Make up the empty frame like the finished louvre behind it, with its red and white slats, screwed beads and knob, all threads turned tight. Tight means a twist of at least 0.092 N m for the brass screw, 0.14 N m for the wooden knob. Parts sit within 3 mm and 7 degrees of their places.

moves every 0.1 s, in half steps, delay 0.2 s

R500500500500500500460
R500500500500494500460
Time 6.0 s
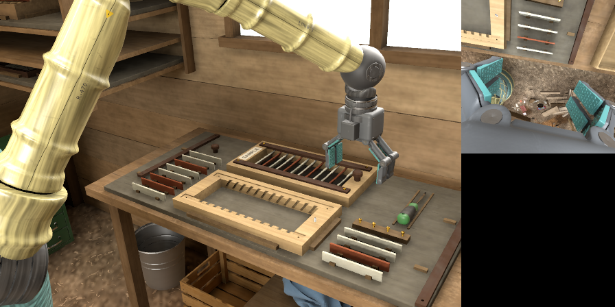C525 R560626481500600500571500430112e461510444

R498504501500486500460
R499514503500474500460
R499526506500458500460
R499542506500446500465
R497556507500442500500
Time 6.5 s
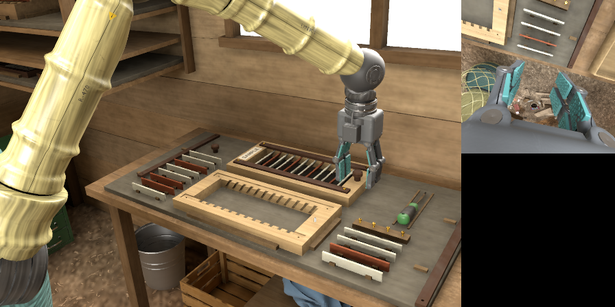C525 R560628481500600500581500441049e463510442

R498566508500442500500
R498572511500442500500
R498578511500442500500
R498582511502442499500
R498584511502442499500
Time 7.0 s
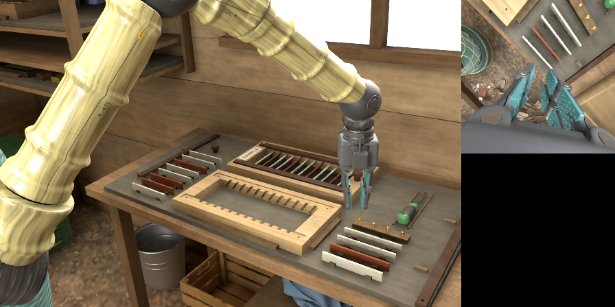C525 R560645483500600499600500493022e475516435

R498584511500442500500
R497584509500442500500
R498580508502442499500
R497572507503442501500e545546489
R498564504500444500500e539544490
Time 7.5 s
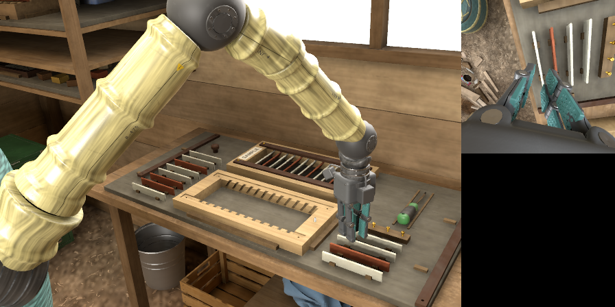C525 R560669486500600499588500547022e489528431

R498550504500456500500e531536489
R498532504502470499500
R500514500502484499500
hold
hold
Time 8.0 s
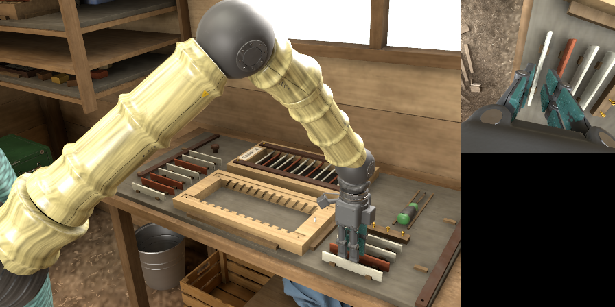C525 R560683487500600500561500579022e499539428

R498500501
hold
hold
R497498499
hold
hold
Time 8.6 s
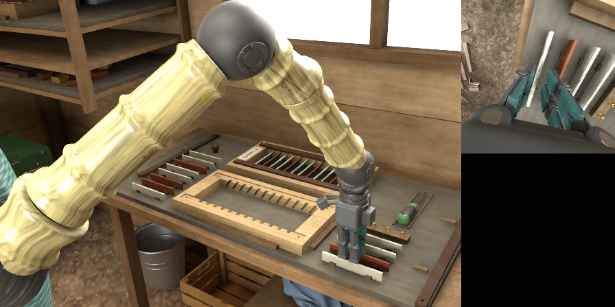C525 R560683487500600500561500579022e500539428

R498500501
R498506501
R500514500
R501526502
R501536502
R500530500
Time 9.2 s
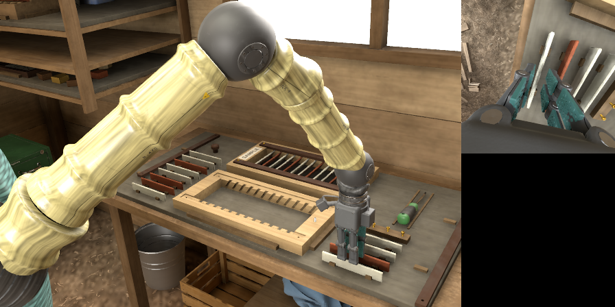C525 R559685487500600500561500579022e500540428

R500518500
R500506500
R500500500500500500478
hold
hold
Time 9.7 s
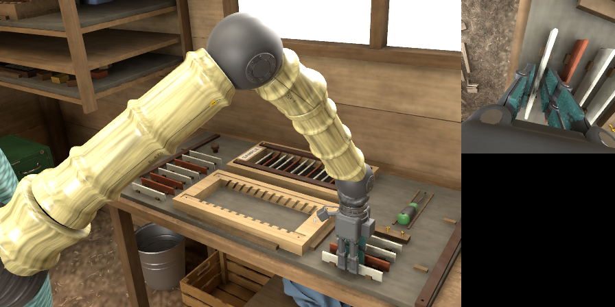C525 R560691487500600500561500579022e502544430

hold
R498500501
hold
hold
hold
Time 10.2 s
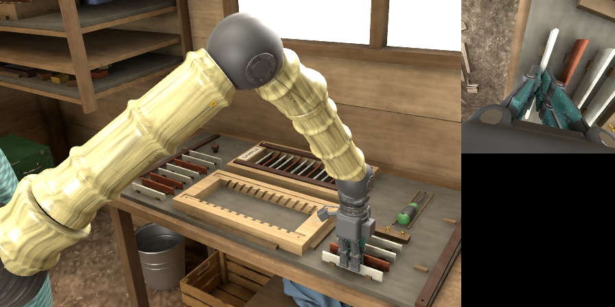C525 R560691487500600500561500579005e502544430

R500498500
R500488500
R497476502
R489454512501506502500
R478440525502516503500
R458442548506526508500
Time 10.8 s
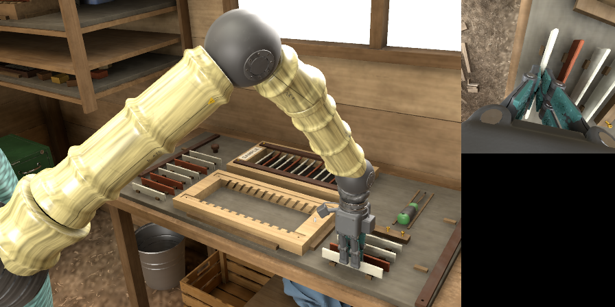C525 R559688488500600500562500579005e502543430

R439454570508536512500
R429468584507542514500
R425478592508542516500
R423486593508542516500
R423492593508544519500
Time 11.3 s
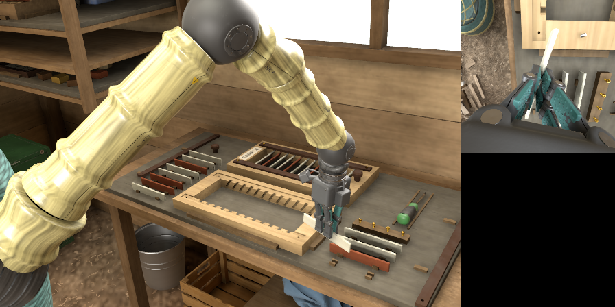C525 R545675505492599507582503556005e494534434

R420496593508544519500
R421498594506542520500e480500550
R420498593505542521500e480504552
R421500594505542521500
R420504593503540522500
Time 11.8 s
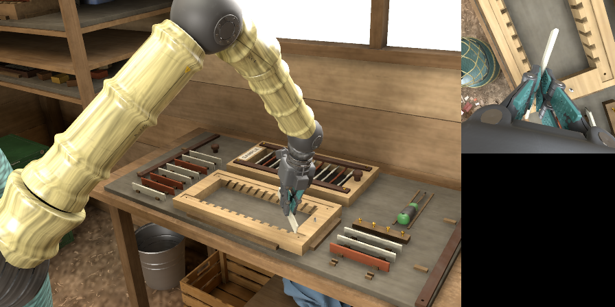C525 R524673530481596519597516520005e488533446

R422506592501540523500
R421508594501540523500
R420508593502540525500
R422512592501540526500
R424516590499540527500
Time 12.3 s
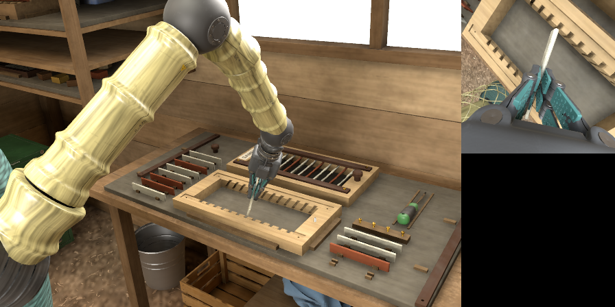C525 R502675556470591529592536483005e483536461

R424524588498538526500e489534556
R430526579498534526500e492536552
R447522558499524520500e499532534
R469518533499516513500
R487510513
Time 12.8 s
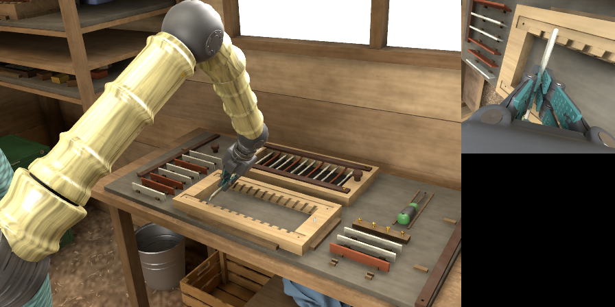C525 R481680579461583539570554453005e480544475

R495504503501502502500
hold
hold
hold
hold
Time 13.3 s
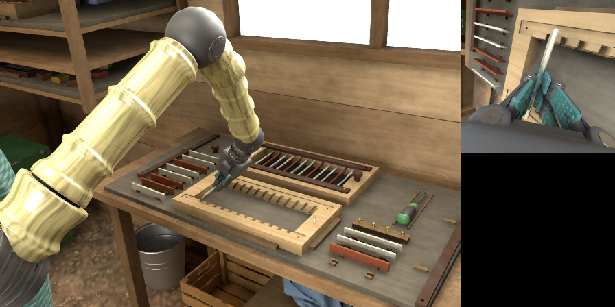C525 R478682581459582541565557450005e480547478

R497504502
R493510504
R489516505
R487518506
R488516503498500501500
R489518505498498501500
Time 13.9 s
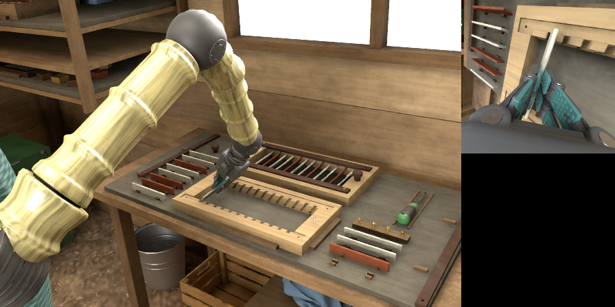C525 R477685582459582541565557450005e480549479

R488520508495496503500
R488526511493494504500
R487526513493496504500
R490520510497498502500
R496510505498498501500
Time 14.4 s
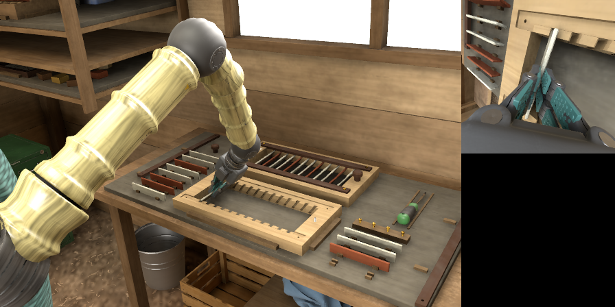C525 R474690585455582536565557450005e480553484

hold
R500500500
hold
R500500500500500500510
R500500500500500500507
hold
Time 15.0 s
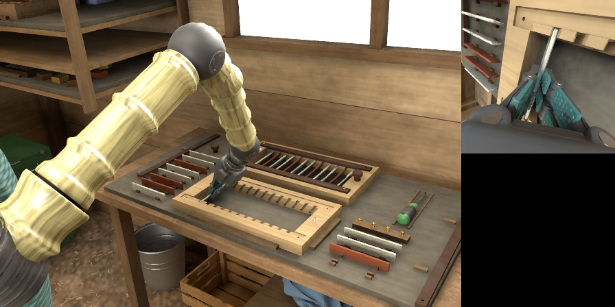C525 R473692586454582535565557450005e479556486

hold
hold
hold
R499498498
R502492496
R508484494
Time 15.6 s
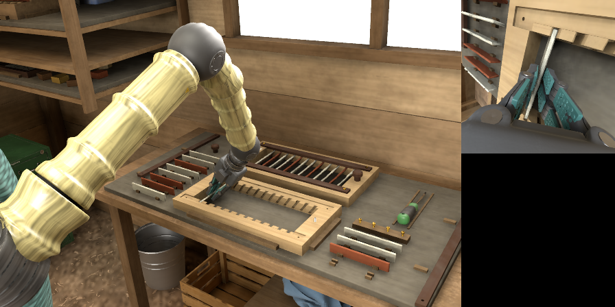C525 R473692586454582535565558450013e479556486

R512466492
R512448492
R507434493
R503432498
R500448500
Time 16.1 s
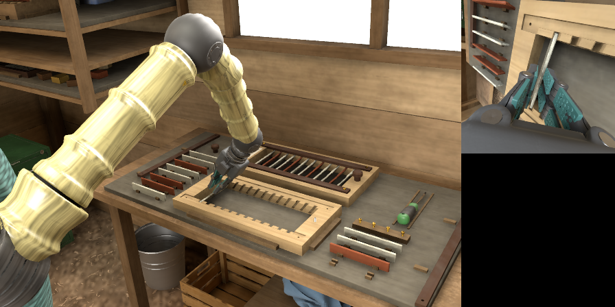C525 R475683584454582535565558450013e478551483

R500468500
R500484500
hold
hold
hold
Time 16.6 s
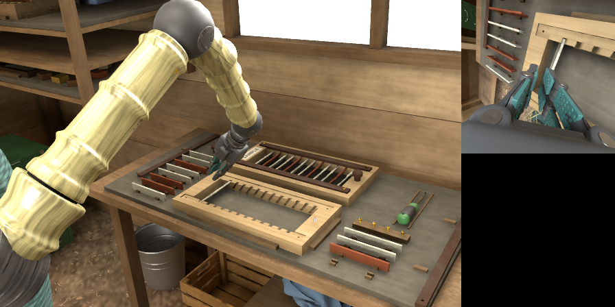C525 R475672584454582535565557450013e475543479

B500500505
B500500519
R497500502 B500500536
B500500546
R495502503499500498500 B500500544
B500500531
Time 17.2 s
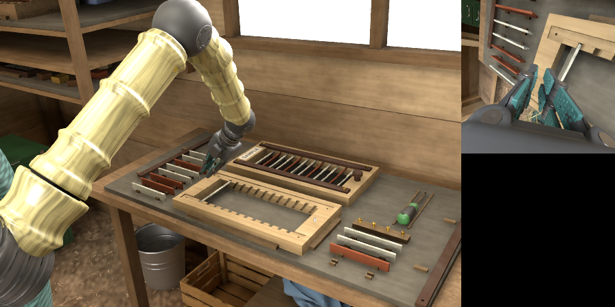C525 R467672591452582532568558454013e472543487

B500500513
R505498497
hold
hold
hold
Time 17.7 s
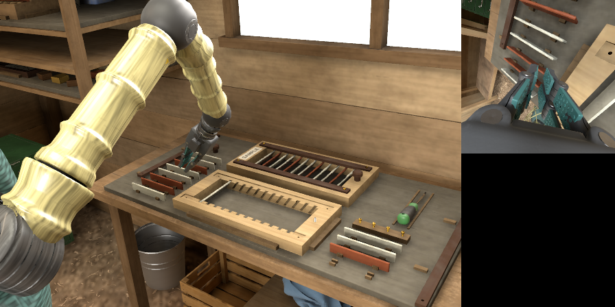C525 R451673602450582527572557460013e466543499

hold
hold
R499496498502494496509
R499494498505486489500
R494490499507476481500
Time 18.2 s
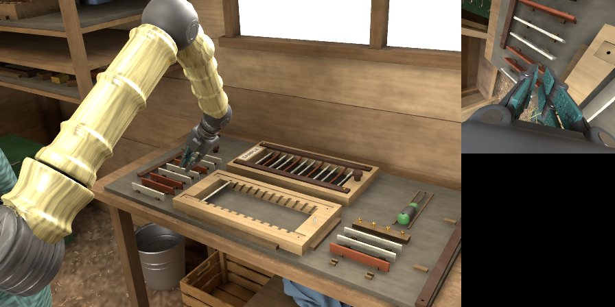C525 R451673601450582528572557460013e466543499

R487488499509466474500
R477490501510460472500
R468494502509456470500
R458498506507454471500
R451502509505454472500
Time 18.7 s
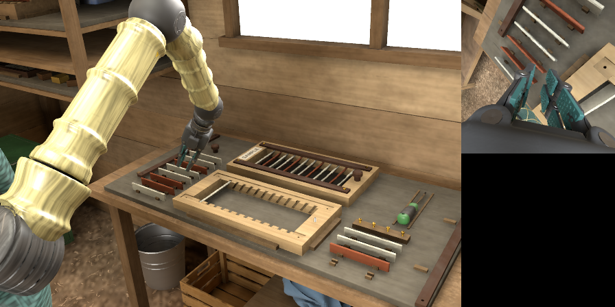C525 R449670601459589522588544485022e459538500

R446508513504454473500
R444512514504454473500
R446516513503454476500
R446520510499454477500
R451526509497452478500
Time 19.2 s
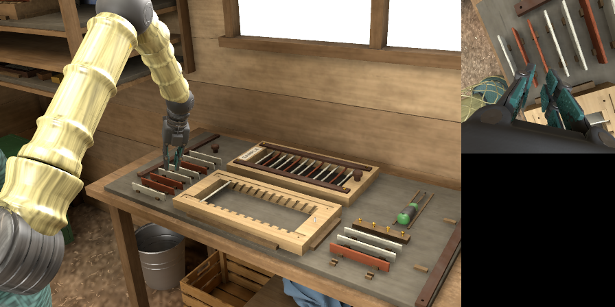C525 R435672604476596513594519528022e440535507

R456530510497452478500e460522530
R468532510495454479500e490528524
R479532505495456482500e505530521
R488526501495468489500e508526516
R494516502497480492500e505516511
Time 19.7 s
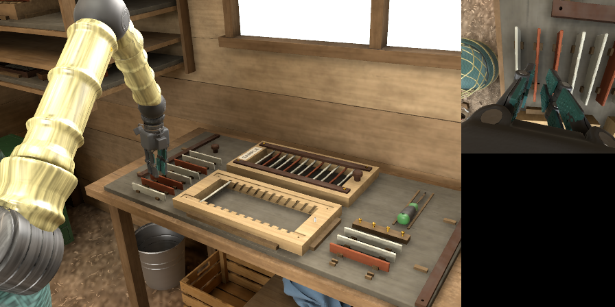C525 R423679607494600503574502567022e428540515

Re503508505
R499502498499498498500
hold
hold
R498506501e510506500
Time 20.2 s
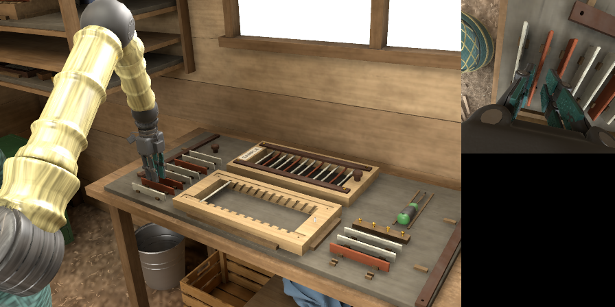C525 R421684607500600500561500579022e429544518

R500514500e519512504
R501528502e524522508
R500536500
R497532499
R498518501
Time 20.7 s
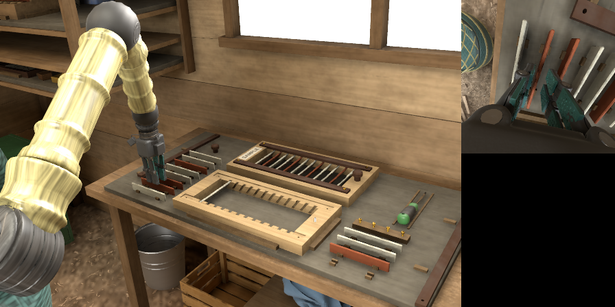C525 R421687607500600500561500579022e432547519

R500508500
R500502500501500502478
hold
hold
hold
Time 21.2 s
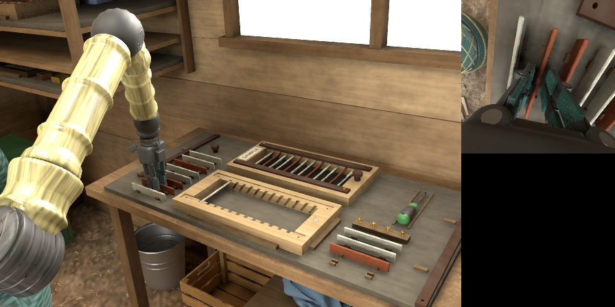C525 R421692607500600500561500579020e433550521

hold
hold
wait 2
R500498500
R500488500
R502476499
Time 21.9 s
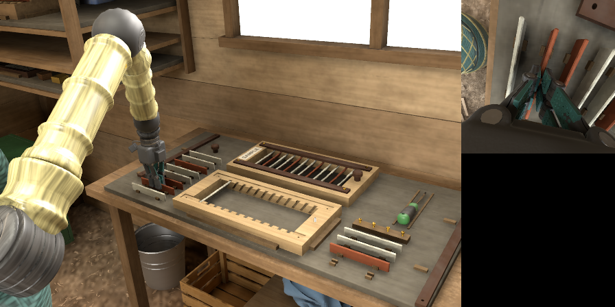C525 R421692607500600500561500579005e433550521

R507456496503508501500
R515444490505520504500
R534442482508534512500
R552452474510546518500
R570468464511552519500
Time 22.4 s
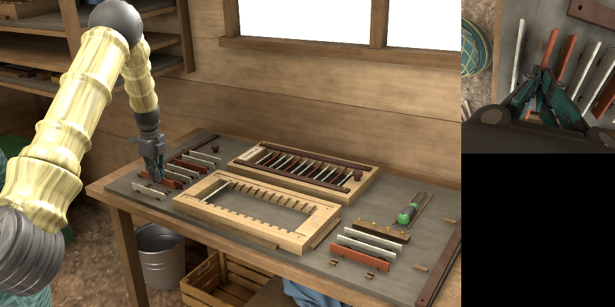C525 R423683606499600502567499575005e434544516

R580478461509554520500
R585484457506554523500
R588490455504552524500
R589496454504552524500
R589500454504552527500
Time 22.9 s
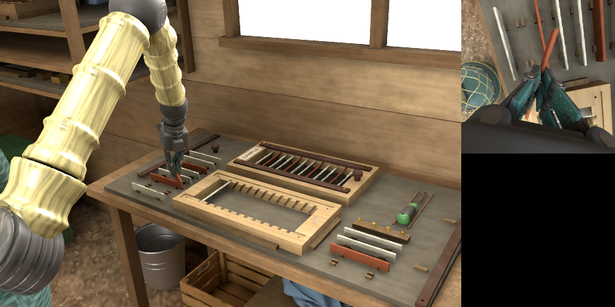C525 R442674597485598515593509535005e453535500

R588504455502552528500
R589506457500550529500
R587512458499548530500
R581518462497548531500
R568524468497546531500
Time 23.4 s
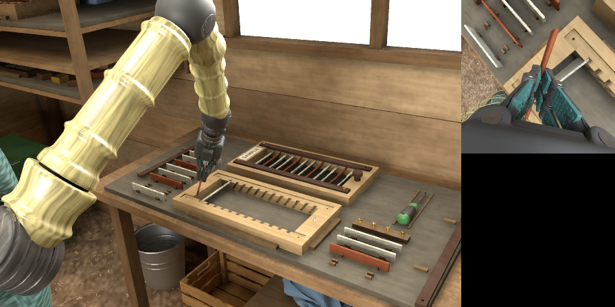C525 R467674584471591529593533488005e479538481

R554528476497542531500
R533526488497532524500
R515520497497520514500
R503510501499508506500
hold
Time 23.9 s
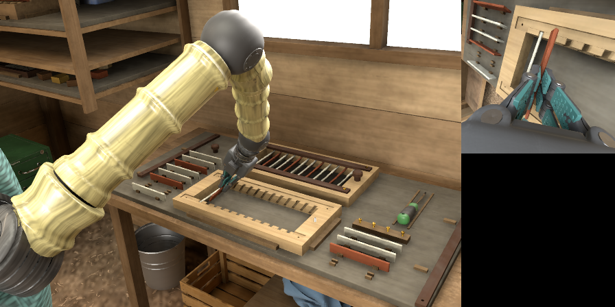C525 R484681577460582540568556453005e498549467

hold
hold
R495506503
R491510504
R489516505500502500500
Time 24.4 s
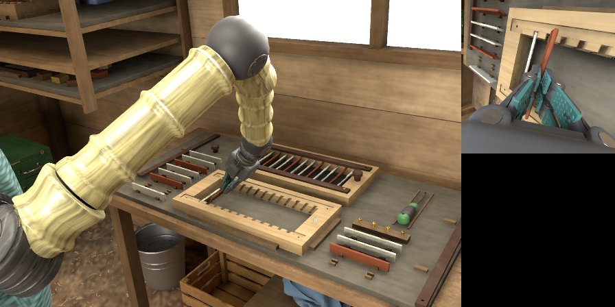C525 R484682577459582541565557450005e499551467

R486518505
R486516505498498501500
R489516505497496502500
R488520508495494503500
R486526512493494504500
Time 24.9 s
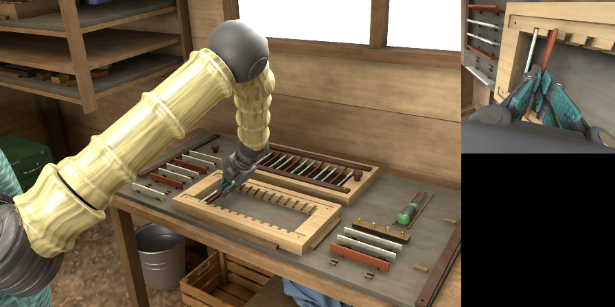C525 R482686578459582541565557450005e499553470

R486526512495496503500
R490518510497498502500
R495508503
hold
hold
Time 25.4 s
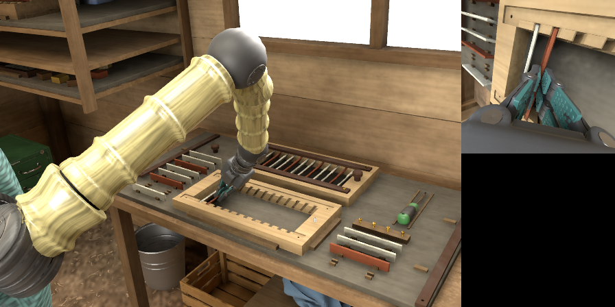C525 R478692581455582536565558450005e499558476

R500500500498500501510
R500500500498500501507
hold
hold
hold
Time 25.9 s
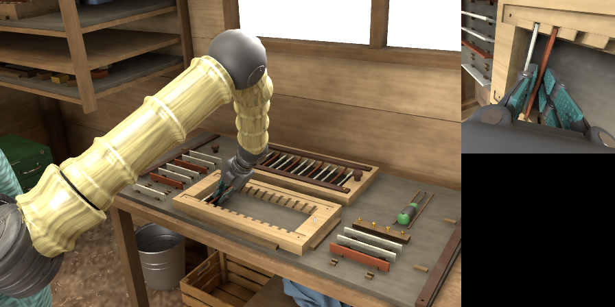C525 R478692581454582535565558450014e499559476

hold
R500498500
R505490497
R507480493501498497500
R503466491503488491500
R492456491505478482500
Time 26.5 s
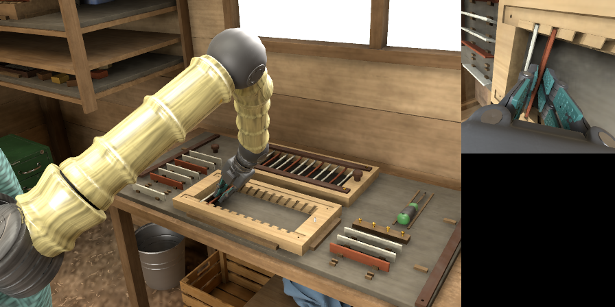C525 R479690581454582535565557450013e499558476

R467454501506468477500
R443458512507458471500
R424468520508454468500
R415476524506452469509
R411482526504452471500
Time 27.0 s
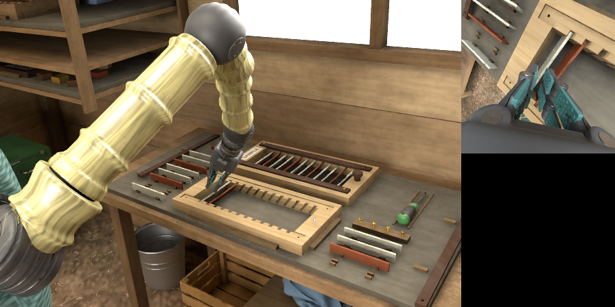C525 R471679581463588528586544475013e489546477

R411486529503452472500
R408490531501452473500
R406494530499450474500
R409498530498450475500
R409500530497450478500
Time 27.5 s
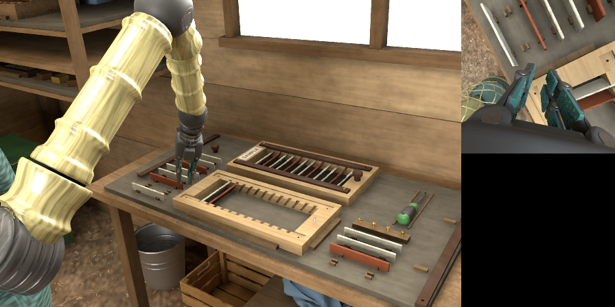C525 R446676588478596517596519520022e465535492

R411508529495450479500
R415514528494450480500
R426524526492450481500
R439530520492452484500
R462528511495466489500
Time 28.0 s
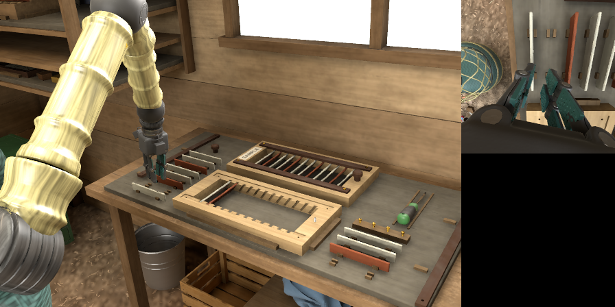C525 R422678596493600505578502563022e440535507

R480520506496480493500
R491510501498490497500
R498502501
hold
hold
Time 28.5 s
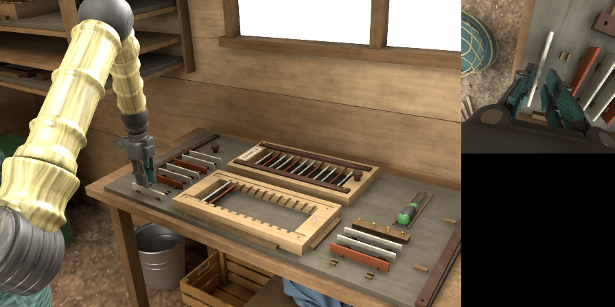C525 R414684599501600500561500579022e430540515

hold
R500508500
R500516500
R500528500
R500534500
R500530500
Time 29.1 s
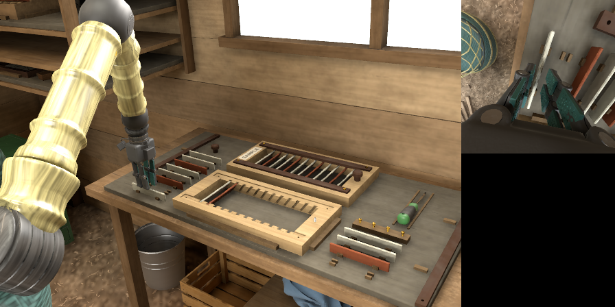C525 R415686599500600500561500579022e430541516

R502520499
R502508499
R500502500500500500478
hold
hold
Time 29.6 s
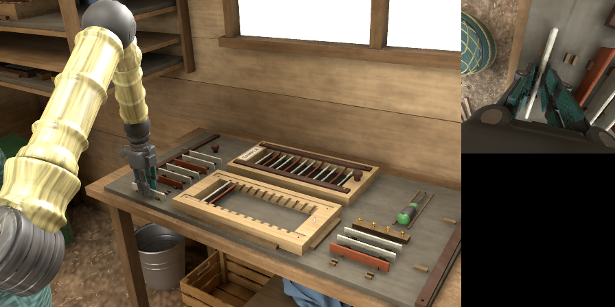C525 R415692599500600500561500579022e429545518

hold
hold
hold
hold
hold
R499498498
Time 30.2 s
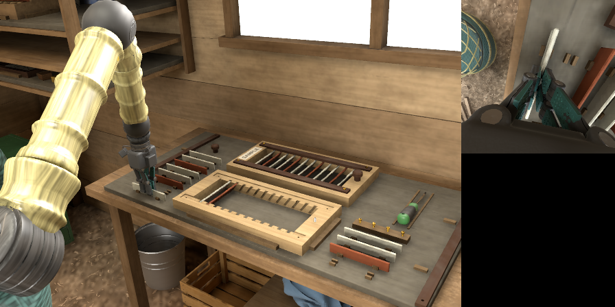C525 R415692599500600500561500579005e429545519

R499488498
R502474499501502502500
R509456496502508503500
R522442493504518507500
R544442482507534510500
R567452474510546515500
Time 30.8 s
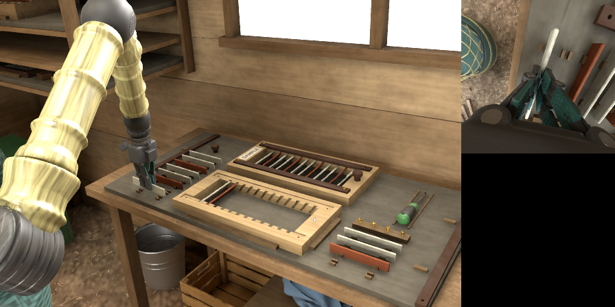C525 R416685598499600501565500576005e431541516

R582468468511552519500
R593478466509554520500
R599486464507554522500
R600490461506552523500
R601496460504552524500
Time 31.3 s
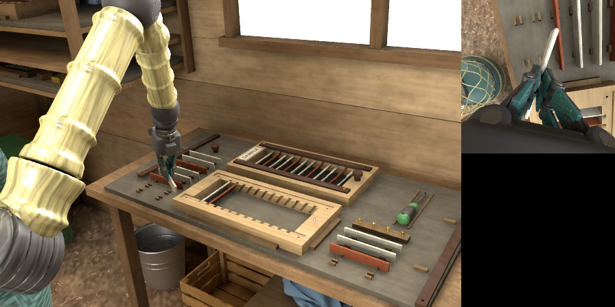C525 R437674590486598514591507540005e448532500

R600500461504552527500
R601504463502552528500
R601508463500550529500
R597512465499548530500
R594516468497548531500
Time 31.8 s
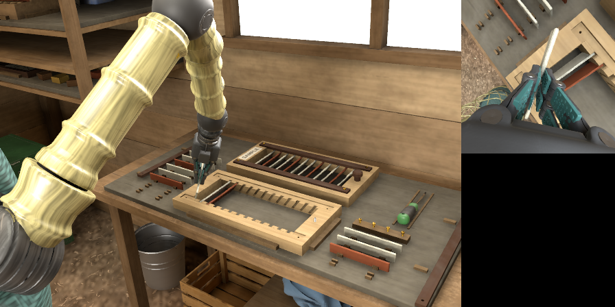C525 R465674580473592528595531492005e475534481

R585522472497546531500
R570530479497542531500
R545528489497532524500
R524520496497520514500
R504510499499508506500
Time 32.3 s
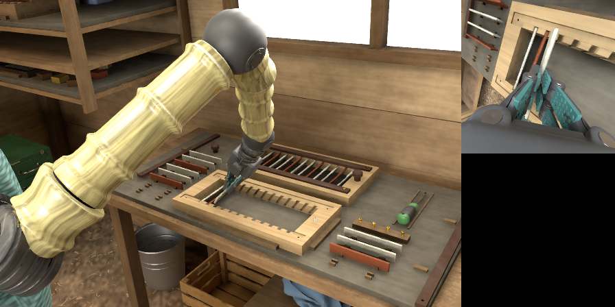C525 R488680572461583539570555455005e498547464

R498500501
hold
hold
R495506503
R492510506
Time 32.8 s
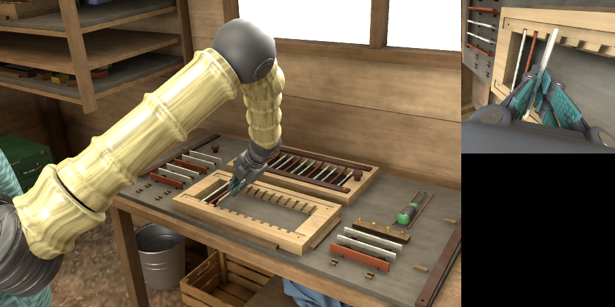C525 R490682572459582541565557450005e502552462

R489514505
R486518505
R486518505498500501500
R489518505497498502500
R488520508495496503500
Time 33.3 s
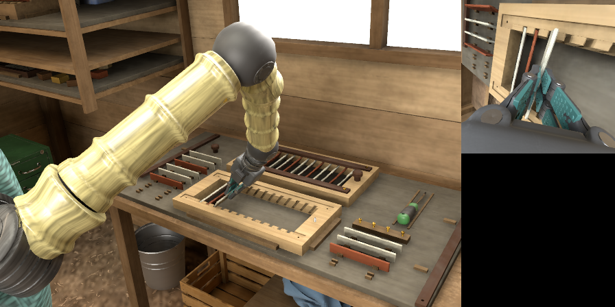C525 R487686573459582541565558450005e502553464

R488524511493494504500
R488524511493496504500
R490520510497498502500
hold
R498502501
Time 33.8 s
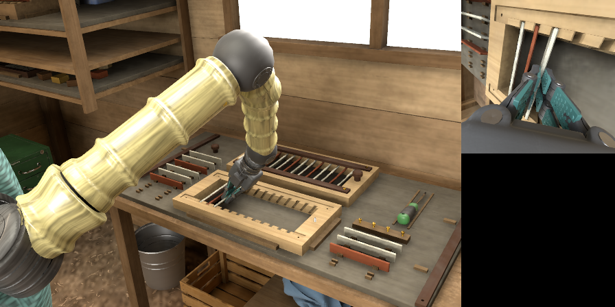C525 R485691576455582536565557450005e502558470

hold
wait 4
R503498501
hold
R500500500
hold
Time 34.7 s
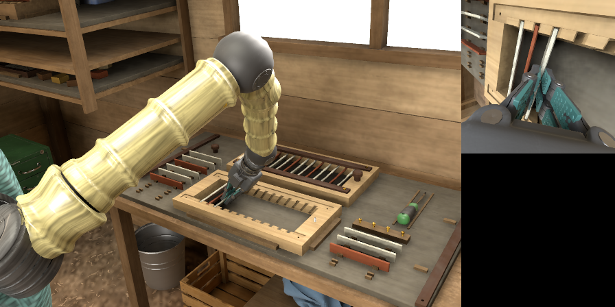C525 R484692577455582535565558450005e502559472

R500500500500500500510
R500500500498500501507
hold
hold
hold
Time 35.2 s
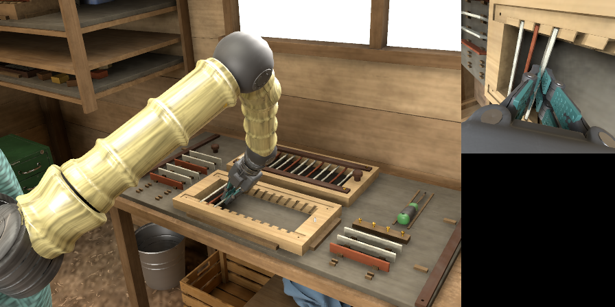C525 R484692577454582535565558450005e502559472

hold
hold
hold
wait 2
R500498500
R503490498
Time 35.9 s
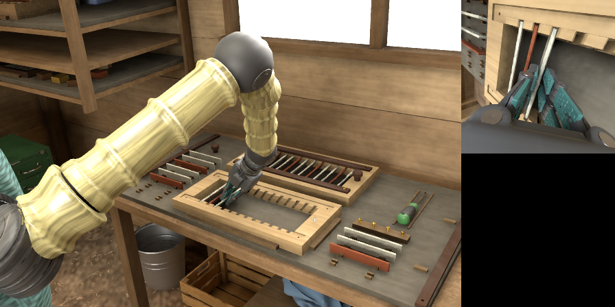C525 R484692577454582535565557450013e502559472

R507480493501498497500
R505464497503488491500
R496454505505478482500
R477454523506468477500
R456460542507458471500
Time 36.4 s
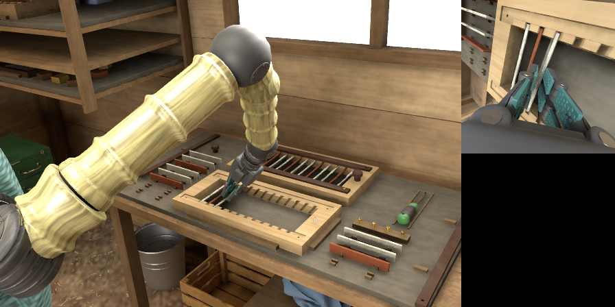C525 R486686576456583534570555455013e500556470

R442468557508454468500
R433476562506454469509
R428482565504452471500
R427488567503452472500
R428492568501452473500
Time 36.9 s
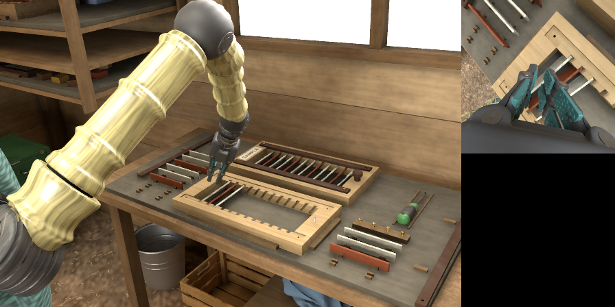C525 R472677589469592524594534492020e484545483

R427494567499450474500
R427498567499450477500
R427502567497450478500
R430508564497448478500
R432514563495448479500
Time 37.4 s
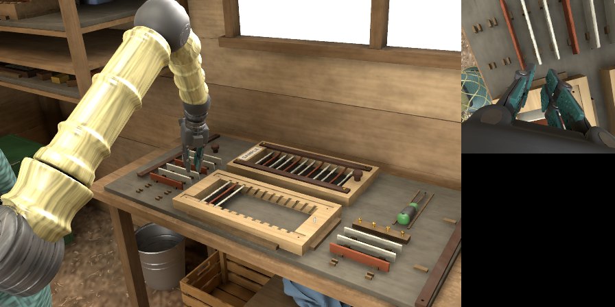C525 R451675608483598512592511538022e461545503

R441522555492450481500
R451530545493454483500
R467530530495466489500
R481520515497480492500
R495508506499490496500
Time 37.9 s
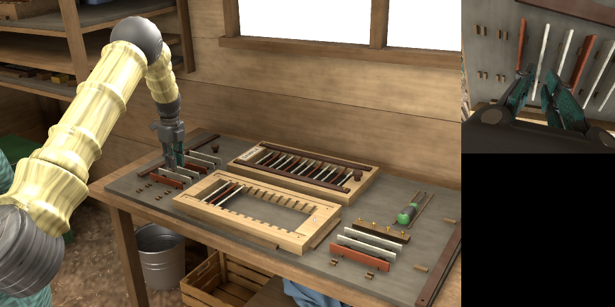C525 R435681622498600501566501575022e443555520

hold
hold
hold
R499508498
R499516498
R500528500
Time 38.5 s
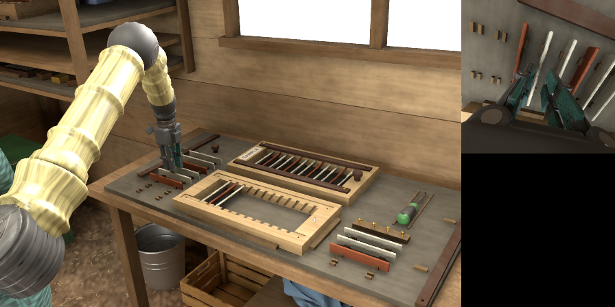C525 R434683624501600500561500579022e440559523

R502534499
R502530499
R500520500
R500510500
R500502500500502500478
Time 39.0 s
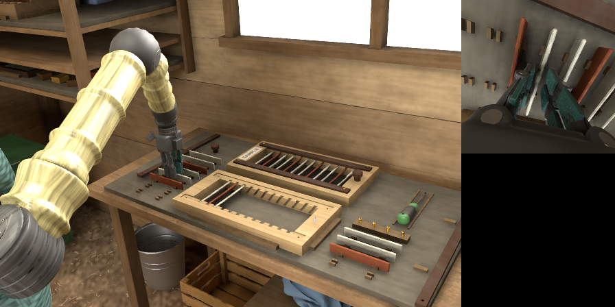C525 R434690624500600500561500579022e440563525

hold
hold
hold
hold
hold
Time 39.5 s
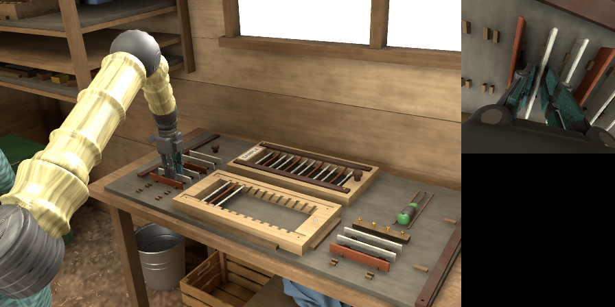C525 R434692624500600500561500579022e440564526

hold
hold
hold
hold
hold
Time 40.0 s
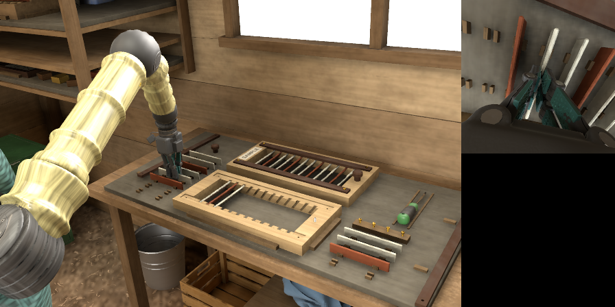C525 R434692624500600500561500579005e440564526

hold
R500498500
R500488500
R502476499
R509456492502508503500
R518442483506520505500
R537440465508534512500
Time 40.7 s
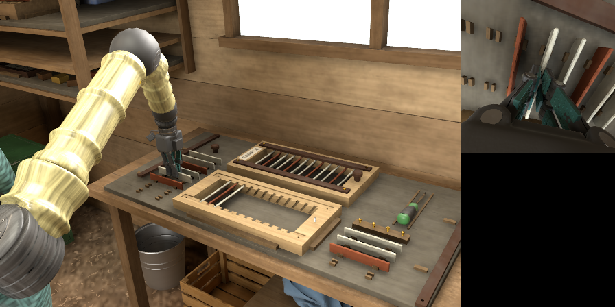C525 R434689624500600500561500579005e440562525

R554450449508546516500
R570466436511552519500
R578478430509554520500
R579486427509554523500
R580492426507554524500
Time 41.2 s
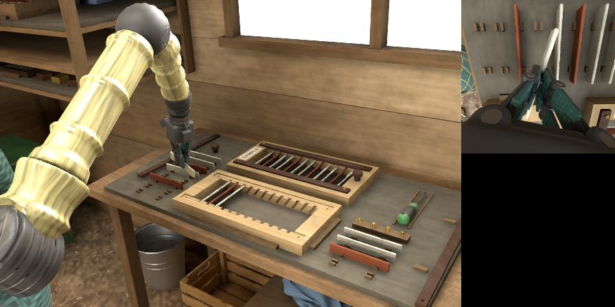C525 R446676613491599510584502553005e451546511

R582498425502552525500
R582498425501550526500
R580502426500550529500
R582506425500550529500
R580512426499550530500
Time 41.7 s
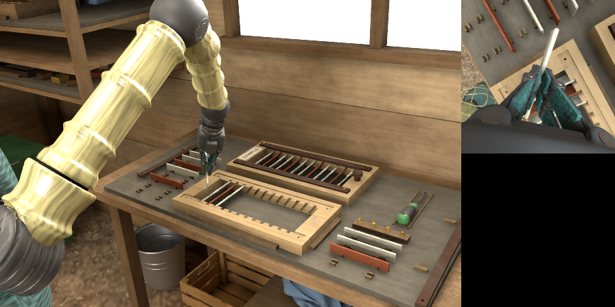C525 R469674593477594523597522507005e474540489

R577516428498548533500
R568524437495546532500
R558530446494542531500
R537528465497530524500
R516520482498518516500
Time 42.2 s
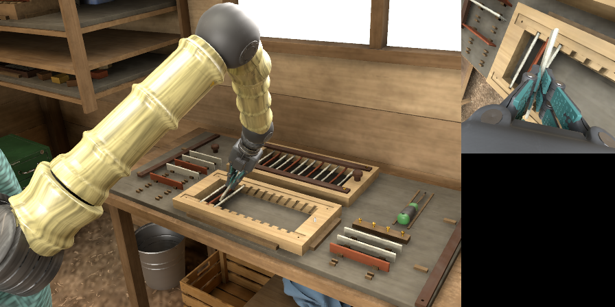C525 R490677573464586536579549463005e497546465

R505510494499510506500
hold
hold
hold
hold
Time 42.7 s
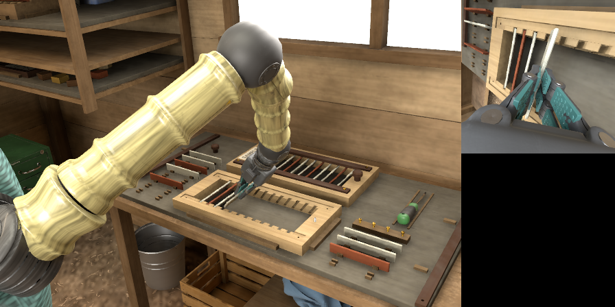C525 R496682568460582541565557450005e505552458

R496506501
R491510504
R487514506
R487516506
R489516505498498501500
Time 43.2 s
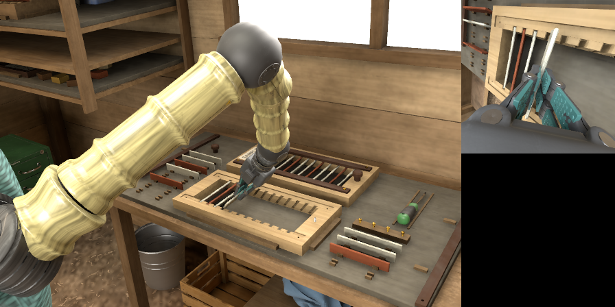C525 R495683568460582541565557450005e505553459

R489516505497496502500
R488520508495496503500
R486526512493494504500
R486526512493496504500
R490520510497498502500
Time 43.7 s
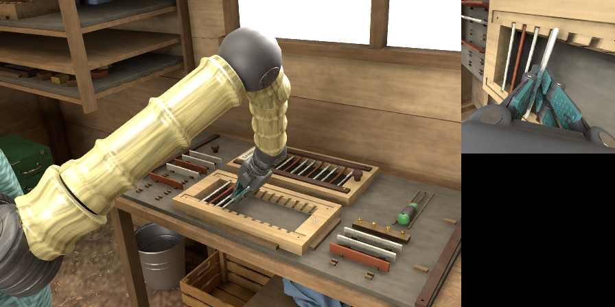C525 R492687570457582539565558450005e505556463

R495510503
hold
hold
R500500500497500499510
R500500500498500501507
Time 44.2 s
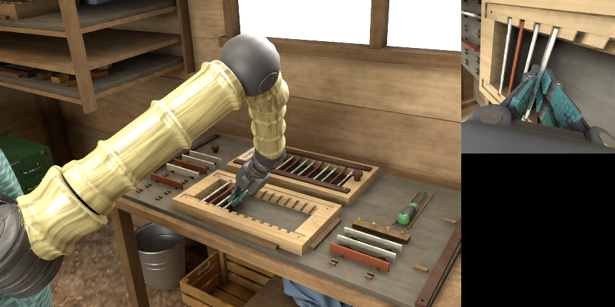C525 R490692572455582536565558450005e504559467

R500500500500500500500
R500500500
hold
hold
R502494499
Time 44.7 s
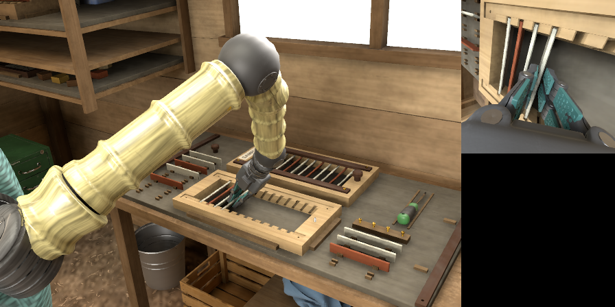C525 R490692572455582535565557450013e504559467

R505486494
R504472495501494494500
R497456499504484488500
R477448516505472479500
R450454534506462474500
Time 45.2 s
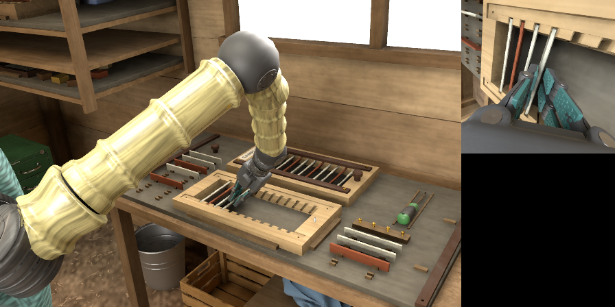C525 R491689571455583535567556451013e503557466

R430464547506456469500
R422474556506454469500
R418482558506452469509
R417486559504452471500
R415488560503452472500
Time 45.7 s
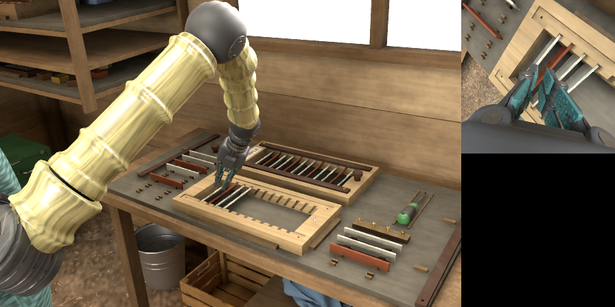C525 R477678581466590526590539483013e488544477

R412492560500450476500
R412496560499450477500
R417500559499450477500
R415504560497450478500
R417508559495450479500
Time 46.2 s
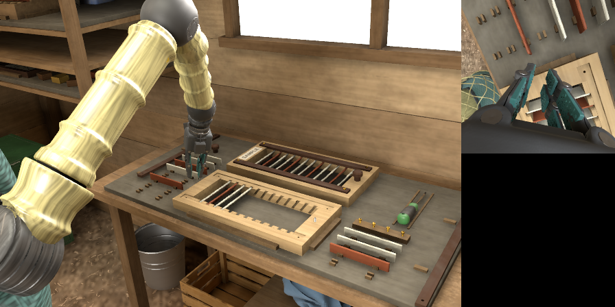C525 R454675597480597514595515529022e464540498

R422518556494450480500
R432528549492450481500
R448530538493458486500
R469526521496472491500
R487516509499486496500
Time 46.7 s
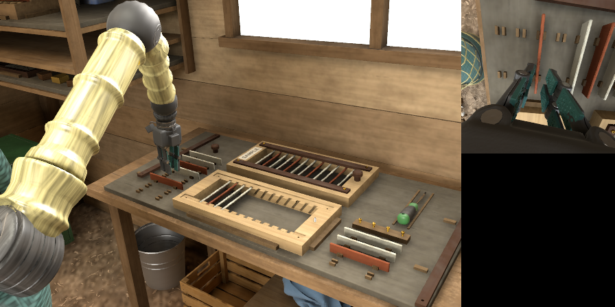C525 R432679612496600502571501570022e442548516

R497506502
hold
R499500498500500500500
hold
R500504500
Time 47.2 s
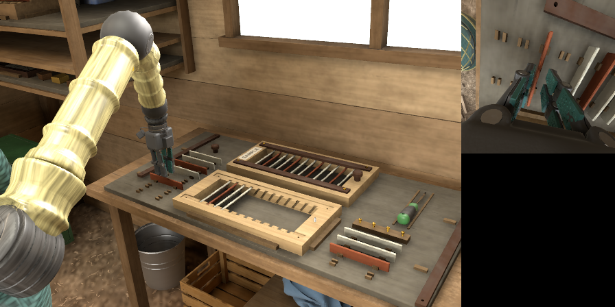C525 R427683615500600500561500579022e438552520

R500510500
R500522500
R500532500
R500534500
R500524500
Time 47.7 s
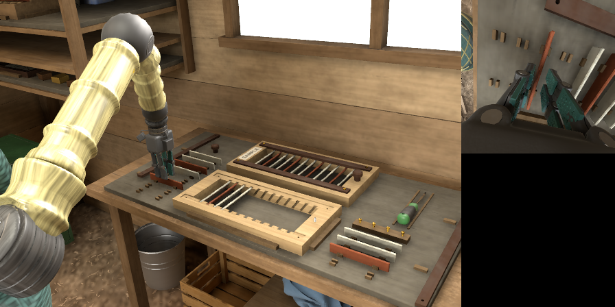C525 R427687615500600500561500579022e438553521

R499514498
hold
R500500500500500500478
hold
hold
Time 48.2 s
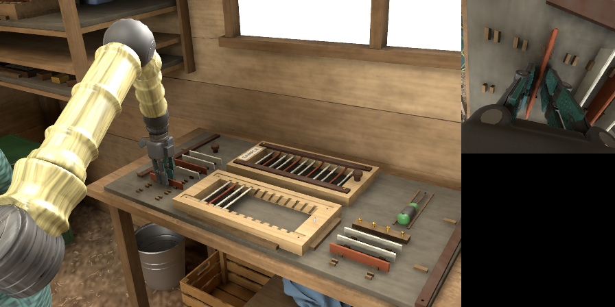C525 R427692615500600500561500579022e438557523

hold
hold
hold
hold
hold
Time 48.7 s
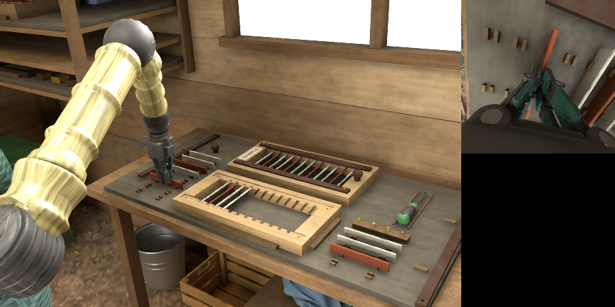C525 R427692615500600500561500579005e438557523

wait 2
R500494500
R500484500
R505464494501504502500
R515444487502514503500
R534438475506526508500
R557446459509540513500
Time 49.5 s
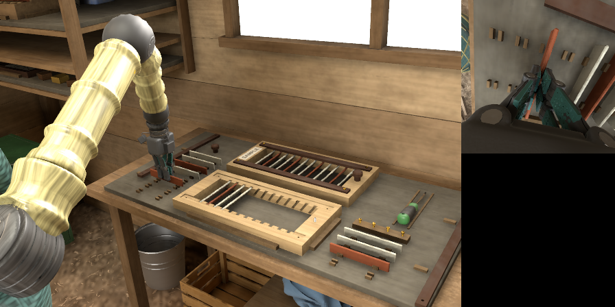C525 R428686614499600501563500577005e438554521

R579460446511550517500
R590474437511552519500
R592484433507554522500
R592490433506554523500
R595494433504552524500
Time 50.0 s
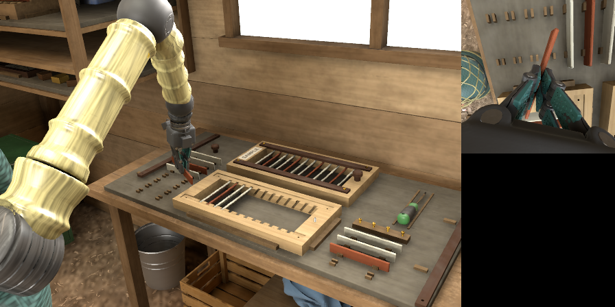C525 R448675601488598513589505545005e453540505

R595496433504552527500
R595500433502552528500
R594506432500550529500
R592510433499548530500
R593512434499548530500
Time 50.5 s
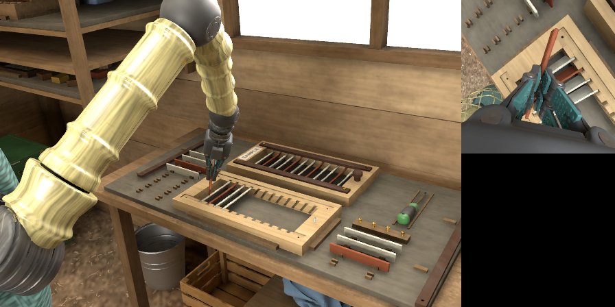C525 R474674583474593526596528497005e478538482

R590518437497548531500
R580526443495546532500
R560530457495536528500
R536526475498524518500
R517516489498514508500
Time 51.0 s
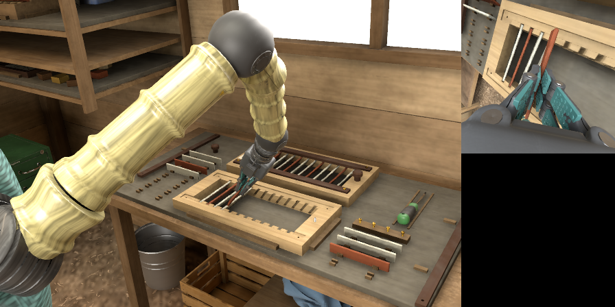C525 R498679566462584538573553457005e501547458

hold
R500500500
R500500500500500500500
hold
R497502502
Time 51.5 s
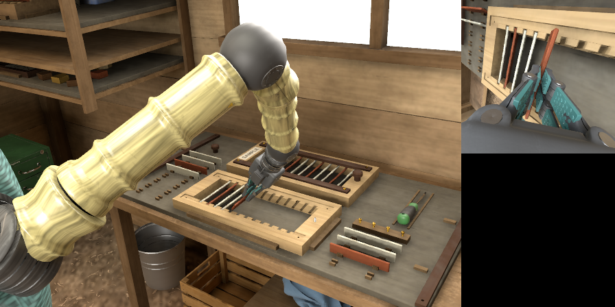C525 R502682563460582541565557450005e506552454

R493508504
R490512507
R487516506
R487516506498500501500
R488516503498498501500
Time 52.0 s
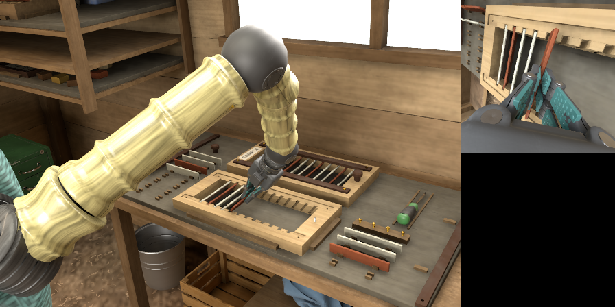C525 R500684564460582541565557450005e507553455

R487520506497496502500
R488524511493494504500
R487526513493494504500
R488524511495496503500
R492514506
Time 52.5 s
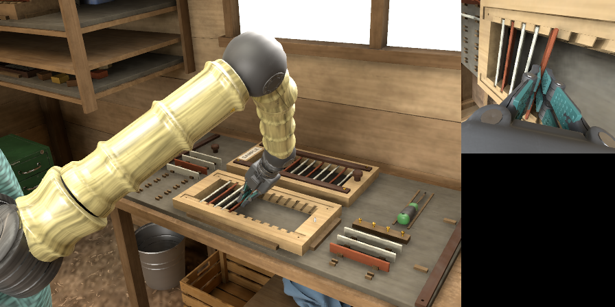C525 R497689567456582537565557450005e507557460

hold
hold
R500500500500500500510
R500500500500500500507
R500500500
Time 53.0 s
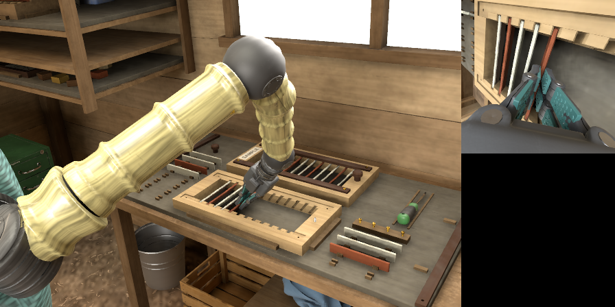C525 R496692568454582535565557450006e506560463

hold
hold
hold
R500498500
R503492498
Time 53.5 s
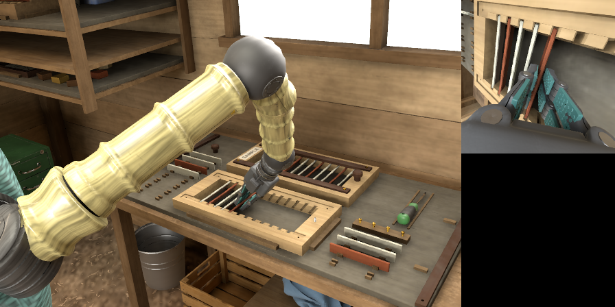C525 R496692568454582535565557450013e507560463

R507484496
R509466492
R510448490
R507434493
R502432499
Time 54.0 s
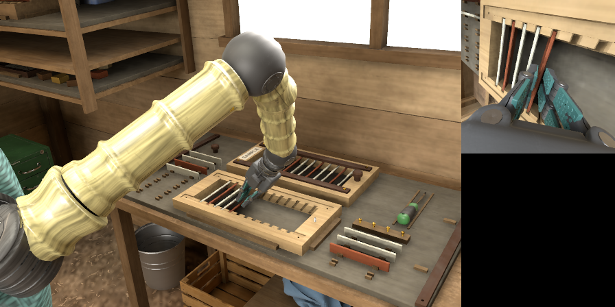C525 R498686566454582535565558450013e506557461

R498446501
R498466501
R500484500
hold
hold
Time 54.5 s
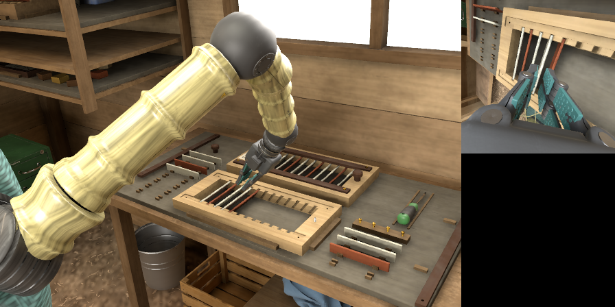C525 R498673566455582535565557450013e502548456

hold
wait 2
B503500500
B513500500
B526500500
B538500500
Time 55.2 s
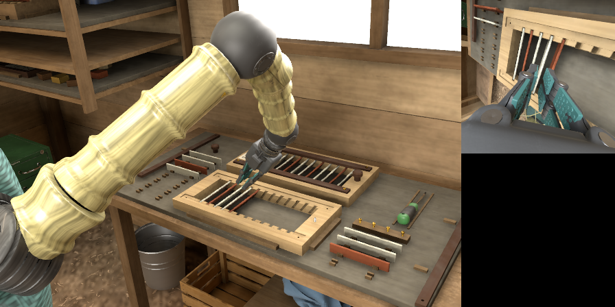C525 R499672566455582535565557450013e503548457

B548500500
B553500500
B555500499
B553500499
B547500500
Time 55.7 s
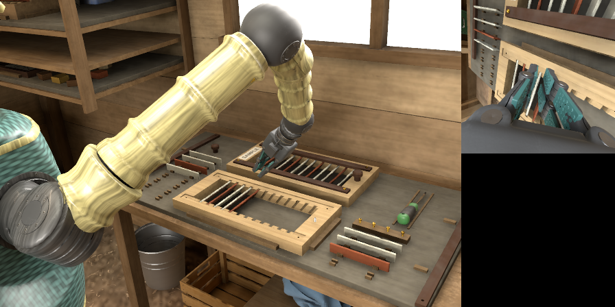C525 R513673586454582535565557450013e515548474

B537500500
B525500500
B512500500
hold
hold
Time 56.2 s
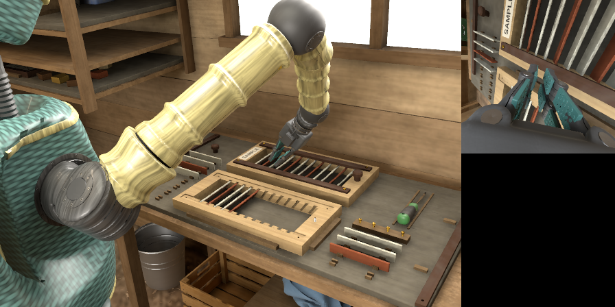C525 R526673602454582535565557450013e529548492

hold
hold
hold
hold
R485494503501494494500
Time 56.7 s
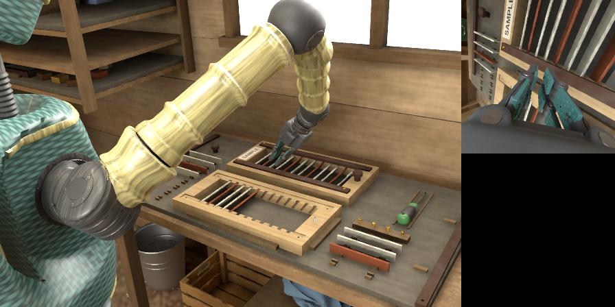C525 R526673602454582535565557450013e529548493

R470490509504486488500
R442486518505472479500
R417484527508462473500
R398490535508456468500
R392498537506452467509
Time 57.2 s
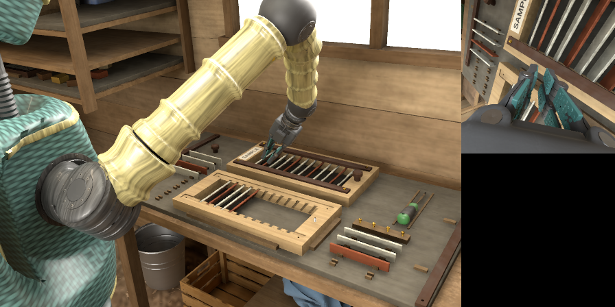C525 R517671605459586531578551463013e525544496

R390502538505450468500
R392506537503450472500
R392506540501450473500
R392508540501448473500
R392512540499448474500
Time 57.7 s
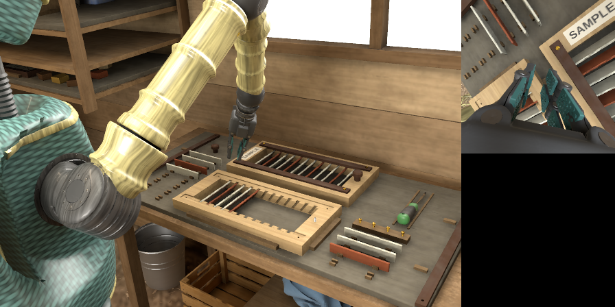C525 R487671615473594520596526507022e504533515

R393514539498448475500
R393518539495448479500
R396522539494446480500
R403532535492448481500
R416536530493452483500
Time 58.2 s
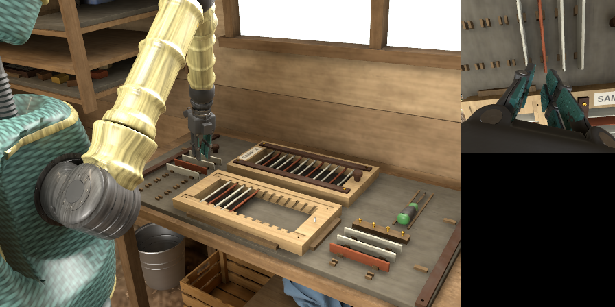C525 R457675625489599508584505554022e476531535

R441532520494464487500
R467524512496478493500
R489512505498490497500
R497504499
hold
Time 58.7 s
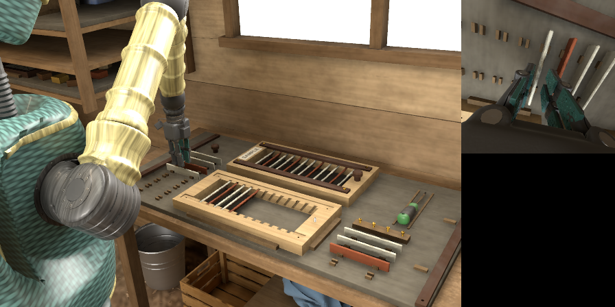C525 R440683632500600499561500579022e458538549

hold
R500506500
R501516502
R501528502
R500534500
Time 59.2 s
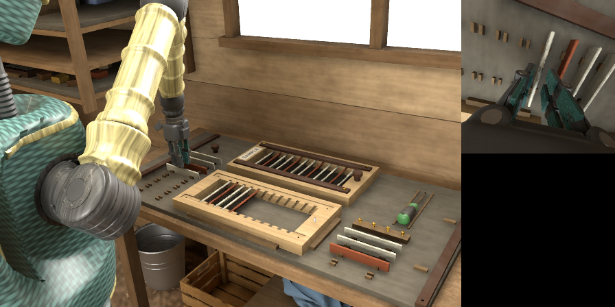C525 R440684632501600500561500579022e457539550

R500530500
R498520501503500501500
hold
R500502500500500500478
hold
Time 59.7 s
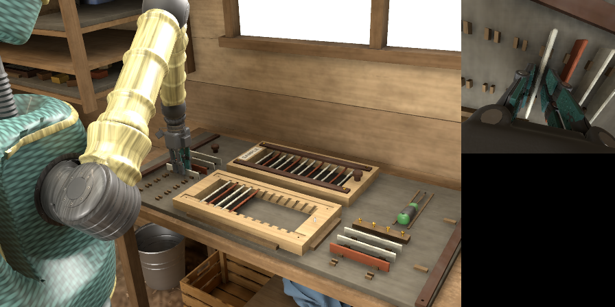C525 R440692632500600500561499579022e457543553

hold
hold
hold
hold
hold
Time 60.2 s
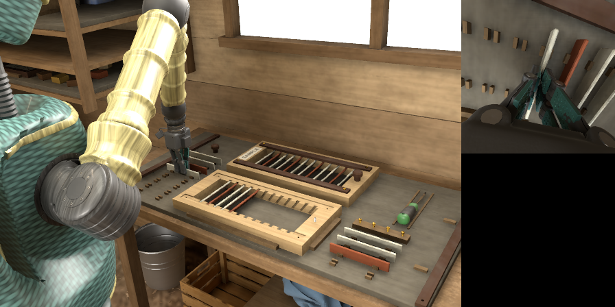C525 R440692632500600500561500579005e457543554

hold
R499498498
R499488498
R502476499
R507458493501506502500
R515444480503516505500
R535440459507528510500
R554450441509540513500
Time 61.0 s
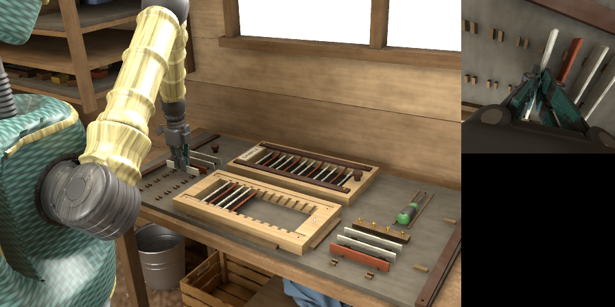C525 R441687631500600501563499578005e458540551

R567466428510546515500
R573480422508548516500
R573486419506548520500
R575490418505546521500
R576496417505546521500
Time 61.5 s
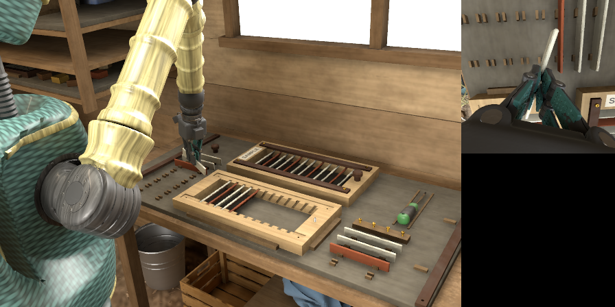C525 R456675615490599511587503550005e471525532

R575498418503548522500
R573498419501546523500
R575500418501546523500
R576504419501546526500
R575508418499544527500
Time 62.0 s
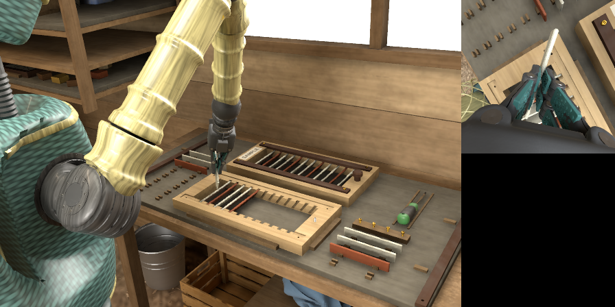C525 R477673592477595523597522508005e498523507

R573512419497542528500
R571514420497542528500
R565520425496540529500
R556528433495536528500
R541528453496528519500
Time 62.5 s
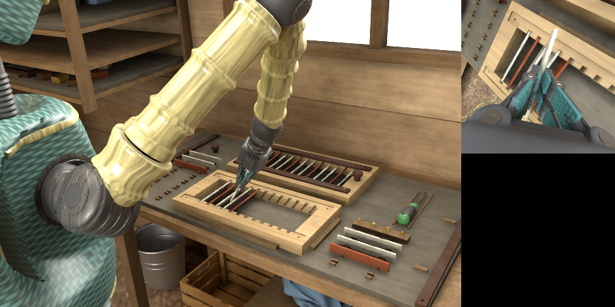C525 R498676570466587535583546468005e523532474

R522522475498518511500
R506512491496508505500
R499502498498502501500
R498498501
hold
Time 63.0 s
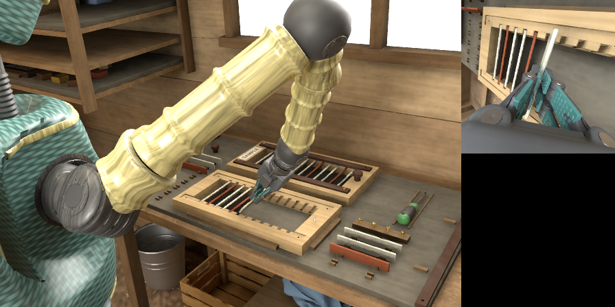C525 R508682559460582541565557450005e534542458

R499500503
R496506505
R492510506
R490514507
R490516507
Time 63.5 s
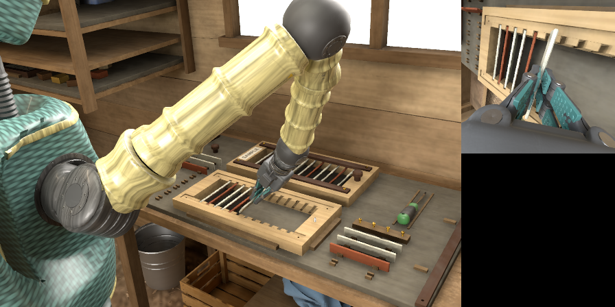C525 R507683559460582541565557450005e534542459

R489516505498498501500
R489516505497496502500
R488520508495494503500
R486524512493494504500
R486524512495496503500
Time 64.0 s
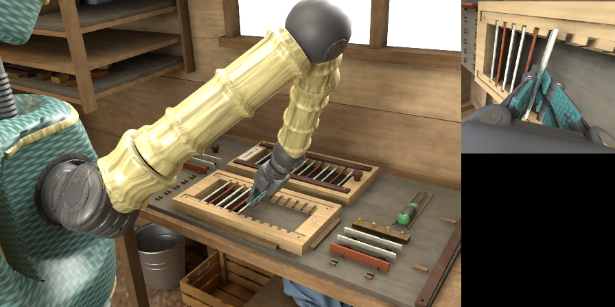C525 R505687561458582540565557450005e535545463

R490518510497498502500
R495508503
R498502501
hold
hold
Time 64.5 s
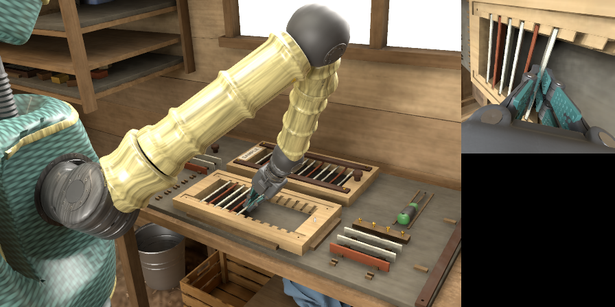C525 R502692563455582535565557450005e537549470

R500500500500500500510
R500500500500500500507
hold
hold
hold
hold
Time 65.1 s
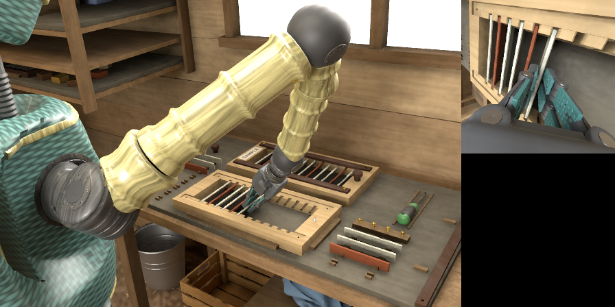C525 R502692563455582535565557450013e537549470

R502494499
R505484497499498498500
R503468505501492494500
R497452521504484488500
R483448550507472478500
R462456579507462471500
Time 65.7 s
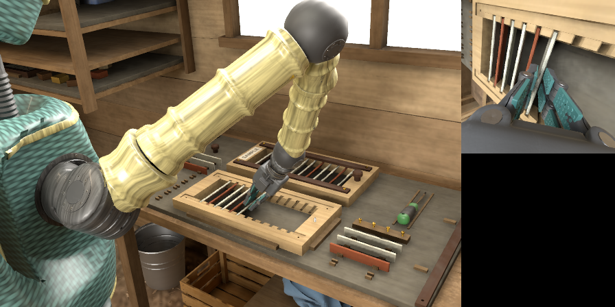C525 R503688563455583534567556452013e535545470

R446468599506456469500
R439478606506454469500
R438484605506454469509
R437486603505452472500
R437490606504452473500
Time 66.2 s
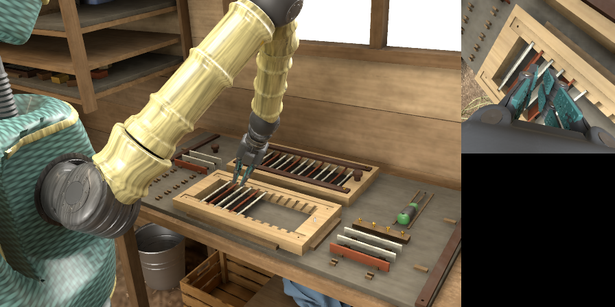C525 R492678585466591525591538484013e516532494

R437494606502452474500
R435496604500450476500
R437498603499450477500
R437504603497450478500
R437508606495450479500
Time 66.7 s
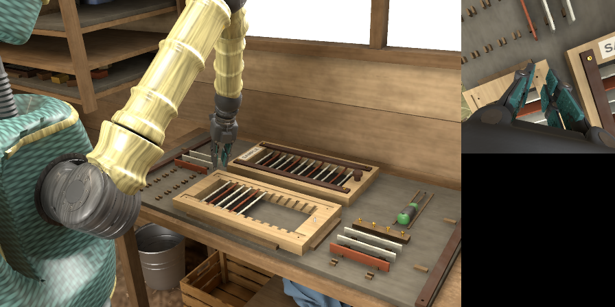C525 R475675614481597515594514530022e491530524

R439518602494452480500
R443526594492452481500
R454530575494460485500
R472528548496472491500
R487518523499484496500
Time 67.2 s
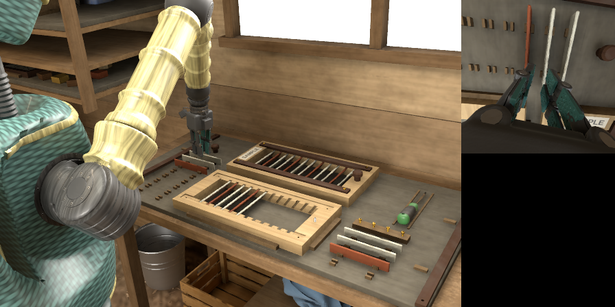C525 R457679642496600502572501570022e470543549

hold
hold
hold
hold
R500508500
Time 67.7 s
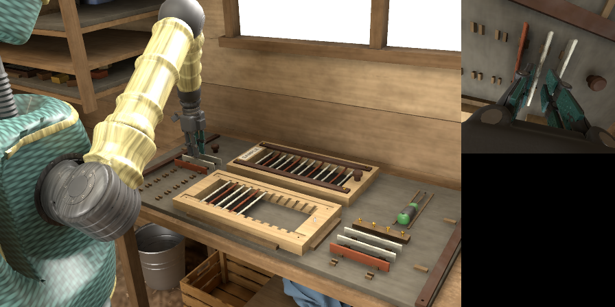C525 R453683648500600500561500579022e466550555

R500516500
R500528500
R502536499
R501532497
R500520500
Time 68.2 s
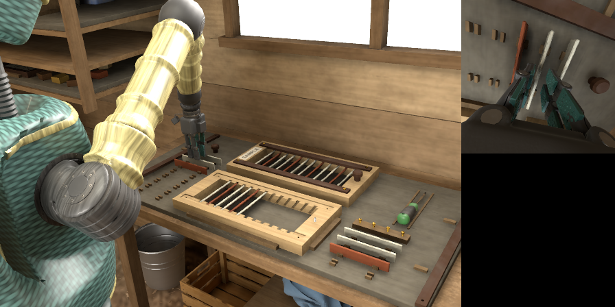C525 R453686649500600500561499579022e466552556

hold
R500502500500500500478
hold
hold
hold
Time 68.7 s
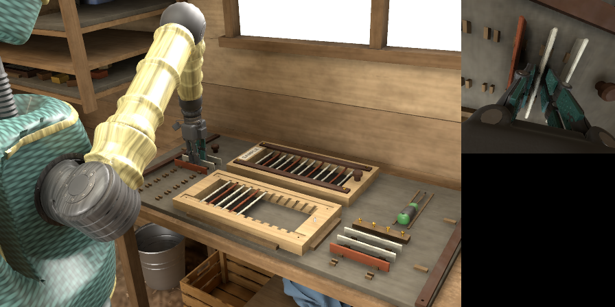C525 R453691648500600500561500579020e466555558

hold
hold
hold
hold
R500498500
R499488498
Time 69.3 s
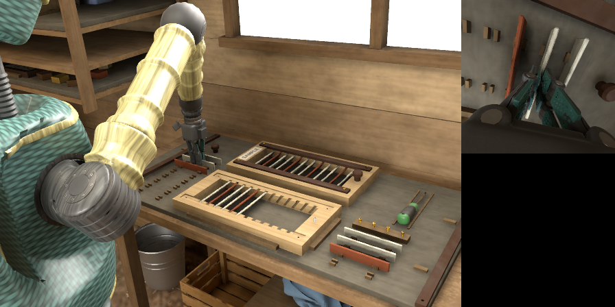C525 R453692648500600500561500579005e466555558

R501474497
R508454487501508502500
R519440470503518505500
R535442445507530510500
R551452419509540513500
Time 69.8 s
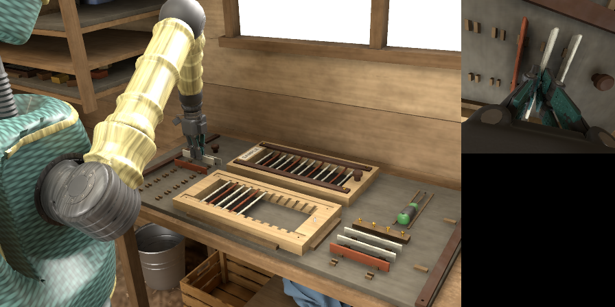C525 R455684646500600501565499576005e466550555

R561468405508546516500
R565478400508546519500
R566488397506548520500
R566492397506548520500
R567494396505546521500
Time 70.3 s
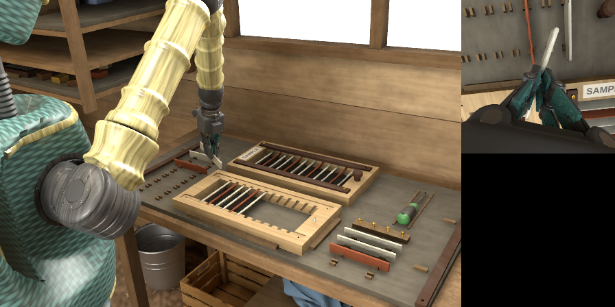C525 R470674623488598513589505545005e480532534

R566496397503546522500
R566500397501546523500
R566502397500544524500
R566504397499544527500
R565508396499544527500
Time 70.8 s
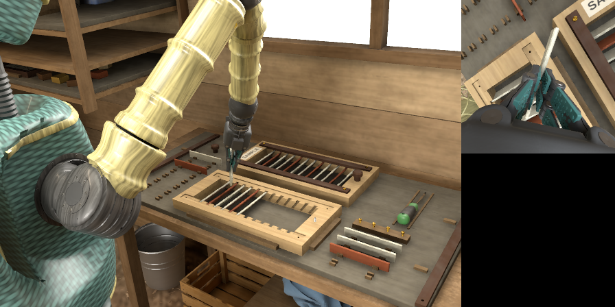C525 R489674595476594525597524503005e503526507

R564510399499542527500
R562514400496542527500
R557520403495540528500
R548528414495536528500
R533528439496526522500
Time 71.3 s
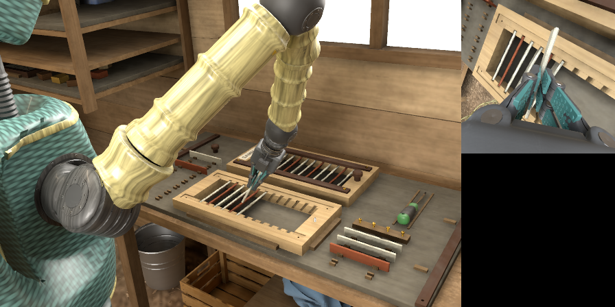C525 R507676566465586536580548464005e525533471

R517522464496516512500
R505512487498508504500
R499502498498502501500
hold
hold
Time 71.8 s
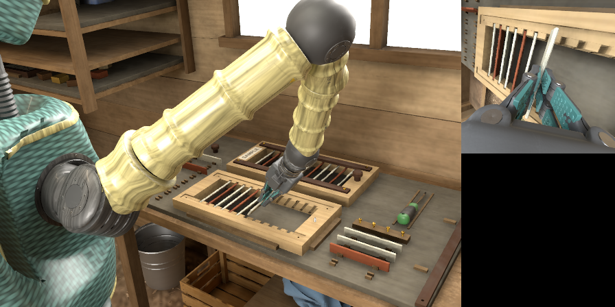C525 R513682554460582541565557450005e535543453

R497506502
R492510506
R489514505
R486518505
R486516505
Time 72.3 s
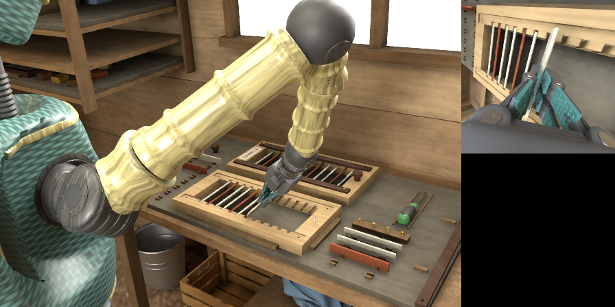C525 R512683555460582541565557450005e535543454

R489516505498496501500
R488520508495494503500
R486526512493494504500
R486524512495496503500
R491518508497498502500
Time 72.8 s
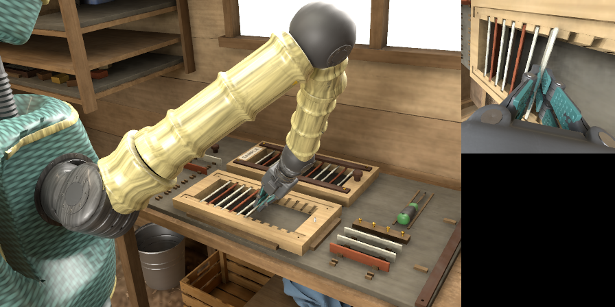C525 R509688557457582538565557450005e537546459

R495508503
R498502501
hold
hold
R500500500500500500510
R500500500500500500507
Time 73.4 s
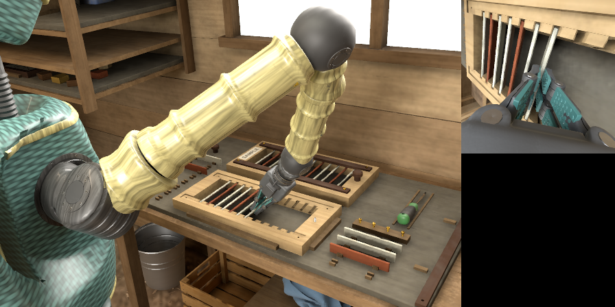C525 R508692558455582535565557450005e538549465

hold
hold
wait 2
R502494499
R505486497499498498500
R504472502501494494500
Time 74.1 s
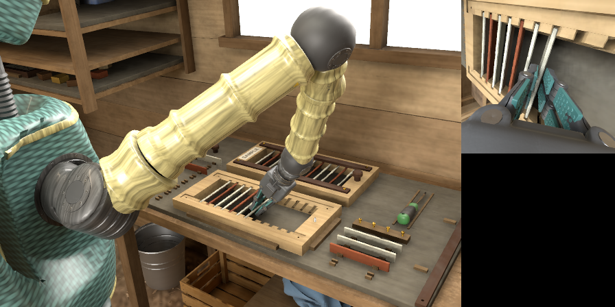C525 R508692558455582535565557450013e538549464

R496456515502486489500
R480450538505476482500
R457456565506468477500
R442468583505462472500
R434476588505458472500
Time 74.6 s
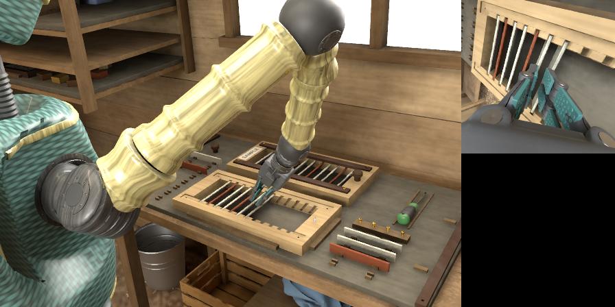C525 R507683562458585533574553459013e532540467

R433482589506458474509
R433486589505458475500
R433490589503458476500
R431494590503458476500
R431494590501456477500
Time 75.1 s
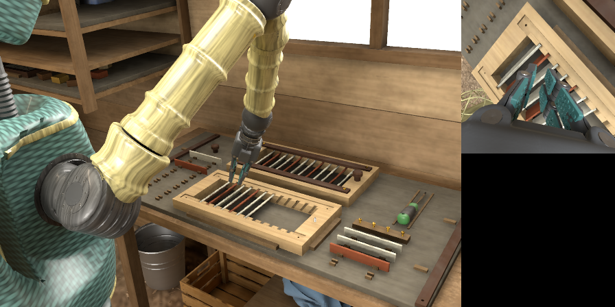C525 R489676586470593523595532495022e512529497

R433496589500456478500
R431500588500456478500
R430502589498456479500
R431504590497456481500
R433508589495456482500
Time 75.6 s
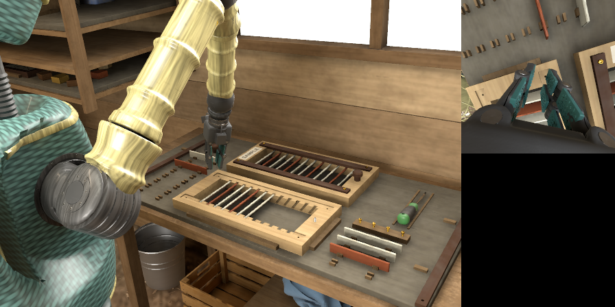C525 R470676610483598513593511535022e487528524

R435518585494454485500
R439526580494456485500
R451530563495464486500
R466526540496476491500
R485516520498488497500
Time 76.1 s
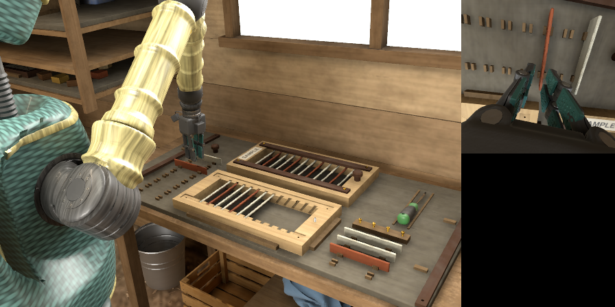C525 R452679634496600502570501571022e467539546

R497506507
R501502502502498499500
R499500498
hold
hold
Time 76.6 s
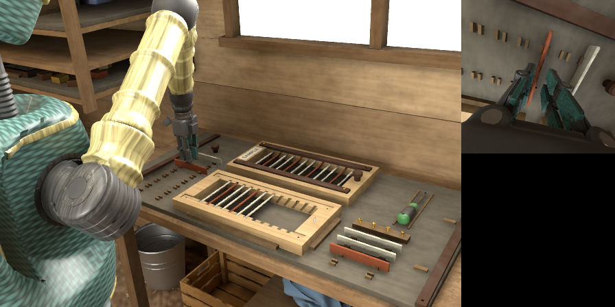C525 R447683640501600500561500579022e462544553

R502500499
R502500499
R502500499
hold
hold
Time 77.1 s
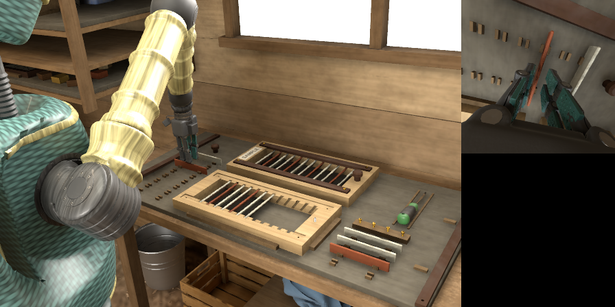C525 R447683640501600500561499579022e462544553

hold
R500506500
R500516500
R498528501
R498534501
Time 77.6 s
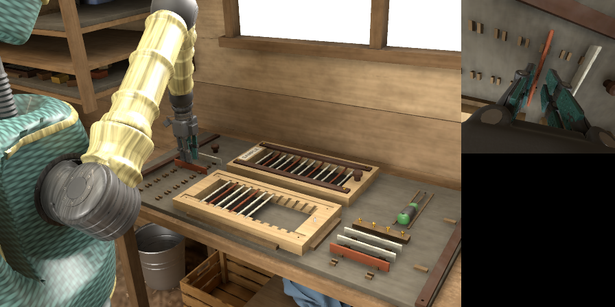C525 R447684640501600500561499579022e462544553

R500530500
R500520500
hold
R499502498500500500478
hold
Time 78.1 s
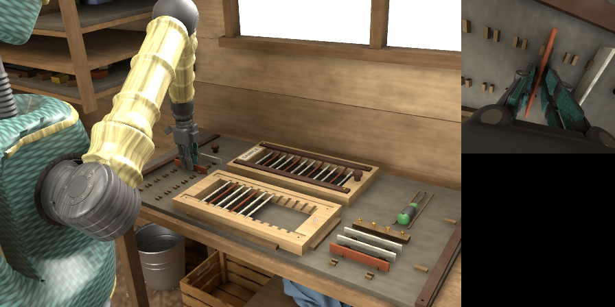C525 R447692640501600500561499579022e462549556

hold
hold
hold
hold
hold
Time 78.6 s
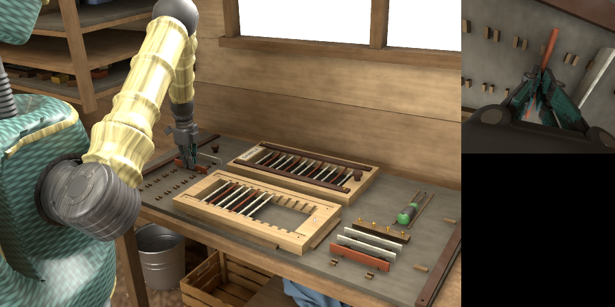C525 R447692640501600500561499579005e462549556

hold
R500498500
R500488500
R502476499501502502500
R508458490502506503500
R517442479503514505500
R536442456506526508500
R552452434508536512500
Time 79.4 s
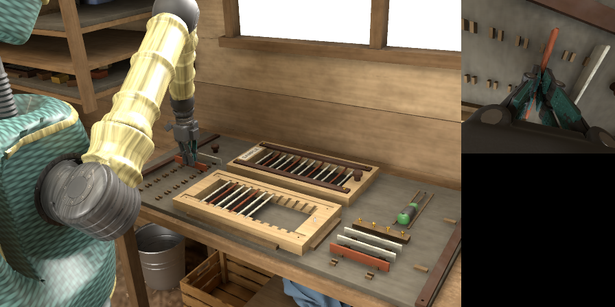C525 R448687639500600501563499578005e463545553

R564468420509540513500
R570478414507542514500
R570486411507542517500
R570490411505542518500
R572494410503542519500
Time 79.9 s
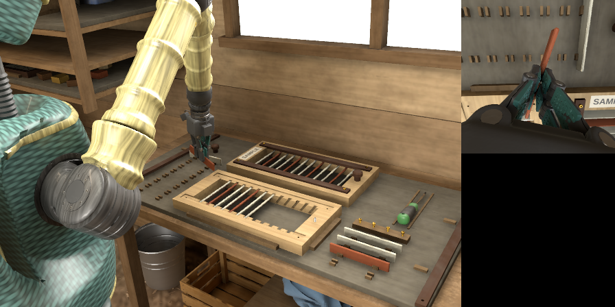C525 R462675621491599510585502553005e476530534

R570496411503542519500
R571498413502542521500
R572500410502542521500
R570502411500540522500
R570502411500540522500
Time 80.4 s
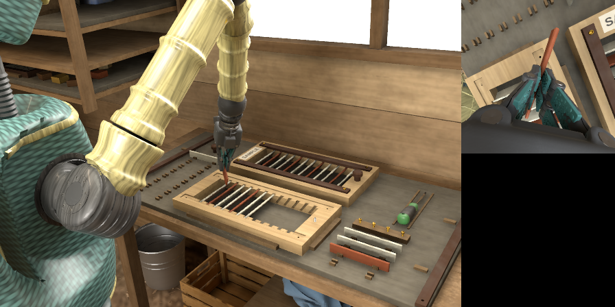C525 R482674597479596521597518516005e499525509

R570504411499540523500
R570508411498538526500
R569510412498538526500
R567514413496538527500
R562520417495536525500
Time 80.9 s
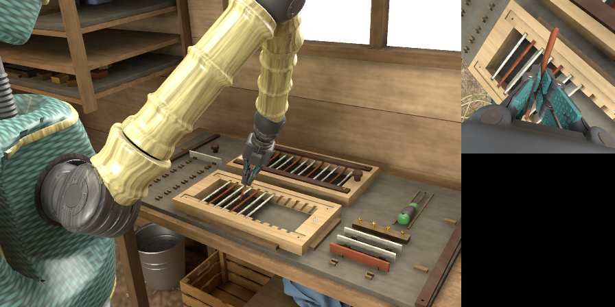C525 R502675572469590532590539479005e521530477

R556526426494532523500
R537526448495524518500
R521522471498514511500
R507512488498508504500
R501502497498502501500
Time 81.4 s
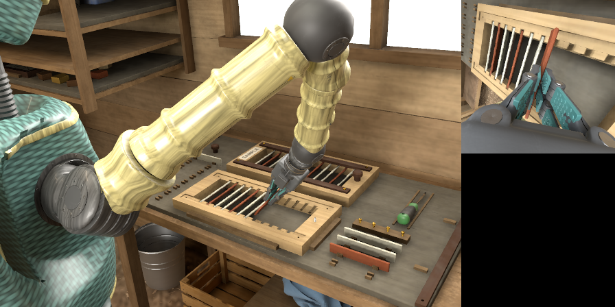C525 R518680551460582540568556453005e534542450

R498498501
hold
R498500501
hold
R497498502
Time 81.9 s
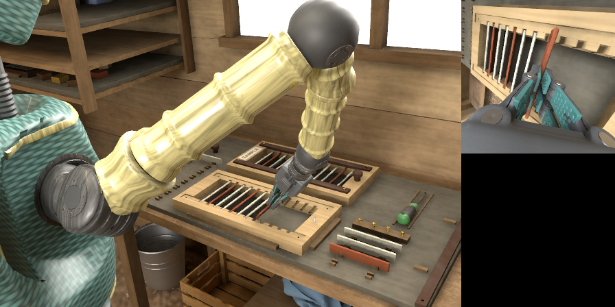C525 R520682550460582541565557450005e535543448

R497498502
hold
R498500501
hold
hold
R494504502
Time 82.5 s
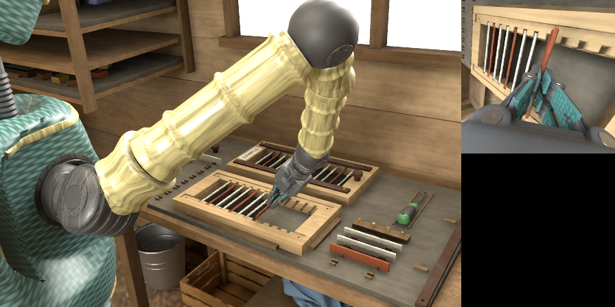C525 R519682550460582541565557450005e535543449

R491510504
R489516505
R489518505
R489516505
R489514505498498501500
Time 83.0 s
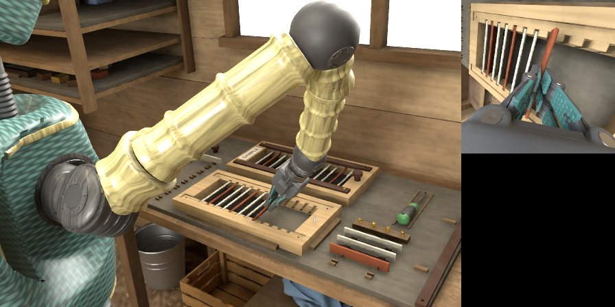C525 R517685551460582541565557450005e536545450

R488518508495496503500
R486524512493494504500
R486524512493494504500
R490516510
R495508506
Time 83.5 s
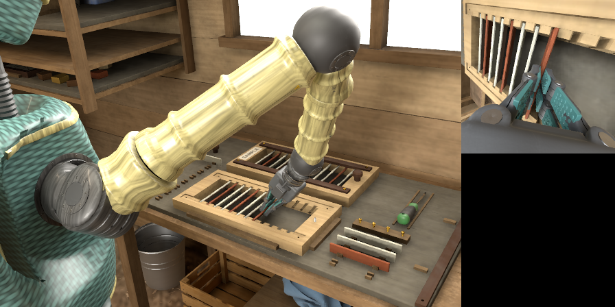C525 R514690553456582536565557450005e538548457

R498502501500500500500
hold
hold
hold
hold
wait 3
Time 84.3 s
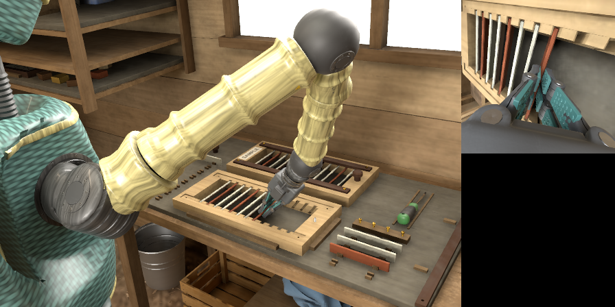C525 R513692554455582535565557450005e538549460

R500498500500500500510
R500498500500500500507
hold
hold
hold
hold
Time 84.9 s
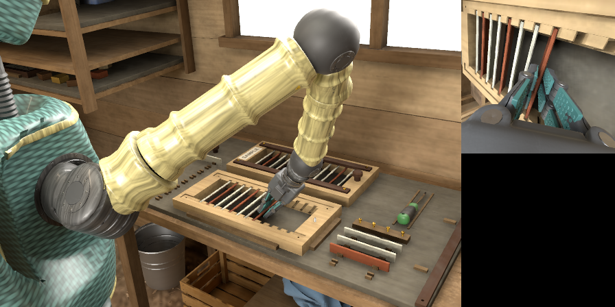C525 R513692554455582535565557450013e538549460

R501496497
R507486496
R507472503502494496500
R501456519503486491500
R485452546503478483500
R468456575504472478500
R455468594505466475500
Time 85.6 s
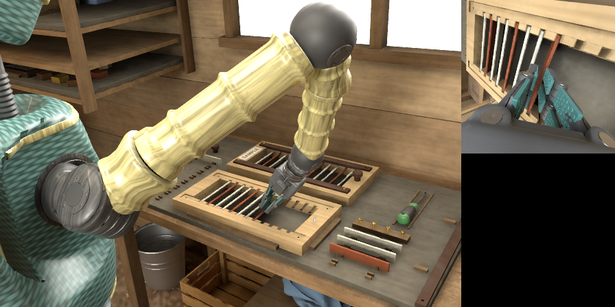C525 R515686555456583534569556454013e536545460

R449478600506464474500
R448484601508462476500
R446486599506462477500
R446488599504462478509
R446490602503462479500
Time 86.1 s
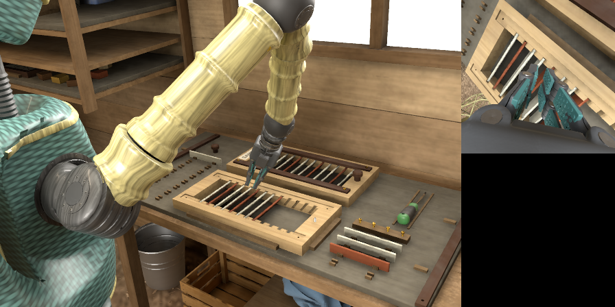C525 R503678580466591526591539483013e521534486

R445494600503462479500
R446494599503462479500
R446496599501462480500
R445498600499460481500
R445500600498460482500
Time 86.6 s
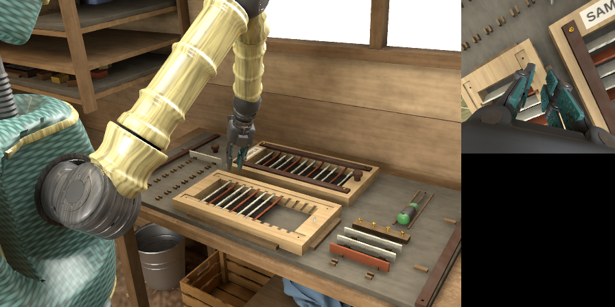C525 R488676607477596517596519519022e502532515

R445504598498460482500
R445506598498460482500
R445510598496460483500
R446516595494460485500
R450526590495462486500
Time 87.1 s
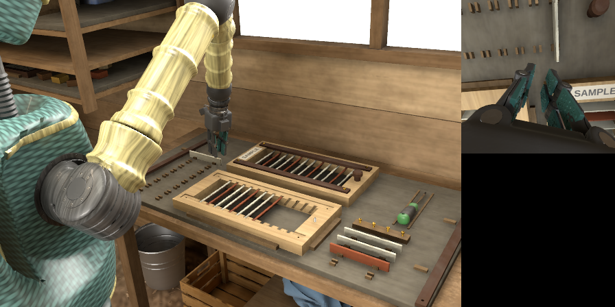C525 R472676635489599507584505554022e483540539

R461530570497468488500
R475526546497478492500
R489516522499488496500
R497506507
hold
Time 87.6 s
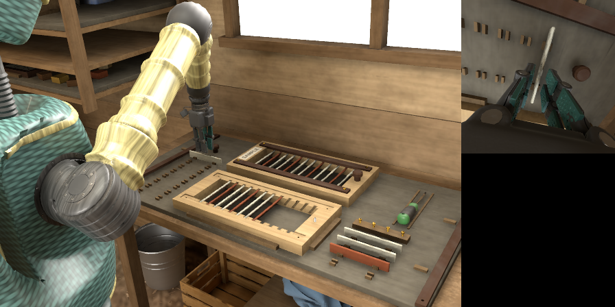C525 R460682656500600500563500578022e469556557

R500498500500500500500
hold
hold
R500506500
R500516500
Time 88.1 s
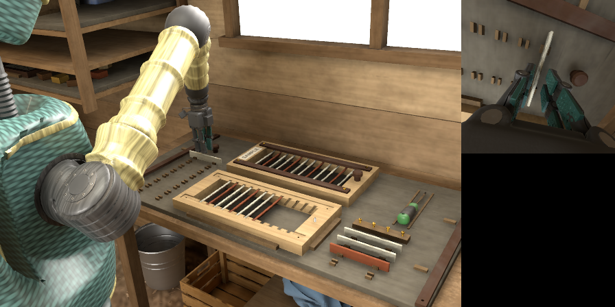C525 R459683657501600500561500579022e468557558

R500528500
R500536500
R500530500
R500520500
hold
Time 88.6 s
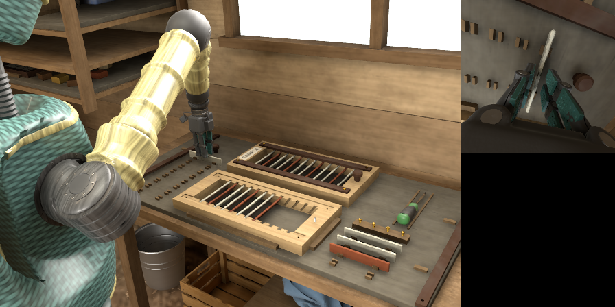C525 R459689657500600500561500579022e469560560

R499502498500500500478
hold
hold
hold
hold
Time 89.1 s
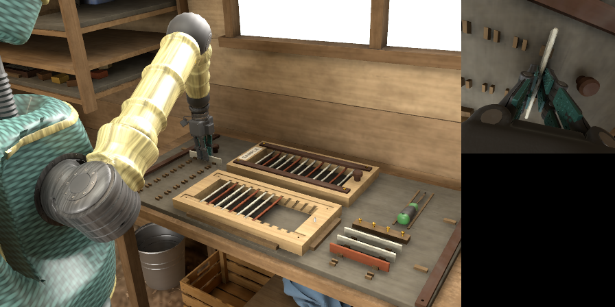C525 R460692657501600500561500579005e469562561

hold
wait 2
R500498500
R500490500
R501476497e508486490
R507456488501506502500
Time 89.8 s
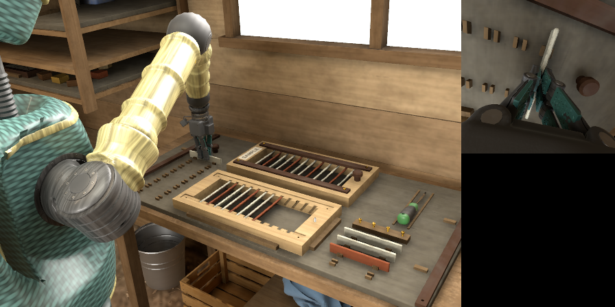C525 R460691657501600500561500579005e469562561

R516442474503512505500
R528444449506522508500
R543454428507532510500
R553468411508538512500
R556478404507540514500
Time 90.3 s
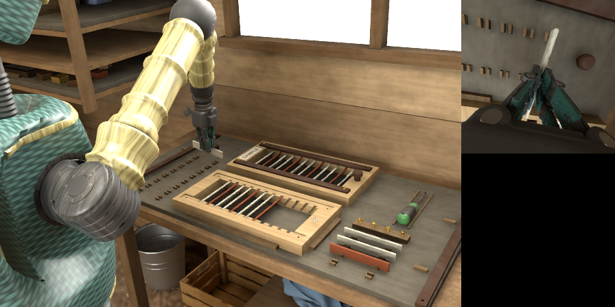C525 R464679649497600504571500571005e473551553

R557486403506538515500
R559490402506538515500
R559492402504540517500
R558494400504538517500
R559496402502538518500
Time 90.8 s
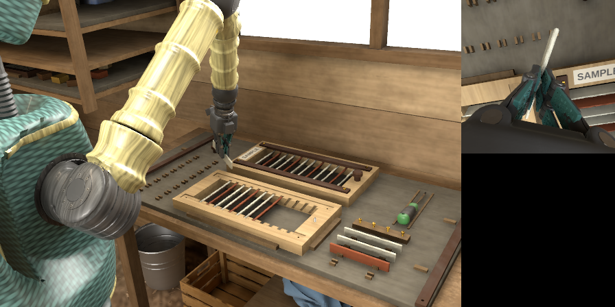C525 R480674623487598514591506540005e489534530

R559498402501538519500
R559500402501536519500
R556502401501536519500
R555504402500536522500
R557504403500536522500
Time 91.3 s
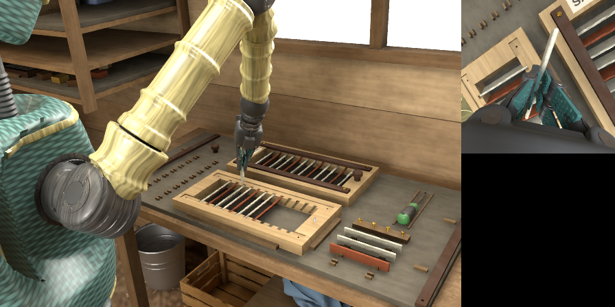C525 R497674595477594524597523506005e508529504

R558506400499536523500
R556508401499534523500
R555510402496534522500
R555512402496534522500
R549520409497532524500
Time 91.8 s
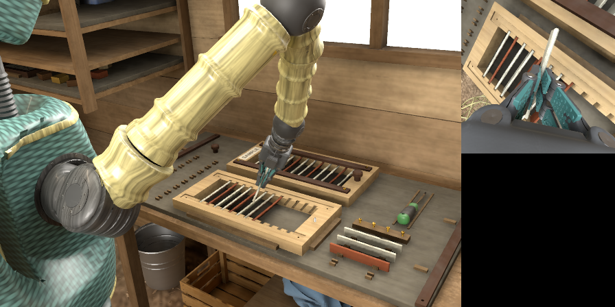C525 R513675568467588534586543473005e526534472

R542526416496530522500
R530526441495522518500
R516520467495512511500
R505512487498506504500
hold
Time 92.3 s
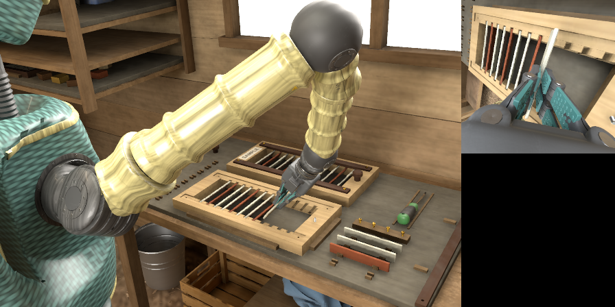C525 R525681547460582541566557451005e535543444

hold
R498498501
hold
hold
hold
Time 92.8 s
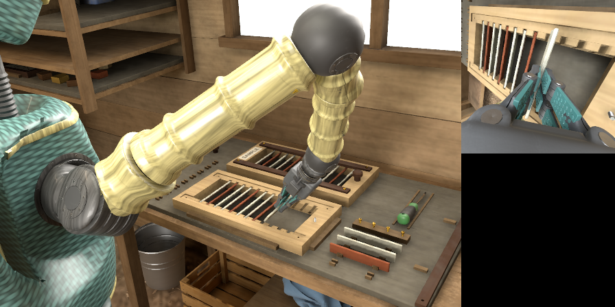C525 R525682545460582541565557450005e536545443

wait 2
R495504503
R492510506
R490514507
R487516506
R486516505498498501500
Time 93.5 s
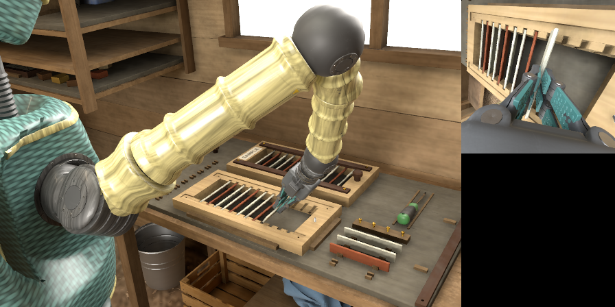C525 R524684546460582541565557450005e536545444

R488516503497498502500
R490518510495496503500
R486524512493494504500
R486522512493496504500
R490516510497498502500
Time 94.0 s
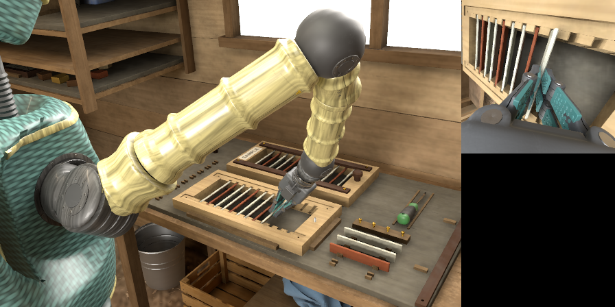C525 R521689548457582538565557450005e538548449

R495508506
R498502501
hold
hold
R500500500500498500510
R498500501500498500507
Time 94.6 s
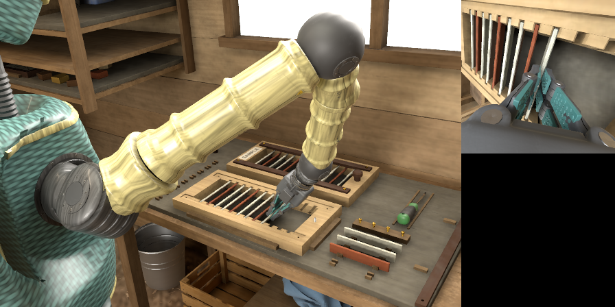C525 R519692550455582535565557450005e539550455

hold
hold
R500498500
hold
R500498500
R504492495
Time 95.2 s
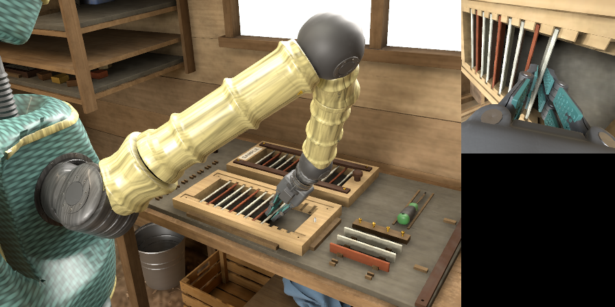C525 R519692550455582535565557450013e539550455

R510482490501498497500
R522468483502490492500
R533458473504478485500
R543458464506466477500
R552462455507458471500
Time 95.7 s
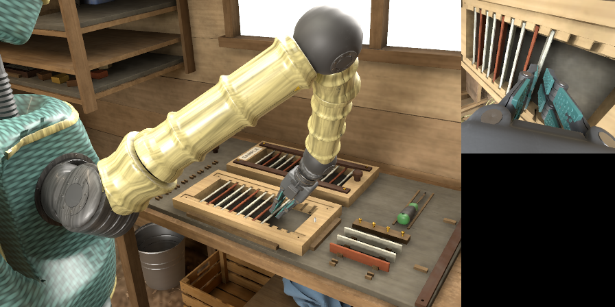C525 R523687547457584533570555455013e537547452

R559470448506456469500
R562476446506454469500
R566480443504450471500e485484460
R566482441501450470509e486488461
R569486438500450471500
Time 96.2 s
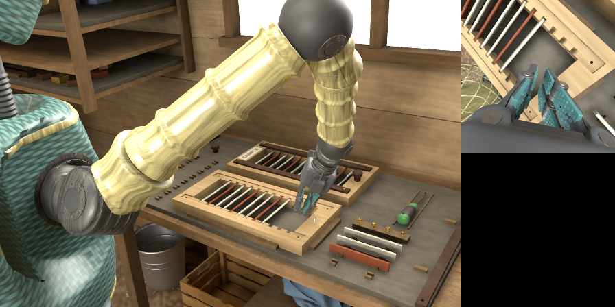C525 R539678533469592524594534492013e531538442

R568490440499450474500
R568498440498448475500
R568502440495448475500
R566506443493448476500
R559514448493448478500
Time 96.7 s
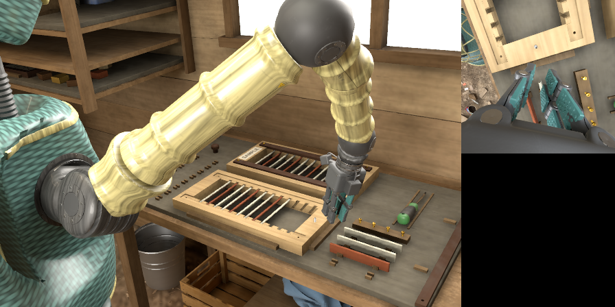C525 R558675517483598513592511537022e529537430

R550524456491450480500
R540532463490452482500
R526530478491464487500e511510512
R512520489494478492500e506506513
R502508496497488495500e502500511
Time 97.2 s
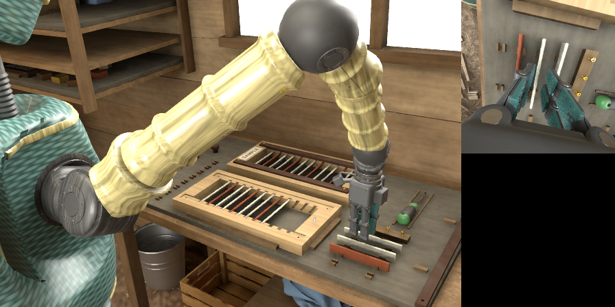C525 R572681504498600502567500575022e530539428

R499502498e499498506
R498500501e499498503
Re501500502
hold
hold
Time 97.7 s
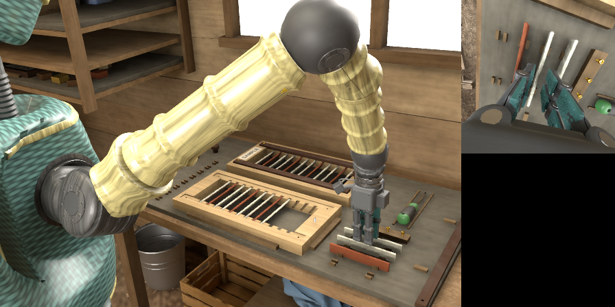C525 R573683503501600499561500579022e531540430

R498506501
R500514500
R500526500
R500534500
R500530500
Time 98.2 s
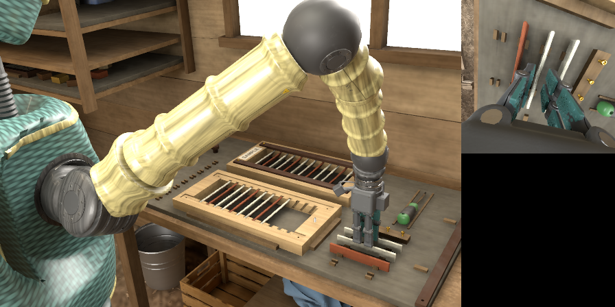C525 R573685503501600499561500579022e532541431

R498518501
R497508499
R497502499500500500478
hold
hold
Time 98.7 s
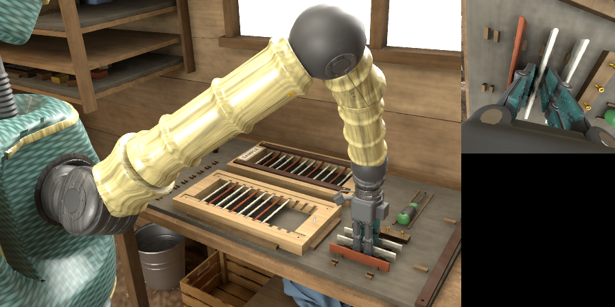C525 R573691503501600499561500579022e534544434

hold
hold
hold
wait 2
R500496500
R500488500
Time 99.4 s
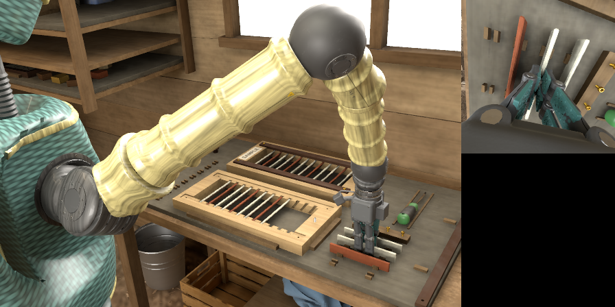C525 R573691503500600499561500579005e534544434

R498474501502502499500
R495456503504510502500
R490442507504518507500
R483442514507532510500
R475450524510546515500e484488472
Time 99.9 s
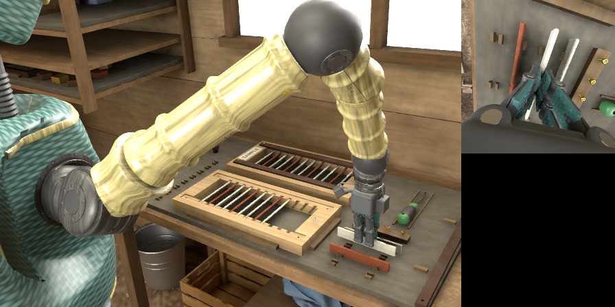C525 R573684504499600501565499576005e532541431

R463460535511552519500e490494478
R453468541509554520500e492494491
R446478549507554522500
R441484555507554524500
R437492557505552525500
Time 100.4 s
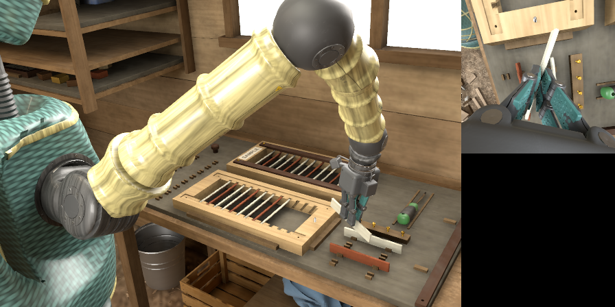C525 R563673512487598513591506540005e527537425

R437500557505552528500
R437506557503552529500
R439512556503550529500
R439518553501550530500
R442524549500550532500
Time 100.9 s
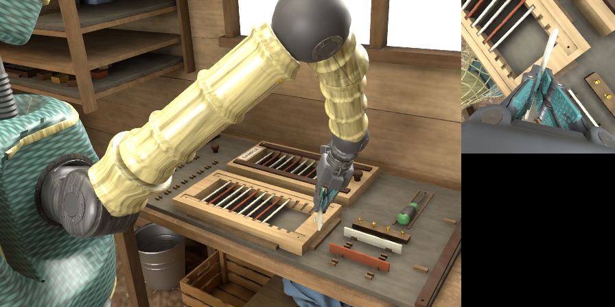C525 R546672528473593526595530492005e528536431

R447532546498546533500
R455534538497542531500
R469528526497532524500
R481520515498520516500
R490510507500510507500
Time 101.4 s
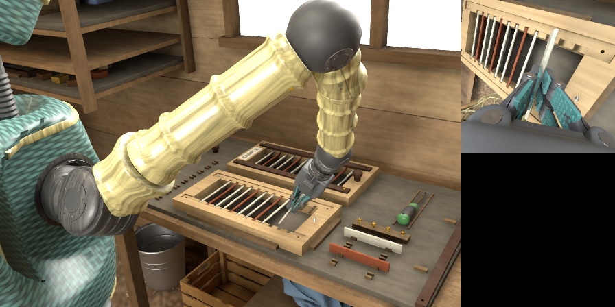C525 R532680540462584538571553454005e533542438

hold
hold
hold
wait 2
R499500498
hold
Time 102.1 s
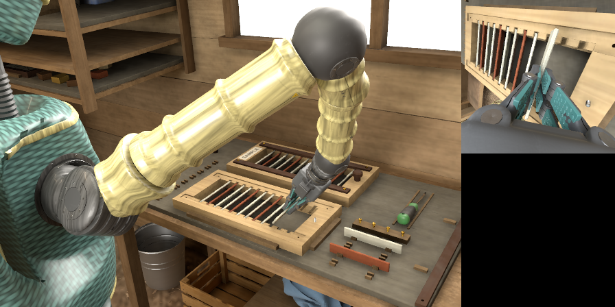C525 R531682541460582541565557450005e536545439

R500500500
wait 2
R495504503
R492510506
R490516507
R489516505
R488516503499498503500
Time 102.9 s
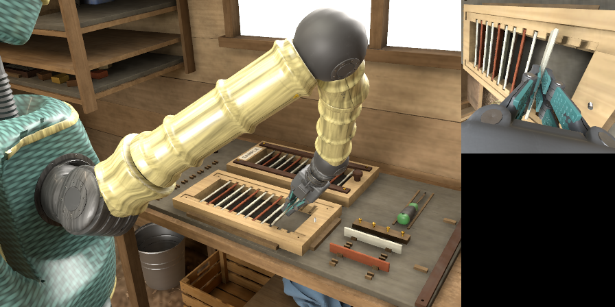C525 R530684542460582541565557449005e536546440

R487518506498496501500
R488520511497496502500
R486524512493494504500
R488522511493496504500
R491518508497498502500
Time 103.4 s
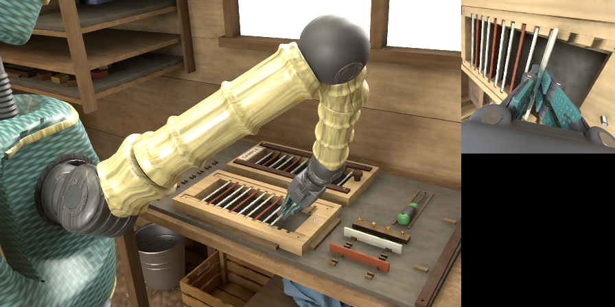C525 R527689544457582538565557450005e539549444

R495510506
hold
hold
hold
R500498500500500500510
R500498500500500500507
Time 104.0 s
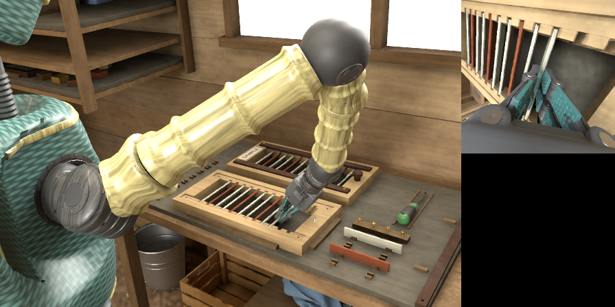C525 R525692546455582535565557450005e540552449

hold
hold
hold
hold
R502496499
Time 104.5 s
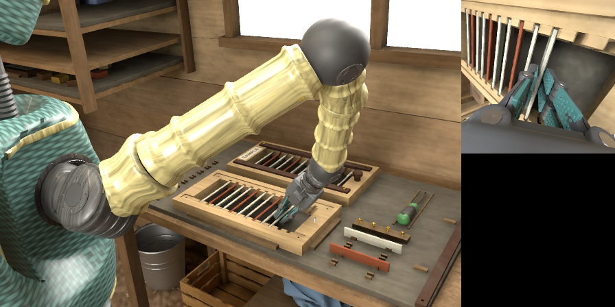C525 R525692546455582535565557450013e540551449

R505488494499498498500
R514474485501492494500
R523462477504484488500
R534458468505474479500
R540462459505462472500
R543466449506456469500
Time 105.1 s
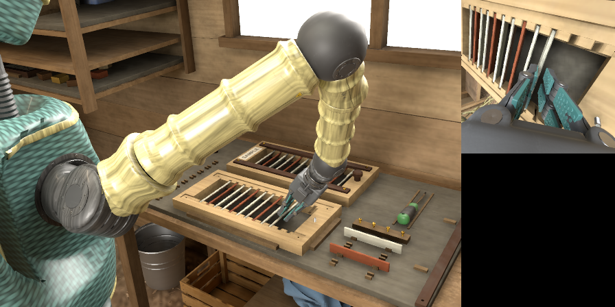C525 R529687542457584534571555455013e537547446

R547472441506454469500
R550476435504452471500
R552482434503450472500e481482455
R552486434501450473509e484488455
R552490431498450472500e483488461
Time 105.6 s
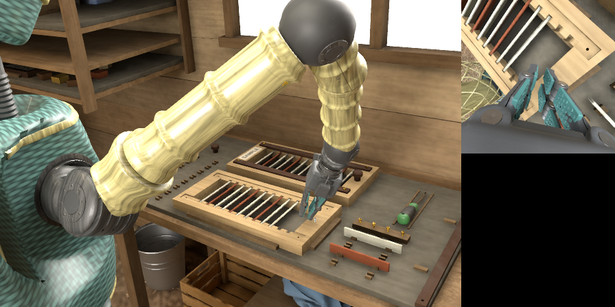C525 R541678528469592524594534491013e530538435

R550494432496448473500e485488467
R549498433498448475500e487492470
R548504436494448477500e490496475
R547512437493448478500e494498485
R541520446491448480500e498500497
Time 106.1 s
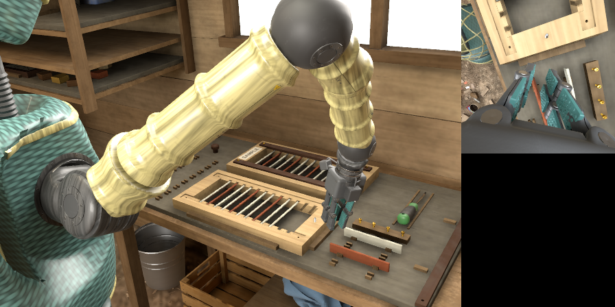C525 R556675509484598513592510537022e526536423

R531528457491450480500e502500511
R521530471492458484500e505500518
R512524485492470488500e506500520
R504514492496484493500e504500517
R501506497498494497500
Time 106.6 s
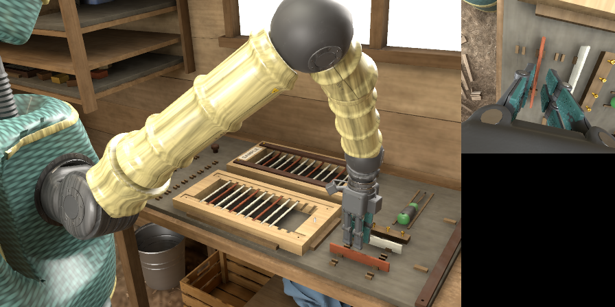C525 R566681496498600502567500574022e526537422

hold
hold
hold
R498506501
R498514501
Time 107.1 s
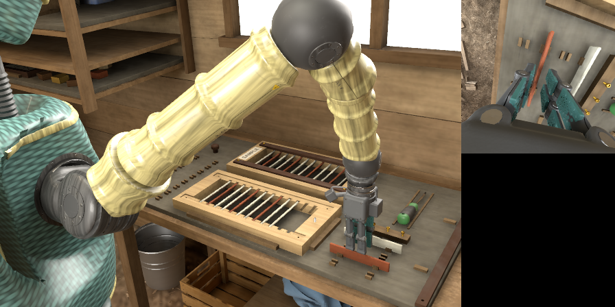C525 R567683495501600499561500579022e527536424

R498526501
R500534500
R500530500
R497520499
R497508499
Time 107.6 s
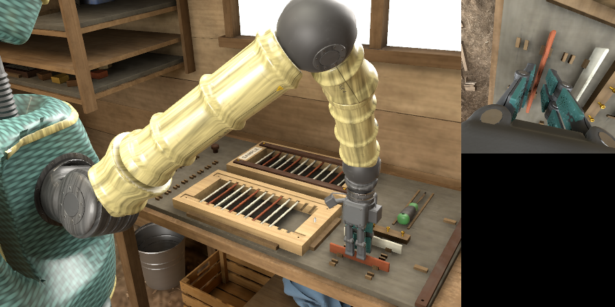C525 R567689495501600499561500579022e529539427

R498500501500500500478
hold
hold
hold
hold
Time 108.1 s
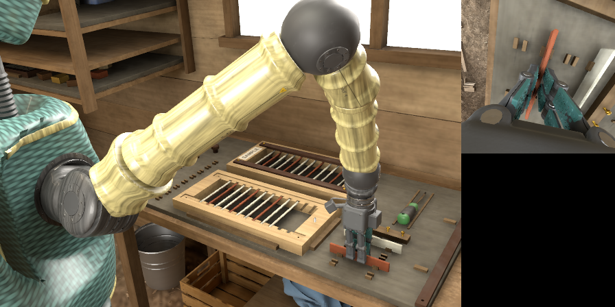C525 R567691495501600499561500579005e531540429

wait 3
R500498500
R500488500
R498474501
R497456502502508503500e483488468
R495444506504520507500e479488459
R488444515508534509500e480488460
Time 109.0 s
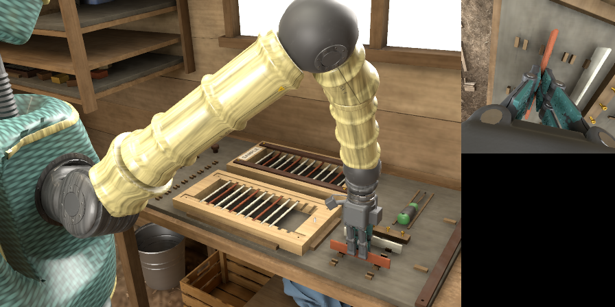C525 R567687495500600500562500579005e529539427

R484450526510546515500e484492470
R477460537511552519500e490496482
R471468546509552520500e496498493
R465476555507554522500
R461484560507554524500
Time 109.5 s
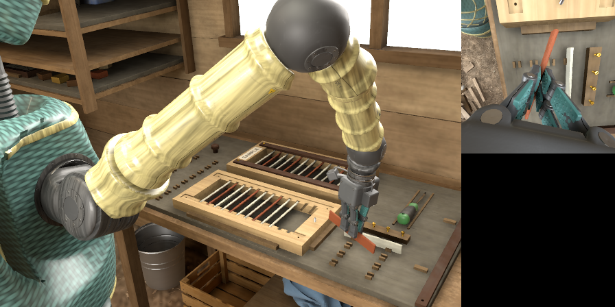C525 R562674502490599510587504549005e525536419

R458492562507552524500
R456498564505552525500
R454506565503552529500
R454512565501552530500
R456520559501550530500
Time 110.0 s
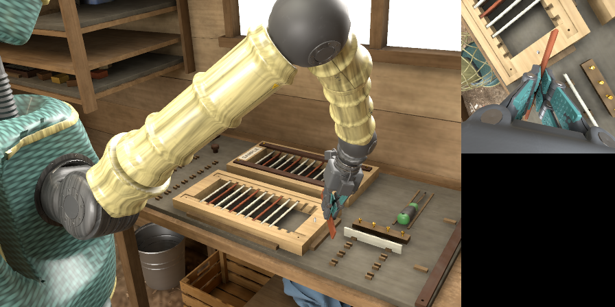C525 R551672518476594524597524502005e526535424

R456524556500548532500
R459530547498546533500
R464534539497544531500
R475530527500532524500
R486520515498520516500
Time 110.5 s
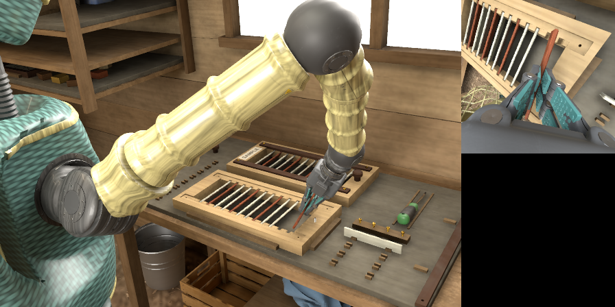C525 R539678533463586536577550460005e532541433

R492508506500510507500
hold
R497500499
hold
R498502501
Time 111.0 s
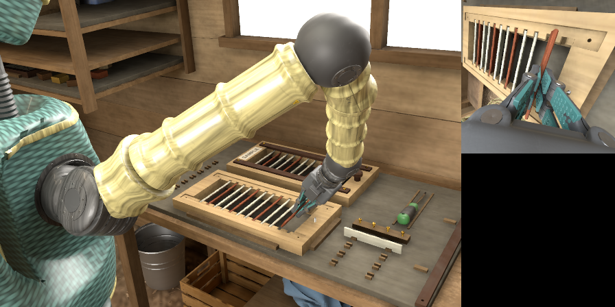C525 R536682536460582541565557450005e536547434

R495506503
R493510504
R490514507
R488516508
R489516505498498501500
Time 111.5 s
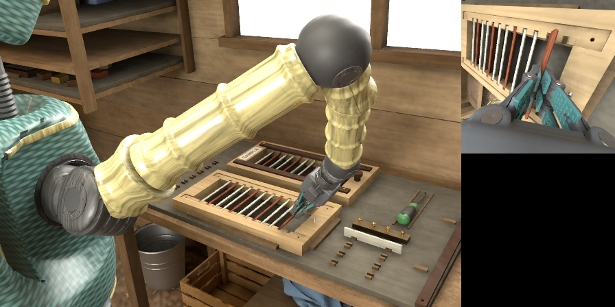C525 R535684537460582541565557450005e537548435

R489516505497496502500
R487520509495496503500
R486524512493496504500
R486524512495496503500
R490518510497496502500
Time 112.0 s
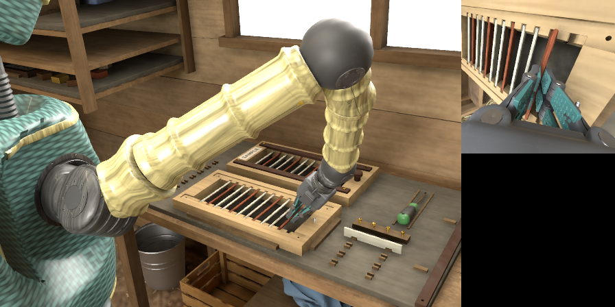C525 R532688539457582538565557450005e539550440

hold
R498502501
hold
hold
R500500500500500500510
R500500500500500500507
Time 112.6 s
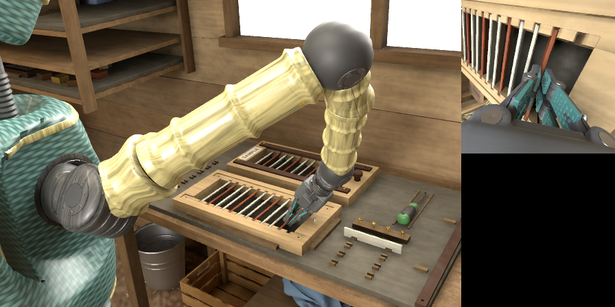C525 R531692541455582535565557450005e540552445

hold
R498498501
hold
hold
R500498500
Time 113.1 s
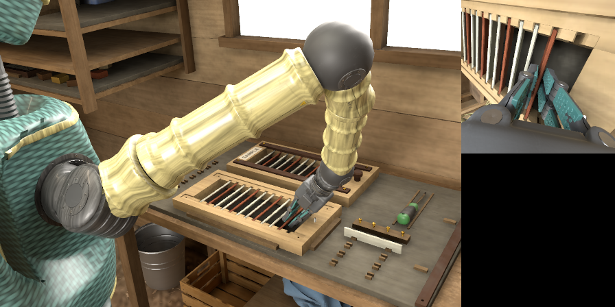C525 R531692541455582535565557450013e540552445

R505492497
R509482492501498497500
R517470486503488491500
R528464481503478483500
R536466475505468475500
R544472472507460471500e482474481
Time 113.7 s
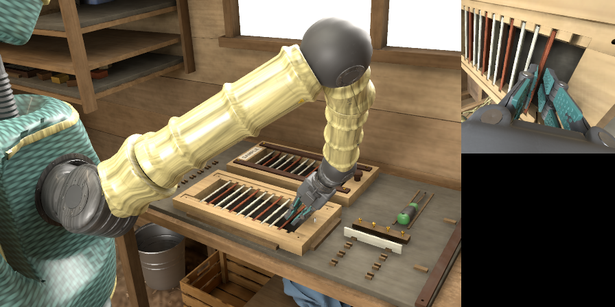C525 R533688539456583534569556453013e539549443

R552476467506454469500e485480478
R559478465506452469500
R563480462504452471500
R565484461501452473509
R568486461501450473500
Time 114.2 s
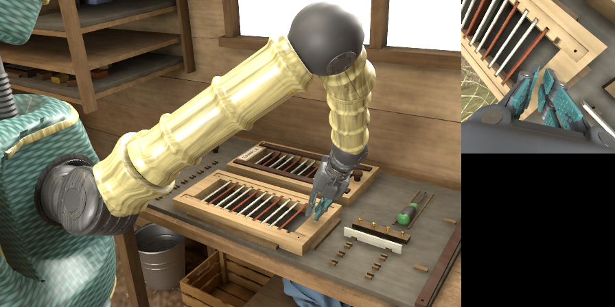C525 R546680531468591525592536487012e534543437

R567490460498450472500
R567494460496450473500
R565500463496448476500
R557506466494448477500
R552514470493448478500
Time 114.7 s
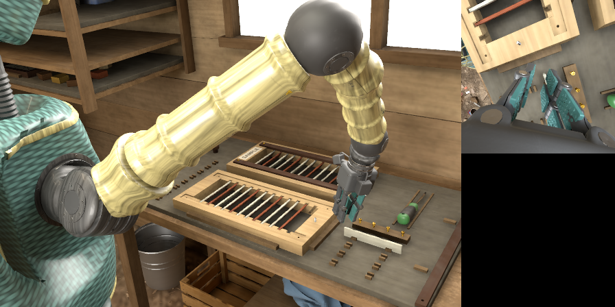C525 R565677520482598513594512532022e532541432

R542520476491450480500
R529524483490454482500e508508516
R516520492494464487500e507506514
R507514496494478492500e503502515
R502506499497490495500e500498510
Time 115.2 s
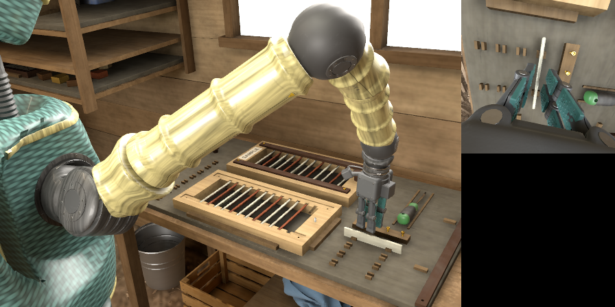C525 R578681512497600502569501572022e534544433

hold
hold
hold
R500504500
R500512500
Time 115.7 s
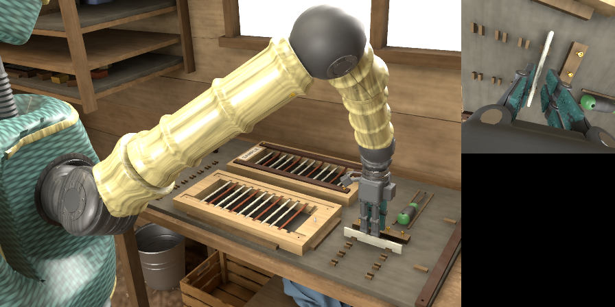C525 R579683512501600500562500579022e534544435

R498520501
R498526501500498500500
R500522500
R500514500
R497506499
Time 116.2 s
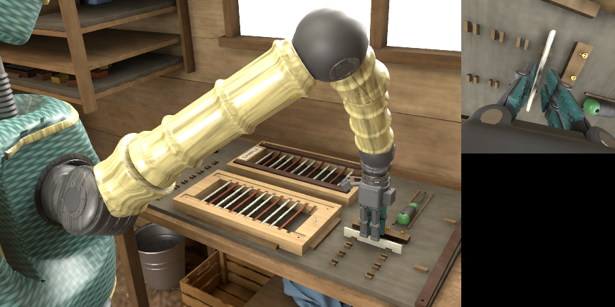C525 R579687512501600499561500579022e536546437

R497500499500500500478
hold
hold
hold
hold
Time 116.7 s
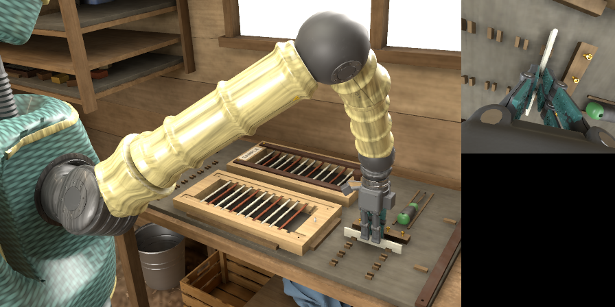C525 R579689511501600499561500579005e537547438

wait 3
R498498501
R498488501
R498474501500502500500
R497458502502510503500
R494446502506518505500
R489444505508534509500
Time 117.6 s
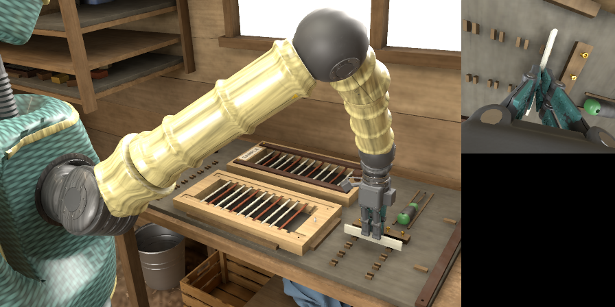C525 R579686512500600500562500578005e536545437

R480450509510546515500
R471460515510552518500e490494468
R465468519509554520500e492496474
R457476522509554523500
R452484525507552524500
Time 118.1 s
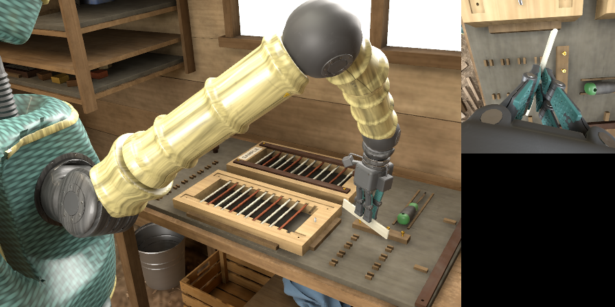C525 R574673514490599510587503549005e531541428

R446492527505552525500
R443498529504552527500
R443504529502552528500
R443512529501550530500
R445518530501548530500
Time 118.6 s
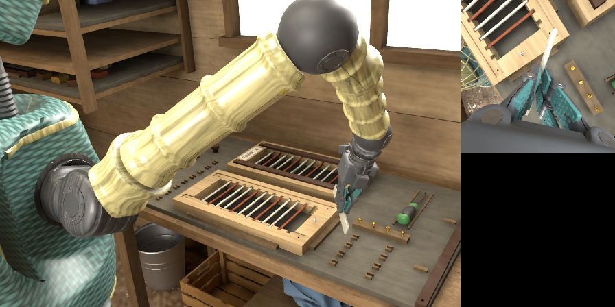C525 R560670521476594524597524501005e529539426

R447526529500548532500
R453532527498546533500
R459534525497542531500
R472528519497532524500
R483518511498520516500
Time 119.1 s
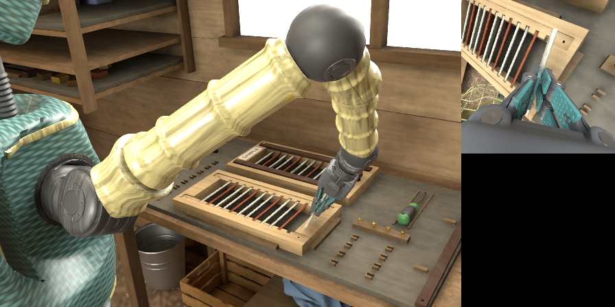C525 R546677529463585537576550460005e533543428

R491508504
R496502501501502502500
hold
hold
R497504502
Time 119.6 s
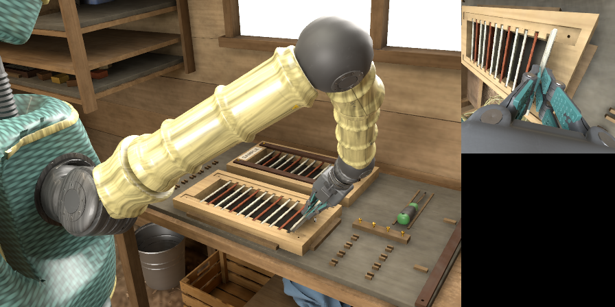C525 R543680531460582541565557450005e536547429

R493510504
R489516505498500501500
R487516506
R489512505497496502500
R491510504495494503500
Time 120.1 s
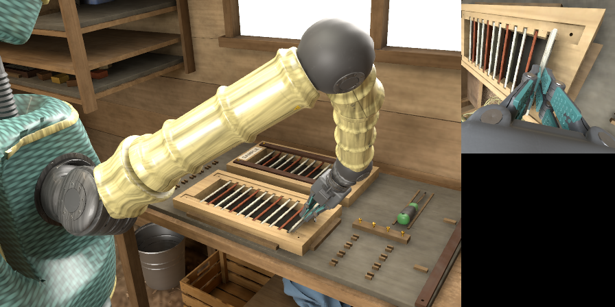C525 R541683532459582541565557450005e537548430

R496508505493494504500
R496506505493496504500
R497502502497498502500
hold
hold
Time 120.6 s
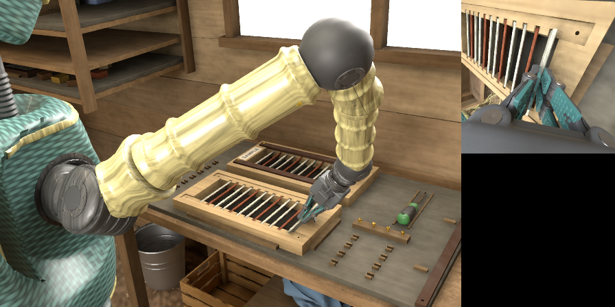C525 R540685533455582535565557450005e538549436

R497502499500500500510
R497502499500500500507
hold
hold
hold
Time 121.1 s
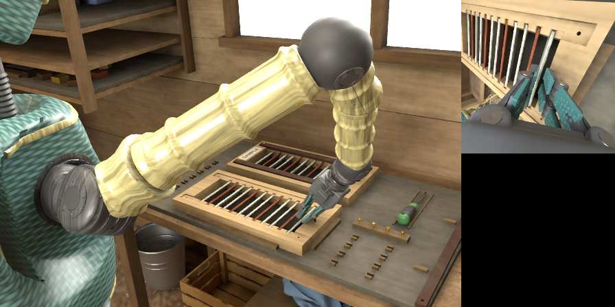C525 R540685533455582535565557450012e538549436

hold
hold
hold
R504494495
R515482490499500498500
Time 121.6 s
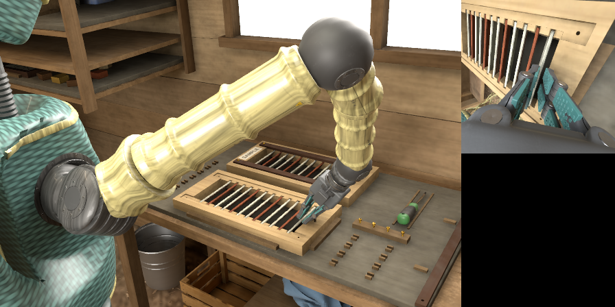C525 R540685533455582535565557450012e538549436

R538466477497500495500
R560456467493500490500
R583462458488500486500e476464500
R599472454486498483500
R607482451485498481500
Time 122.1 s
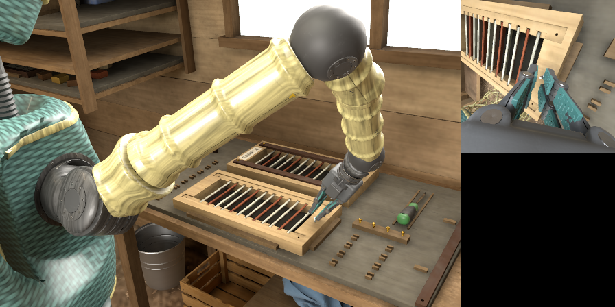C525 R550677527459586532568552448013e534544434

R612490451485500481529
R613494450485500481500
R612500451484500480500
R613504452484500480500
R614508454484498480500
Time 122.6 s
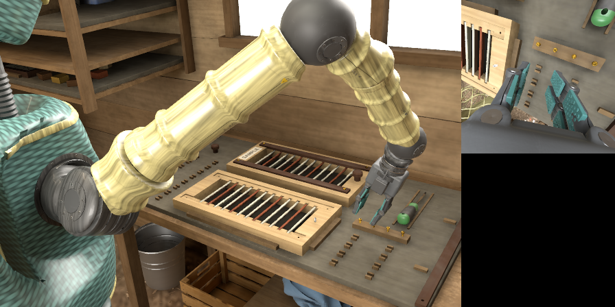C525 R580674514474594520575533443042e531539438

R613514452484498480500
R610522452485500478500e520528533
R603532456487500480500
R590542461488500482500
R562540475490500485500
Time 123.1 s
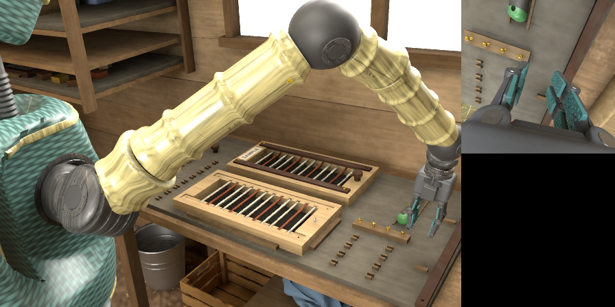C525 R611678501491599507579511440042e535544448

R534530486492500488500
R513514494
hold
hold
hold
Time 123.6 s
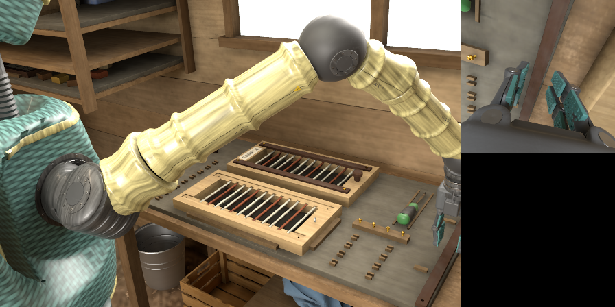C525 R623686496500600500580500440042e540551455

R500504500
R498512501
R498522501
R498528501
R498524501
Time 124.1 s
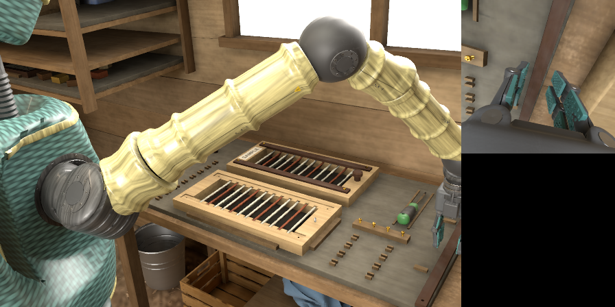C525 R623687496500600500580500440042e540552455

R498516501
hold
R497500499500498500460
R498498501500498500460
R498498501500500500460
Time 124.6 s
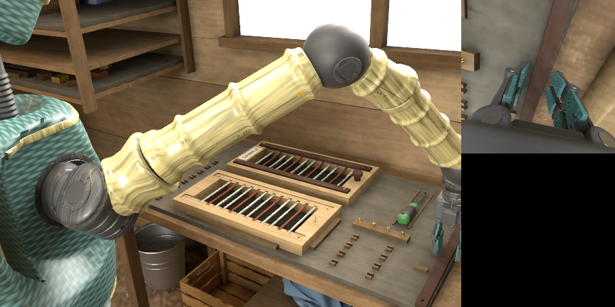C525 R623692496500600500580500440042e542555457

R498498501500500500470
hold
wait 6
R499490498
R497476499
R492456503500498500500
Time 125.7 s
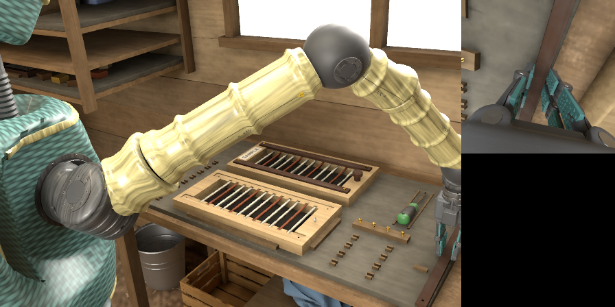C525 R623692496500600500580500441023e542555456

R483440507500494500500
R458432516501484497500
R431434527501474497500
R410446535502468499500e455436477
R397460541502466499500
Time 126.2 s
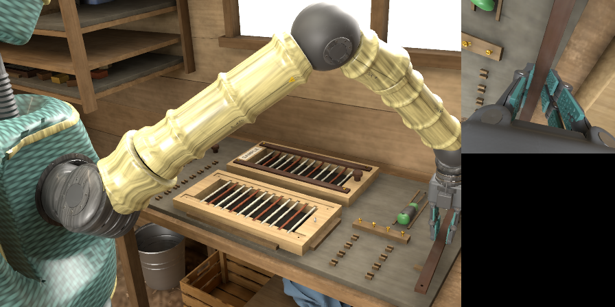C525 R617679498502600501585499448023e536546454

R391472543503464498500
R389478544502464499500
R387482543503464501500
R387486543502464499500
R387490543503464498500
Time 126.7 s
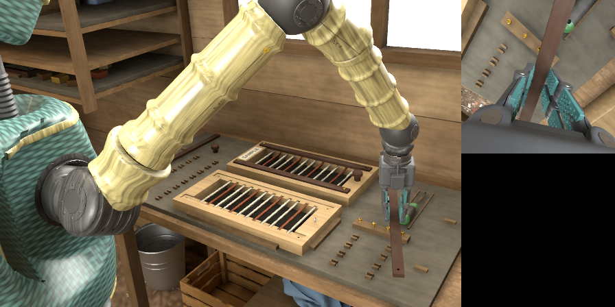C525 R588670509504600503598497479023e524529451

R388492545503464498500e467468505
R388494545503464498500e469472511
R387496543502464499500e467472520
R388498545501464497500e466474528
R388500545502466496500
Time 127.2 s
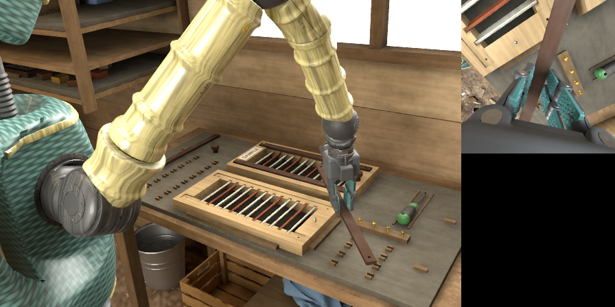C525 R557668521505600507599494513023e513518454

R388502545502466496500
R388504545502464496500
R388508545501464497500
R387512543501464497500
R389516544502464496500
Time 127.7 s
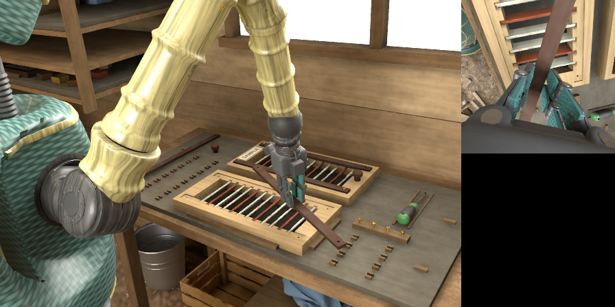C525 R526669533507599509588489545023e501510467

R391520543502464496500
R397530541502466496500
R409538537502470496500
R436538527501476497500
R462528516501484497500
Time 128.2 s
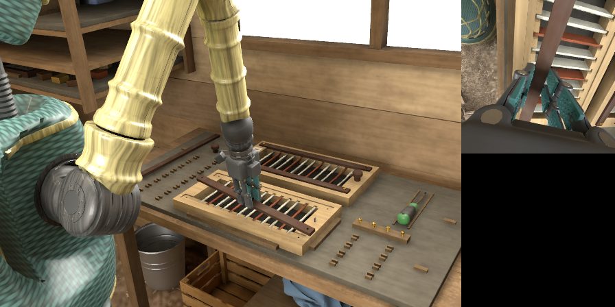C525 R497675544508599513568485572023e483506491

R485516506
hold
hold
hold
R498502501
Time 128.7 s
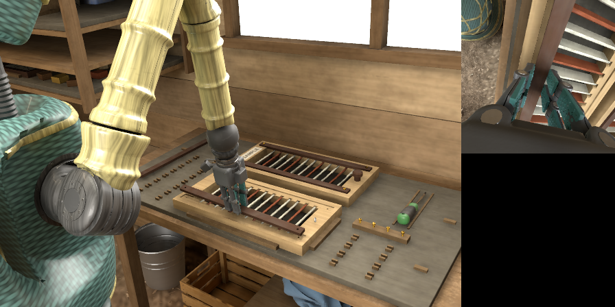C525 R490681547508599514561484578023e472508507

R498506501
R500512500
R503514498
R505508497
R505502497
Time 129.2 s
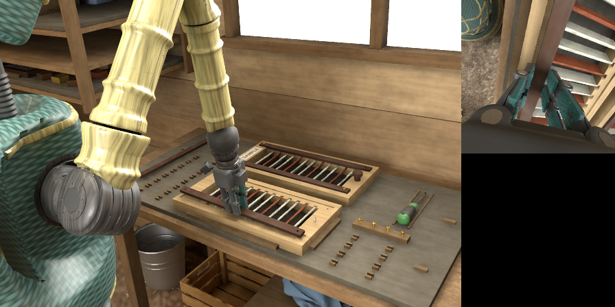C525 R490683547508599514561484578023e472509509

R502502496
R502504499499500498500
R502506499
R502508499498500497500
R498506497
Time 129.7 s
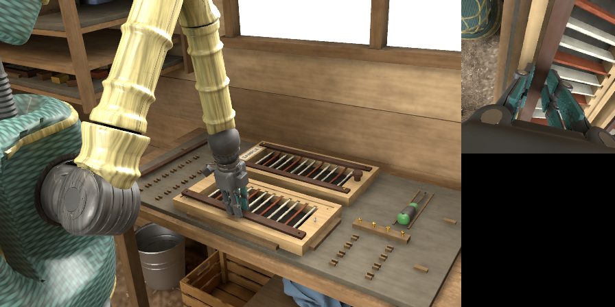C525 R491684546509599513561484578023e471511512

R497502495
R496502493
R496502493498500501500
R495502496493502504500
R497502499490500507500
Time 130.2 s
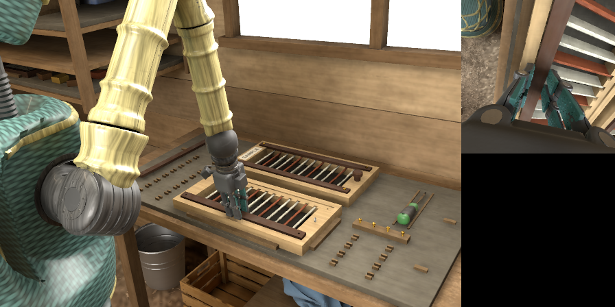C525 R490685546510599513560484578023e467511516

R500502500488500511500
R500502500488500511500
R500502500490500510500
R500500500493500507500
hold
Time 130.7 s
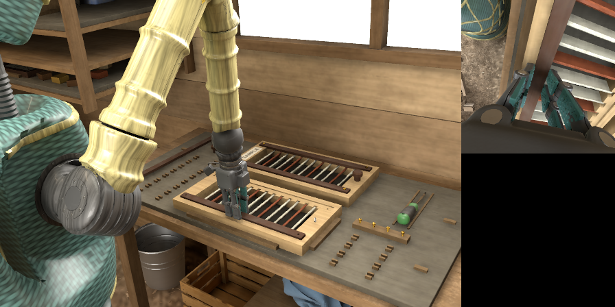C525 R490685546503600502561496579023e485514506

hold
hold
R499500498498500501510
R499500498498500501508
hold
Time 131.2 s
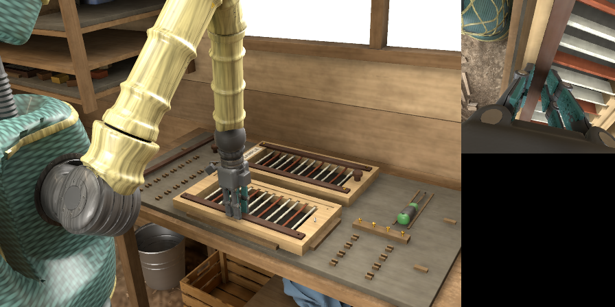C525 R490686546501600500561499579023e491515502

hold
hold
hold
R498494501
R498484504500502500500
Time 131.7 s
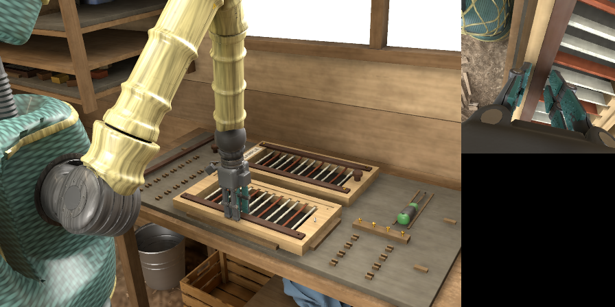C525 R490686546501600499561500579033e491516502

R492470517500508500500e504488473
R484456537500516500500
R472456562500524500500
R461466589500532500500
R454478604500536500500
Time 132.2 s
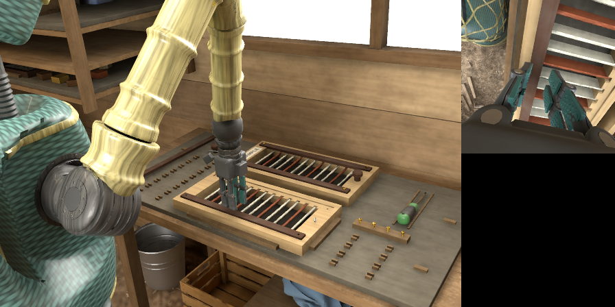C525 R488678552501600500568500574032e491513498

R453486609500538500500
R455492608501538502500
R453494609503538501500
R453496609502538499510
R452498607500538500500
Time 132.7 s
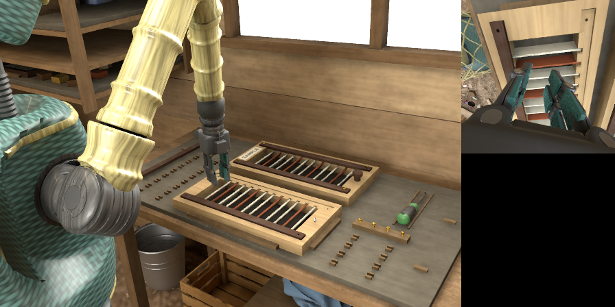C525 R475673580500600499589500546032e478514512

R452502607501538502500
R457502607503538501500
R455504608502538499500
R453504609502538499500
R453506609503538501500e456546559
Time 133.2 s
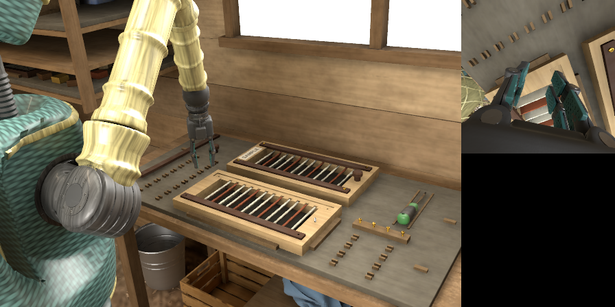C525 R462673610500600499599500511042e462521532

R455508608503538501500e491554554
R457512607502538499500e516564552
R457514607502538499500e517572554
R457516607503538501500e519580553
R457518607503538501500e525592555
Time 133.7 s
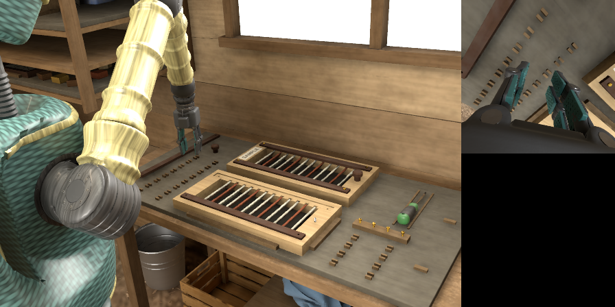C525 R449675640501600499597499474042e454536549

R460526602502538499500e525602555
R463536595502536499500e517608554
R470538576503530501500e510596544
R482532548503522501500e505568528
R494520523502512499500e497536514
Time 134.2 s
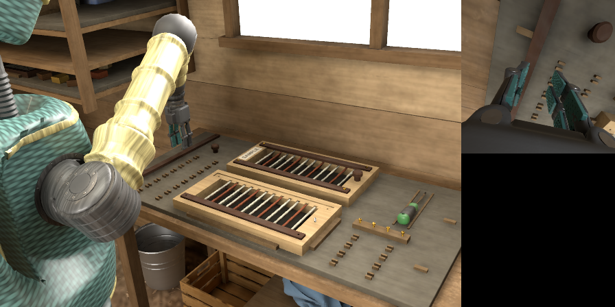C525 R436682667500600499582499442042e459562564

R498508508
hold
hold
hold
hold
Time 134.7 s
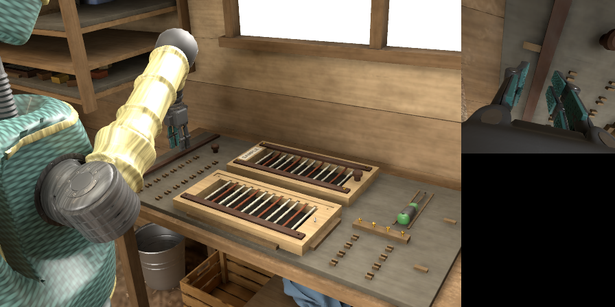C525 R435686672500600499577499436042e458572568

R502504499
R502508499
R503516498500498500500
R503522498
R503520498503498501500
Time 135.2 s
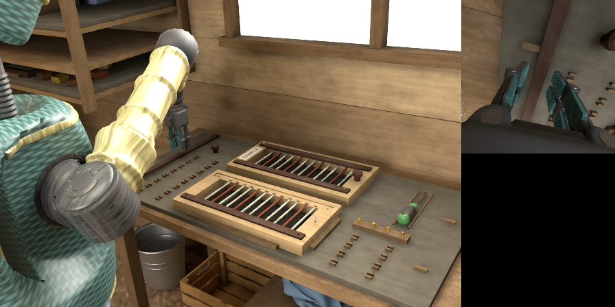C525 R435687672500600499577499436042e458572568

R502512499
R501504497
R499502498500500500460
R500500500500500500460
R500500500500500500460
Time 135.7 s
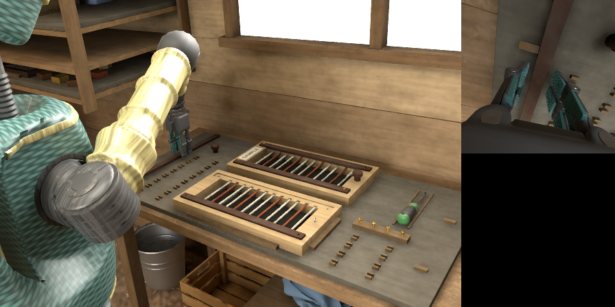C525 R436691671500600501578500437042e459574569

hold
R500502500
hold
hold
hold
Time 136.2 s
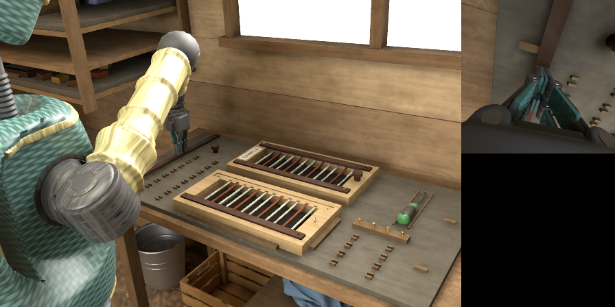C525 R436691672500600501578500437000e459574569

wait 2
R500498500
R500490500
R500480500
R502460496498496501500
R509444489498492501500
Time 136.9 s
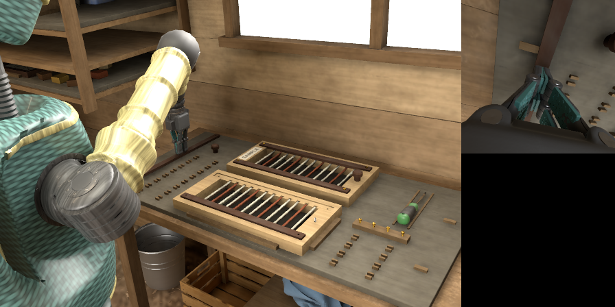C525 R436690672500600501578500437000e459573569

R524434472498482501500e535450469
R540436451498472501500e557444456
R556448433498466504500
R567462421496460505500
R571474416496458505500
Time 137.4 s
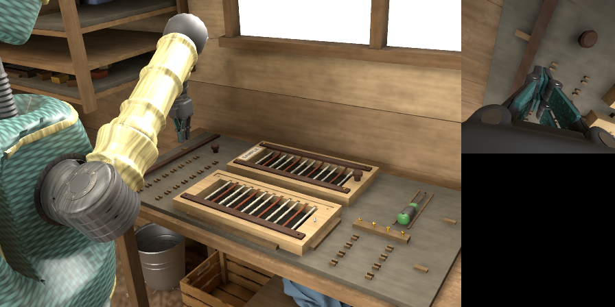C525 R442674664499600500587500451000e466562562

R571480413498460504500e589466432
R573486412498460504500e591476428
R575490411496458505500e589484428
R575494411496458505500e586490427
R573496412498460504500e584494424
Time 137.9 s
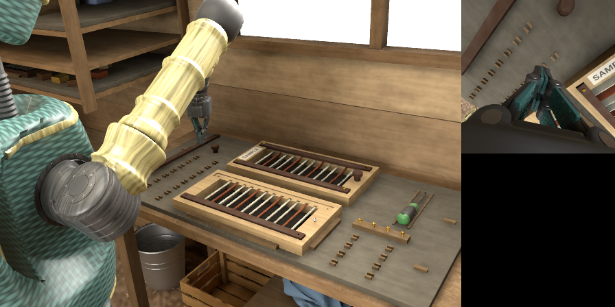C525 R462668641496600497599503488000e490551543

R573498412498460504500e581500421
R575500411498460504500e580506419
R575504411499460506500
R573508412497460507500
R573510412497458507500
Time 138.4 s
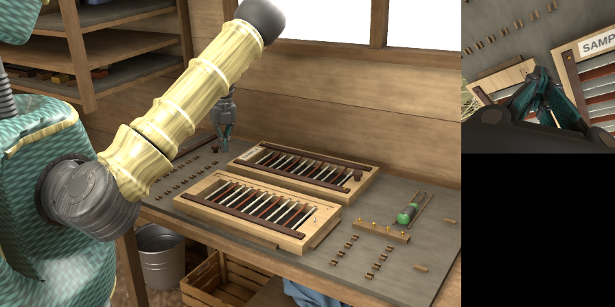C525 R483667616494600495596507526000e513549521

R571514413499460506500e566524412
R571518413501460504500e563530411
R571524416499460506500e558532415
R565534422499462506500e550536425
R555542431499464506500e542538438
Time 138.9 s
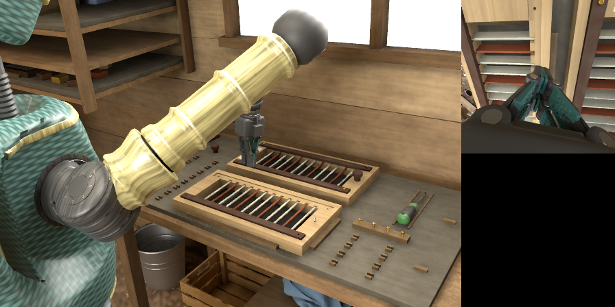C525 R503671592491599492579512561000e532554497

R538538453501474504500
R521528474499484503500
R508514490498492501500
hold
hold
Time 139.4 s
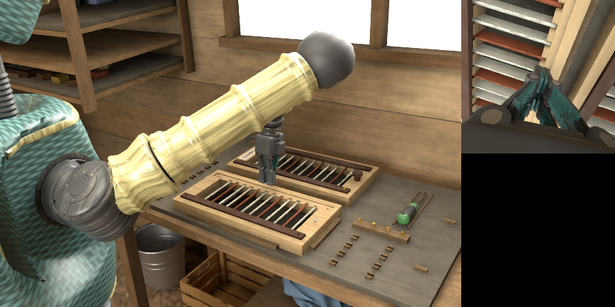C525 R515680579489599489560516578000e542563482

hold
R491490511501506497500
R478480525501514497500
R458472548499524496500e472476548
R440470572498534494500e459470571
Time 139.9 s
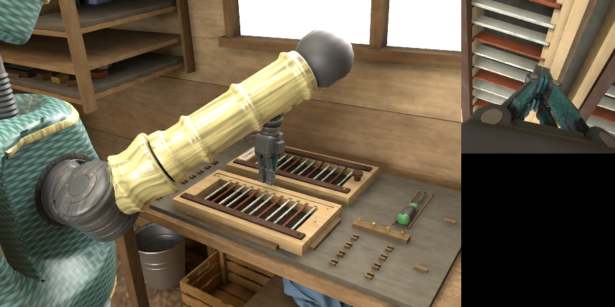C525 R514679580489599490563515576000e541563483

R429476587497540492500e447468589
R424482590498544494500e440472596
R422490592500544493500e437478596
R424494590500544493540e431482595
R423496593501544494540e428488593
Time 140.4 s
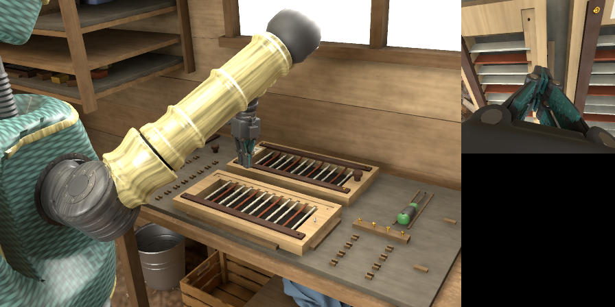C525 R496673601492599491586512549000e529555503

R421498594501544494540e424492590
R422500592501542494526e421496587
R423502593501542494500e417502585
R425506592501544494500e415508582
R425508592501544494500e413512578
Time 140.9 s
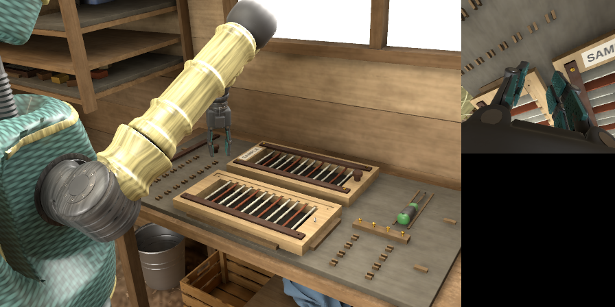C525 R474673627495600494599506510042e508552529

R423510593504542495500e412518577
R422512592504544495500e411524572
R425518589504544495500e410534571
R428524590504542495500
R432532585502542496500
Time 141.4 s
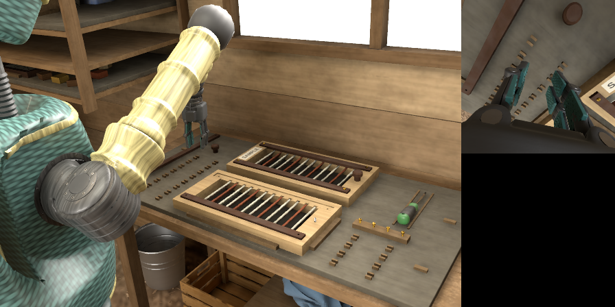C525 R452675652497600496595501468042e484557551

R438538573503540498500
R458534552505528497500
R477526530503518498500
R493514512
hold
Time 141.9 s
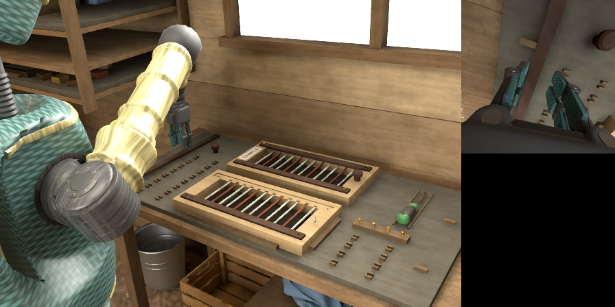C525 R436684671500600498579499439042e461570567

hold
R500498500
R500500500
R500506500
R502512499e508510502
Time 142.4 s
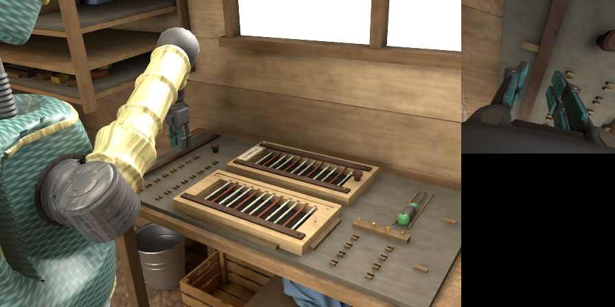C525 R436685672500600499578500437042e459572568

R500520500
R502528499501500502500
R499526498
R500516500
hold
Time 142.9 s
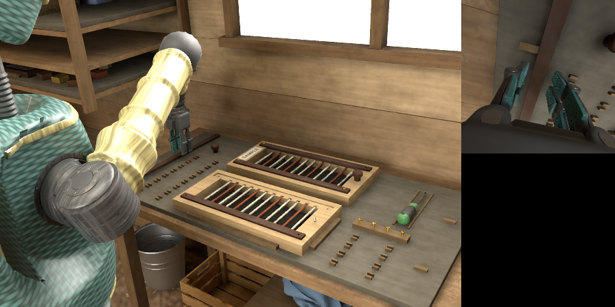C525 R436690672499600499578500437042e460575569

R500500500500500500460
R500500500500500500460
R500500500500500500462
hold
hold
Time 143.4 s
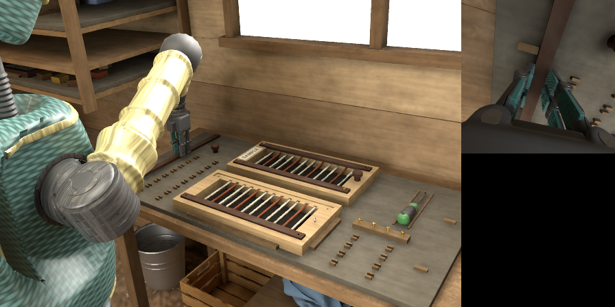C525 R436692672499600499578500437023e460576569

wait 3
R499498498
R499490498
R500478500500498500500
R502460496500496500500
R509444489498492501500
R524434472499482503500
R541436453499472503500e559444455
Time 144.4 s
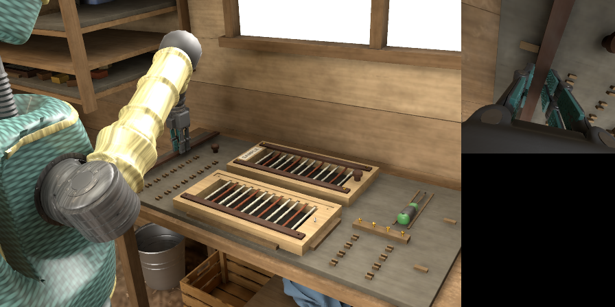C525 R436687671499600499579501438023e461573568

R556448433498466504500e577446446
R566460419498462504500e585452440
R570470414498460504500e588456433
R571478413497460502500e586468434
R573486412496460505500
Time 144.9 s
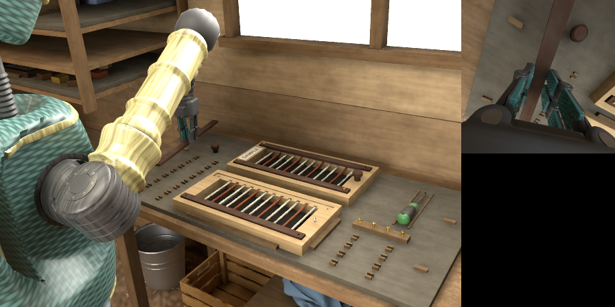C525 R448672657497600499592502461023e477558555

R573490412496458505500
R575492411498458504500
R575494411498460504500e583492422
R573498412498460504500e583502419
R575502411499460506500e579506417
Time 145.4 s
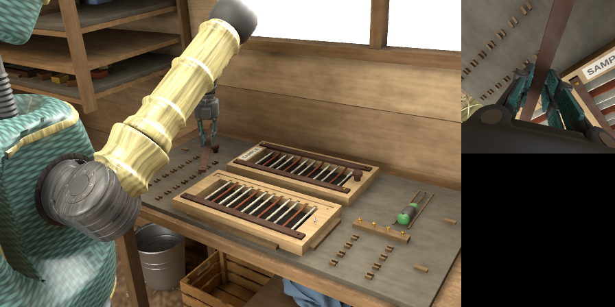C525 R468668633495600496600505500023e500550535

R575504411499460506500e575508415
R575504411499460506500e573512415
R573510412499460506500e567518413
R573514412499460506500e564522413
R571518413499460506500e560526414
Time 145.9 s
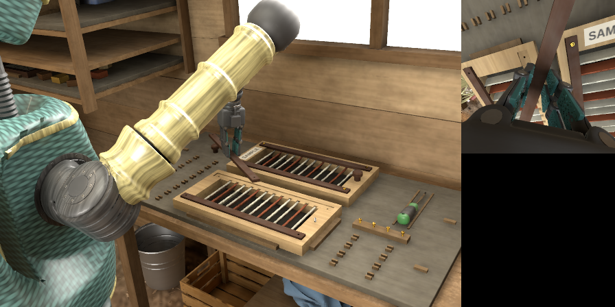C525 R489668609492599493592510537023e522551512

R570522414501460504500e555530414
R564534420501462504500e549536423
R558540432501466504500e541538436
R541538453501474504500
R521528474499484503500
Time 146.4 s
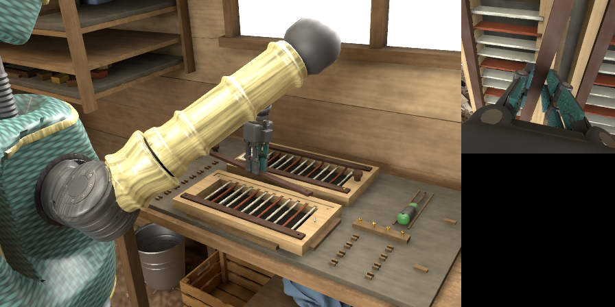C525 R509674586490599491571514569023e538559488

R506514491500492500500
R499502498
hold
hold
R500504500
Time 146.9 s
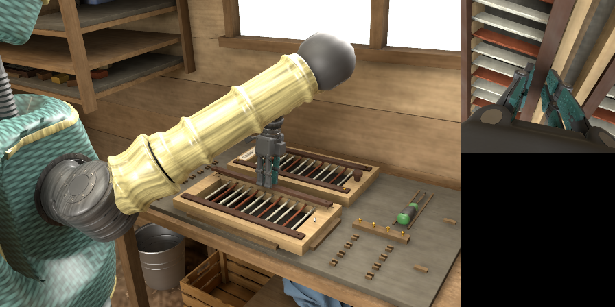C525 R515680579489599490560515578023e542564482

R500508500
R500512500
R500512500
R502508496
R504504495
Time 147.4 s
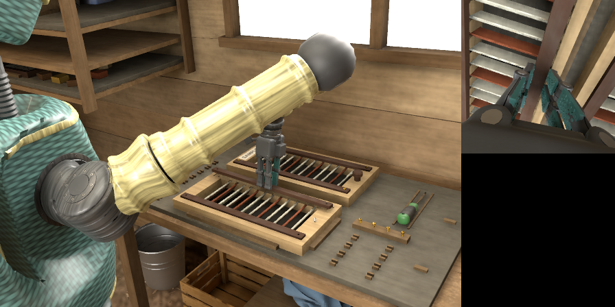C525 R515682579489599490560515578023e542565482

R503502498499500498500
R505504497
R503506498498500497500
R503508498
R504506499
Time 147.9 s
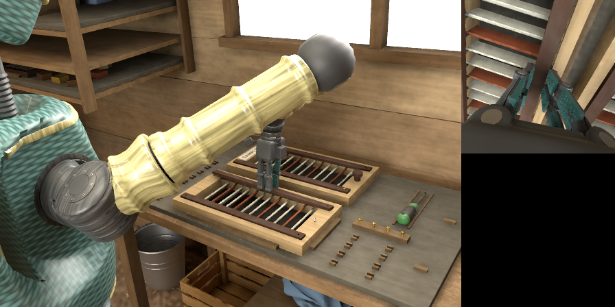C525 R515684578489599489560515578023e542565483

R506504501499500498500
R508502504
R506502505
R505502504504498495500
R503502501509498492500
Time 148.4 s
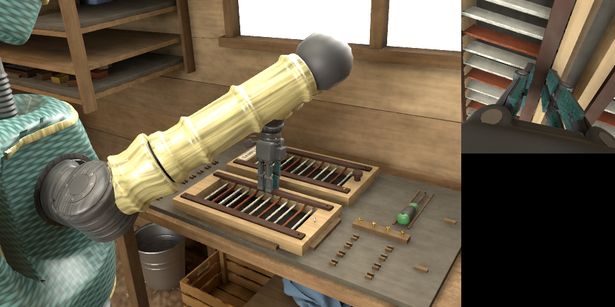C525 R515685579490599488561515577023e542565485

R502502499512500489500e500490486
R501502497514500488500
R501502497510500490500
R501502497507500493500
hold
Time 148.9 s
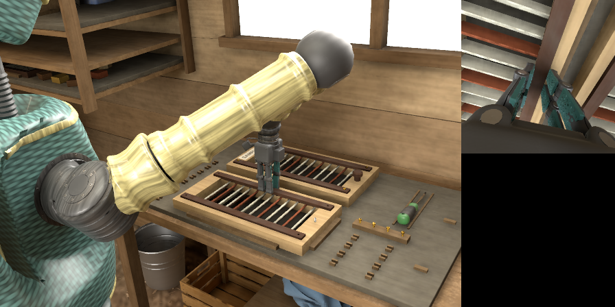C525 R516685579497600497561504579023e541563482

R502500499
hold
hold
R502500499499500498510
R502500499499500498508
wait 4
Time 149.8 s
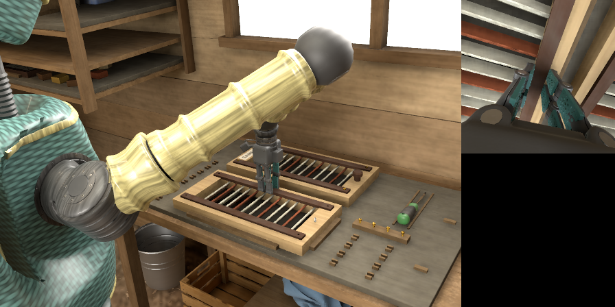C525 R515685579500600500561500579023e541561481

hold
hold
hold
R498500501
R498494501
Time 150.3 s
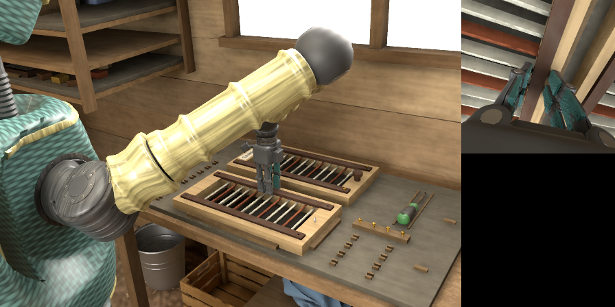C525 R516685578501600500561500579032e541561481

R499484503
R493468514500496500500
R484454533500490500500e491488511
R470452559500482500500e485490535
R461462582500476500500e476496565
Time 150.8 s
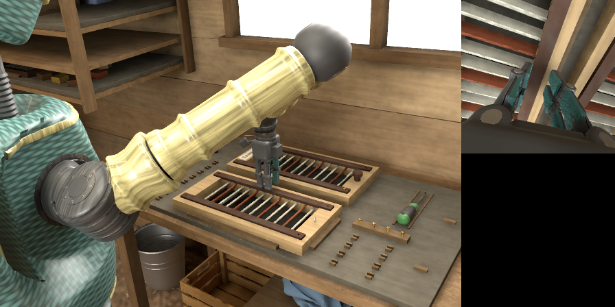C525 R515681581501600500559500580032e540559481

R454472596500474500500e471502582
R450482601500474500500e469510589
R450488604502474499523e467516590
R450492601502472499500
R450494604500472500500
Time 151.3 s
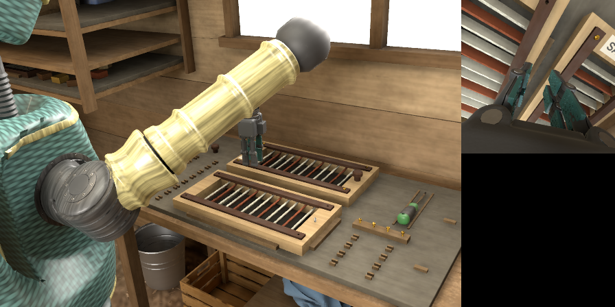C525 R503672605501600499540500592032e533559499

R450498604500474500500e459530589
R450502604503474501500e458536584
R453504602503472501500e454536582
R452504600502472499500e450540583
R450508601502474499500e444544584
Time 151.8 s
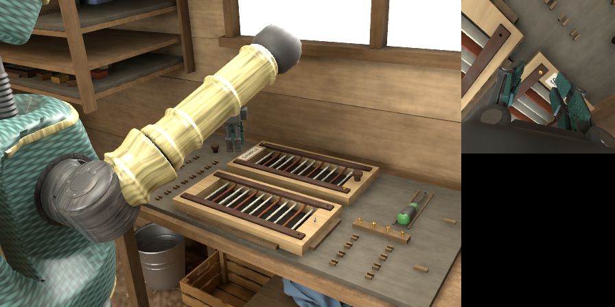C525 R489671633500600499514501599055e522566524

R451512603503474501500e440548582
R451516603503474501500e434554581
R455524598502474499500e429558577
R458534591502474499500e430566572
R466538571503478498500
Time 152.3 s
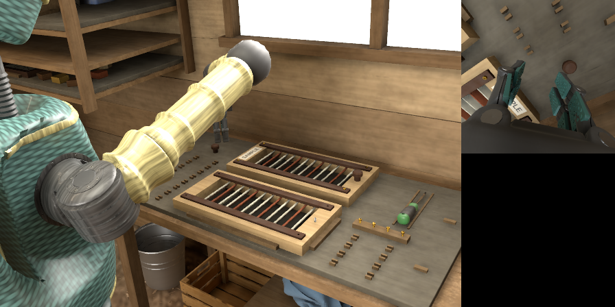C525 R475674661500600499489501599055e505579547

R480534545503486498500
R493520522502492499500
hold
hold
hold
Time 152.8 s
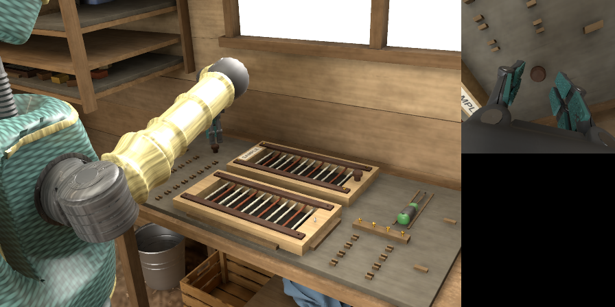C525 R469682675500600499474501596055e491593561

hold
hold
R500506500
R500512500
R500524500
R500532500
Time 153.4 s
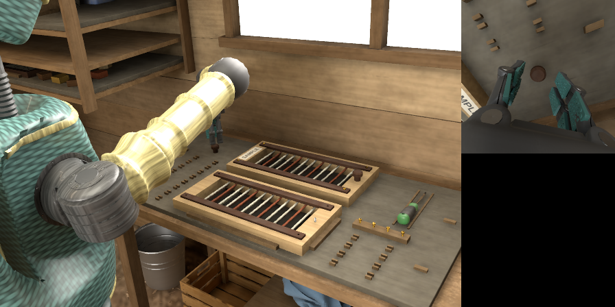C525 R469682675500600500474500597055e491593561

R499530498
R499524498
R497516499
R498510501
hold
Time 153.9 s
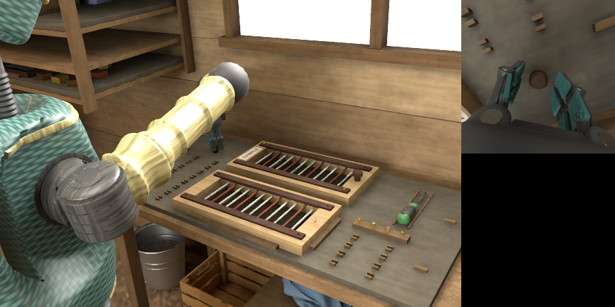C525 R469690675500600500474500597055e491596562

R500500500500500500467
hold
hold
hold
hold
hold
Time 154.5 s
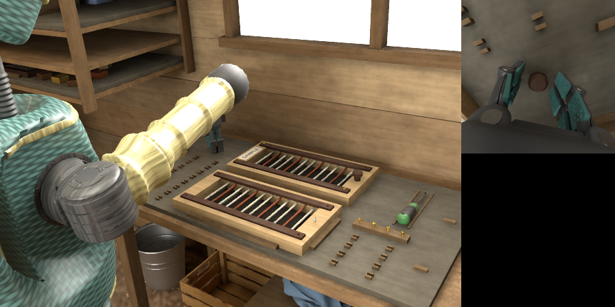C525 R469691675500600500474501597055e490597562

hold
hold
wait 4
R500498500
R500488500
R499474498
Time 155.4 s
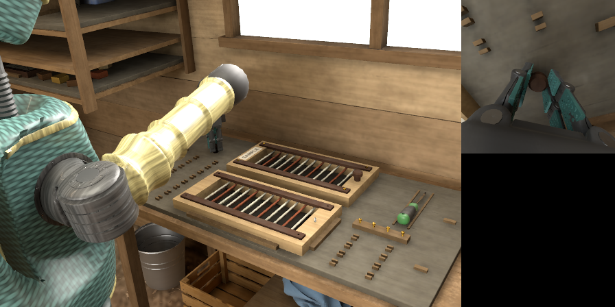C525 R469691675500600500474501597029e490597562

R503454491e514474485
R510438479e525460476
R525434454e546442454
R535440428500502500500e567436438
R545454406
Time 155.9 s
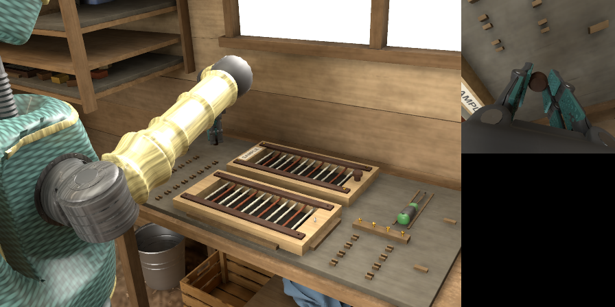C525 R470680672501600500474500597029e493591559

R552468395
R554478391e578452408
R554482391e576462405
R555486388e569466405
R555488388498502501500e563470404
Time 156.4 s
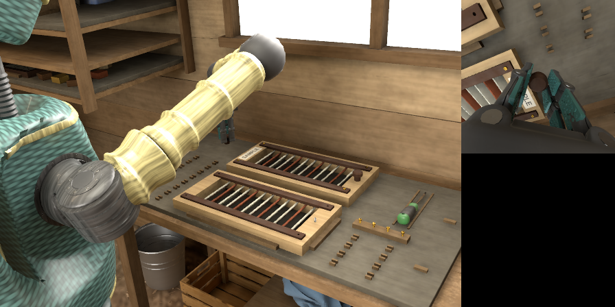C525 R483670645501600501475499597029e514574538

R555490388e561476398
R555492388e555480400
R555496388e551484398
R555496388e546488394
R556498390497502499500e542494391
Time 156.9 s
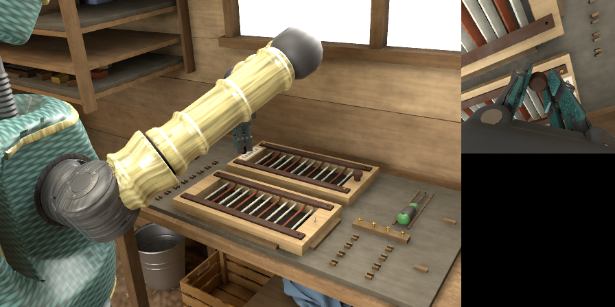C525 R499667615501600501476499597029e531566510

R556500387e540498388
R555500388e536502386
R556502387e532508384
R555502388498502501500e527512383
R555506388e522518379
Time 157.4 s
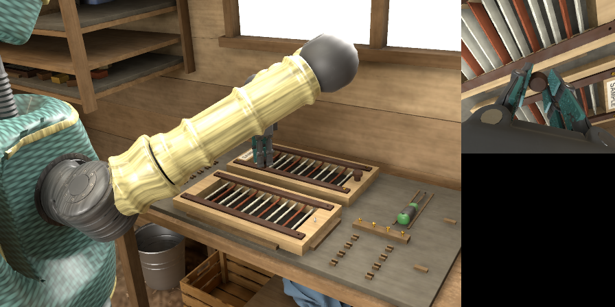C525 R514666585501600501476499597029e543564479

R555508388e518526377
R555510388e512530378
R556512390497502499500e508538376
R554518391e505552376
R552526395
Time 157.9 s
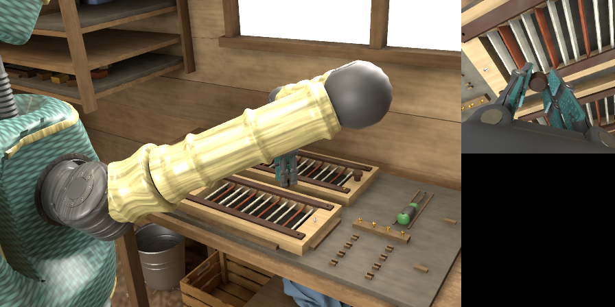C525 R529668554500600501478499597029e549570445

R547532405
R533532431
R519526460
R508514483
hold
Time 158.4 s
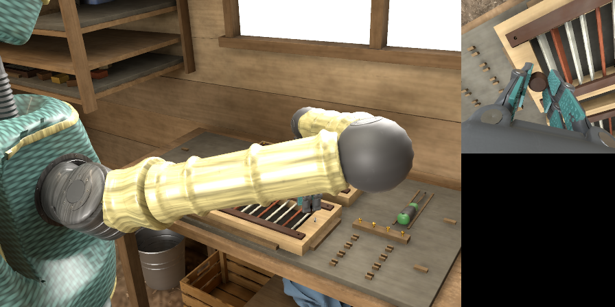C525 R541675530500600501478499598029e548584415

hold
hold
R504502502
R507506503
R509508503
R511510502
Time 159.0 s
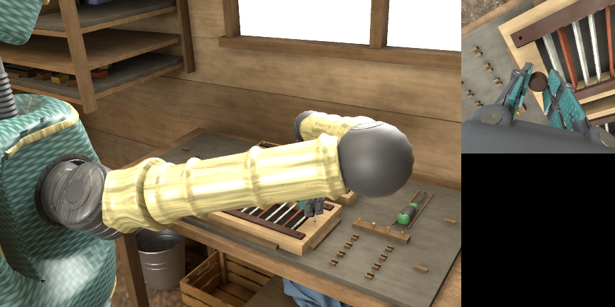C525 R542676529501600500478500598029e548585414

R508512502
R506510501
R504508502
R501506502
R500506500
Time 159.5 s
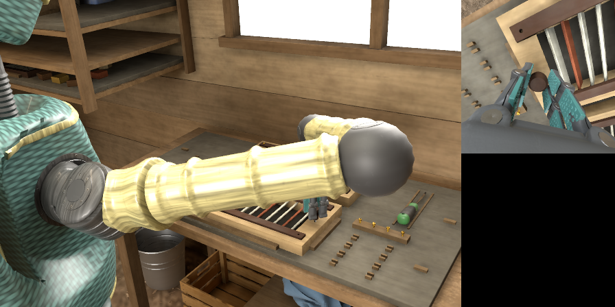C525 R545679530500600500478500598029e549585415

hold
hold
hold
R498502501
R498506501
R500506500
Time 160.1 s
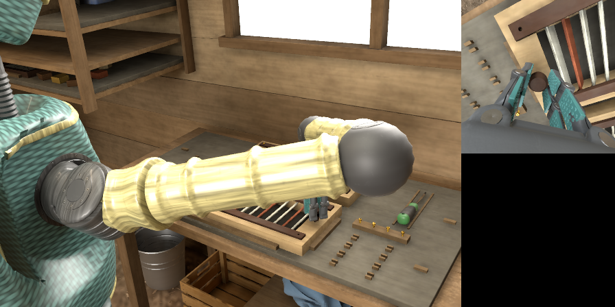C525 R545680530501600500478500598029e549586415

R499504498
R499504498500508500500e502508499
R499504498500544500500e501506502
R499504498500582500500
R499504498500600500500e499498503
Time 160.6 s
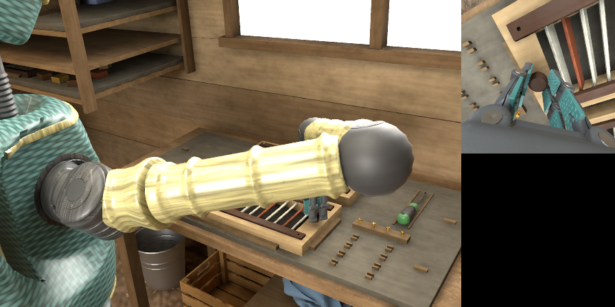C525 R545681530501600500480500598029e549586415

R499504498500602500500
R499504498500602500500e499498503
R500504500500604500500
R500504500500604500500
R500504500500604500500e500498500
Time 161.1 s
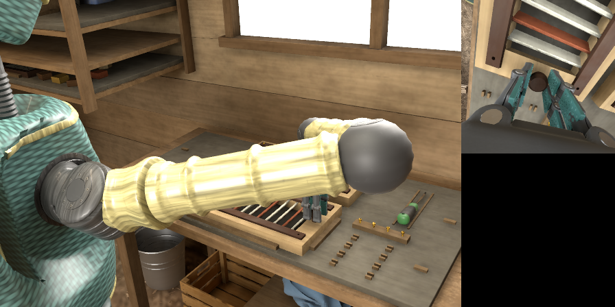C525 R545681530501600500563500578029e549585416

R500504500500604500500
R500504500500604500500
R500504500500604500500e500496500
R500504500500602500500
R500504500500602500500e500496500
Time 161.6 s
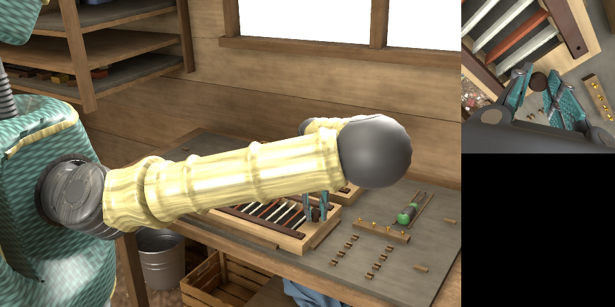C525 R545681530501600500600499491029e549583417

R500504500500604500500
R500504500500604500500e499496503
R500504500500602500500
R500504500500604500500e499496503
R500504500500604500500
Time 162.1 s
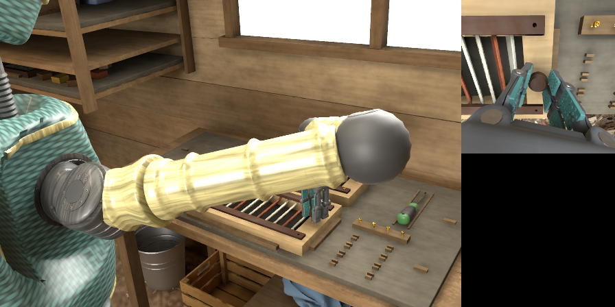C525 R545681530501600499549499413029e548582417

R500504500502604499500
R500504500500602500500e498490501
R500504500500602500500e500498500
R500504500500604500500
R500504500500596500500e499492506
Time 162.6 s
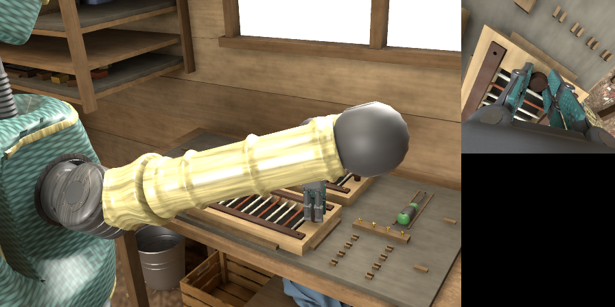C525 R545681530501600500456500410029e548579418

R500504500500560500500
R500504500500522500500
hold
hold
R499502498500458500512
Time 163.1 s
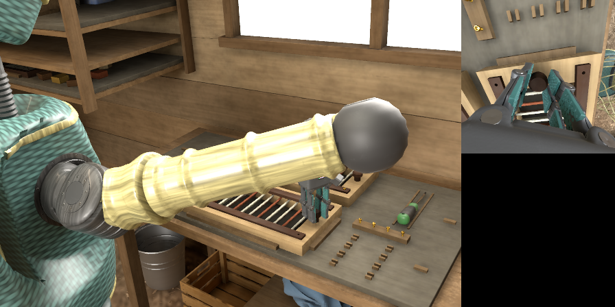C525 R545681530501600500411500455029e548577419

R499500498500414500500e501510494
R500498500500400500500
R500498500500400500500e502512496
R498498501500398500500
R498500501500398500500e502510496
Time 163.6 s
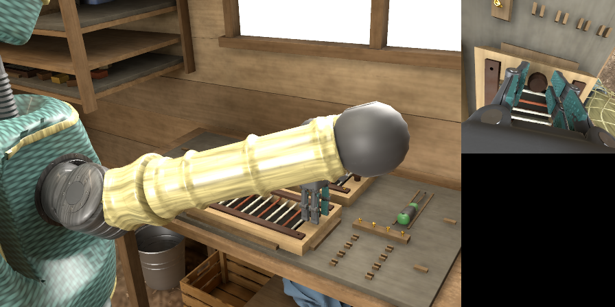C525 R545682530500600500444500417041e548579418

R500500500500398500500
R500500500500398500500e502510496
R498498501500398500500
R498500501500398500500e502508496
R498500501500398500500
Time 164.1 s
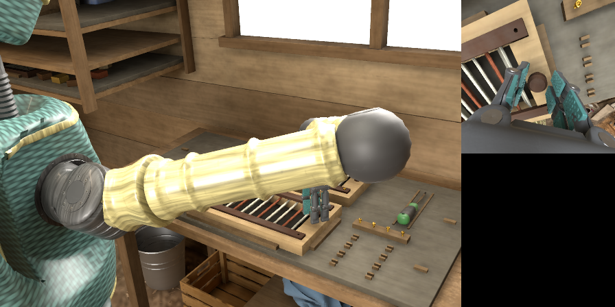C525 R545682530500600500536500407041e548581417

R497500499500398500500e501508494
R498498501502398499500
R500498500500398500500e501508494
R500498500499400498500
R498500501499400498500e502508496
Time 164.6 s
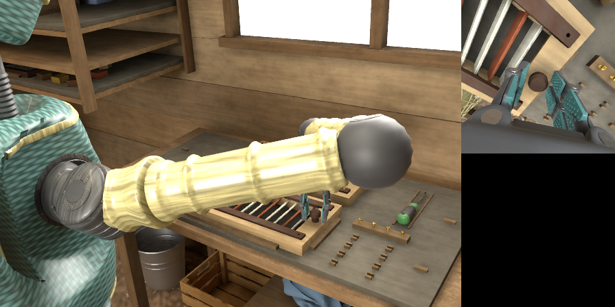C525 R545682530500600500598500478041e549583416

R498500501500398500500
R500500500500398500500
R500498500500398500500e501506497
R498498501500398500500
R497500499500398500500
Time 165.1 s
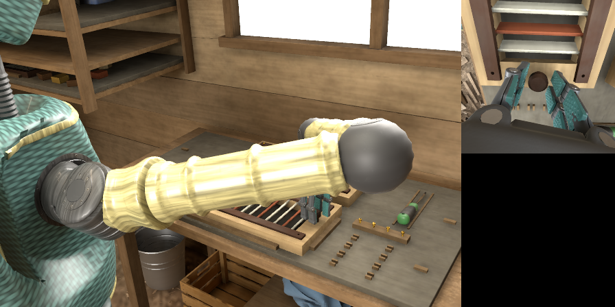C525 R545682530501600500573500568041e549585416

R498502501500398500500e502508499
R500504500500398500500
R500504500500398500500
R498500501500400500481e502508499
R498498501500430500500
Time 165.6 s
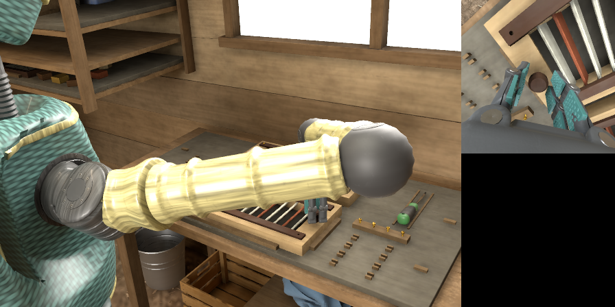C525 R545682530500600500485500599041e549587415

R499498498500472500500
hold
hold
R500498500500532500500
R500498500500574500500
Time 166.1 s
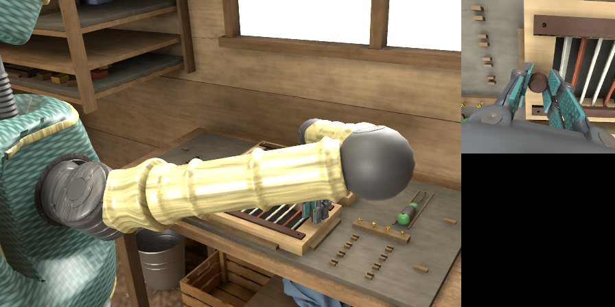C525 R545682530500600500438500579029e549588415

R500500500500598500500e499496503
R500500500500604500500
R499500498500602500500e499498498
R500500500500602500500
R500500500500604500500e499496503
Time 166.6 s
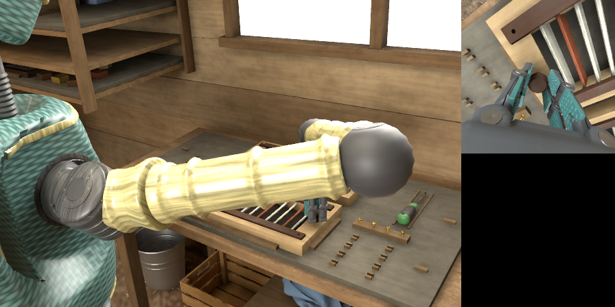C525 R545682530500600500499500600029e549586416

R500500500499602498500
R500500500500602500500e499498503
R500500500500602500500
R500500500500602500500
R500500500500602500500e499498503
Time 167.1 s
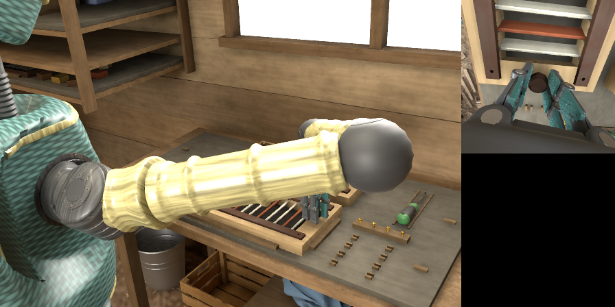C525 R545682530500600500582500557029e549585416

R500500500500602500500
R500500500500602500500
R500500500500602500500e499494503
R500500500500602500500
R500500500500602500500e499494506
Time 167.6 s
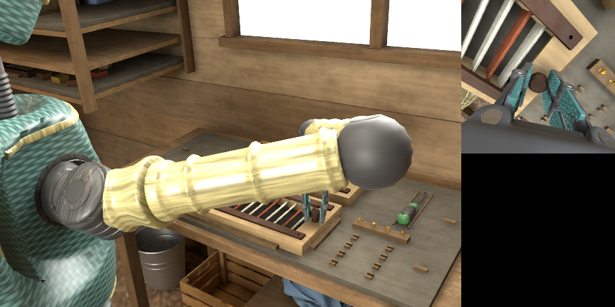C525 R545682530501600500594500465029e549583417

R500500500500602500500
R500498500500602500500e498494501
R500498500500602500500
R500498500500602500500e498494501
R500498500500602500500
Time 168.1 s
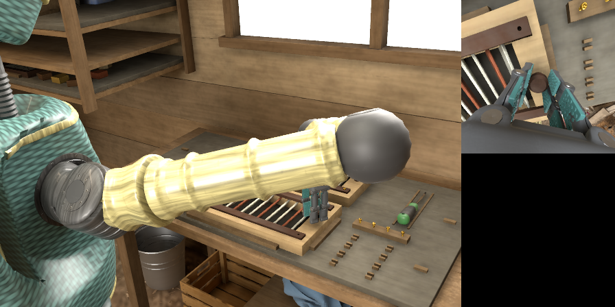C525 R545682530501600500524500403029e548581417

R500498500500602500500e498492501
R499498498500602500500
R499498498500602500500e498492501
R499498498500582500500
R499498498500542500500
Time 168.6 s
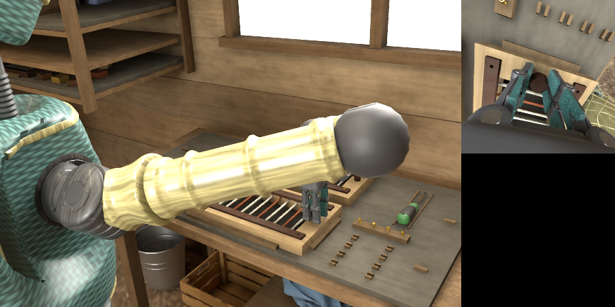C525 R545682530501600500433500426029e548579418

hold
hold
R499496498500456500512
R499494498500412500500e501510494
R499494498500398500500
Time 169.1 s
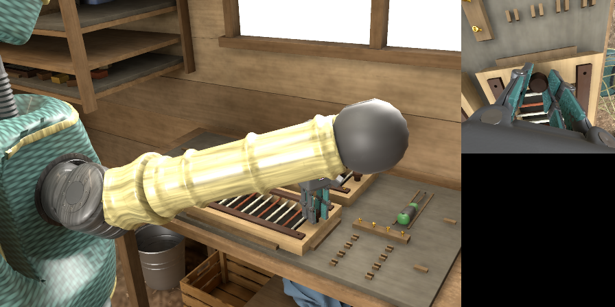C525 R545682530501600500410501456029e548578419

R500498500500398500500e502512496
R499500503499398498500
R498500501499398498500e502508496
R498498501500398500500
R499498498500398500500e501510494
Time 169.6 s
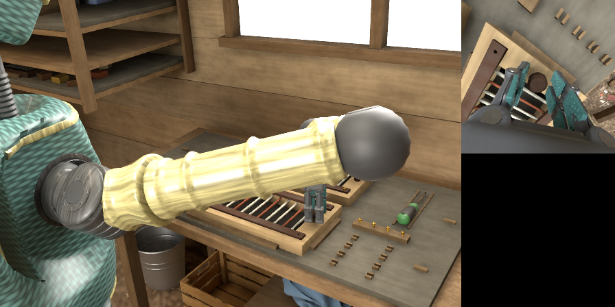C525 R545682530501600500479500402041e548580418

R500500500500398500500
R498500501500398500500e502510499
R498500501500400500500
R498500501500400500500e502508499
R498498501499398498500
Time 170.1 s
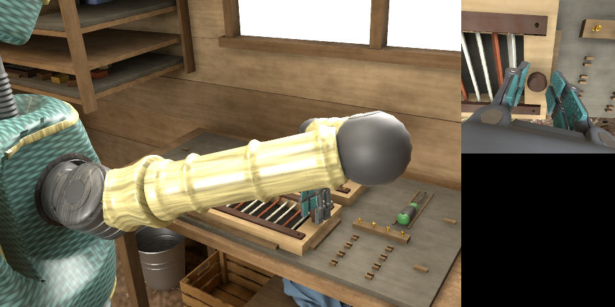C525 R545682530501600500569500428041e548582417

R498498501499398498500e502506499
R498498501500398500500
R499500498500398500500e501510494
R500500500500398500500
R500500500500398500500e501508494
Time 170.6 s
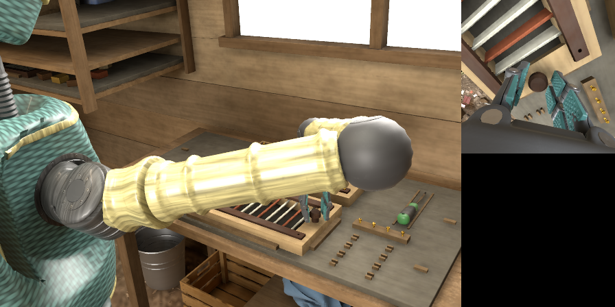C525 R545682530501600500599499516041e549584416

R498498501500398500500
R497498499500398500500
R498500501499398498500e502508499
R500502500499400498500
R500504500500400500500
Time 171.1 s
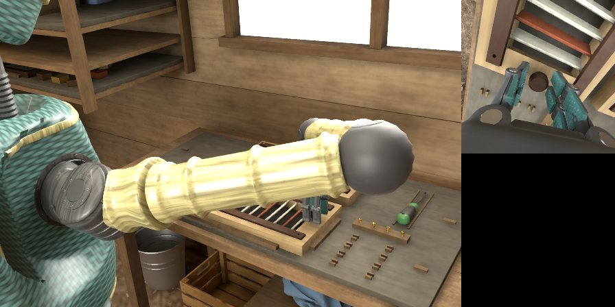C525 R545682530500600500542500591041e549585416

R498502501500398500500e502506499
R498500501500398500481
R498498501500428500500
R500498500500472500500
hold
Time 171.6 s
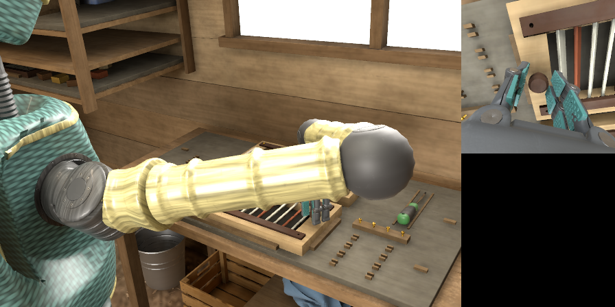C525 R545682530501600500449501586037e549587415

hold
R499498498500532500500
R499498498500574500500e499500503
R499498498500596500500
R499500498500602500500e500498500
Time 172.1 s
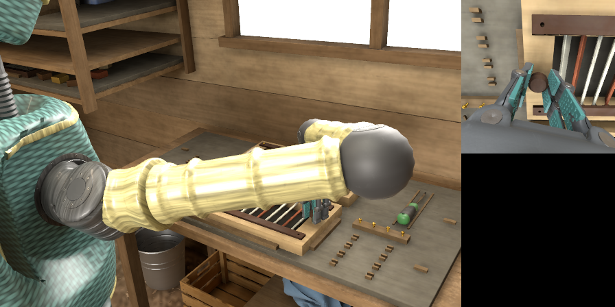C525 R545682530501600500446500584028e549587415

R499500498500604500500
R500500500500604500500e499496503
R500500500500604500500
R500500500500604500500e500498500
R500500500500602500500
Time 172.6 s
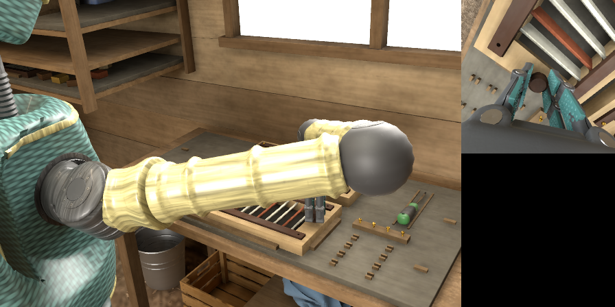C525 R545682530501600500536500593028e549586416

R500500500500602500500
R500500500500602500500e499496498
R500500500500602500500
R500500500500602500500
R500500500500602500500e499496503
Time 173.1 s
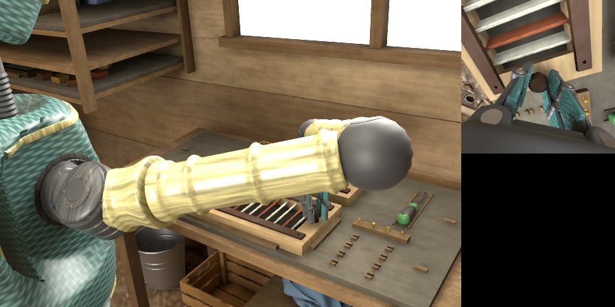C525 R545682530501600500598499522028e549585416

R500500500500602500500
R500500500500602500500e499496503
R500500500500602500500
R500500500500600500500e498494501
R500500500500602500500
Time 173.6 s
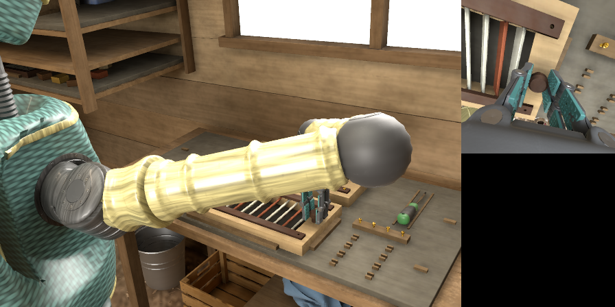C525 R545682530500600500573499432028e549583417

R500500500500602500500e499494498
R500498500500602500500
R500498500500602500500e498494501
R500498500500602500500
R500498500500602500500e498492501
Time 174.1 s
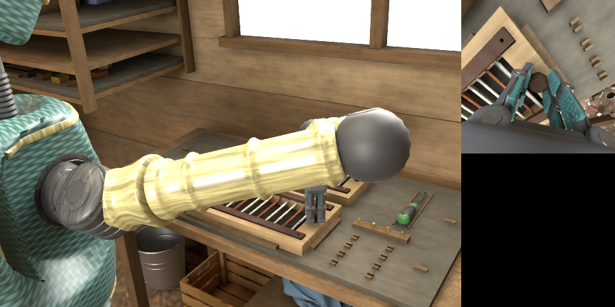C525 R545682530500600500485500401028e548581418

R500498500499602498500
R500498500499582498500e499492503
R499498498500542500500
hold
hold
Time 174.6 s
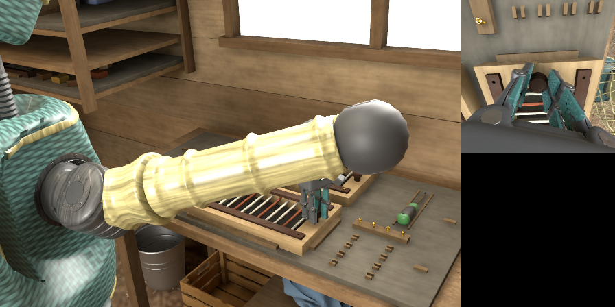C525 R545683530501600500413500451028e548579419

R500496500499456498513
R500494500499412498500e501504497
R500494500500398500500
R499498498500398500500e501510494
R498500501500398500500
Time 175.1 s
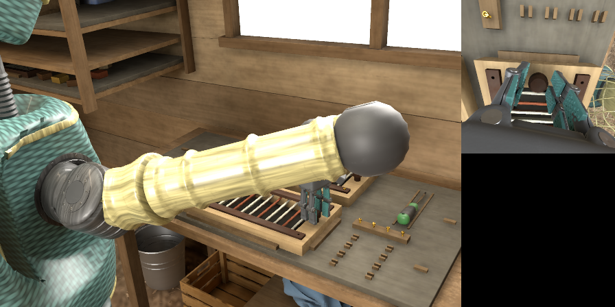C525 R545682530501600500429501430041e548579418

R498500501500398500500e502510499
R498498501499398498500
R499500498499398498500e502510496
R498500501500398500500
R498500501500398500500e502510499
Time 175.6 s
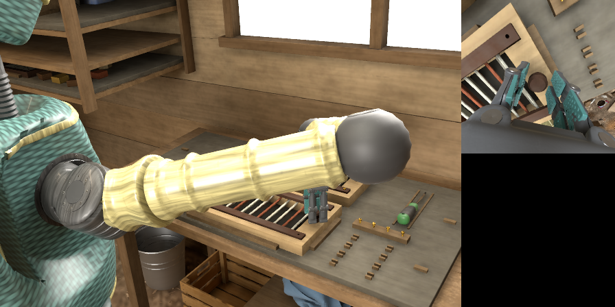C525 R545682530501600500518500402041e548581417

R498498501500398500500
R498498501500398500500e502510499
R500498500499398498500
R499500498499400498500
R498500501500398500500e502510499
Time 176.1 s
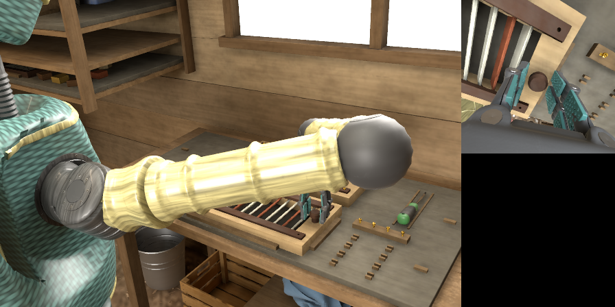C525 R545682530501600500591500460041e549584416

R498500501500398500500
R500500500500400500500
R500498500500398500500e501506497
R498498501500398500500
R498500501500398500500e502508499
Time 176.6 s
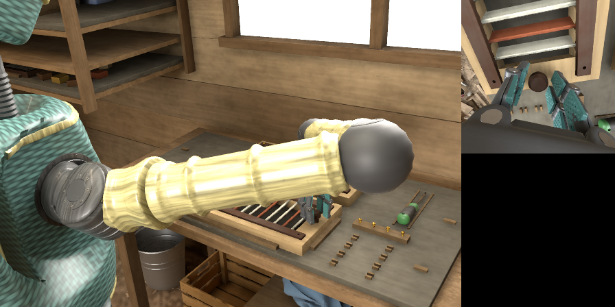C525 R545682530501600500585500552041e549585416

R500500500499398498500
R499502498499400498500
R497502499500400500500e501508497
R498502501500398500500
R500500500500400500481
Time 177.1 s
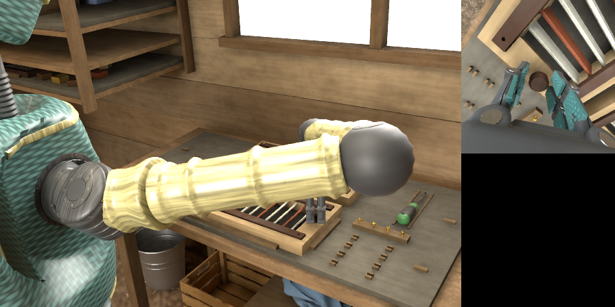C525 R545682530501600499505500600041e549586416

R498498501500430500500e501506494
R498498501500470500500
hold
hold
R500500500500532500493
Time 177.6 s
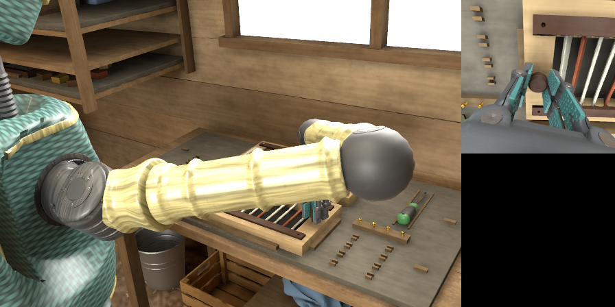C525 R545682530501600500439501579028e549588415

R500500500500574500504
R500500500500598500500e500496500
R500500500500602500500
R499500498500602500500
R500500500500602500500e499498498
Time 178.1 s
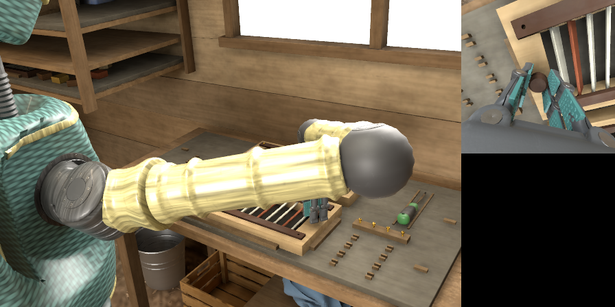C525 R545682530501600500479500598028e549587415

R500500500500602500500
R500500500500602500500
R500500500500602500500e500498500
R500500500500602500500
R500500500500602500500
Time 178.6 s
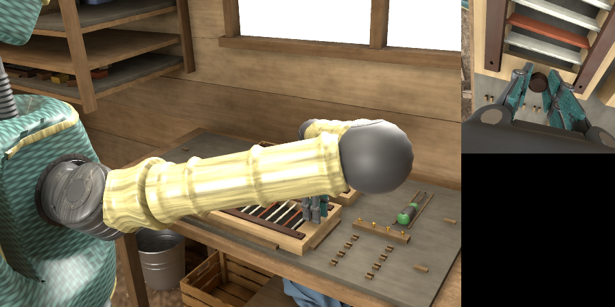C525 R545682530501600500569500572028e549585416

R500500500500602500500e499496496
R500500500500602500500
R500500500500602500500e499496503
R500500500500602500500
R500500500500602500500e499498503
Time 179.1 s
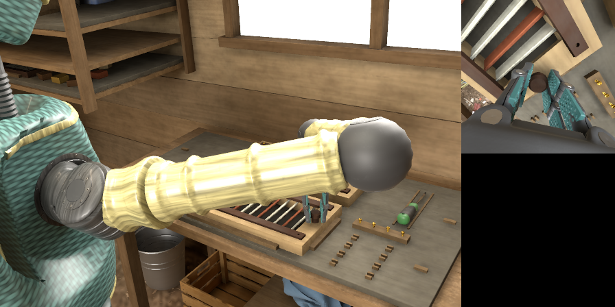C525 R545682530500600500599500484028e549584417

R500500500500602500500
R500500500500602500500
R500500500500602500500e498492501
R500500500500602500500
R500500500500602500500e499494506
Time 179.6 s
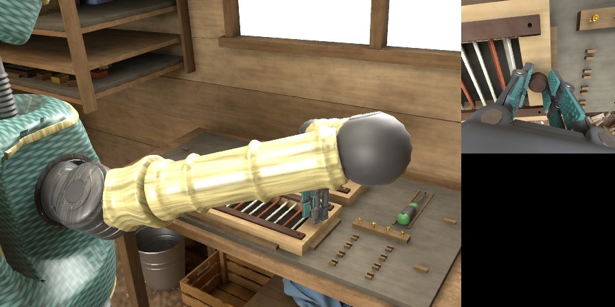C525 R545682530500600500542500409028e549582417

R500500500500602500500
R500500500500602500500e498494501
R500500500500602500500
R500500500500602500500e498494501
R500500500500582500500
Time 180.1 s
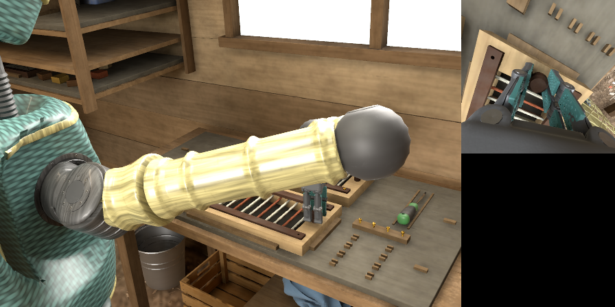C525 R545683530500600500449500414028e548580418

R500500500500542500500
hold
hold
R499498498499456498513e502506499
R499496498499414498500
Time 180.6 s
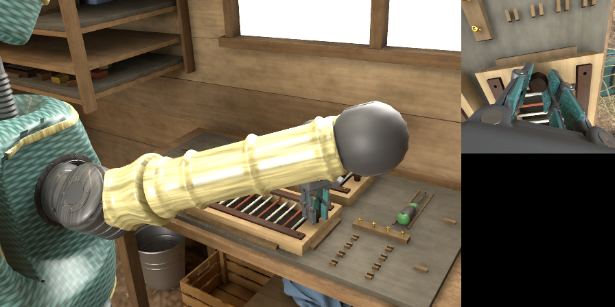C525 R545683530500600500410500456028e548579418

R500496500500398500500e501508494
R498496501500398500500
R498498501500398500500e502510496
R498498501500398500500
R500500500500398500500e502510499
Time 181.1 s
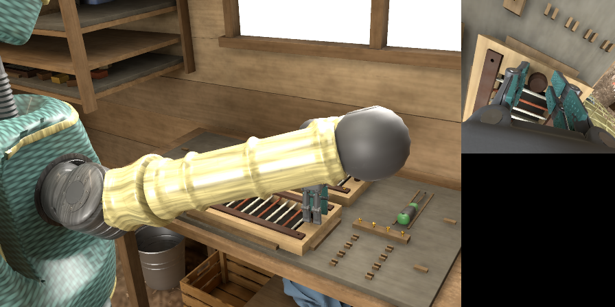C525 R545682530501600500461500408041e548580417

R500500500499398498500
R498500501499398498500e502510499
R498498501500398500500
R499500498500398500500
R500498500500400500500e502506499
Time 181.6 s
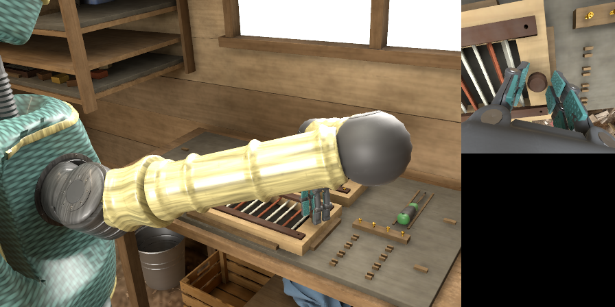C525 R545682530501600500554499416041e549583417

R498498501500400500500
R498500501499398498500e502508499
R497500499499398498500
R500500500500398500500
R500498500500398500500e501506494
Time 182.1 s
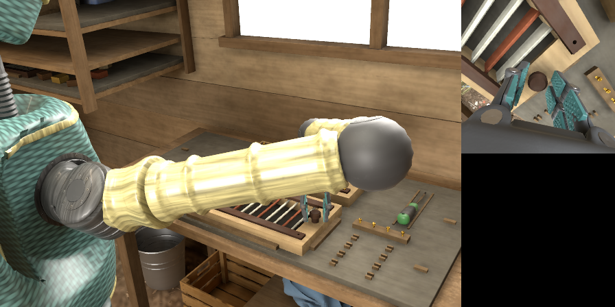C525 R545682530501600500600499497041e549584416

R498498501500398500500
R498500501500400500500e502508499
R498504501500400500500
R500504500500398500500e502508499
R500500500500398500500
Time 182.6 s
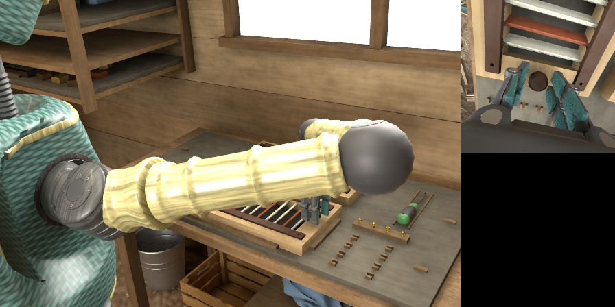C525 R545682530500600500559500581041e549586416

R498500501500406500481
R498498501500440500500e501504497
R498498501
hold
R499498498499508498500
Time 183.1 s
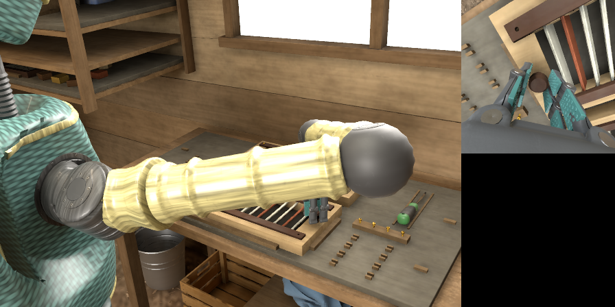C525 R545683530500600500480500598029e549587416

R499498498499544498493
R499498498500582500504e499500498
R499498498500600500500
R499498498500602500500
R500498500500602500500e500496500
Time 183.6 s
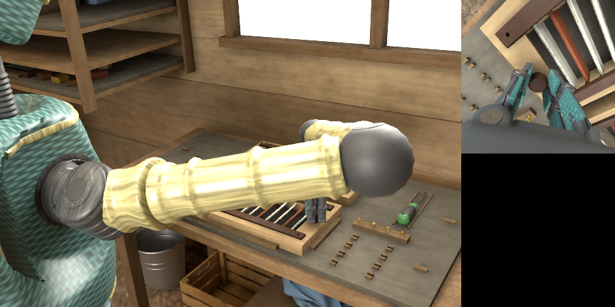C525 R545683530501600500510500599028e549587416

R500498500500604500500
R500498500500604500500e499494498
R500498500500602500500
R500498500500602500500e499496498
R500498500500602500500
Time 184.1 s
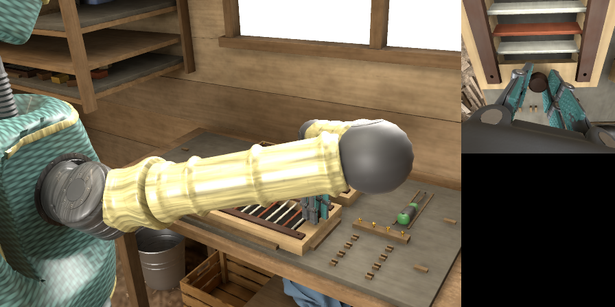C525 R545683530500600500588500548028e549585416

R500498500500602500500e499498503
R500498500500602500500
R500498500500602500500e498492501
R500498500500602500500e498492501
R500498500500602500500e499496503
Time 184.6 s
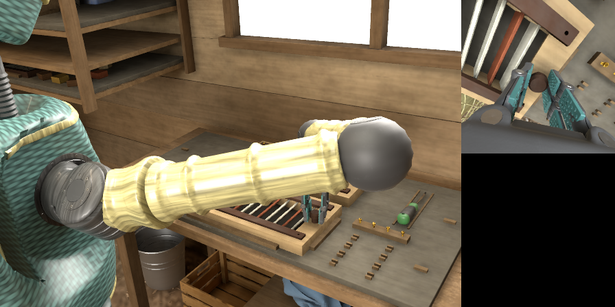C525 R545683530500600500589500454028e549584416

R500498500500602500500
R500498500500602500500e498492501
R500498500500602500500
R500498500500602500500e498494501
R500498500500602500500
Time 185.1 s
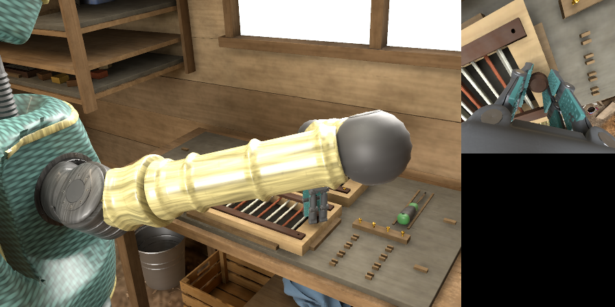C525 R545683530501600500512500401028e549582417

R502498499500602500500e498494501
R500498500500602500500
R500498500500594500500e499496503
R500498500500560500500
hold
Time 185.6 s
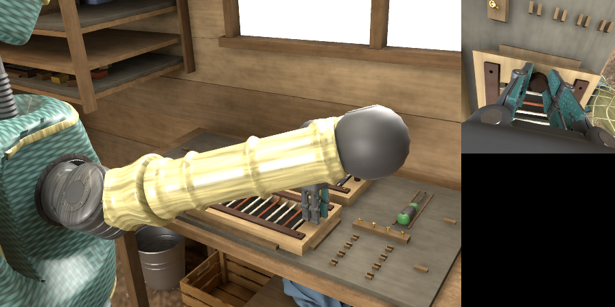C525 R545683530501600500425500434028e548580418

hold
hold
R499496498500456500513
R499494498500412500500e499504496
R500494500499398498500
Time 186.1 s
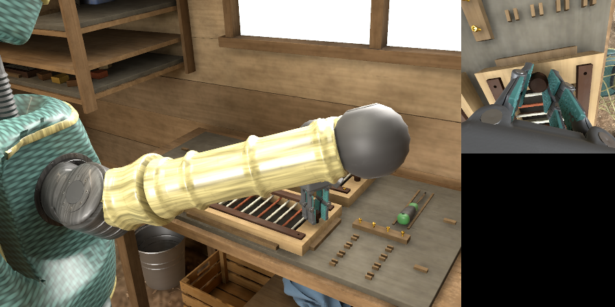C525 R545683530501600500410500456028e548580418

R500498500499398498500e502508496
R498498501500398500500
R497500499500398500500e502510499
R500500500500398500500
R498500501500398500500e502510499
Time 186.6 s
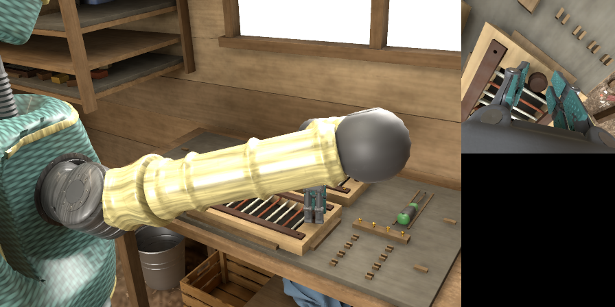C525 R545682530501600500479500402041e548581417

R498498501500398500500
R500498500499398498500e502508499
R500498500499398498500
R498500501500400500500e502510499
R498500501500398500500
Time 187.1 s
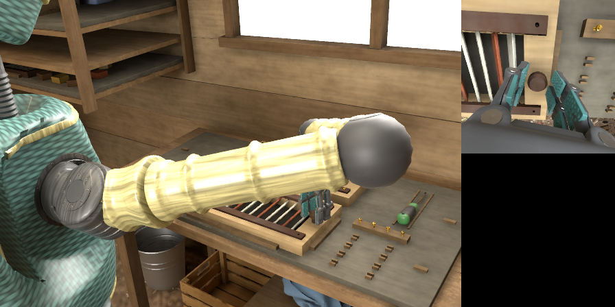C525 R545682530501600500569499428041e549583416

R499500498500398500500
R498498501500398500500e502510499
R498498501499398498500
R500500500500400500500
R500500500500398500500e501506497
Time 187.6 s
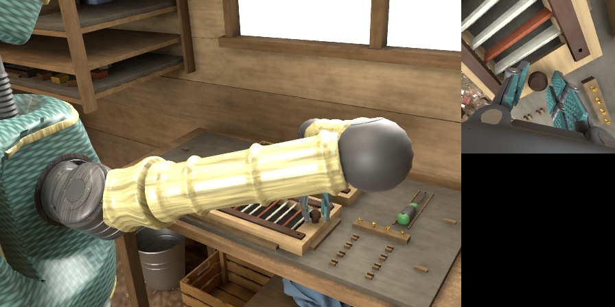C525 R545682530500600500599500517041e549585416

R498498501500398500500
R497498499500398500500e501506497
R498500501500398500500
R498502501500398500500e502508499
R498502501500398500500
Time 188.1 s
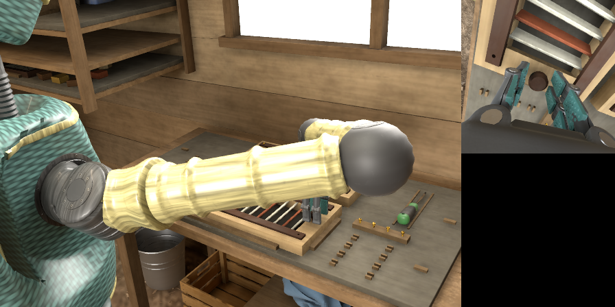C525 R545682530500600500542500591041e549586415

R500502500500400500500
R500500500500400500480e501506494
R497500499500428500500
R497500499
hold
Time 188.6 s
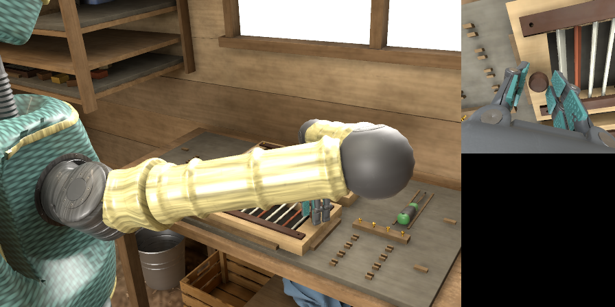C525 R545683530500600500449500586041e549588415

hold
R500498500500530500500
R500498500500574500500
R500498500499598498504e500498500
R500498500499604498500
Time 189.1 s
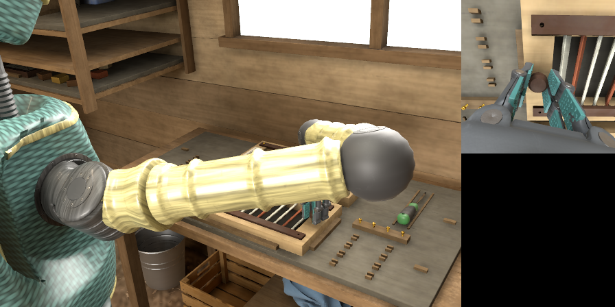C525 R545683530500600500446500584028e549588415

R500498500500604500500
R500498500500604500500e499496503
R500498500500604500500
R500498500500604500500
R500498500499604498500e499494503
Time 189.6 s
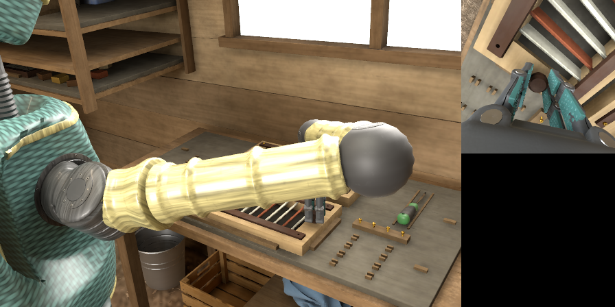C525 R545683530500600500538500593028e549587416

R500498500499604498500
R500498500500604500500e499494498
R500498500500604500500
R500498500500604500500e499494498
R500498500500604500500
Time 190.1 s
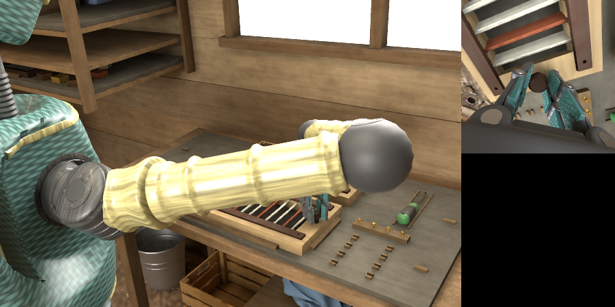C525 R545683530501600500598499520029e549585416

R500498500500604500490e500498500
R500500500500606500500
R500500500500606500500e498494501
R500500500500606500500
R500500500500604500500e499494506
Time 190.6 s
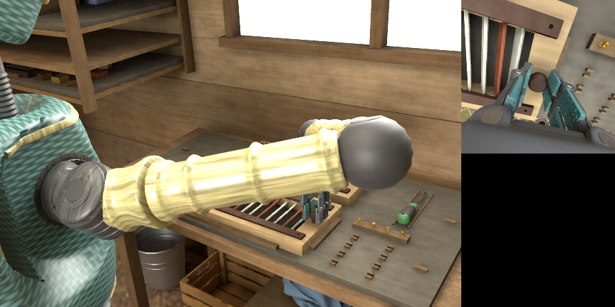C525 R545683530500600500571500430029e549584417

R500500500500604500500
R499500498500606500500e498492501
R500498500500606500500e498492501
R500498500500606500500e498492501
R500498500500578500500
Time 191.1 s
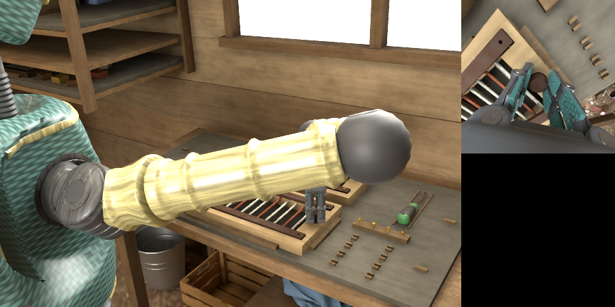C525 R545683530501600500481500402030e548582417

R500500500500536500500
hold
hold
R500500500500500500512
hold
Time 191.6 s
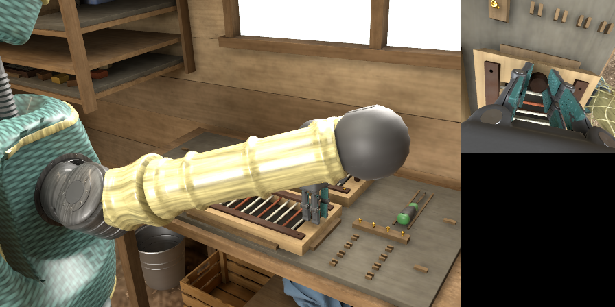C525 R545683530501600500433501426028e548580418

hold
hold
R497498499
hold
hold
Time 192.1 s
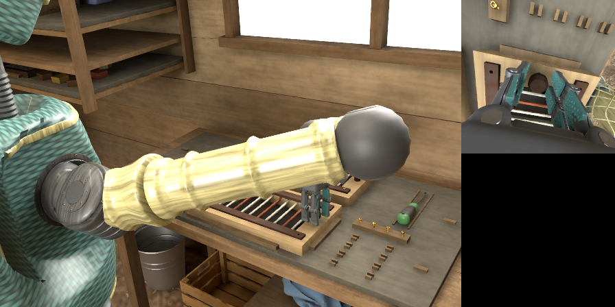C525 R545683530501600500433501426041e548580418

R498498501
R498488501
R500474500500498500500
R500460500500486500500e495498486
R503450501499470498500e495498486
R509454503499446498500e496498491
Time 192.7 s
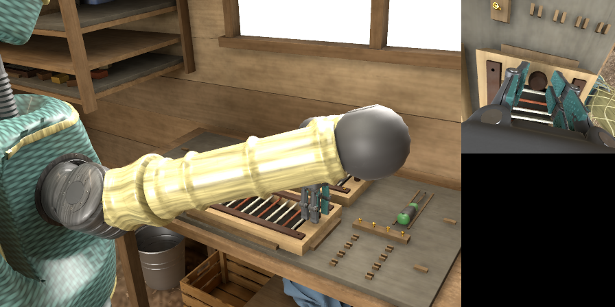C525 R545680530501600500433501426041e548579417

R518464505498424501500e498498494
R526478506498412501500e501502502
R534486508500408500500e502504503
R540494509500408500500e503506505
R544498509500410500483e504506509
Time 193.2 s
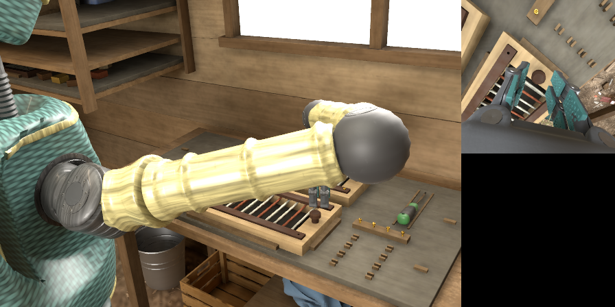C525 R549669531500600500484500401041e547580414

R547504509499410498500e506508513
R548510511499410498500e507510514
R548516511502412499500
R547520509502410499500
R542526508499408498500e508510519
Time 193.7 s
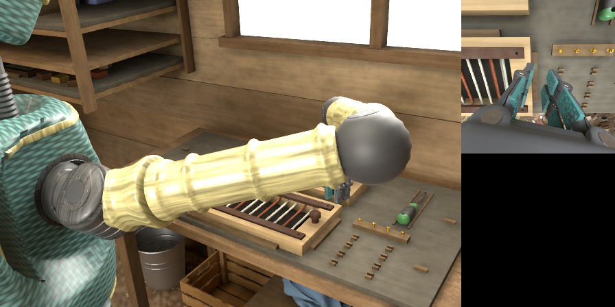C525 R561670533500600499564499423024e548582417

R537532509499408498500e510516518
R532536508500410500500e508518516
R524538503502414499500e507518514
R514532503502430499500e504514507
R506522501502452499500e503510505
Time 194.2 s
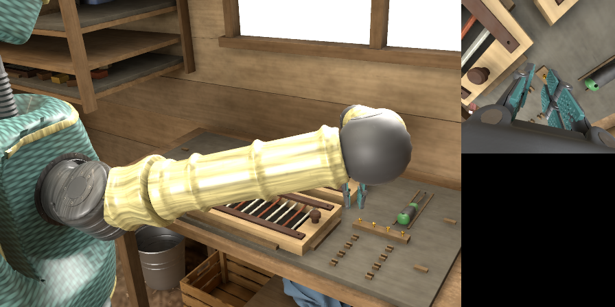C525 R573678535500600499600500499024e551585422

R498512501500474500500e502506503
R498502501
hold
hold
hold
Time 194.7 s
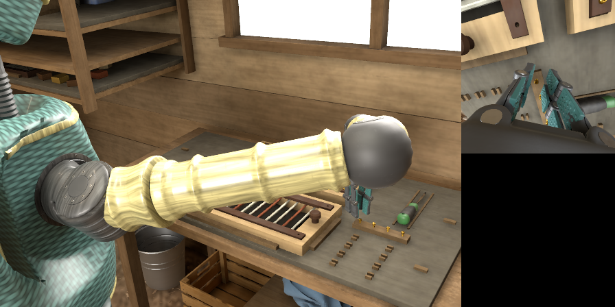C525 R575684536500600499593500538024e552588424

hold
hold
R498498501
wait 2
R498502501
R498506501
R498512501
R498516501
R498518501
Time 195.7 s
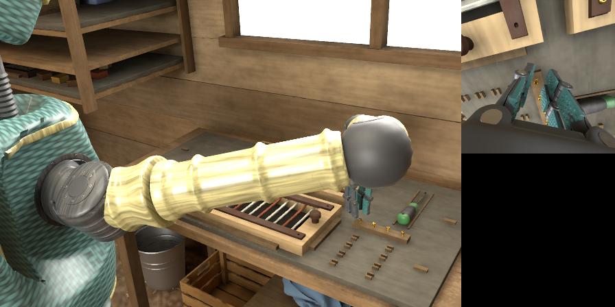C525 R575684536500600500593500538024e552588424

R498516501
R498510501
R500506500
hold
hold
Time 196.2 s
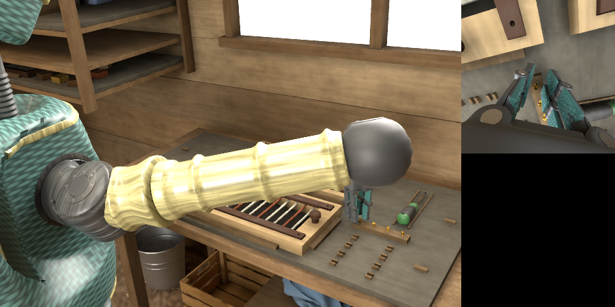C525 R575689536500600499593500538024e552588426

R498498501502500499476
hold
hold
hold
hold
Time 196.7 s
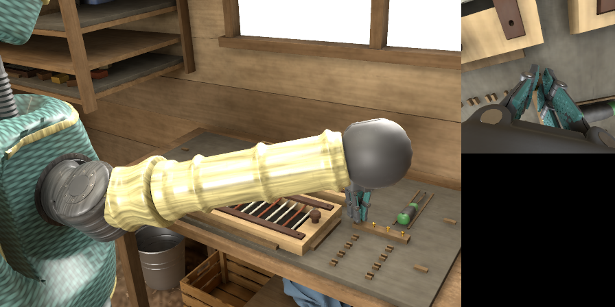C525 R575689536500600500593500538008e552588425

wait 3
R498494501
R497484499
R496466501499496498500
R491450501499490498500
R472436509498472501500e495488489
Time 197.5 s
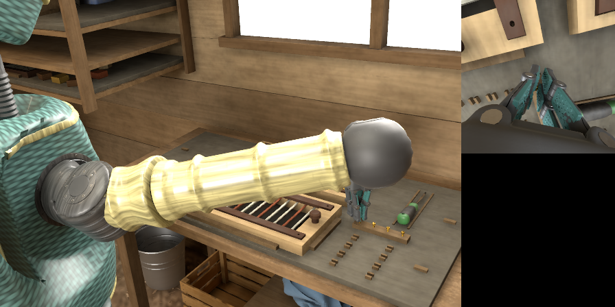C525 R575687536500600500593499538008e552588425

R448430516498452501500
R422438524500434500500
R400450531500422500500
R387464536498416501500e500480529
R382474536498416501500e502482535
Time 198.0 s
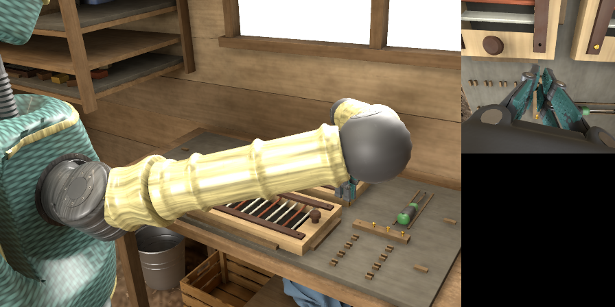C525 R564672539501600500574499567008e550583423

R381484535498416501500e502480542
R382488536499416503500e500476550
R380492538499416503500e500476558
R380494538501416502500e499478566
R379498536501416502500e498478572
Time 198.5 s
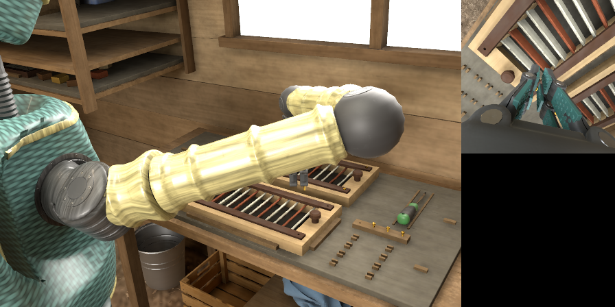C525 R533665549501600499503501600008e550577434

R379500536501416502500e495480581
R380504538499416503500e491482590
R380508538499416503500e489486597
R380510538501416502500e485486599
R379512536501416502500e481492607
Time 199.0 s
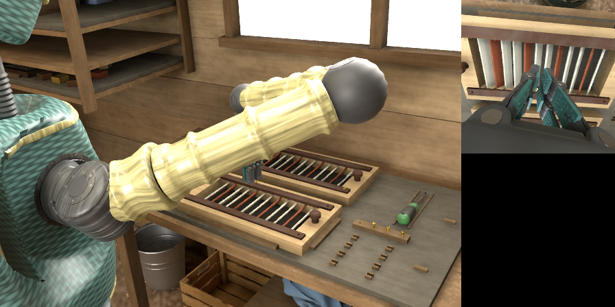C525 R500664558501600500430501571008e549570455

R379516536499416503500e477498612
R382524536499416503500e472504616
R389532536501420502500e469514615
R402538533501426502500e469524608
R431536523501444502500e477520576
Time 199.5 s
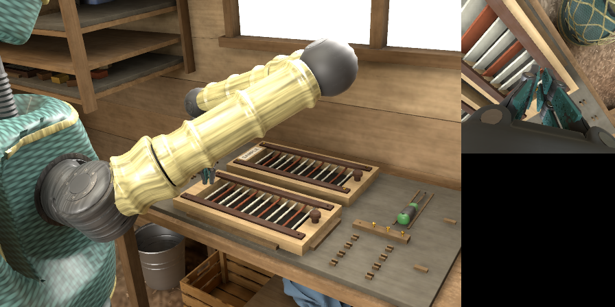C525 R467668568501600500400501498008e543567485

R459528514501464502500e485516546
R482514505501482502500e495512521
R494506502e502508506
hold
hold
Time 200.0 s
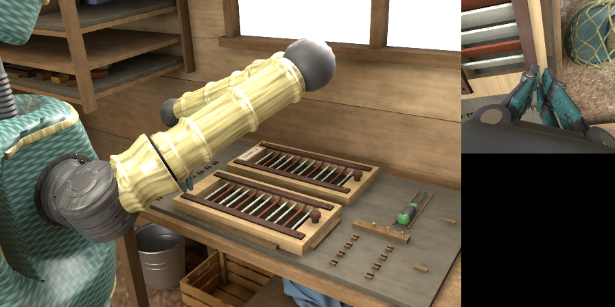C525 R451676573501600500411501454008e537571503

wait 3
R503500501
hold
R500500500
hold
hold
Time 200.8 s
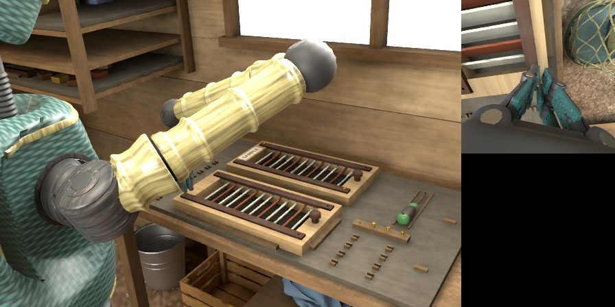C525 R451676573501600500411501454008e537572503

R500502500
R501506502
R502512503499500503500
R503514505501500504500
R502514503
R500510500
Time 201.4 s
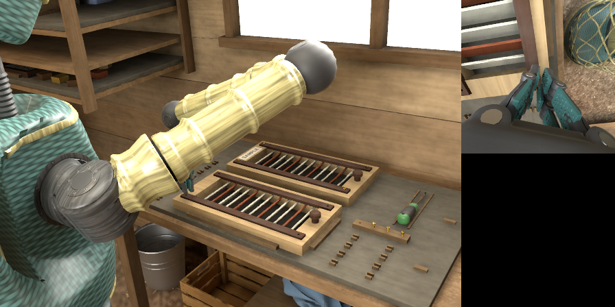C525 R451678574499600500411500454008e538573504

R498508501
hold
R500502500
hold
hold
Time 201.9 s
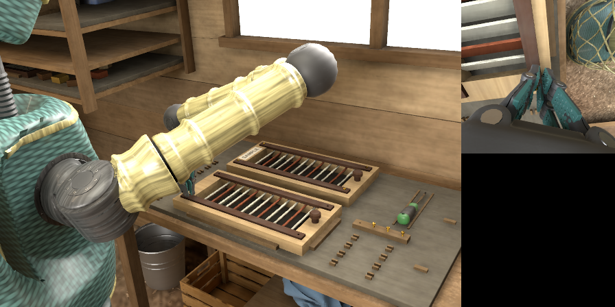C525 R452681574499600501411499454008e538575504

hold
R500502500
R500506500
R500510500
R500510500
R498508501
R498506501
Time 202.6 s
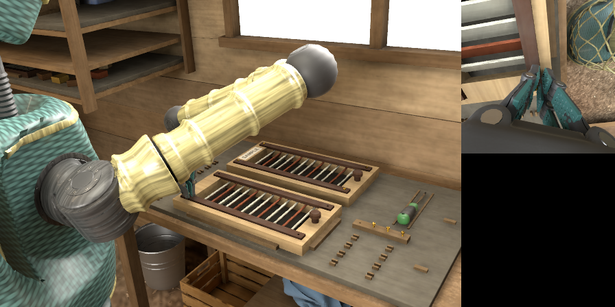C525 R452682574499600501411499454008e538575504

hold
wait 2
R500502500499500498500
hold
R497504499498508497500e498506508
R493504497499542498500
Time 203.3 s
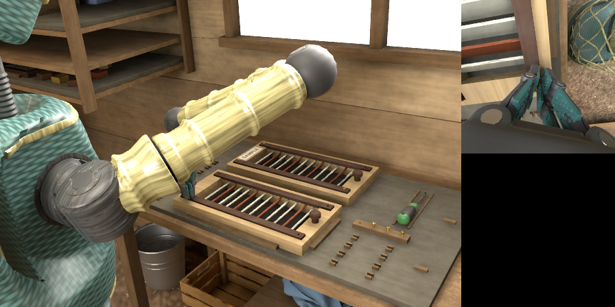C525 R451683574499600501411500454008e538576505

R488504496499580498500e491488511
R486504497499596498500e488488515
R486504500500600500500e487490516
R485504503498600501500e487488516
R487504506498600501500e487488516
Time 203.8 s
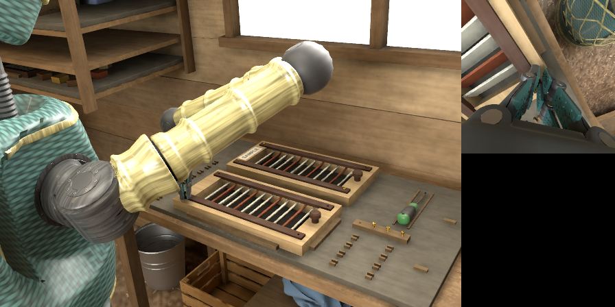C525 R449683574501600501400501502008e536574507

R488504508500600500500e487488516
R490504510501602502500e486488515
R492504510501602502500e486486512
R495504513500602500500e486488515
R497504514500604500500e487488513
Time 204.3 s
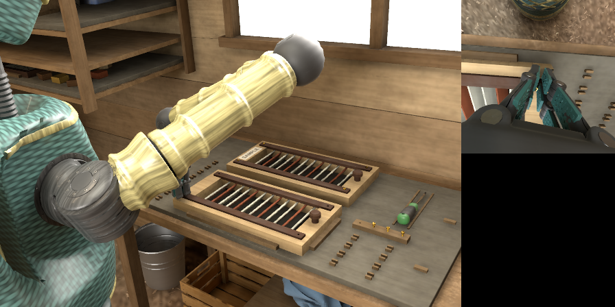C525 R446683575501600500444500583008e532570512

R500504514501604502500e487484509
R502504513501604502500e487484509
R505504514500604500500e488486508
R508504512500606500500e487482506
R510504510502606499500e488482503
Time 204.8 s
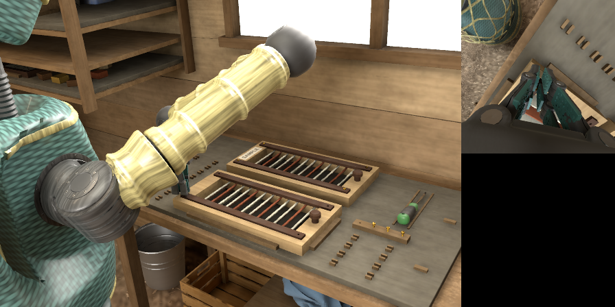C525 R446683579500600500537500593008e528565515

R512504507502606499500e487478502
R513504505500608500500e486476500
R514504503500610500500e484472498
R514502500502610499500e483470497
R514502495502608499500e483468497
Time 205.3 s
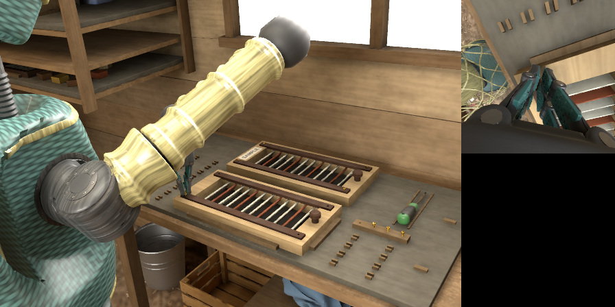C525 R449683582500600500598500519007e525560515

R513502494500606500500e482468498
R510502490500604500500e477466499
R509502489499604498500e474464501
R507502488499604498500e471462503
R503502486499604498500e466460504
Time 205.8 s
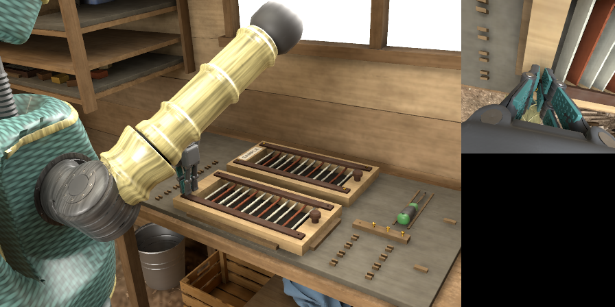C525 R453683580500600501567500426008e520551513

R500502486500604500500e460458505
R498502487500602500500e455456509
R497502488497590499500e456462510
R497502492497552499500e474480508
hold
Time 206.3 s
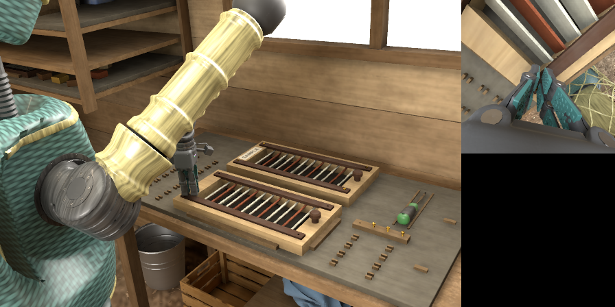C525 R453683577500600501475501403007e511540514

R500502500
hold
R501502502500486500510
R502500506500444500500e527524494
R503498512500408500500e543540492
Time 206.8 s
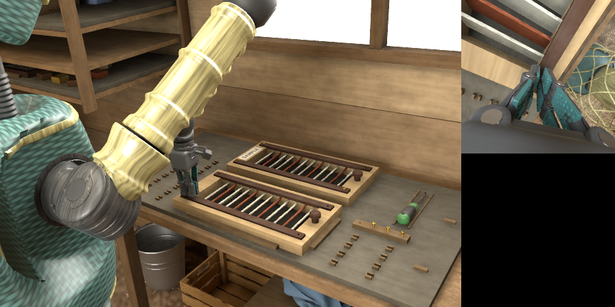C525 R453683576500600500454500411007e508537515

R503498515500396500500e544546494
R498498516500392500500e537544497
R493500514500394500500e532542500
R490500514502394499500e527540504
R491500511502394499500e522538504
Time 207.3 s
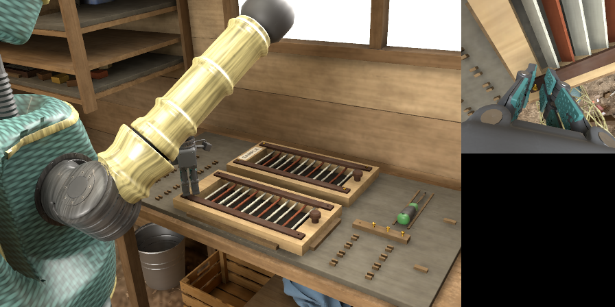C525 R454683579500600500530500405018e517547513

R488500508500394500500e519534504
R486500505500394500500e516532506
R485500503500394500500e515528504
R486500500500394500500e512526504
R483500497500392500500e512528504
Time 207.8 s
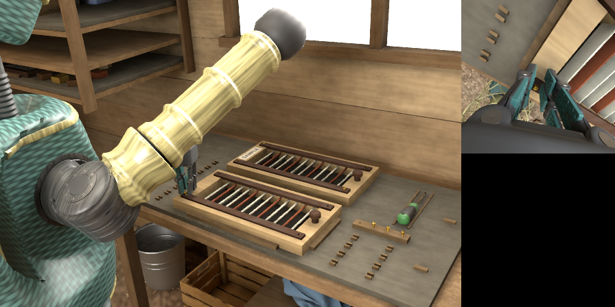C525 R450683581500600500597500475018e523557514

R487500495500394500500e513524501
R487500492500394500500e513524501
R489500491500394500500e513524498
R492500488500396500500e514522495
R495502486500398500500e513520494
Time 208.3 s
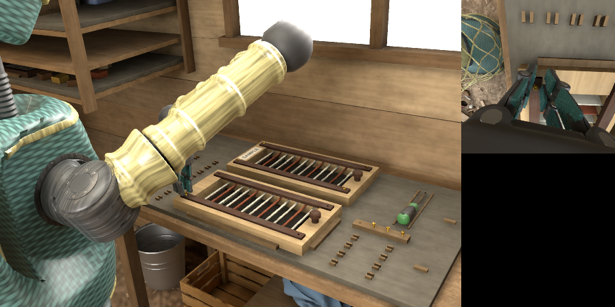C525 R447683580500600500572500569018e527564515

R497502488500398500500e514518493
R498502487500398500500e513518491
R503504486500398500500e515520490
R505502487500398500500e515518487
R507500488500402500482e514514485
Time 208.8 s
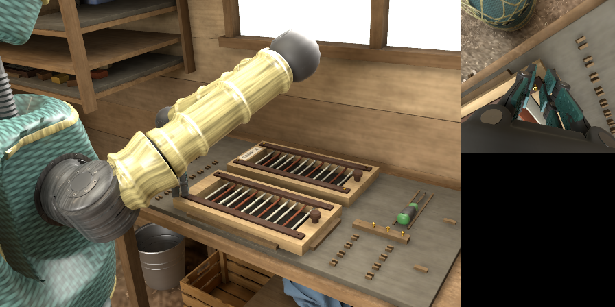C525 R446683577501600500482500598018e531569513

R504500492500438500500
R502500499500478500500
hold
R498500501500504500500
R496500505500540500500e495496506
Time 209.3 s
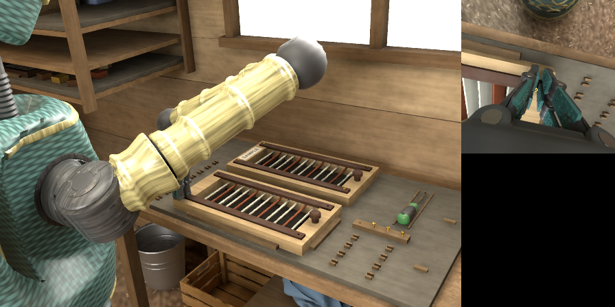C525 R447684575500600500425500566008e534572510

R494500509500580500500
R493500512500598500500e486486515
R496500515500602500500e487488513
R497500514500602500500e486486512
R502500513502602499500e487484509
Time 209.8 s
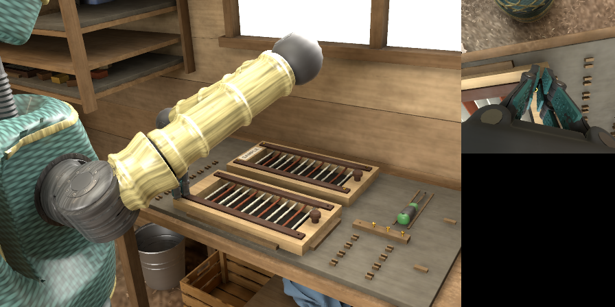C525 R446684576500600500465500594008e531570513

R505500514502602499500e486482507
R506500513500604500500e486480507
R510500510500606500500e486480505
R511500509500606500500e487478502
R512500507501606497500e488478501
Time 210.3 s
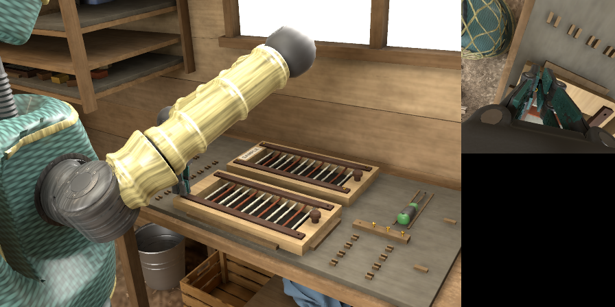C525 R446684580500600500558500581008e528566515

R514500503501606497500e487476499
R514500500500606500500e486472497
R513500498500606500500e485468496
R513500494499606498500e483470497
R512500492499606498500e483470497
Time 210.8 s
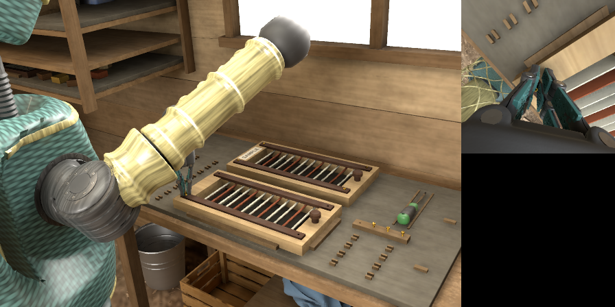C525 R450684582500600500600500493008e525559514

R510500490500604500500e481466496
R507500488500602500500e477466499
R505500487499602498500e474466501
R503500486497602499500e471462503
R500500486500600500500e466458504
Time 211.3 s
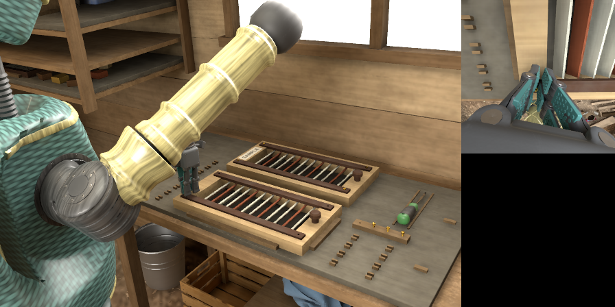C525 R453684580500600501548501413008e520551513

R495500486500602500500e461460507
R495500489498586501500e464466508
R497500495498546501500e480482506
hold
hold
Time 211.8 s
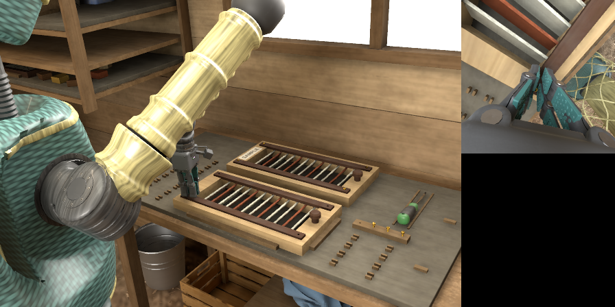C525 R453684576500600501459501409008e511540514

hold
R502498506500456500510e521520495
R501496512500414500509e538538491
R502496513500400500500e540542492
R500498514500398500500e535542495
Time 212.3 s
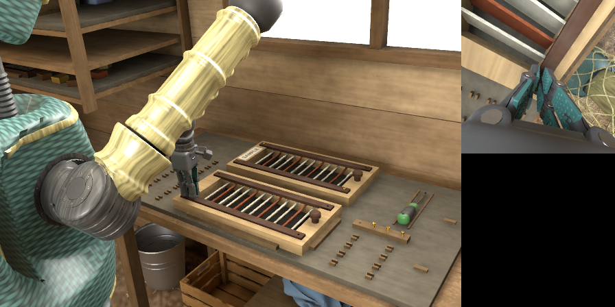C525 R453684576501600500466500406013e512541514

R496500515500396500500e529540500
R492500513500396500500e524538503
R491500511500394500500e522534504
R488502508500394500500e518534505
R487500506500394500500e515532504
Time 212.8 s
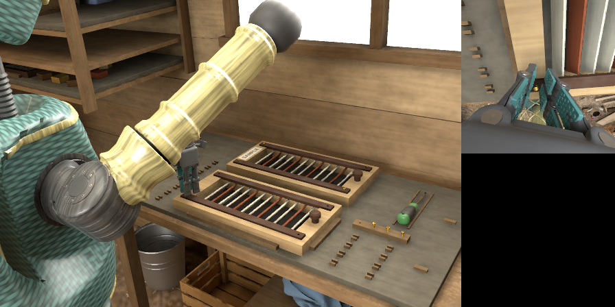C525 R453683580500600500559500419017e521552513

R486498505502394499500e514526503
R485500503502394499500e513526505
R484502498500392500500e513528505
R485500496500394500500e511524502
R487500492500394500500e510522500
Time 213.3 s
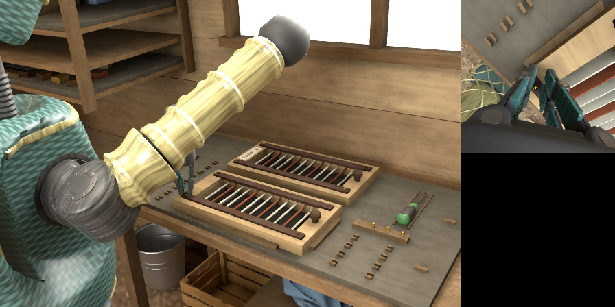C525 R449683582501600500600499507017e525560515

R488500489500394500500e512522499
R490500490500394500500e512520497
R494500487500396500500e511518495
R495500486500398500500e512518492
R498502487500398500500e513518491
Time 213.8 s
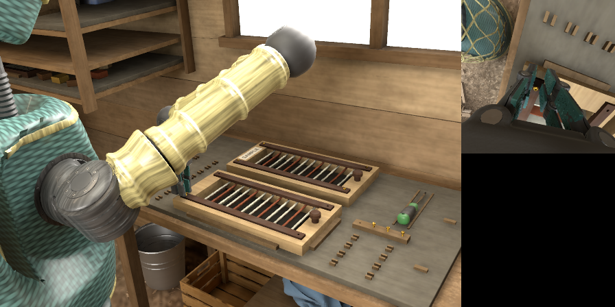C525 R446684579501600500546499589017e529567515

R503504486499398498500e514522493
R505502487500398500500e514518488
R507502488500398500500e514514485
R504500492500422500483e510510490
R502500496500464500500e504502495
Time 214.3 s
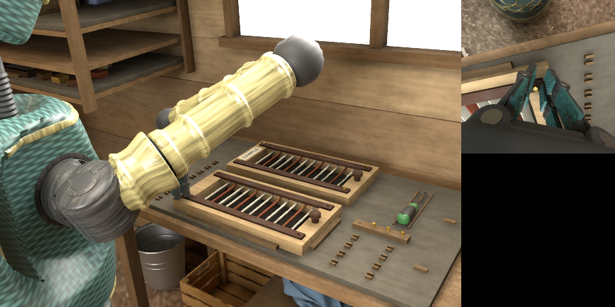C525 R446684576501600500452500588017e533571512

R500500500500492500500
hold
R497500502500524500500
R495502506500564500500e492494510
R492502510500592500500e490496514
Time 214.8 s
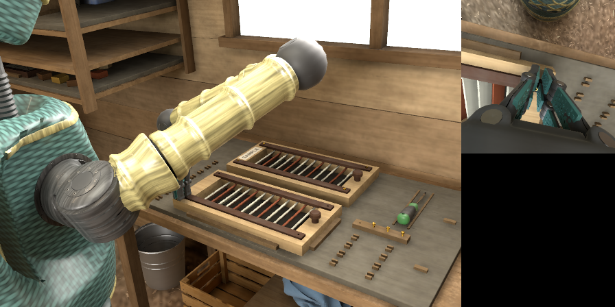C525 R447684575501600500425500566008e534572510

R495502513500602500500e487490513
R497502514500602500500e486486512
R499502513500602500500e488486511
R502502513500604500500e488482508
R505502514500604500500e488484508
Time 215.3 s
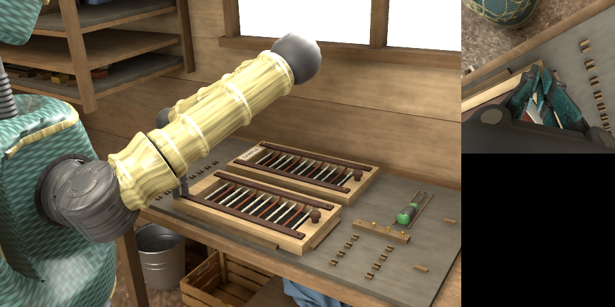C525 R446684577501600500495500600008e531570514

R508502512500604500500e491484504
R510502510502606499500e489480502
R513502508502606499500e489476498
R513500505502606499500e491478497
R514500503502606499500e489478498
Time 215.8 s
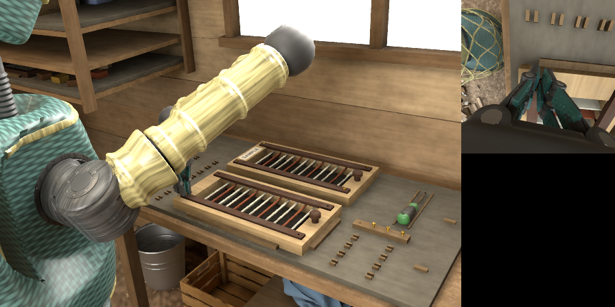C525 R447684581500600500581500558008e527565515

R514502500500606500500e488474496
R515502497500606500500e485470496
R513502494499606498500e484472498
R512502492499604498500e483472500
R509502489499602498500e482468498
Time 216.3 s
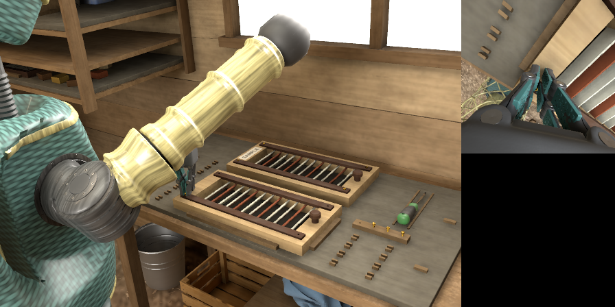C525 R451684581500600500592500462008e525558514

R507500488501602497500e477466499
R505500487499602498500e474464501
R503502486500602500500e471462503
R500500486500602500500e467460505
R497500488499596498500e464462508
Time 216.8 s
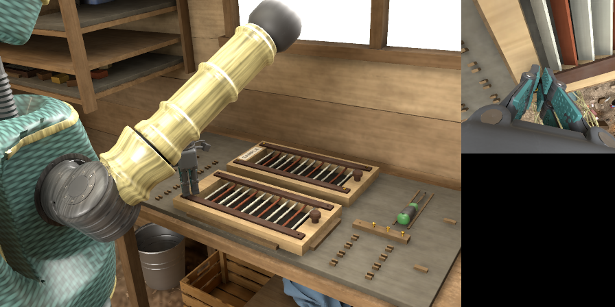C525 R453684578500600500519500402008e520550513

R497500492497562499500
R498500497498524501500
hold
R500500500
R500500500500494500510
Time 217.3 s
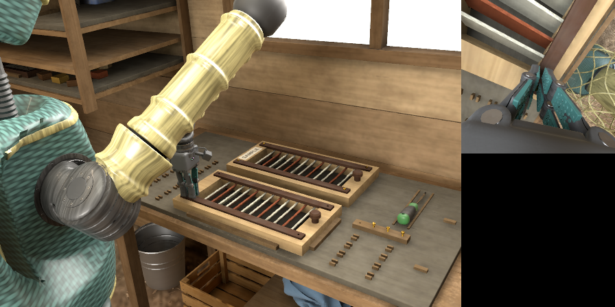C525 R453684576500600500454500411008e513542514

R502498506500460500509
R502496511500422500500e530530494
R502498513500402500500e537540494
R500500514500398500500e532540498
R496500515500398500500e527540501
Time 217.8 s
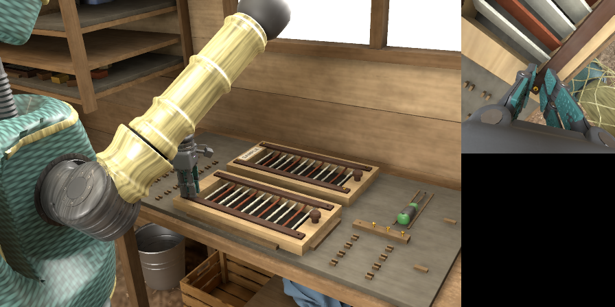C525 R453684577500600500482500402018e516545513

R492498513502398499500e521534503
R492500510500398500500e518532505
R490500510500396500500e515530504
R487502506500394500500e513530505
R486500505500394500500e513528505
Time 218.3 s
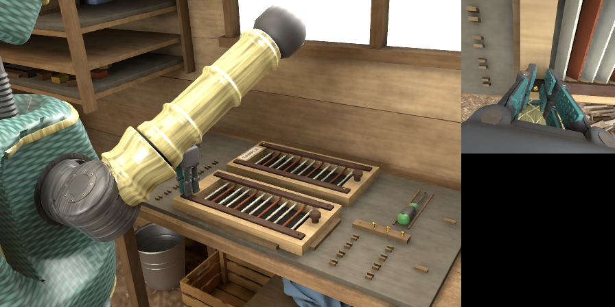C525 R452684580500600500572500430017e523555513

R484500501500394500500e512526507
R484500498500394500500e511524505
R485500496500394500500e509524503
R487500495500394500500e510522500
R487500492500394500500e512520499
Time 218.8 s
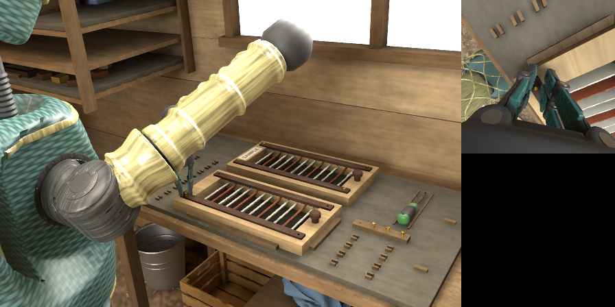C525 R449684581500600500597500524017e527563515

R490500490500394500500e512518497
R494500487500396500500e513516494
R495500486500398500500e512516492
R498502487500398500500e513518491
R500504486500398500500e513518491
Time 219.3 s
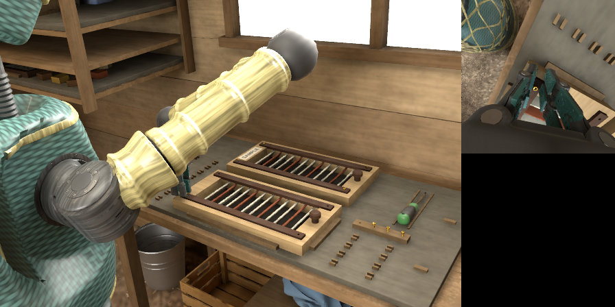C525 R446684579501600500532500595017e530568514

R503504486500398500500e514514488
R507502488500398500500e514512485
R506500491500414500483e513510487
R504502495500454500500e507506493
hold
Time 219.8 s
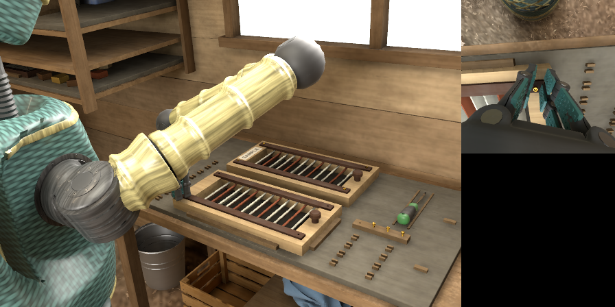C525 R446684575501600500440500580017e533572511

hold
R498500501500516500500
R495500506500556500500e492496510
R492500510500590500500e488492515
R495500513500602500500e487488513
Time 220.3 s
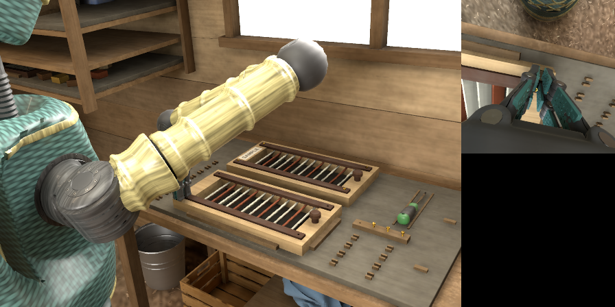C525 R447685575500600501428500569008e534573511

R497500514500602500500e486488512
R500500514500602500500e488488511
R502500513500602500500e488484508
R505500514502602499500e487480506
R508500512502604499500e489484505
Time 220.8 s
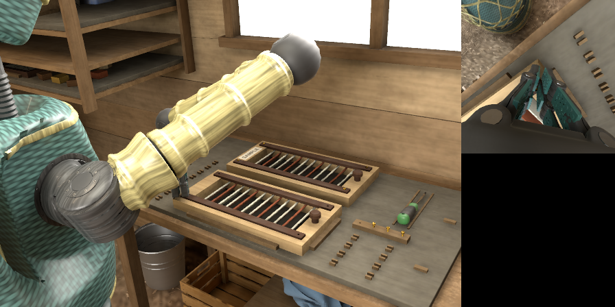C525 R446685578500600500511500599008e531570514

R510500510500606500500e491482501
R511500509500606500500e488478501
R513500505502606499500e490482500
R514500503500606500500e492480496
R514500500500606500500e488476496
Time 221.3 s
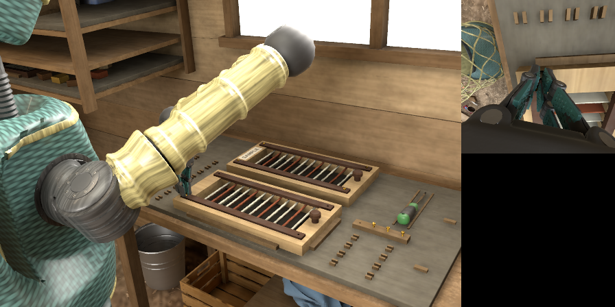C525 R448685581500600500589500545008e527565515

R515502497500606500500e489474495
R513502494500608500500e489474495
R512502492500606500500e487472495
R509502489500604500500e487472495
R507502488500602500500e483470497
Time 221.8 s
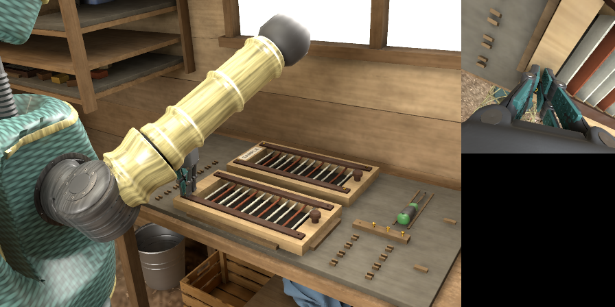C525 R452685581501600500585500447008e525559514

R505502487500602500500e479468497
R503502486500602500500e477468499
R498502487500602500500e473466504
R495502486500602500500e470464506
R496502491500572500500e476474504
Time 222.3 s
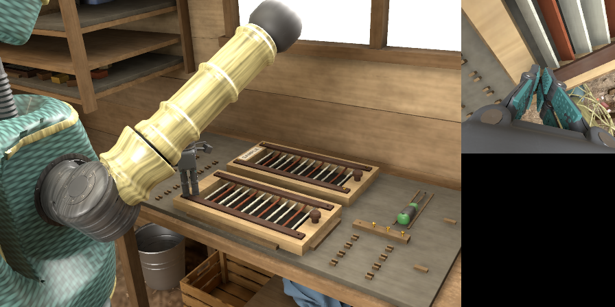C525 R454685578501600500504500400008e520550513

R498502497500530500500
hold
hold
R502500506500456500510e516516499
R502498513500412500509e530532494
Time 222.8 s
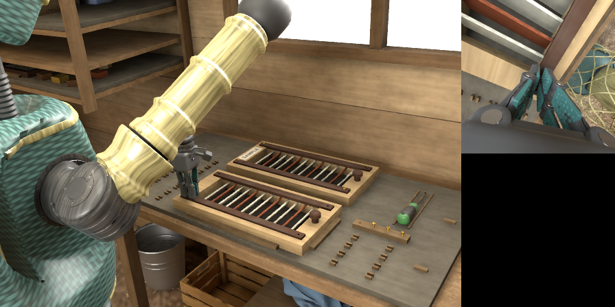C525 R453685576500600500454500411008e515544513

R500498514500398500500e531538496
R497498514500398500500e528538498
R496500515502398499500e523534501
R495500513500398500500e519532504
R492500510500396500500e517528503
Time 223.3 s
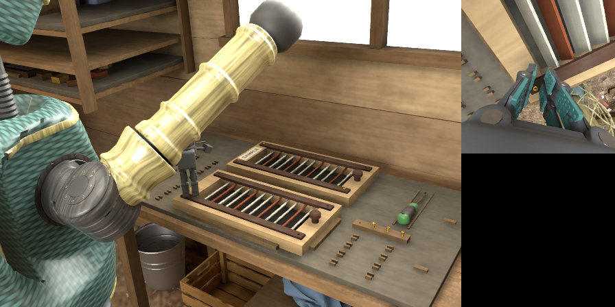C525 R453684578500600500523500403017e521552513

R488502508500396500500e515528504
R486500507500394500500e513530505
R485500506500394500500e512528507
R485500503500394500500e511522505
R484500498500394500500e511522505
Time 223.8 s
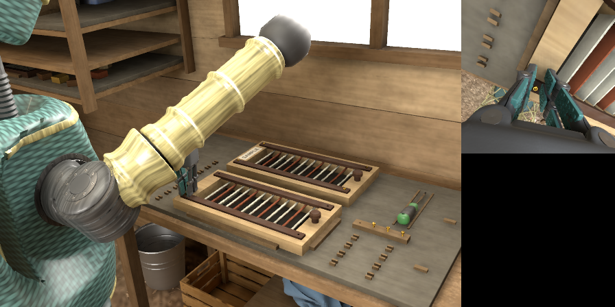C525 R451684581500600500594500466017e526560514

R485500496500394500500e511522502
R487500492500394500500e510520500
R489500491500394500500e511520498
R490500490500394500500e511520498
R492500488500396500500e511516495
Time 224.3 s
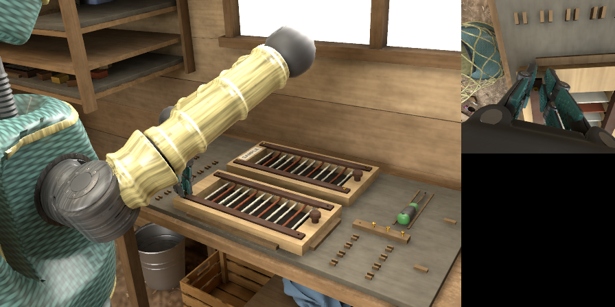C525 R447684581501600500579500561017e528567515

R497500488500398500500e512514492
R500502486500398500500e513516491
R500504486500398500500e513516491
R503504486500398500500e512516489
R507504488500398500500e513516487
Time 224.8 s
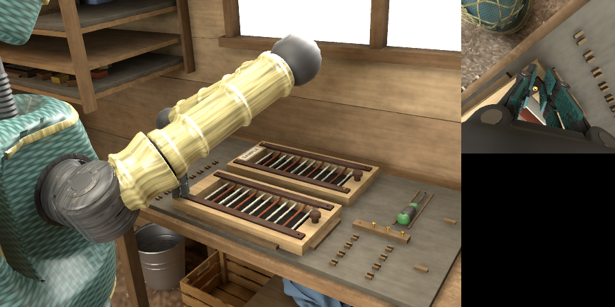C525 R446684577501600500492500600017e532571513

R507504493500418500483e512514489
R505504497500458500500
hold
hold
R497502502500520500500
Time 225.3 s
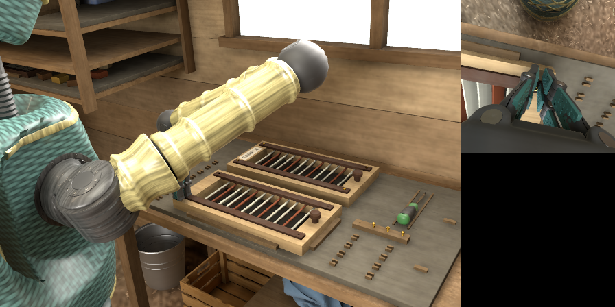C525 R447685575501600500425500566008e534574511

R495502506500560500500e491490508
R493502512500592500500e489492512
R495502513500604500500e487490513
R497502514500606500500e486486515
R500502514500604500500e486486512
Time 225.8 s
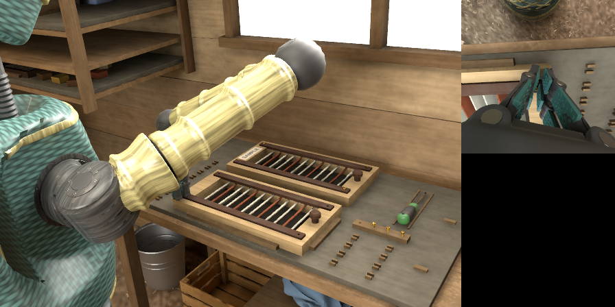C525 R446685576501600500455500589008e533573512

R503502515500604500500e488486511
R505502514500606500500e488486508
R508502512500608500500e489484505
R510502510500608500500e489484502
R513502508500608500500e491482501
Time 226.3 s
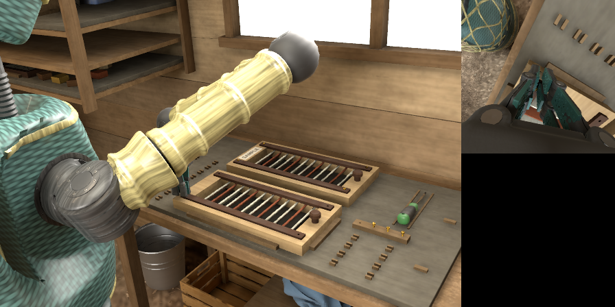C525 R446685580500600500549500587008e530569515

R513502505500610500500e492480498
R514502503500610500500e491478497
R514502500500608500500e491478494
R515502497500608500500e489478495
R513502494500608500500e489476495
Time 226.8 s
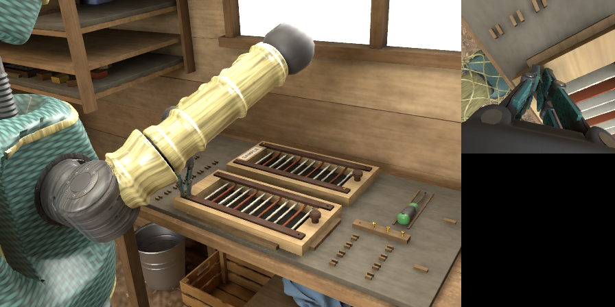C525 R449685582500600500600500504008e527564514

R512502492500606500500e488474496
R509502489500604500500e485472496
R507502488500602500500e483470497
R504502488500602500500e480468499
R501502487500602500500e477468501
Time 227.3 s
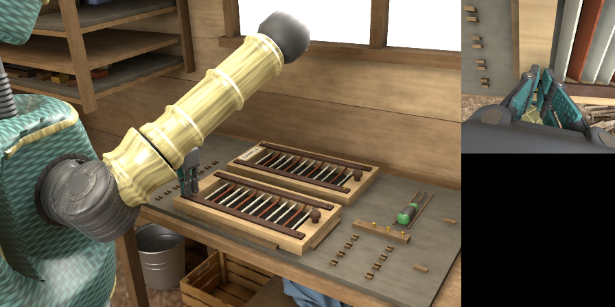C525 R453685580500600500557500418008e524557513

R498502487500602500500e475468502
R495502486500600500500e472464505
R496502491500568500500e477474506
hold
R498502501500504500500
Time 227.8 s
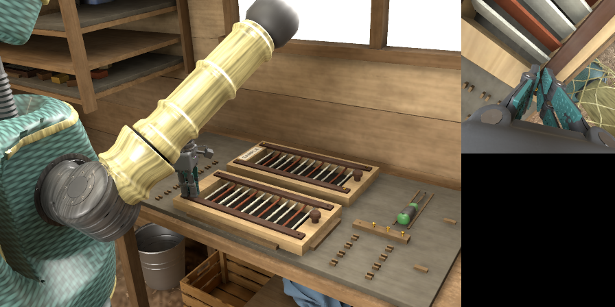C525 R453685576501600501464501407007e518547513

hold
R498502501500496500510
R502500506500464500509e513516498
R502498511500424500500e525530495
R503498515500402500500e528536495
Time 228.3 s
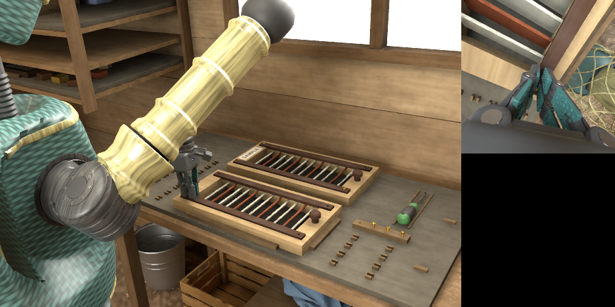C525 R453685576501600501454501411010e517546513

R500500514500398500500e524536500
R495500513500398500500e521534503
R495500513500398500500e517530503
R492500513500398500500e515530504
R490500510500396500500e513528505
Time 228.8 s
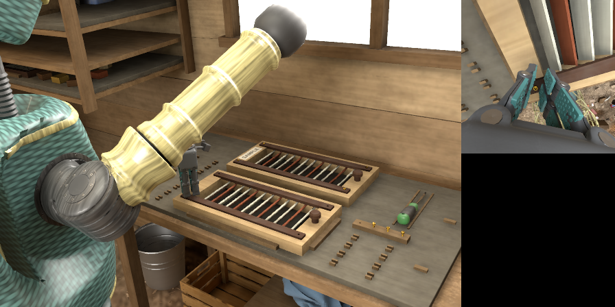C525 R453684579500600500538500407017e523555512

R486500507500394500500e512528507
R485500506502394499500e510526508
R485500503502394499500e509524506
R484500498500394500500e508520504
R487500495499394498500e509522503
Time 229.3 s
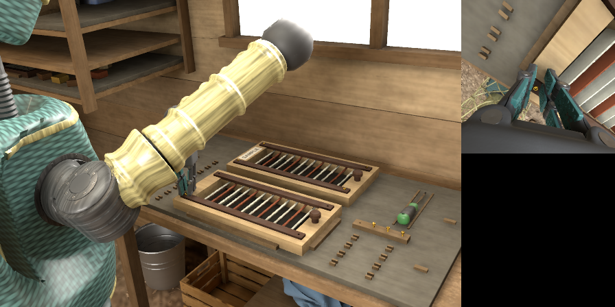C525 R450684582500600500598500482017e527563514

R487500495500394500500e511522502
R489500491500394500500e510522500
R489500488500394500500e511520498
R492500488500396500500e509516496
R497500488500398500500e508514494
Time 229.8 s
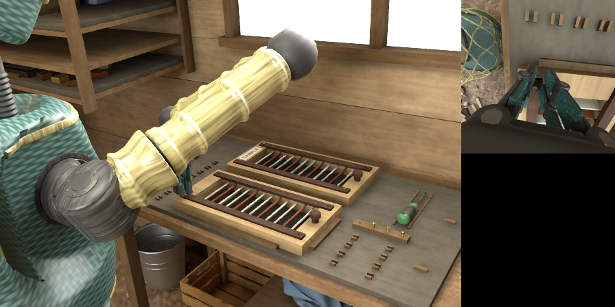C525 R447684580501600500568499574017e530568515

R498502487500398500500e510512490
R500504486500398500500e510514490
R503504486500398500500e512518489
R507504488500398500500e514518488
R509504492500412500483e512514489
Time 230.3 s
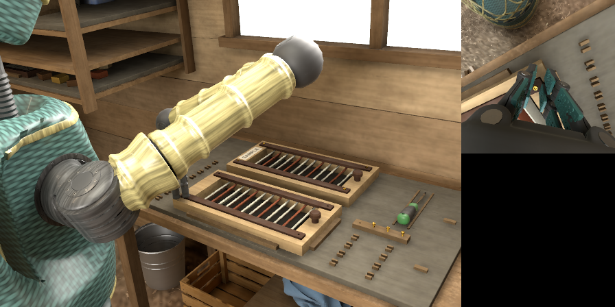C525 R446684577500600500476500597017e532572513

R505504497500450500500e507506493
R502504499
hold
R498502501500514500500
R495502506500552500500e494496509
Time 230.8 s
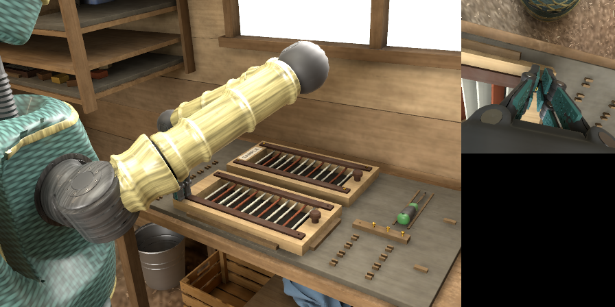C525 R447685575500600500425500566007e535575510

R492502510500588500500e490494514
R493502512500602500500e488492515
R496502515500604500500e487488513
R498502516500604500500e486486512
R500502514500604500500e488486511
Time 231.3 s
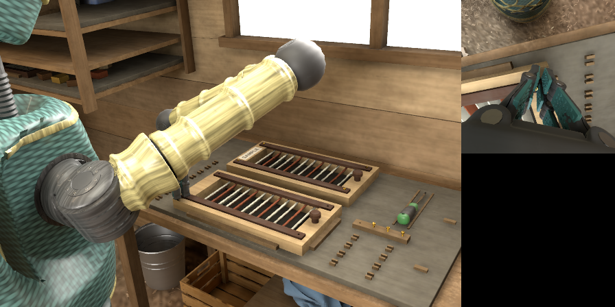C525 R446685576501600500470500595007e533573513

R505502514500604500500e490486507
R506502513500606500500e489484505
R510502510500608500500e489482502
R511502509500608500500e491484501
R512502507500608500500e493484500
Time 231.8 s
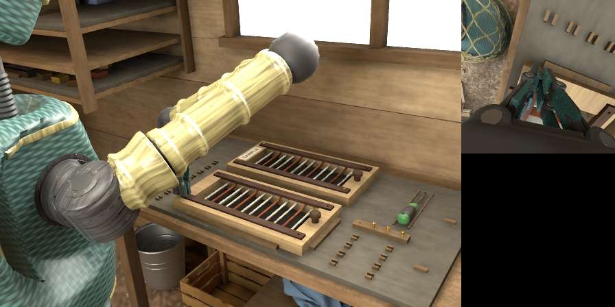C525 R446685580500600500563500578007e530569515

R514502503500608500500e493480497
R514502500502606499500e492478496
R513502498502606499500e489478495
R514502495500604500500e489476495
R512502492500602500500e489476495
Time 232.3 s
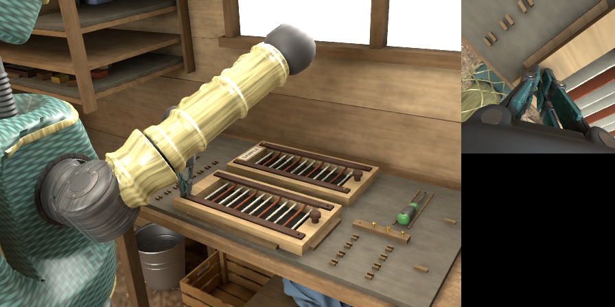C525 R450685582500600500599500488008e528564514

R509502489500602500500e487472495
R507502488499602498500e484472498
R504502488499602498500e483472500
R503502486500602500500e480468499
R501502487500602500500e477466501
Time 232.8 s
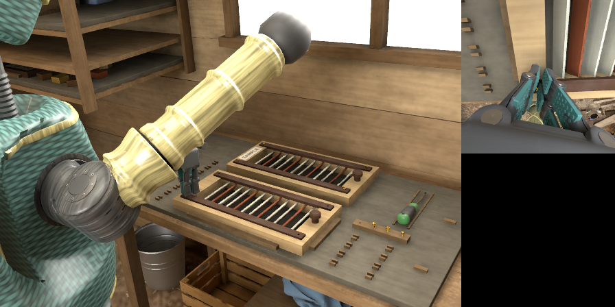C525 R453685579500600500545500411008e525557512

R498502487500604500500e473466506
R496502491500580500500e477474506
R497502495498538501500
R497502499498510501510
R498502501500500500509
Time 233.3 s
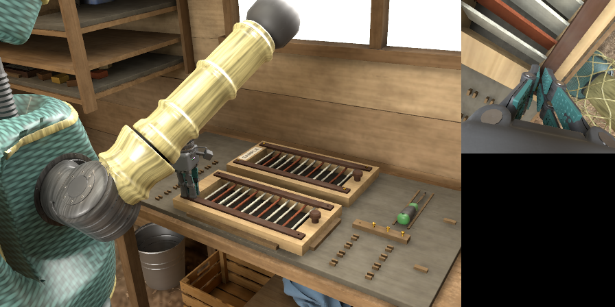C525 R453685576501600501458501409008e519548512

hold
hold
hold
hold
R500492500
R505480497500496500500
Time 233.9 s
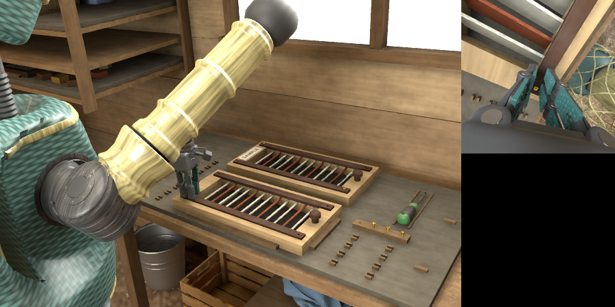C525 R453684576501600500454501411016e518548512

R523462491500484500500e523492455
R546450483500472500500e540494427
R577456472500460500500e556508404
R597470465500448500500e564520391
R608482463500444500500e563534390
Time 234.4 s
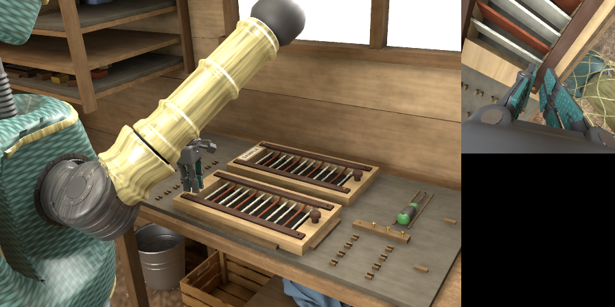C525 R459677574501600500464501407017e523546503

R611488461499444498500e558538390
R611492461499444498500e550540391
R611494461499444498507e542540394
R613498460499444498500e535542399
R613500460499444498500e529544403
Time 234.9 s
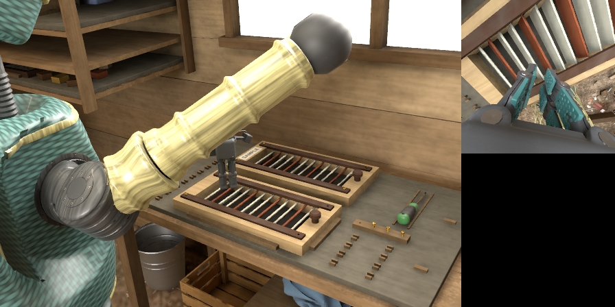C525 R488672564500600501514501401017e540555472

R611502461499444498500e523546409
R611502461499444498500e519544414
R612502462499444498500e515544422
R611504461501444497500e510544426
R611508461501444497500e507542432
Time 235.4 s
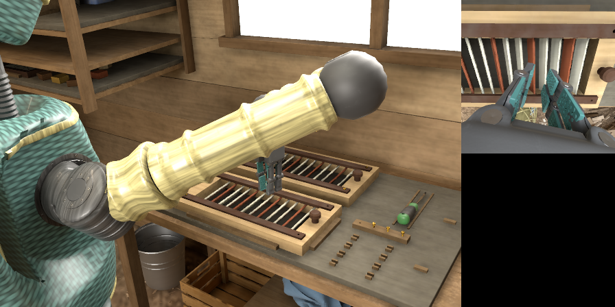C525 R519671553500600500563500422024e548567445

R611508461499444498500e505540443
R612510462499444498500e502536450
R612512462501444497500e501534456
R611516461501444497500e501532463
R610520462498444497500e503532472
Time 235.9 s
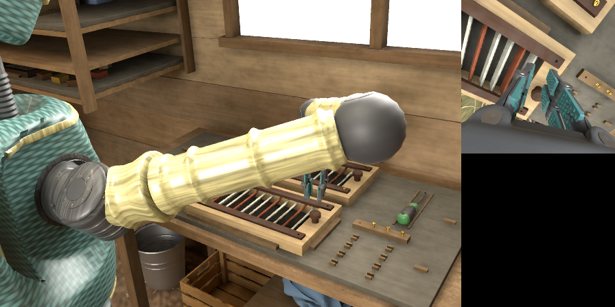C525 R549673542499600500594501465024e550579427

R602530465498446497500
R592536469501450497500
R566532477501462497500
R537524487499476498500
R515512497499488498500
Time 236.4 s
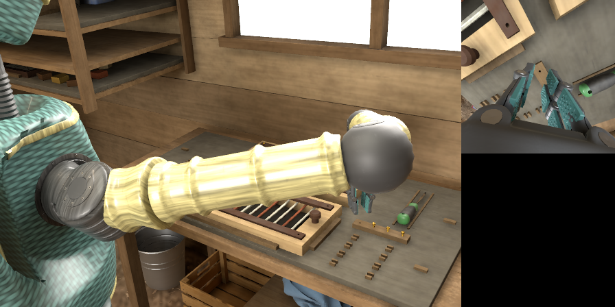C525 R578680531500600500599500515024e550588419

R504502502501496497500
hold
hold
R500504500
R498506501
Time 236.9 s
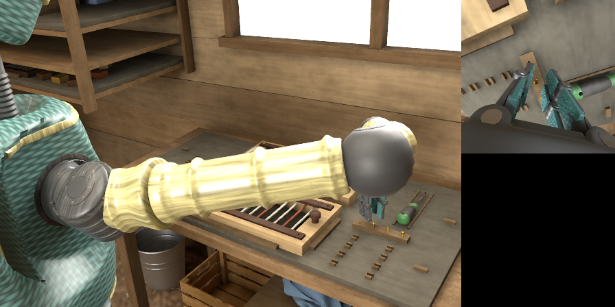C525 R583684530500600500596500527024e551589419

R498512501
R498516501
R498516501
R498514501
R498510501
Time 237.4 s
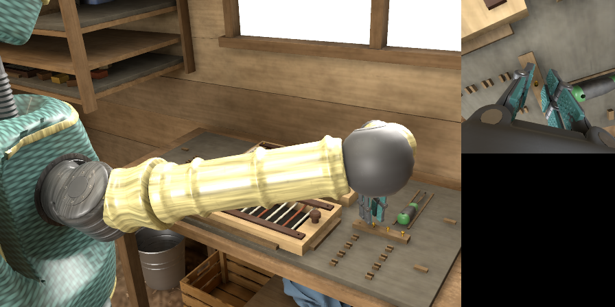C525 R583686530501600500596499527024e551589420

R498506501
hold
hold
R500498500500500500476
hold
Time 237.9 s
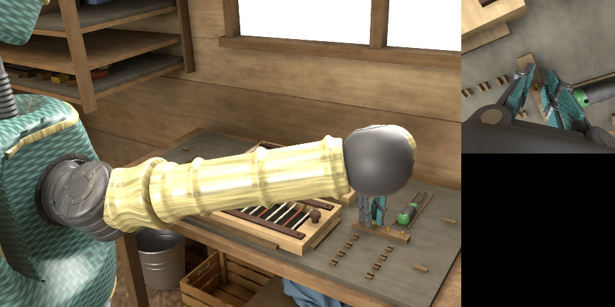C525 R583689530501600500596499527024e551590421

hold
hold
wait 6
R497498502
hold
hold
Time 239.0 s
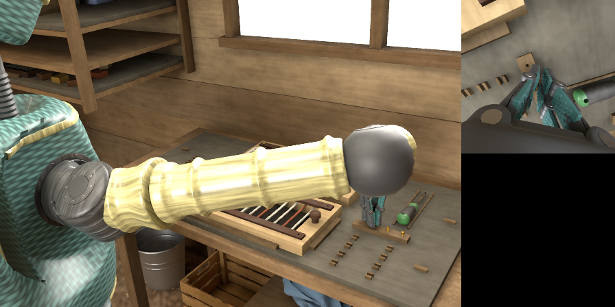C525 R583689530501600500596500526008e551590421

R497492499e500506493
R497484499
R497470502500498500500
R493454504500494500500
R480438513500482500500
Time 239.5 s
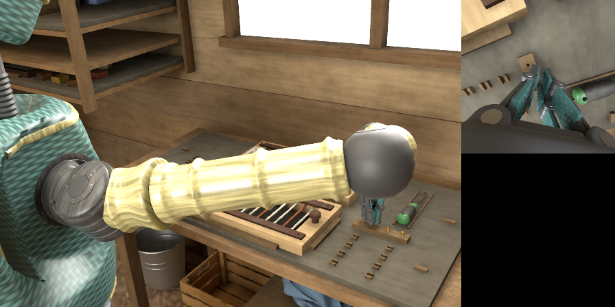C525 R583687530501600500596499527008e551590420

R461432524498468501500
R439438542498454501500e499476520
R422450556499444498500e501476533
R410462563500438500500e501472545
R404472565500438500500e502470552
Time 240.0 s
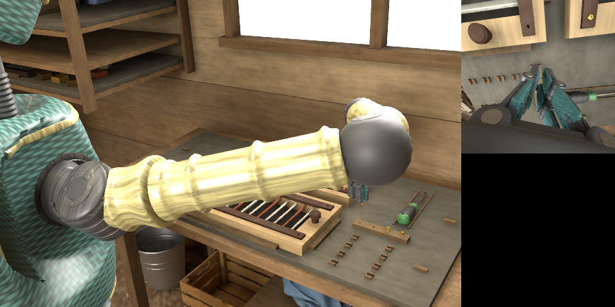C525 R573671537501600500585500553008e550585421

R404480565500440500500e502472559
R403486568499438503500e502474567
R403490568499438503500e501476572
R403492568501440502500e497476574
R402496566501440502500e497482577
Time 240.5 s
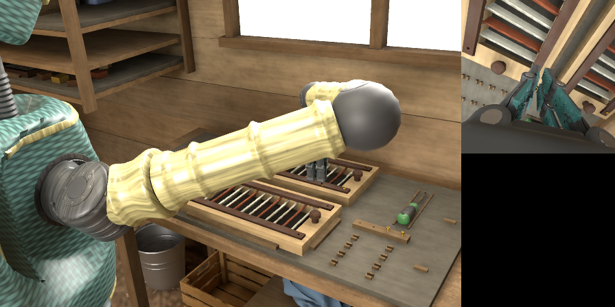C525 R547665555501600499540500592008e551577437

R402498566501438502500e494486584
R403500568501438502500e491486586
R403502568500440500500e489490590
R403504568500440500500e487492591
R403506568501438502500e484496593
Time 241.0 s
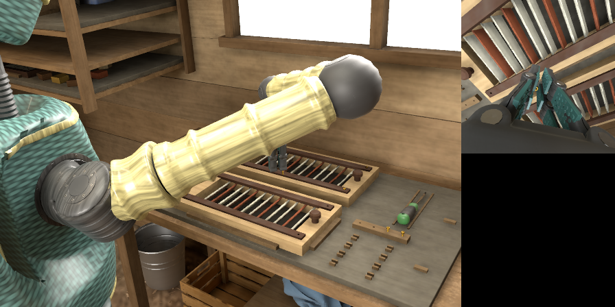C525 R520664573501600499483501598008e549571459

R403510568501440502500e479500594
R404512565501440502500e476504596
R404516565501438502500e473510596
R405520567501440502500e470514595
R412532562501442502500e469522593
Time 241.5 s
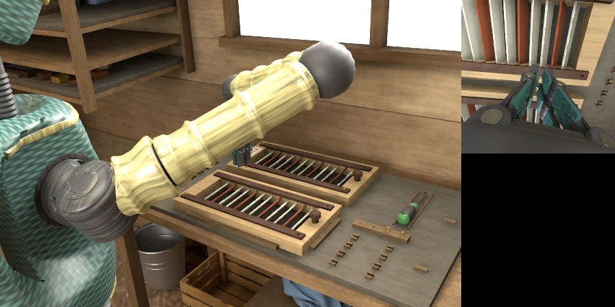C525 R493667592501600499431501572008e543570486

R423536554503446501500e471526582
R445534537502460499500e478524561
R469526521500474500500
R487514509501488502500
hold
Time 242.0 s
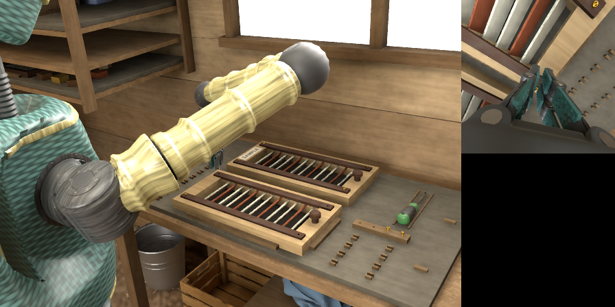C525 R473675605501600499405501532008e535575510

hold
hold
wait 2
R502500499
hold
hold
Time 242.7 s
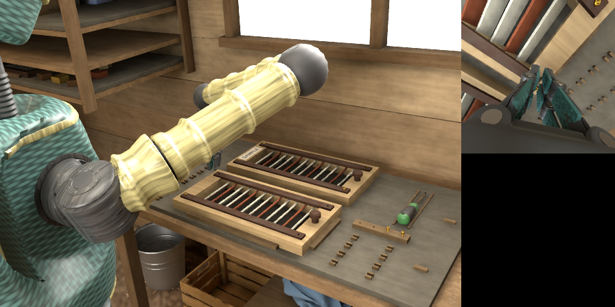C525 R472676606500600500404500529008e535576512

hold
R503502501
R503508501498500501500
R506512501499500503500
R507514503499500503500
R506514501
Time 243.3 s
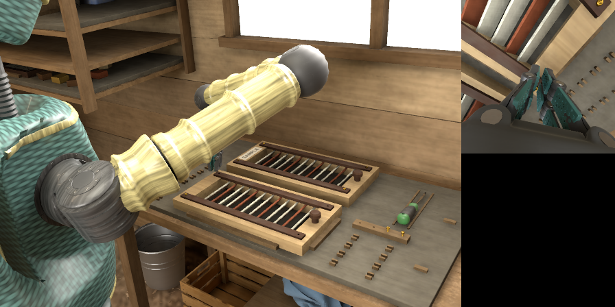C525 R473678606500600499404500529008e535577512

R503512501
R500510500
hold
hold
R498500501
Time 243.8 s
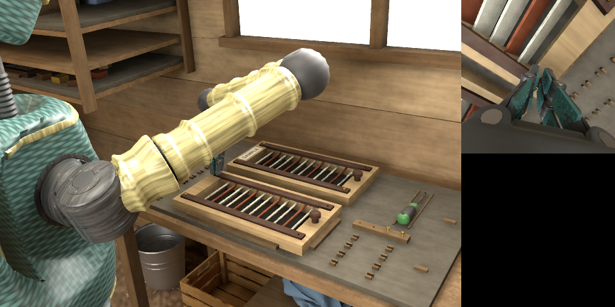C525 R474681606499600499404499530008e535579512

hold
hold
R500504500
R499506498
R499508498
R500510500
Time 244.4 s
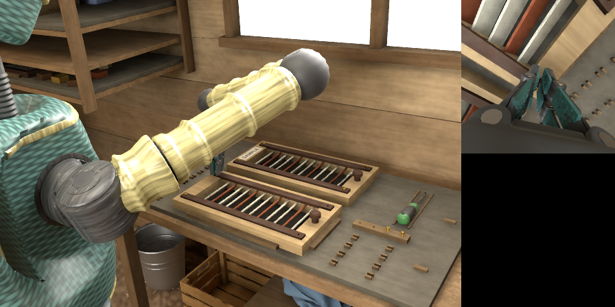C525 R474681606499600499404499529008e535579512

R500510500
R500512500498500501500
hold
hold
R500504500e503510501
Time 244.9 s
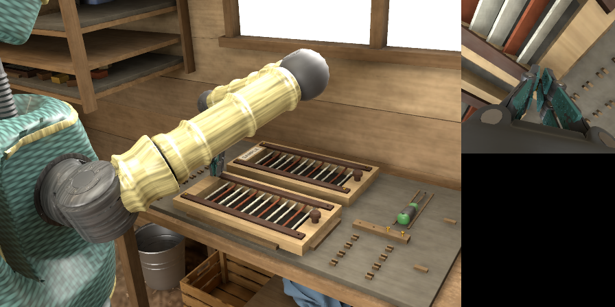C525 R474682606499600500404499529008e535580512

R500500500
R500498500
hold
R498500501
R500504500
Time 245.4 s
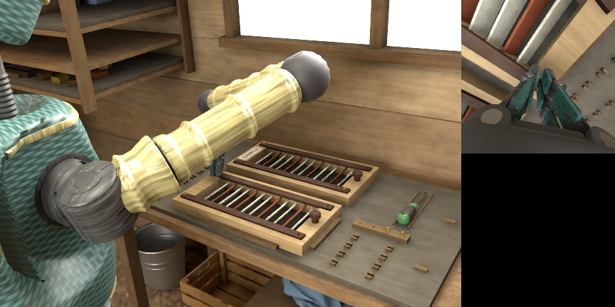C525 R474682606498600499404499529008e536581512

R500506500
R500508500
R500510500
hold
hold
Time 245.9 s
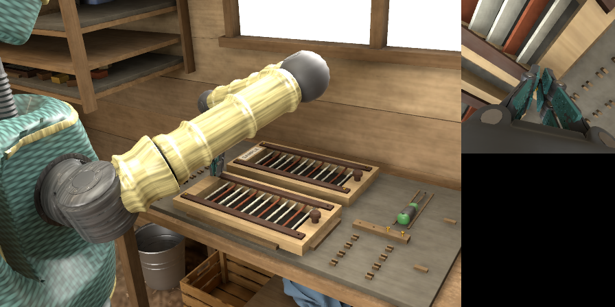C525 R474682607499600499404499529008e536581513

R502502499
R502498499
R500496500
R500496500
R500500500
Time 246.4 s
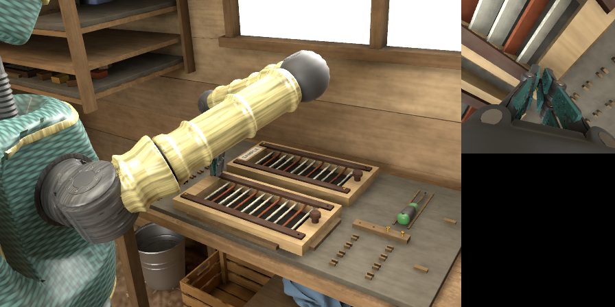C525 R474682607498600499404499529008e536580512

R502506499
R502508499
R499508498
hold
R500508500
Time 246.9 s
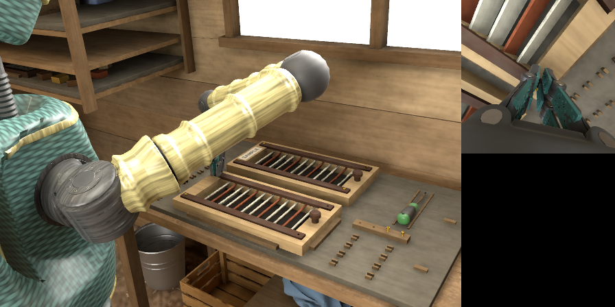C525 R474682607498600499404499529008e536580512

hold
hold
R500502500
R500496500
R499496498
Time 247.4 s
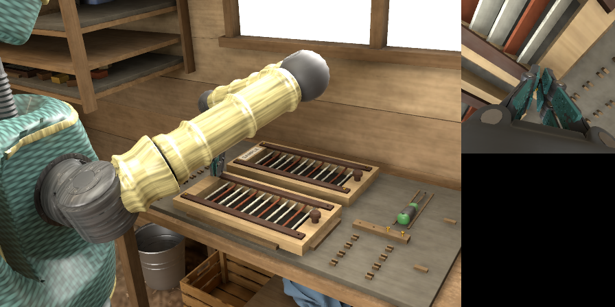C525 R474682607498600499404499529008e535580512

R496496498
R496502498
R497506499
R500508500
R500508500e504512499
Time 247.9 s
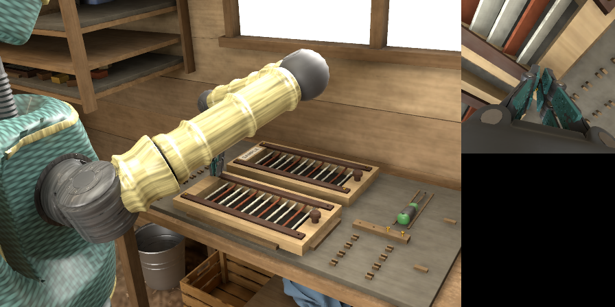C525 R474682606498600499404499530008e535580512

hold
hold
R500502500
R500496500
hold
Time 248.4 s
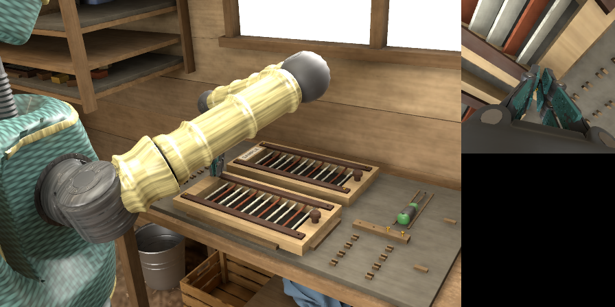C525 R474682606498600499404499530008e536581512

R502496499
R502502499
R503506501
R500508500
R500508500
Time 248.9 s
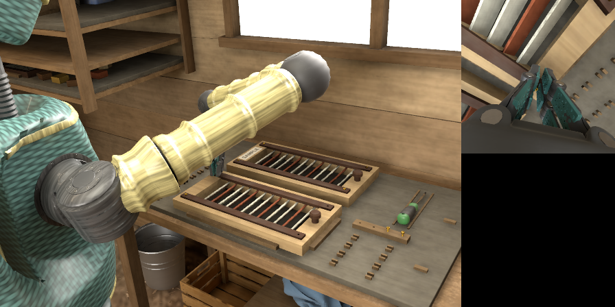C525 R474682606498600499404499529008e536580512

hold
hold
R500502500
R500496500
R498496501
R497496502
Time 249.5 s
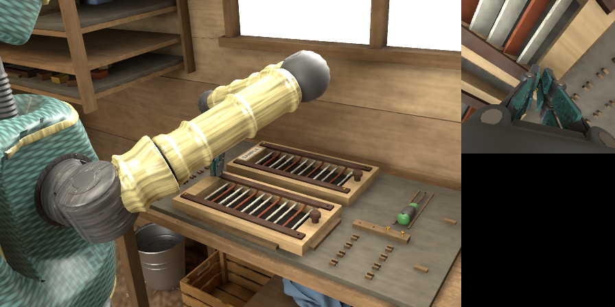C525 R474682606498600499404499529008e536580512

R497502502
R498506501
R500508500
R500506500
hold
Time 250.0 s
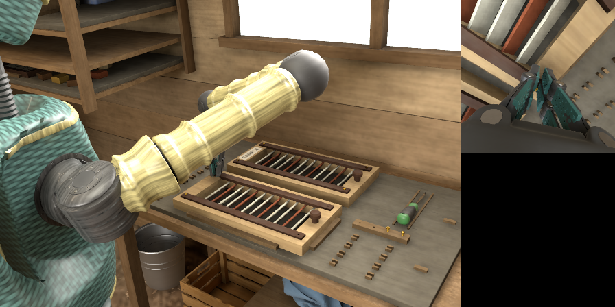C525 R474683607498600499404499530008e535580513

hold
R498502501
R498502501502500499500
R498502501502500496500
R498504501502506496500
R494504502501542497500e496496505
R489504505500580500500
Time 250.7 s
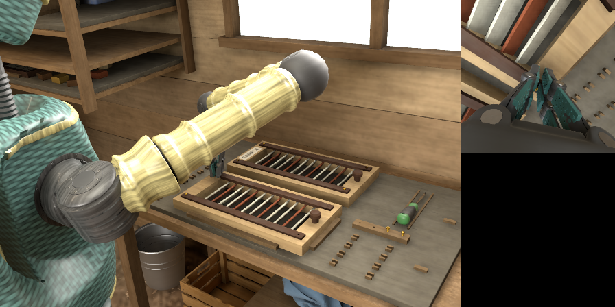C525 R474684607500600500404500530008e535580513

R488504508498596501500e486484515
R490504510500600500500e484484516
R493504512500600500500e482482517
R495502513501602502500e481478515
R497502514501604502500e480478516
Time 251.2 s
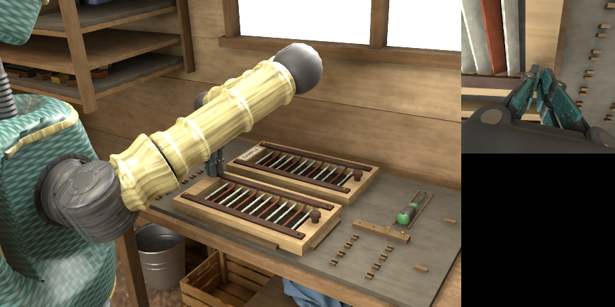C525 R472684608501600500445501583008e532576516

R499502513500604500500e480474513
R502502513500604500500e478476515
R505502514502606499500e477472513
R506502513502608499500e477472513
R510502510502608499500e476470511
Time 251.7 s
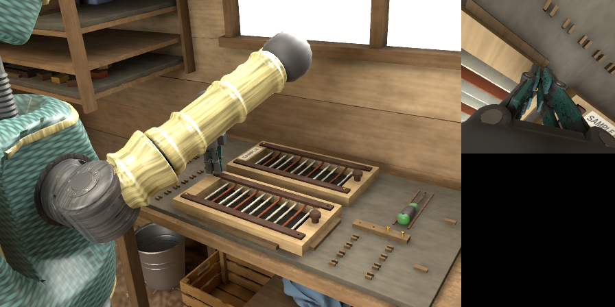C525 R471684611500600499539500592008e526570520

R510502508502608499500e475466510
R511502505500608500500e472464509
R512502504500608500500e470462509
R512502499502610499500e467460508
R512502497501612497500e462456509
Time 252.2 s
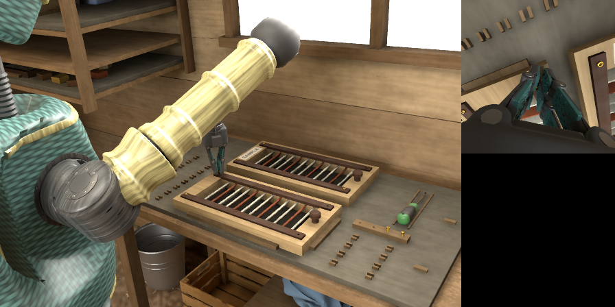C525 R474684614500600500599500514008e520561523

R511502495499614498500e457454512
R509502492499616498500e453450513
R508500490499614498500e447448514
R504500488499614498500e440448514
R501500487499614498500e434450516
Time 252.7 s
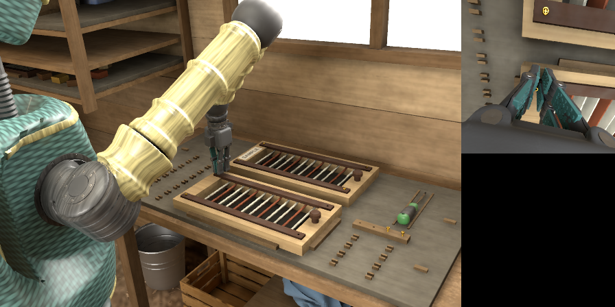C525 R477684612500600500559500420008e510549525

R498500487499614498500e427452521
R495500486499614498500e421454522
R492500488499614498500e416458526
R490500490500614500500e414462527
R487500492500612500500e413468528
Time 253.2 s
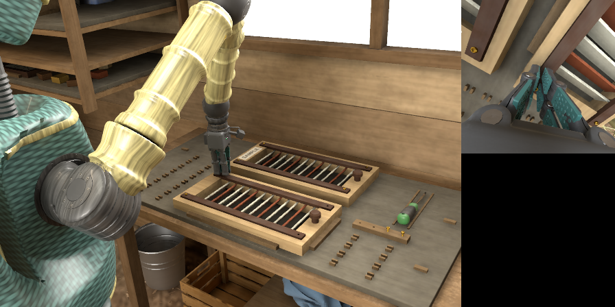C525 R478684608500600500456500410008e492536529

R491500497499578498500e437482521
R496500498499532498500e472494509
R500500500
hold
R500500500500498500510
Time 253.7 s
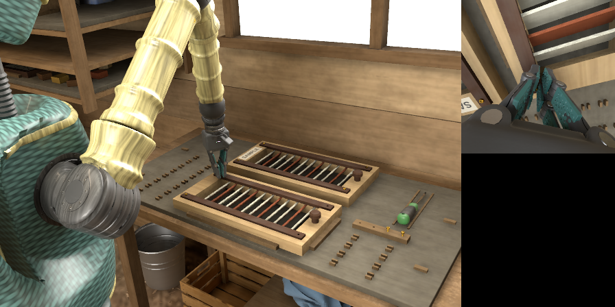C525 R476684607501600500405501468008e474529535

R504498502498464501509
R509496506498416501500
R511496509500390500500e586530470
R510498510500384500500e592538472
R506500513500384500500e587544475
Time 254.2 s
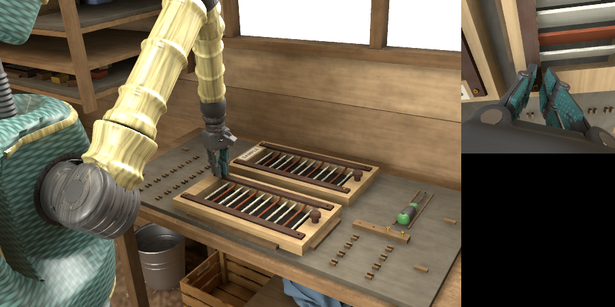C525 R476684607501600500419500441017e481531533

R503500515501384502500e577546479
R500502514500382500500e571550481
R497500514500382500500e565552485
R492500513500386500500e557552488
R491500511500388500500e548548489
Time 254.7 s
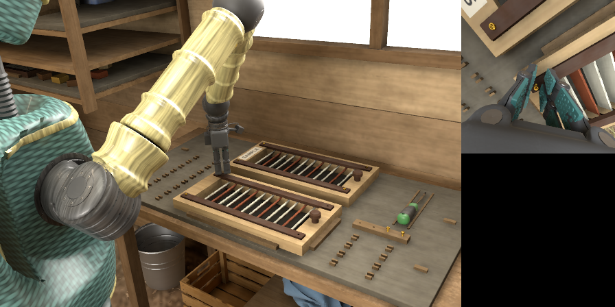C525 R478683611501600500518500402017e503543526

R490500510500388500500e542546491
R487500506500390500500e538544491
R485502503500390500500e534542494
R486500500500388500500e532540493
R484500498500388500500e527538494
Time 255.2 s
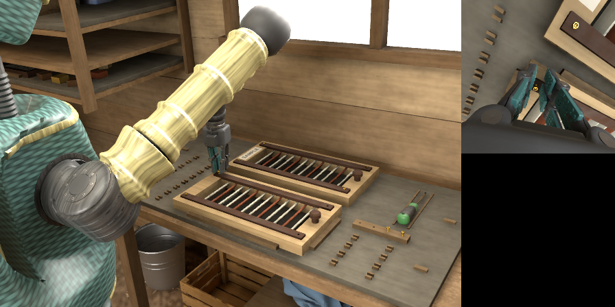C525 R476683614501600500595499469017e516556523

R487502495500392500500e526536492
R488500493500394500500e523532491
R490502492500394500500e523534491
R493504490500394500500e522532490
R494504487500394500500e521528488
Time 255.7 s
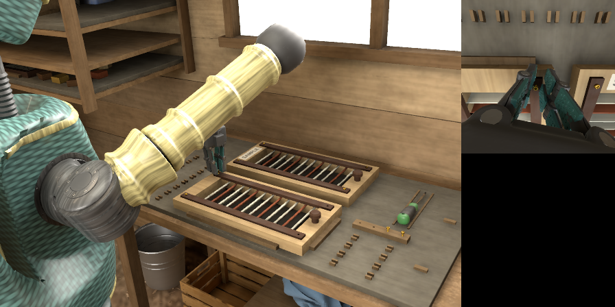C525 R472683613501600500574499567017e524566521

R495500486500398500483e520526487
R499500491500430500500e513518491
R501500497500472500500
hold
R501500502500504500500
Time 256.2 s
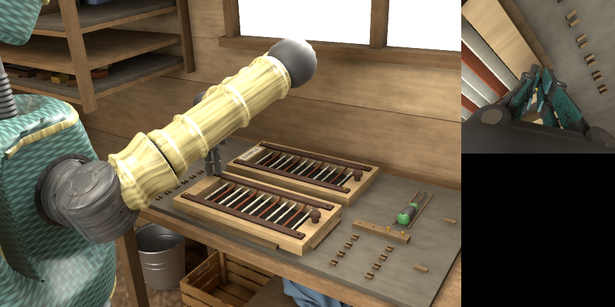C525 R471684610500600500494500600008e529574518

R500500507500538500500
R501500512500580500500e485482513
R505500514500602500500e482478512
R506500513500608500500e477472513
R508500512500608500500e476470511
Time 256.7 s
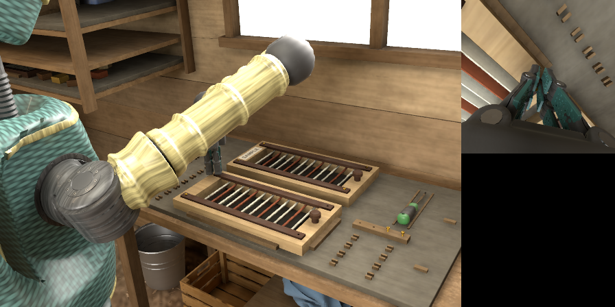C525 R471684611500600500521500598008e528572519

R511500509499608498500e476468511
R512500507501606497500e475466510
R512500504501608497500e474464508
R513500501499610498500e470460509
R513500498500610500500e467458508
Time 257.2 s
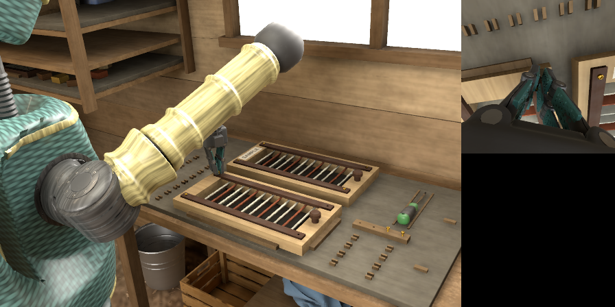C525 R473684614500600500594500533008e522564522

R511500495499612498500e464454508
R512500492499612498500e461454510
R508500490499612498500e456452510
R507500488499614498500e450450512
R503500486499616498500e442450515
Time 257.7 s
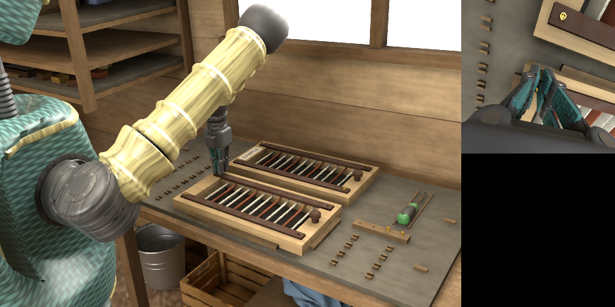C525 R477684613500600500575500434008e513553524

R500500486499616498500e435448518
R497500485499616498500e427450521
R494500487497616499500e422452524
R490500490498616501500e416456526
R489500491500616500500e411460526
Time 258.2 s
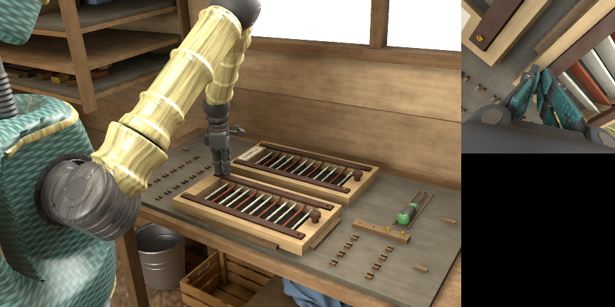C525 R478684609500600501475501403008e498539528

R487498495499612498500e414468527
R491498497499574498500e442482518
R496498501500526500500e477494506
hold
hold
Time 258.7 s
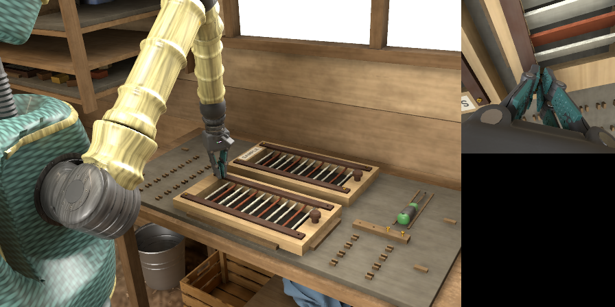C525 R476684607501600500406501467008e477530534

R505496504500450500510
R510494508500400500509e581524474
R513496508500382500500e598536470
R511500512501382502500e590544473
R505500514500382500500e581548477
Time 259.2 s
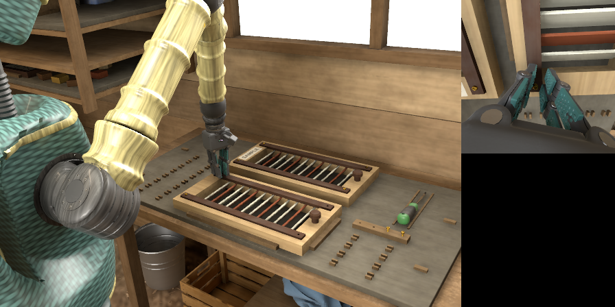C525 R476684607501600500423501436017e484532532

R500500514500384500500e576552480
R500500514500384500500e568552483
R497502514500384500500e559554487
R492500513500386500500e551552490
R489500512500388500500e545548491
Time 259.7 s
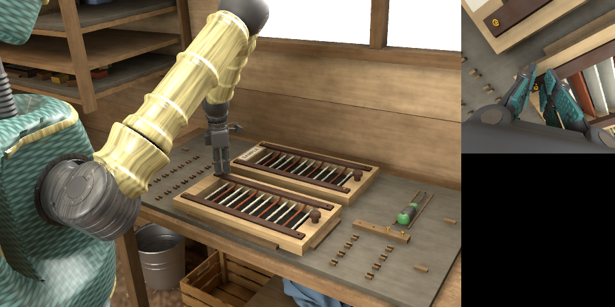C525 R478684611501600500524500403017e506545526

R488500508500388500500e539544493
R486500505500388500500e534544494
R485500503500388500500e532542493
R486500500500388500500e529538493
R486500497500390500500e526534492
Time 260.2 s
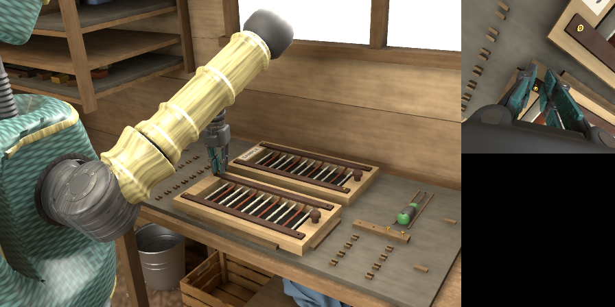C525 R476684614501600500597499475017e518558523

R487500495500394500500e524534493
R487502492500394500500e523532491
R492504491500394500500e520530491
R492504488500394500500e520532491
R494502487500394500500e521528488
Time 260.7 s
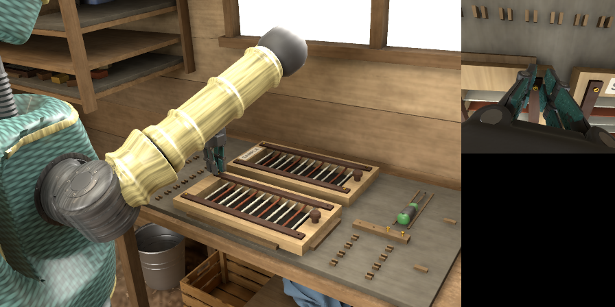C525 R472684613501600500571499571017e525568521

R498502487500404500483e518524488
R500500493500442500500e510514493
hold
hold
R499500503500510500500
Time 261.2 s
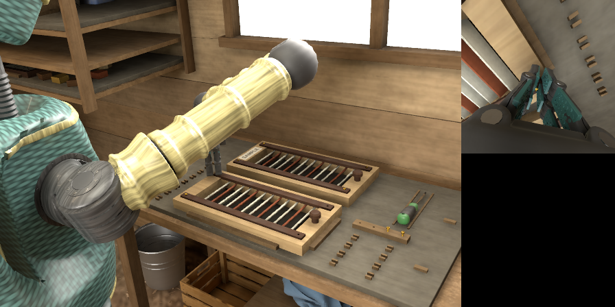C525 R471684610500600500493500600008e530574518

R500500507500550500500e490488507
R502500513500590500500e483480511
R505500514500604500500e480476513
R506500513500606500500e479472512
R510500510502606499500e478470510
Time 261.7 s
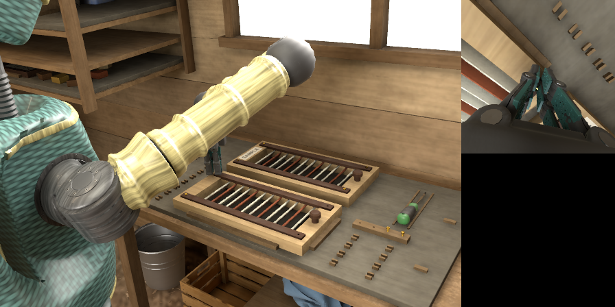C525 R471684611500600500527500596008e528572520

R510500508501606497500e478470510
R512500507499608498500e475466510
R512500504500610500500e472462509
R513500501502610499500e471460507
R513500498501610497500e468458507
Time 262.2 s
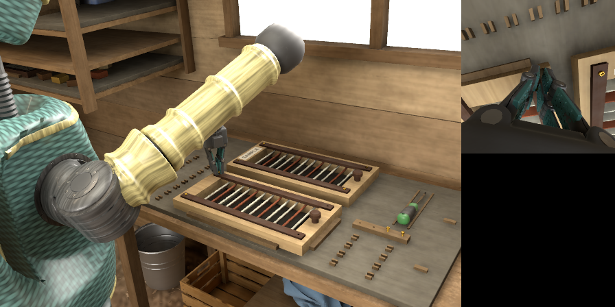C525 R474685614500600500596500527008e522565522

R513500494499612498500e467458508
R512500492499612498500e462454509
R508500490500612500500e456452510
R507500488500612500500e452452511
R504500488500612500500e446450513
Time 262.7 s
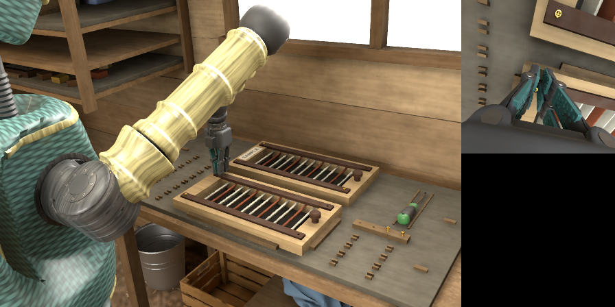C525 R477685613500600500571500429008e514554524

R500500486500614500500e438450515
R495500486500616500500e433452519
R494500487500616500500e424454523
R490500490500616500500e418456525
R489500491500618500500e414462527
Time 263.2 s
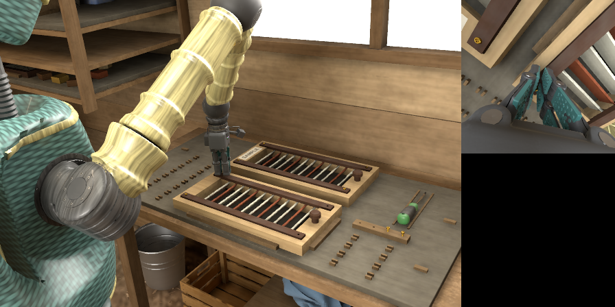C525 R478685609500600500471501404008e498540528

R488500493500606500500e419468526
R492500498500562500500e451482516
R497500499500520500500
hold
R501500502500500500500
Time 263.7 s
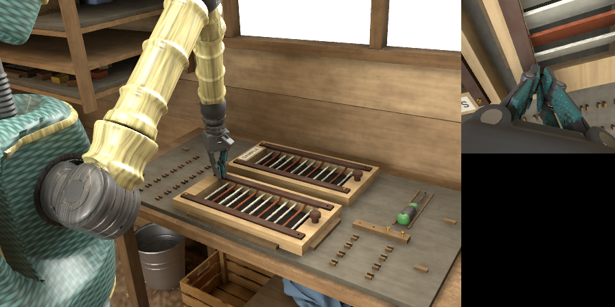C525 R476685607500600500406500467008e479531534

R501500502500488500510
R505498504500446500509
R508496509500402500500e574526474
R510498510500384500500e592540469
R510500510500382500500e589546474
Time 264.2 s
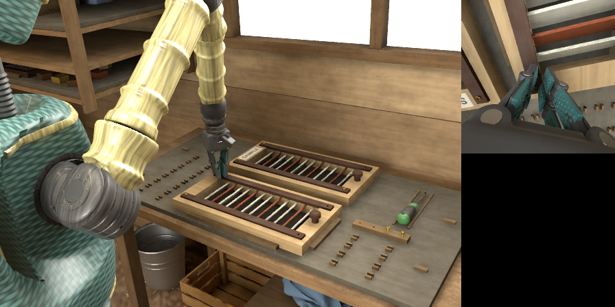C525 R476684607501600500412500452017e482532533

R506498513500384500500e579548478
R501498516500384500500e571550481
R498500516500386500500e564552483
R496502512500388500500e554550487
R492502513500388500500e548550489
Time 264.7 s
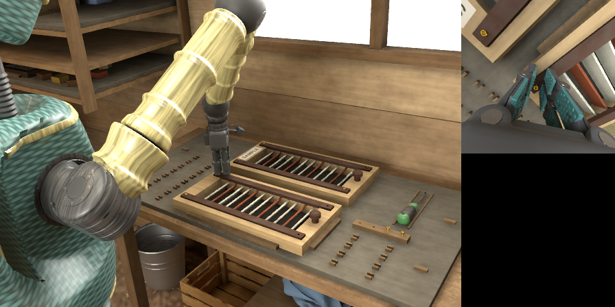C525 R478684610501600500504500400017e504544526

R489500512500388500500e543548492
R488500508500390500500e537544494
R488500503500390500500e532540493
R487500502500388500500e529540493
R486500500500388500500e527538494
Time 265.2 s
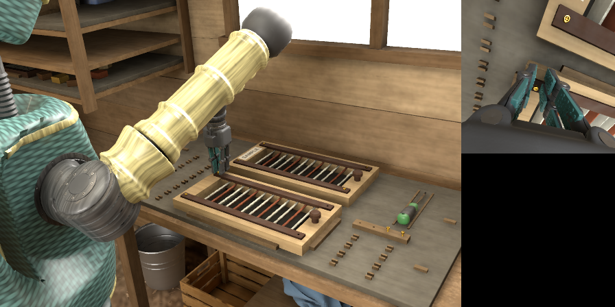C525 R476684614501600500589499455017e517557523

R486502497500390500500e524536493
R487500495500392500500e523536494
R487500492500394500500e522532493
R492502491500394500500e520528491
R493506490500394500500e519530492
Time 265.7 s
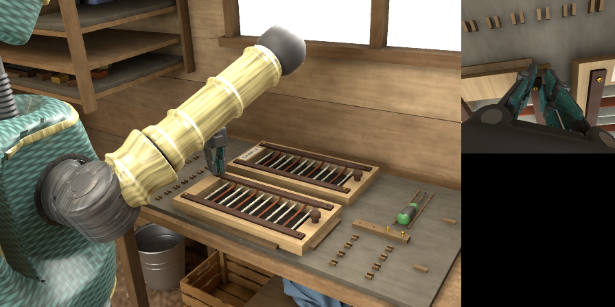C525 R473684613501600500583499556017e524568521

R494502487500394500500e519528489
R497502488500404500483e518524488
R500502493500444500500
R501502497500482500500
hold
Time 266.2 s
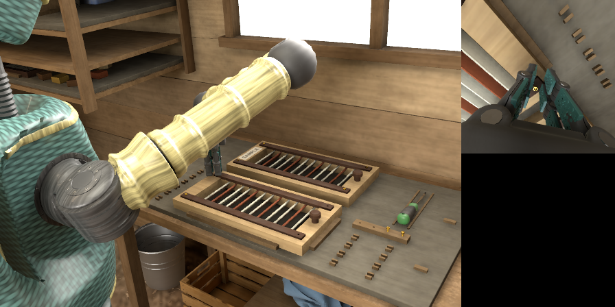C525 R471684610501600500500500600015e530575518

R499500503500510500500
R500500507500550500500e491492508
R501500512500588500500
R505500514500604500500e480476513
R506500513500606500500e481476511
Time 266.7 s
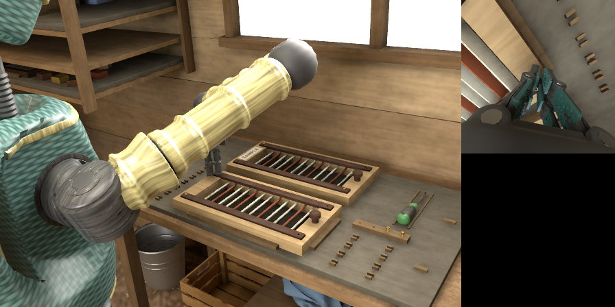C525 R471685610501600500508500600008e529574519

R508500512502606499500e480470509
R511500509502608499500e478470510
R512502507500608500500e480472509
R512502504500606500500e478468507
R513502501500608500500e476464507
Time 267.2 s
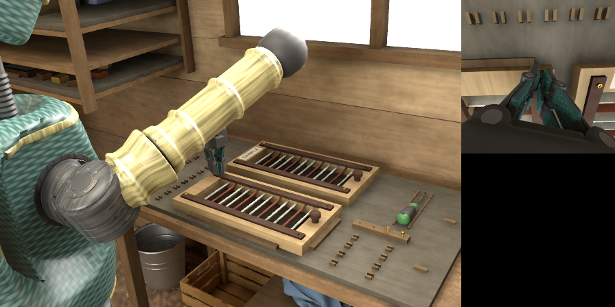C525 R473685613500600500589500546008e524567522

R513502498500608500500e473462506
R511502495500610500500e468460507
R512502492499612498500e466458506
R508502490499612498500e461454507
R507502488500612500500e455452509
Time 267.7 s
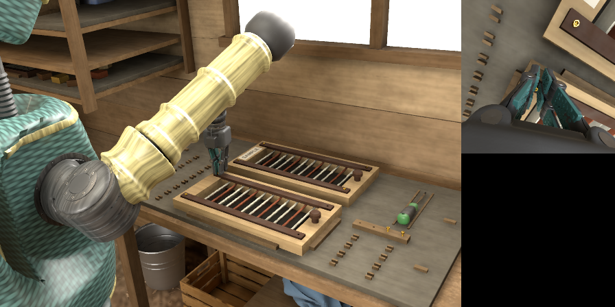C525 R477685613500600500585500448008e517557523

R503502486500612500500e449450513
R500502486500614500500e442450515
R495502486500616500500e435450518
R494502487500616500500e426452523
R490502490500618500500e420454525
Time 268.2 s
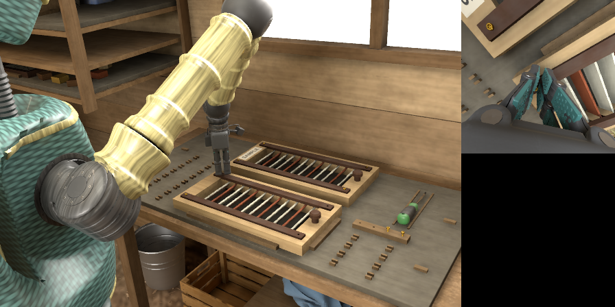C525 R478685610500600500495500400008e504544526

R489502491500618500500e414458527
R487502495500610500500e417466527
R492502498500568500500e446482517
R496502501500524500500
hold
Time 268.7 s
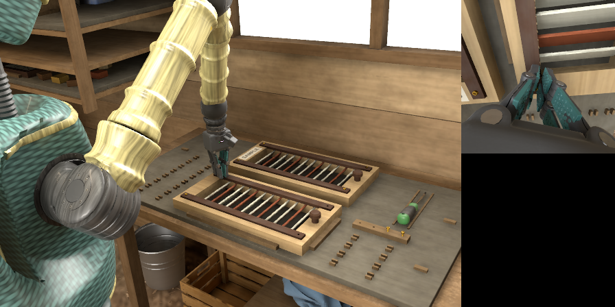C525 R476685607500600500409500458008e483532532

hold
R505500504500448500510e543514488
R510498508500398500509e580530475
R511498512500382500500e590540473
R508500512500382500500e584546474
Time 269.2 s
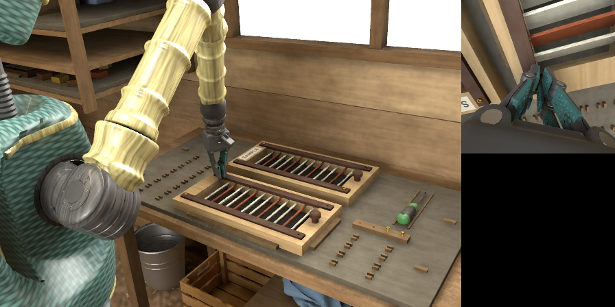C525 R476685607501600500411500455008e484533532

R503500515500382500500e579550478
R501500516500382500500e573554479
R500500514500386500500e564552483
R497500514500388500500e553550486
R493500512500388500500e547548490
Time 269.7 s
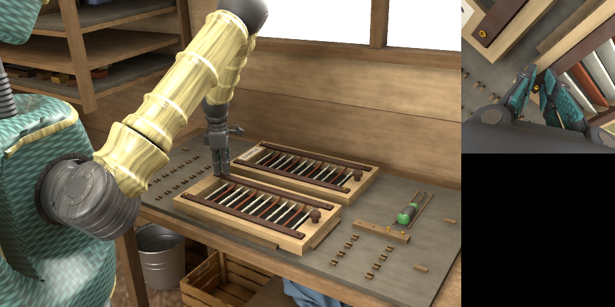C525 R478684610501600500502500400017e506545526

R490500510500388500500e540546492
R488500508500390500500e534544494
R487500506500390500500e531546496
R486500505500390500500e528540495
R486500500500392500500e524536496
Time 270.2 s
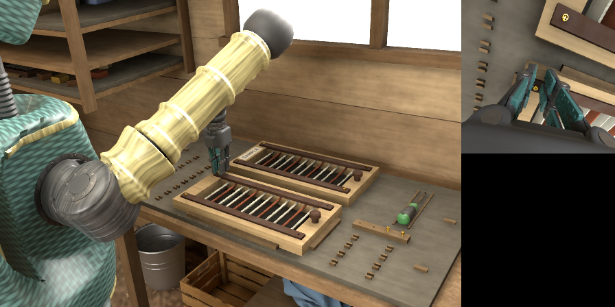C525 R476684613501600500589499453017e518558523

R486500497500394500500e522530493
R487502495500394500500e520532494
R488502493500394500500e522532493
R490504490498394501500e522530490
R493504490500392500500e521528488
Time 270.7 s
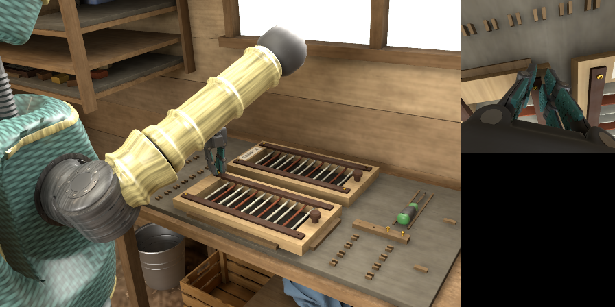C525 R473684613501600500586499552017e525568521

R494504487500392500500e519528489
R497504488500398500483e518526488
R500504493500434500500e512518492
R501504497
hold
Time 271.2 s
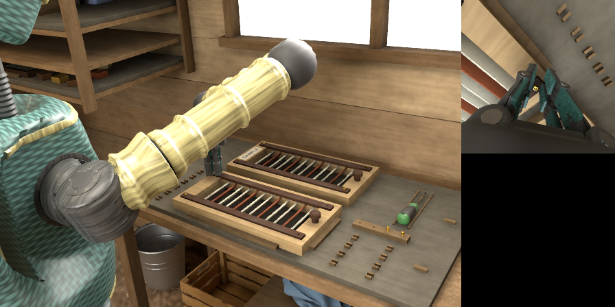C525 R471684610501600500502500600017e530575518

R498502501500506500500
R499502506500542500500
R501502512500584500500e486484512
R503502512500602500500e485482513
R506502513500606500500e482476512
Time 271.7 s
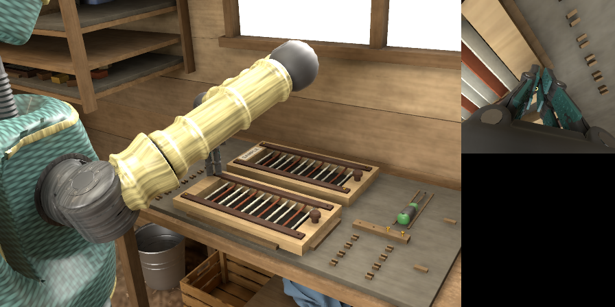C525 R471685610501600500504500600008e530575519

R508502512500608500500e479472512
R511502509500608500500e480472509
R512502507500608500500e478470507
R512502504500608500500e478468507
R513502501500608500500e478470507
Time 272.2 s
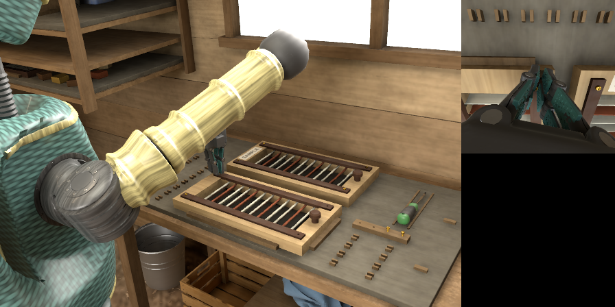C525 R473685613500600500586500551008e525568521

R513502498500608500500e474466508
R514502495500610500500e470460506
R512502492500612500500e468458507
R510502490499612498500e464456508
R507502488499612498500e459454511
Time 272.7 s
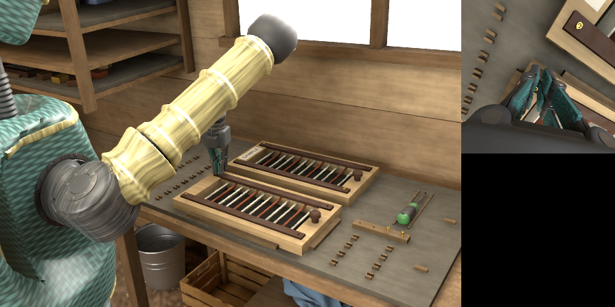C525 R476685613500600500588500452008e518559523

R504502488500612500500e452452511
R503502486500614500500e444448514
R498502487500616500500e437450518
R495502486500616500500e430450521
R492502488500616500500e422452524
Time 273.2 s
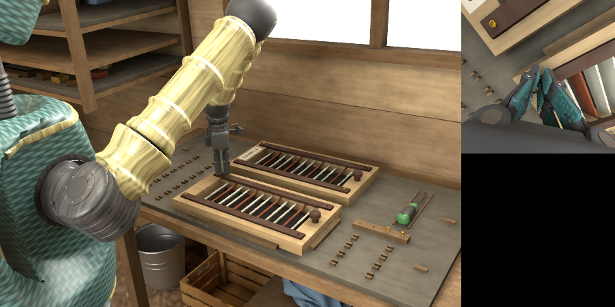C525 R478685610500600500499500400008e506546525

R489502491500618500500e417456527
R487502492500616500500e415462528
R491502497500578500500
R497502499500530500500
hold
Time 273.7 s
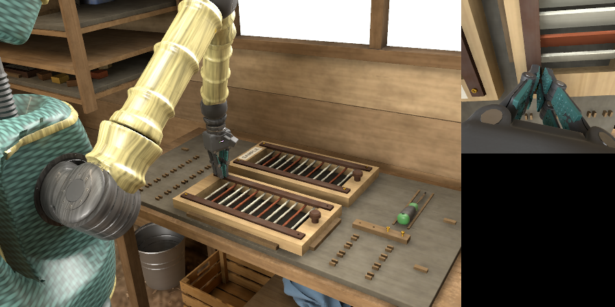C525 R476685607501600500410501456008e485533532

hold
R505500504500450500510
R510498508500400500509e578534476
R511498509500382500500e594546470
R511500512500382500500e586550473
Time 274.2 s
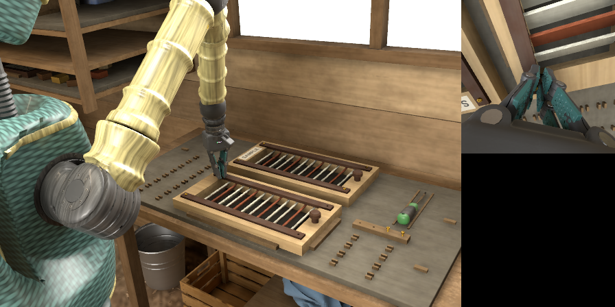C525 R476685607501600500411501455009e485533532

R504498517500382500500e576552480
R501500516500382500500e568554483
R500502514500384500500e560552486
R496500512500388500500e551552490
R492500513500390500500e544548490
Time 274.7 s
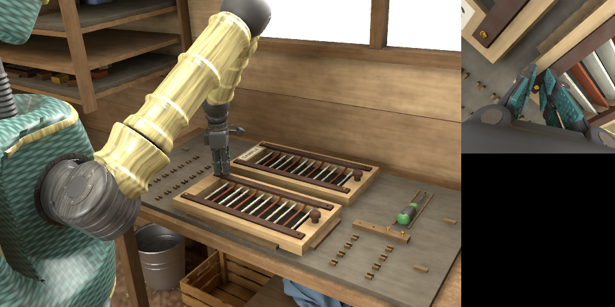C525 R478684610501600500502500400017e507546525

R491500511500390500500e538546491
R488500508500388500500e533544495
R487500506500388500500e530540494
R486500505500390500500e527540496
R486500500500392500500e524534493
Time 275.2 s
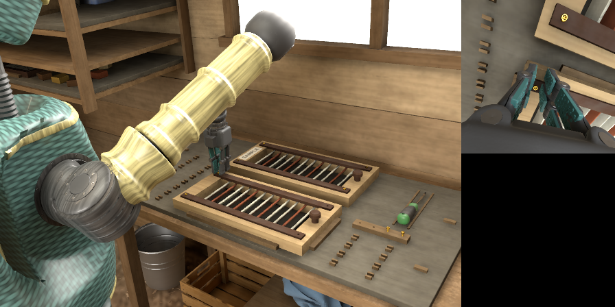C525 R476684613501600500588499453017e519559523

R486500497500394500500e521534495
R487500495500394500500e520532494
R488502493500394500500e519528492
R489502491500394500500e519528492
R492500488500394500500e519526489
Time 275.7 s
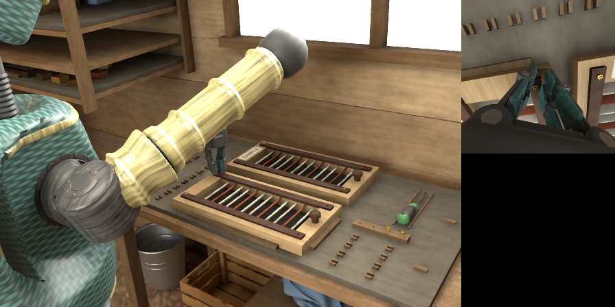C525 R473684613501600500586499552017e525569521

R497502488500394500500e520526487
R497504488500394500500e518526488
R498504487500396500500e518526488
R504504488498398501483e519524485
R504504492500424500500e514518488
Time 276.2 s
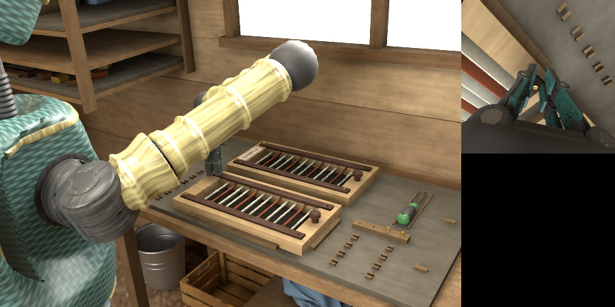C525 R471684610501600500501500600017e530576518

R499504496500466500500
hold
hold
R497502502500528500500
R496502508500570500500e488486511
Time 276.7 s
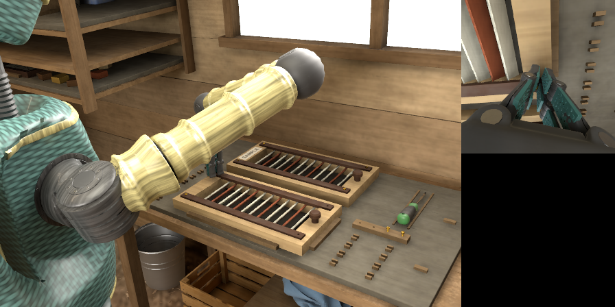C525 R472685608501600500449500586008e533580516

R496502512500596500500e484484516
R497502514500604500500e485480513
R500502514500608500500e481478515
R502502513500608500500e480474513
R506502513500608500500e480474513
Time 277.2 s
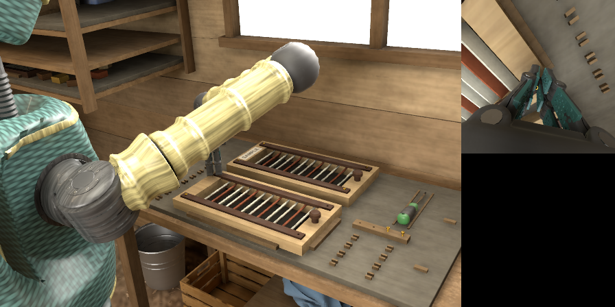C525 R471685610501600500510500600007e530576518

R508502512500608500500e481472511
R511502509500608500500e480472509
R512502507502608499500e478468507
R512502504501608497500e478468507
R513502501500608500500e479466505
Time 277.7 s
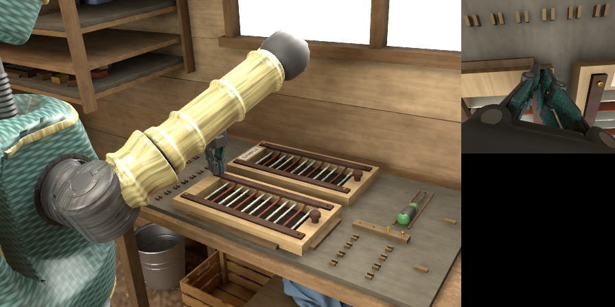C525 R473685613500600500590500544007e525569521

R513502498500608500500e475462505
R512502497499608498500e471460507
R510502493499608498500e468458507
R509502492499610498500e464454508
R507502488500612500500e458452509
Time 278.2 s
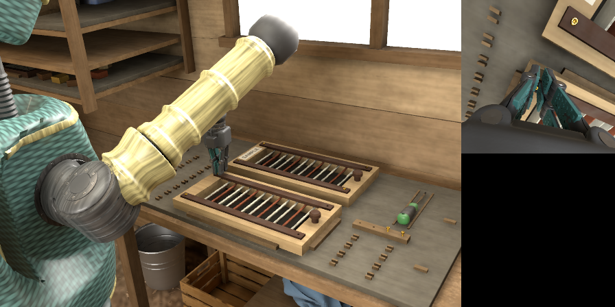C525 R477685613500600500584500446008e519559523

R504502488500612500500e452450511
R500502486499612498500e447452514
R498502487499612498500e442452518
R494502487500614500500e433450522
R492502488500608500500e428454522
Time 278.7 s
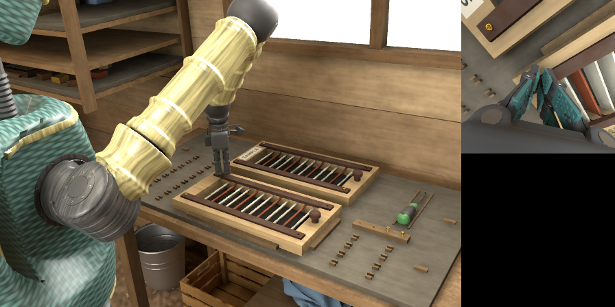C525 R478685610500600500494500400008e507546525

R494502495500568500500e452474515
R497502499500524500510
R500502500498504501509
hold
hold
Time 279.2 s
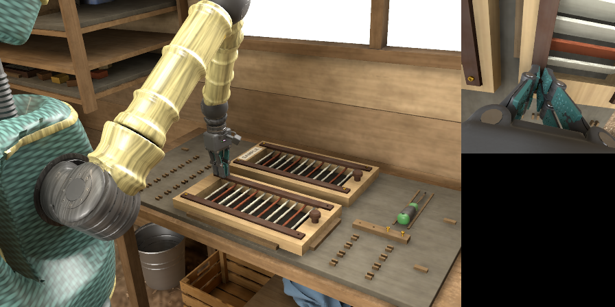C525 R477685608501600501428501430010e494537528

hold
hold
R501492502500498500500
R505480497500494500500
R520460484500482500500
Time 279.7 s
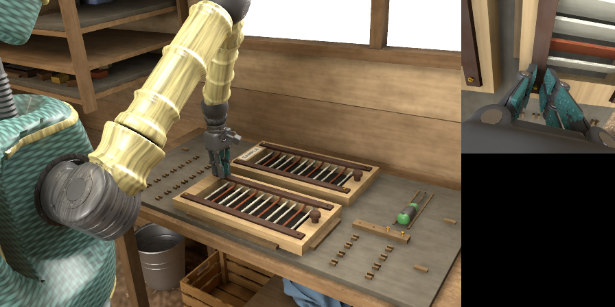C525 R477684607500600500428500431016e494537529

R542450466500468500500e552486434
R567456450500454500500e577496414
R588470438500442500500e589508403
R594482432498438501500e590518398
R594488429498438501500e585526397
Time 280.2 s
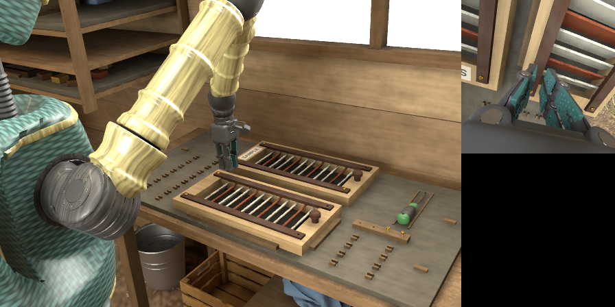C525 R486675601501600500446501416017e504534515

R596492428500438500500e579530396
R597494429499438498507e573534395
R597496429499438498500e565538396
R597498429499438498500e556540397
R596500428499438498500e550542396
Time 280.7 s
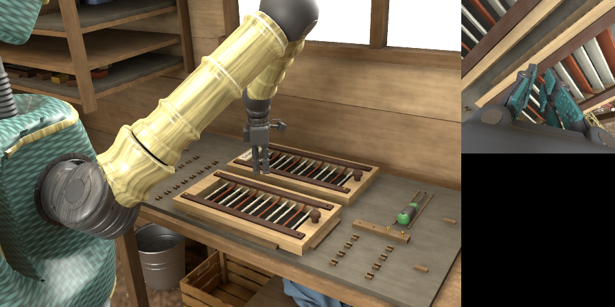C525 R513671581500600500502500400019e528541486

R596502428499438498500e544546398
R597502429499438498500e537548402
R597504429499438498500e531548407
R595506430499438498500e526550410
R595508430499438498500e520550416
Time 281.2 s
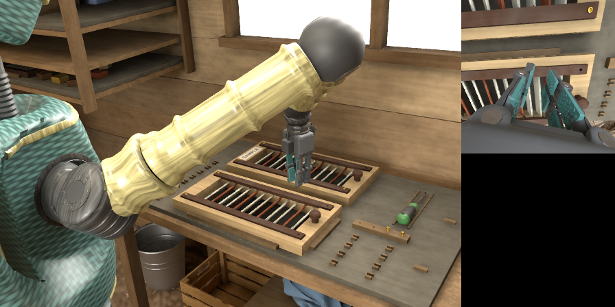C525 R540671561500600500558500418024e541554456

R597510429497438499500e517550421
R597512429499438498500e513550426
R595516430499438498500e509548431
R594518432499438498500e507548442
R588526438499440498500e506546452
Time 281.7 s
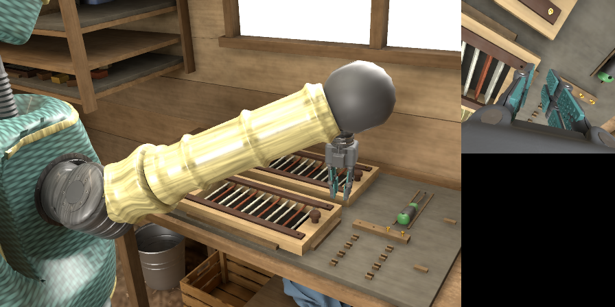C525 R567674541500600500594500465024e547569432

R580534443499444498500e506542467
R557532459499458498500
R533524478499474498500
R513510494501486497500
hold
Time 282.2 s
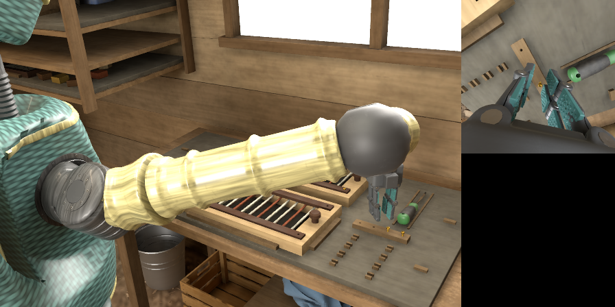C525 R590682525500600500599500516024e549581420

R497496502
hold
hold
hold
R500502500
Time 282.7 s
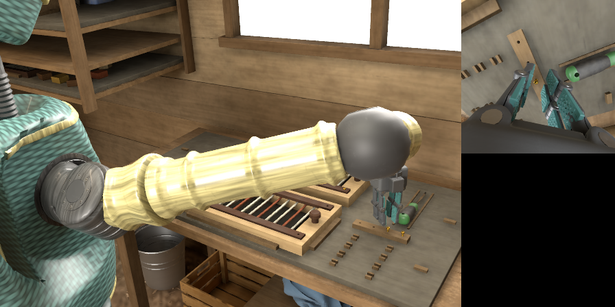C525 R591683524501600500597499522024e549582419

R498506501
R498512501
R498518501
R498518501
R500514500
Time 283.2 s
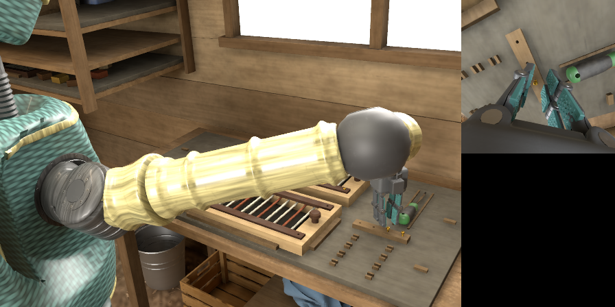C525 R592685524501600500597499522024e549582420

R500508500
R498506501
hold
hold
R497498499500500500476
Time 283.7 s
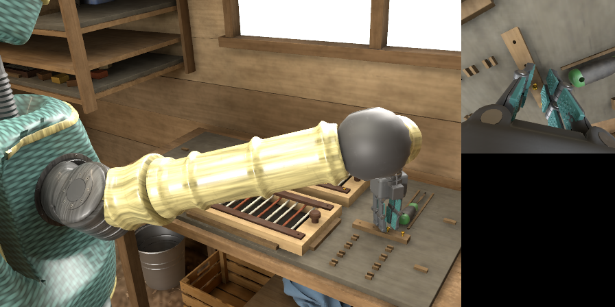C525 R592689524501600500597499522024e550582422

hold
hold
hold
hold
hold
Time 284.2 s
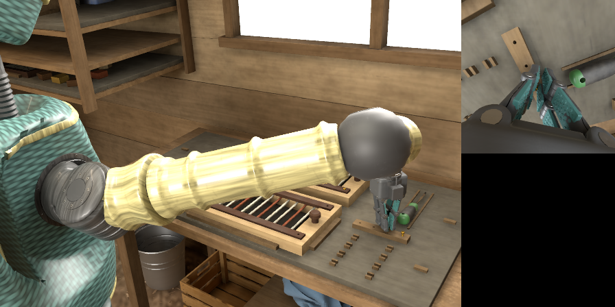C525 R592689524501600500597499522008e550583421

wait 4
R498498501
hold
hold
R498494501
R498486501
R498472501e497498492
R496458501500502500500e495496486
R487440499500508500500e492486481
R474428498498516501500e489480476
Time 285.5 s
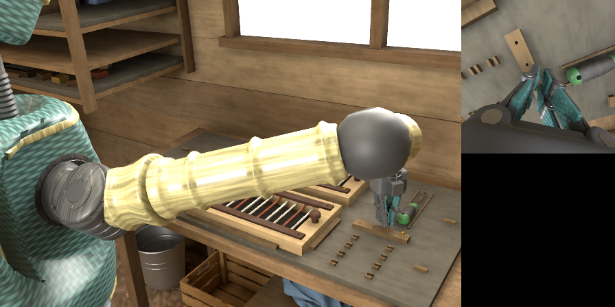C525 R591685524501600500598499522008e549582420

R449426496498522501500
R428434493500528500500
R410452491500532500500
R397470490498532501500e486498461
R392486491499530503500
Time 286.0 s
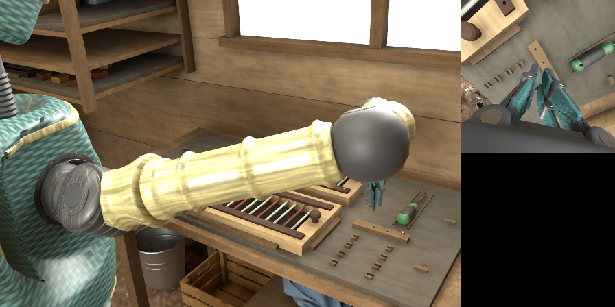C525 R579667522502600500600498502008e546578412

R391498489499530503500
R391510489499532503500
R392522491499532503500e497504492
R403536493499530503500e502506499
R418546493499528503500e504504507
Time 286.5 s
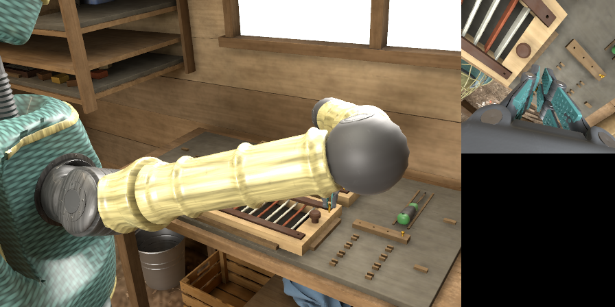C525 R550666519501600500596499473008e542577403

R445542494498522501500e506504508
R469532497500514500500e504504509
R487518499501506502500
hold
hold
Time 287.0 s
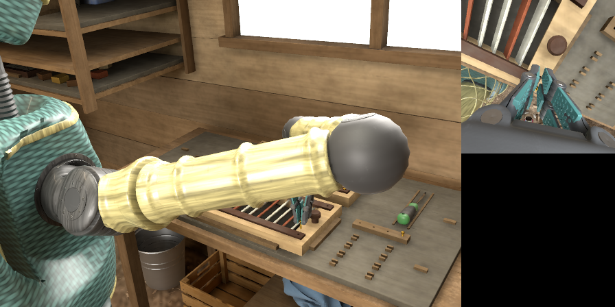C525 R534676518501600499589499454008e543578405

hold
R497502499499500498500
R496506501
R493512500496500498500
R493514500
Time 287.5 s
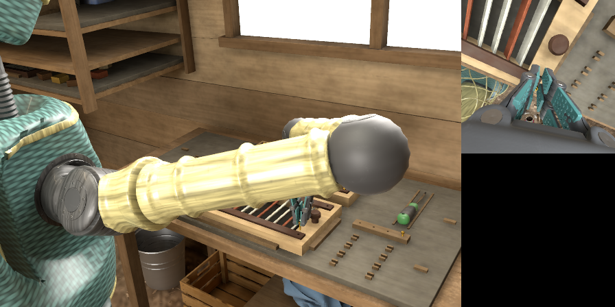C525 R534676518501600499589499454008e543579405

R493512500499500498500
R496510501499500498500
R498508501
R498504501
R500502500
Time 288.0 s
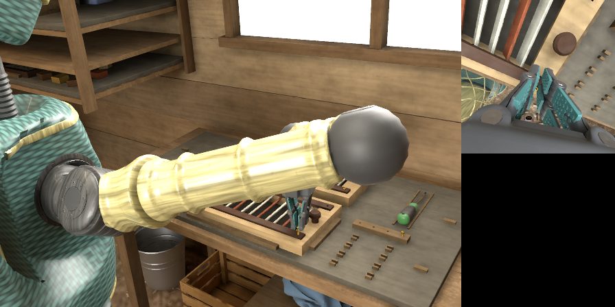C525 R533680518502600497589497454008e544577408

hold
hold
hold
R497502499
R497506499
R498508501
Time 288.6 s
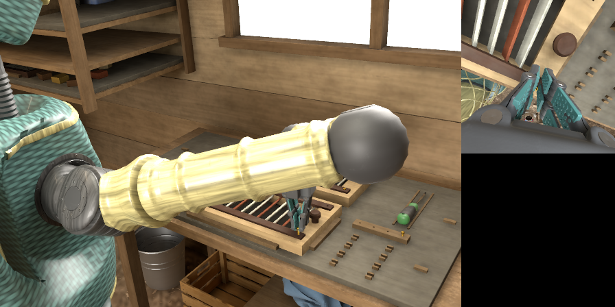C525 R533681518502600497589497454008e544577409

R498508501
R498508501
hold
R500508500
hold
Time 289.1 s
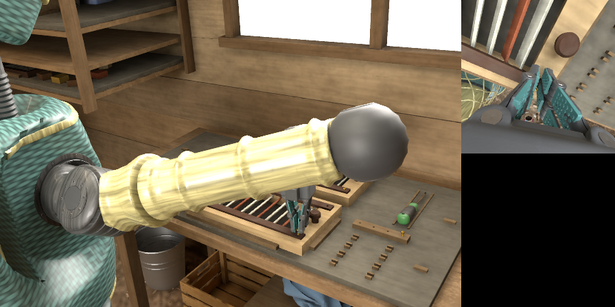C525 R533682518502600497589496454008e545576410

hold
R499502498
R497496499
R497494499
hold
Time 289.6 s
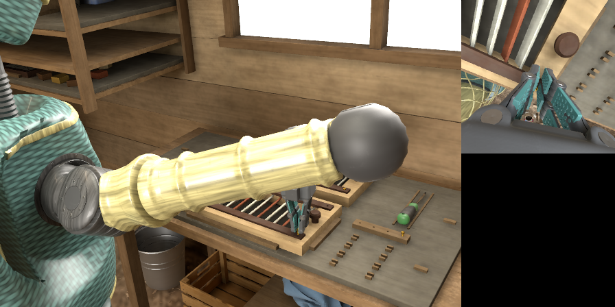C525 R533682518502600497589497454008e544576410

R500502500
R500506500
R499506498
R497506499
hold
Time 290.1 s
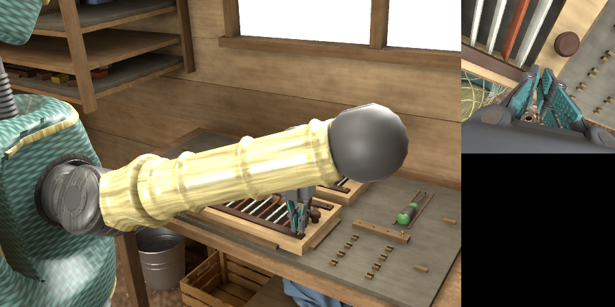C525 R533682518502600497589497454008e544576410

R498508501
hold
hold
R499500498e500512490
R500496500
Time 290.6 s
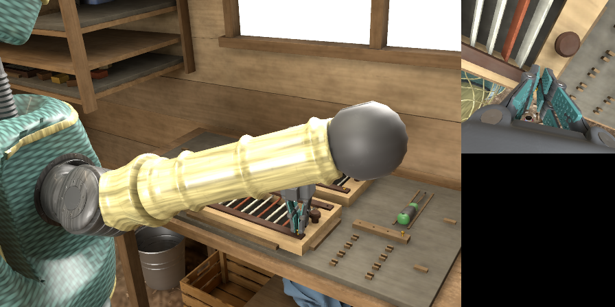C525 R533682518502600497589496454008e544576410

R498494501
R499496503
R499500503
R498506501
R498508501
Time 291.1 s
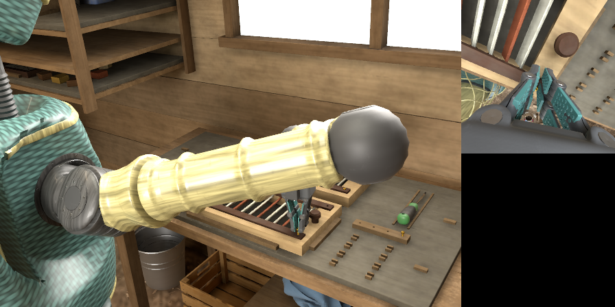C525 R533682518502600497589497454008e544577409

R498506501
R498502501
hold
hold
R498500501503500501500
hold
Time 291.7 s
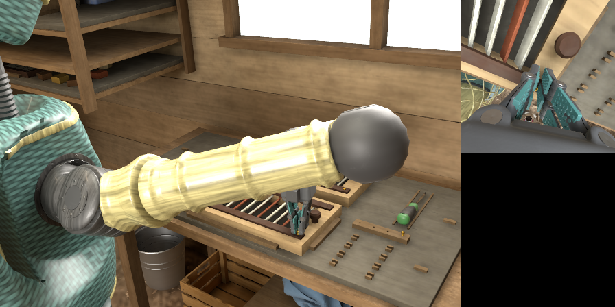C525 R533683518502600497589497454008e545577410

R498500501504500502500
R500502500502508503500
R503502498502544503500
R507502493501582502500e497506485
R506502491500598500500e498512487
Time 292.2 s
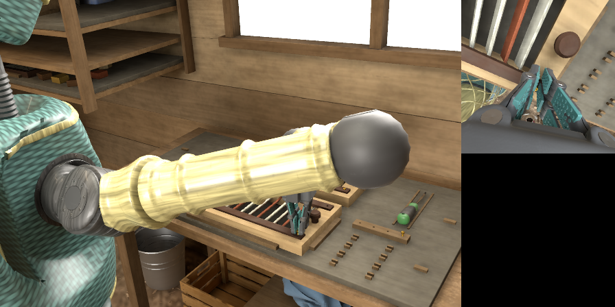C525 R533683518501600499588499452008e545578408

R505502489499602498500e498508487
R504502488500604500500e496508483
R501502487500604500500e496506483
R498500487499602498500e495504486
R497500488499600498500e495502486
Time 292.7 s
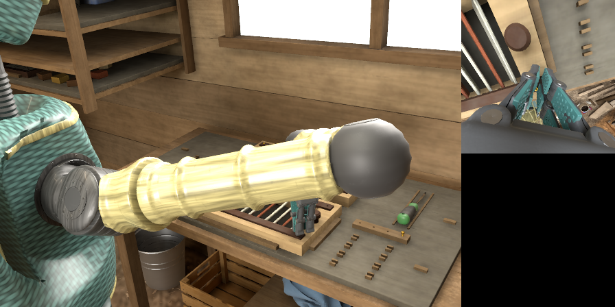C525 R535683515500600500519500402008e544580404

R495500489500598500500e495504486
R490500490500598500500e496502491
R490500492500598500500e497500492
R491500494498582501500e499500496
R493500497498544501500e501502497
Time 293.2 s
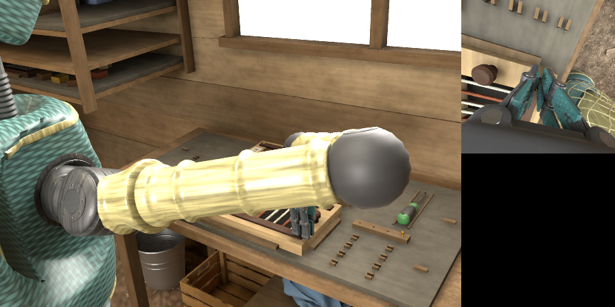C525 R534683512501600500431501427008e542582400

hold
hold
hold
R504498502500458500510
R507496507500418500509
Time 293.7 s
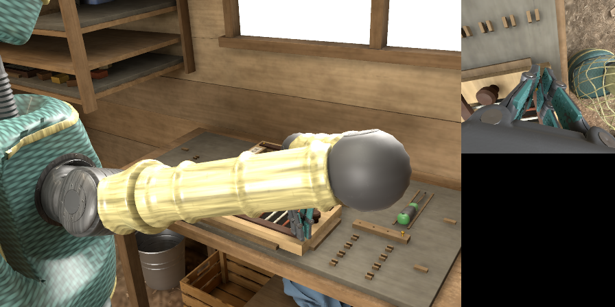C525 R533683511501600499409500458008e542582400

R508496509500402500500e503496508
R505496511500402500500e504502509
R505498511500402500500e504500509
R503500512500400500500e505496514
R500500514500398500500e505496518
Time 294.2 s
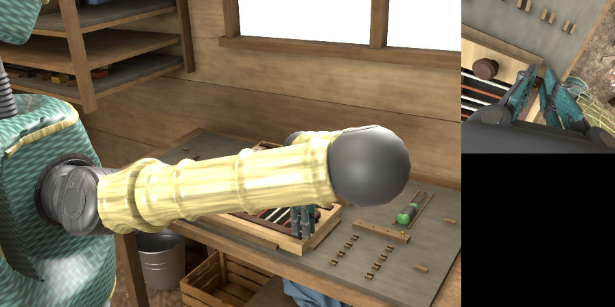C525 R534683513501600499455500411017e543581401

R496498515500398500500e505496518
R495498513500398500500e504494517
R493498512500398500500e503494512
R490500510500398500500e503498512
R487500509500398500500e504500509
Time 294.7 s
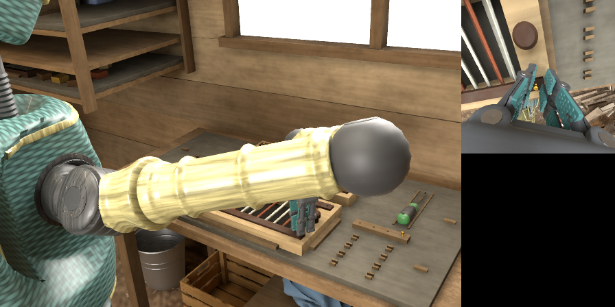C525 R534683516501600499548499412017e544579406

R487498506500396500500e503502508
R486498505500396500500e502502503
R486500500501396502500e501504497
R486500497500398500500e501508497
R488500496500398500500
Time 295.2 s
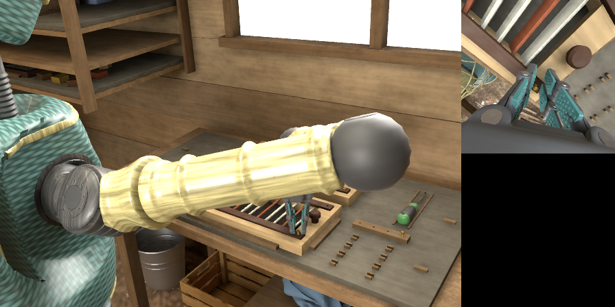C525 R531683518501600499600499492017e545579408

R487502495500398500500
R487502492500398500500e499512488
R490500490500398500500e499518481
R495500489500412500483e498516487
R497500495500450500500
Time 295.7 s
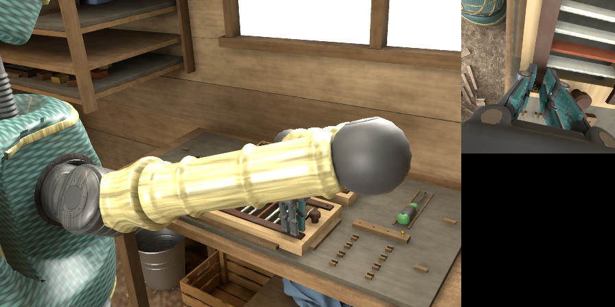C525 R528683517501600499562500578017e545581407

hold
R498498501500498500500
R499498503500512500500
R500498507500552500500
R505498511500588500500e502490513
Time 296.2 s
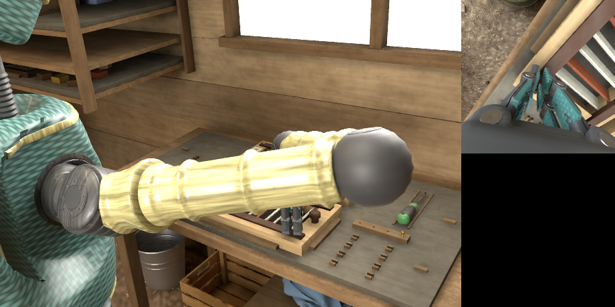C525 R527683515501600499525500597008e545583404

R505500511500600500500e502492513
R508500509500602500500e501490512
R510498508500602500500e501494509
R511498505500602500500e499492503
R511498502501602497500e499494503
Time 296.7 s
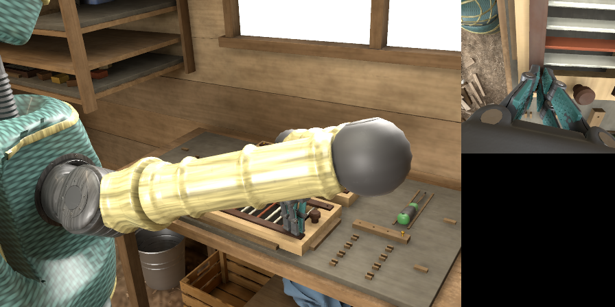C525 R529683518500600499584500554008e545581408

R512498499499604498500e499496498
R512498497500606500500e497496495
R511498495500604500500e497500495
R510498493499602498500e498504494
R508498490499602498500
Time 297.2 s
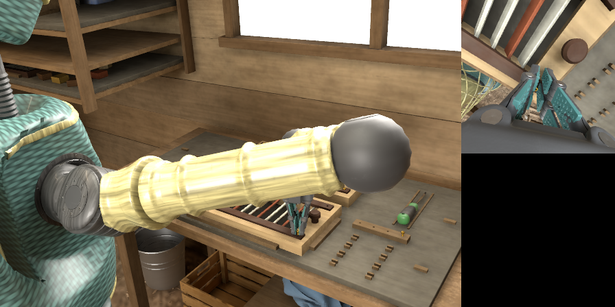C525 R533683518500600500591500459008e545580407

R505498489500602500500
R504498488500602500500e494502485
R501498487499600498500e496506483
R498498487499600498500e496506483
R495498489500600500500e495502486
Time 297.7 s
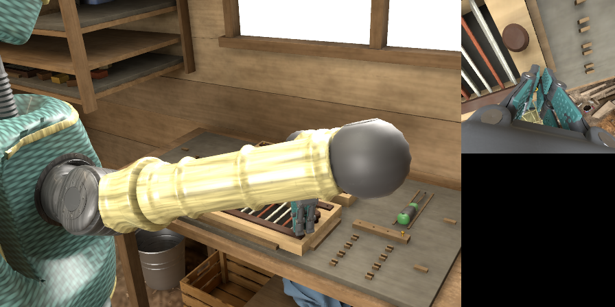C525 R535683515500600500517500401008e544580404

R493498490498598501500e498504489
R492498491498598501500e498506489
R490498492500598500500e497502488
R491498494500580500500e498500494
R494498499500540500500e499498498
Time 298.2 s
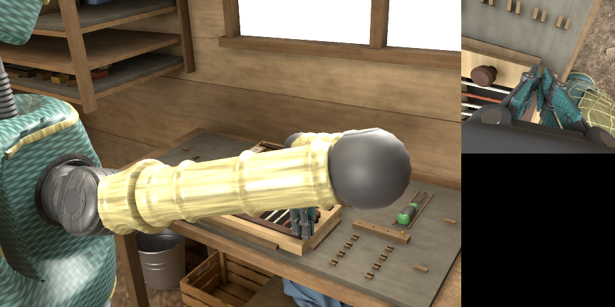C525 R534684512501600499430500429008e543582400

hold
hold
hold
R504496502500458500510
R507494507500418500509e502502503
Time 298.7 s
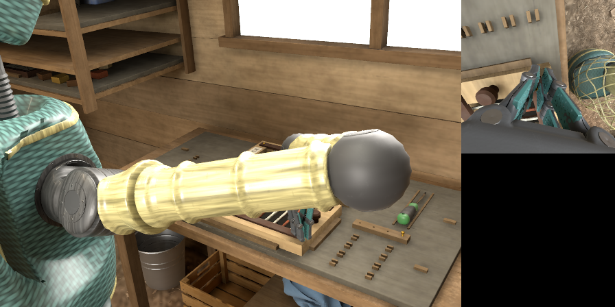C525 R533684511501600499409501458008e542582400

R508492509500404500500e502500503
R505498511500402500500e504498509
R503500512500402500500e505496514
R502500513500400500500e503492512
R500498514500398500500e504494517
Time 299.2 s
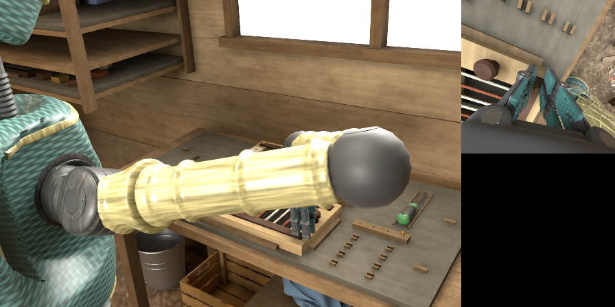C525 R535683513501600500456500410017e543581401

R497498514500398500500e504496517
R496500512500398500500e505496514
R492500510500398500500e503494512
R490498510500398500500e503496512
R487498509500398500500e503498508
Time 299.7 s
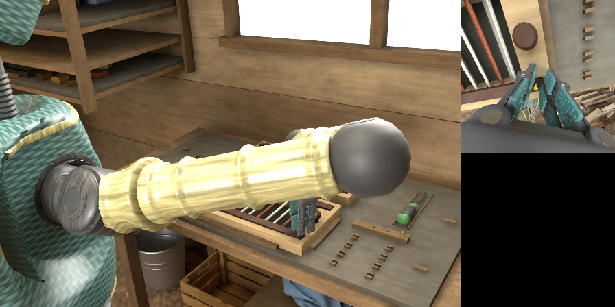C525 R535683516501600500548499413017e544580405

R486500507500396500500e503502508
R486500505500394500500e503504505
R486500500500396500500e502502499
R486498497500398500500e501506497
R488500496500398500500e501510494
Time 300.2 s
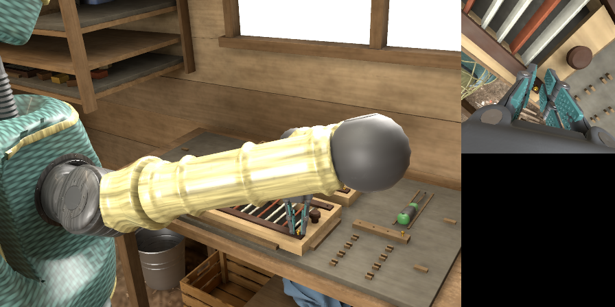C525 R531683518500600499600499492017e545580408

R488504493500398500500e500510493
R489504491500400500500e499512488
R490500490500400500500e499514484
R493498490500410500483e498512487
R497500495500450500500
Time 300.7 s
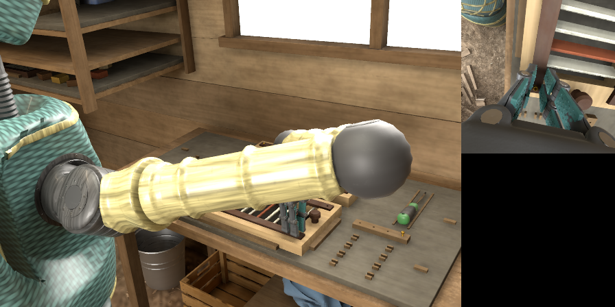C525 R528684517501600499563500578017e545582406

R497500499500486500500
R498500501500498500500
R499500503500512500500
R502500506500552500500
R505500511500588500500e502490513
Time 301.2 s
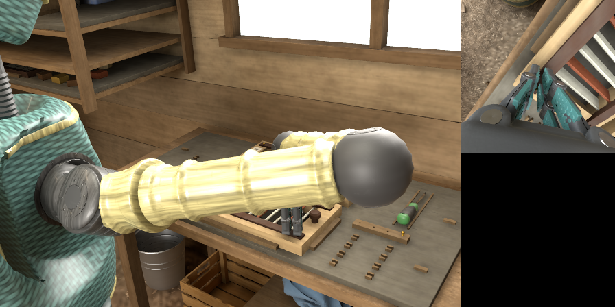C525 R527683515501600500525500597008e545583404

R508500512500600500500e502492513
R508500509500602500500e501492512
R510500508500602500500e501492509
R511500505499600498500e502496506
R511500502501602497500
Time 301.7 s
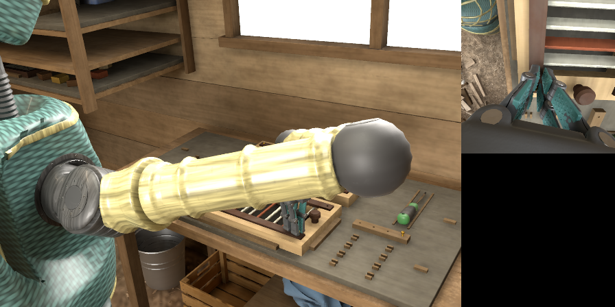C525 R529683518500600499585500553008e545581407

R512500499502606499500
R512500497500606500500e498498497
R511500495500604500500e498502494
R510500493499602498500e498500489
R508500490499602498500e497502488
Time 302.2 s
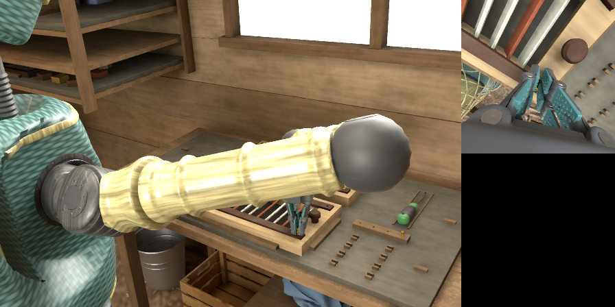C525 R533684518500600500591500459008e545580408

R505500489500602500500e495504486
R504500488500602500500e495504486
R501500487499602498500e497506488
R498500487499600498500e497508488
R497500488500600500500e495506486
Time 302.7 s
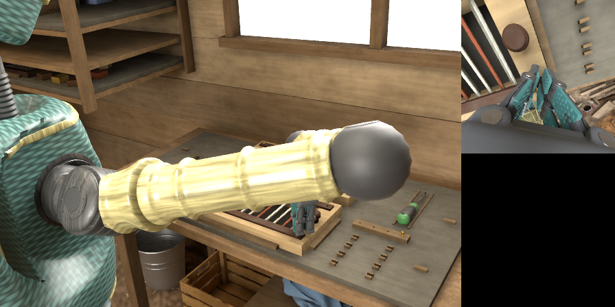C525 R535684515500600500517500401008e544581404

R493500490500598500500e497504488
R492500491500598500500e497504492
R490500492500598500500e497502492
R491500494500578500500
R494498499500540500500
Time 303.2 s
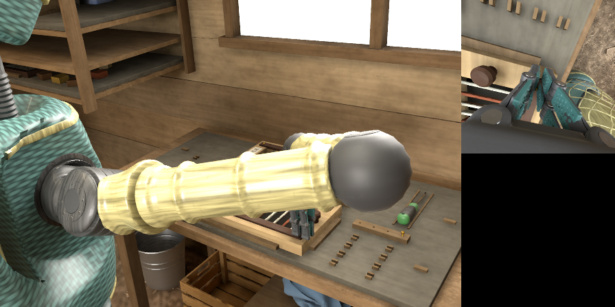C525 R534684512501600500430501429008e543583400

hold
hold
R505498504501458502510
R507494507500418500509e502502503
R508494509500404500500e503500508
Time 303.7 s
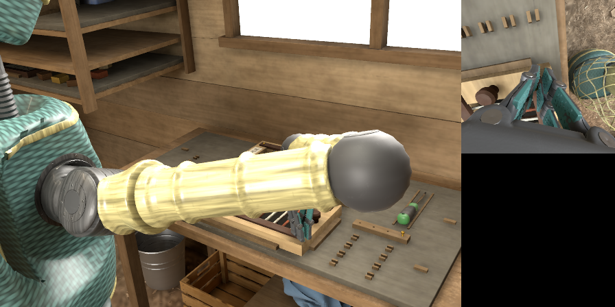C525 R533684511501600499409501458008e542582400

R505498511500402500500e503496512
R503500512500402500500e504496517
R502498513500400500500e505496514
R500498514500398500500e505494514
R497500514500398500500e505496518
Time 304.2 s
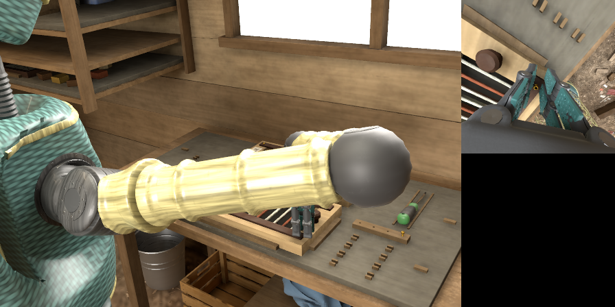C525 R535683514501600500473500404017e543581402

R493500512500398500500e504494517
R492498510500398500500e503494512
R490498510500398500500e503498512
R488500508500398500500e502500511
R487500506500396500500e503500508
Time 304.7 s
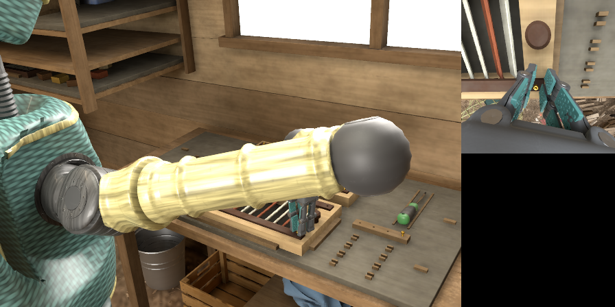C525 R534683517500600499564499424017e544580406

R486498505500394500500e502502503
R487500502500396500500e502504503
R486500497500398500500e501506497
R485500496500398500500e500506493
R487502495500398500500e500510490
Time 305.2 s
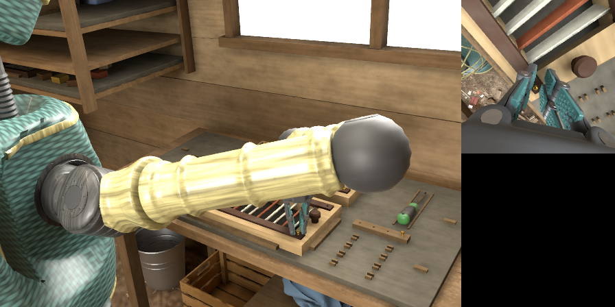C525 R531683518501600499599499512017e545580408

R490504492500400500500e499512488
R490502490500400500500e498512487
R493500490500410500483e498514487
R497498495500450500500e499508491
R499500498500486500500
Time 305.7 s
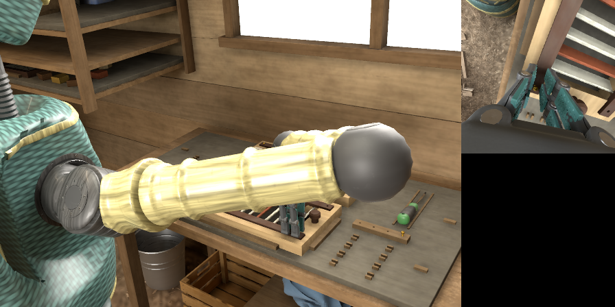C525 R528684516501600499547500589017e545583406

hold
R499500503500512500500
R502500506500552500500
R505500511500586500500
R508500512500600500500e503492515
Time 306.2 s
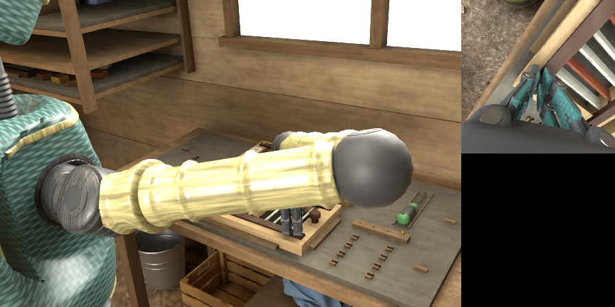C525 R527684516501600500529500596008e545584405

R508500509500602500500e502496511
R510500508500602500500e502494506
R511500505500602500500e499492503
R511500502502602499500e497492499
R512500499499604498500e500500500
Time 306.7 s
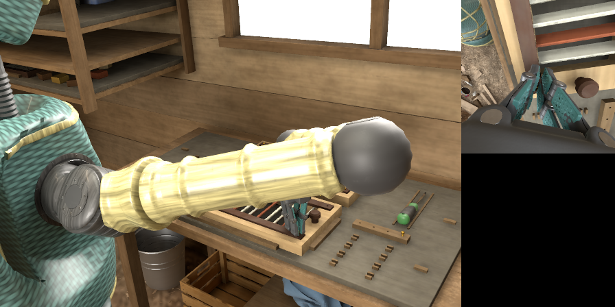C525 R530684518500600499593500536008e545581408

R512500497499606498500
R511500495500604500500
R509500492500602500500e497502488
R508498490499602498500e497506488
R505498489499602498500e497506485
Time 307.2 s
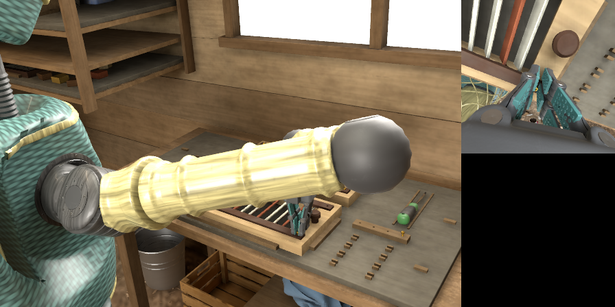C525 R533684518500600500581500442008e545580407

R502498489499602498500e497504485
R501498487500602500500e494500485
R498498487500600500500e494504485
R495498489500600500500e495504486
R493498490500598500500e497506488
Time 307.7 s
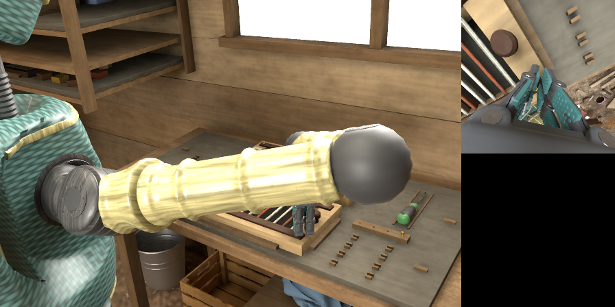C525 R535684514500600500498500400008e544582403

R492498491498598501500e498506489
R490498492498598501500e498506494
R489498495500580500500
R494498499500540500500
hold
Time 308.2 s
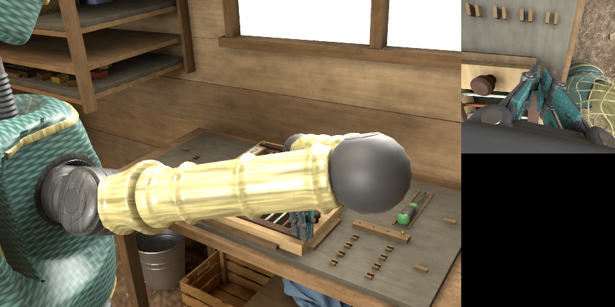C525 R533684511501600499418500443008e543583400

hold
R503496505500458500510
R507494507500418500509e502500506
R507494510500404500500e503504501
R507498510501402502500e503500508
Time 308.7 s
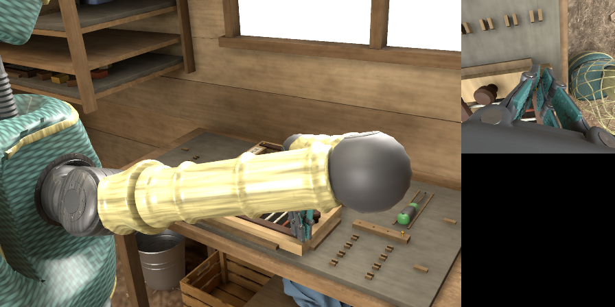C525 R533684511501600499415500447010e543582400

R505500511500402500500e503494512
R502500513500400500500e504492517
R500500514500398500500e505496518
R497498514500398500500e505496518
R493500512500398500500e504494517
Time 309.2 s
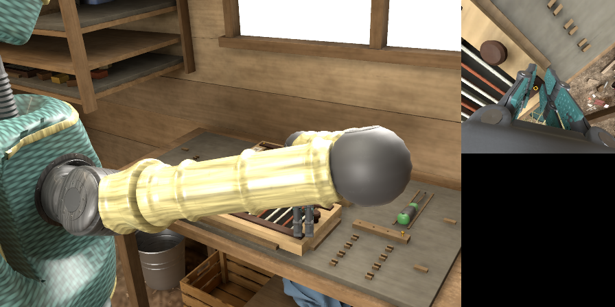C525 R535683514501600499492499400017e544582403

R491498511500398500500e503494512
R490498510500398500500e502496511
R488500508500398500500e503498508
R487500506500396500500e503500508
R486500505500394500500e502500503
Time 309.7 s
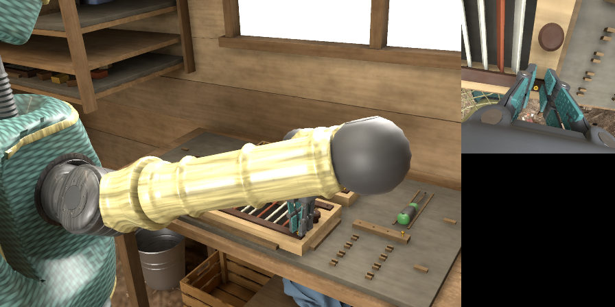C525 R533683518501600499578499437017e545580407

R487502502500396500500e502506503
R487502499500398500500e502508499
R487502495501398502500e499506491
R486500493500398500500e499508491
R489498495500422500483e500508493
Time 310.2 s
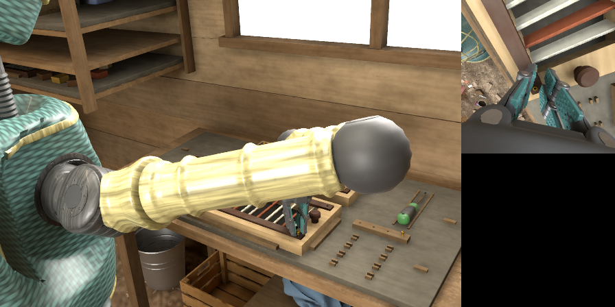C525 R530684518501600499595499531017e545581408

R496500498500462500500
hold
R500500500
R502500503500524500500
R506500505500566500500
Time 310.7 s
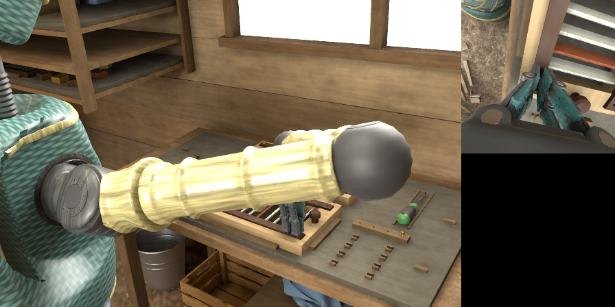C525 R528684517501600500564500577008e545582407

R510500508500594500500e501494509
R512500504500602500500e499496503
R513500501500602500500e498494501
R512500499499602498500e500498500
R512500497499606498500e499500498
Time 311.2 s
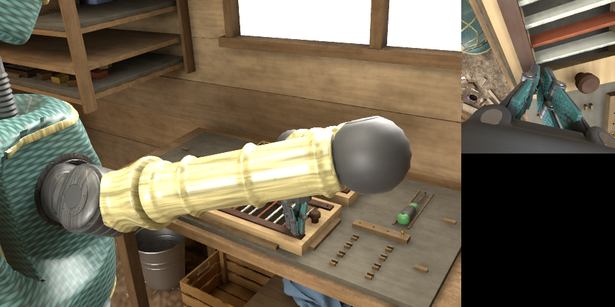C525 R530684518500600500597500525008e545580408

R511500495500606500500e498500494
R509500492500604500500e497500492
R508500490499602498500e497502492
R505500489499600498500e497506488
R504500488500600500500e495506486
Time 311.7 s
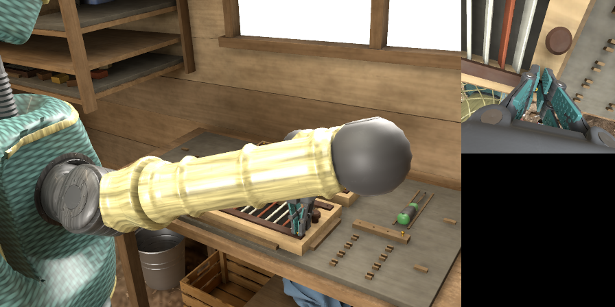C525 R534684518500600500574500433007e545580407

R501500487500602500500e495504486
R498500487500602500500e495506486
R494500487500600500500e495506486
R492500488500598500500e497506488
R490500490498598501500e498506489
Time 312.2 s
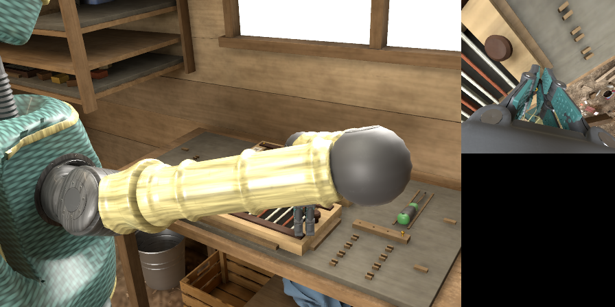C525 R535684514501600500487500401007e544582402

R488500493499598503500e498504494
R487500495500592500500e498502494
R492500498500556500500e499502496
hold
R497500502501502502500
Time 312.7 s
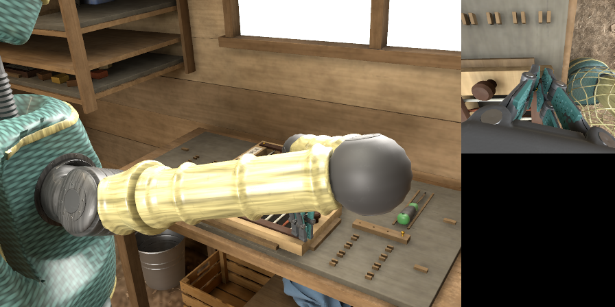C525 R533684511501600499413501451007e543584399

hold
R499500503500492500510
R503498505500458500509
R507496510500420500500
R507496510500404500500e503496508
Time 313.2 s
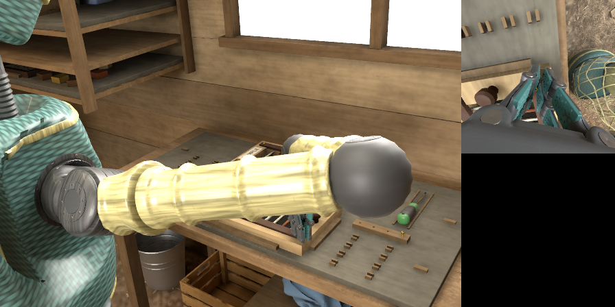C525 R533684511501600499410500457008e543584399

R505498511500402500500e504504507
R505500511500402500500e505500514
R505498514500400500500e504490517
R500498514500400500500e504490517
R495498513500400500500e504494517
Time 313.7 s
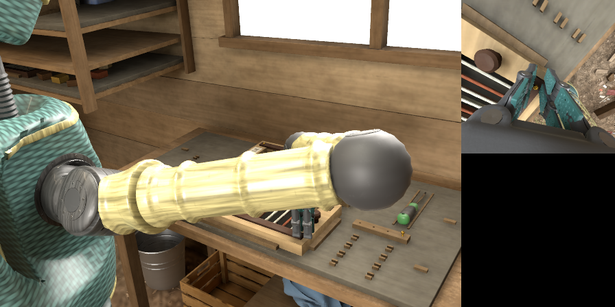C525 R535684514501600499474500404017e544583402

R493500512500398500500e504496517
R493500512500398500500e503494512
R491500511500398500500e503496512
R488498508500398500500e503498508
R487498506500396500500e503500508
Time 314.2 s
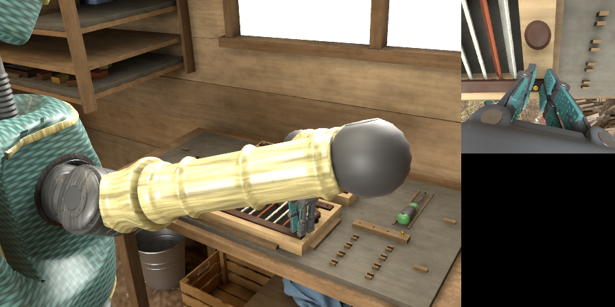C525 R534684517501600499564499423017e545580406

R485500503500394500500e502502503
R484502501500396500500e501504502
R487502499500398500500e502506499
R488502496500398500500e501508494
R488502493500398500500e499508491
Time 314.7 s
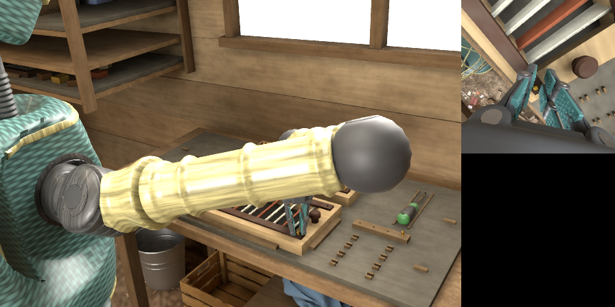C525 R531684518501600499599499512017e545580408

R490500492500422500483e498506489
R495500496500462500500e499504496
hold
hold
R502500503500524500500
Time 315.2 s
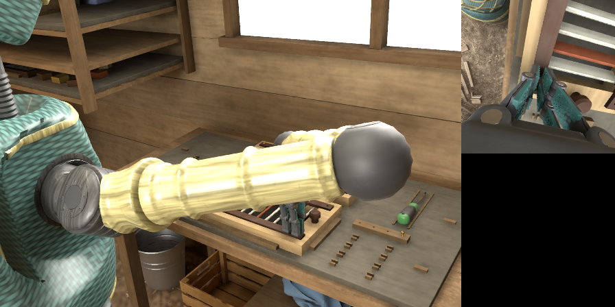C525 R528684517501600500565500576008e545582407

R507500507500566500500e501494509
R510500508500594500500e501494509
R512500507500600500500e501494504
R512500504500602500500e499496503
R513500501499604498500e500498500
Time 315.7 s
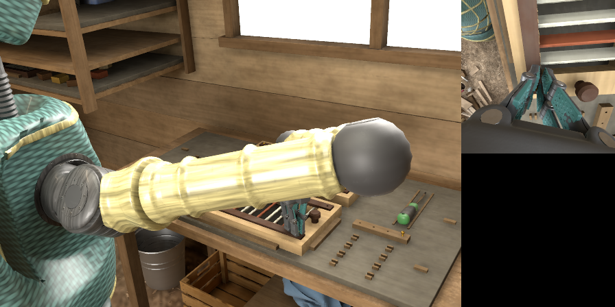C525 R529684518500600499590500543008e545581408

R513500498501606497500e498498497
R512500497501604497500e498498494
R510500493500602500500e497502492
R509500492500602500500e497502488
R508500490499602498500e497504488
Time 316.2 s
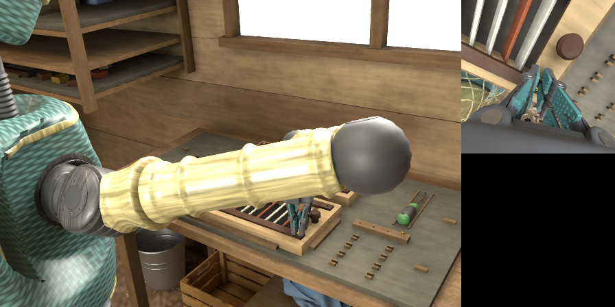C525 R533684518501600500586499448008e545581407

R504500488499602498500e497506488
R502500489500602500500e495506486
R499500488500600500500e495504486
R497500488500600500500e495506486
R495500489500600500500e495506486
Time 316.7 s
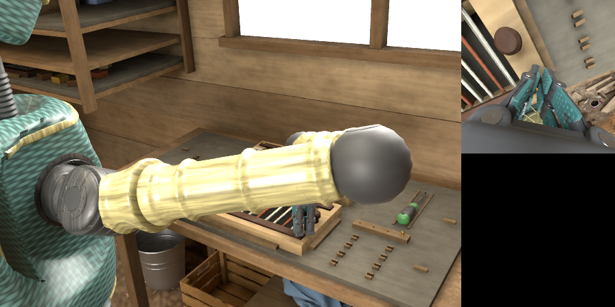C525 R535684515500600500506500400008e544582403

R492500491500598500500e497506488
R490500492498596501500e498504494
R489500495498590501500e499502496
R493500497500556500500
R497500502500520500500
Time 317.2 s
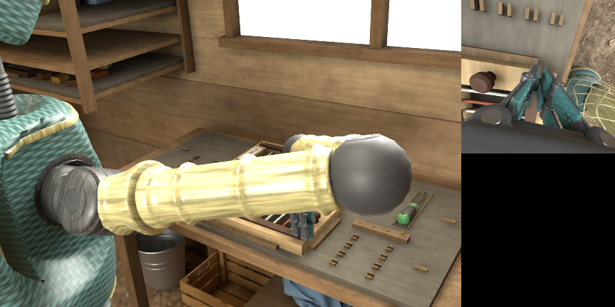C525 R534684511501600500423500437008e543584400

hold
R499500503
R499498503500492500510
R503498505500458500509
R507496507500422500500e502500503
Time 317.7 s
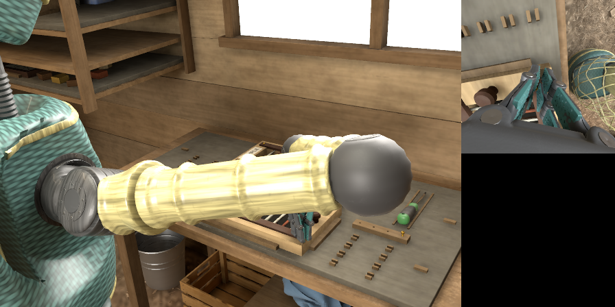C525 R533684511500600499409500458008e543584399

R508496509500406500500e503502501
R507498510500402500500e503494508
R503498512500402500500e503492512
R503498515500400500500e505494514
R500500514500400500500e505494518
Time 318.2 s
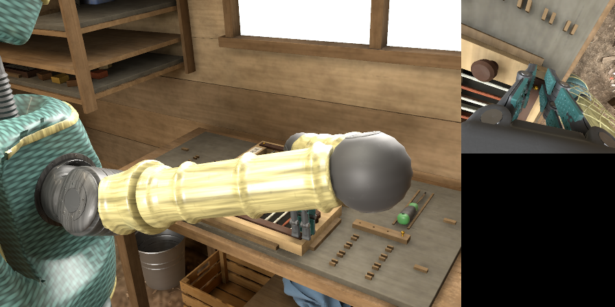C525 R535684513501600499456500410017e543583401

R496500512500398500500e504492517
R493500512500398500500e504496517
R492498513500398500500e505496514
R491500511500398500500e503496512
R488500508500398500500e502496511
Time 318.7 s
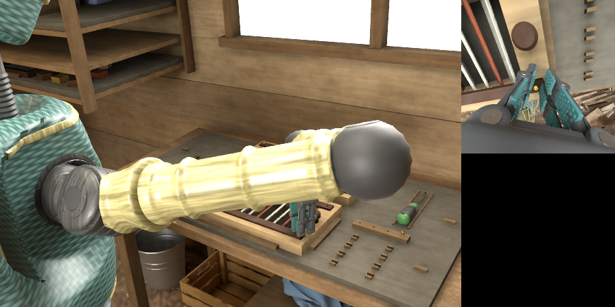C525 R534684517501600499548499413017e545581406

R486500505500396500500e502500506
R485498503500396500500e502502503
R487500502500396500500e502506503
R487504499500398500500
R487504495500398500500
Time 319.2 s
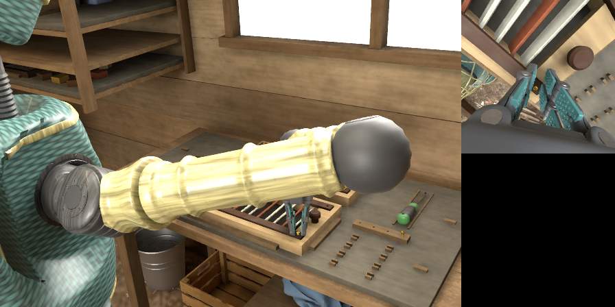C525 R531684518501600499600499492017e545580408

R487500492500398500500e499510491
R490500492500420500483e499512491
R496502498500462500500e501508497
hold
hold
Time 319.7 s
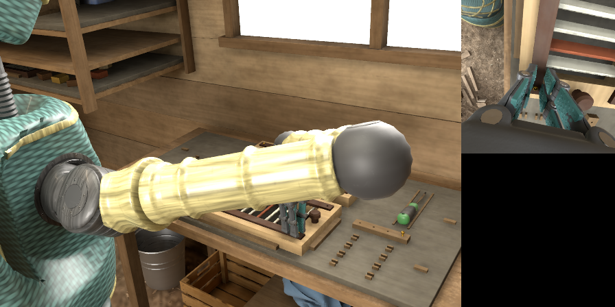C525 R528684517501600500568500574012e545582407

R502500503500524500500
R507500507500566500500
R510500508500594500500e501492509
R512500507500602500500e501498504
R512500504500602500500e499496503
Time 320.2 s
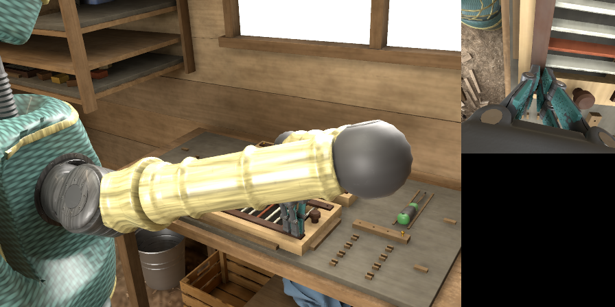C525 R529684518501600499580500560007e545581408

R513500501502604499500e498496497
R513500498501606497500e498498494
R512500497499604498500e499500496
R511500495500602500500e497502492
R509500492500602500500e497502488
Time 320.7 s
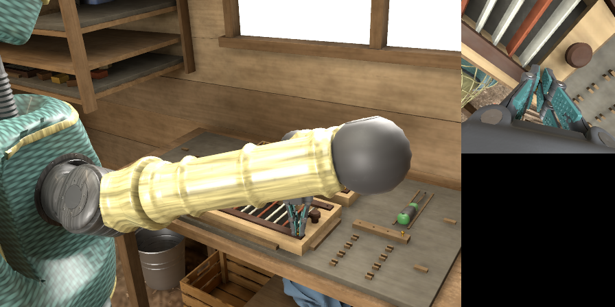C525 R532684518500600500594499466007e545581408

R508500490500602500500e497504488
R505500489500602500500e496506483
R502500489500602500500e495508486
R499500488500602500500e495508486
R497500488500602500500e495508486
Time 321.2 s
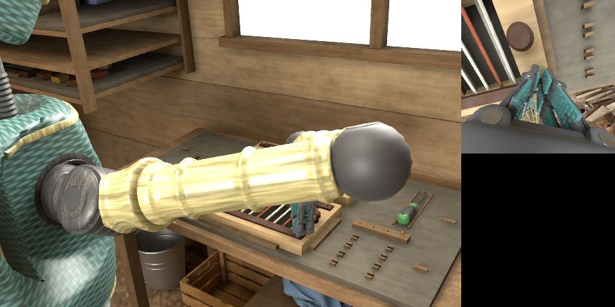C525 R535684515500600500525500403007e544582404

R495500489500600500500e496508483
R492500491500598500500e497508485
R490500492500596500500e498508489
R489500495500590500500e498502494
R492500498500558500500e499500498
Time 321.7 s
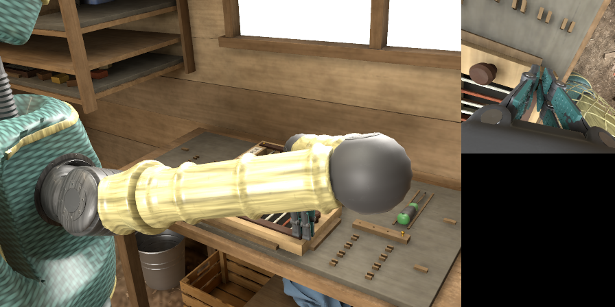C525 R534684512501600500435500424008e543584400

hold
hold
R499500503
hold
R499498503500492500510
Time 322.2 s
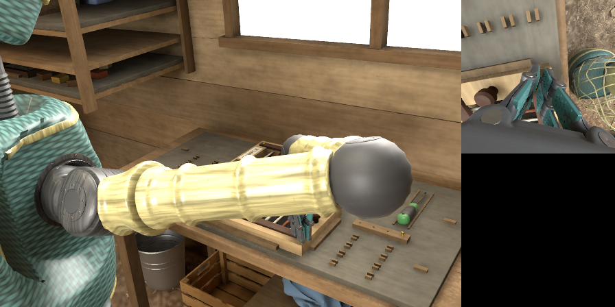C525 R533684511501600499409500458008e543584399

R503498505500458500509
R508496509500420500500e502496503
R508494512500404500500e503498505
R506494513500402500500e503494512
R505496514500400500500e505492514
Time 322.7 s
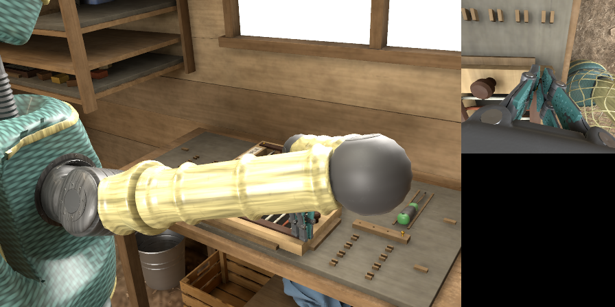C525 R534684512500600499426500433008e543584400

R502500513500400500500e505494514
R499500513500400500500e505492514
R497500514500398500500e505494514
R495498513500398500500e504494517
R491498511500398500500e503494512
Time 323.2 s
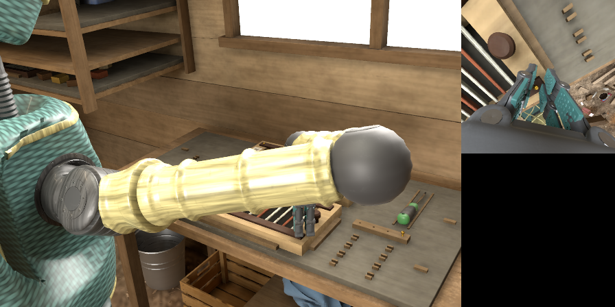C525 R535684515501600499511499401017e544582404

R490498510500398500500e503496508
R488500508500398500500e502498511
R487500506500396500500e503502508
R486500505500394500500e502500503
R486502500500396500500e501502502
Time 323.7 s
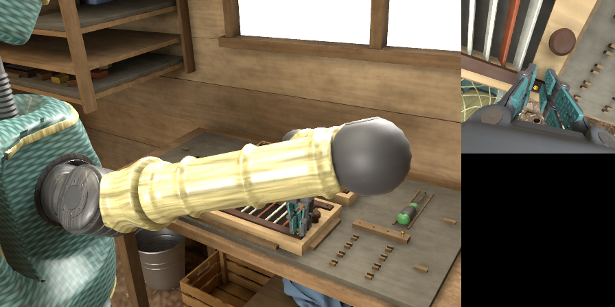C525 R533684518501600499589499453017e545581408

R484502498500398500500e501504497
R486502497500398500500e501508497
R488500493500398500500e499508491
R490500492498420501483e500508493
R495500496500462500500e499506496
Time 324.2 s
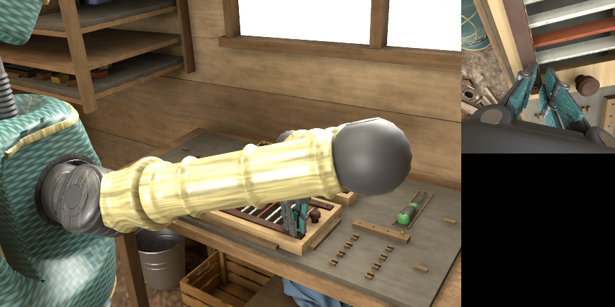C525 R529684518501600500588499548017e545581408

hold
R501500502500500500500
hold
R500500500
hold
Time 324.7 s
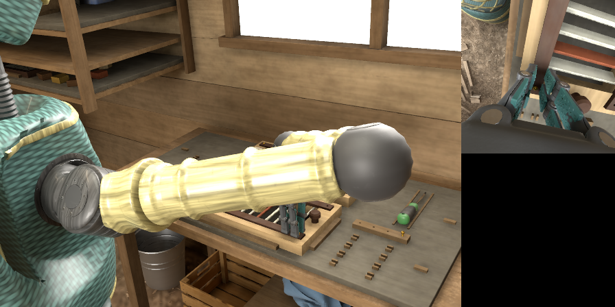C525 R528684517501600500565500576017e545582407

hold
R501500502500524500500
R506500505500564500500
R509500506500592500500e500490507
R511500505500602500500e501498504
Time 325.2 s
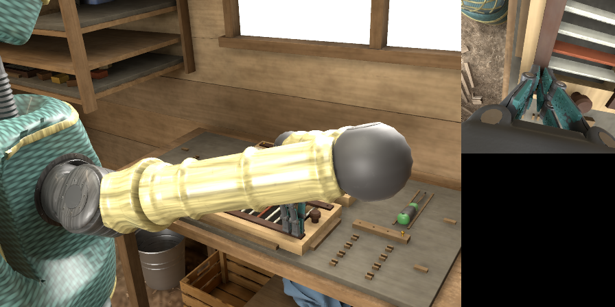C525 R529684517501600500570500571008e545582407

R512500504500602500500e501498504
R512500499499604498500e500496500
R512500497499606498500e499500498
R511500495500604500500e498504494
R510500493500604500500e498502489
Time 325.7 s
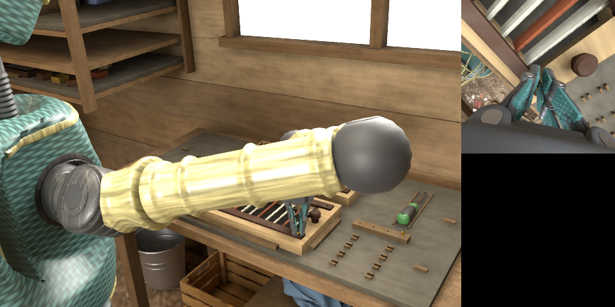C525 R532684519501600500599499486008e545581408

R509500492500604500500e497502488
R505500489499602498500e497506485
R504500488499600498500
R501500487500602500500
R499500488500602500500e496506483
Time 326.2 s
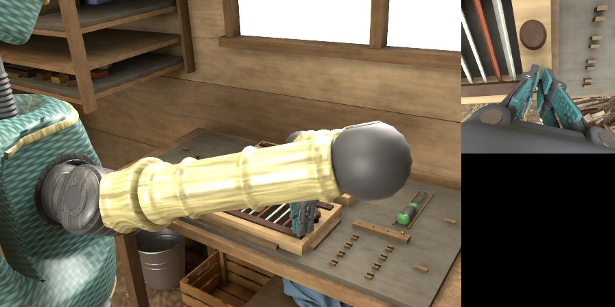C525 R535684516500600500543499410008e545582405

R497498488499600498500e497510485
R495500489500600500500e495508486
R490500490500600500500e497506488
R490500492500598500500e497504492
R490500492498590501500e498502494
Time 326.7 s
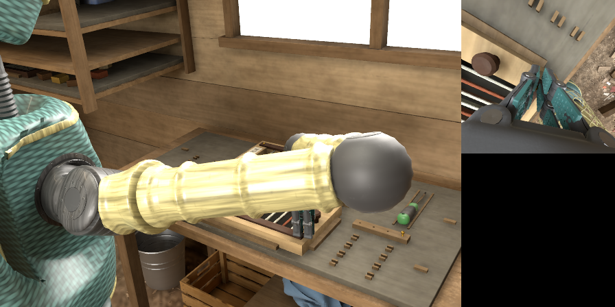C525 R535684513501600500451500413008e543584401

R492500496498556501500
R497500499500520500510
R498500501500504500509
hold
hold
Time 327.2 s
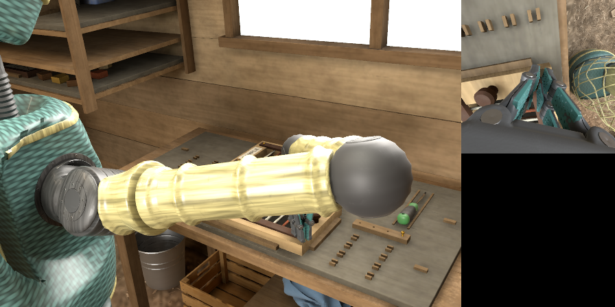C525 R533684511501600500409501458008e543585399

hold
hold
R500490500500496500500
R502478499500492500500
R510462500500476500500
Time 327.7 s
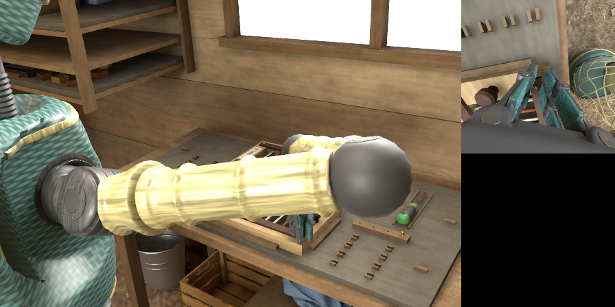C525 R533684511501600500409500458017e543584399

R521452503500456500500e494508485
R541456506500436500500e501540480
R556468508500422500500e506556484
R569480506499418498500e505530497
R577486506499418498507e503502505
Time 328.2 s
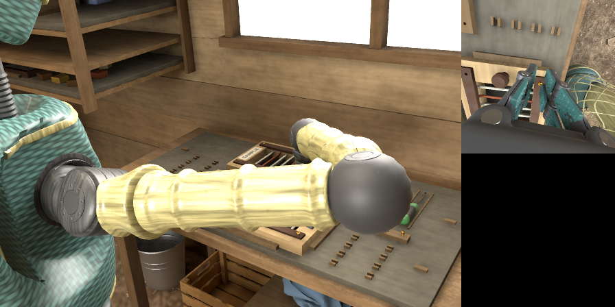C525 R540674512500600500432500426017e542588395

R578490508499418498500e505490514
R579494509499418498500e506488520
R582498510500418500500e506486520
R582504507500420500500e507488522
R581504508501420497500e509488528
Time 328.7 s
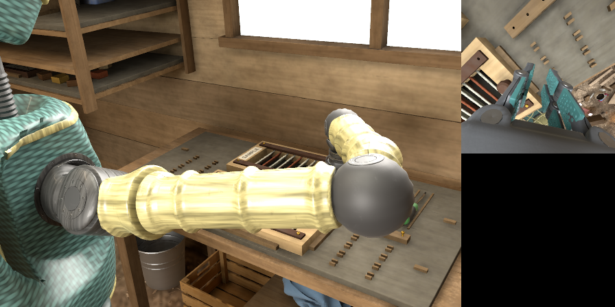C525 R561671514500600499504499400024e543591396

R580508511501420497500e509488528
R582512510501418497500e511490534
R579518507499416498500e512494535
R575522507500416500500e513498537
R568528507502416499500
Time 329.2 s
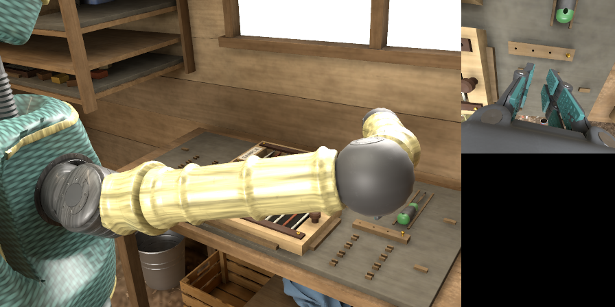C525 R584673516500600499573500432024e546587404

R557536505502416499500
R539534505501430497500
R521526503501452497500
R507514503501474497500
R500504500501490497500
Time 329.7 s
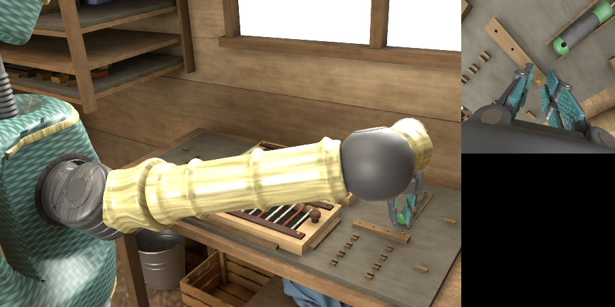C525 R600682518500600499600500497024e549587414

hold
R498498501500500500500
hold
hold
R498502501
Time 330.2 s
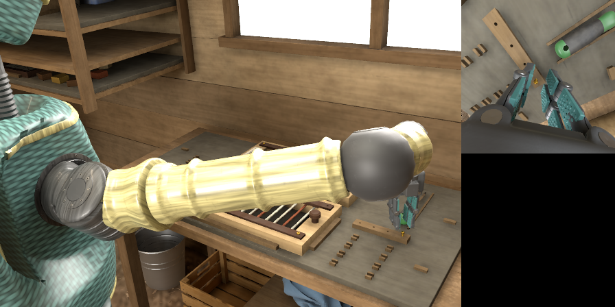C525 R600683518500600499600500505024e549588415

R498504501e502508499
R498510501
R500516500
R498518501
R498516501
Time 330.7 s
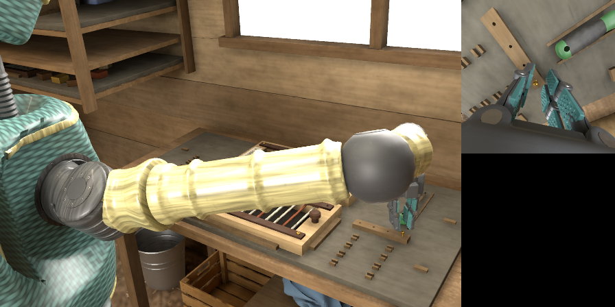C525 R600685518500600499600500505024e550589415

R498512501
R498506501
R497502499
R497500499500500500476
hold
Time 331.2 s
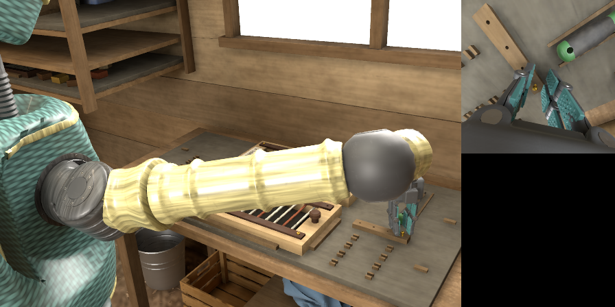C525 R600689518500600499600500505024e550589416

hold
hold
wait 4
R498494501
R498486501
R498468501500496500500
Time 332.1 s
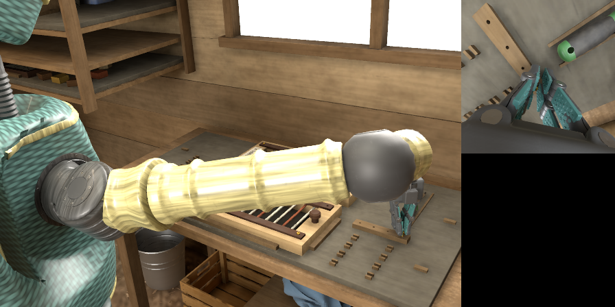C525 R600689518500600499600500505008e550589416

R498452501500490500500
R492440503500470500500
R484436508500448500500e494496485
R474440515500428500500e496496491
R461446521500414500500e497492495
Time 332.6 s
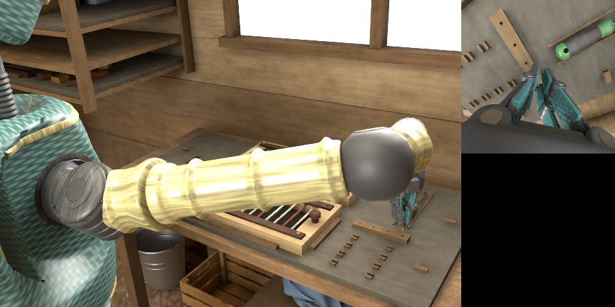C525 R599679518500600500599500516008e549587414

R449456528498408501500e497490499
R439466532498406501500
R435476537500408500500
R432484539500408500500
R429494538500408500500e503492519
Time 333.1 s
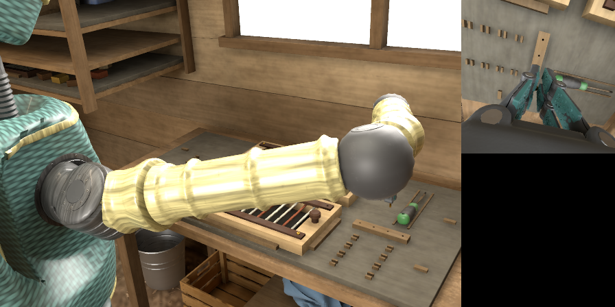C525 R588666524500600499557500582008e548585413

R428500539501408502500e506498523
R428508539501408502500e506498523
R431514537501408502500e506498527
R437520535500408500500e507498532
R444528531500408500500e507500532
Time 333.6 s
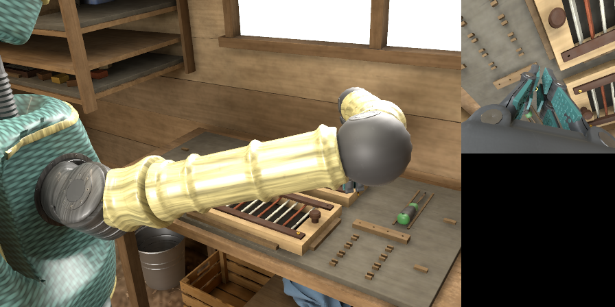C525 R569665535501600500473501596008e549582419

R454534524501410502500e507508529
R468536517501418502500e506508520
R481530511501438502500e506512515
R489518505500460500500
R494508502500482500500
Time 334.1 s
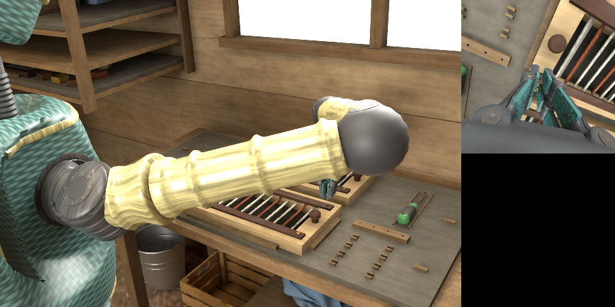C525 R555673543501600500410501543008e551583427

hold
R500500500500500500500
hold
hold
R501500502
R502504503
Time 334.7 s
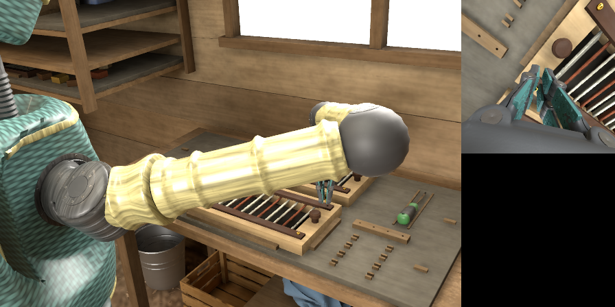C525 R554676543500600500403500526008e551584428

R504510502
R506514501503500501500
R504512502
R501510502
R498508501
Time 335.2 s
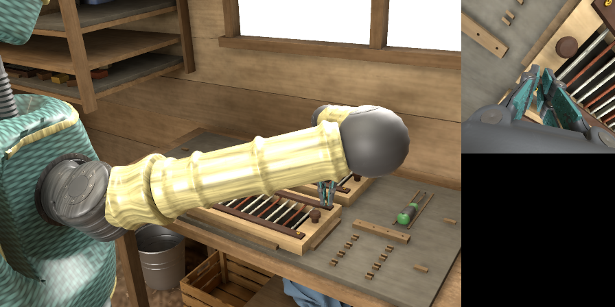C525 R555679544500600501403500526008e552585428

R498506501
hold
hold
hold
R498502501
R497506499
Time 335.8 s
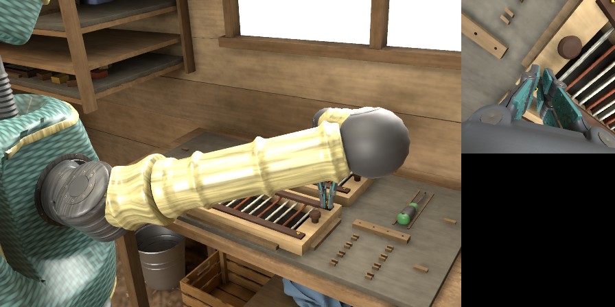C525 R555680544500600501403500526008e552585429

R499508498
R500508500
R498508501
hold
R497508499
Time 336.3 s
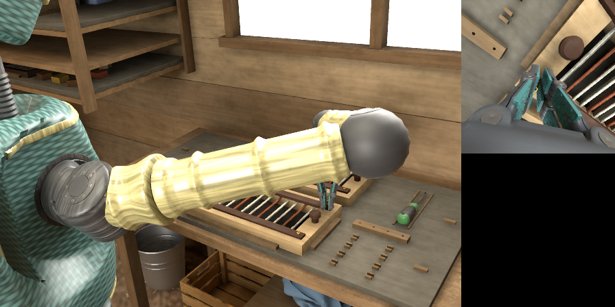C525 R555682544500600501403500526008e552586429

hold
hold
R500500500
R500496500
R499494498
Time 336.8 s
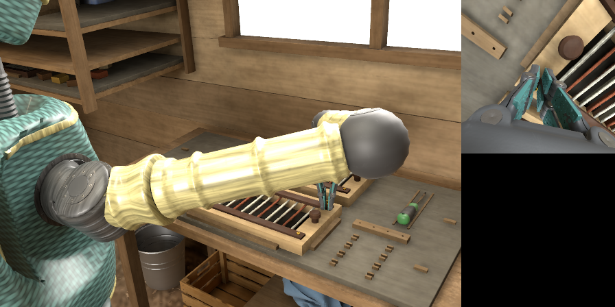C525 R555682544500600501403500526008e552586429

hold
R497500499
R500506500
R500508500
R498506501
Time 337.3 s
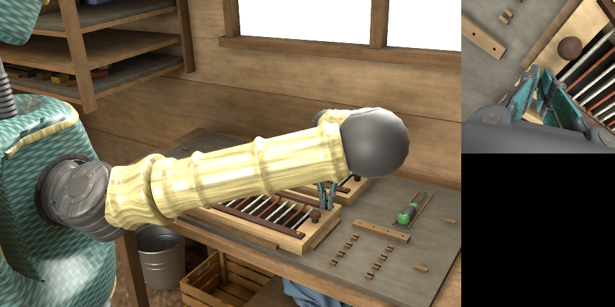C525 R555682544500600501403500526008e552585429

R498508501
hold
hold
R499500498
R499496498
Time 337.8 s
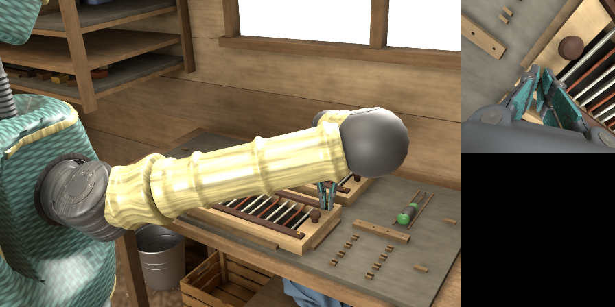C525 R555682544500600501403500526008e552585429

R498494501
hold
R498500501
R498506501
R498508501
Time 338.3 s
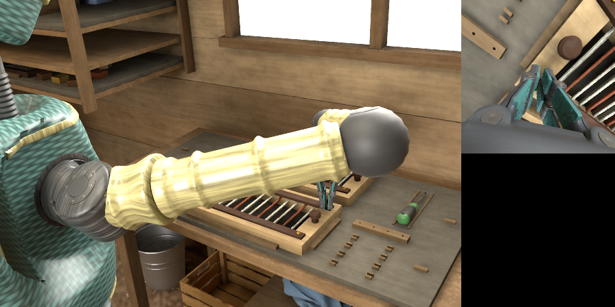C525 R555681544500600501403500526008e552585429

R498506501
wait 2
R498500501
hold
R498500501499500498500
R498500501497506499500e502504503
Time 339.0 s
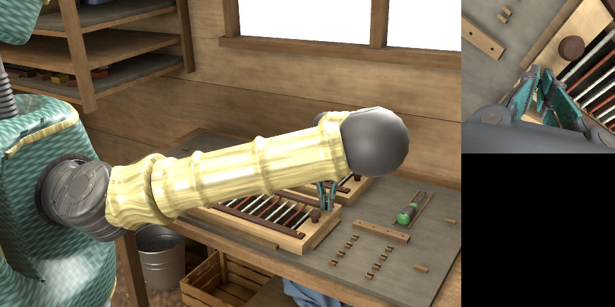C525 R555683544500600501403500526008e552585429

R494502502497540499500e502502506
R489502505500578500500
R488502508500594500500
R490502510500598500500e499488513
R491502511500598500500e500492514
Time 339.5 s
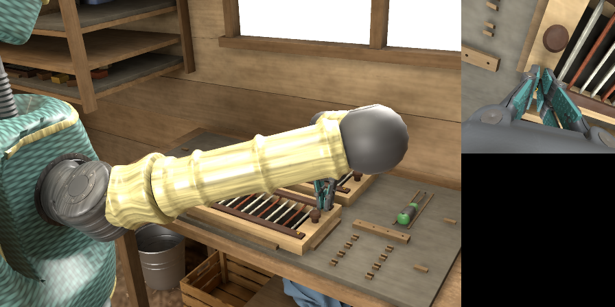C525 R554683544501600500421501561008e552585431

R493500514501598502500e500490517
R496500515501598502500e499490520
R497500514500598500500e498488518
R500500514500600500500e498486518
R503500515500602500500e498486518
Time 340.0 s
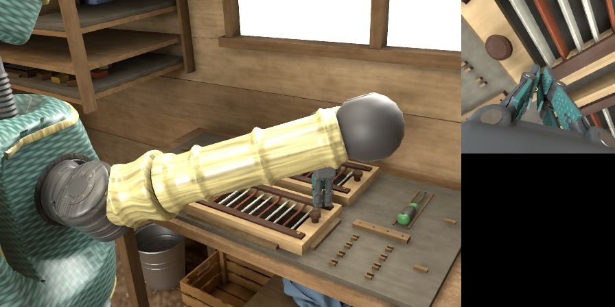C525 R552683547500600499502501600008e552581435

R505500514502602499500e498486518
R508500512502602499500e497486517
R510500510500604500500e497484517
R511500509500606500500e496484515
R512500507502606499500e495484511
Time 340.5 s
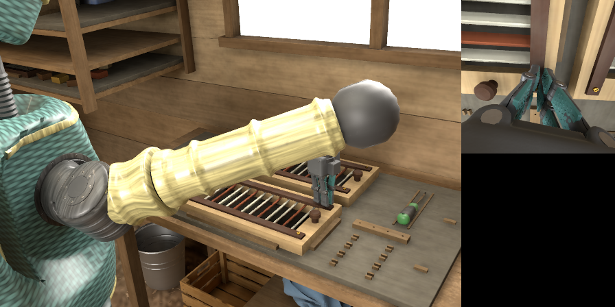C525 R554683551500600499584500554008e551577440

R514500503502606499500e494482509
R514500500502606499500e495484506
R513500498499606498500
R511500495499606498500e482452524
R510500493501606497500
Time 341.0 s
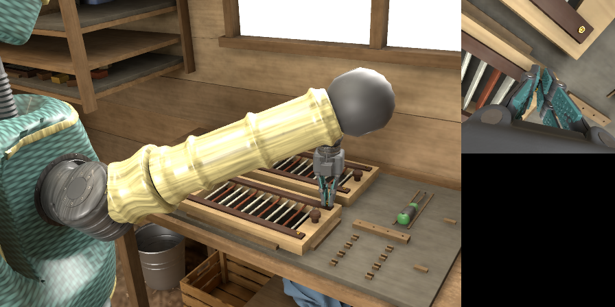C525 R558683551500600500590500457008e550573443

R508500490501608497500
R507500488500608500500e486468512
R504500488500606500500e487470509
R501500487499606498500e485466513
R497498488499606498500e481462518
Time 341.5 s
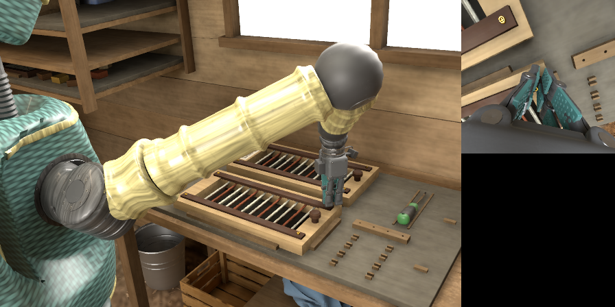C525 R560683548500600500511500401008e545562447

R495500489500606500500e479458522
R493500490500606500500e476456528
R490498492497608499500e473454535
R488498493498606501500e469452540
R491498497500578500500e474462532
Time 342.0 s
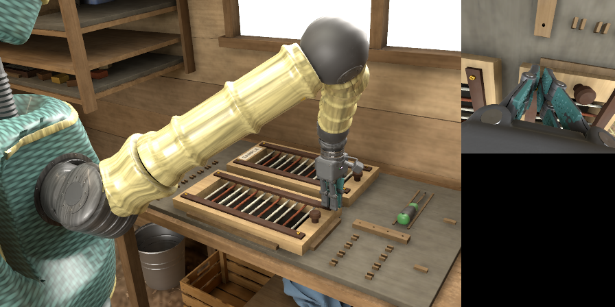C525 R559683544501600500422501438008e540551451

R496498498499536498500
hold
R500498500500500500500
R500498500500498500510
R504496502500472500509
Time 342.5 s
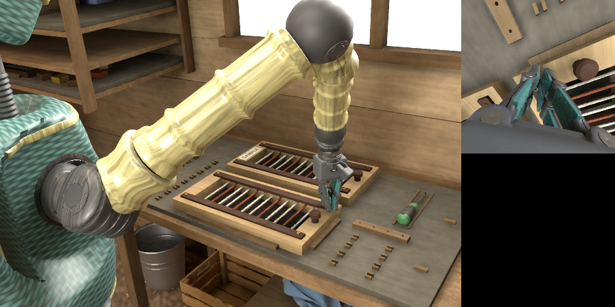C525 R557683544501600500402501479008e535544458

R509494503500428500500e524534467
R511496505500400500500e531548457
R510500508500394500500e530550463
R508500512500394500500e525546473
R505500514500394500500e523542480
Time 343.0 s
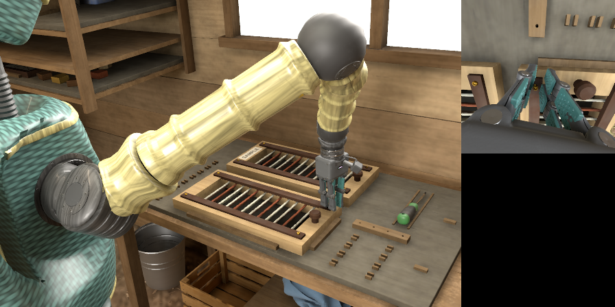C525 R559683544501600500428500430017e539550452

R501498516500394500500e519538485
R500500514500394500500e517536489
R497500514500394500500e515532490
R493500514500394500500e514530493
R490498514500392500500e517540486
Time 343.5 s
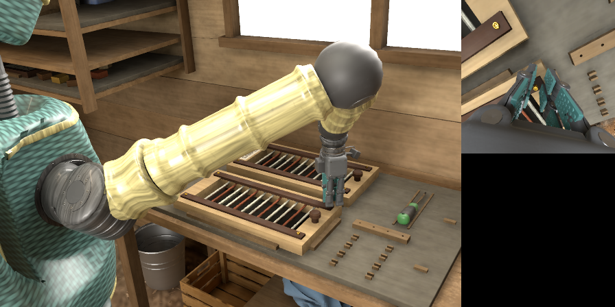C525 R560683548500600499521499402017e545561447

R489500512500392500500e516540484
R488500508500394500500e511528488
R486498505500394500500e508522490
R483498504500394500500e506518491
R484500501501394502500e505516489
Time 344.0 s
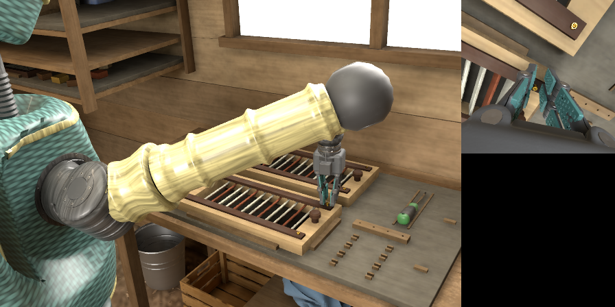C525 R558683551501600499594499467017e549570444

R486500497501394502500e505518487
R487500495500394500500e504516485
R487500492500396500500e504518485
R487502492500398500500e505518482
R490502490500398500500e505518482
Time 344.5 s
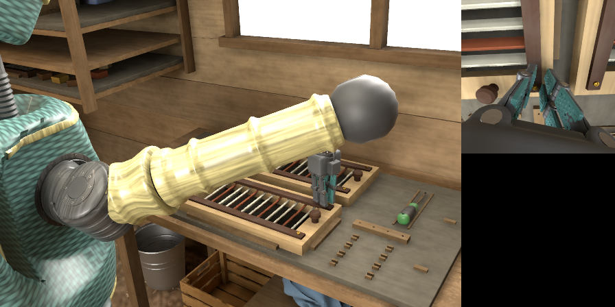C525 R554683550500600500578500562017e550575441

R494502487500398500500e504516481
R498500489500418500483e502512484
R498500494500458500500
hold
hold
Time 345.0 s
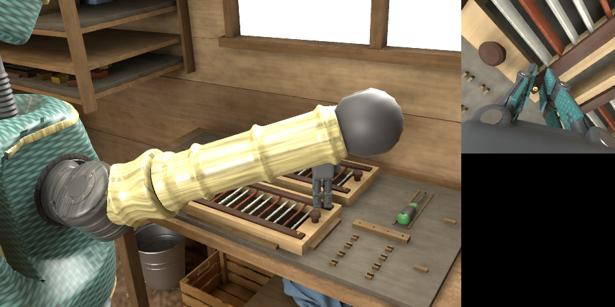C525 R552683548500600500505500600014e551580437

hold
hold
R498498504500520500500
R500498510500560500500
R502498513500590500500e498488516
R505498514500600500500e498490516
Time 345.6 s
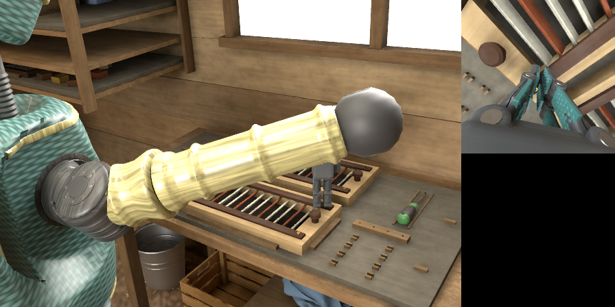C525 R552684548500600499515500599008e551579437

R506498513502602499500e497486517
R510498510502604499500e496484515
R511498509500606500500e496484515
R512498507499606498500e496486512
R512500504499606498500e489464522
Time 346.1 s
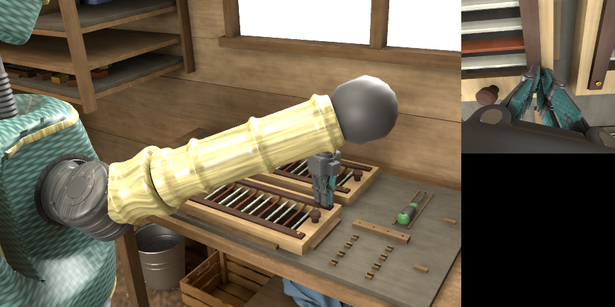C525 R555684551500600500590500543008e551576441

R513498501501606497500e480444528
R513498498501606497500e482452524
R513498494499606498500e486466515
R512498492500606500500e488472511
R509498492499606498500e486470512
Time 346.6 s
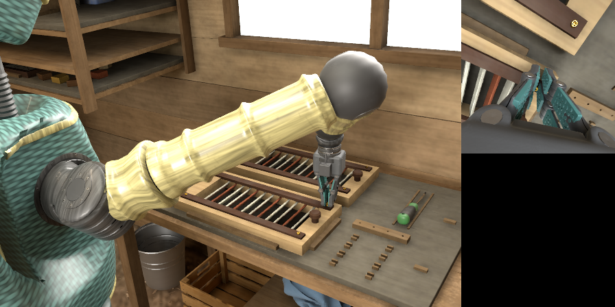C525 R558684551500600500585500447008e547566447

R507498488499606498500e485466513
R504498488499606498500e483464514
R501498487499606498500e481462518
R498498487499606498500e479458522
R497498488500606500500e476456526
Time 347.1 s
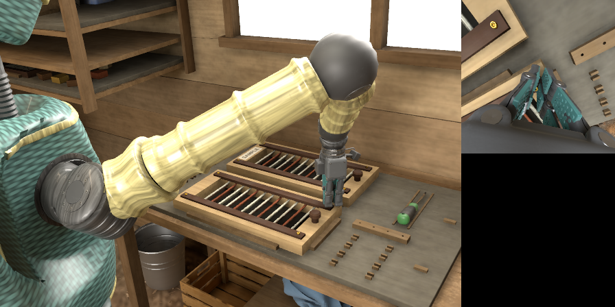C525 R560684547500600500499500400008e544558449

R492498488500606500500e473454531
R490498490497608499500e468452539
R487498492498610501500e462448547
R489498495500594500500e465454545
R493498497499550498500e480476528
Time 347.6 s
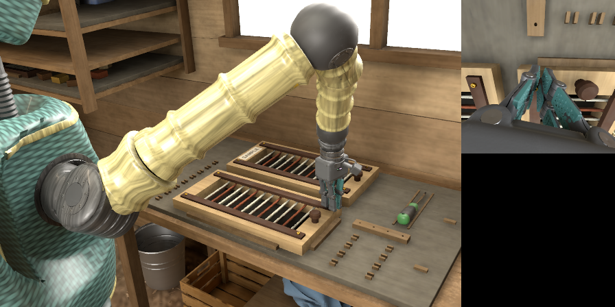C525 R558684544500600500414500448008e537546457

R499498498498514501500
hold
R500498500500500500500
hold
hold
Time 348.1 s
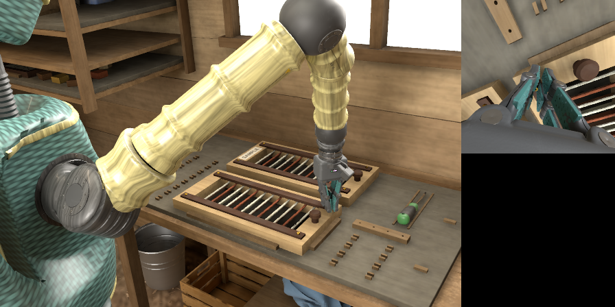C525 R557684544500600500402500479008e533541462

R506496501500452500510
R511494505500406500509e532540454
R513494508500392500500e536550449
R510498510500392500500e534550460
R506500515502392499500e527546469
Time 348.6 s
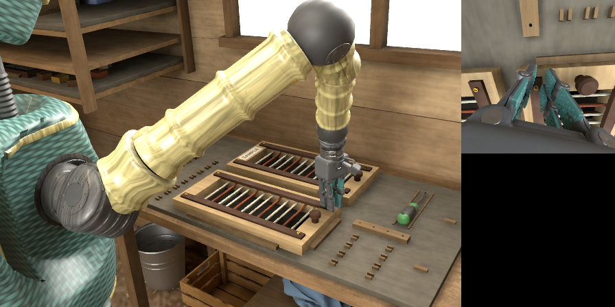C525 R559683544500600499421500438017e536545458

R503500515502394499500e525544476
R502500513500394500500e521540481
R499498513500394500500e519536485
R495500513500394500500e515534487
R492500513500394500500e515532490
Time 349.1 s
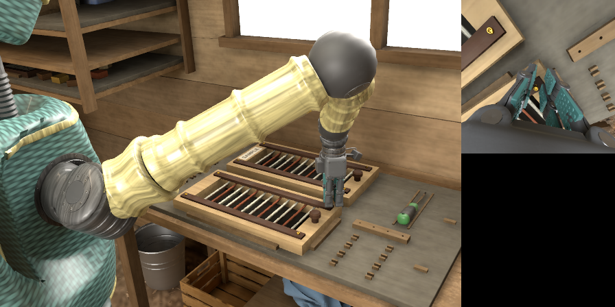C525 R560683548500600500511500401017e543557450

R489498512500392500500e513530491
R488498511500394500500e512526489
R487500509500394500500e514536485
R485500506500394500500e514538481
R486500500500394500500e510530483
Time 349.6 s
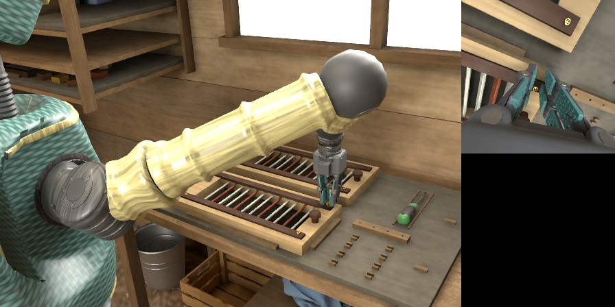C525 R558683551501600499590499457017e547566447

R484498498500394500500e507520486
R483498497501394502500e506520484
R487500495500394500500e506520484
R489504491500396500500e507522481
R490504490500398500500e505518482
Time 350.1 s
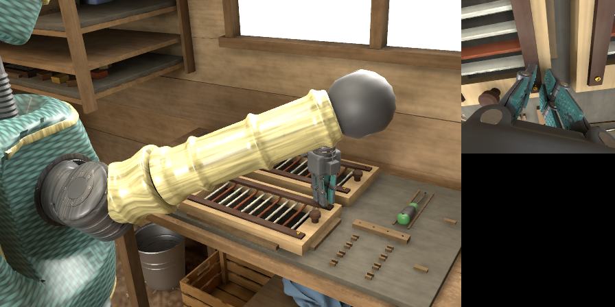C525 R554683551500600500584500554017e550573442

R492502488500398500500e504516481
R495500489500404500483e503514479
R497500492500438500500
hold
R498498501500496500500
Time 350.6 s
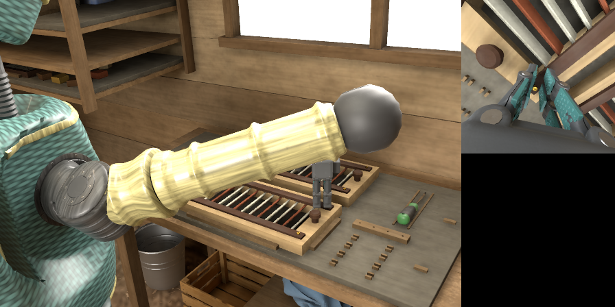C525 R552684548501600500508500600010e551578437

R499498503500504500500
R500498507500540500500
R501498512500580500500e498488516
R505498514500598500500e498488518
R506498513500602500500e488460532
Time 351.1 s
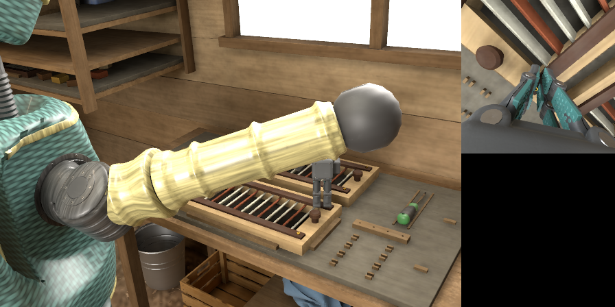C525 R552684548500600500524500597008e551578438

R508498512502604499500e484450537
R510498510501606497500e487460528
R513498508499606498500e490472524
R513498505500606500500e490476521
R514498503499606498500e490474517
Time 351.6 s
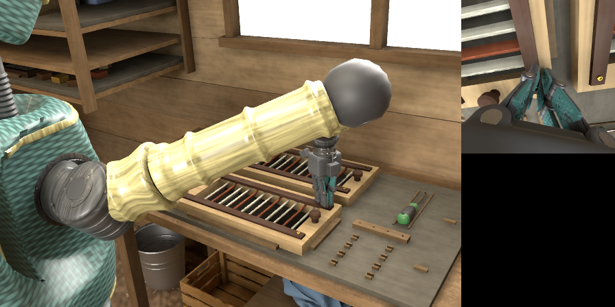C525 R555684551500600500594500534008e549569445

R513498498501606497500e488472515
R512498497501606497500e487470513
R513498494499608498500e487470516
R510498490500606500500e485468517
R508498490499606498500e482464517
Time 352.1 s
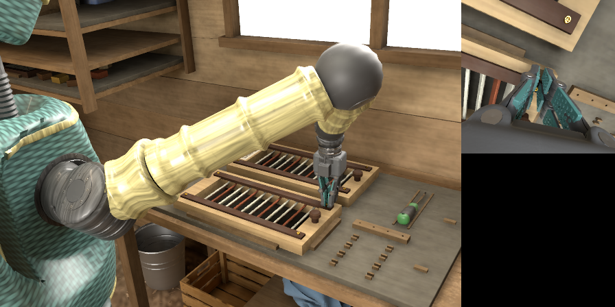C525 R559684550500600500579500438008e546563449

R507498488499606498500e480462521
R504498488499608498500e477458523
R500498486499610498500e473454528
R497498488499610498500e469450536
R494498487498610501500e465448541
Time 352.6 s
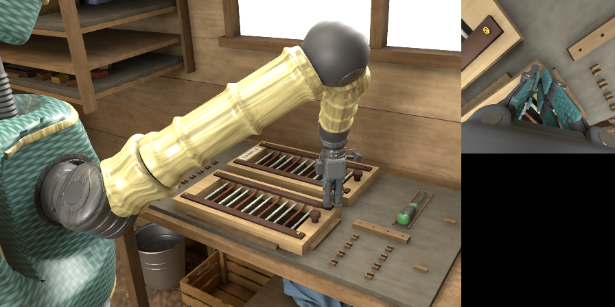C525 R560684547500600500488500401008e541553453

R490498490498612501500e460448549
R489498491497616499500e456446556
R488498493499606498500e457452558
R493498497499562498500
R497498499500520500500
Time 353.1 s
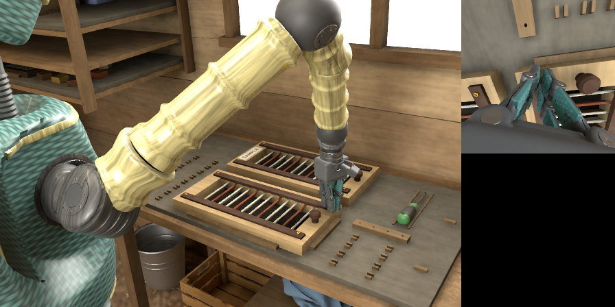C525 R558684544500600500408500462008e531540465

hold
hold
R507496503500450500510
R512494507500400500509e539542444
R513492508500386500500e545552438
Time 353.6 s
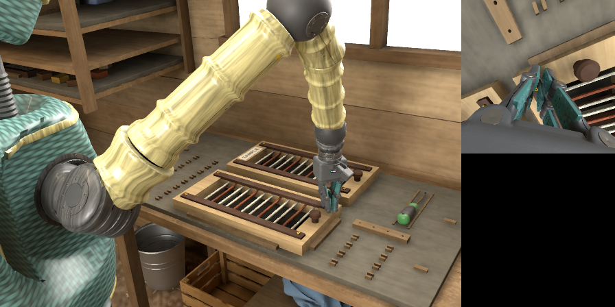C525 R557684544501600500403501474008e528536469

R512494511500386500500e541552446
R507494514500386500500e536552454
R504494517502388499500e532550461
R500500514500388500500e527546469
R497500514500388500500e523544477
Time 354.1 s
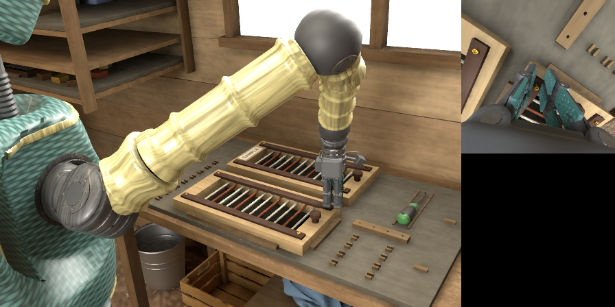C525 R560683547501600499476499403017e538549456

R493500514501390502500e521540481
R490498514501392502500e518534483
R488500511500394500500e515532487
R488500508500394500500e514530485
R487500506500394500500e512526485
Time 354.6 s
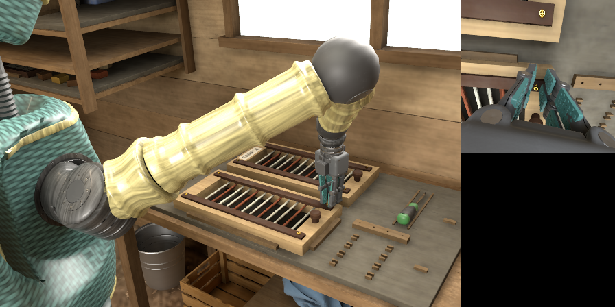C525 R559683550500600500572500431017e545560450

R485500503500394500500e510524486
R484500501500394500500e509522484
R484498498500394500500e511530478
R485500496500394500500e514538471
R487502492500396500500e511534473
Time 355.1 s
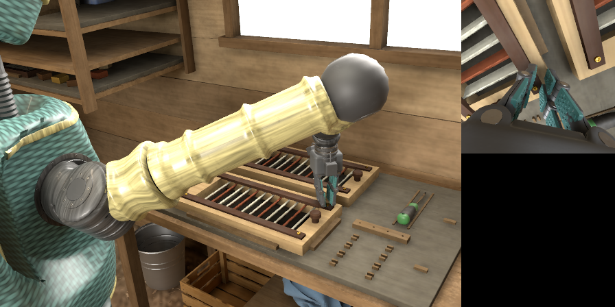C525 R555683551501600499597500525017e548567446

R489504491501398502500e507524478
R490502490500398500500e505520479
R492500488500398500500e504518478
R497500488500414500483e503518483
R498500494500454500500
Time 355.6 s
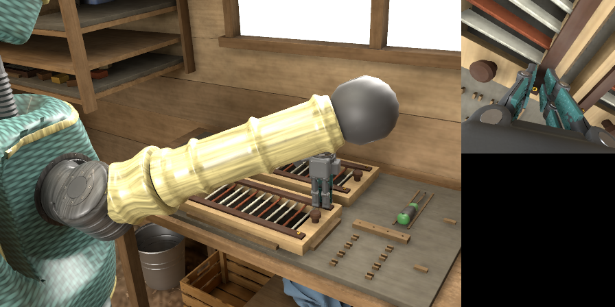C525 R553684549501600500533500595017e550575440

hold
hold
R498498504500516500500e495478513
R500498510500556500500e489456529
R502498513500590500500
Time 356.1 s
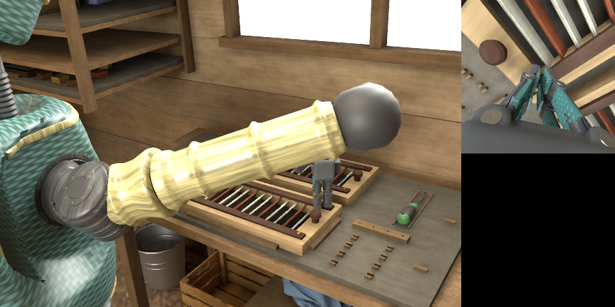C525 R553684547501600500505500600008e551577437

R505498514500602500500
R507498514500606500500e492476524
R508498512500608500500e491478523
R511498509501608497500e490476521
R512498507501606497500e490476521
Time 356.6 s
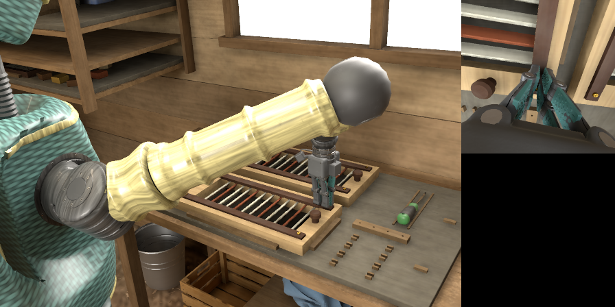C525 R554684550500600499579501561008e548568445

R512498504500606500500e489474520
R513498501500606500500e487470521
R513498498499610498500e485468520
R511498495499612498500e483466521
R510498490500612500500e482466520
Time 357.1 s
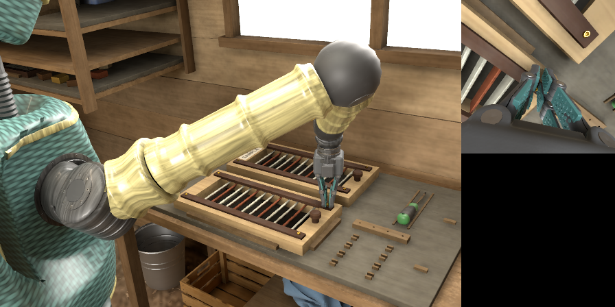C525 R558684551500600500593500464008e545562450

R508498490500612500500e478460525
R505498487500612500500e476460526
R503498486500612500500e473456528
R498500487500612500500e470454535
R495500486500612500500e466452540
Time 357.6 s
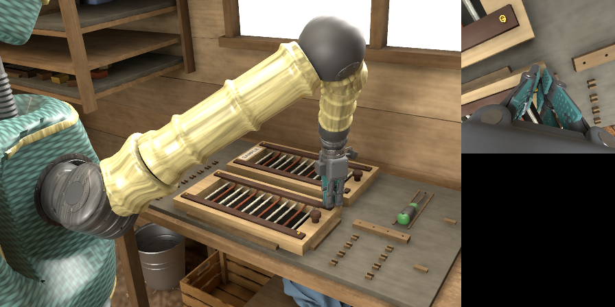C525 R560684548500600500514500401008e540552456

R492500488500614500500e462452547
R489500488498618501500e455450555
R487500492500618500500e451452563
R487500495500608500500e452458564
R492500498500568500500e469474543
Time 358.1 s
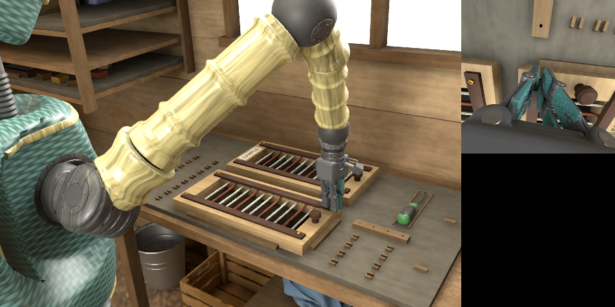C525 R559684544501600500419501441008e530538468

hold
R500500500500504500500
hold
R501498502500490500510
R505498504500448500509e524520467
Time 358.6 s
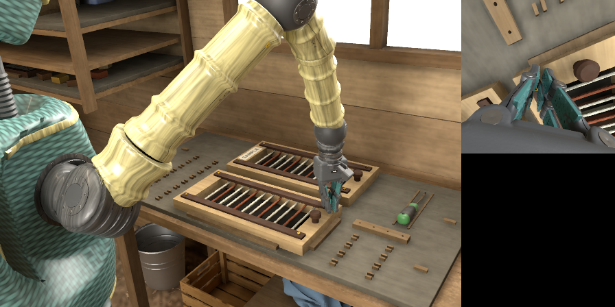C525 R557684544501600500402500480008e523532477

R510496508500406500500e543536442
R512494511500386500500e550548432
R511494512500382500500e548552436
R507496514500384500500e544552444
R503500515500388500500e539550454
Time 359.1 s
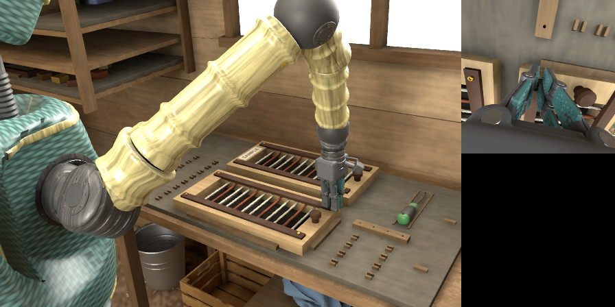C525 R560684545501600499439500421015e531539467

R500502514501388502500e533548463
R496500515501388502500e529546468
R493498514500388500500e525542473
R490500514500388500500e521540478
R489500512500390500500e520538479
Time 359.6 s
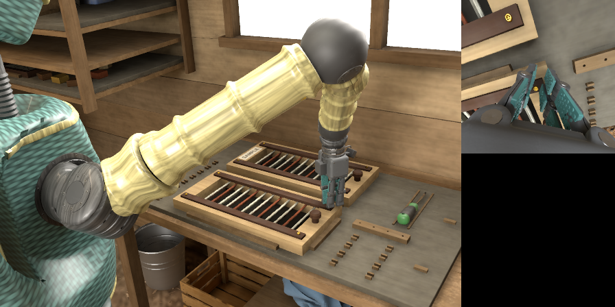C525 R560684549500600499541499409017e541552455

R488500508500390500500e517534479
R486500505500390500500e514530481
R484500501500392500500e513528479
R484500501501394502500e511526480
R483502497501394502500e511526480
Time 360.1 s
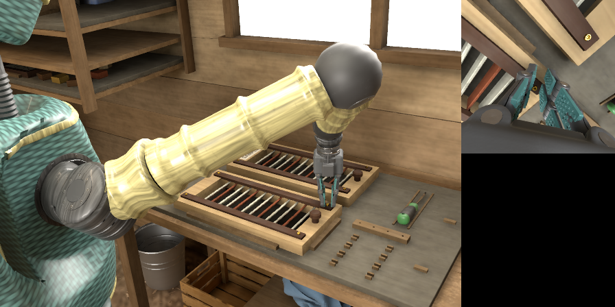C525 R557684551501600499600499490017e546562450

R484504494500394500500e510526479
R487502492500394500500e509524477
R490502490500400500483e507522478
R496502493500438500500e505514487
R496502498500478500500
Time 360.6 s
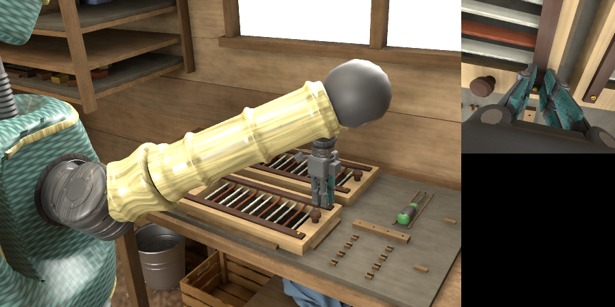C525 R553684550500600500562500579017e548569444

hold
R499500503500508500500
R502500506500546500500
R507500510500586500500e495484521
R510500510500604500500e493482522
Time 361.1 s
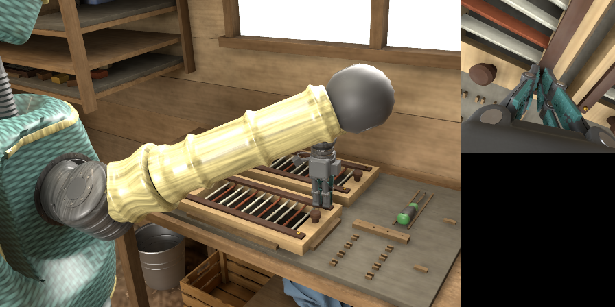C525 R553684549501600500552500586008e549571442

R511500509500608500500e491478523
R513500505502606499500e490476521
R514500503501606497500e489474520
R514500500500606500500e489474520
R513500498500608500500e486472519
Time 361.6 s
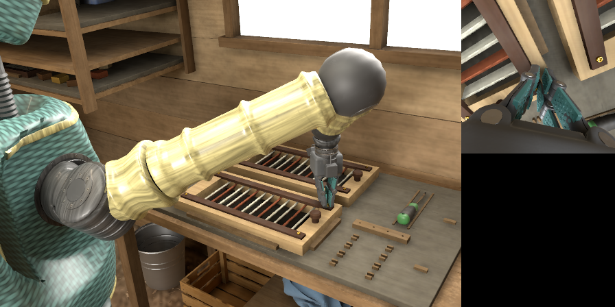C525 R556684551500600500600500505008e547565448

R513500494499608498500e485468520
R512500492499608498500e484466518
R509500489500612500500e481464522
R507500488500612500500e478460525
R503500486500612500500e475458527
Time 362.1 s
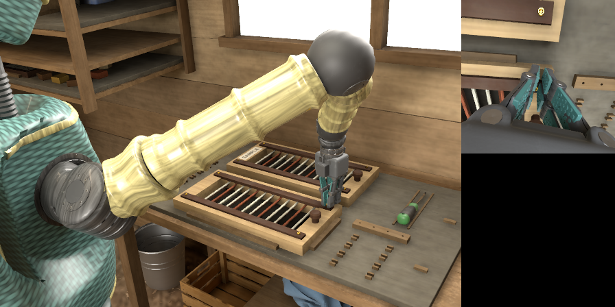C525 R560684549500600500556500417008e543557453

R500500486500612500500e471454532
R495500486500612500500e466452540
R494500487497614499500e462450547
R490500490498616501500e458450555
R487500492500616500500e452450561
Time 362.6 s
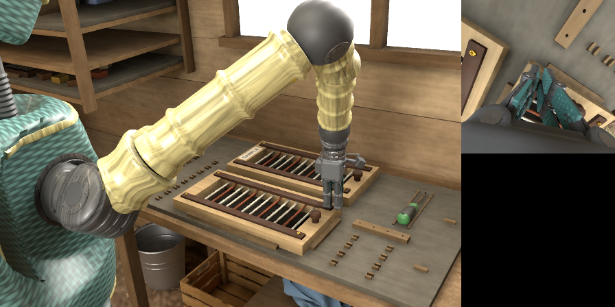C525 R560684546501600500454501411008e536545460

R486500493499616498500e448452569
R483500497497616499500e447458575
R484500501498612501500e447464575
R489500502500572500500e464478551
R497500502500526500500
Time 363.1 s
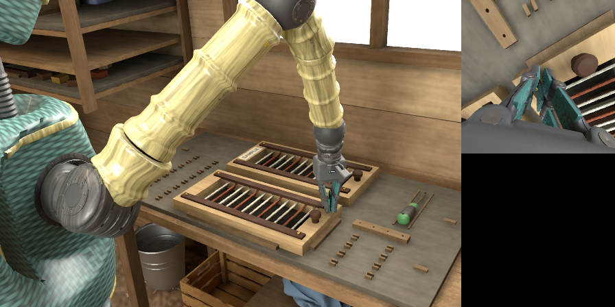C525 R556684544501600500400501502007e523532477

hold
hold
R507498500500448500510
R513496501500400500509e548530431
R516498502500382500500e557542420
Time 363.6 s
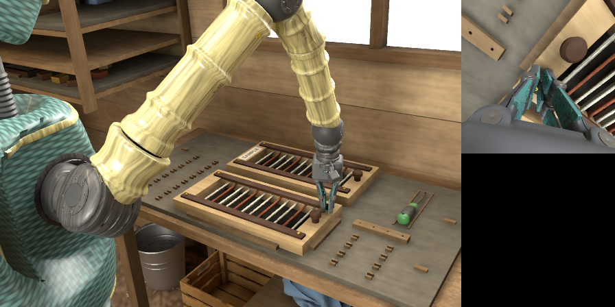C525 R556684544501600500402501519008e518529484

R515498504500382500500e556548426
R512498511500382500500e552552434
R509500513500382500500e546554442
R506500513500386500500e540552451
R505500514500388500500e535550459
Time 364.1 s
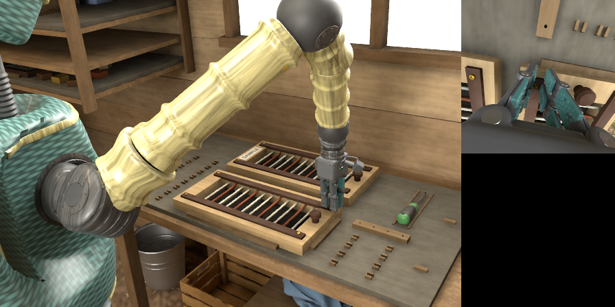C525 R559684545501600499439500421017e532540465

R501500516500388500500e532548466
R497500517500390500500e527544472
R493498514500390500500e523540477
R489500512500388500500e521538478
R489500512501390502500e518536480
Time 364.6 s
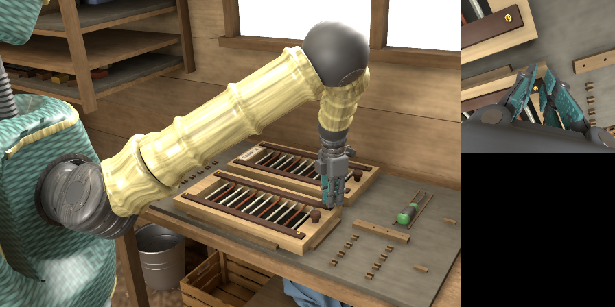C525 R560684549501600499540499409017e541554454

R488502508500392500500e515532483
R487500506500394500500e514530481
R483498504500394500500e512528482
R483500500500394500500e511526480
R483502497500394500500e511526480
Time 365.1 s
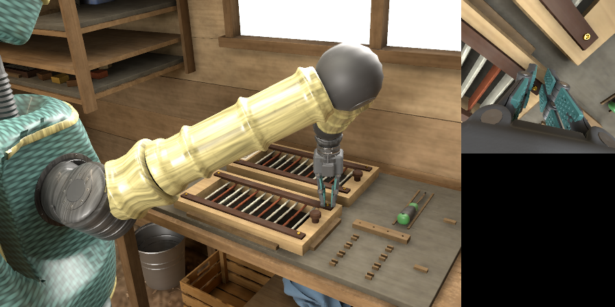C525 R557684551501600499599499488017e546563449

R487504495500394500500e509524482
R489504491500396500500e508522480
R489502491500400500483e511534473
R493502493498432501500e510532479
R498502497
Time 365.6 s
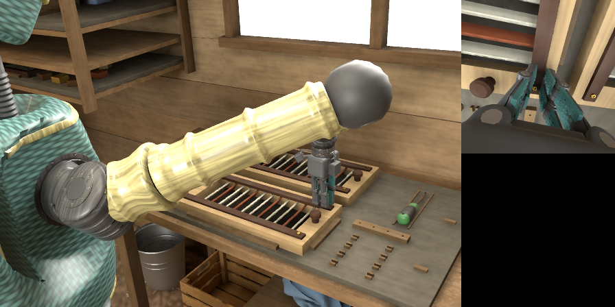C525 R553684550501600500564499577017e549570444

R500502500500496500500
R501502502500504500500
R503502505500536500500
R508502509500578500500e497488514
R511502509500600500500e495484518
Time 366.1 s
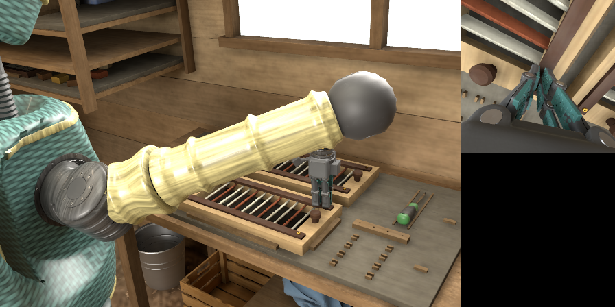C525 R553684549500600499550500587008e550574441

R513502508502604499500e493478519
R513502505501606497500e492476520
R516502502499610498500e492478517
R514502500500610500500e491478516
R514502495500610500500e488474515
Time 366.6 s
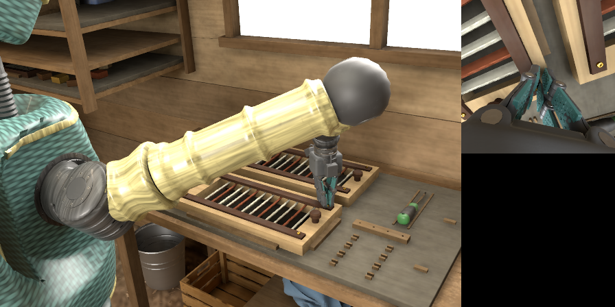C525 R556684551500600500599500512008e548569446

R513502494499610498500e487472513
R510502490499610498500e487472513
R509502489500610500500e486468515
R505502487500610500500e484464516
R503500486499610498500e482462517
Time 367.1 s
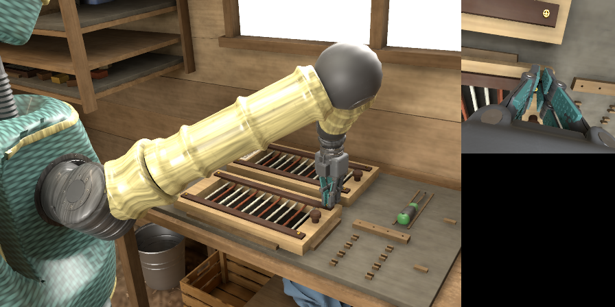C525 R560684550500600500561500421008e546562449

R500502486500610500500e479460519
R495500486500610500500e475456527
R494500487500610500500e471454532
R490500490500610500500e470454537
R487500492500612500500e465450545
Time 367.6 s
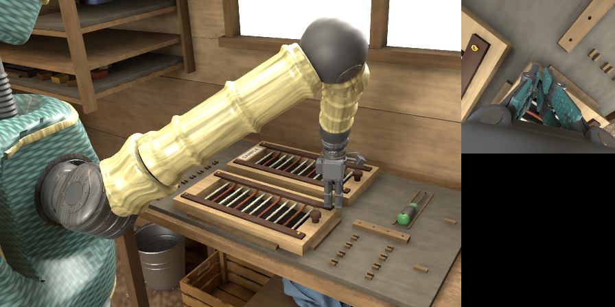C525 R560684546501600500463500407007e540552454

R486500493500614500500e459448554
R483500497498614501500e453448563
R486500500498610501500e452454569
R488500501500576500500e468470549
R496500501500530500510
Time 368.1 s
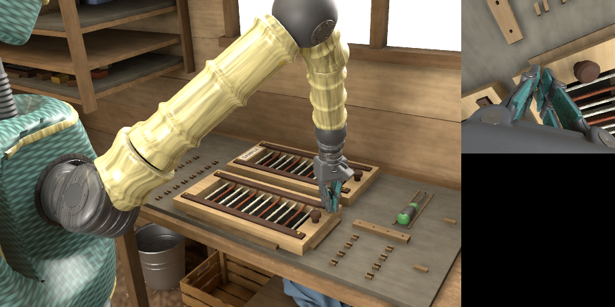C525 R557684544500600500401500488008e530538466

R499500498500506500509
hold
R498502501
hold
hold
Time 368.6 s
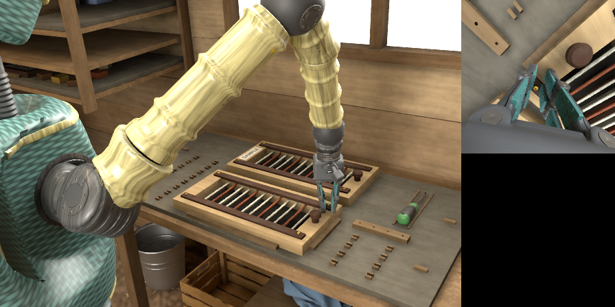C525 R556684544501600500401501511017e526534472

R500492500500496500500
R500480500500492500500e486486500
R501466502501476497500e475472502
R501460502504456495500e474468494
R506462501506436491500e491482465
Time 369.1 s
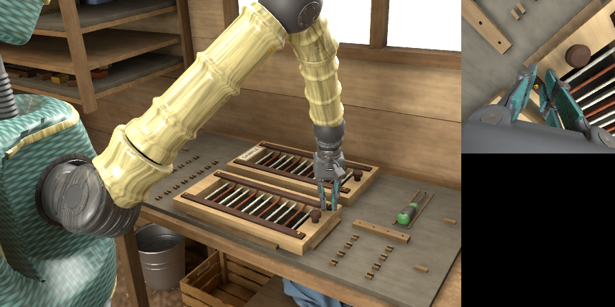C525 R556681543501600500400501506017e524533472

R511470498505420489500e512500439
R518474498504414488500e523512427
R519476499503412486500e526520424
R520478501503412483500e525524427
R523480499502412482500e525526430
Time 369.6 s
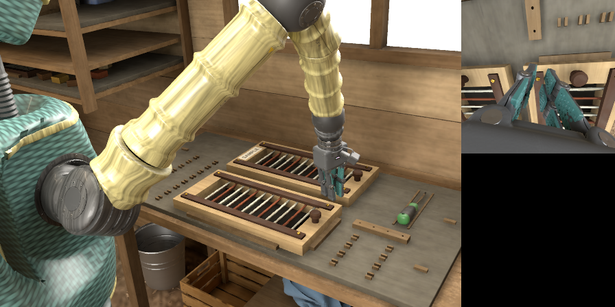C525 R559672543508599507419511442017e524530461

R528482498499414481500e524530435
R532486498498414479500e523534438
R533488499497414478500e523536441
R535488498495414475500e521536445
R537490497494414473500e518536449
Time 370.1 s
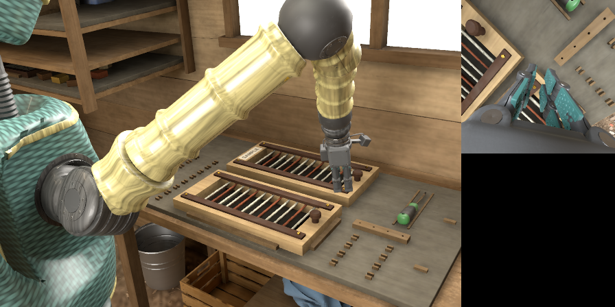C525 R567668543515597517492519402017e531538442

R538492496494416473533e518536452
R541494496493416471500e516536455
R542496498491416470500e514536459
R542498498489418466500e512534465
R541498496488420465500e510530469
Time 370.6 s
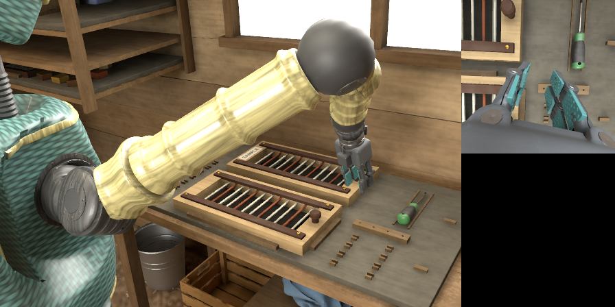C525 R578665542522594526569504428048e536548428

R543500495487420463500e510528472
R543502495486420461500e509528474
R541504496485422460500e508526480
R541508496483422461500e508524483
R539508497482424459500e505520487
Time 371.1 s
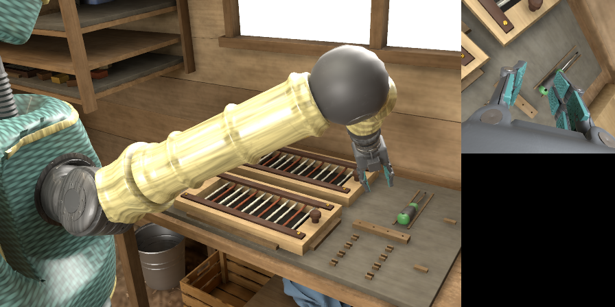C525 R590666541530589535595469497050e539557420

R539508497481424455500e505516489
R537510497480426453500e504514492
R534510496479428454500e503506501
R532514498477428452500e502500506
R530514499476428451500e501496509
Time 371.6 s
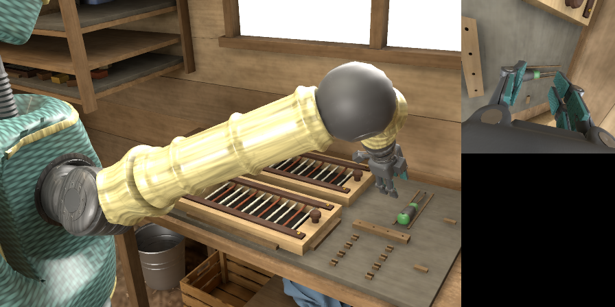C525 R601669540537582543553443563050e541563417

R525516498475432449500
R522518497474432448500
R519520499473434446500
R516518499473436446500
R512522497473440446500
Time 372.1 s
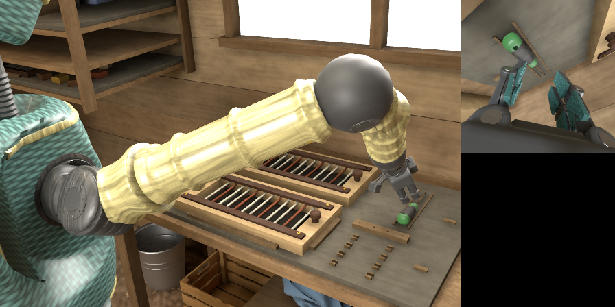C525 R609673539543575551473456586050e541561421

R509520499475444449500
R506514501481458462500
R501508502487476477500
R498504501494490487500
hold
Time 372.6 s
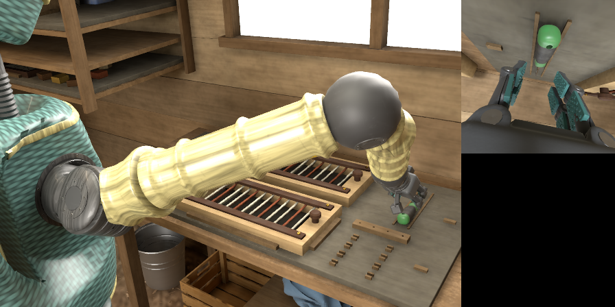C525 R612679539547567557424497565050e544567419

R497498499500500500500
hold
hold
R498504501
R498512501500498500500
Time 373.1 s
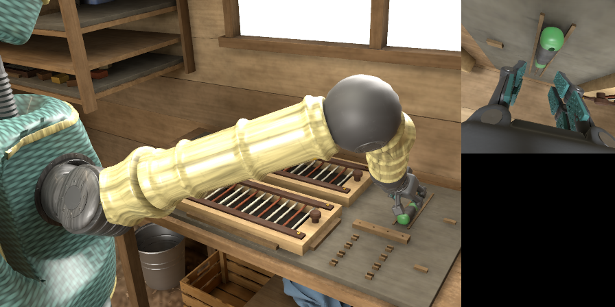C525 R612679539547567557422501563050e544568418

R501524502
R501530502500498500500
R498532501
R497526502
R497516499
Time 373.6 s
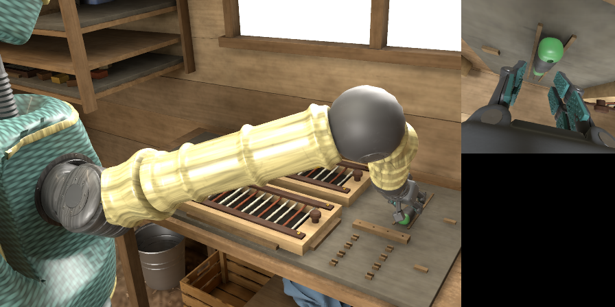C525 R613685539547567558422501562050e546572418

R498508501
R498502501
R498500501500498500460
R497498499500498500460
R499498498500500500460
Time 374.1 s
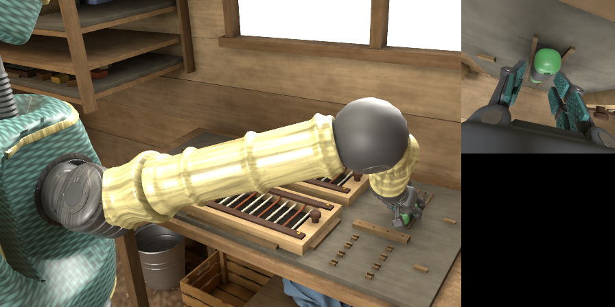C525 R612689539546567558421501562050e547577418

R500498500500500500466
hold
hold
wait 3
R498490501
R498476501
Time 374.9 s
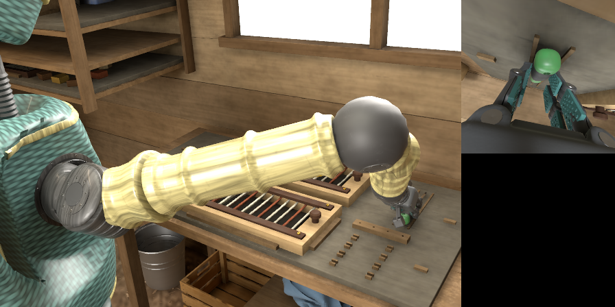C525 R612688539546567558421501561032e547577418

R497458502502502503500
R494446502506506508500
R489440502509512520500
R484442501514520532500
R479448502515524536500
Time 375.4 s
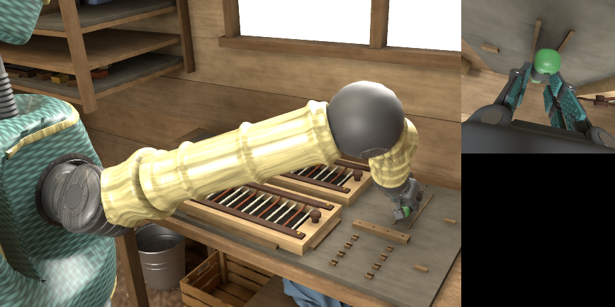C525 R612681539545567559422497563032e545569419

R477456501513522537500
R475456502514522539500
R467456505514526539500e441398605
R459454504513526540500e438412600
R453452503510528544500e428416604
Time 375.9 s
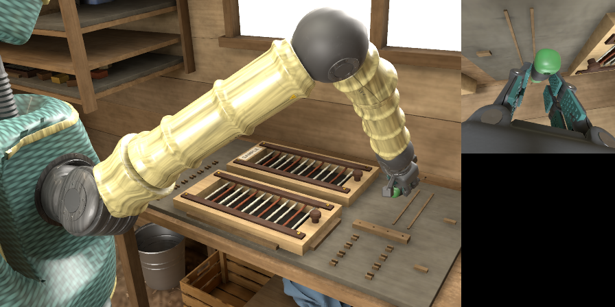C525 R607667539533572561443464574032e533542437

R446450503510528547500e423424608
R438450506508530548500e422432602
R433450504508532550500e422444592
R430454504506534552500e425454582
R430458504504534553500
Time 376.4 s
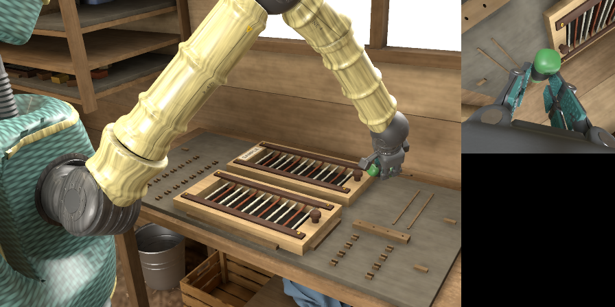C525 R593654540519576562485440579032e514520463

R430464504502534552500
R432468503500534553500
R435474503497536553500
R439482503497536553500e460490544
R447492504494534552500e475498538
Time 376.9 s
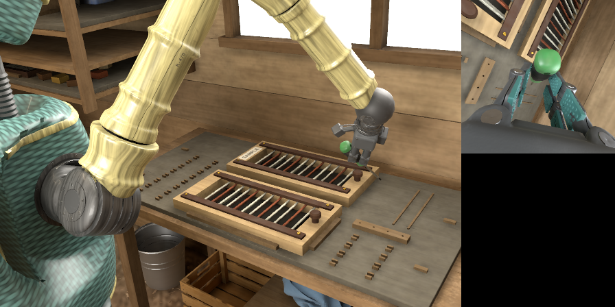C525 R575643541502579561540443572032e495510482

R455500501492534552500
R462510501490534550500
R470516501489532548500
R483516500490526538500
R493514500492518527500
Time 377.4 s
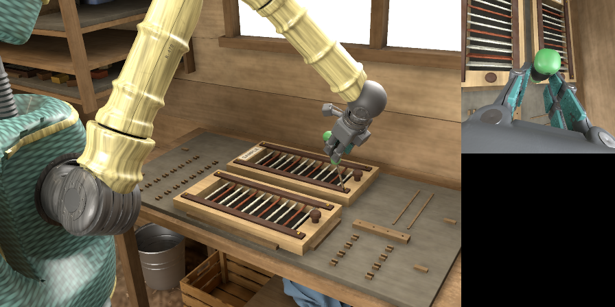C525 R561641542484579559582477552032e487509495

R496508501496510515500
hold
hold
R499504498
R500510500502498499500
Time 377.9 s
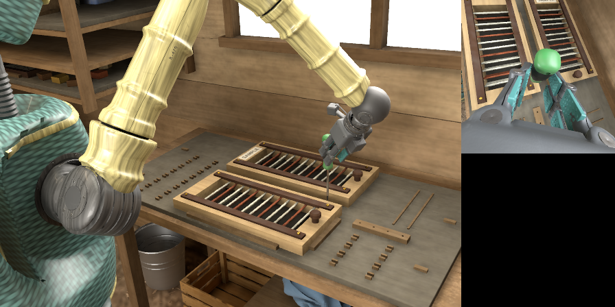C525 R559644542476578557592499540032e489513501

R500516500503498501500
R500518500503498501500
R500516500
R500512500
R499508498
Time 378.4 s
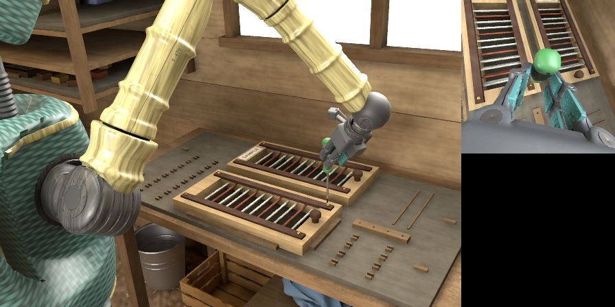C525 R559647542475577558591499541032e491515500

R497506499
R497508499500506500500e501500494
R497508499498512501500e495496496
R494506499498522501500e486490500
R492506498497528499500
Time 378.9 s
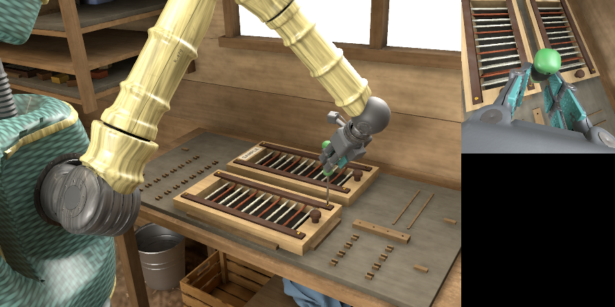C525 R559649541476577560592498539032e493515499

R492506498497530499500
R493506500497530502500
R493506500497530502500
R492506498497532502500
R492506498498532504500e472490505
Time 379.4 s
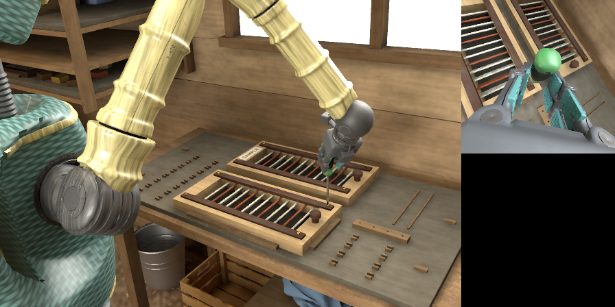C525 R557649541492576564599497516032e487511498

R493506500498532504500
R493506500498528504500
R494506499498520504500
R496506501498512504500
hold
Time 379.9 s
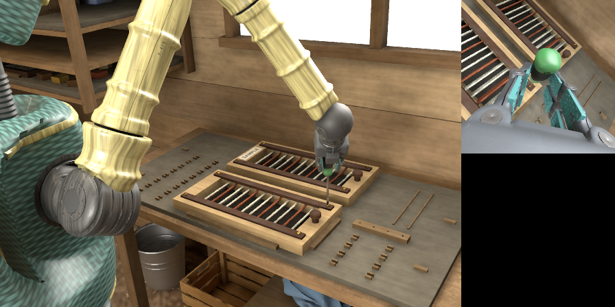C525 R555649541509576564599497490032e480508499

hold
R500504500498496504500
R503504501498488504500
R503504501497480502500
R503502501498480501500
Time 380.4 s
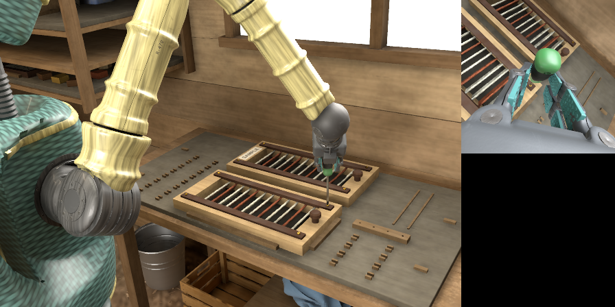C525 R555649541510576564599498488032e479508499

R500498500498488501500
R498494501
R495480503499496498500
R488466508499492498500
R472456524493480497500
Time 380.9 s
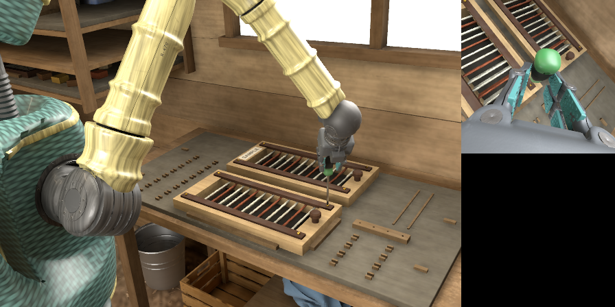C525 R556648541501577563600499500032e481509499

R454450543489468495500e437484528
R435452564488460496500e431488537
R420462574488452496500e431496544
R414476580489450495500e438504547
R412484584492448498500e447508543
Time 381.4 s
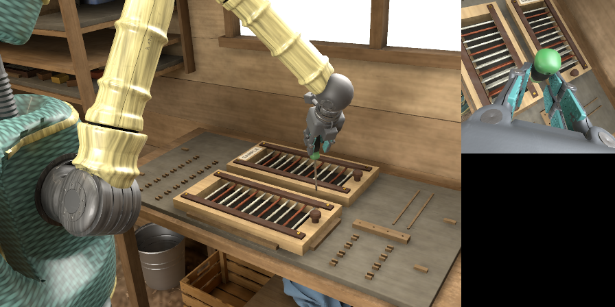C525 R546637550490582557597496523032e467505505

R412490584493448500500e459512540
R411494582494448502500e467514537
R412498584498448504500
R412500584499448506500
R412504584502448506500e492522532
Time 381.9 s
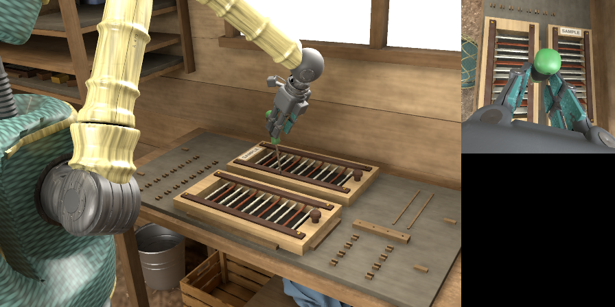C525 R522633572468587538575499566032e452508517

R412510584503450508500e527514511
R412514581505450511500e539518512
R417518581506450513500e531530532
R420530578507452514500e529544546
R428538568507456514500e530548547
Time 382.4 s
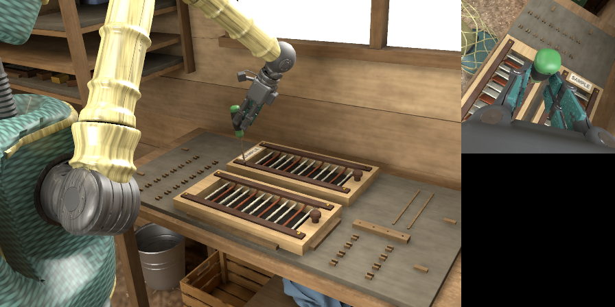C525 R498635595449584517535502594032e453513525

R451536545505468511500e526540538
R474526525504482509500
R488512511503492505500
R497504502
hold
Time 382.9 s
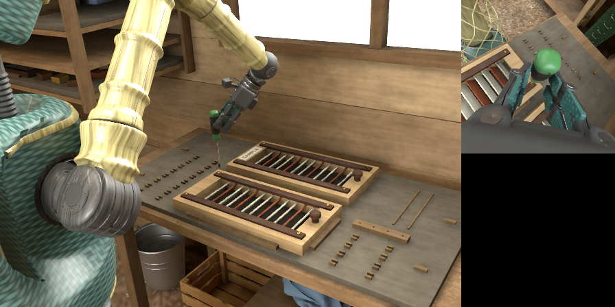C525 R481644610437578500500500600032e459524536

hold
hold
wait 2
R501500497
hold
hold
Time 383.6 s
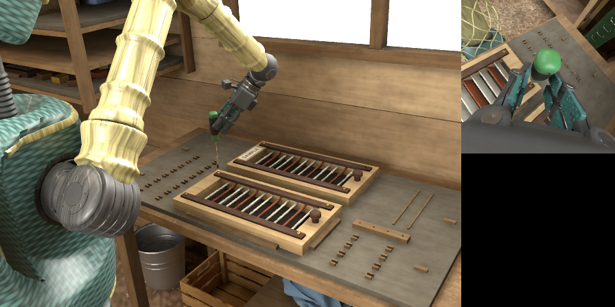C525 R481644610437577500499499600032e459524536

hold
R499504503500496500500
R499508503500492500500
R501514504500490500500
R501516504501488502500
R499516503
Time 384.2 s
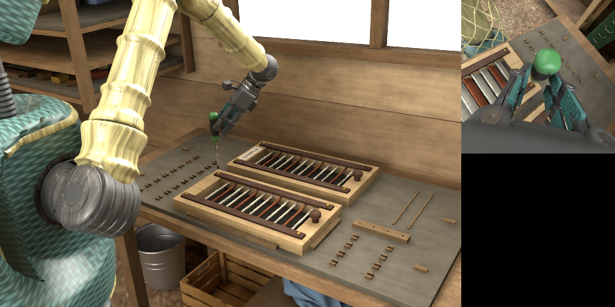C525 R481645610437577498496499600032e460525537

R499514503500496500500
R498508501
R498506501500502500500
R499504498500508500500
R499504496500514500500
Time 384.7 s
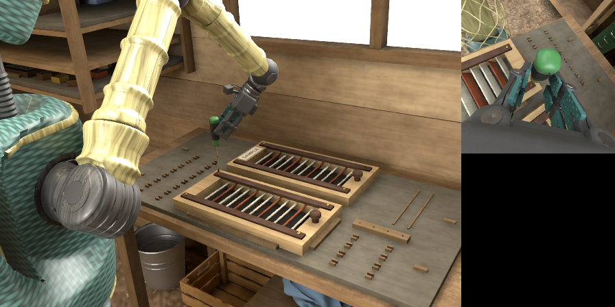C525 R481649611437577494490499599032e461529540

R498504494500522500500
R500504493500530500500
R500504493499532498500e494478477
R499504491499532498500
R497504492499534498500
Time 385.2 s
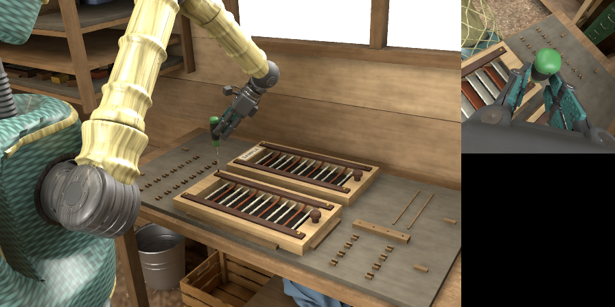C525 R481649610436577505506499600032e461525537

R497504492497534499500
R498504494497528499500
R499504496497522499500
hold
hold
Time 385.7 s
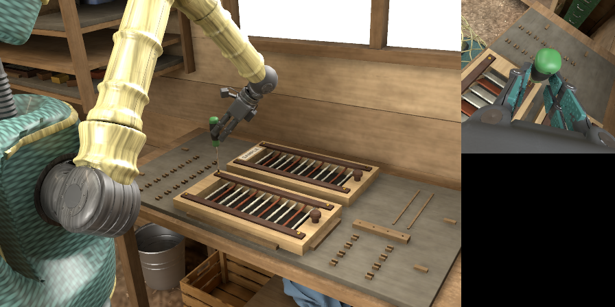C525 R481649608440576523533498594032e459520531

hold
R498504501497496499500
R499502503497488499500
R501502504497480499500
R501500504499480498500
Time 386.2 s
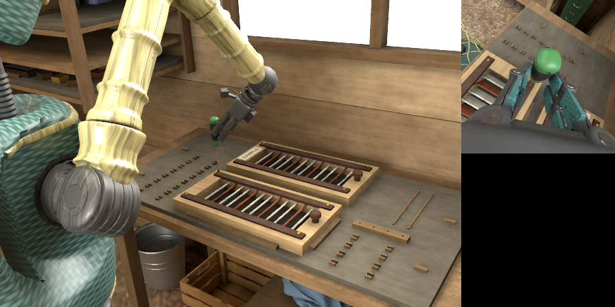C525 R481649608440576524535498593032e459520531

R498498501499488498500
R497492499
R498478497500502500500e494486487
R496464493499506498500e487476477
R481448476499516498500
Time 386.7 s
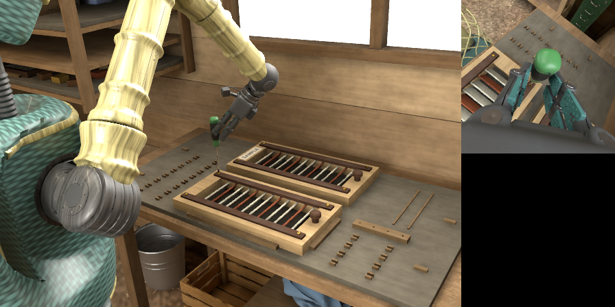C525 R481648609438577516524499597032e459522534

R465438456499524498500e446436435
R448444431499532498500e458422403
R436462416499536498500e453424394
R433486408500536500500e440438405
R430506407498536501500e441454420
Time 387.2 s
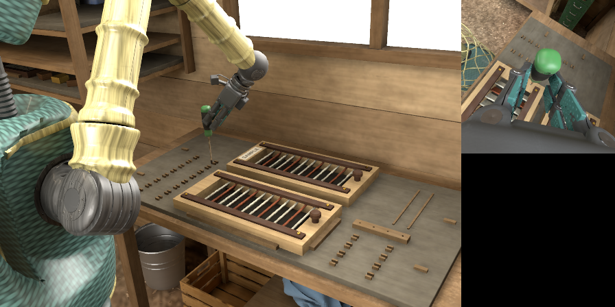C525 R474635600444578526541499591032e450508518

R434530417499536503500
R446546428501532502500
R466546450499524503500
R483534475499516503500
R493518493
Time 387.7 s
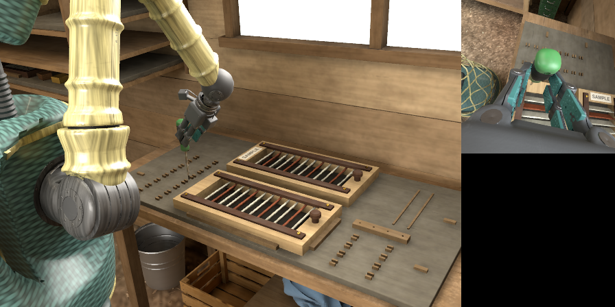C525 R457639576456577545570498572032e438496498

R497506499
hold
hold
R500502500500498500500
R501508502502496499500
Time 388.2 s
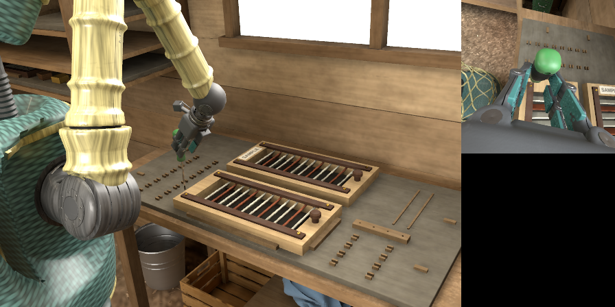C525 R454644573458577548575499567032e440496498

R501514502503492501500
R501518502503490501500
R501516502
R501512502500498500500
R500510500
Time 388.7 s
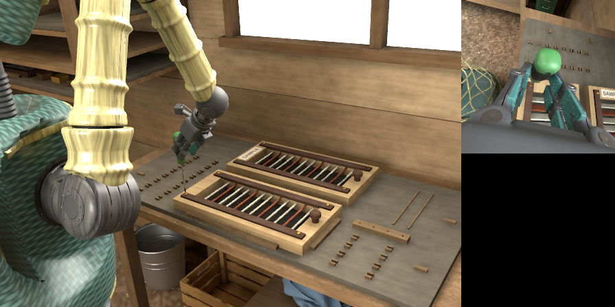C525 R455647573456576547571498570032e444498500

R500506500
R497504499500508500500
R496504498499516498500
R493504497499524498500
R492504496497532499500
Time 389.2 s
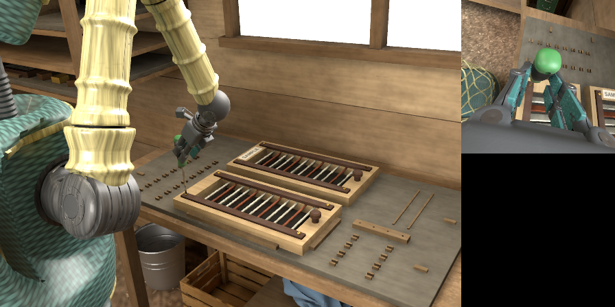C525 R455649573456576548572498569032e446498502

R492504496498536501500
R492504496498536501500e462492494
R492504496496534501500e473492492
R494504499496526501500e480494492
R498504501497516502500
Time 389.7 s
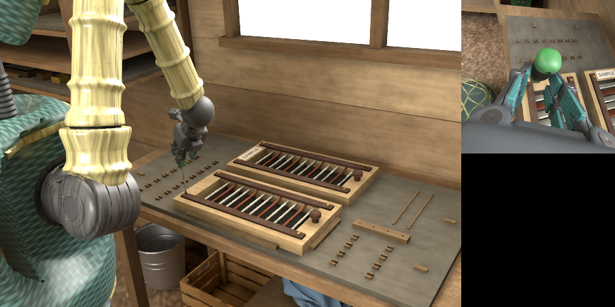C525 R453649572472576559589497546032e439496498

R499504503497508502500
hold
hold
hold
R500506500498496501500
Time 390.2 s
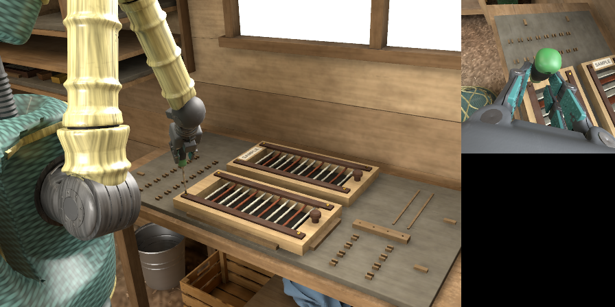C525 R453649572478576561593498536032e436495497

R502506499498486501500
R502506499498480501500
R502506499497480502500
R500504500
R497498499497496499500e500500500
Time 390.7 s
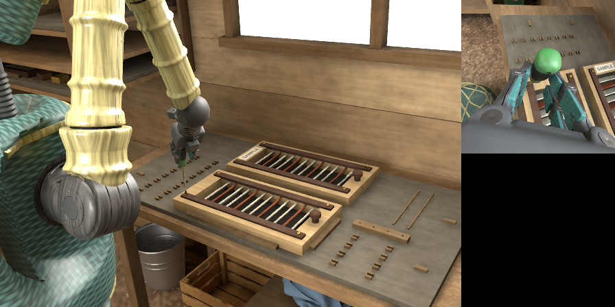C525 R453649572473576559590498544032e443495496

R496490501497496499500e493496493
R498482501498492501500e502494482
R504480502501482502500
R508484504501470502500
R507492507500460500500
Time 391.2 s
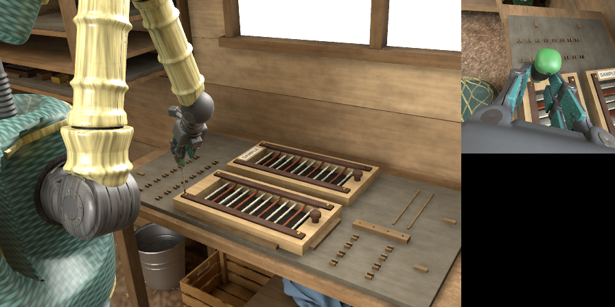C525 R453647572469577555586499551032e445495493

R507496510500452500500
R507498510501450502500
R508500509501448502500
R507502510500448500500
R505500511500448500500
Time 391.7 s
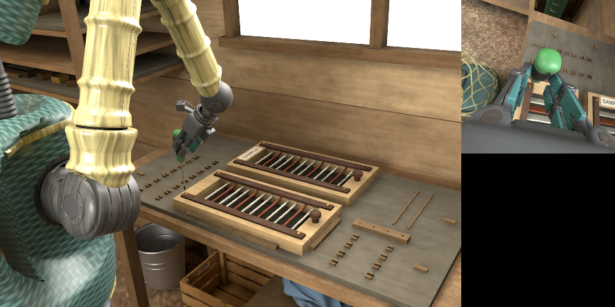C525 R455645574449577540561499580032e452498498

R502500513500448500500e516524542
R502500513500448500500
R502500513501448502500
R500500514501448502500
R497500514500448500500
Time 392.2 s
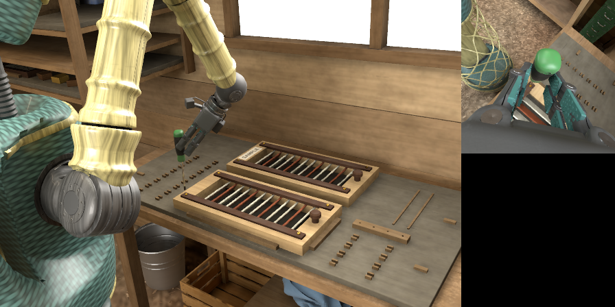C525 R457645577437577510515500599032e456504510

R496500512500450500500e501524538
R495500511501450502500e504522534
R497500509501454502500e496522534
R497500509500466500500e492516524
R495500506500478500500e496510515
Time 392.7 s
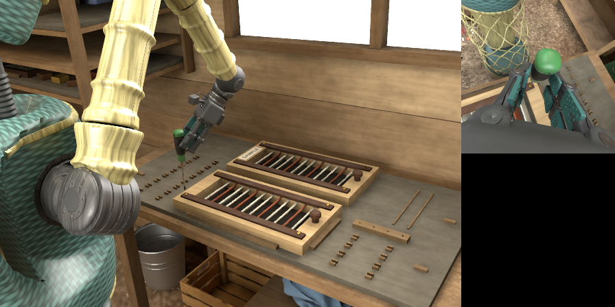C525 R456645580439576478466499594032e456511521

R498500501500490500500
hold
hold
hold
hold
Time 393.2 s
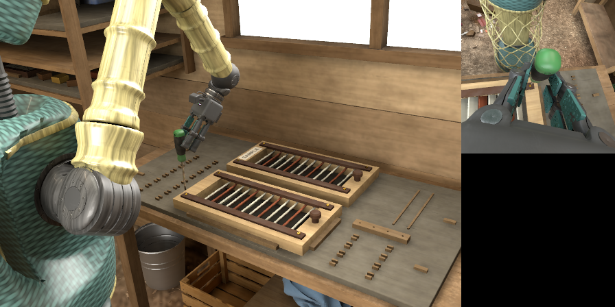C525 R456645582444576467449499586032e455513525

hold
R499502498
R497508499500498500500
R497512499
R499514498502496499500
R499514498
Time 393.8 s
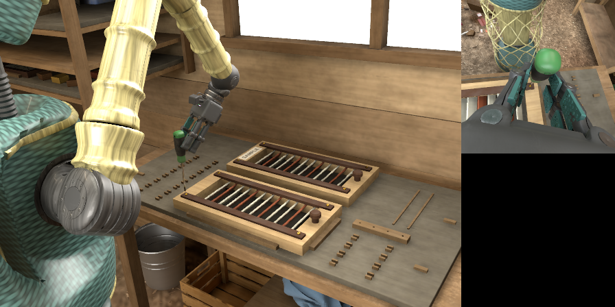C525 R455646582444576467448499585032e455514525

R499512498
R500508500
R499508498498502501500
R499508498500506500500
R499508496500512500500
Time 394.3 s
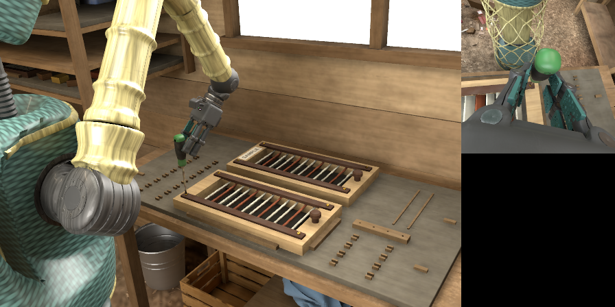C525 R455649582445577467447499585032e455515527

R501506494499520498500
R503506493499528498500e511490480
R502506492499530498500
R502506492499528498500
R501506494499524498500
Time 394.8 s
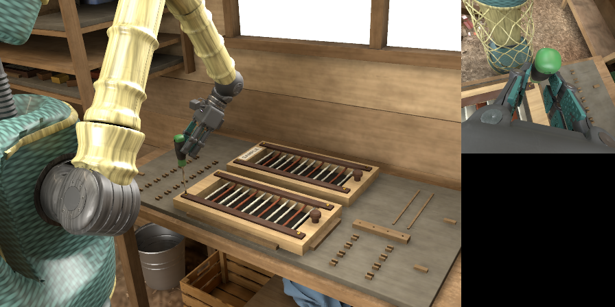C525 R456649580439576477463498593032e458514524

R499506496498520497500
R501506497498514497500
hold
hold
R498506501498496497500
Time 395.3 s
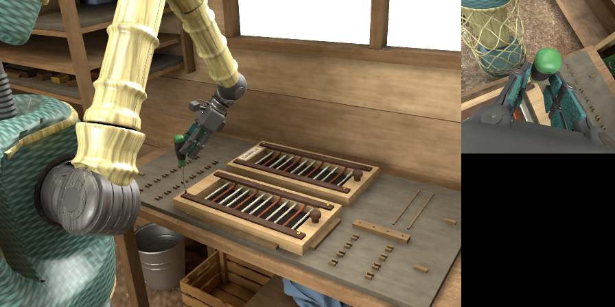C525 R456649579436576486476498597032e459511520

R499504503498486497500
R498504504499480498500
R498502504499480498500e495508513
R498498501501488497500
R499494498
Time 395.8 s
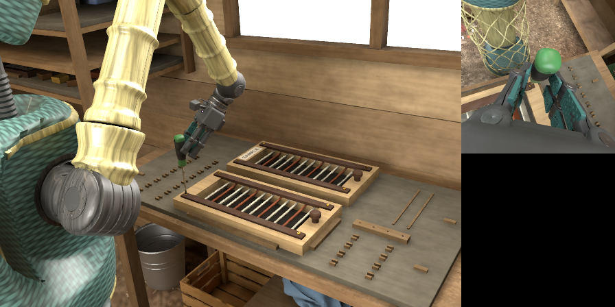C525 R456649580439576479466499594032e458513522

R502480496
R509466492
R529454478500504500500
R552448460500508500500e517470447
R573454441498510501500e501472458
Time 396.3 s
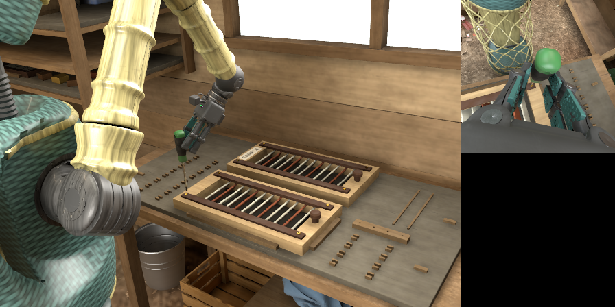C525 R457644579440577478464499593032e456511520

R587466429500510500500e495480467
R590478427499510498500e489488483
R594484424499510498500e499494488
R595490423497510499500e501502502
R597494422498510501500e507508510
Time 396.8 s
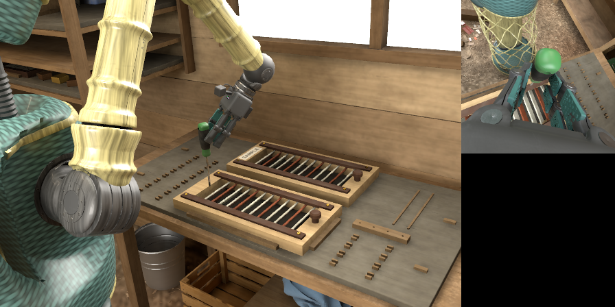C525 R480634561438577484474498596032e456504510

R596498425499510498500e510514522
R596502425499510498500e514520532
R595506423499510498500e530524526
R595512423499510498500e541530525
R597516422498510501500e555534523
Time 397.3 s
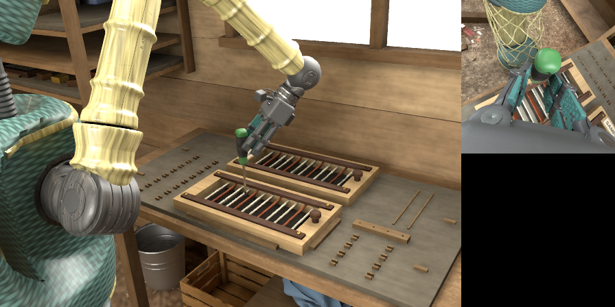C525 R506633540437577491484498599032e460506512

R595522426498510501500
R588532430497510499500
R577540436499510498500e572536502
R553538454e547542526
R530530477499504498500e528534527
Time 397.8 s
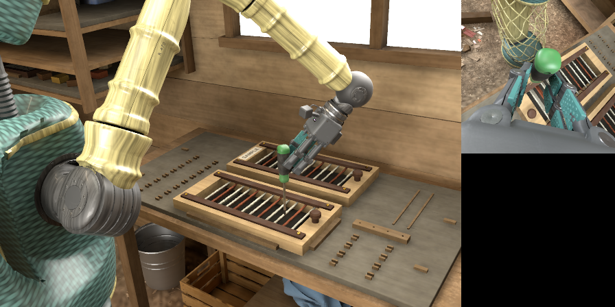C525 R532639520436577498495499600032e477514513

R512516492
hold
hold
hold
hold
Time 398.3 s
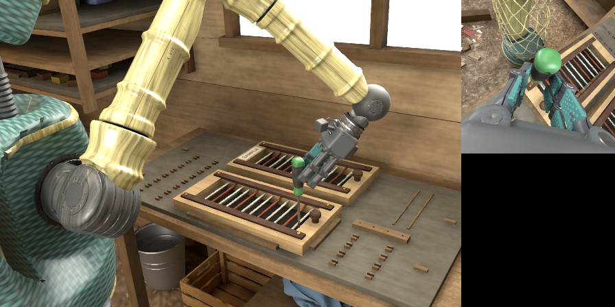C525 R538644515436577499498499600032e484520517

hold
hold
R498500501
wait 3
R498502501
R499508503501498502500
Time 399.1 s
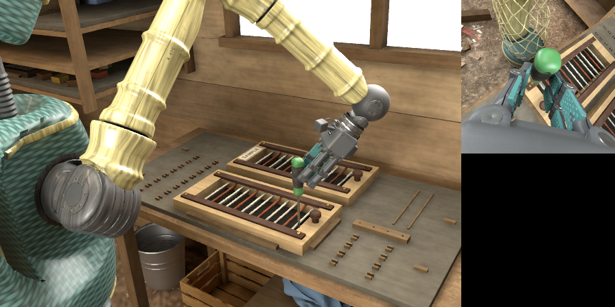C525 R538644515436577499498499600032e484520517

R501514502
R500516500
R498514501
R498512501
R500510500
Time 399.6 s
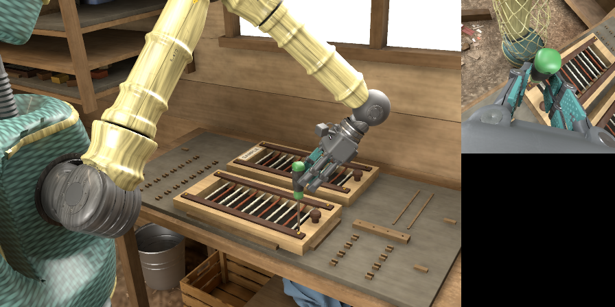C525 R538647515436576499497499600032e486522518

R500506500
R499504498500506500500
R498504497500514500500
R498504494500522500500
R498504494500528500500
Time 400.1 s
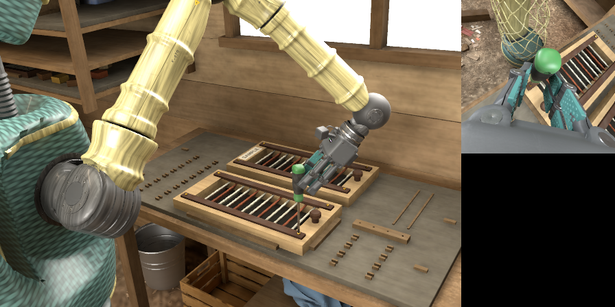C525 R538649515435576501500499600032e487523518

R497504492500530500500
R496504493500530500500
R497504495497532499500
R497504495497534499500
R496504493499534498500e499488481
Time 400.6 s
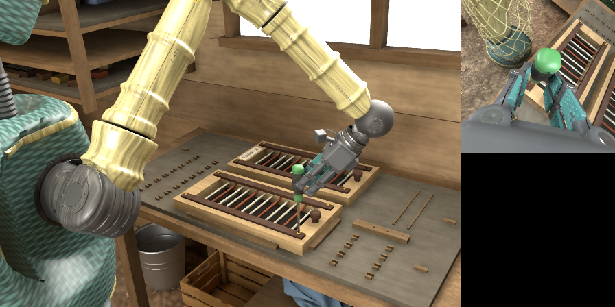C525 R538649513438576518525498597032e489521514

R496504493500532500500
R498504494498528501500
R498504497497520499500
R499502498497514499500
R497502499497508499500
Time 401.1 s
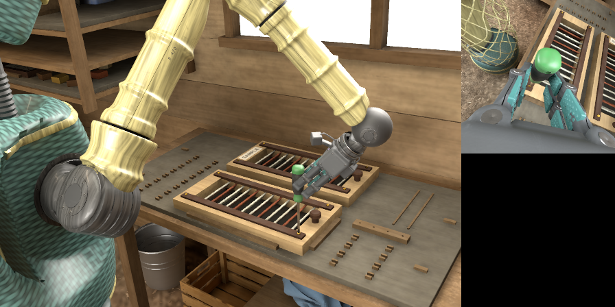C525 R537649512444576533549498587032e489519510

hold
R500504500
hold
R501502502497496499500
R501502504497486499500
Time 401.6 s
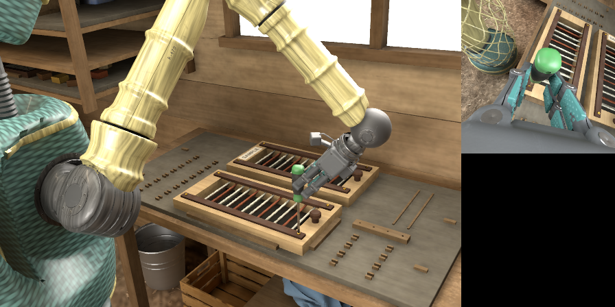C525 R537649512445576535551498586032e488518510

R501500504497480499500
R501500504499480498500
R499496503
R500492500
R502484499502498496500
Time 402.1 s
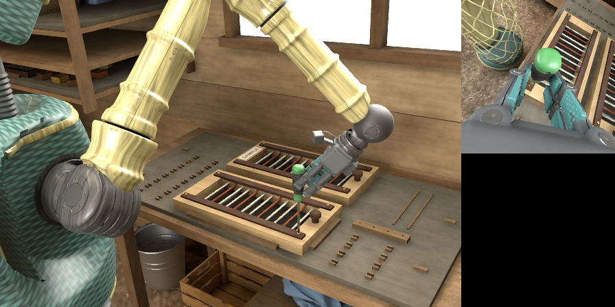C525 R538649513440576526539499592032e489520512

R507478503505496494500
R524482510513492484500
R546490517523486473500
R565500524530480463500
R581508530533478456500e522484444
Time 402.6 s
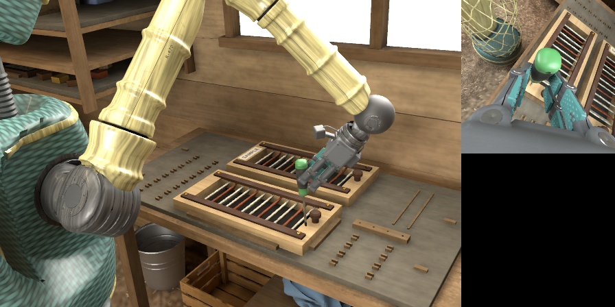C525 R541645514446579529533488594032e486517510

R587516533530476451500e529490444
R591520535527476450500
R592524536526476449500
R593528534522476447500
R593530534519476446500e547512444
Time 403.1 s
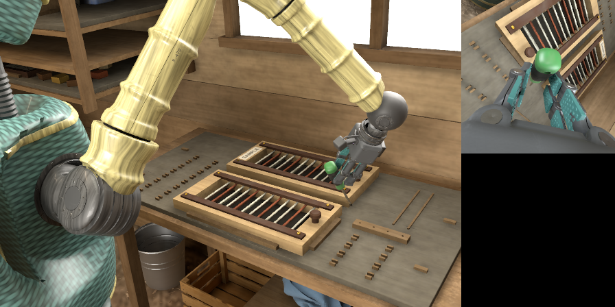C525 R564649523473586543499456590032e493514496

R591532535516476446500e554516437
R590536533512476443500e560522432
R587540533510476443500e565530422
R581540530506478445500e570540411
R573542525503480447500e574548402
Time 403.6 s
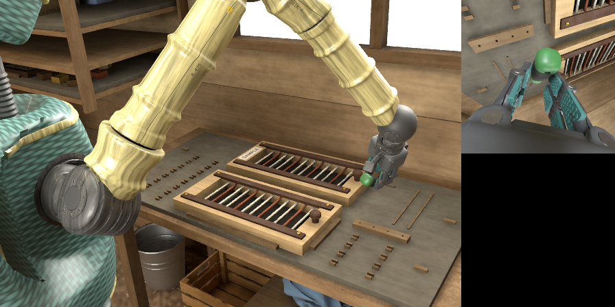C525 R590658532505585553455455577032e508519482

R555536521500484457500e567550406
R535530512500488468500e556548409
R523524509499492474500e553552404
R520522508499492477500e554564391
R521524510499492477500e556582380
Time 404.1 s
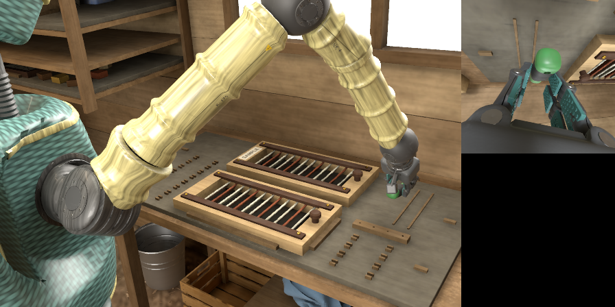C525 R606668537529577557429477567032e525531460

R518530509500492478500e558600376
R513534505498492479500e554612384
R512536504498492479500e545612402
R509538503499494481500e536604425
R505540504501496487500e529590447
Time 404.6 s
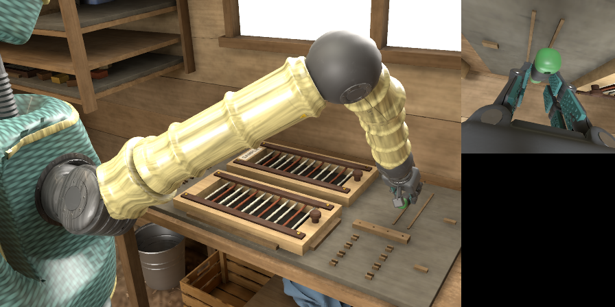C525 R611677539540572557422494562032e540553431

R501538502501498494500e520570465
R499530498e513548479
R497520499e508528490
R496510501e504514495
Re502508499
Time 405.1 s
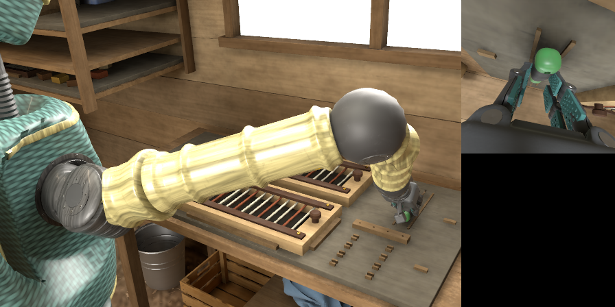C525 R613687539544569558420500560032e546574419

R498498501
hold
hold
hold
hold
R498500501499500498513
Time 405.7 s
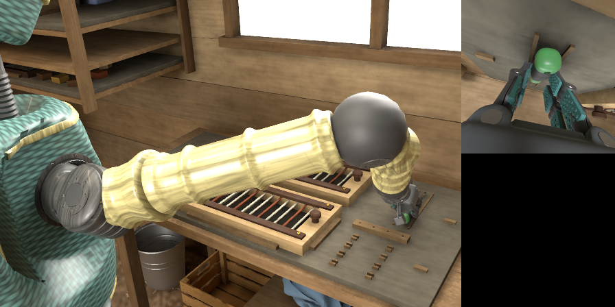C525 R612688540544569558420500560032e547575419

hold
hold
hold
hold
hold
hold
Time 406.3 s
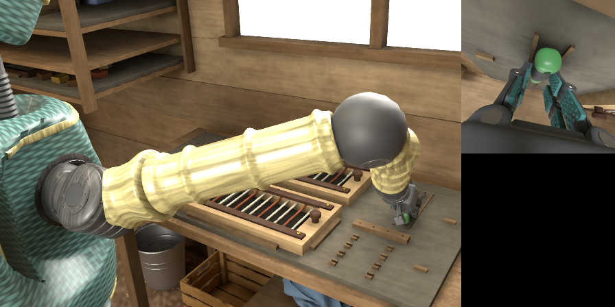C525 R612688540544569557420501560033e547576419

hold
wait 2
R497494499
R499486498
R497470499
R493448500
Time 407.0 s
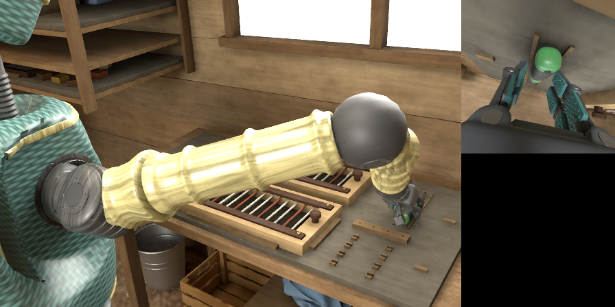C525 R612688539544569557420501560045e547575419

R481430496
R463420491
R447420485500502500534
R437424482
R443436483
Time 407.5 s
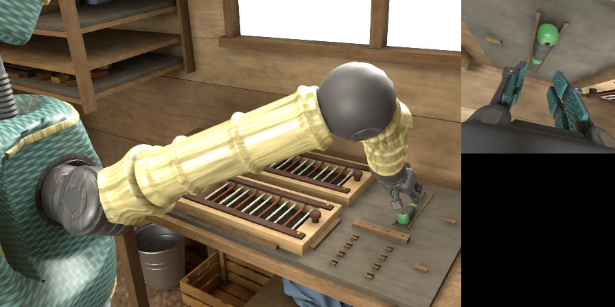C525 R608673538544569558420501560046e541561418

R459454489
R475472495
hold
hold
hold
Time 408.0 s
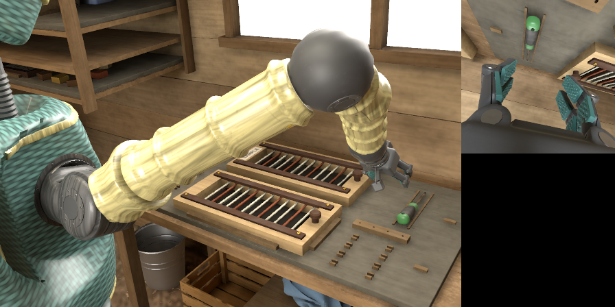C525 R596658534545569557421501561079e531548412

R498498501
hold
hold
R498498501
hold
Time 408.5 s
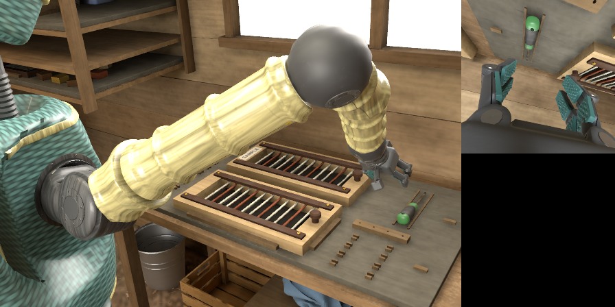C525 R596658534545569557421501561080e531547412

hold
hold
hold
hold
hold
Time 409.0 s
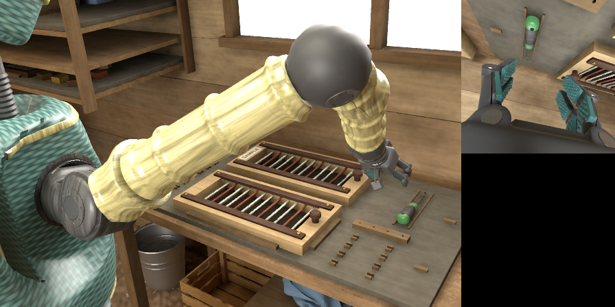C525 R596658534545569557421501561079e531547412

hold
hold
hold
hold
hold
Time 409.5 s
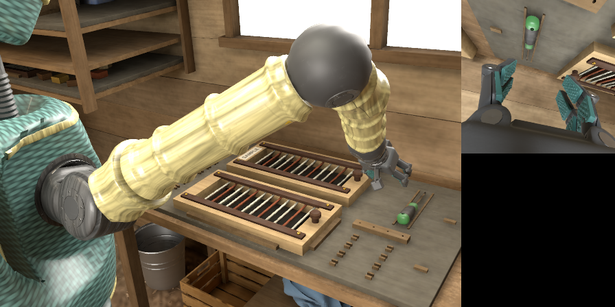C525 R596658534545569557421501561079e531547412

done
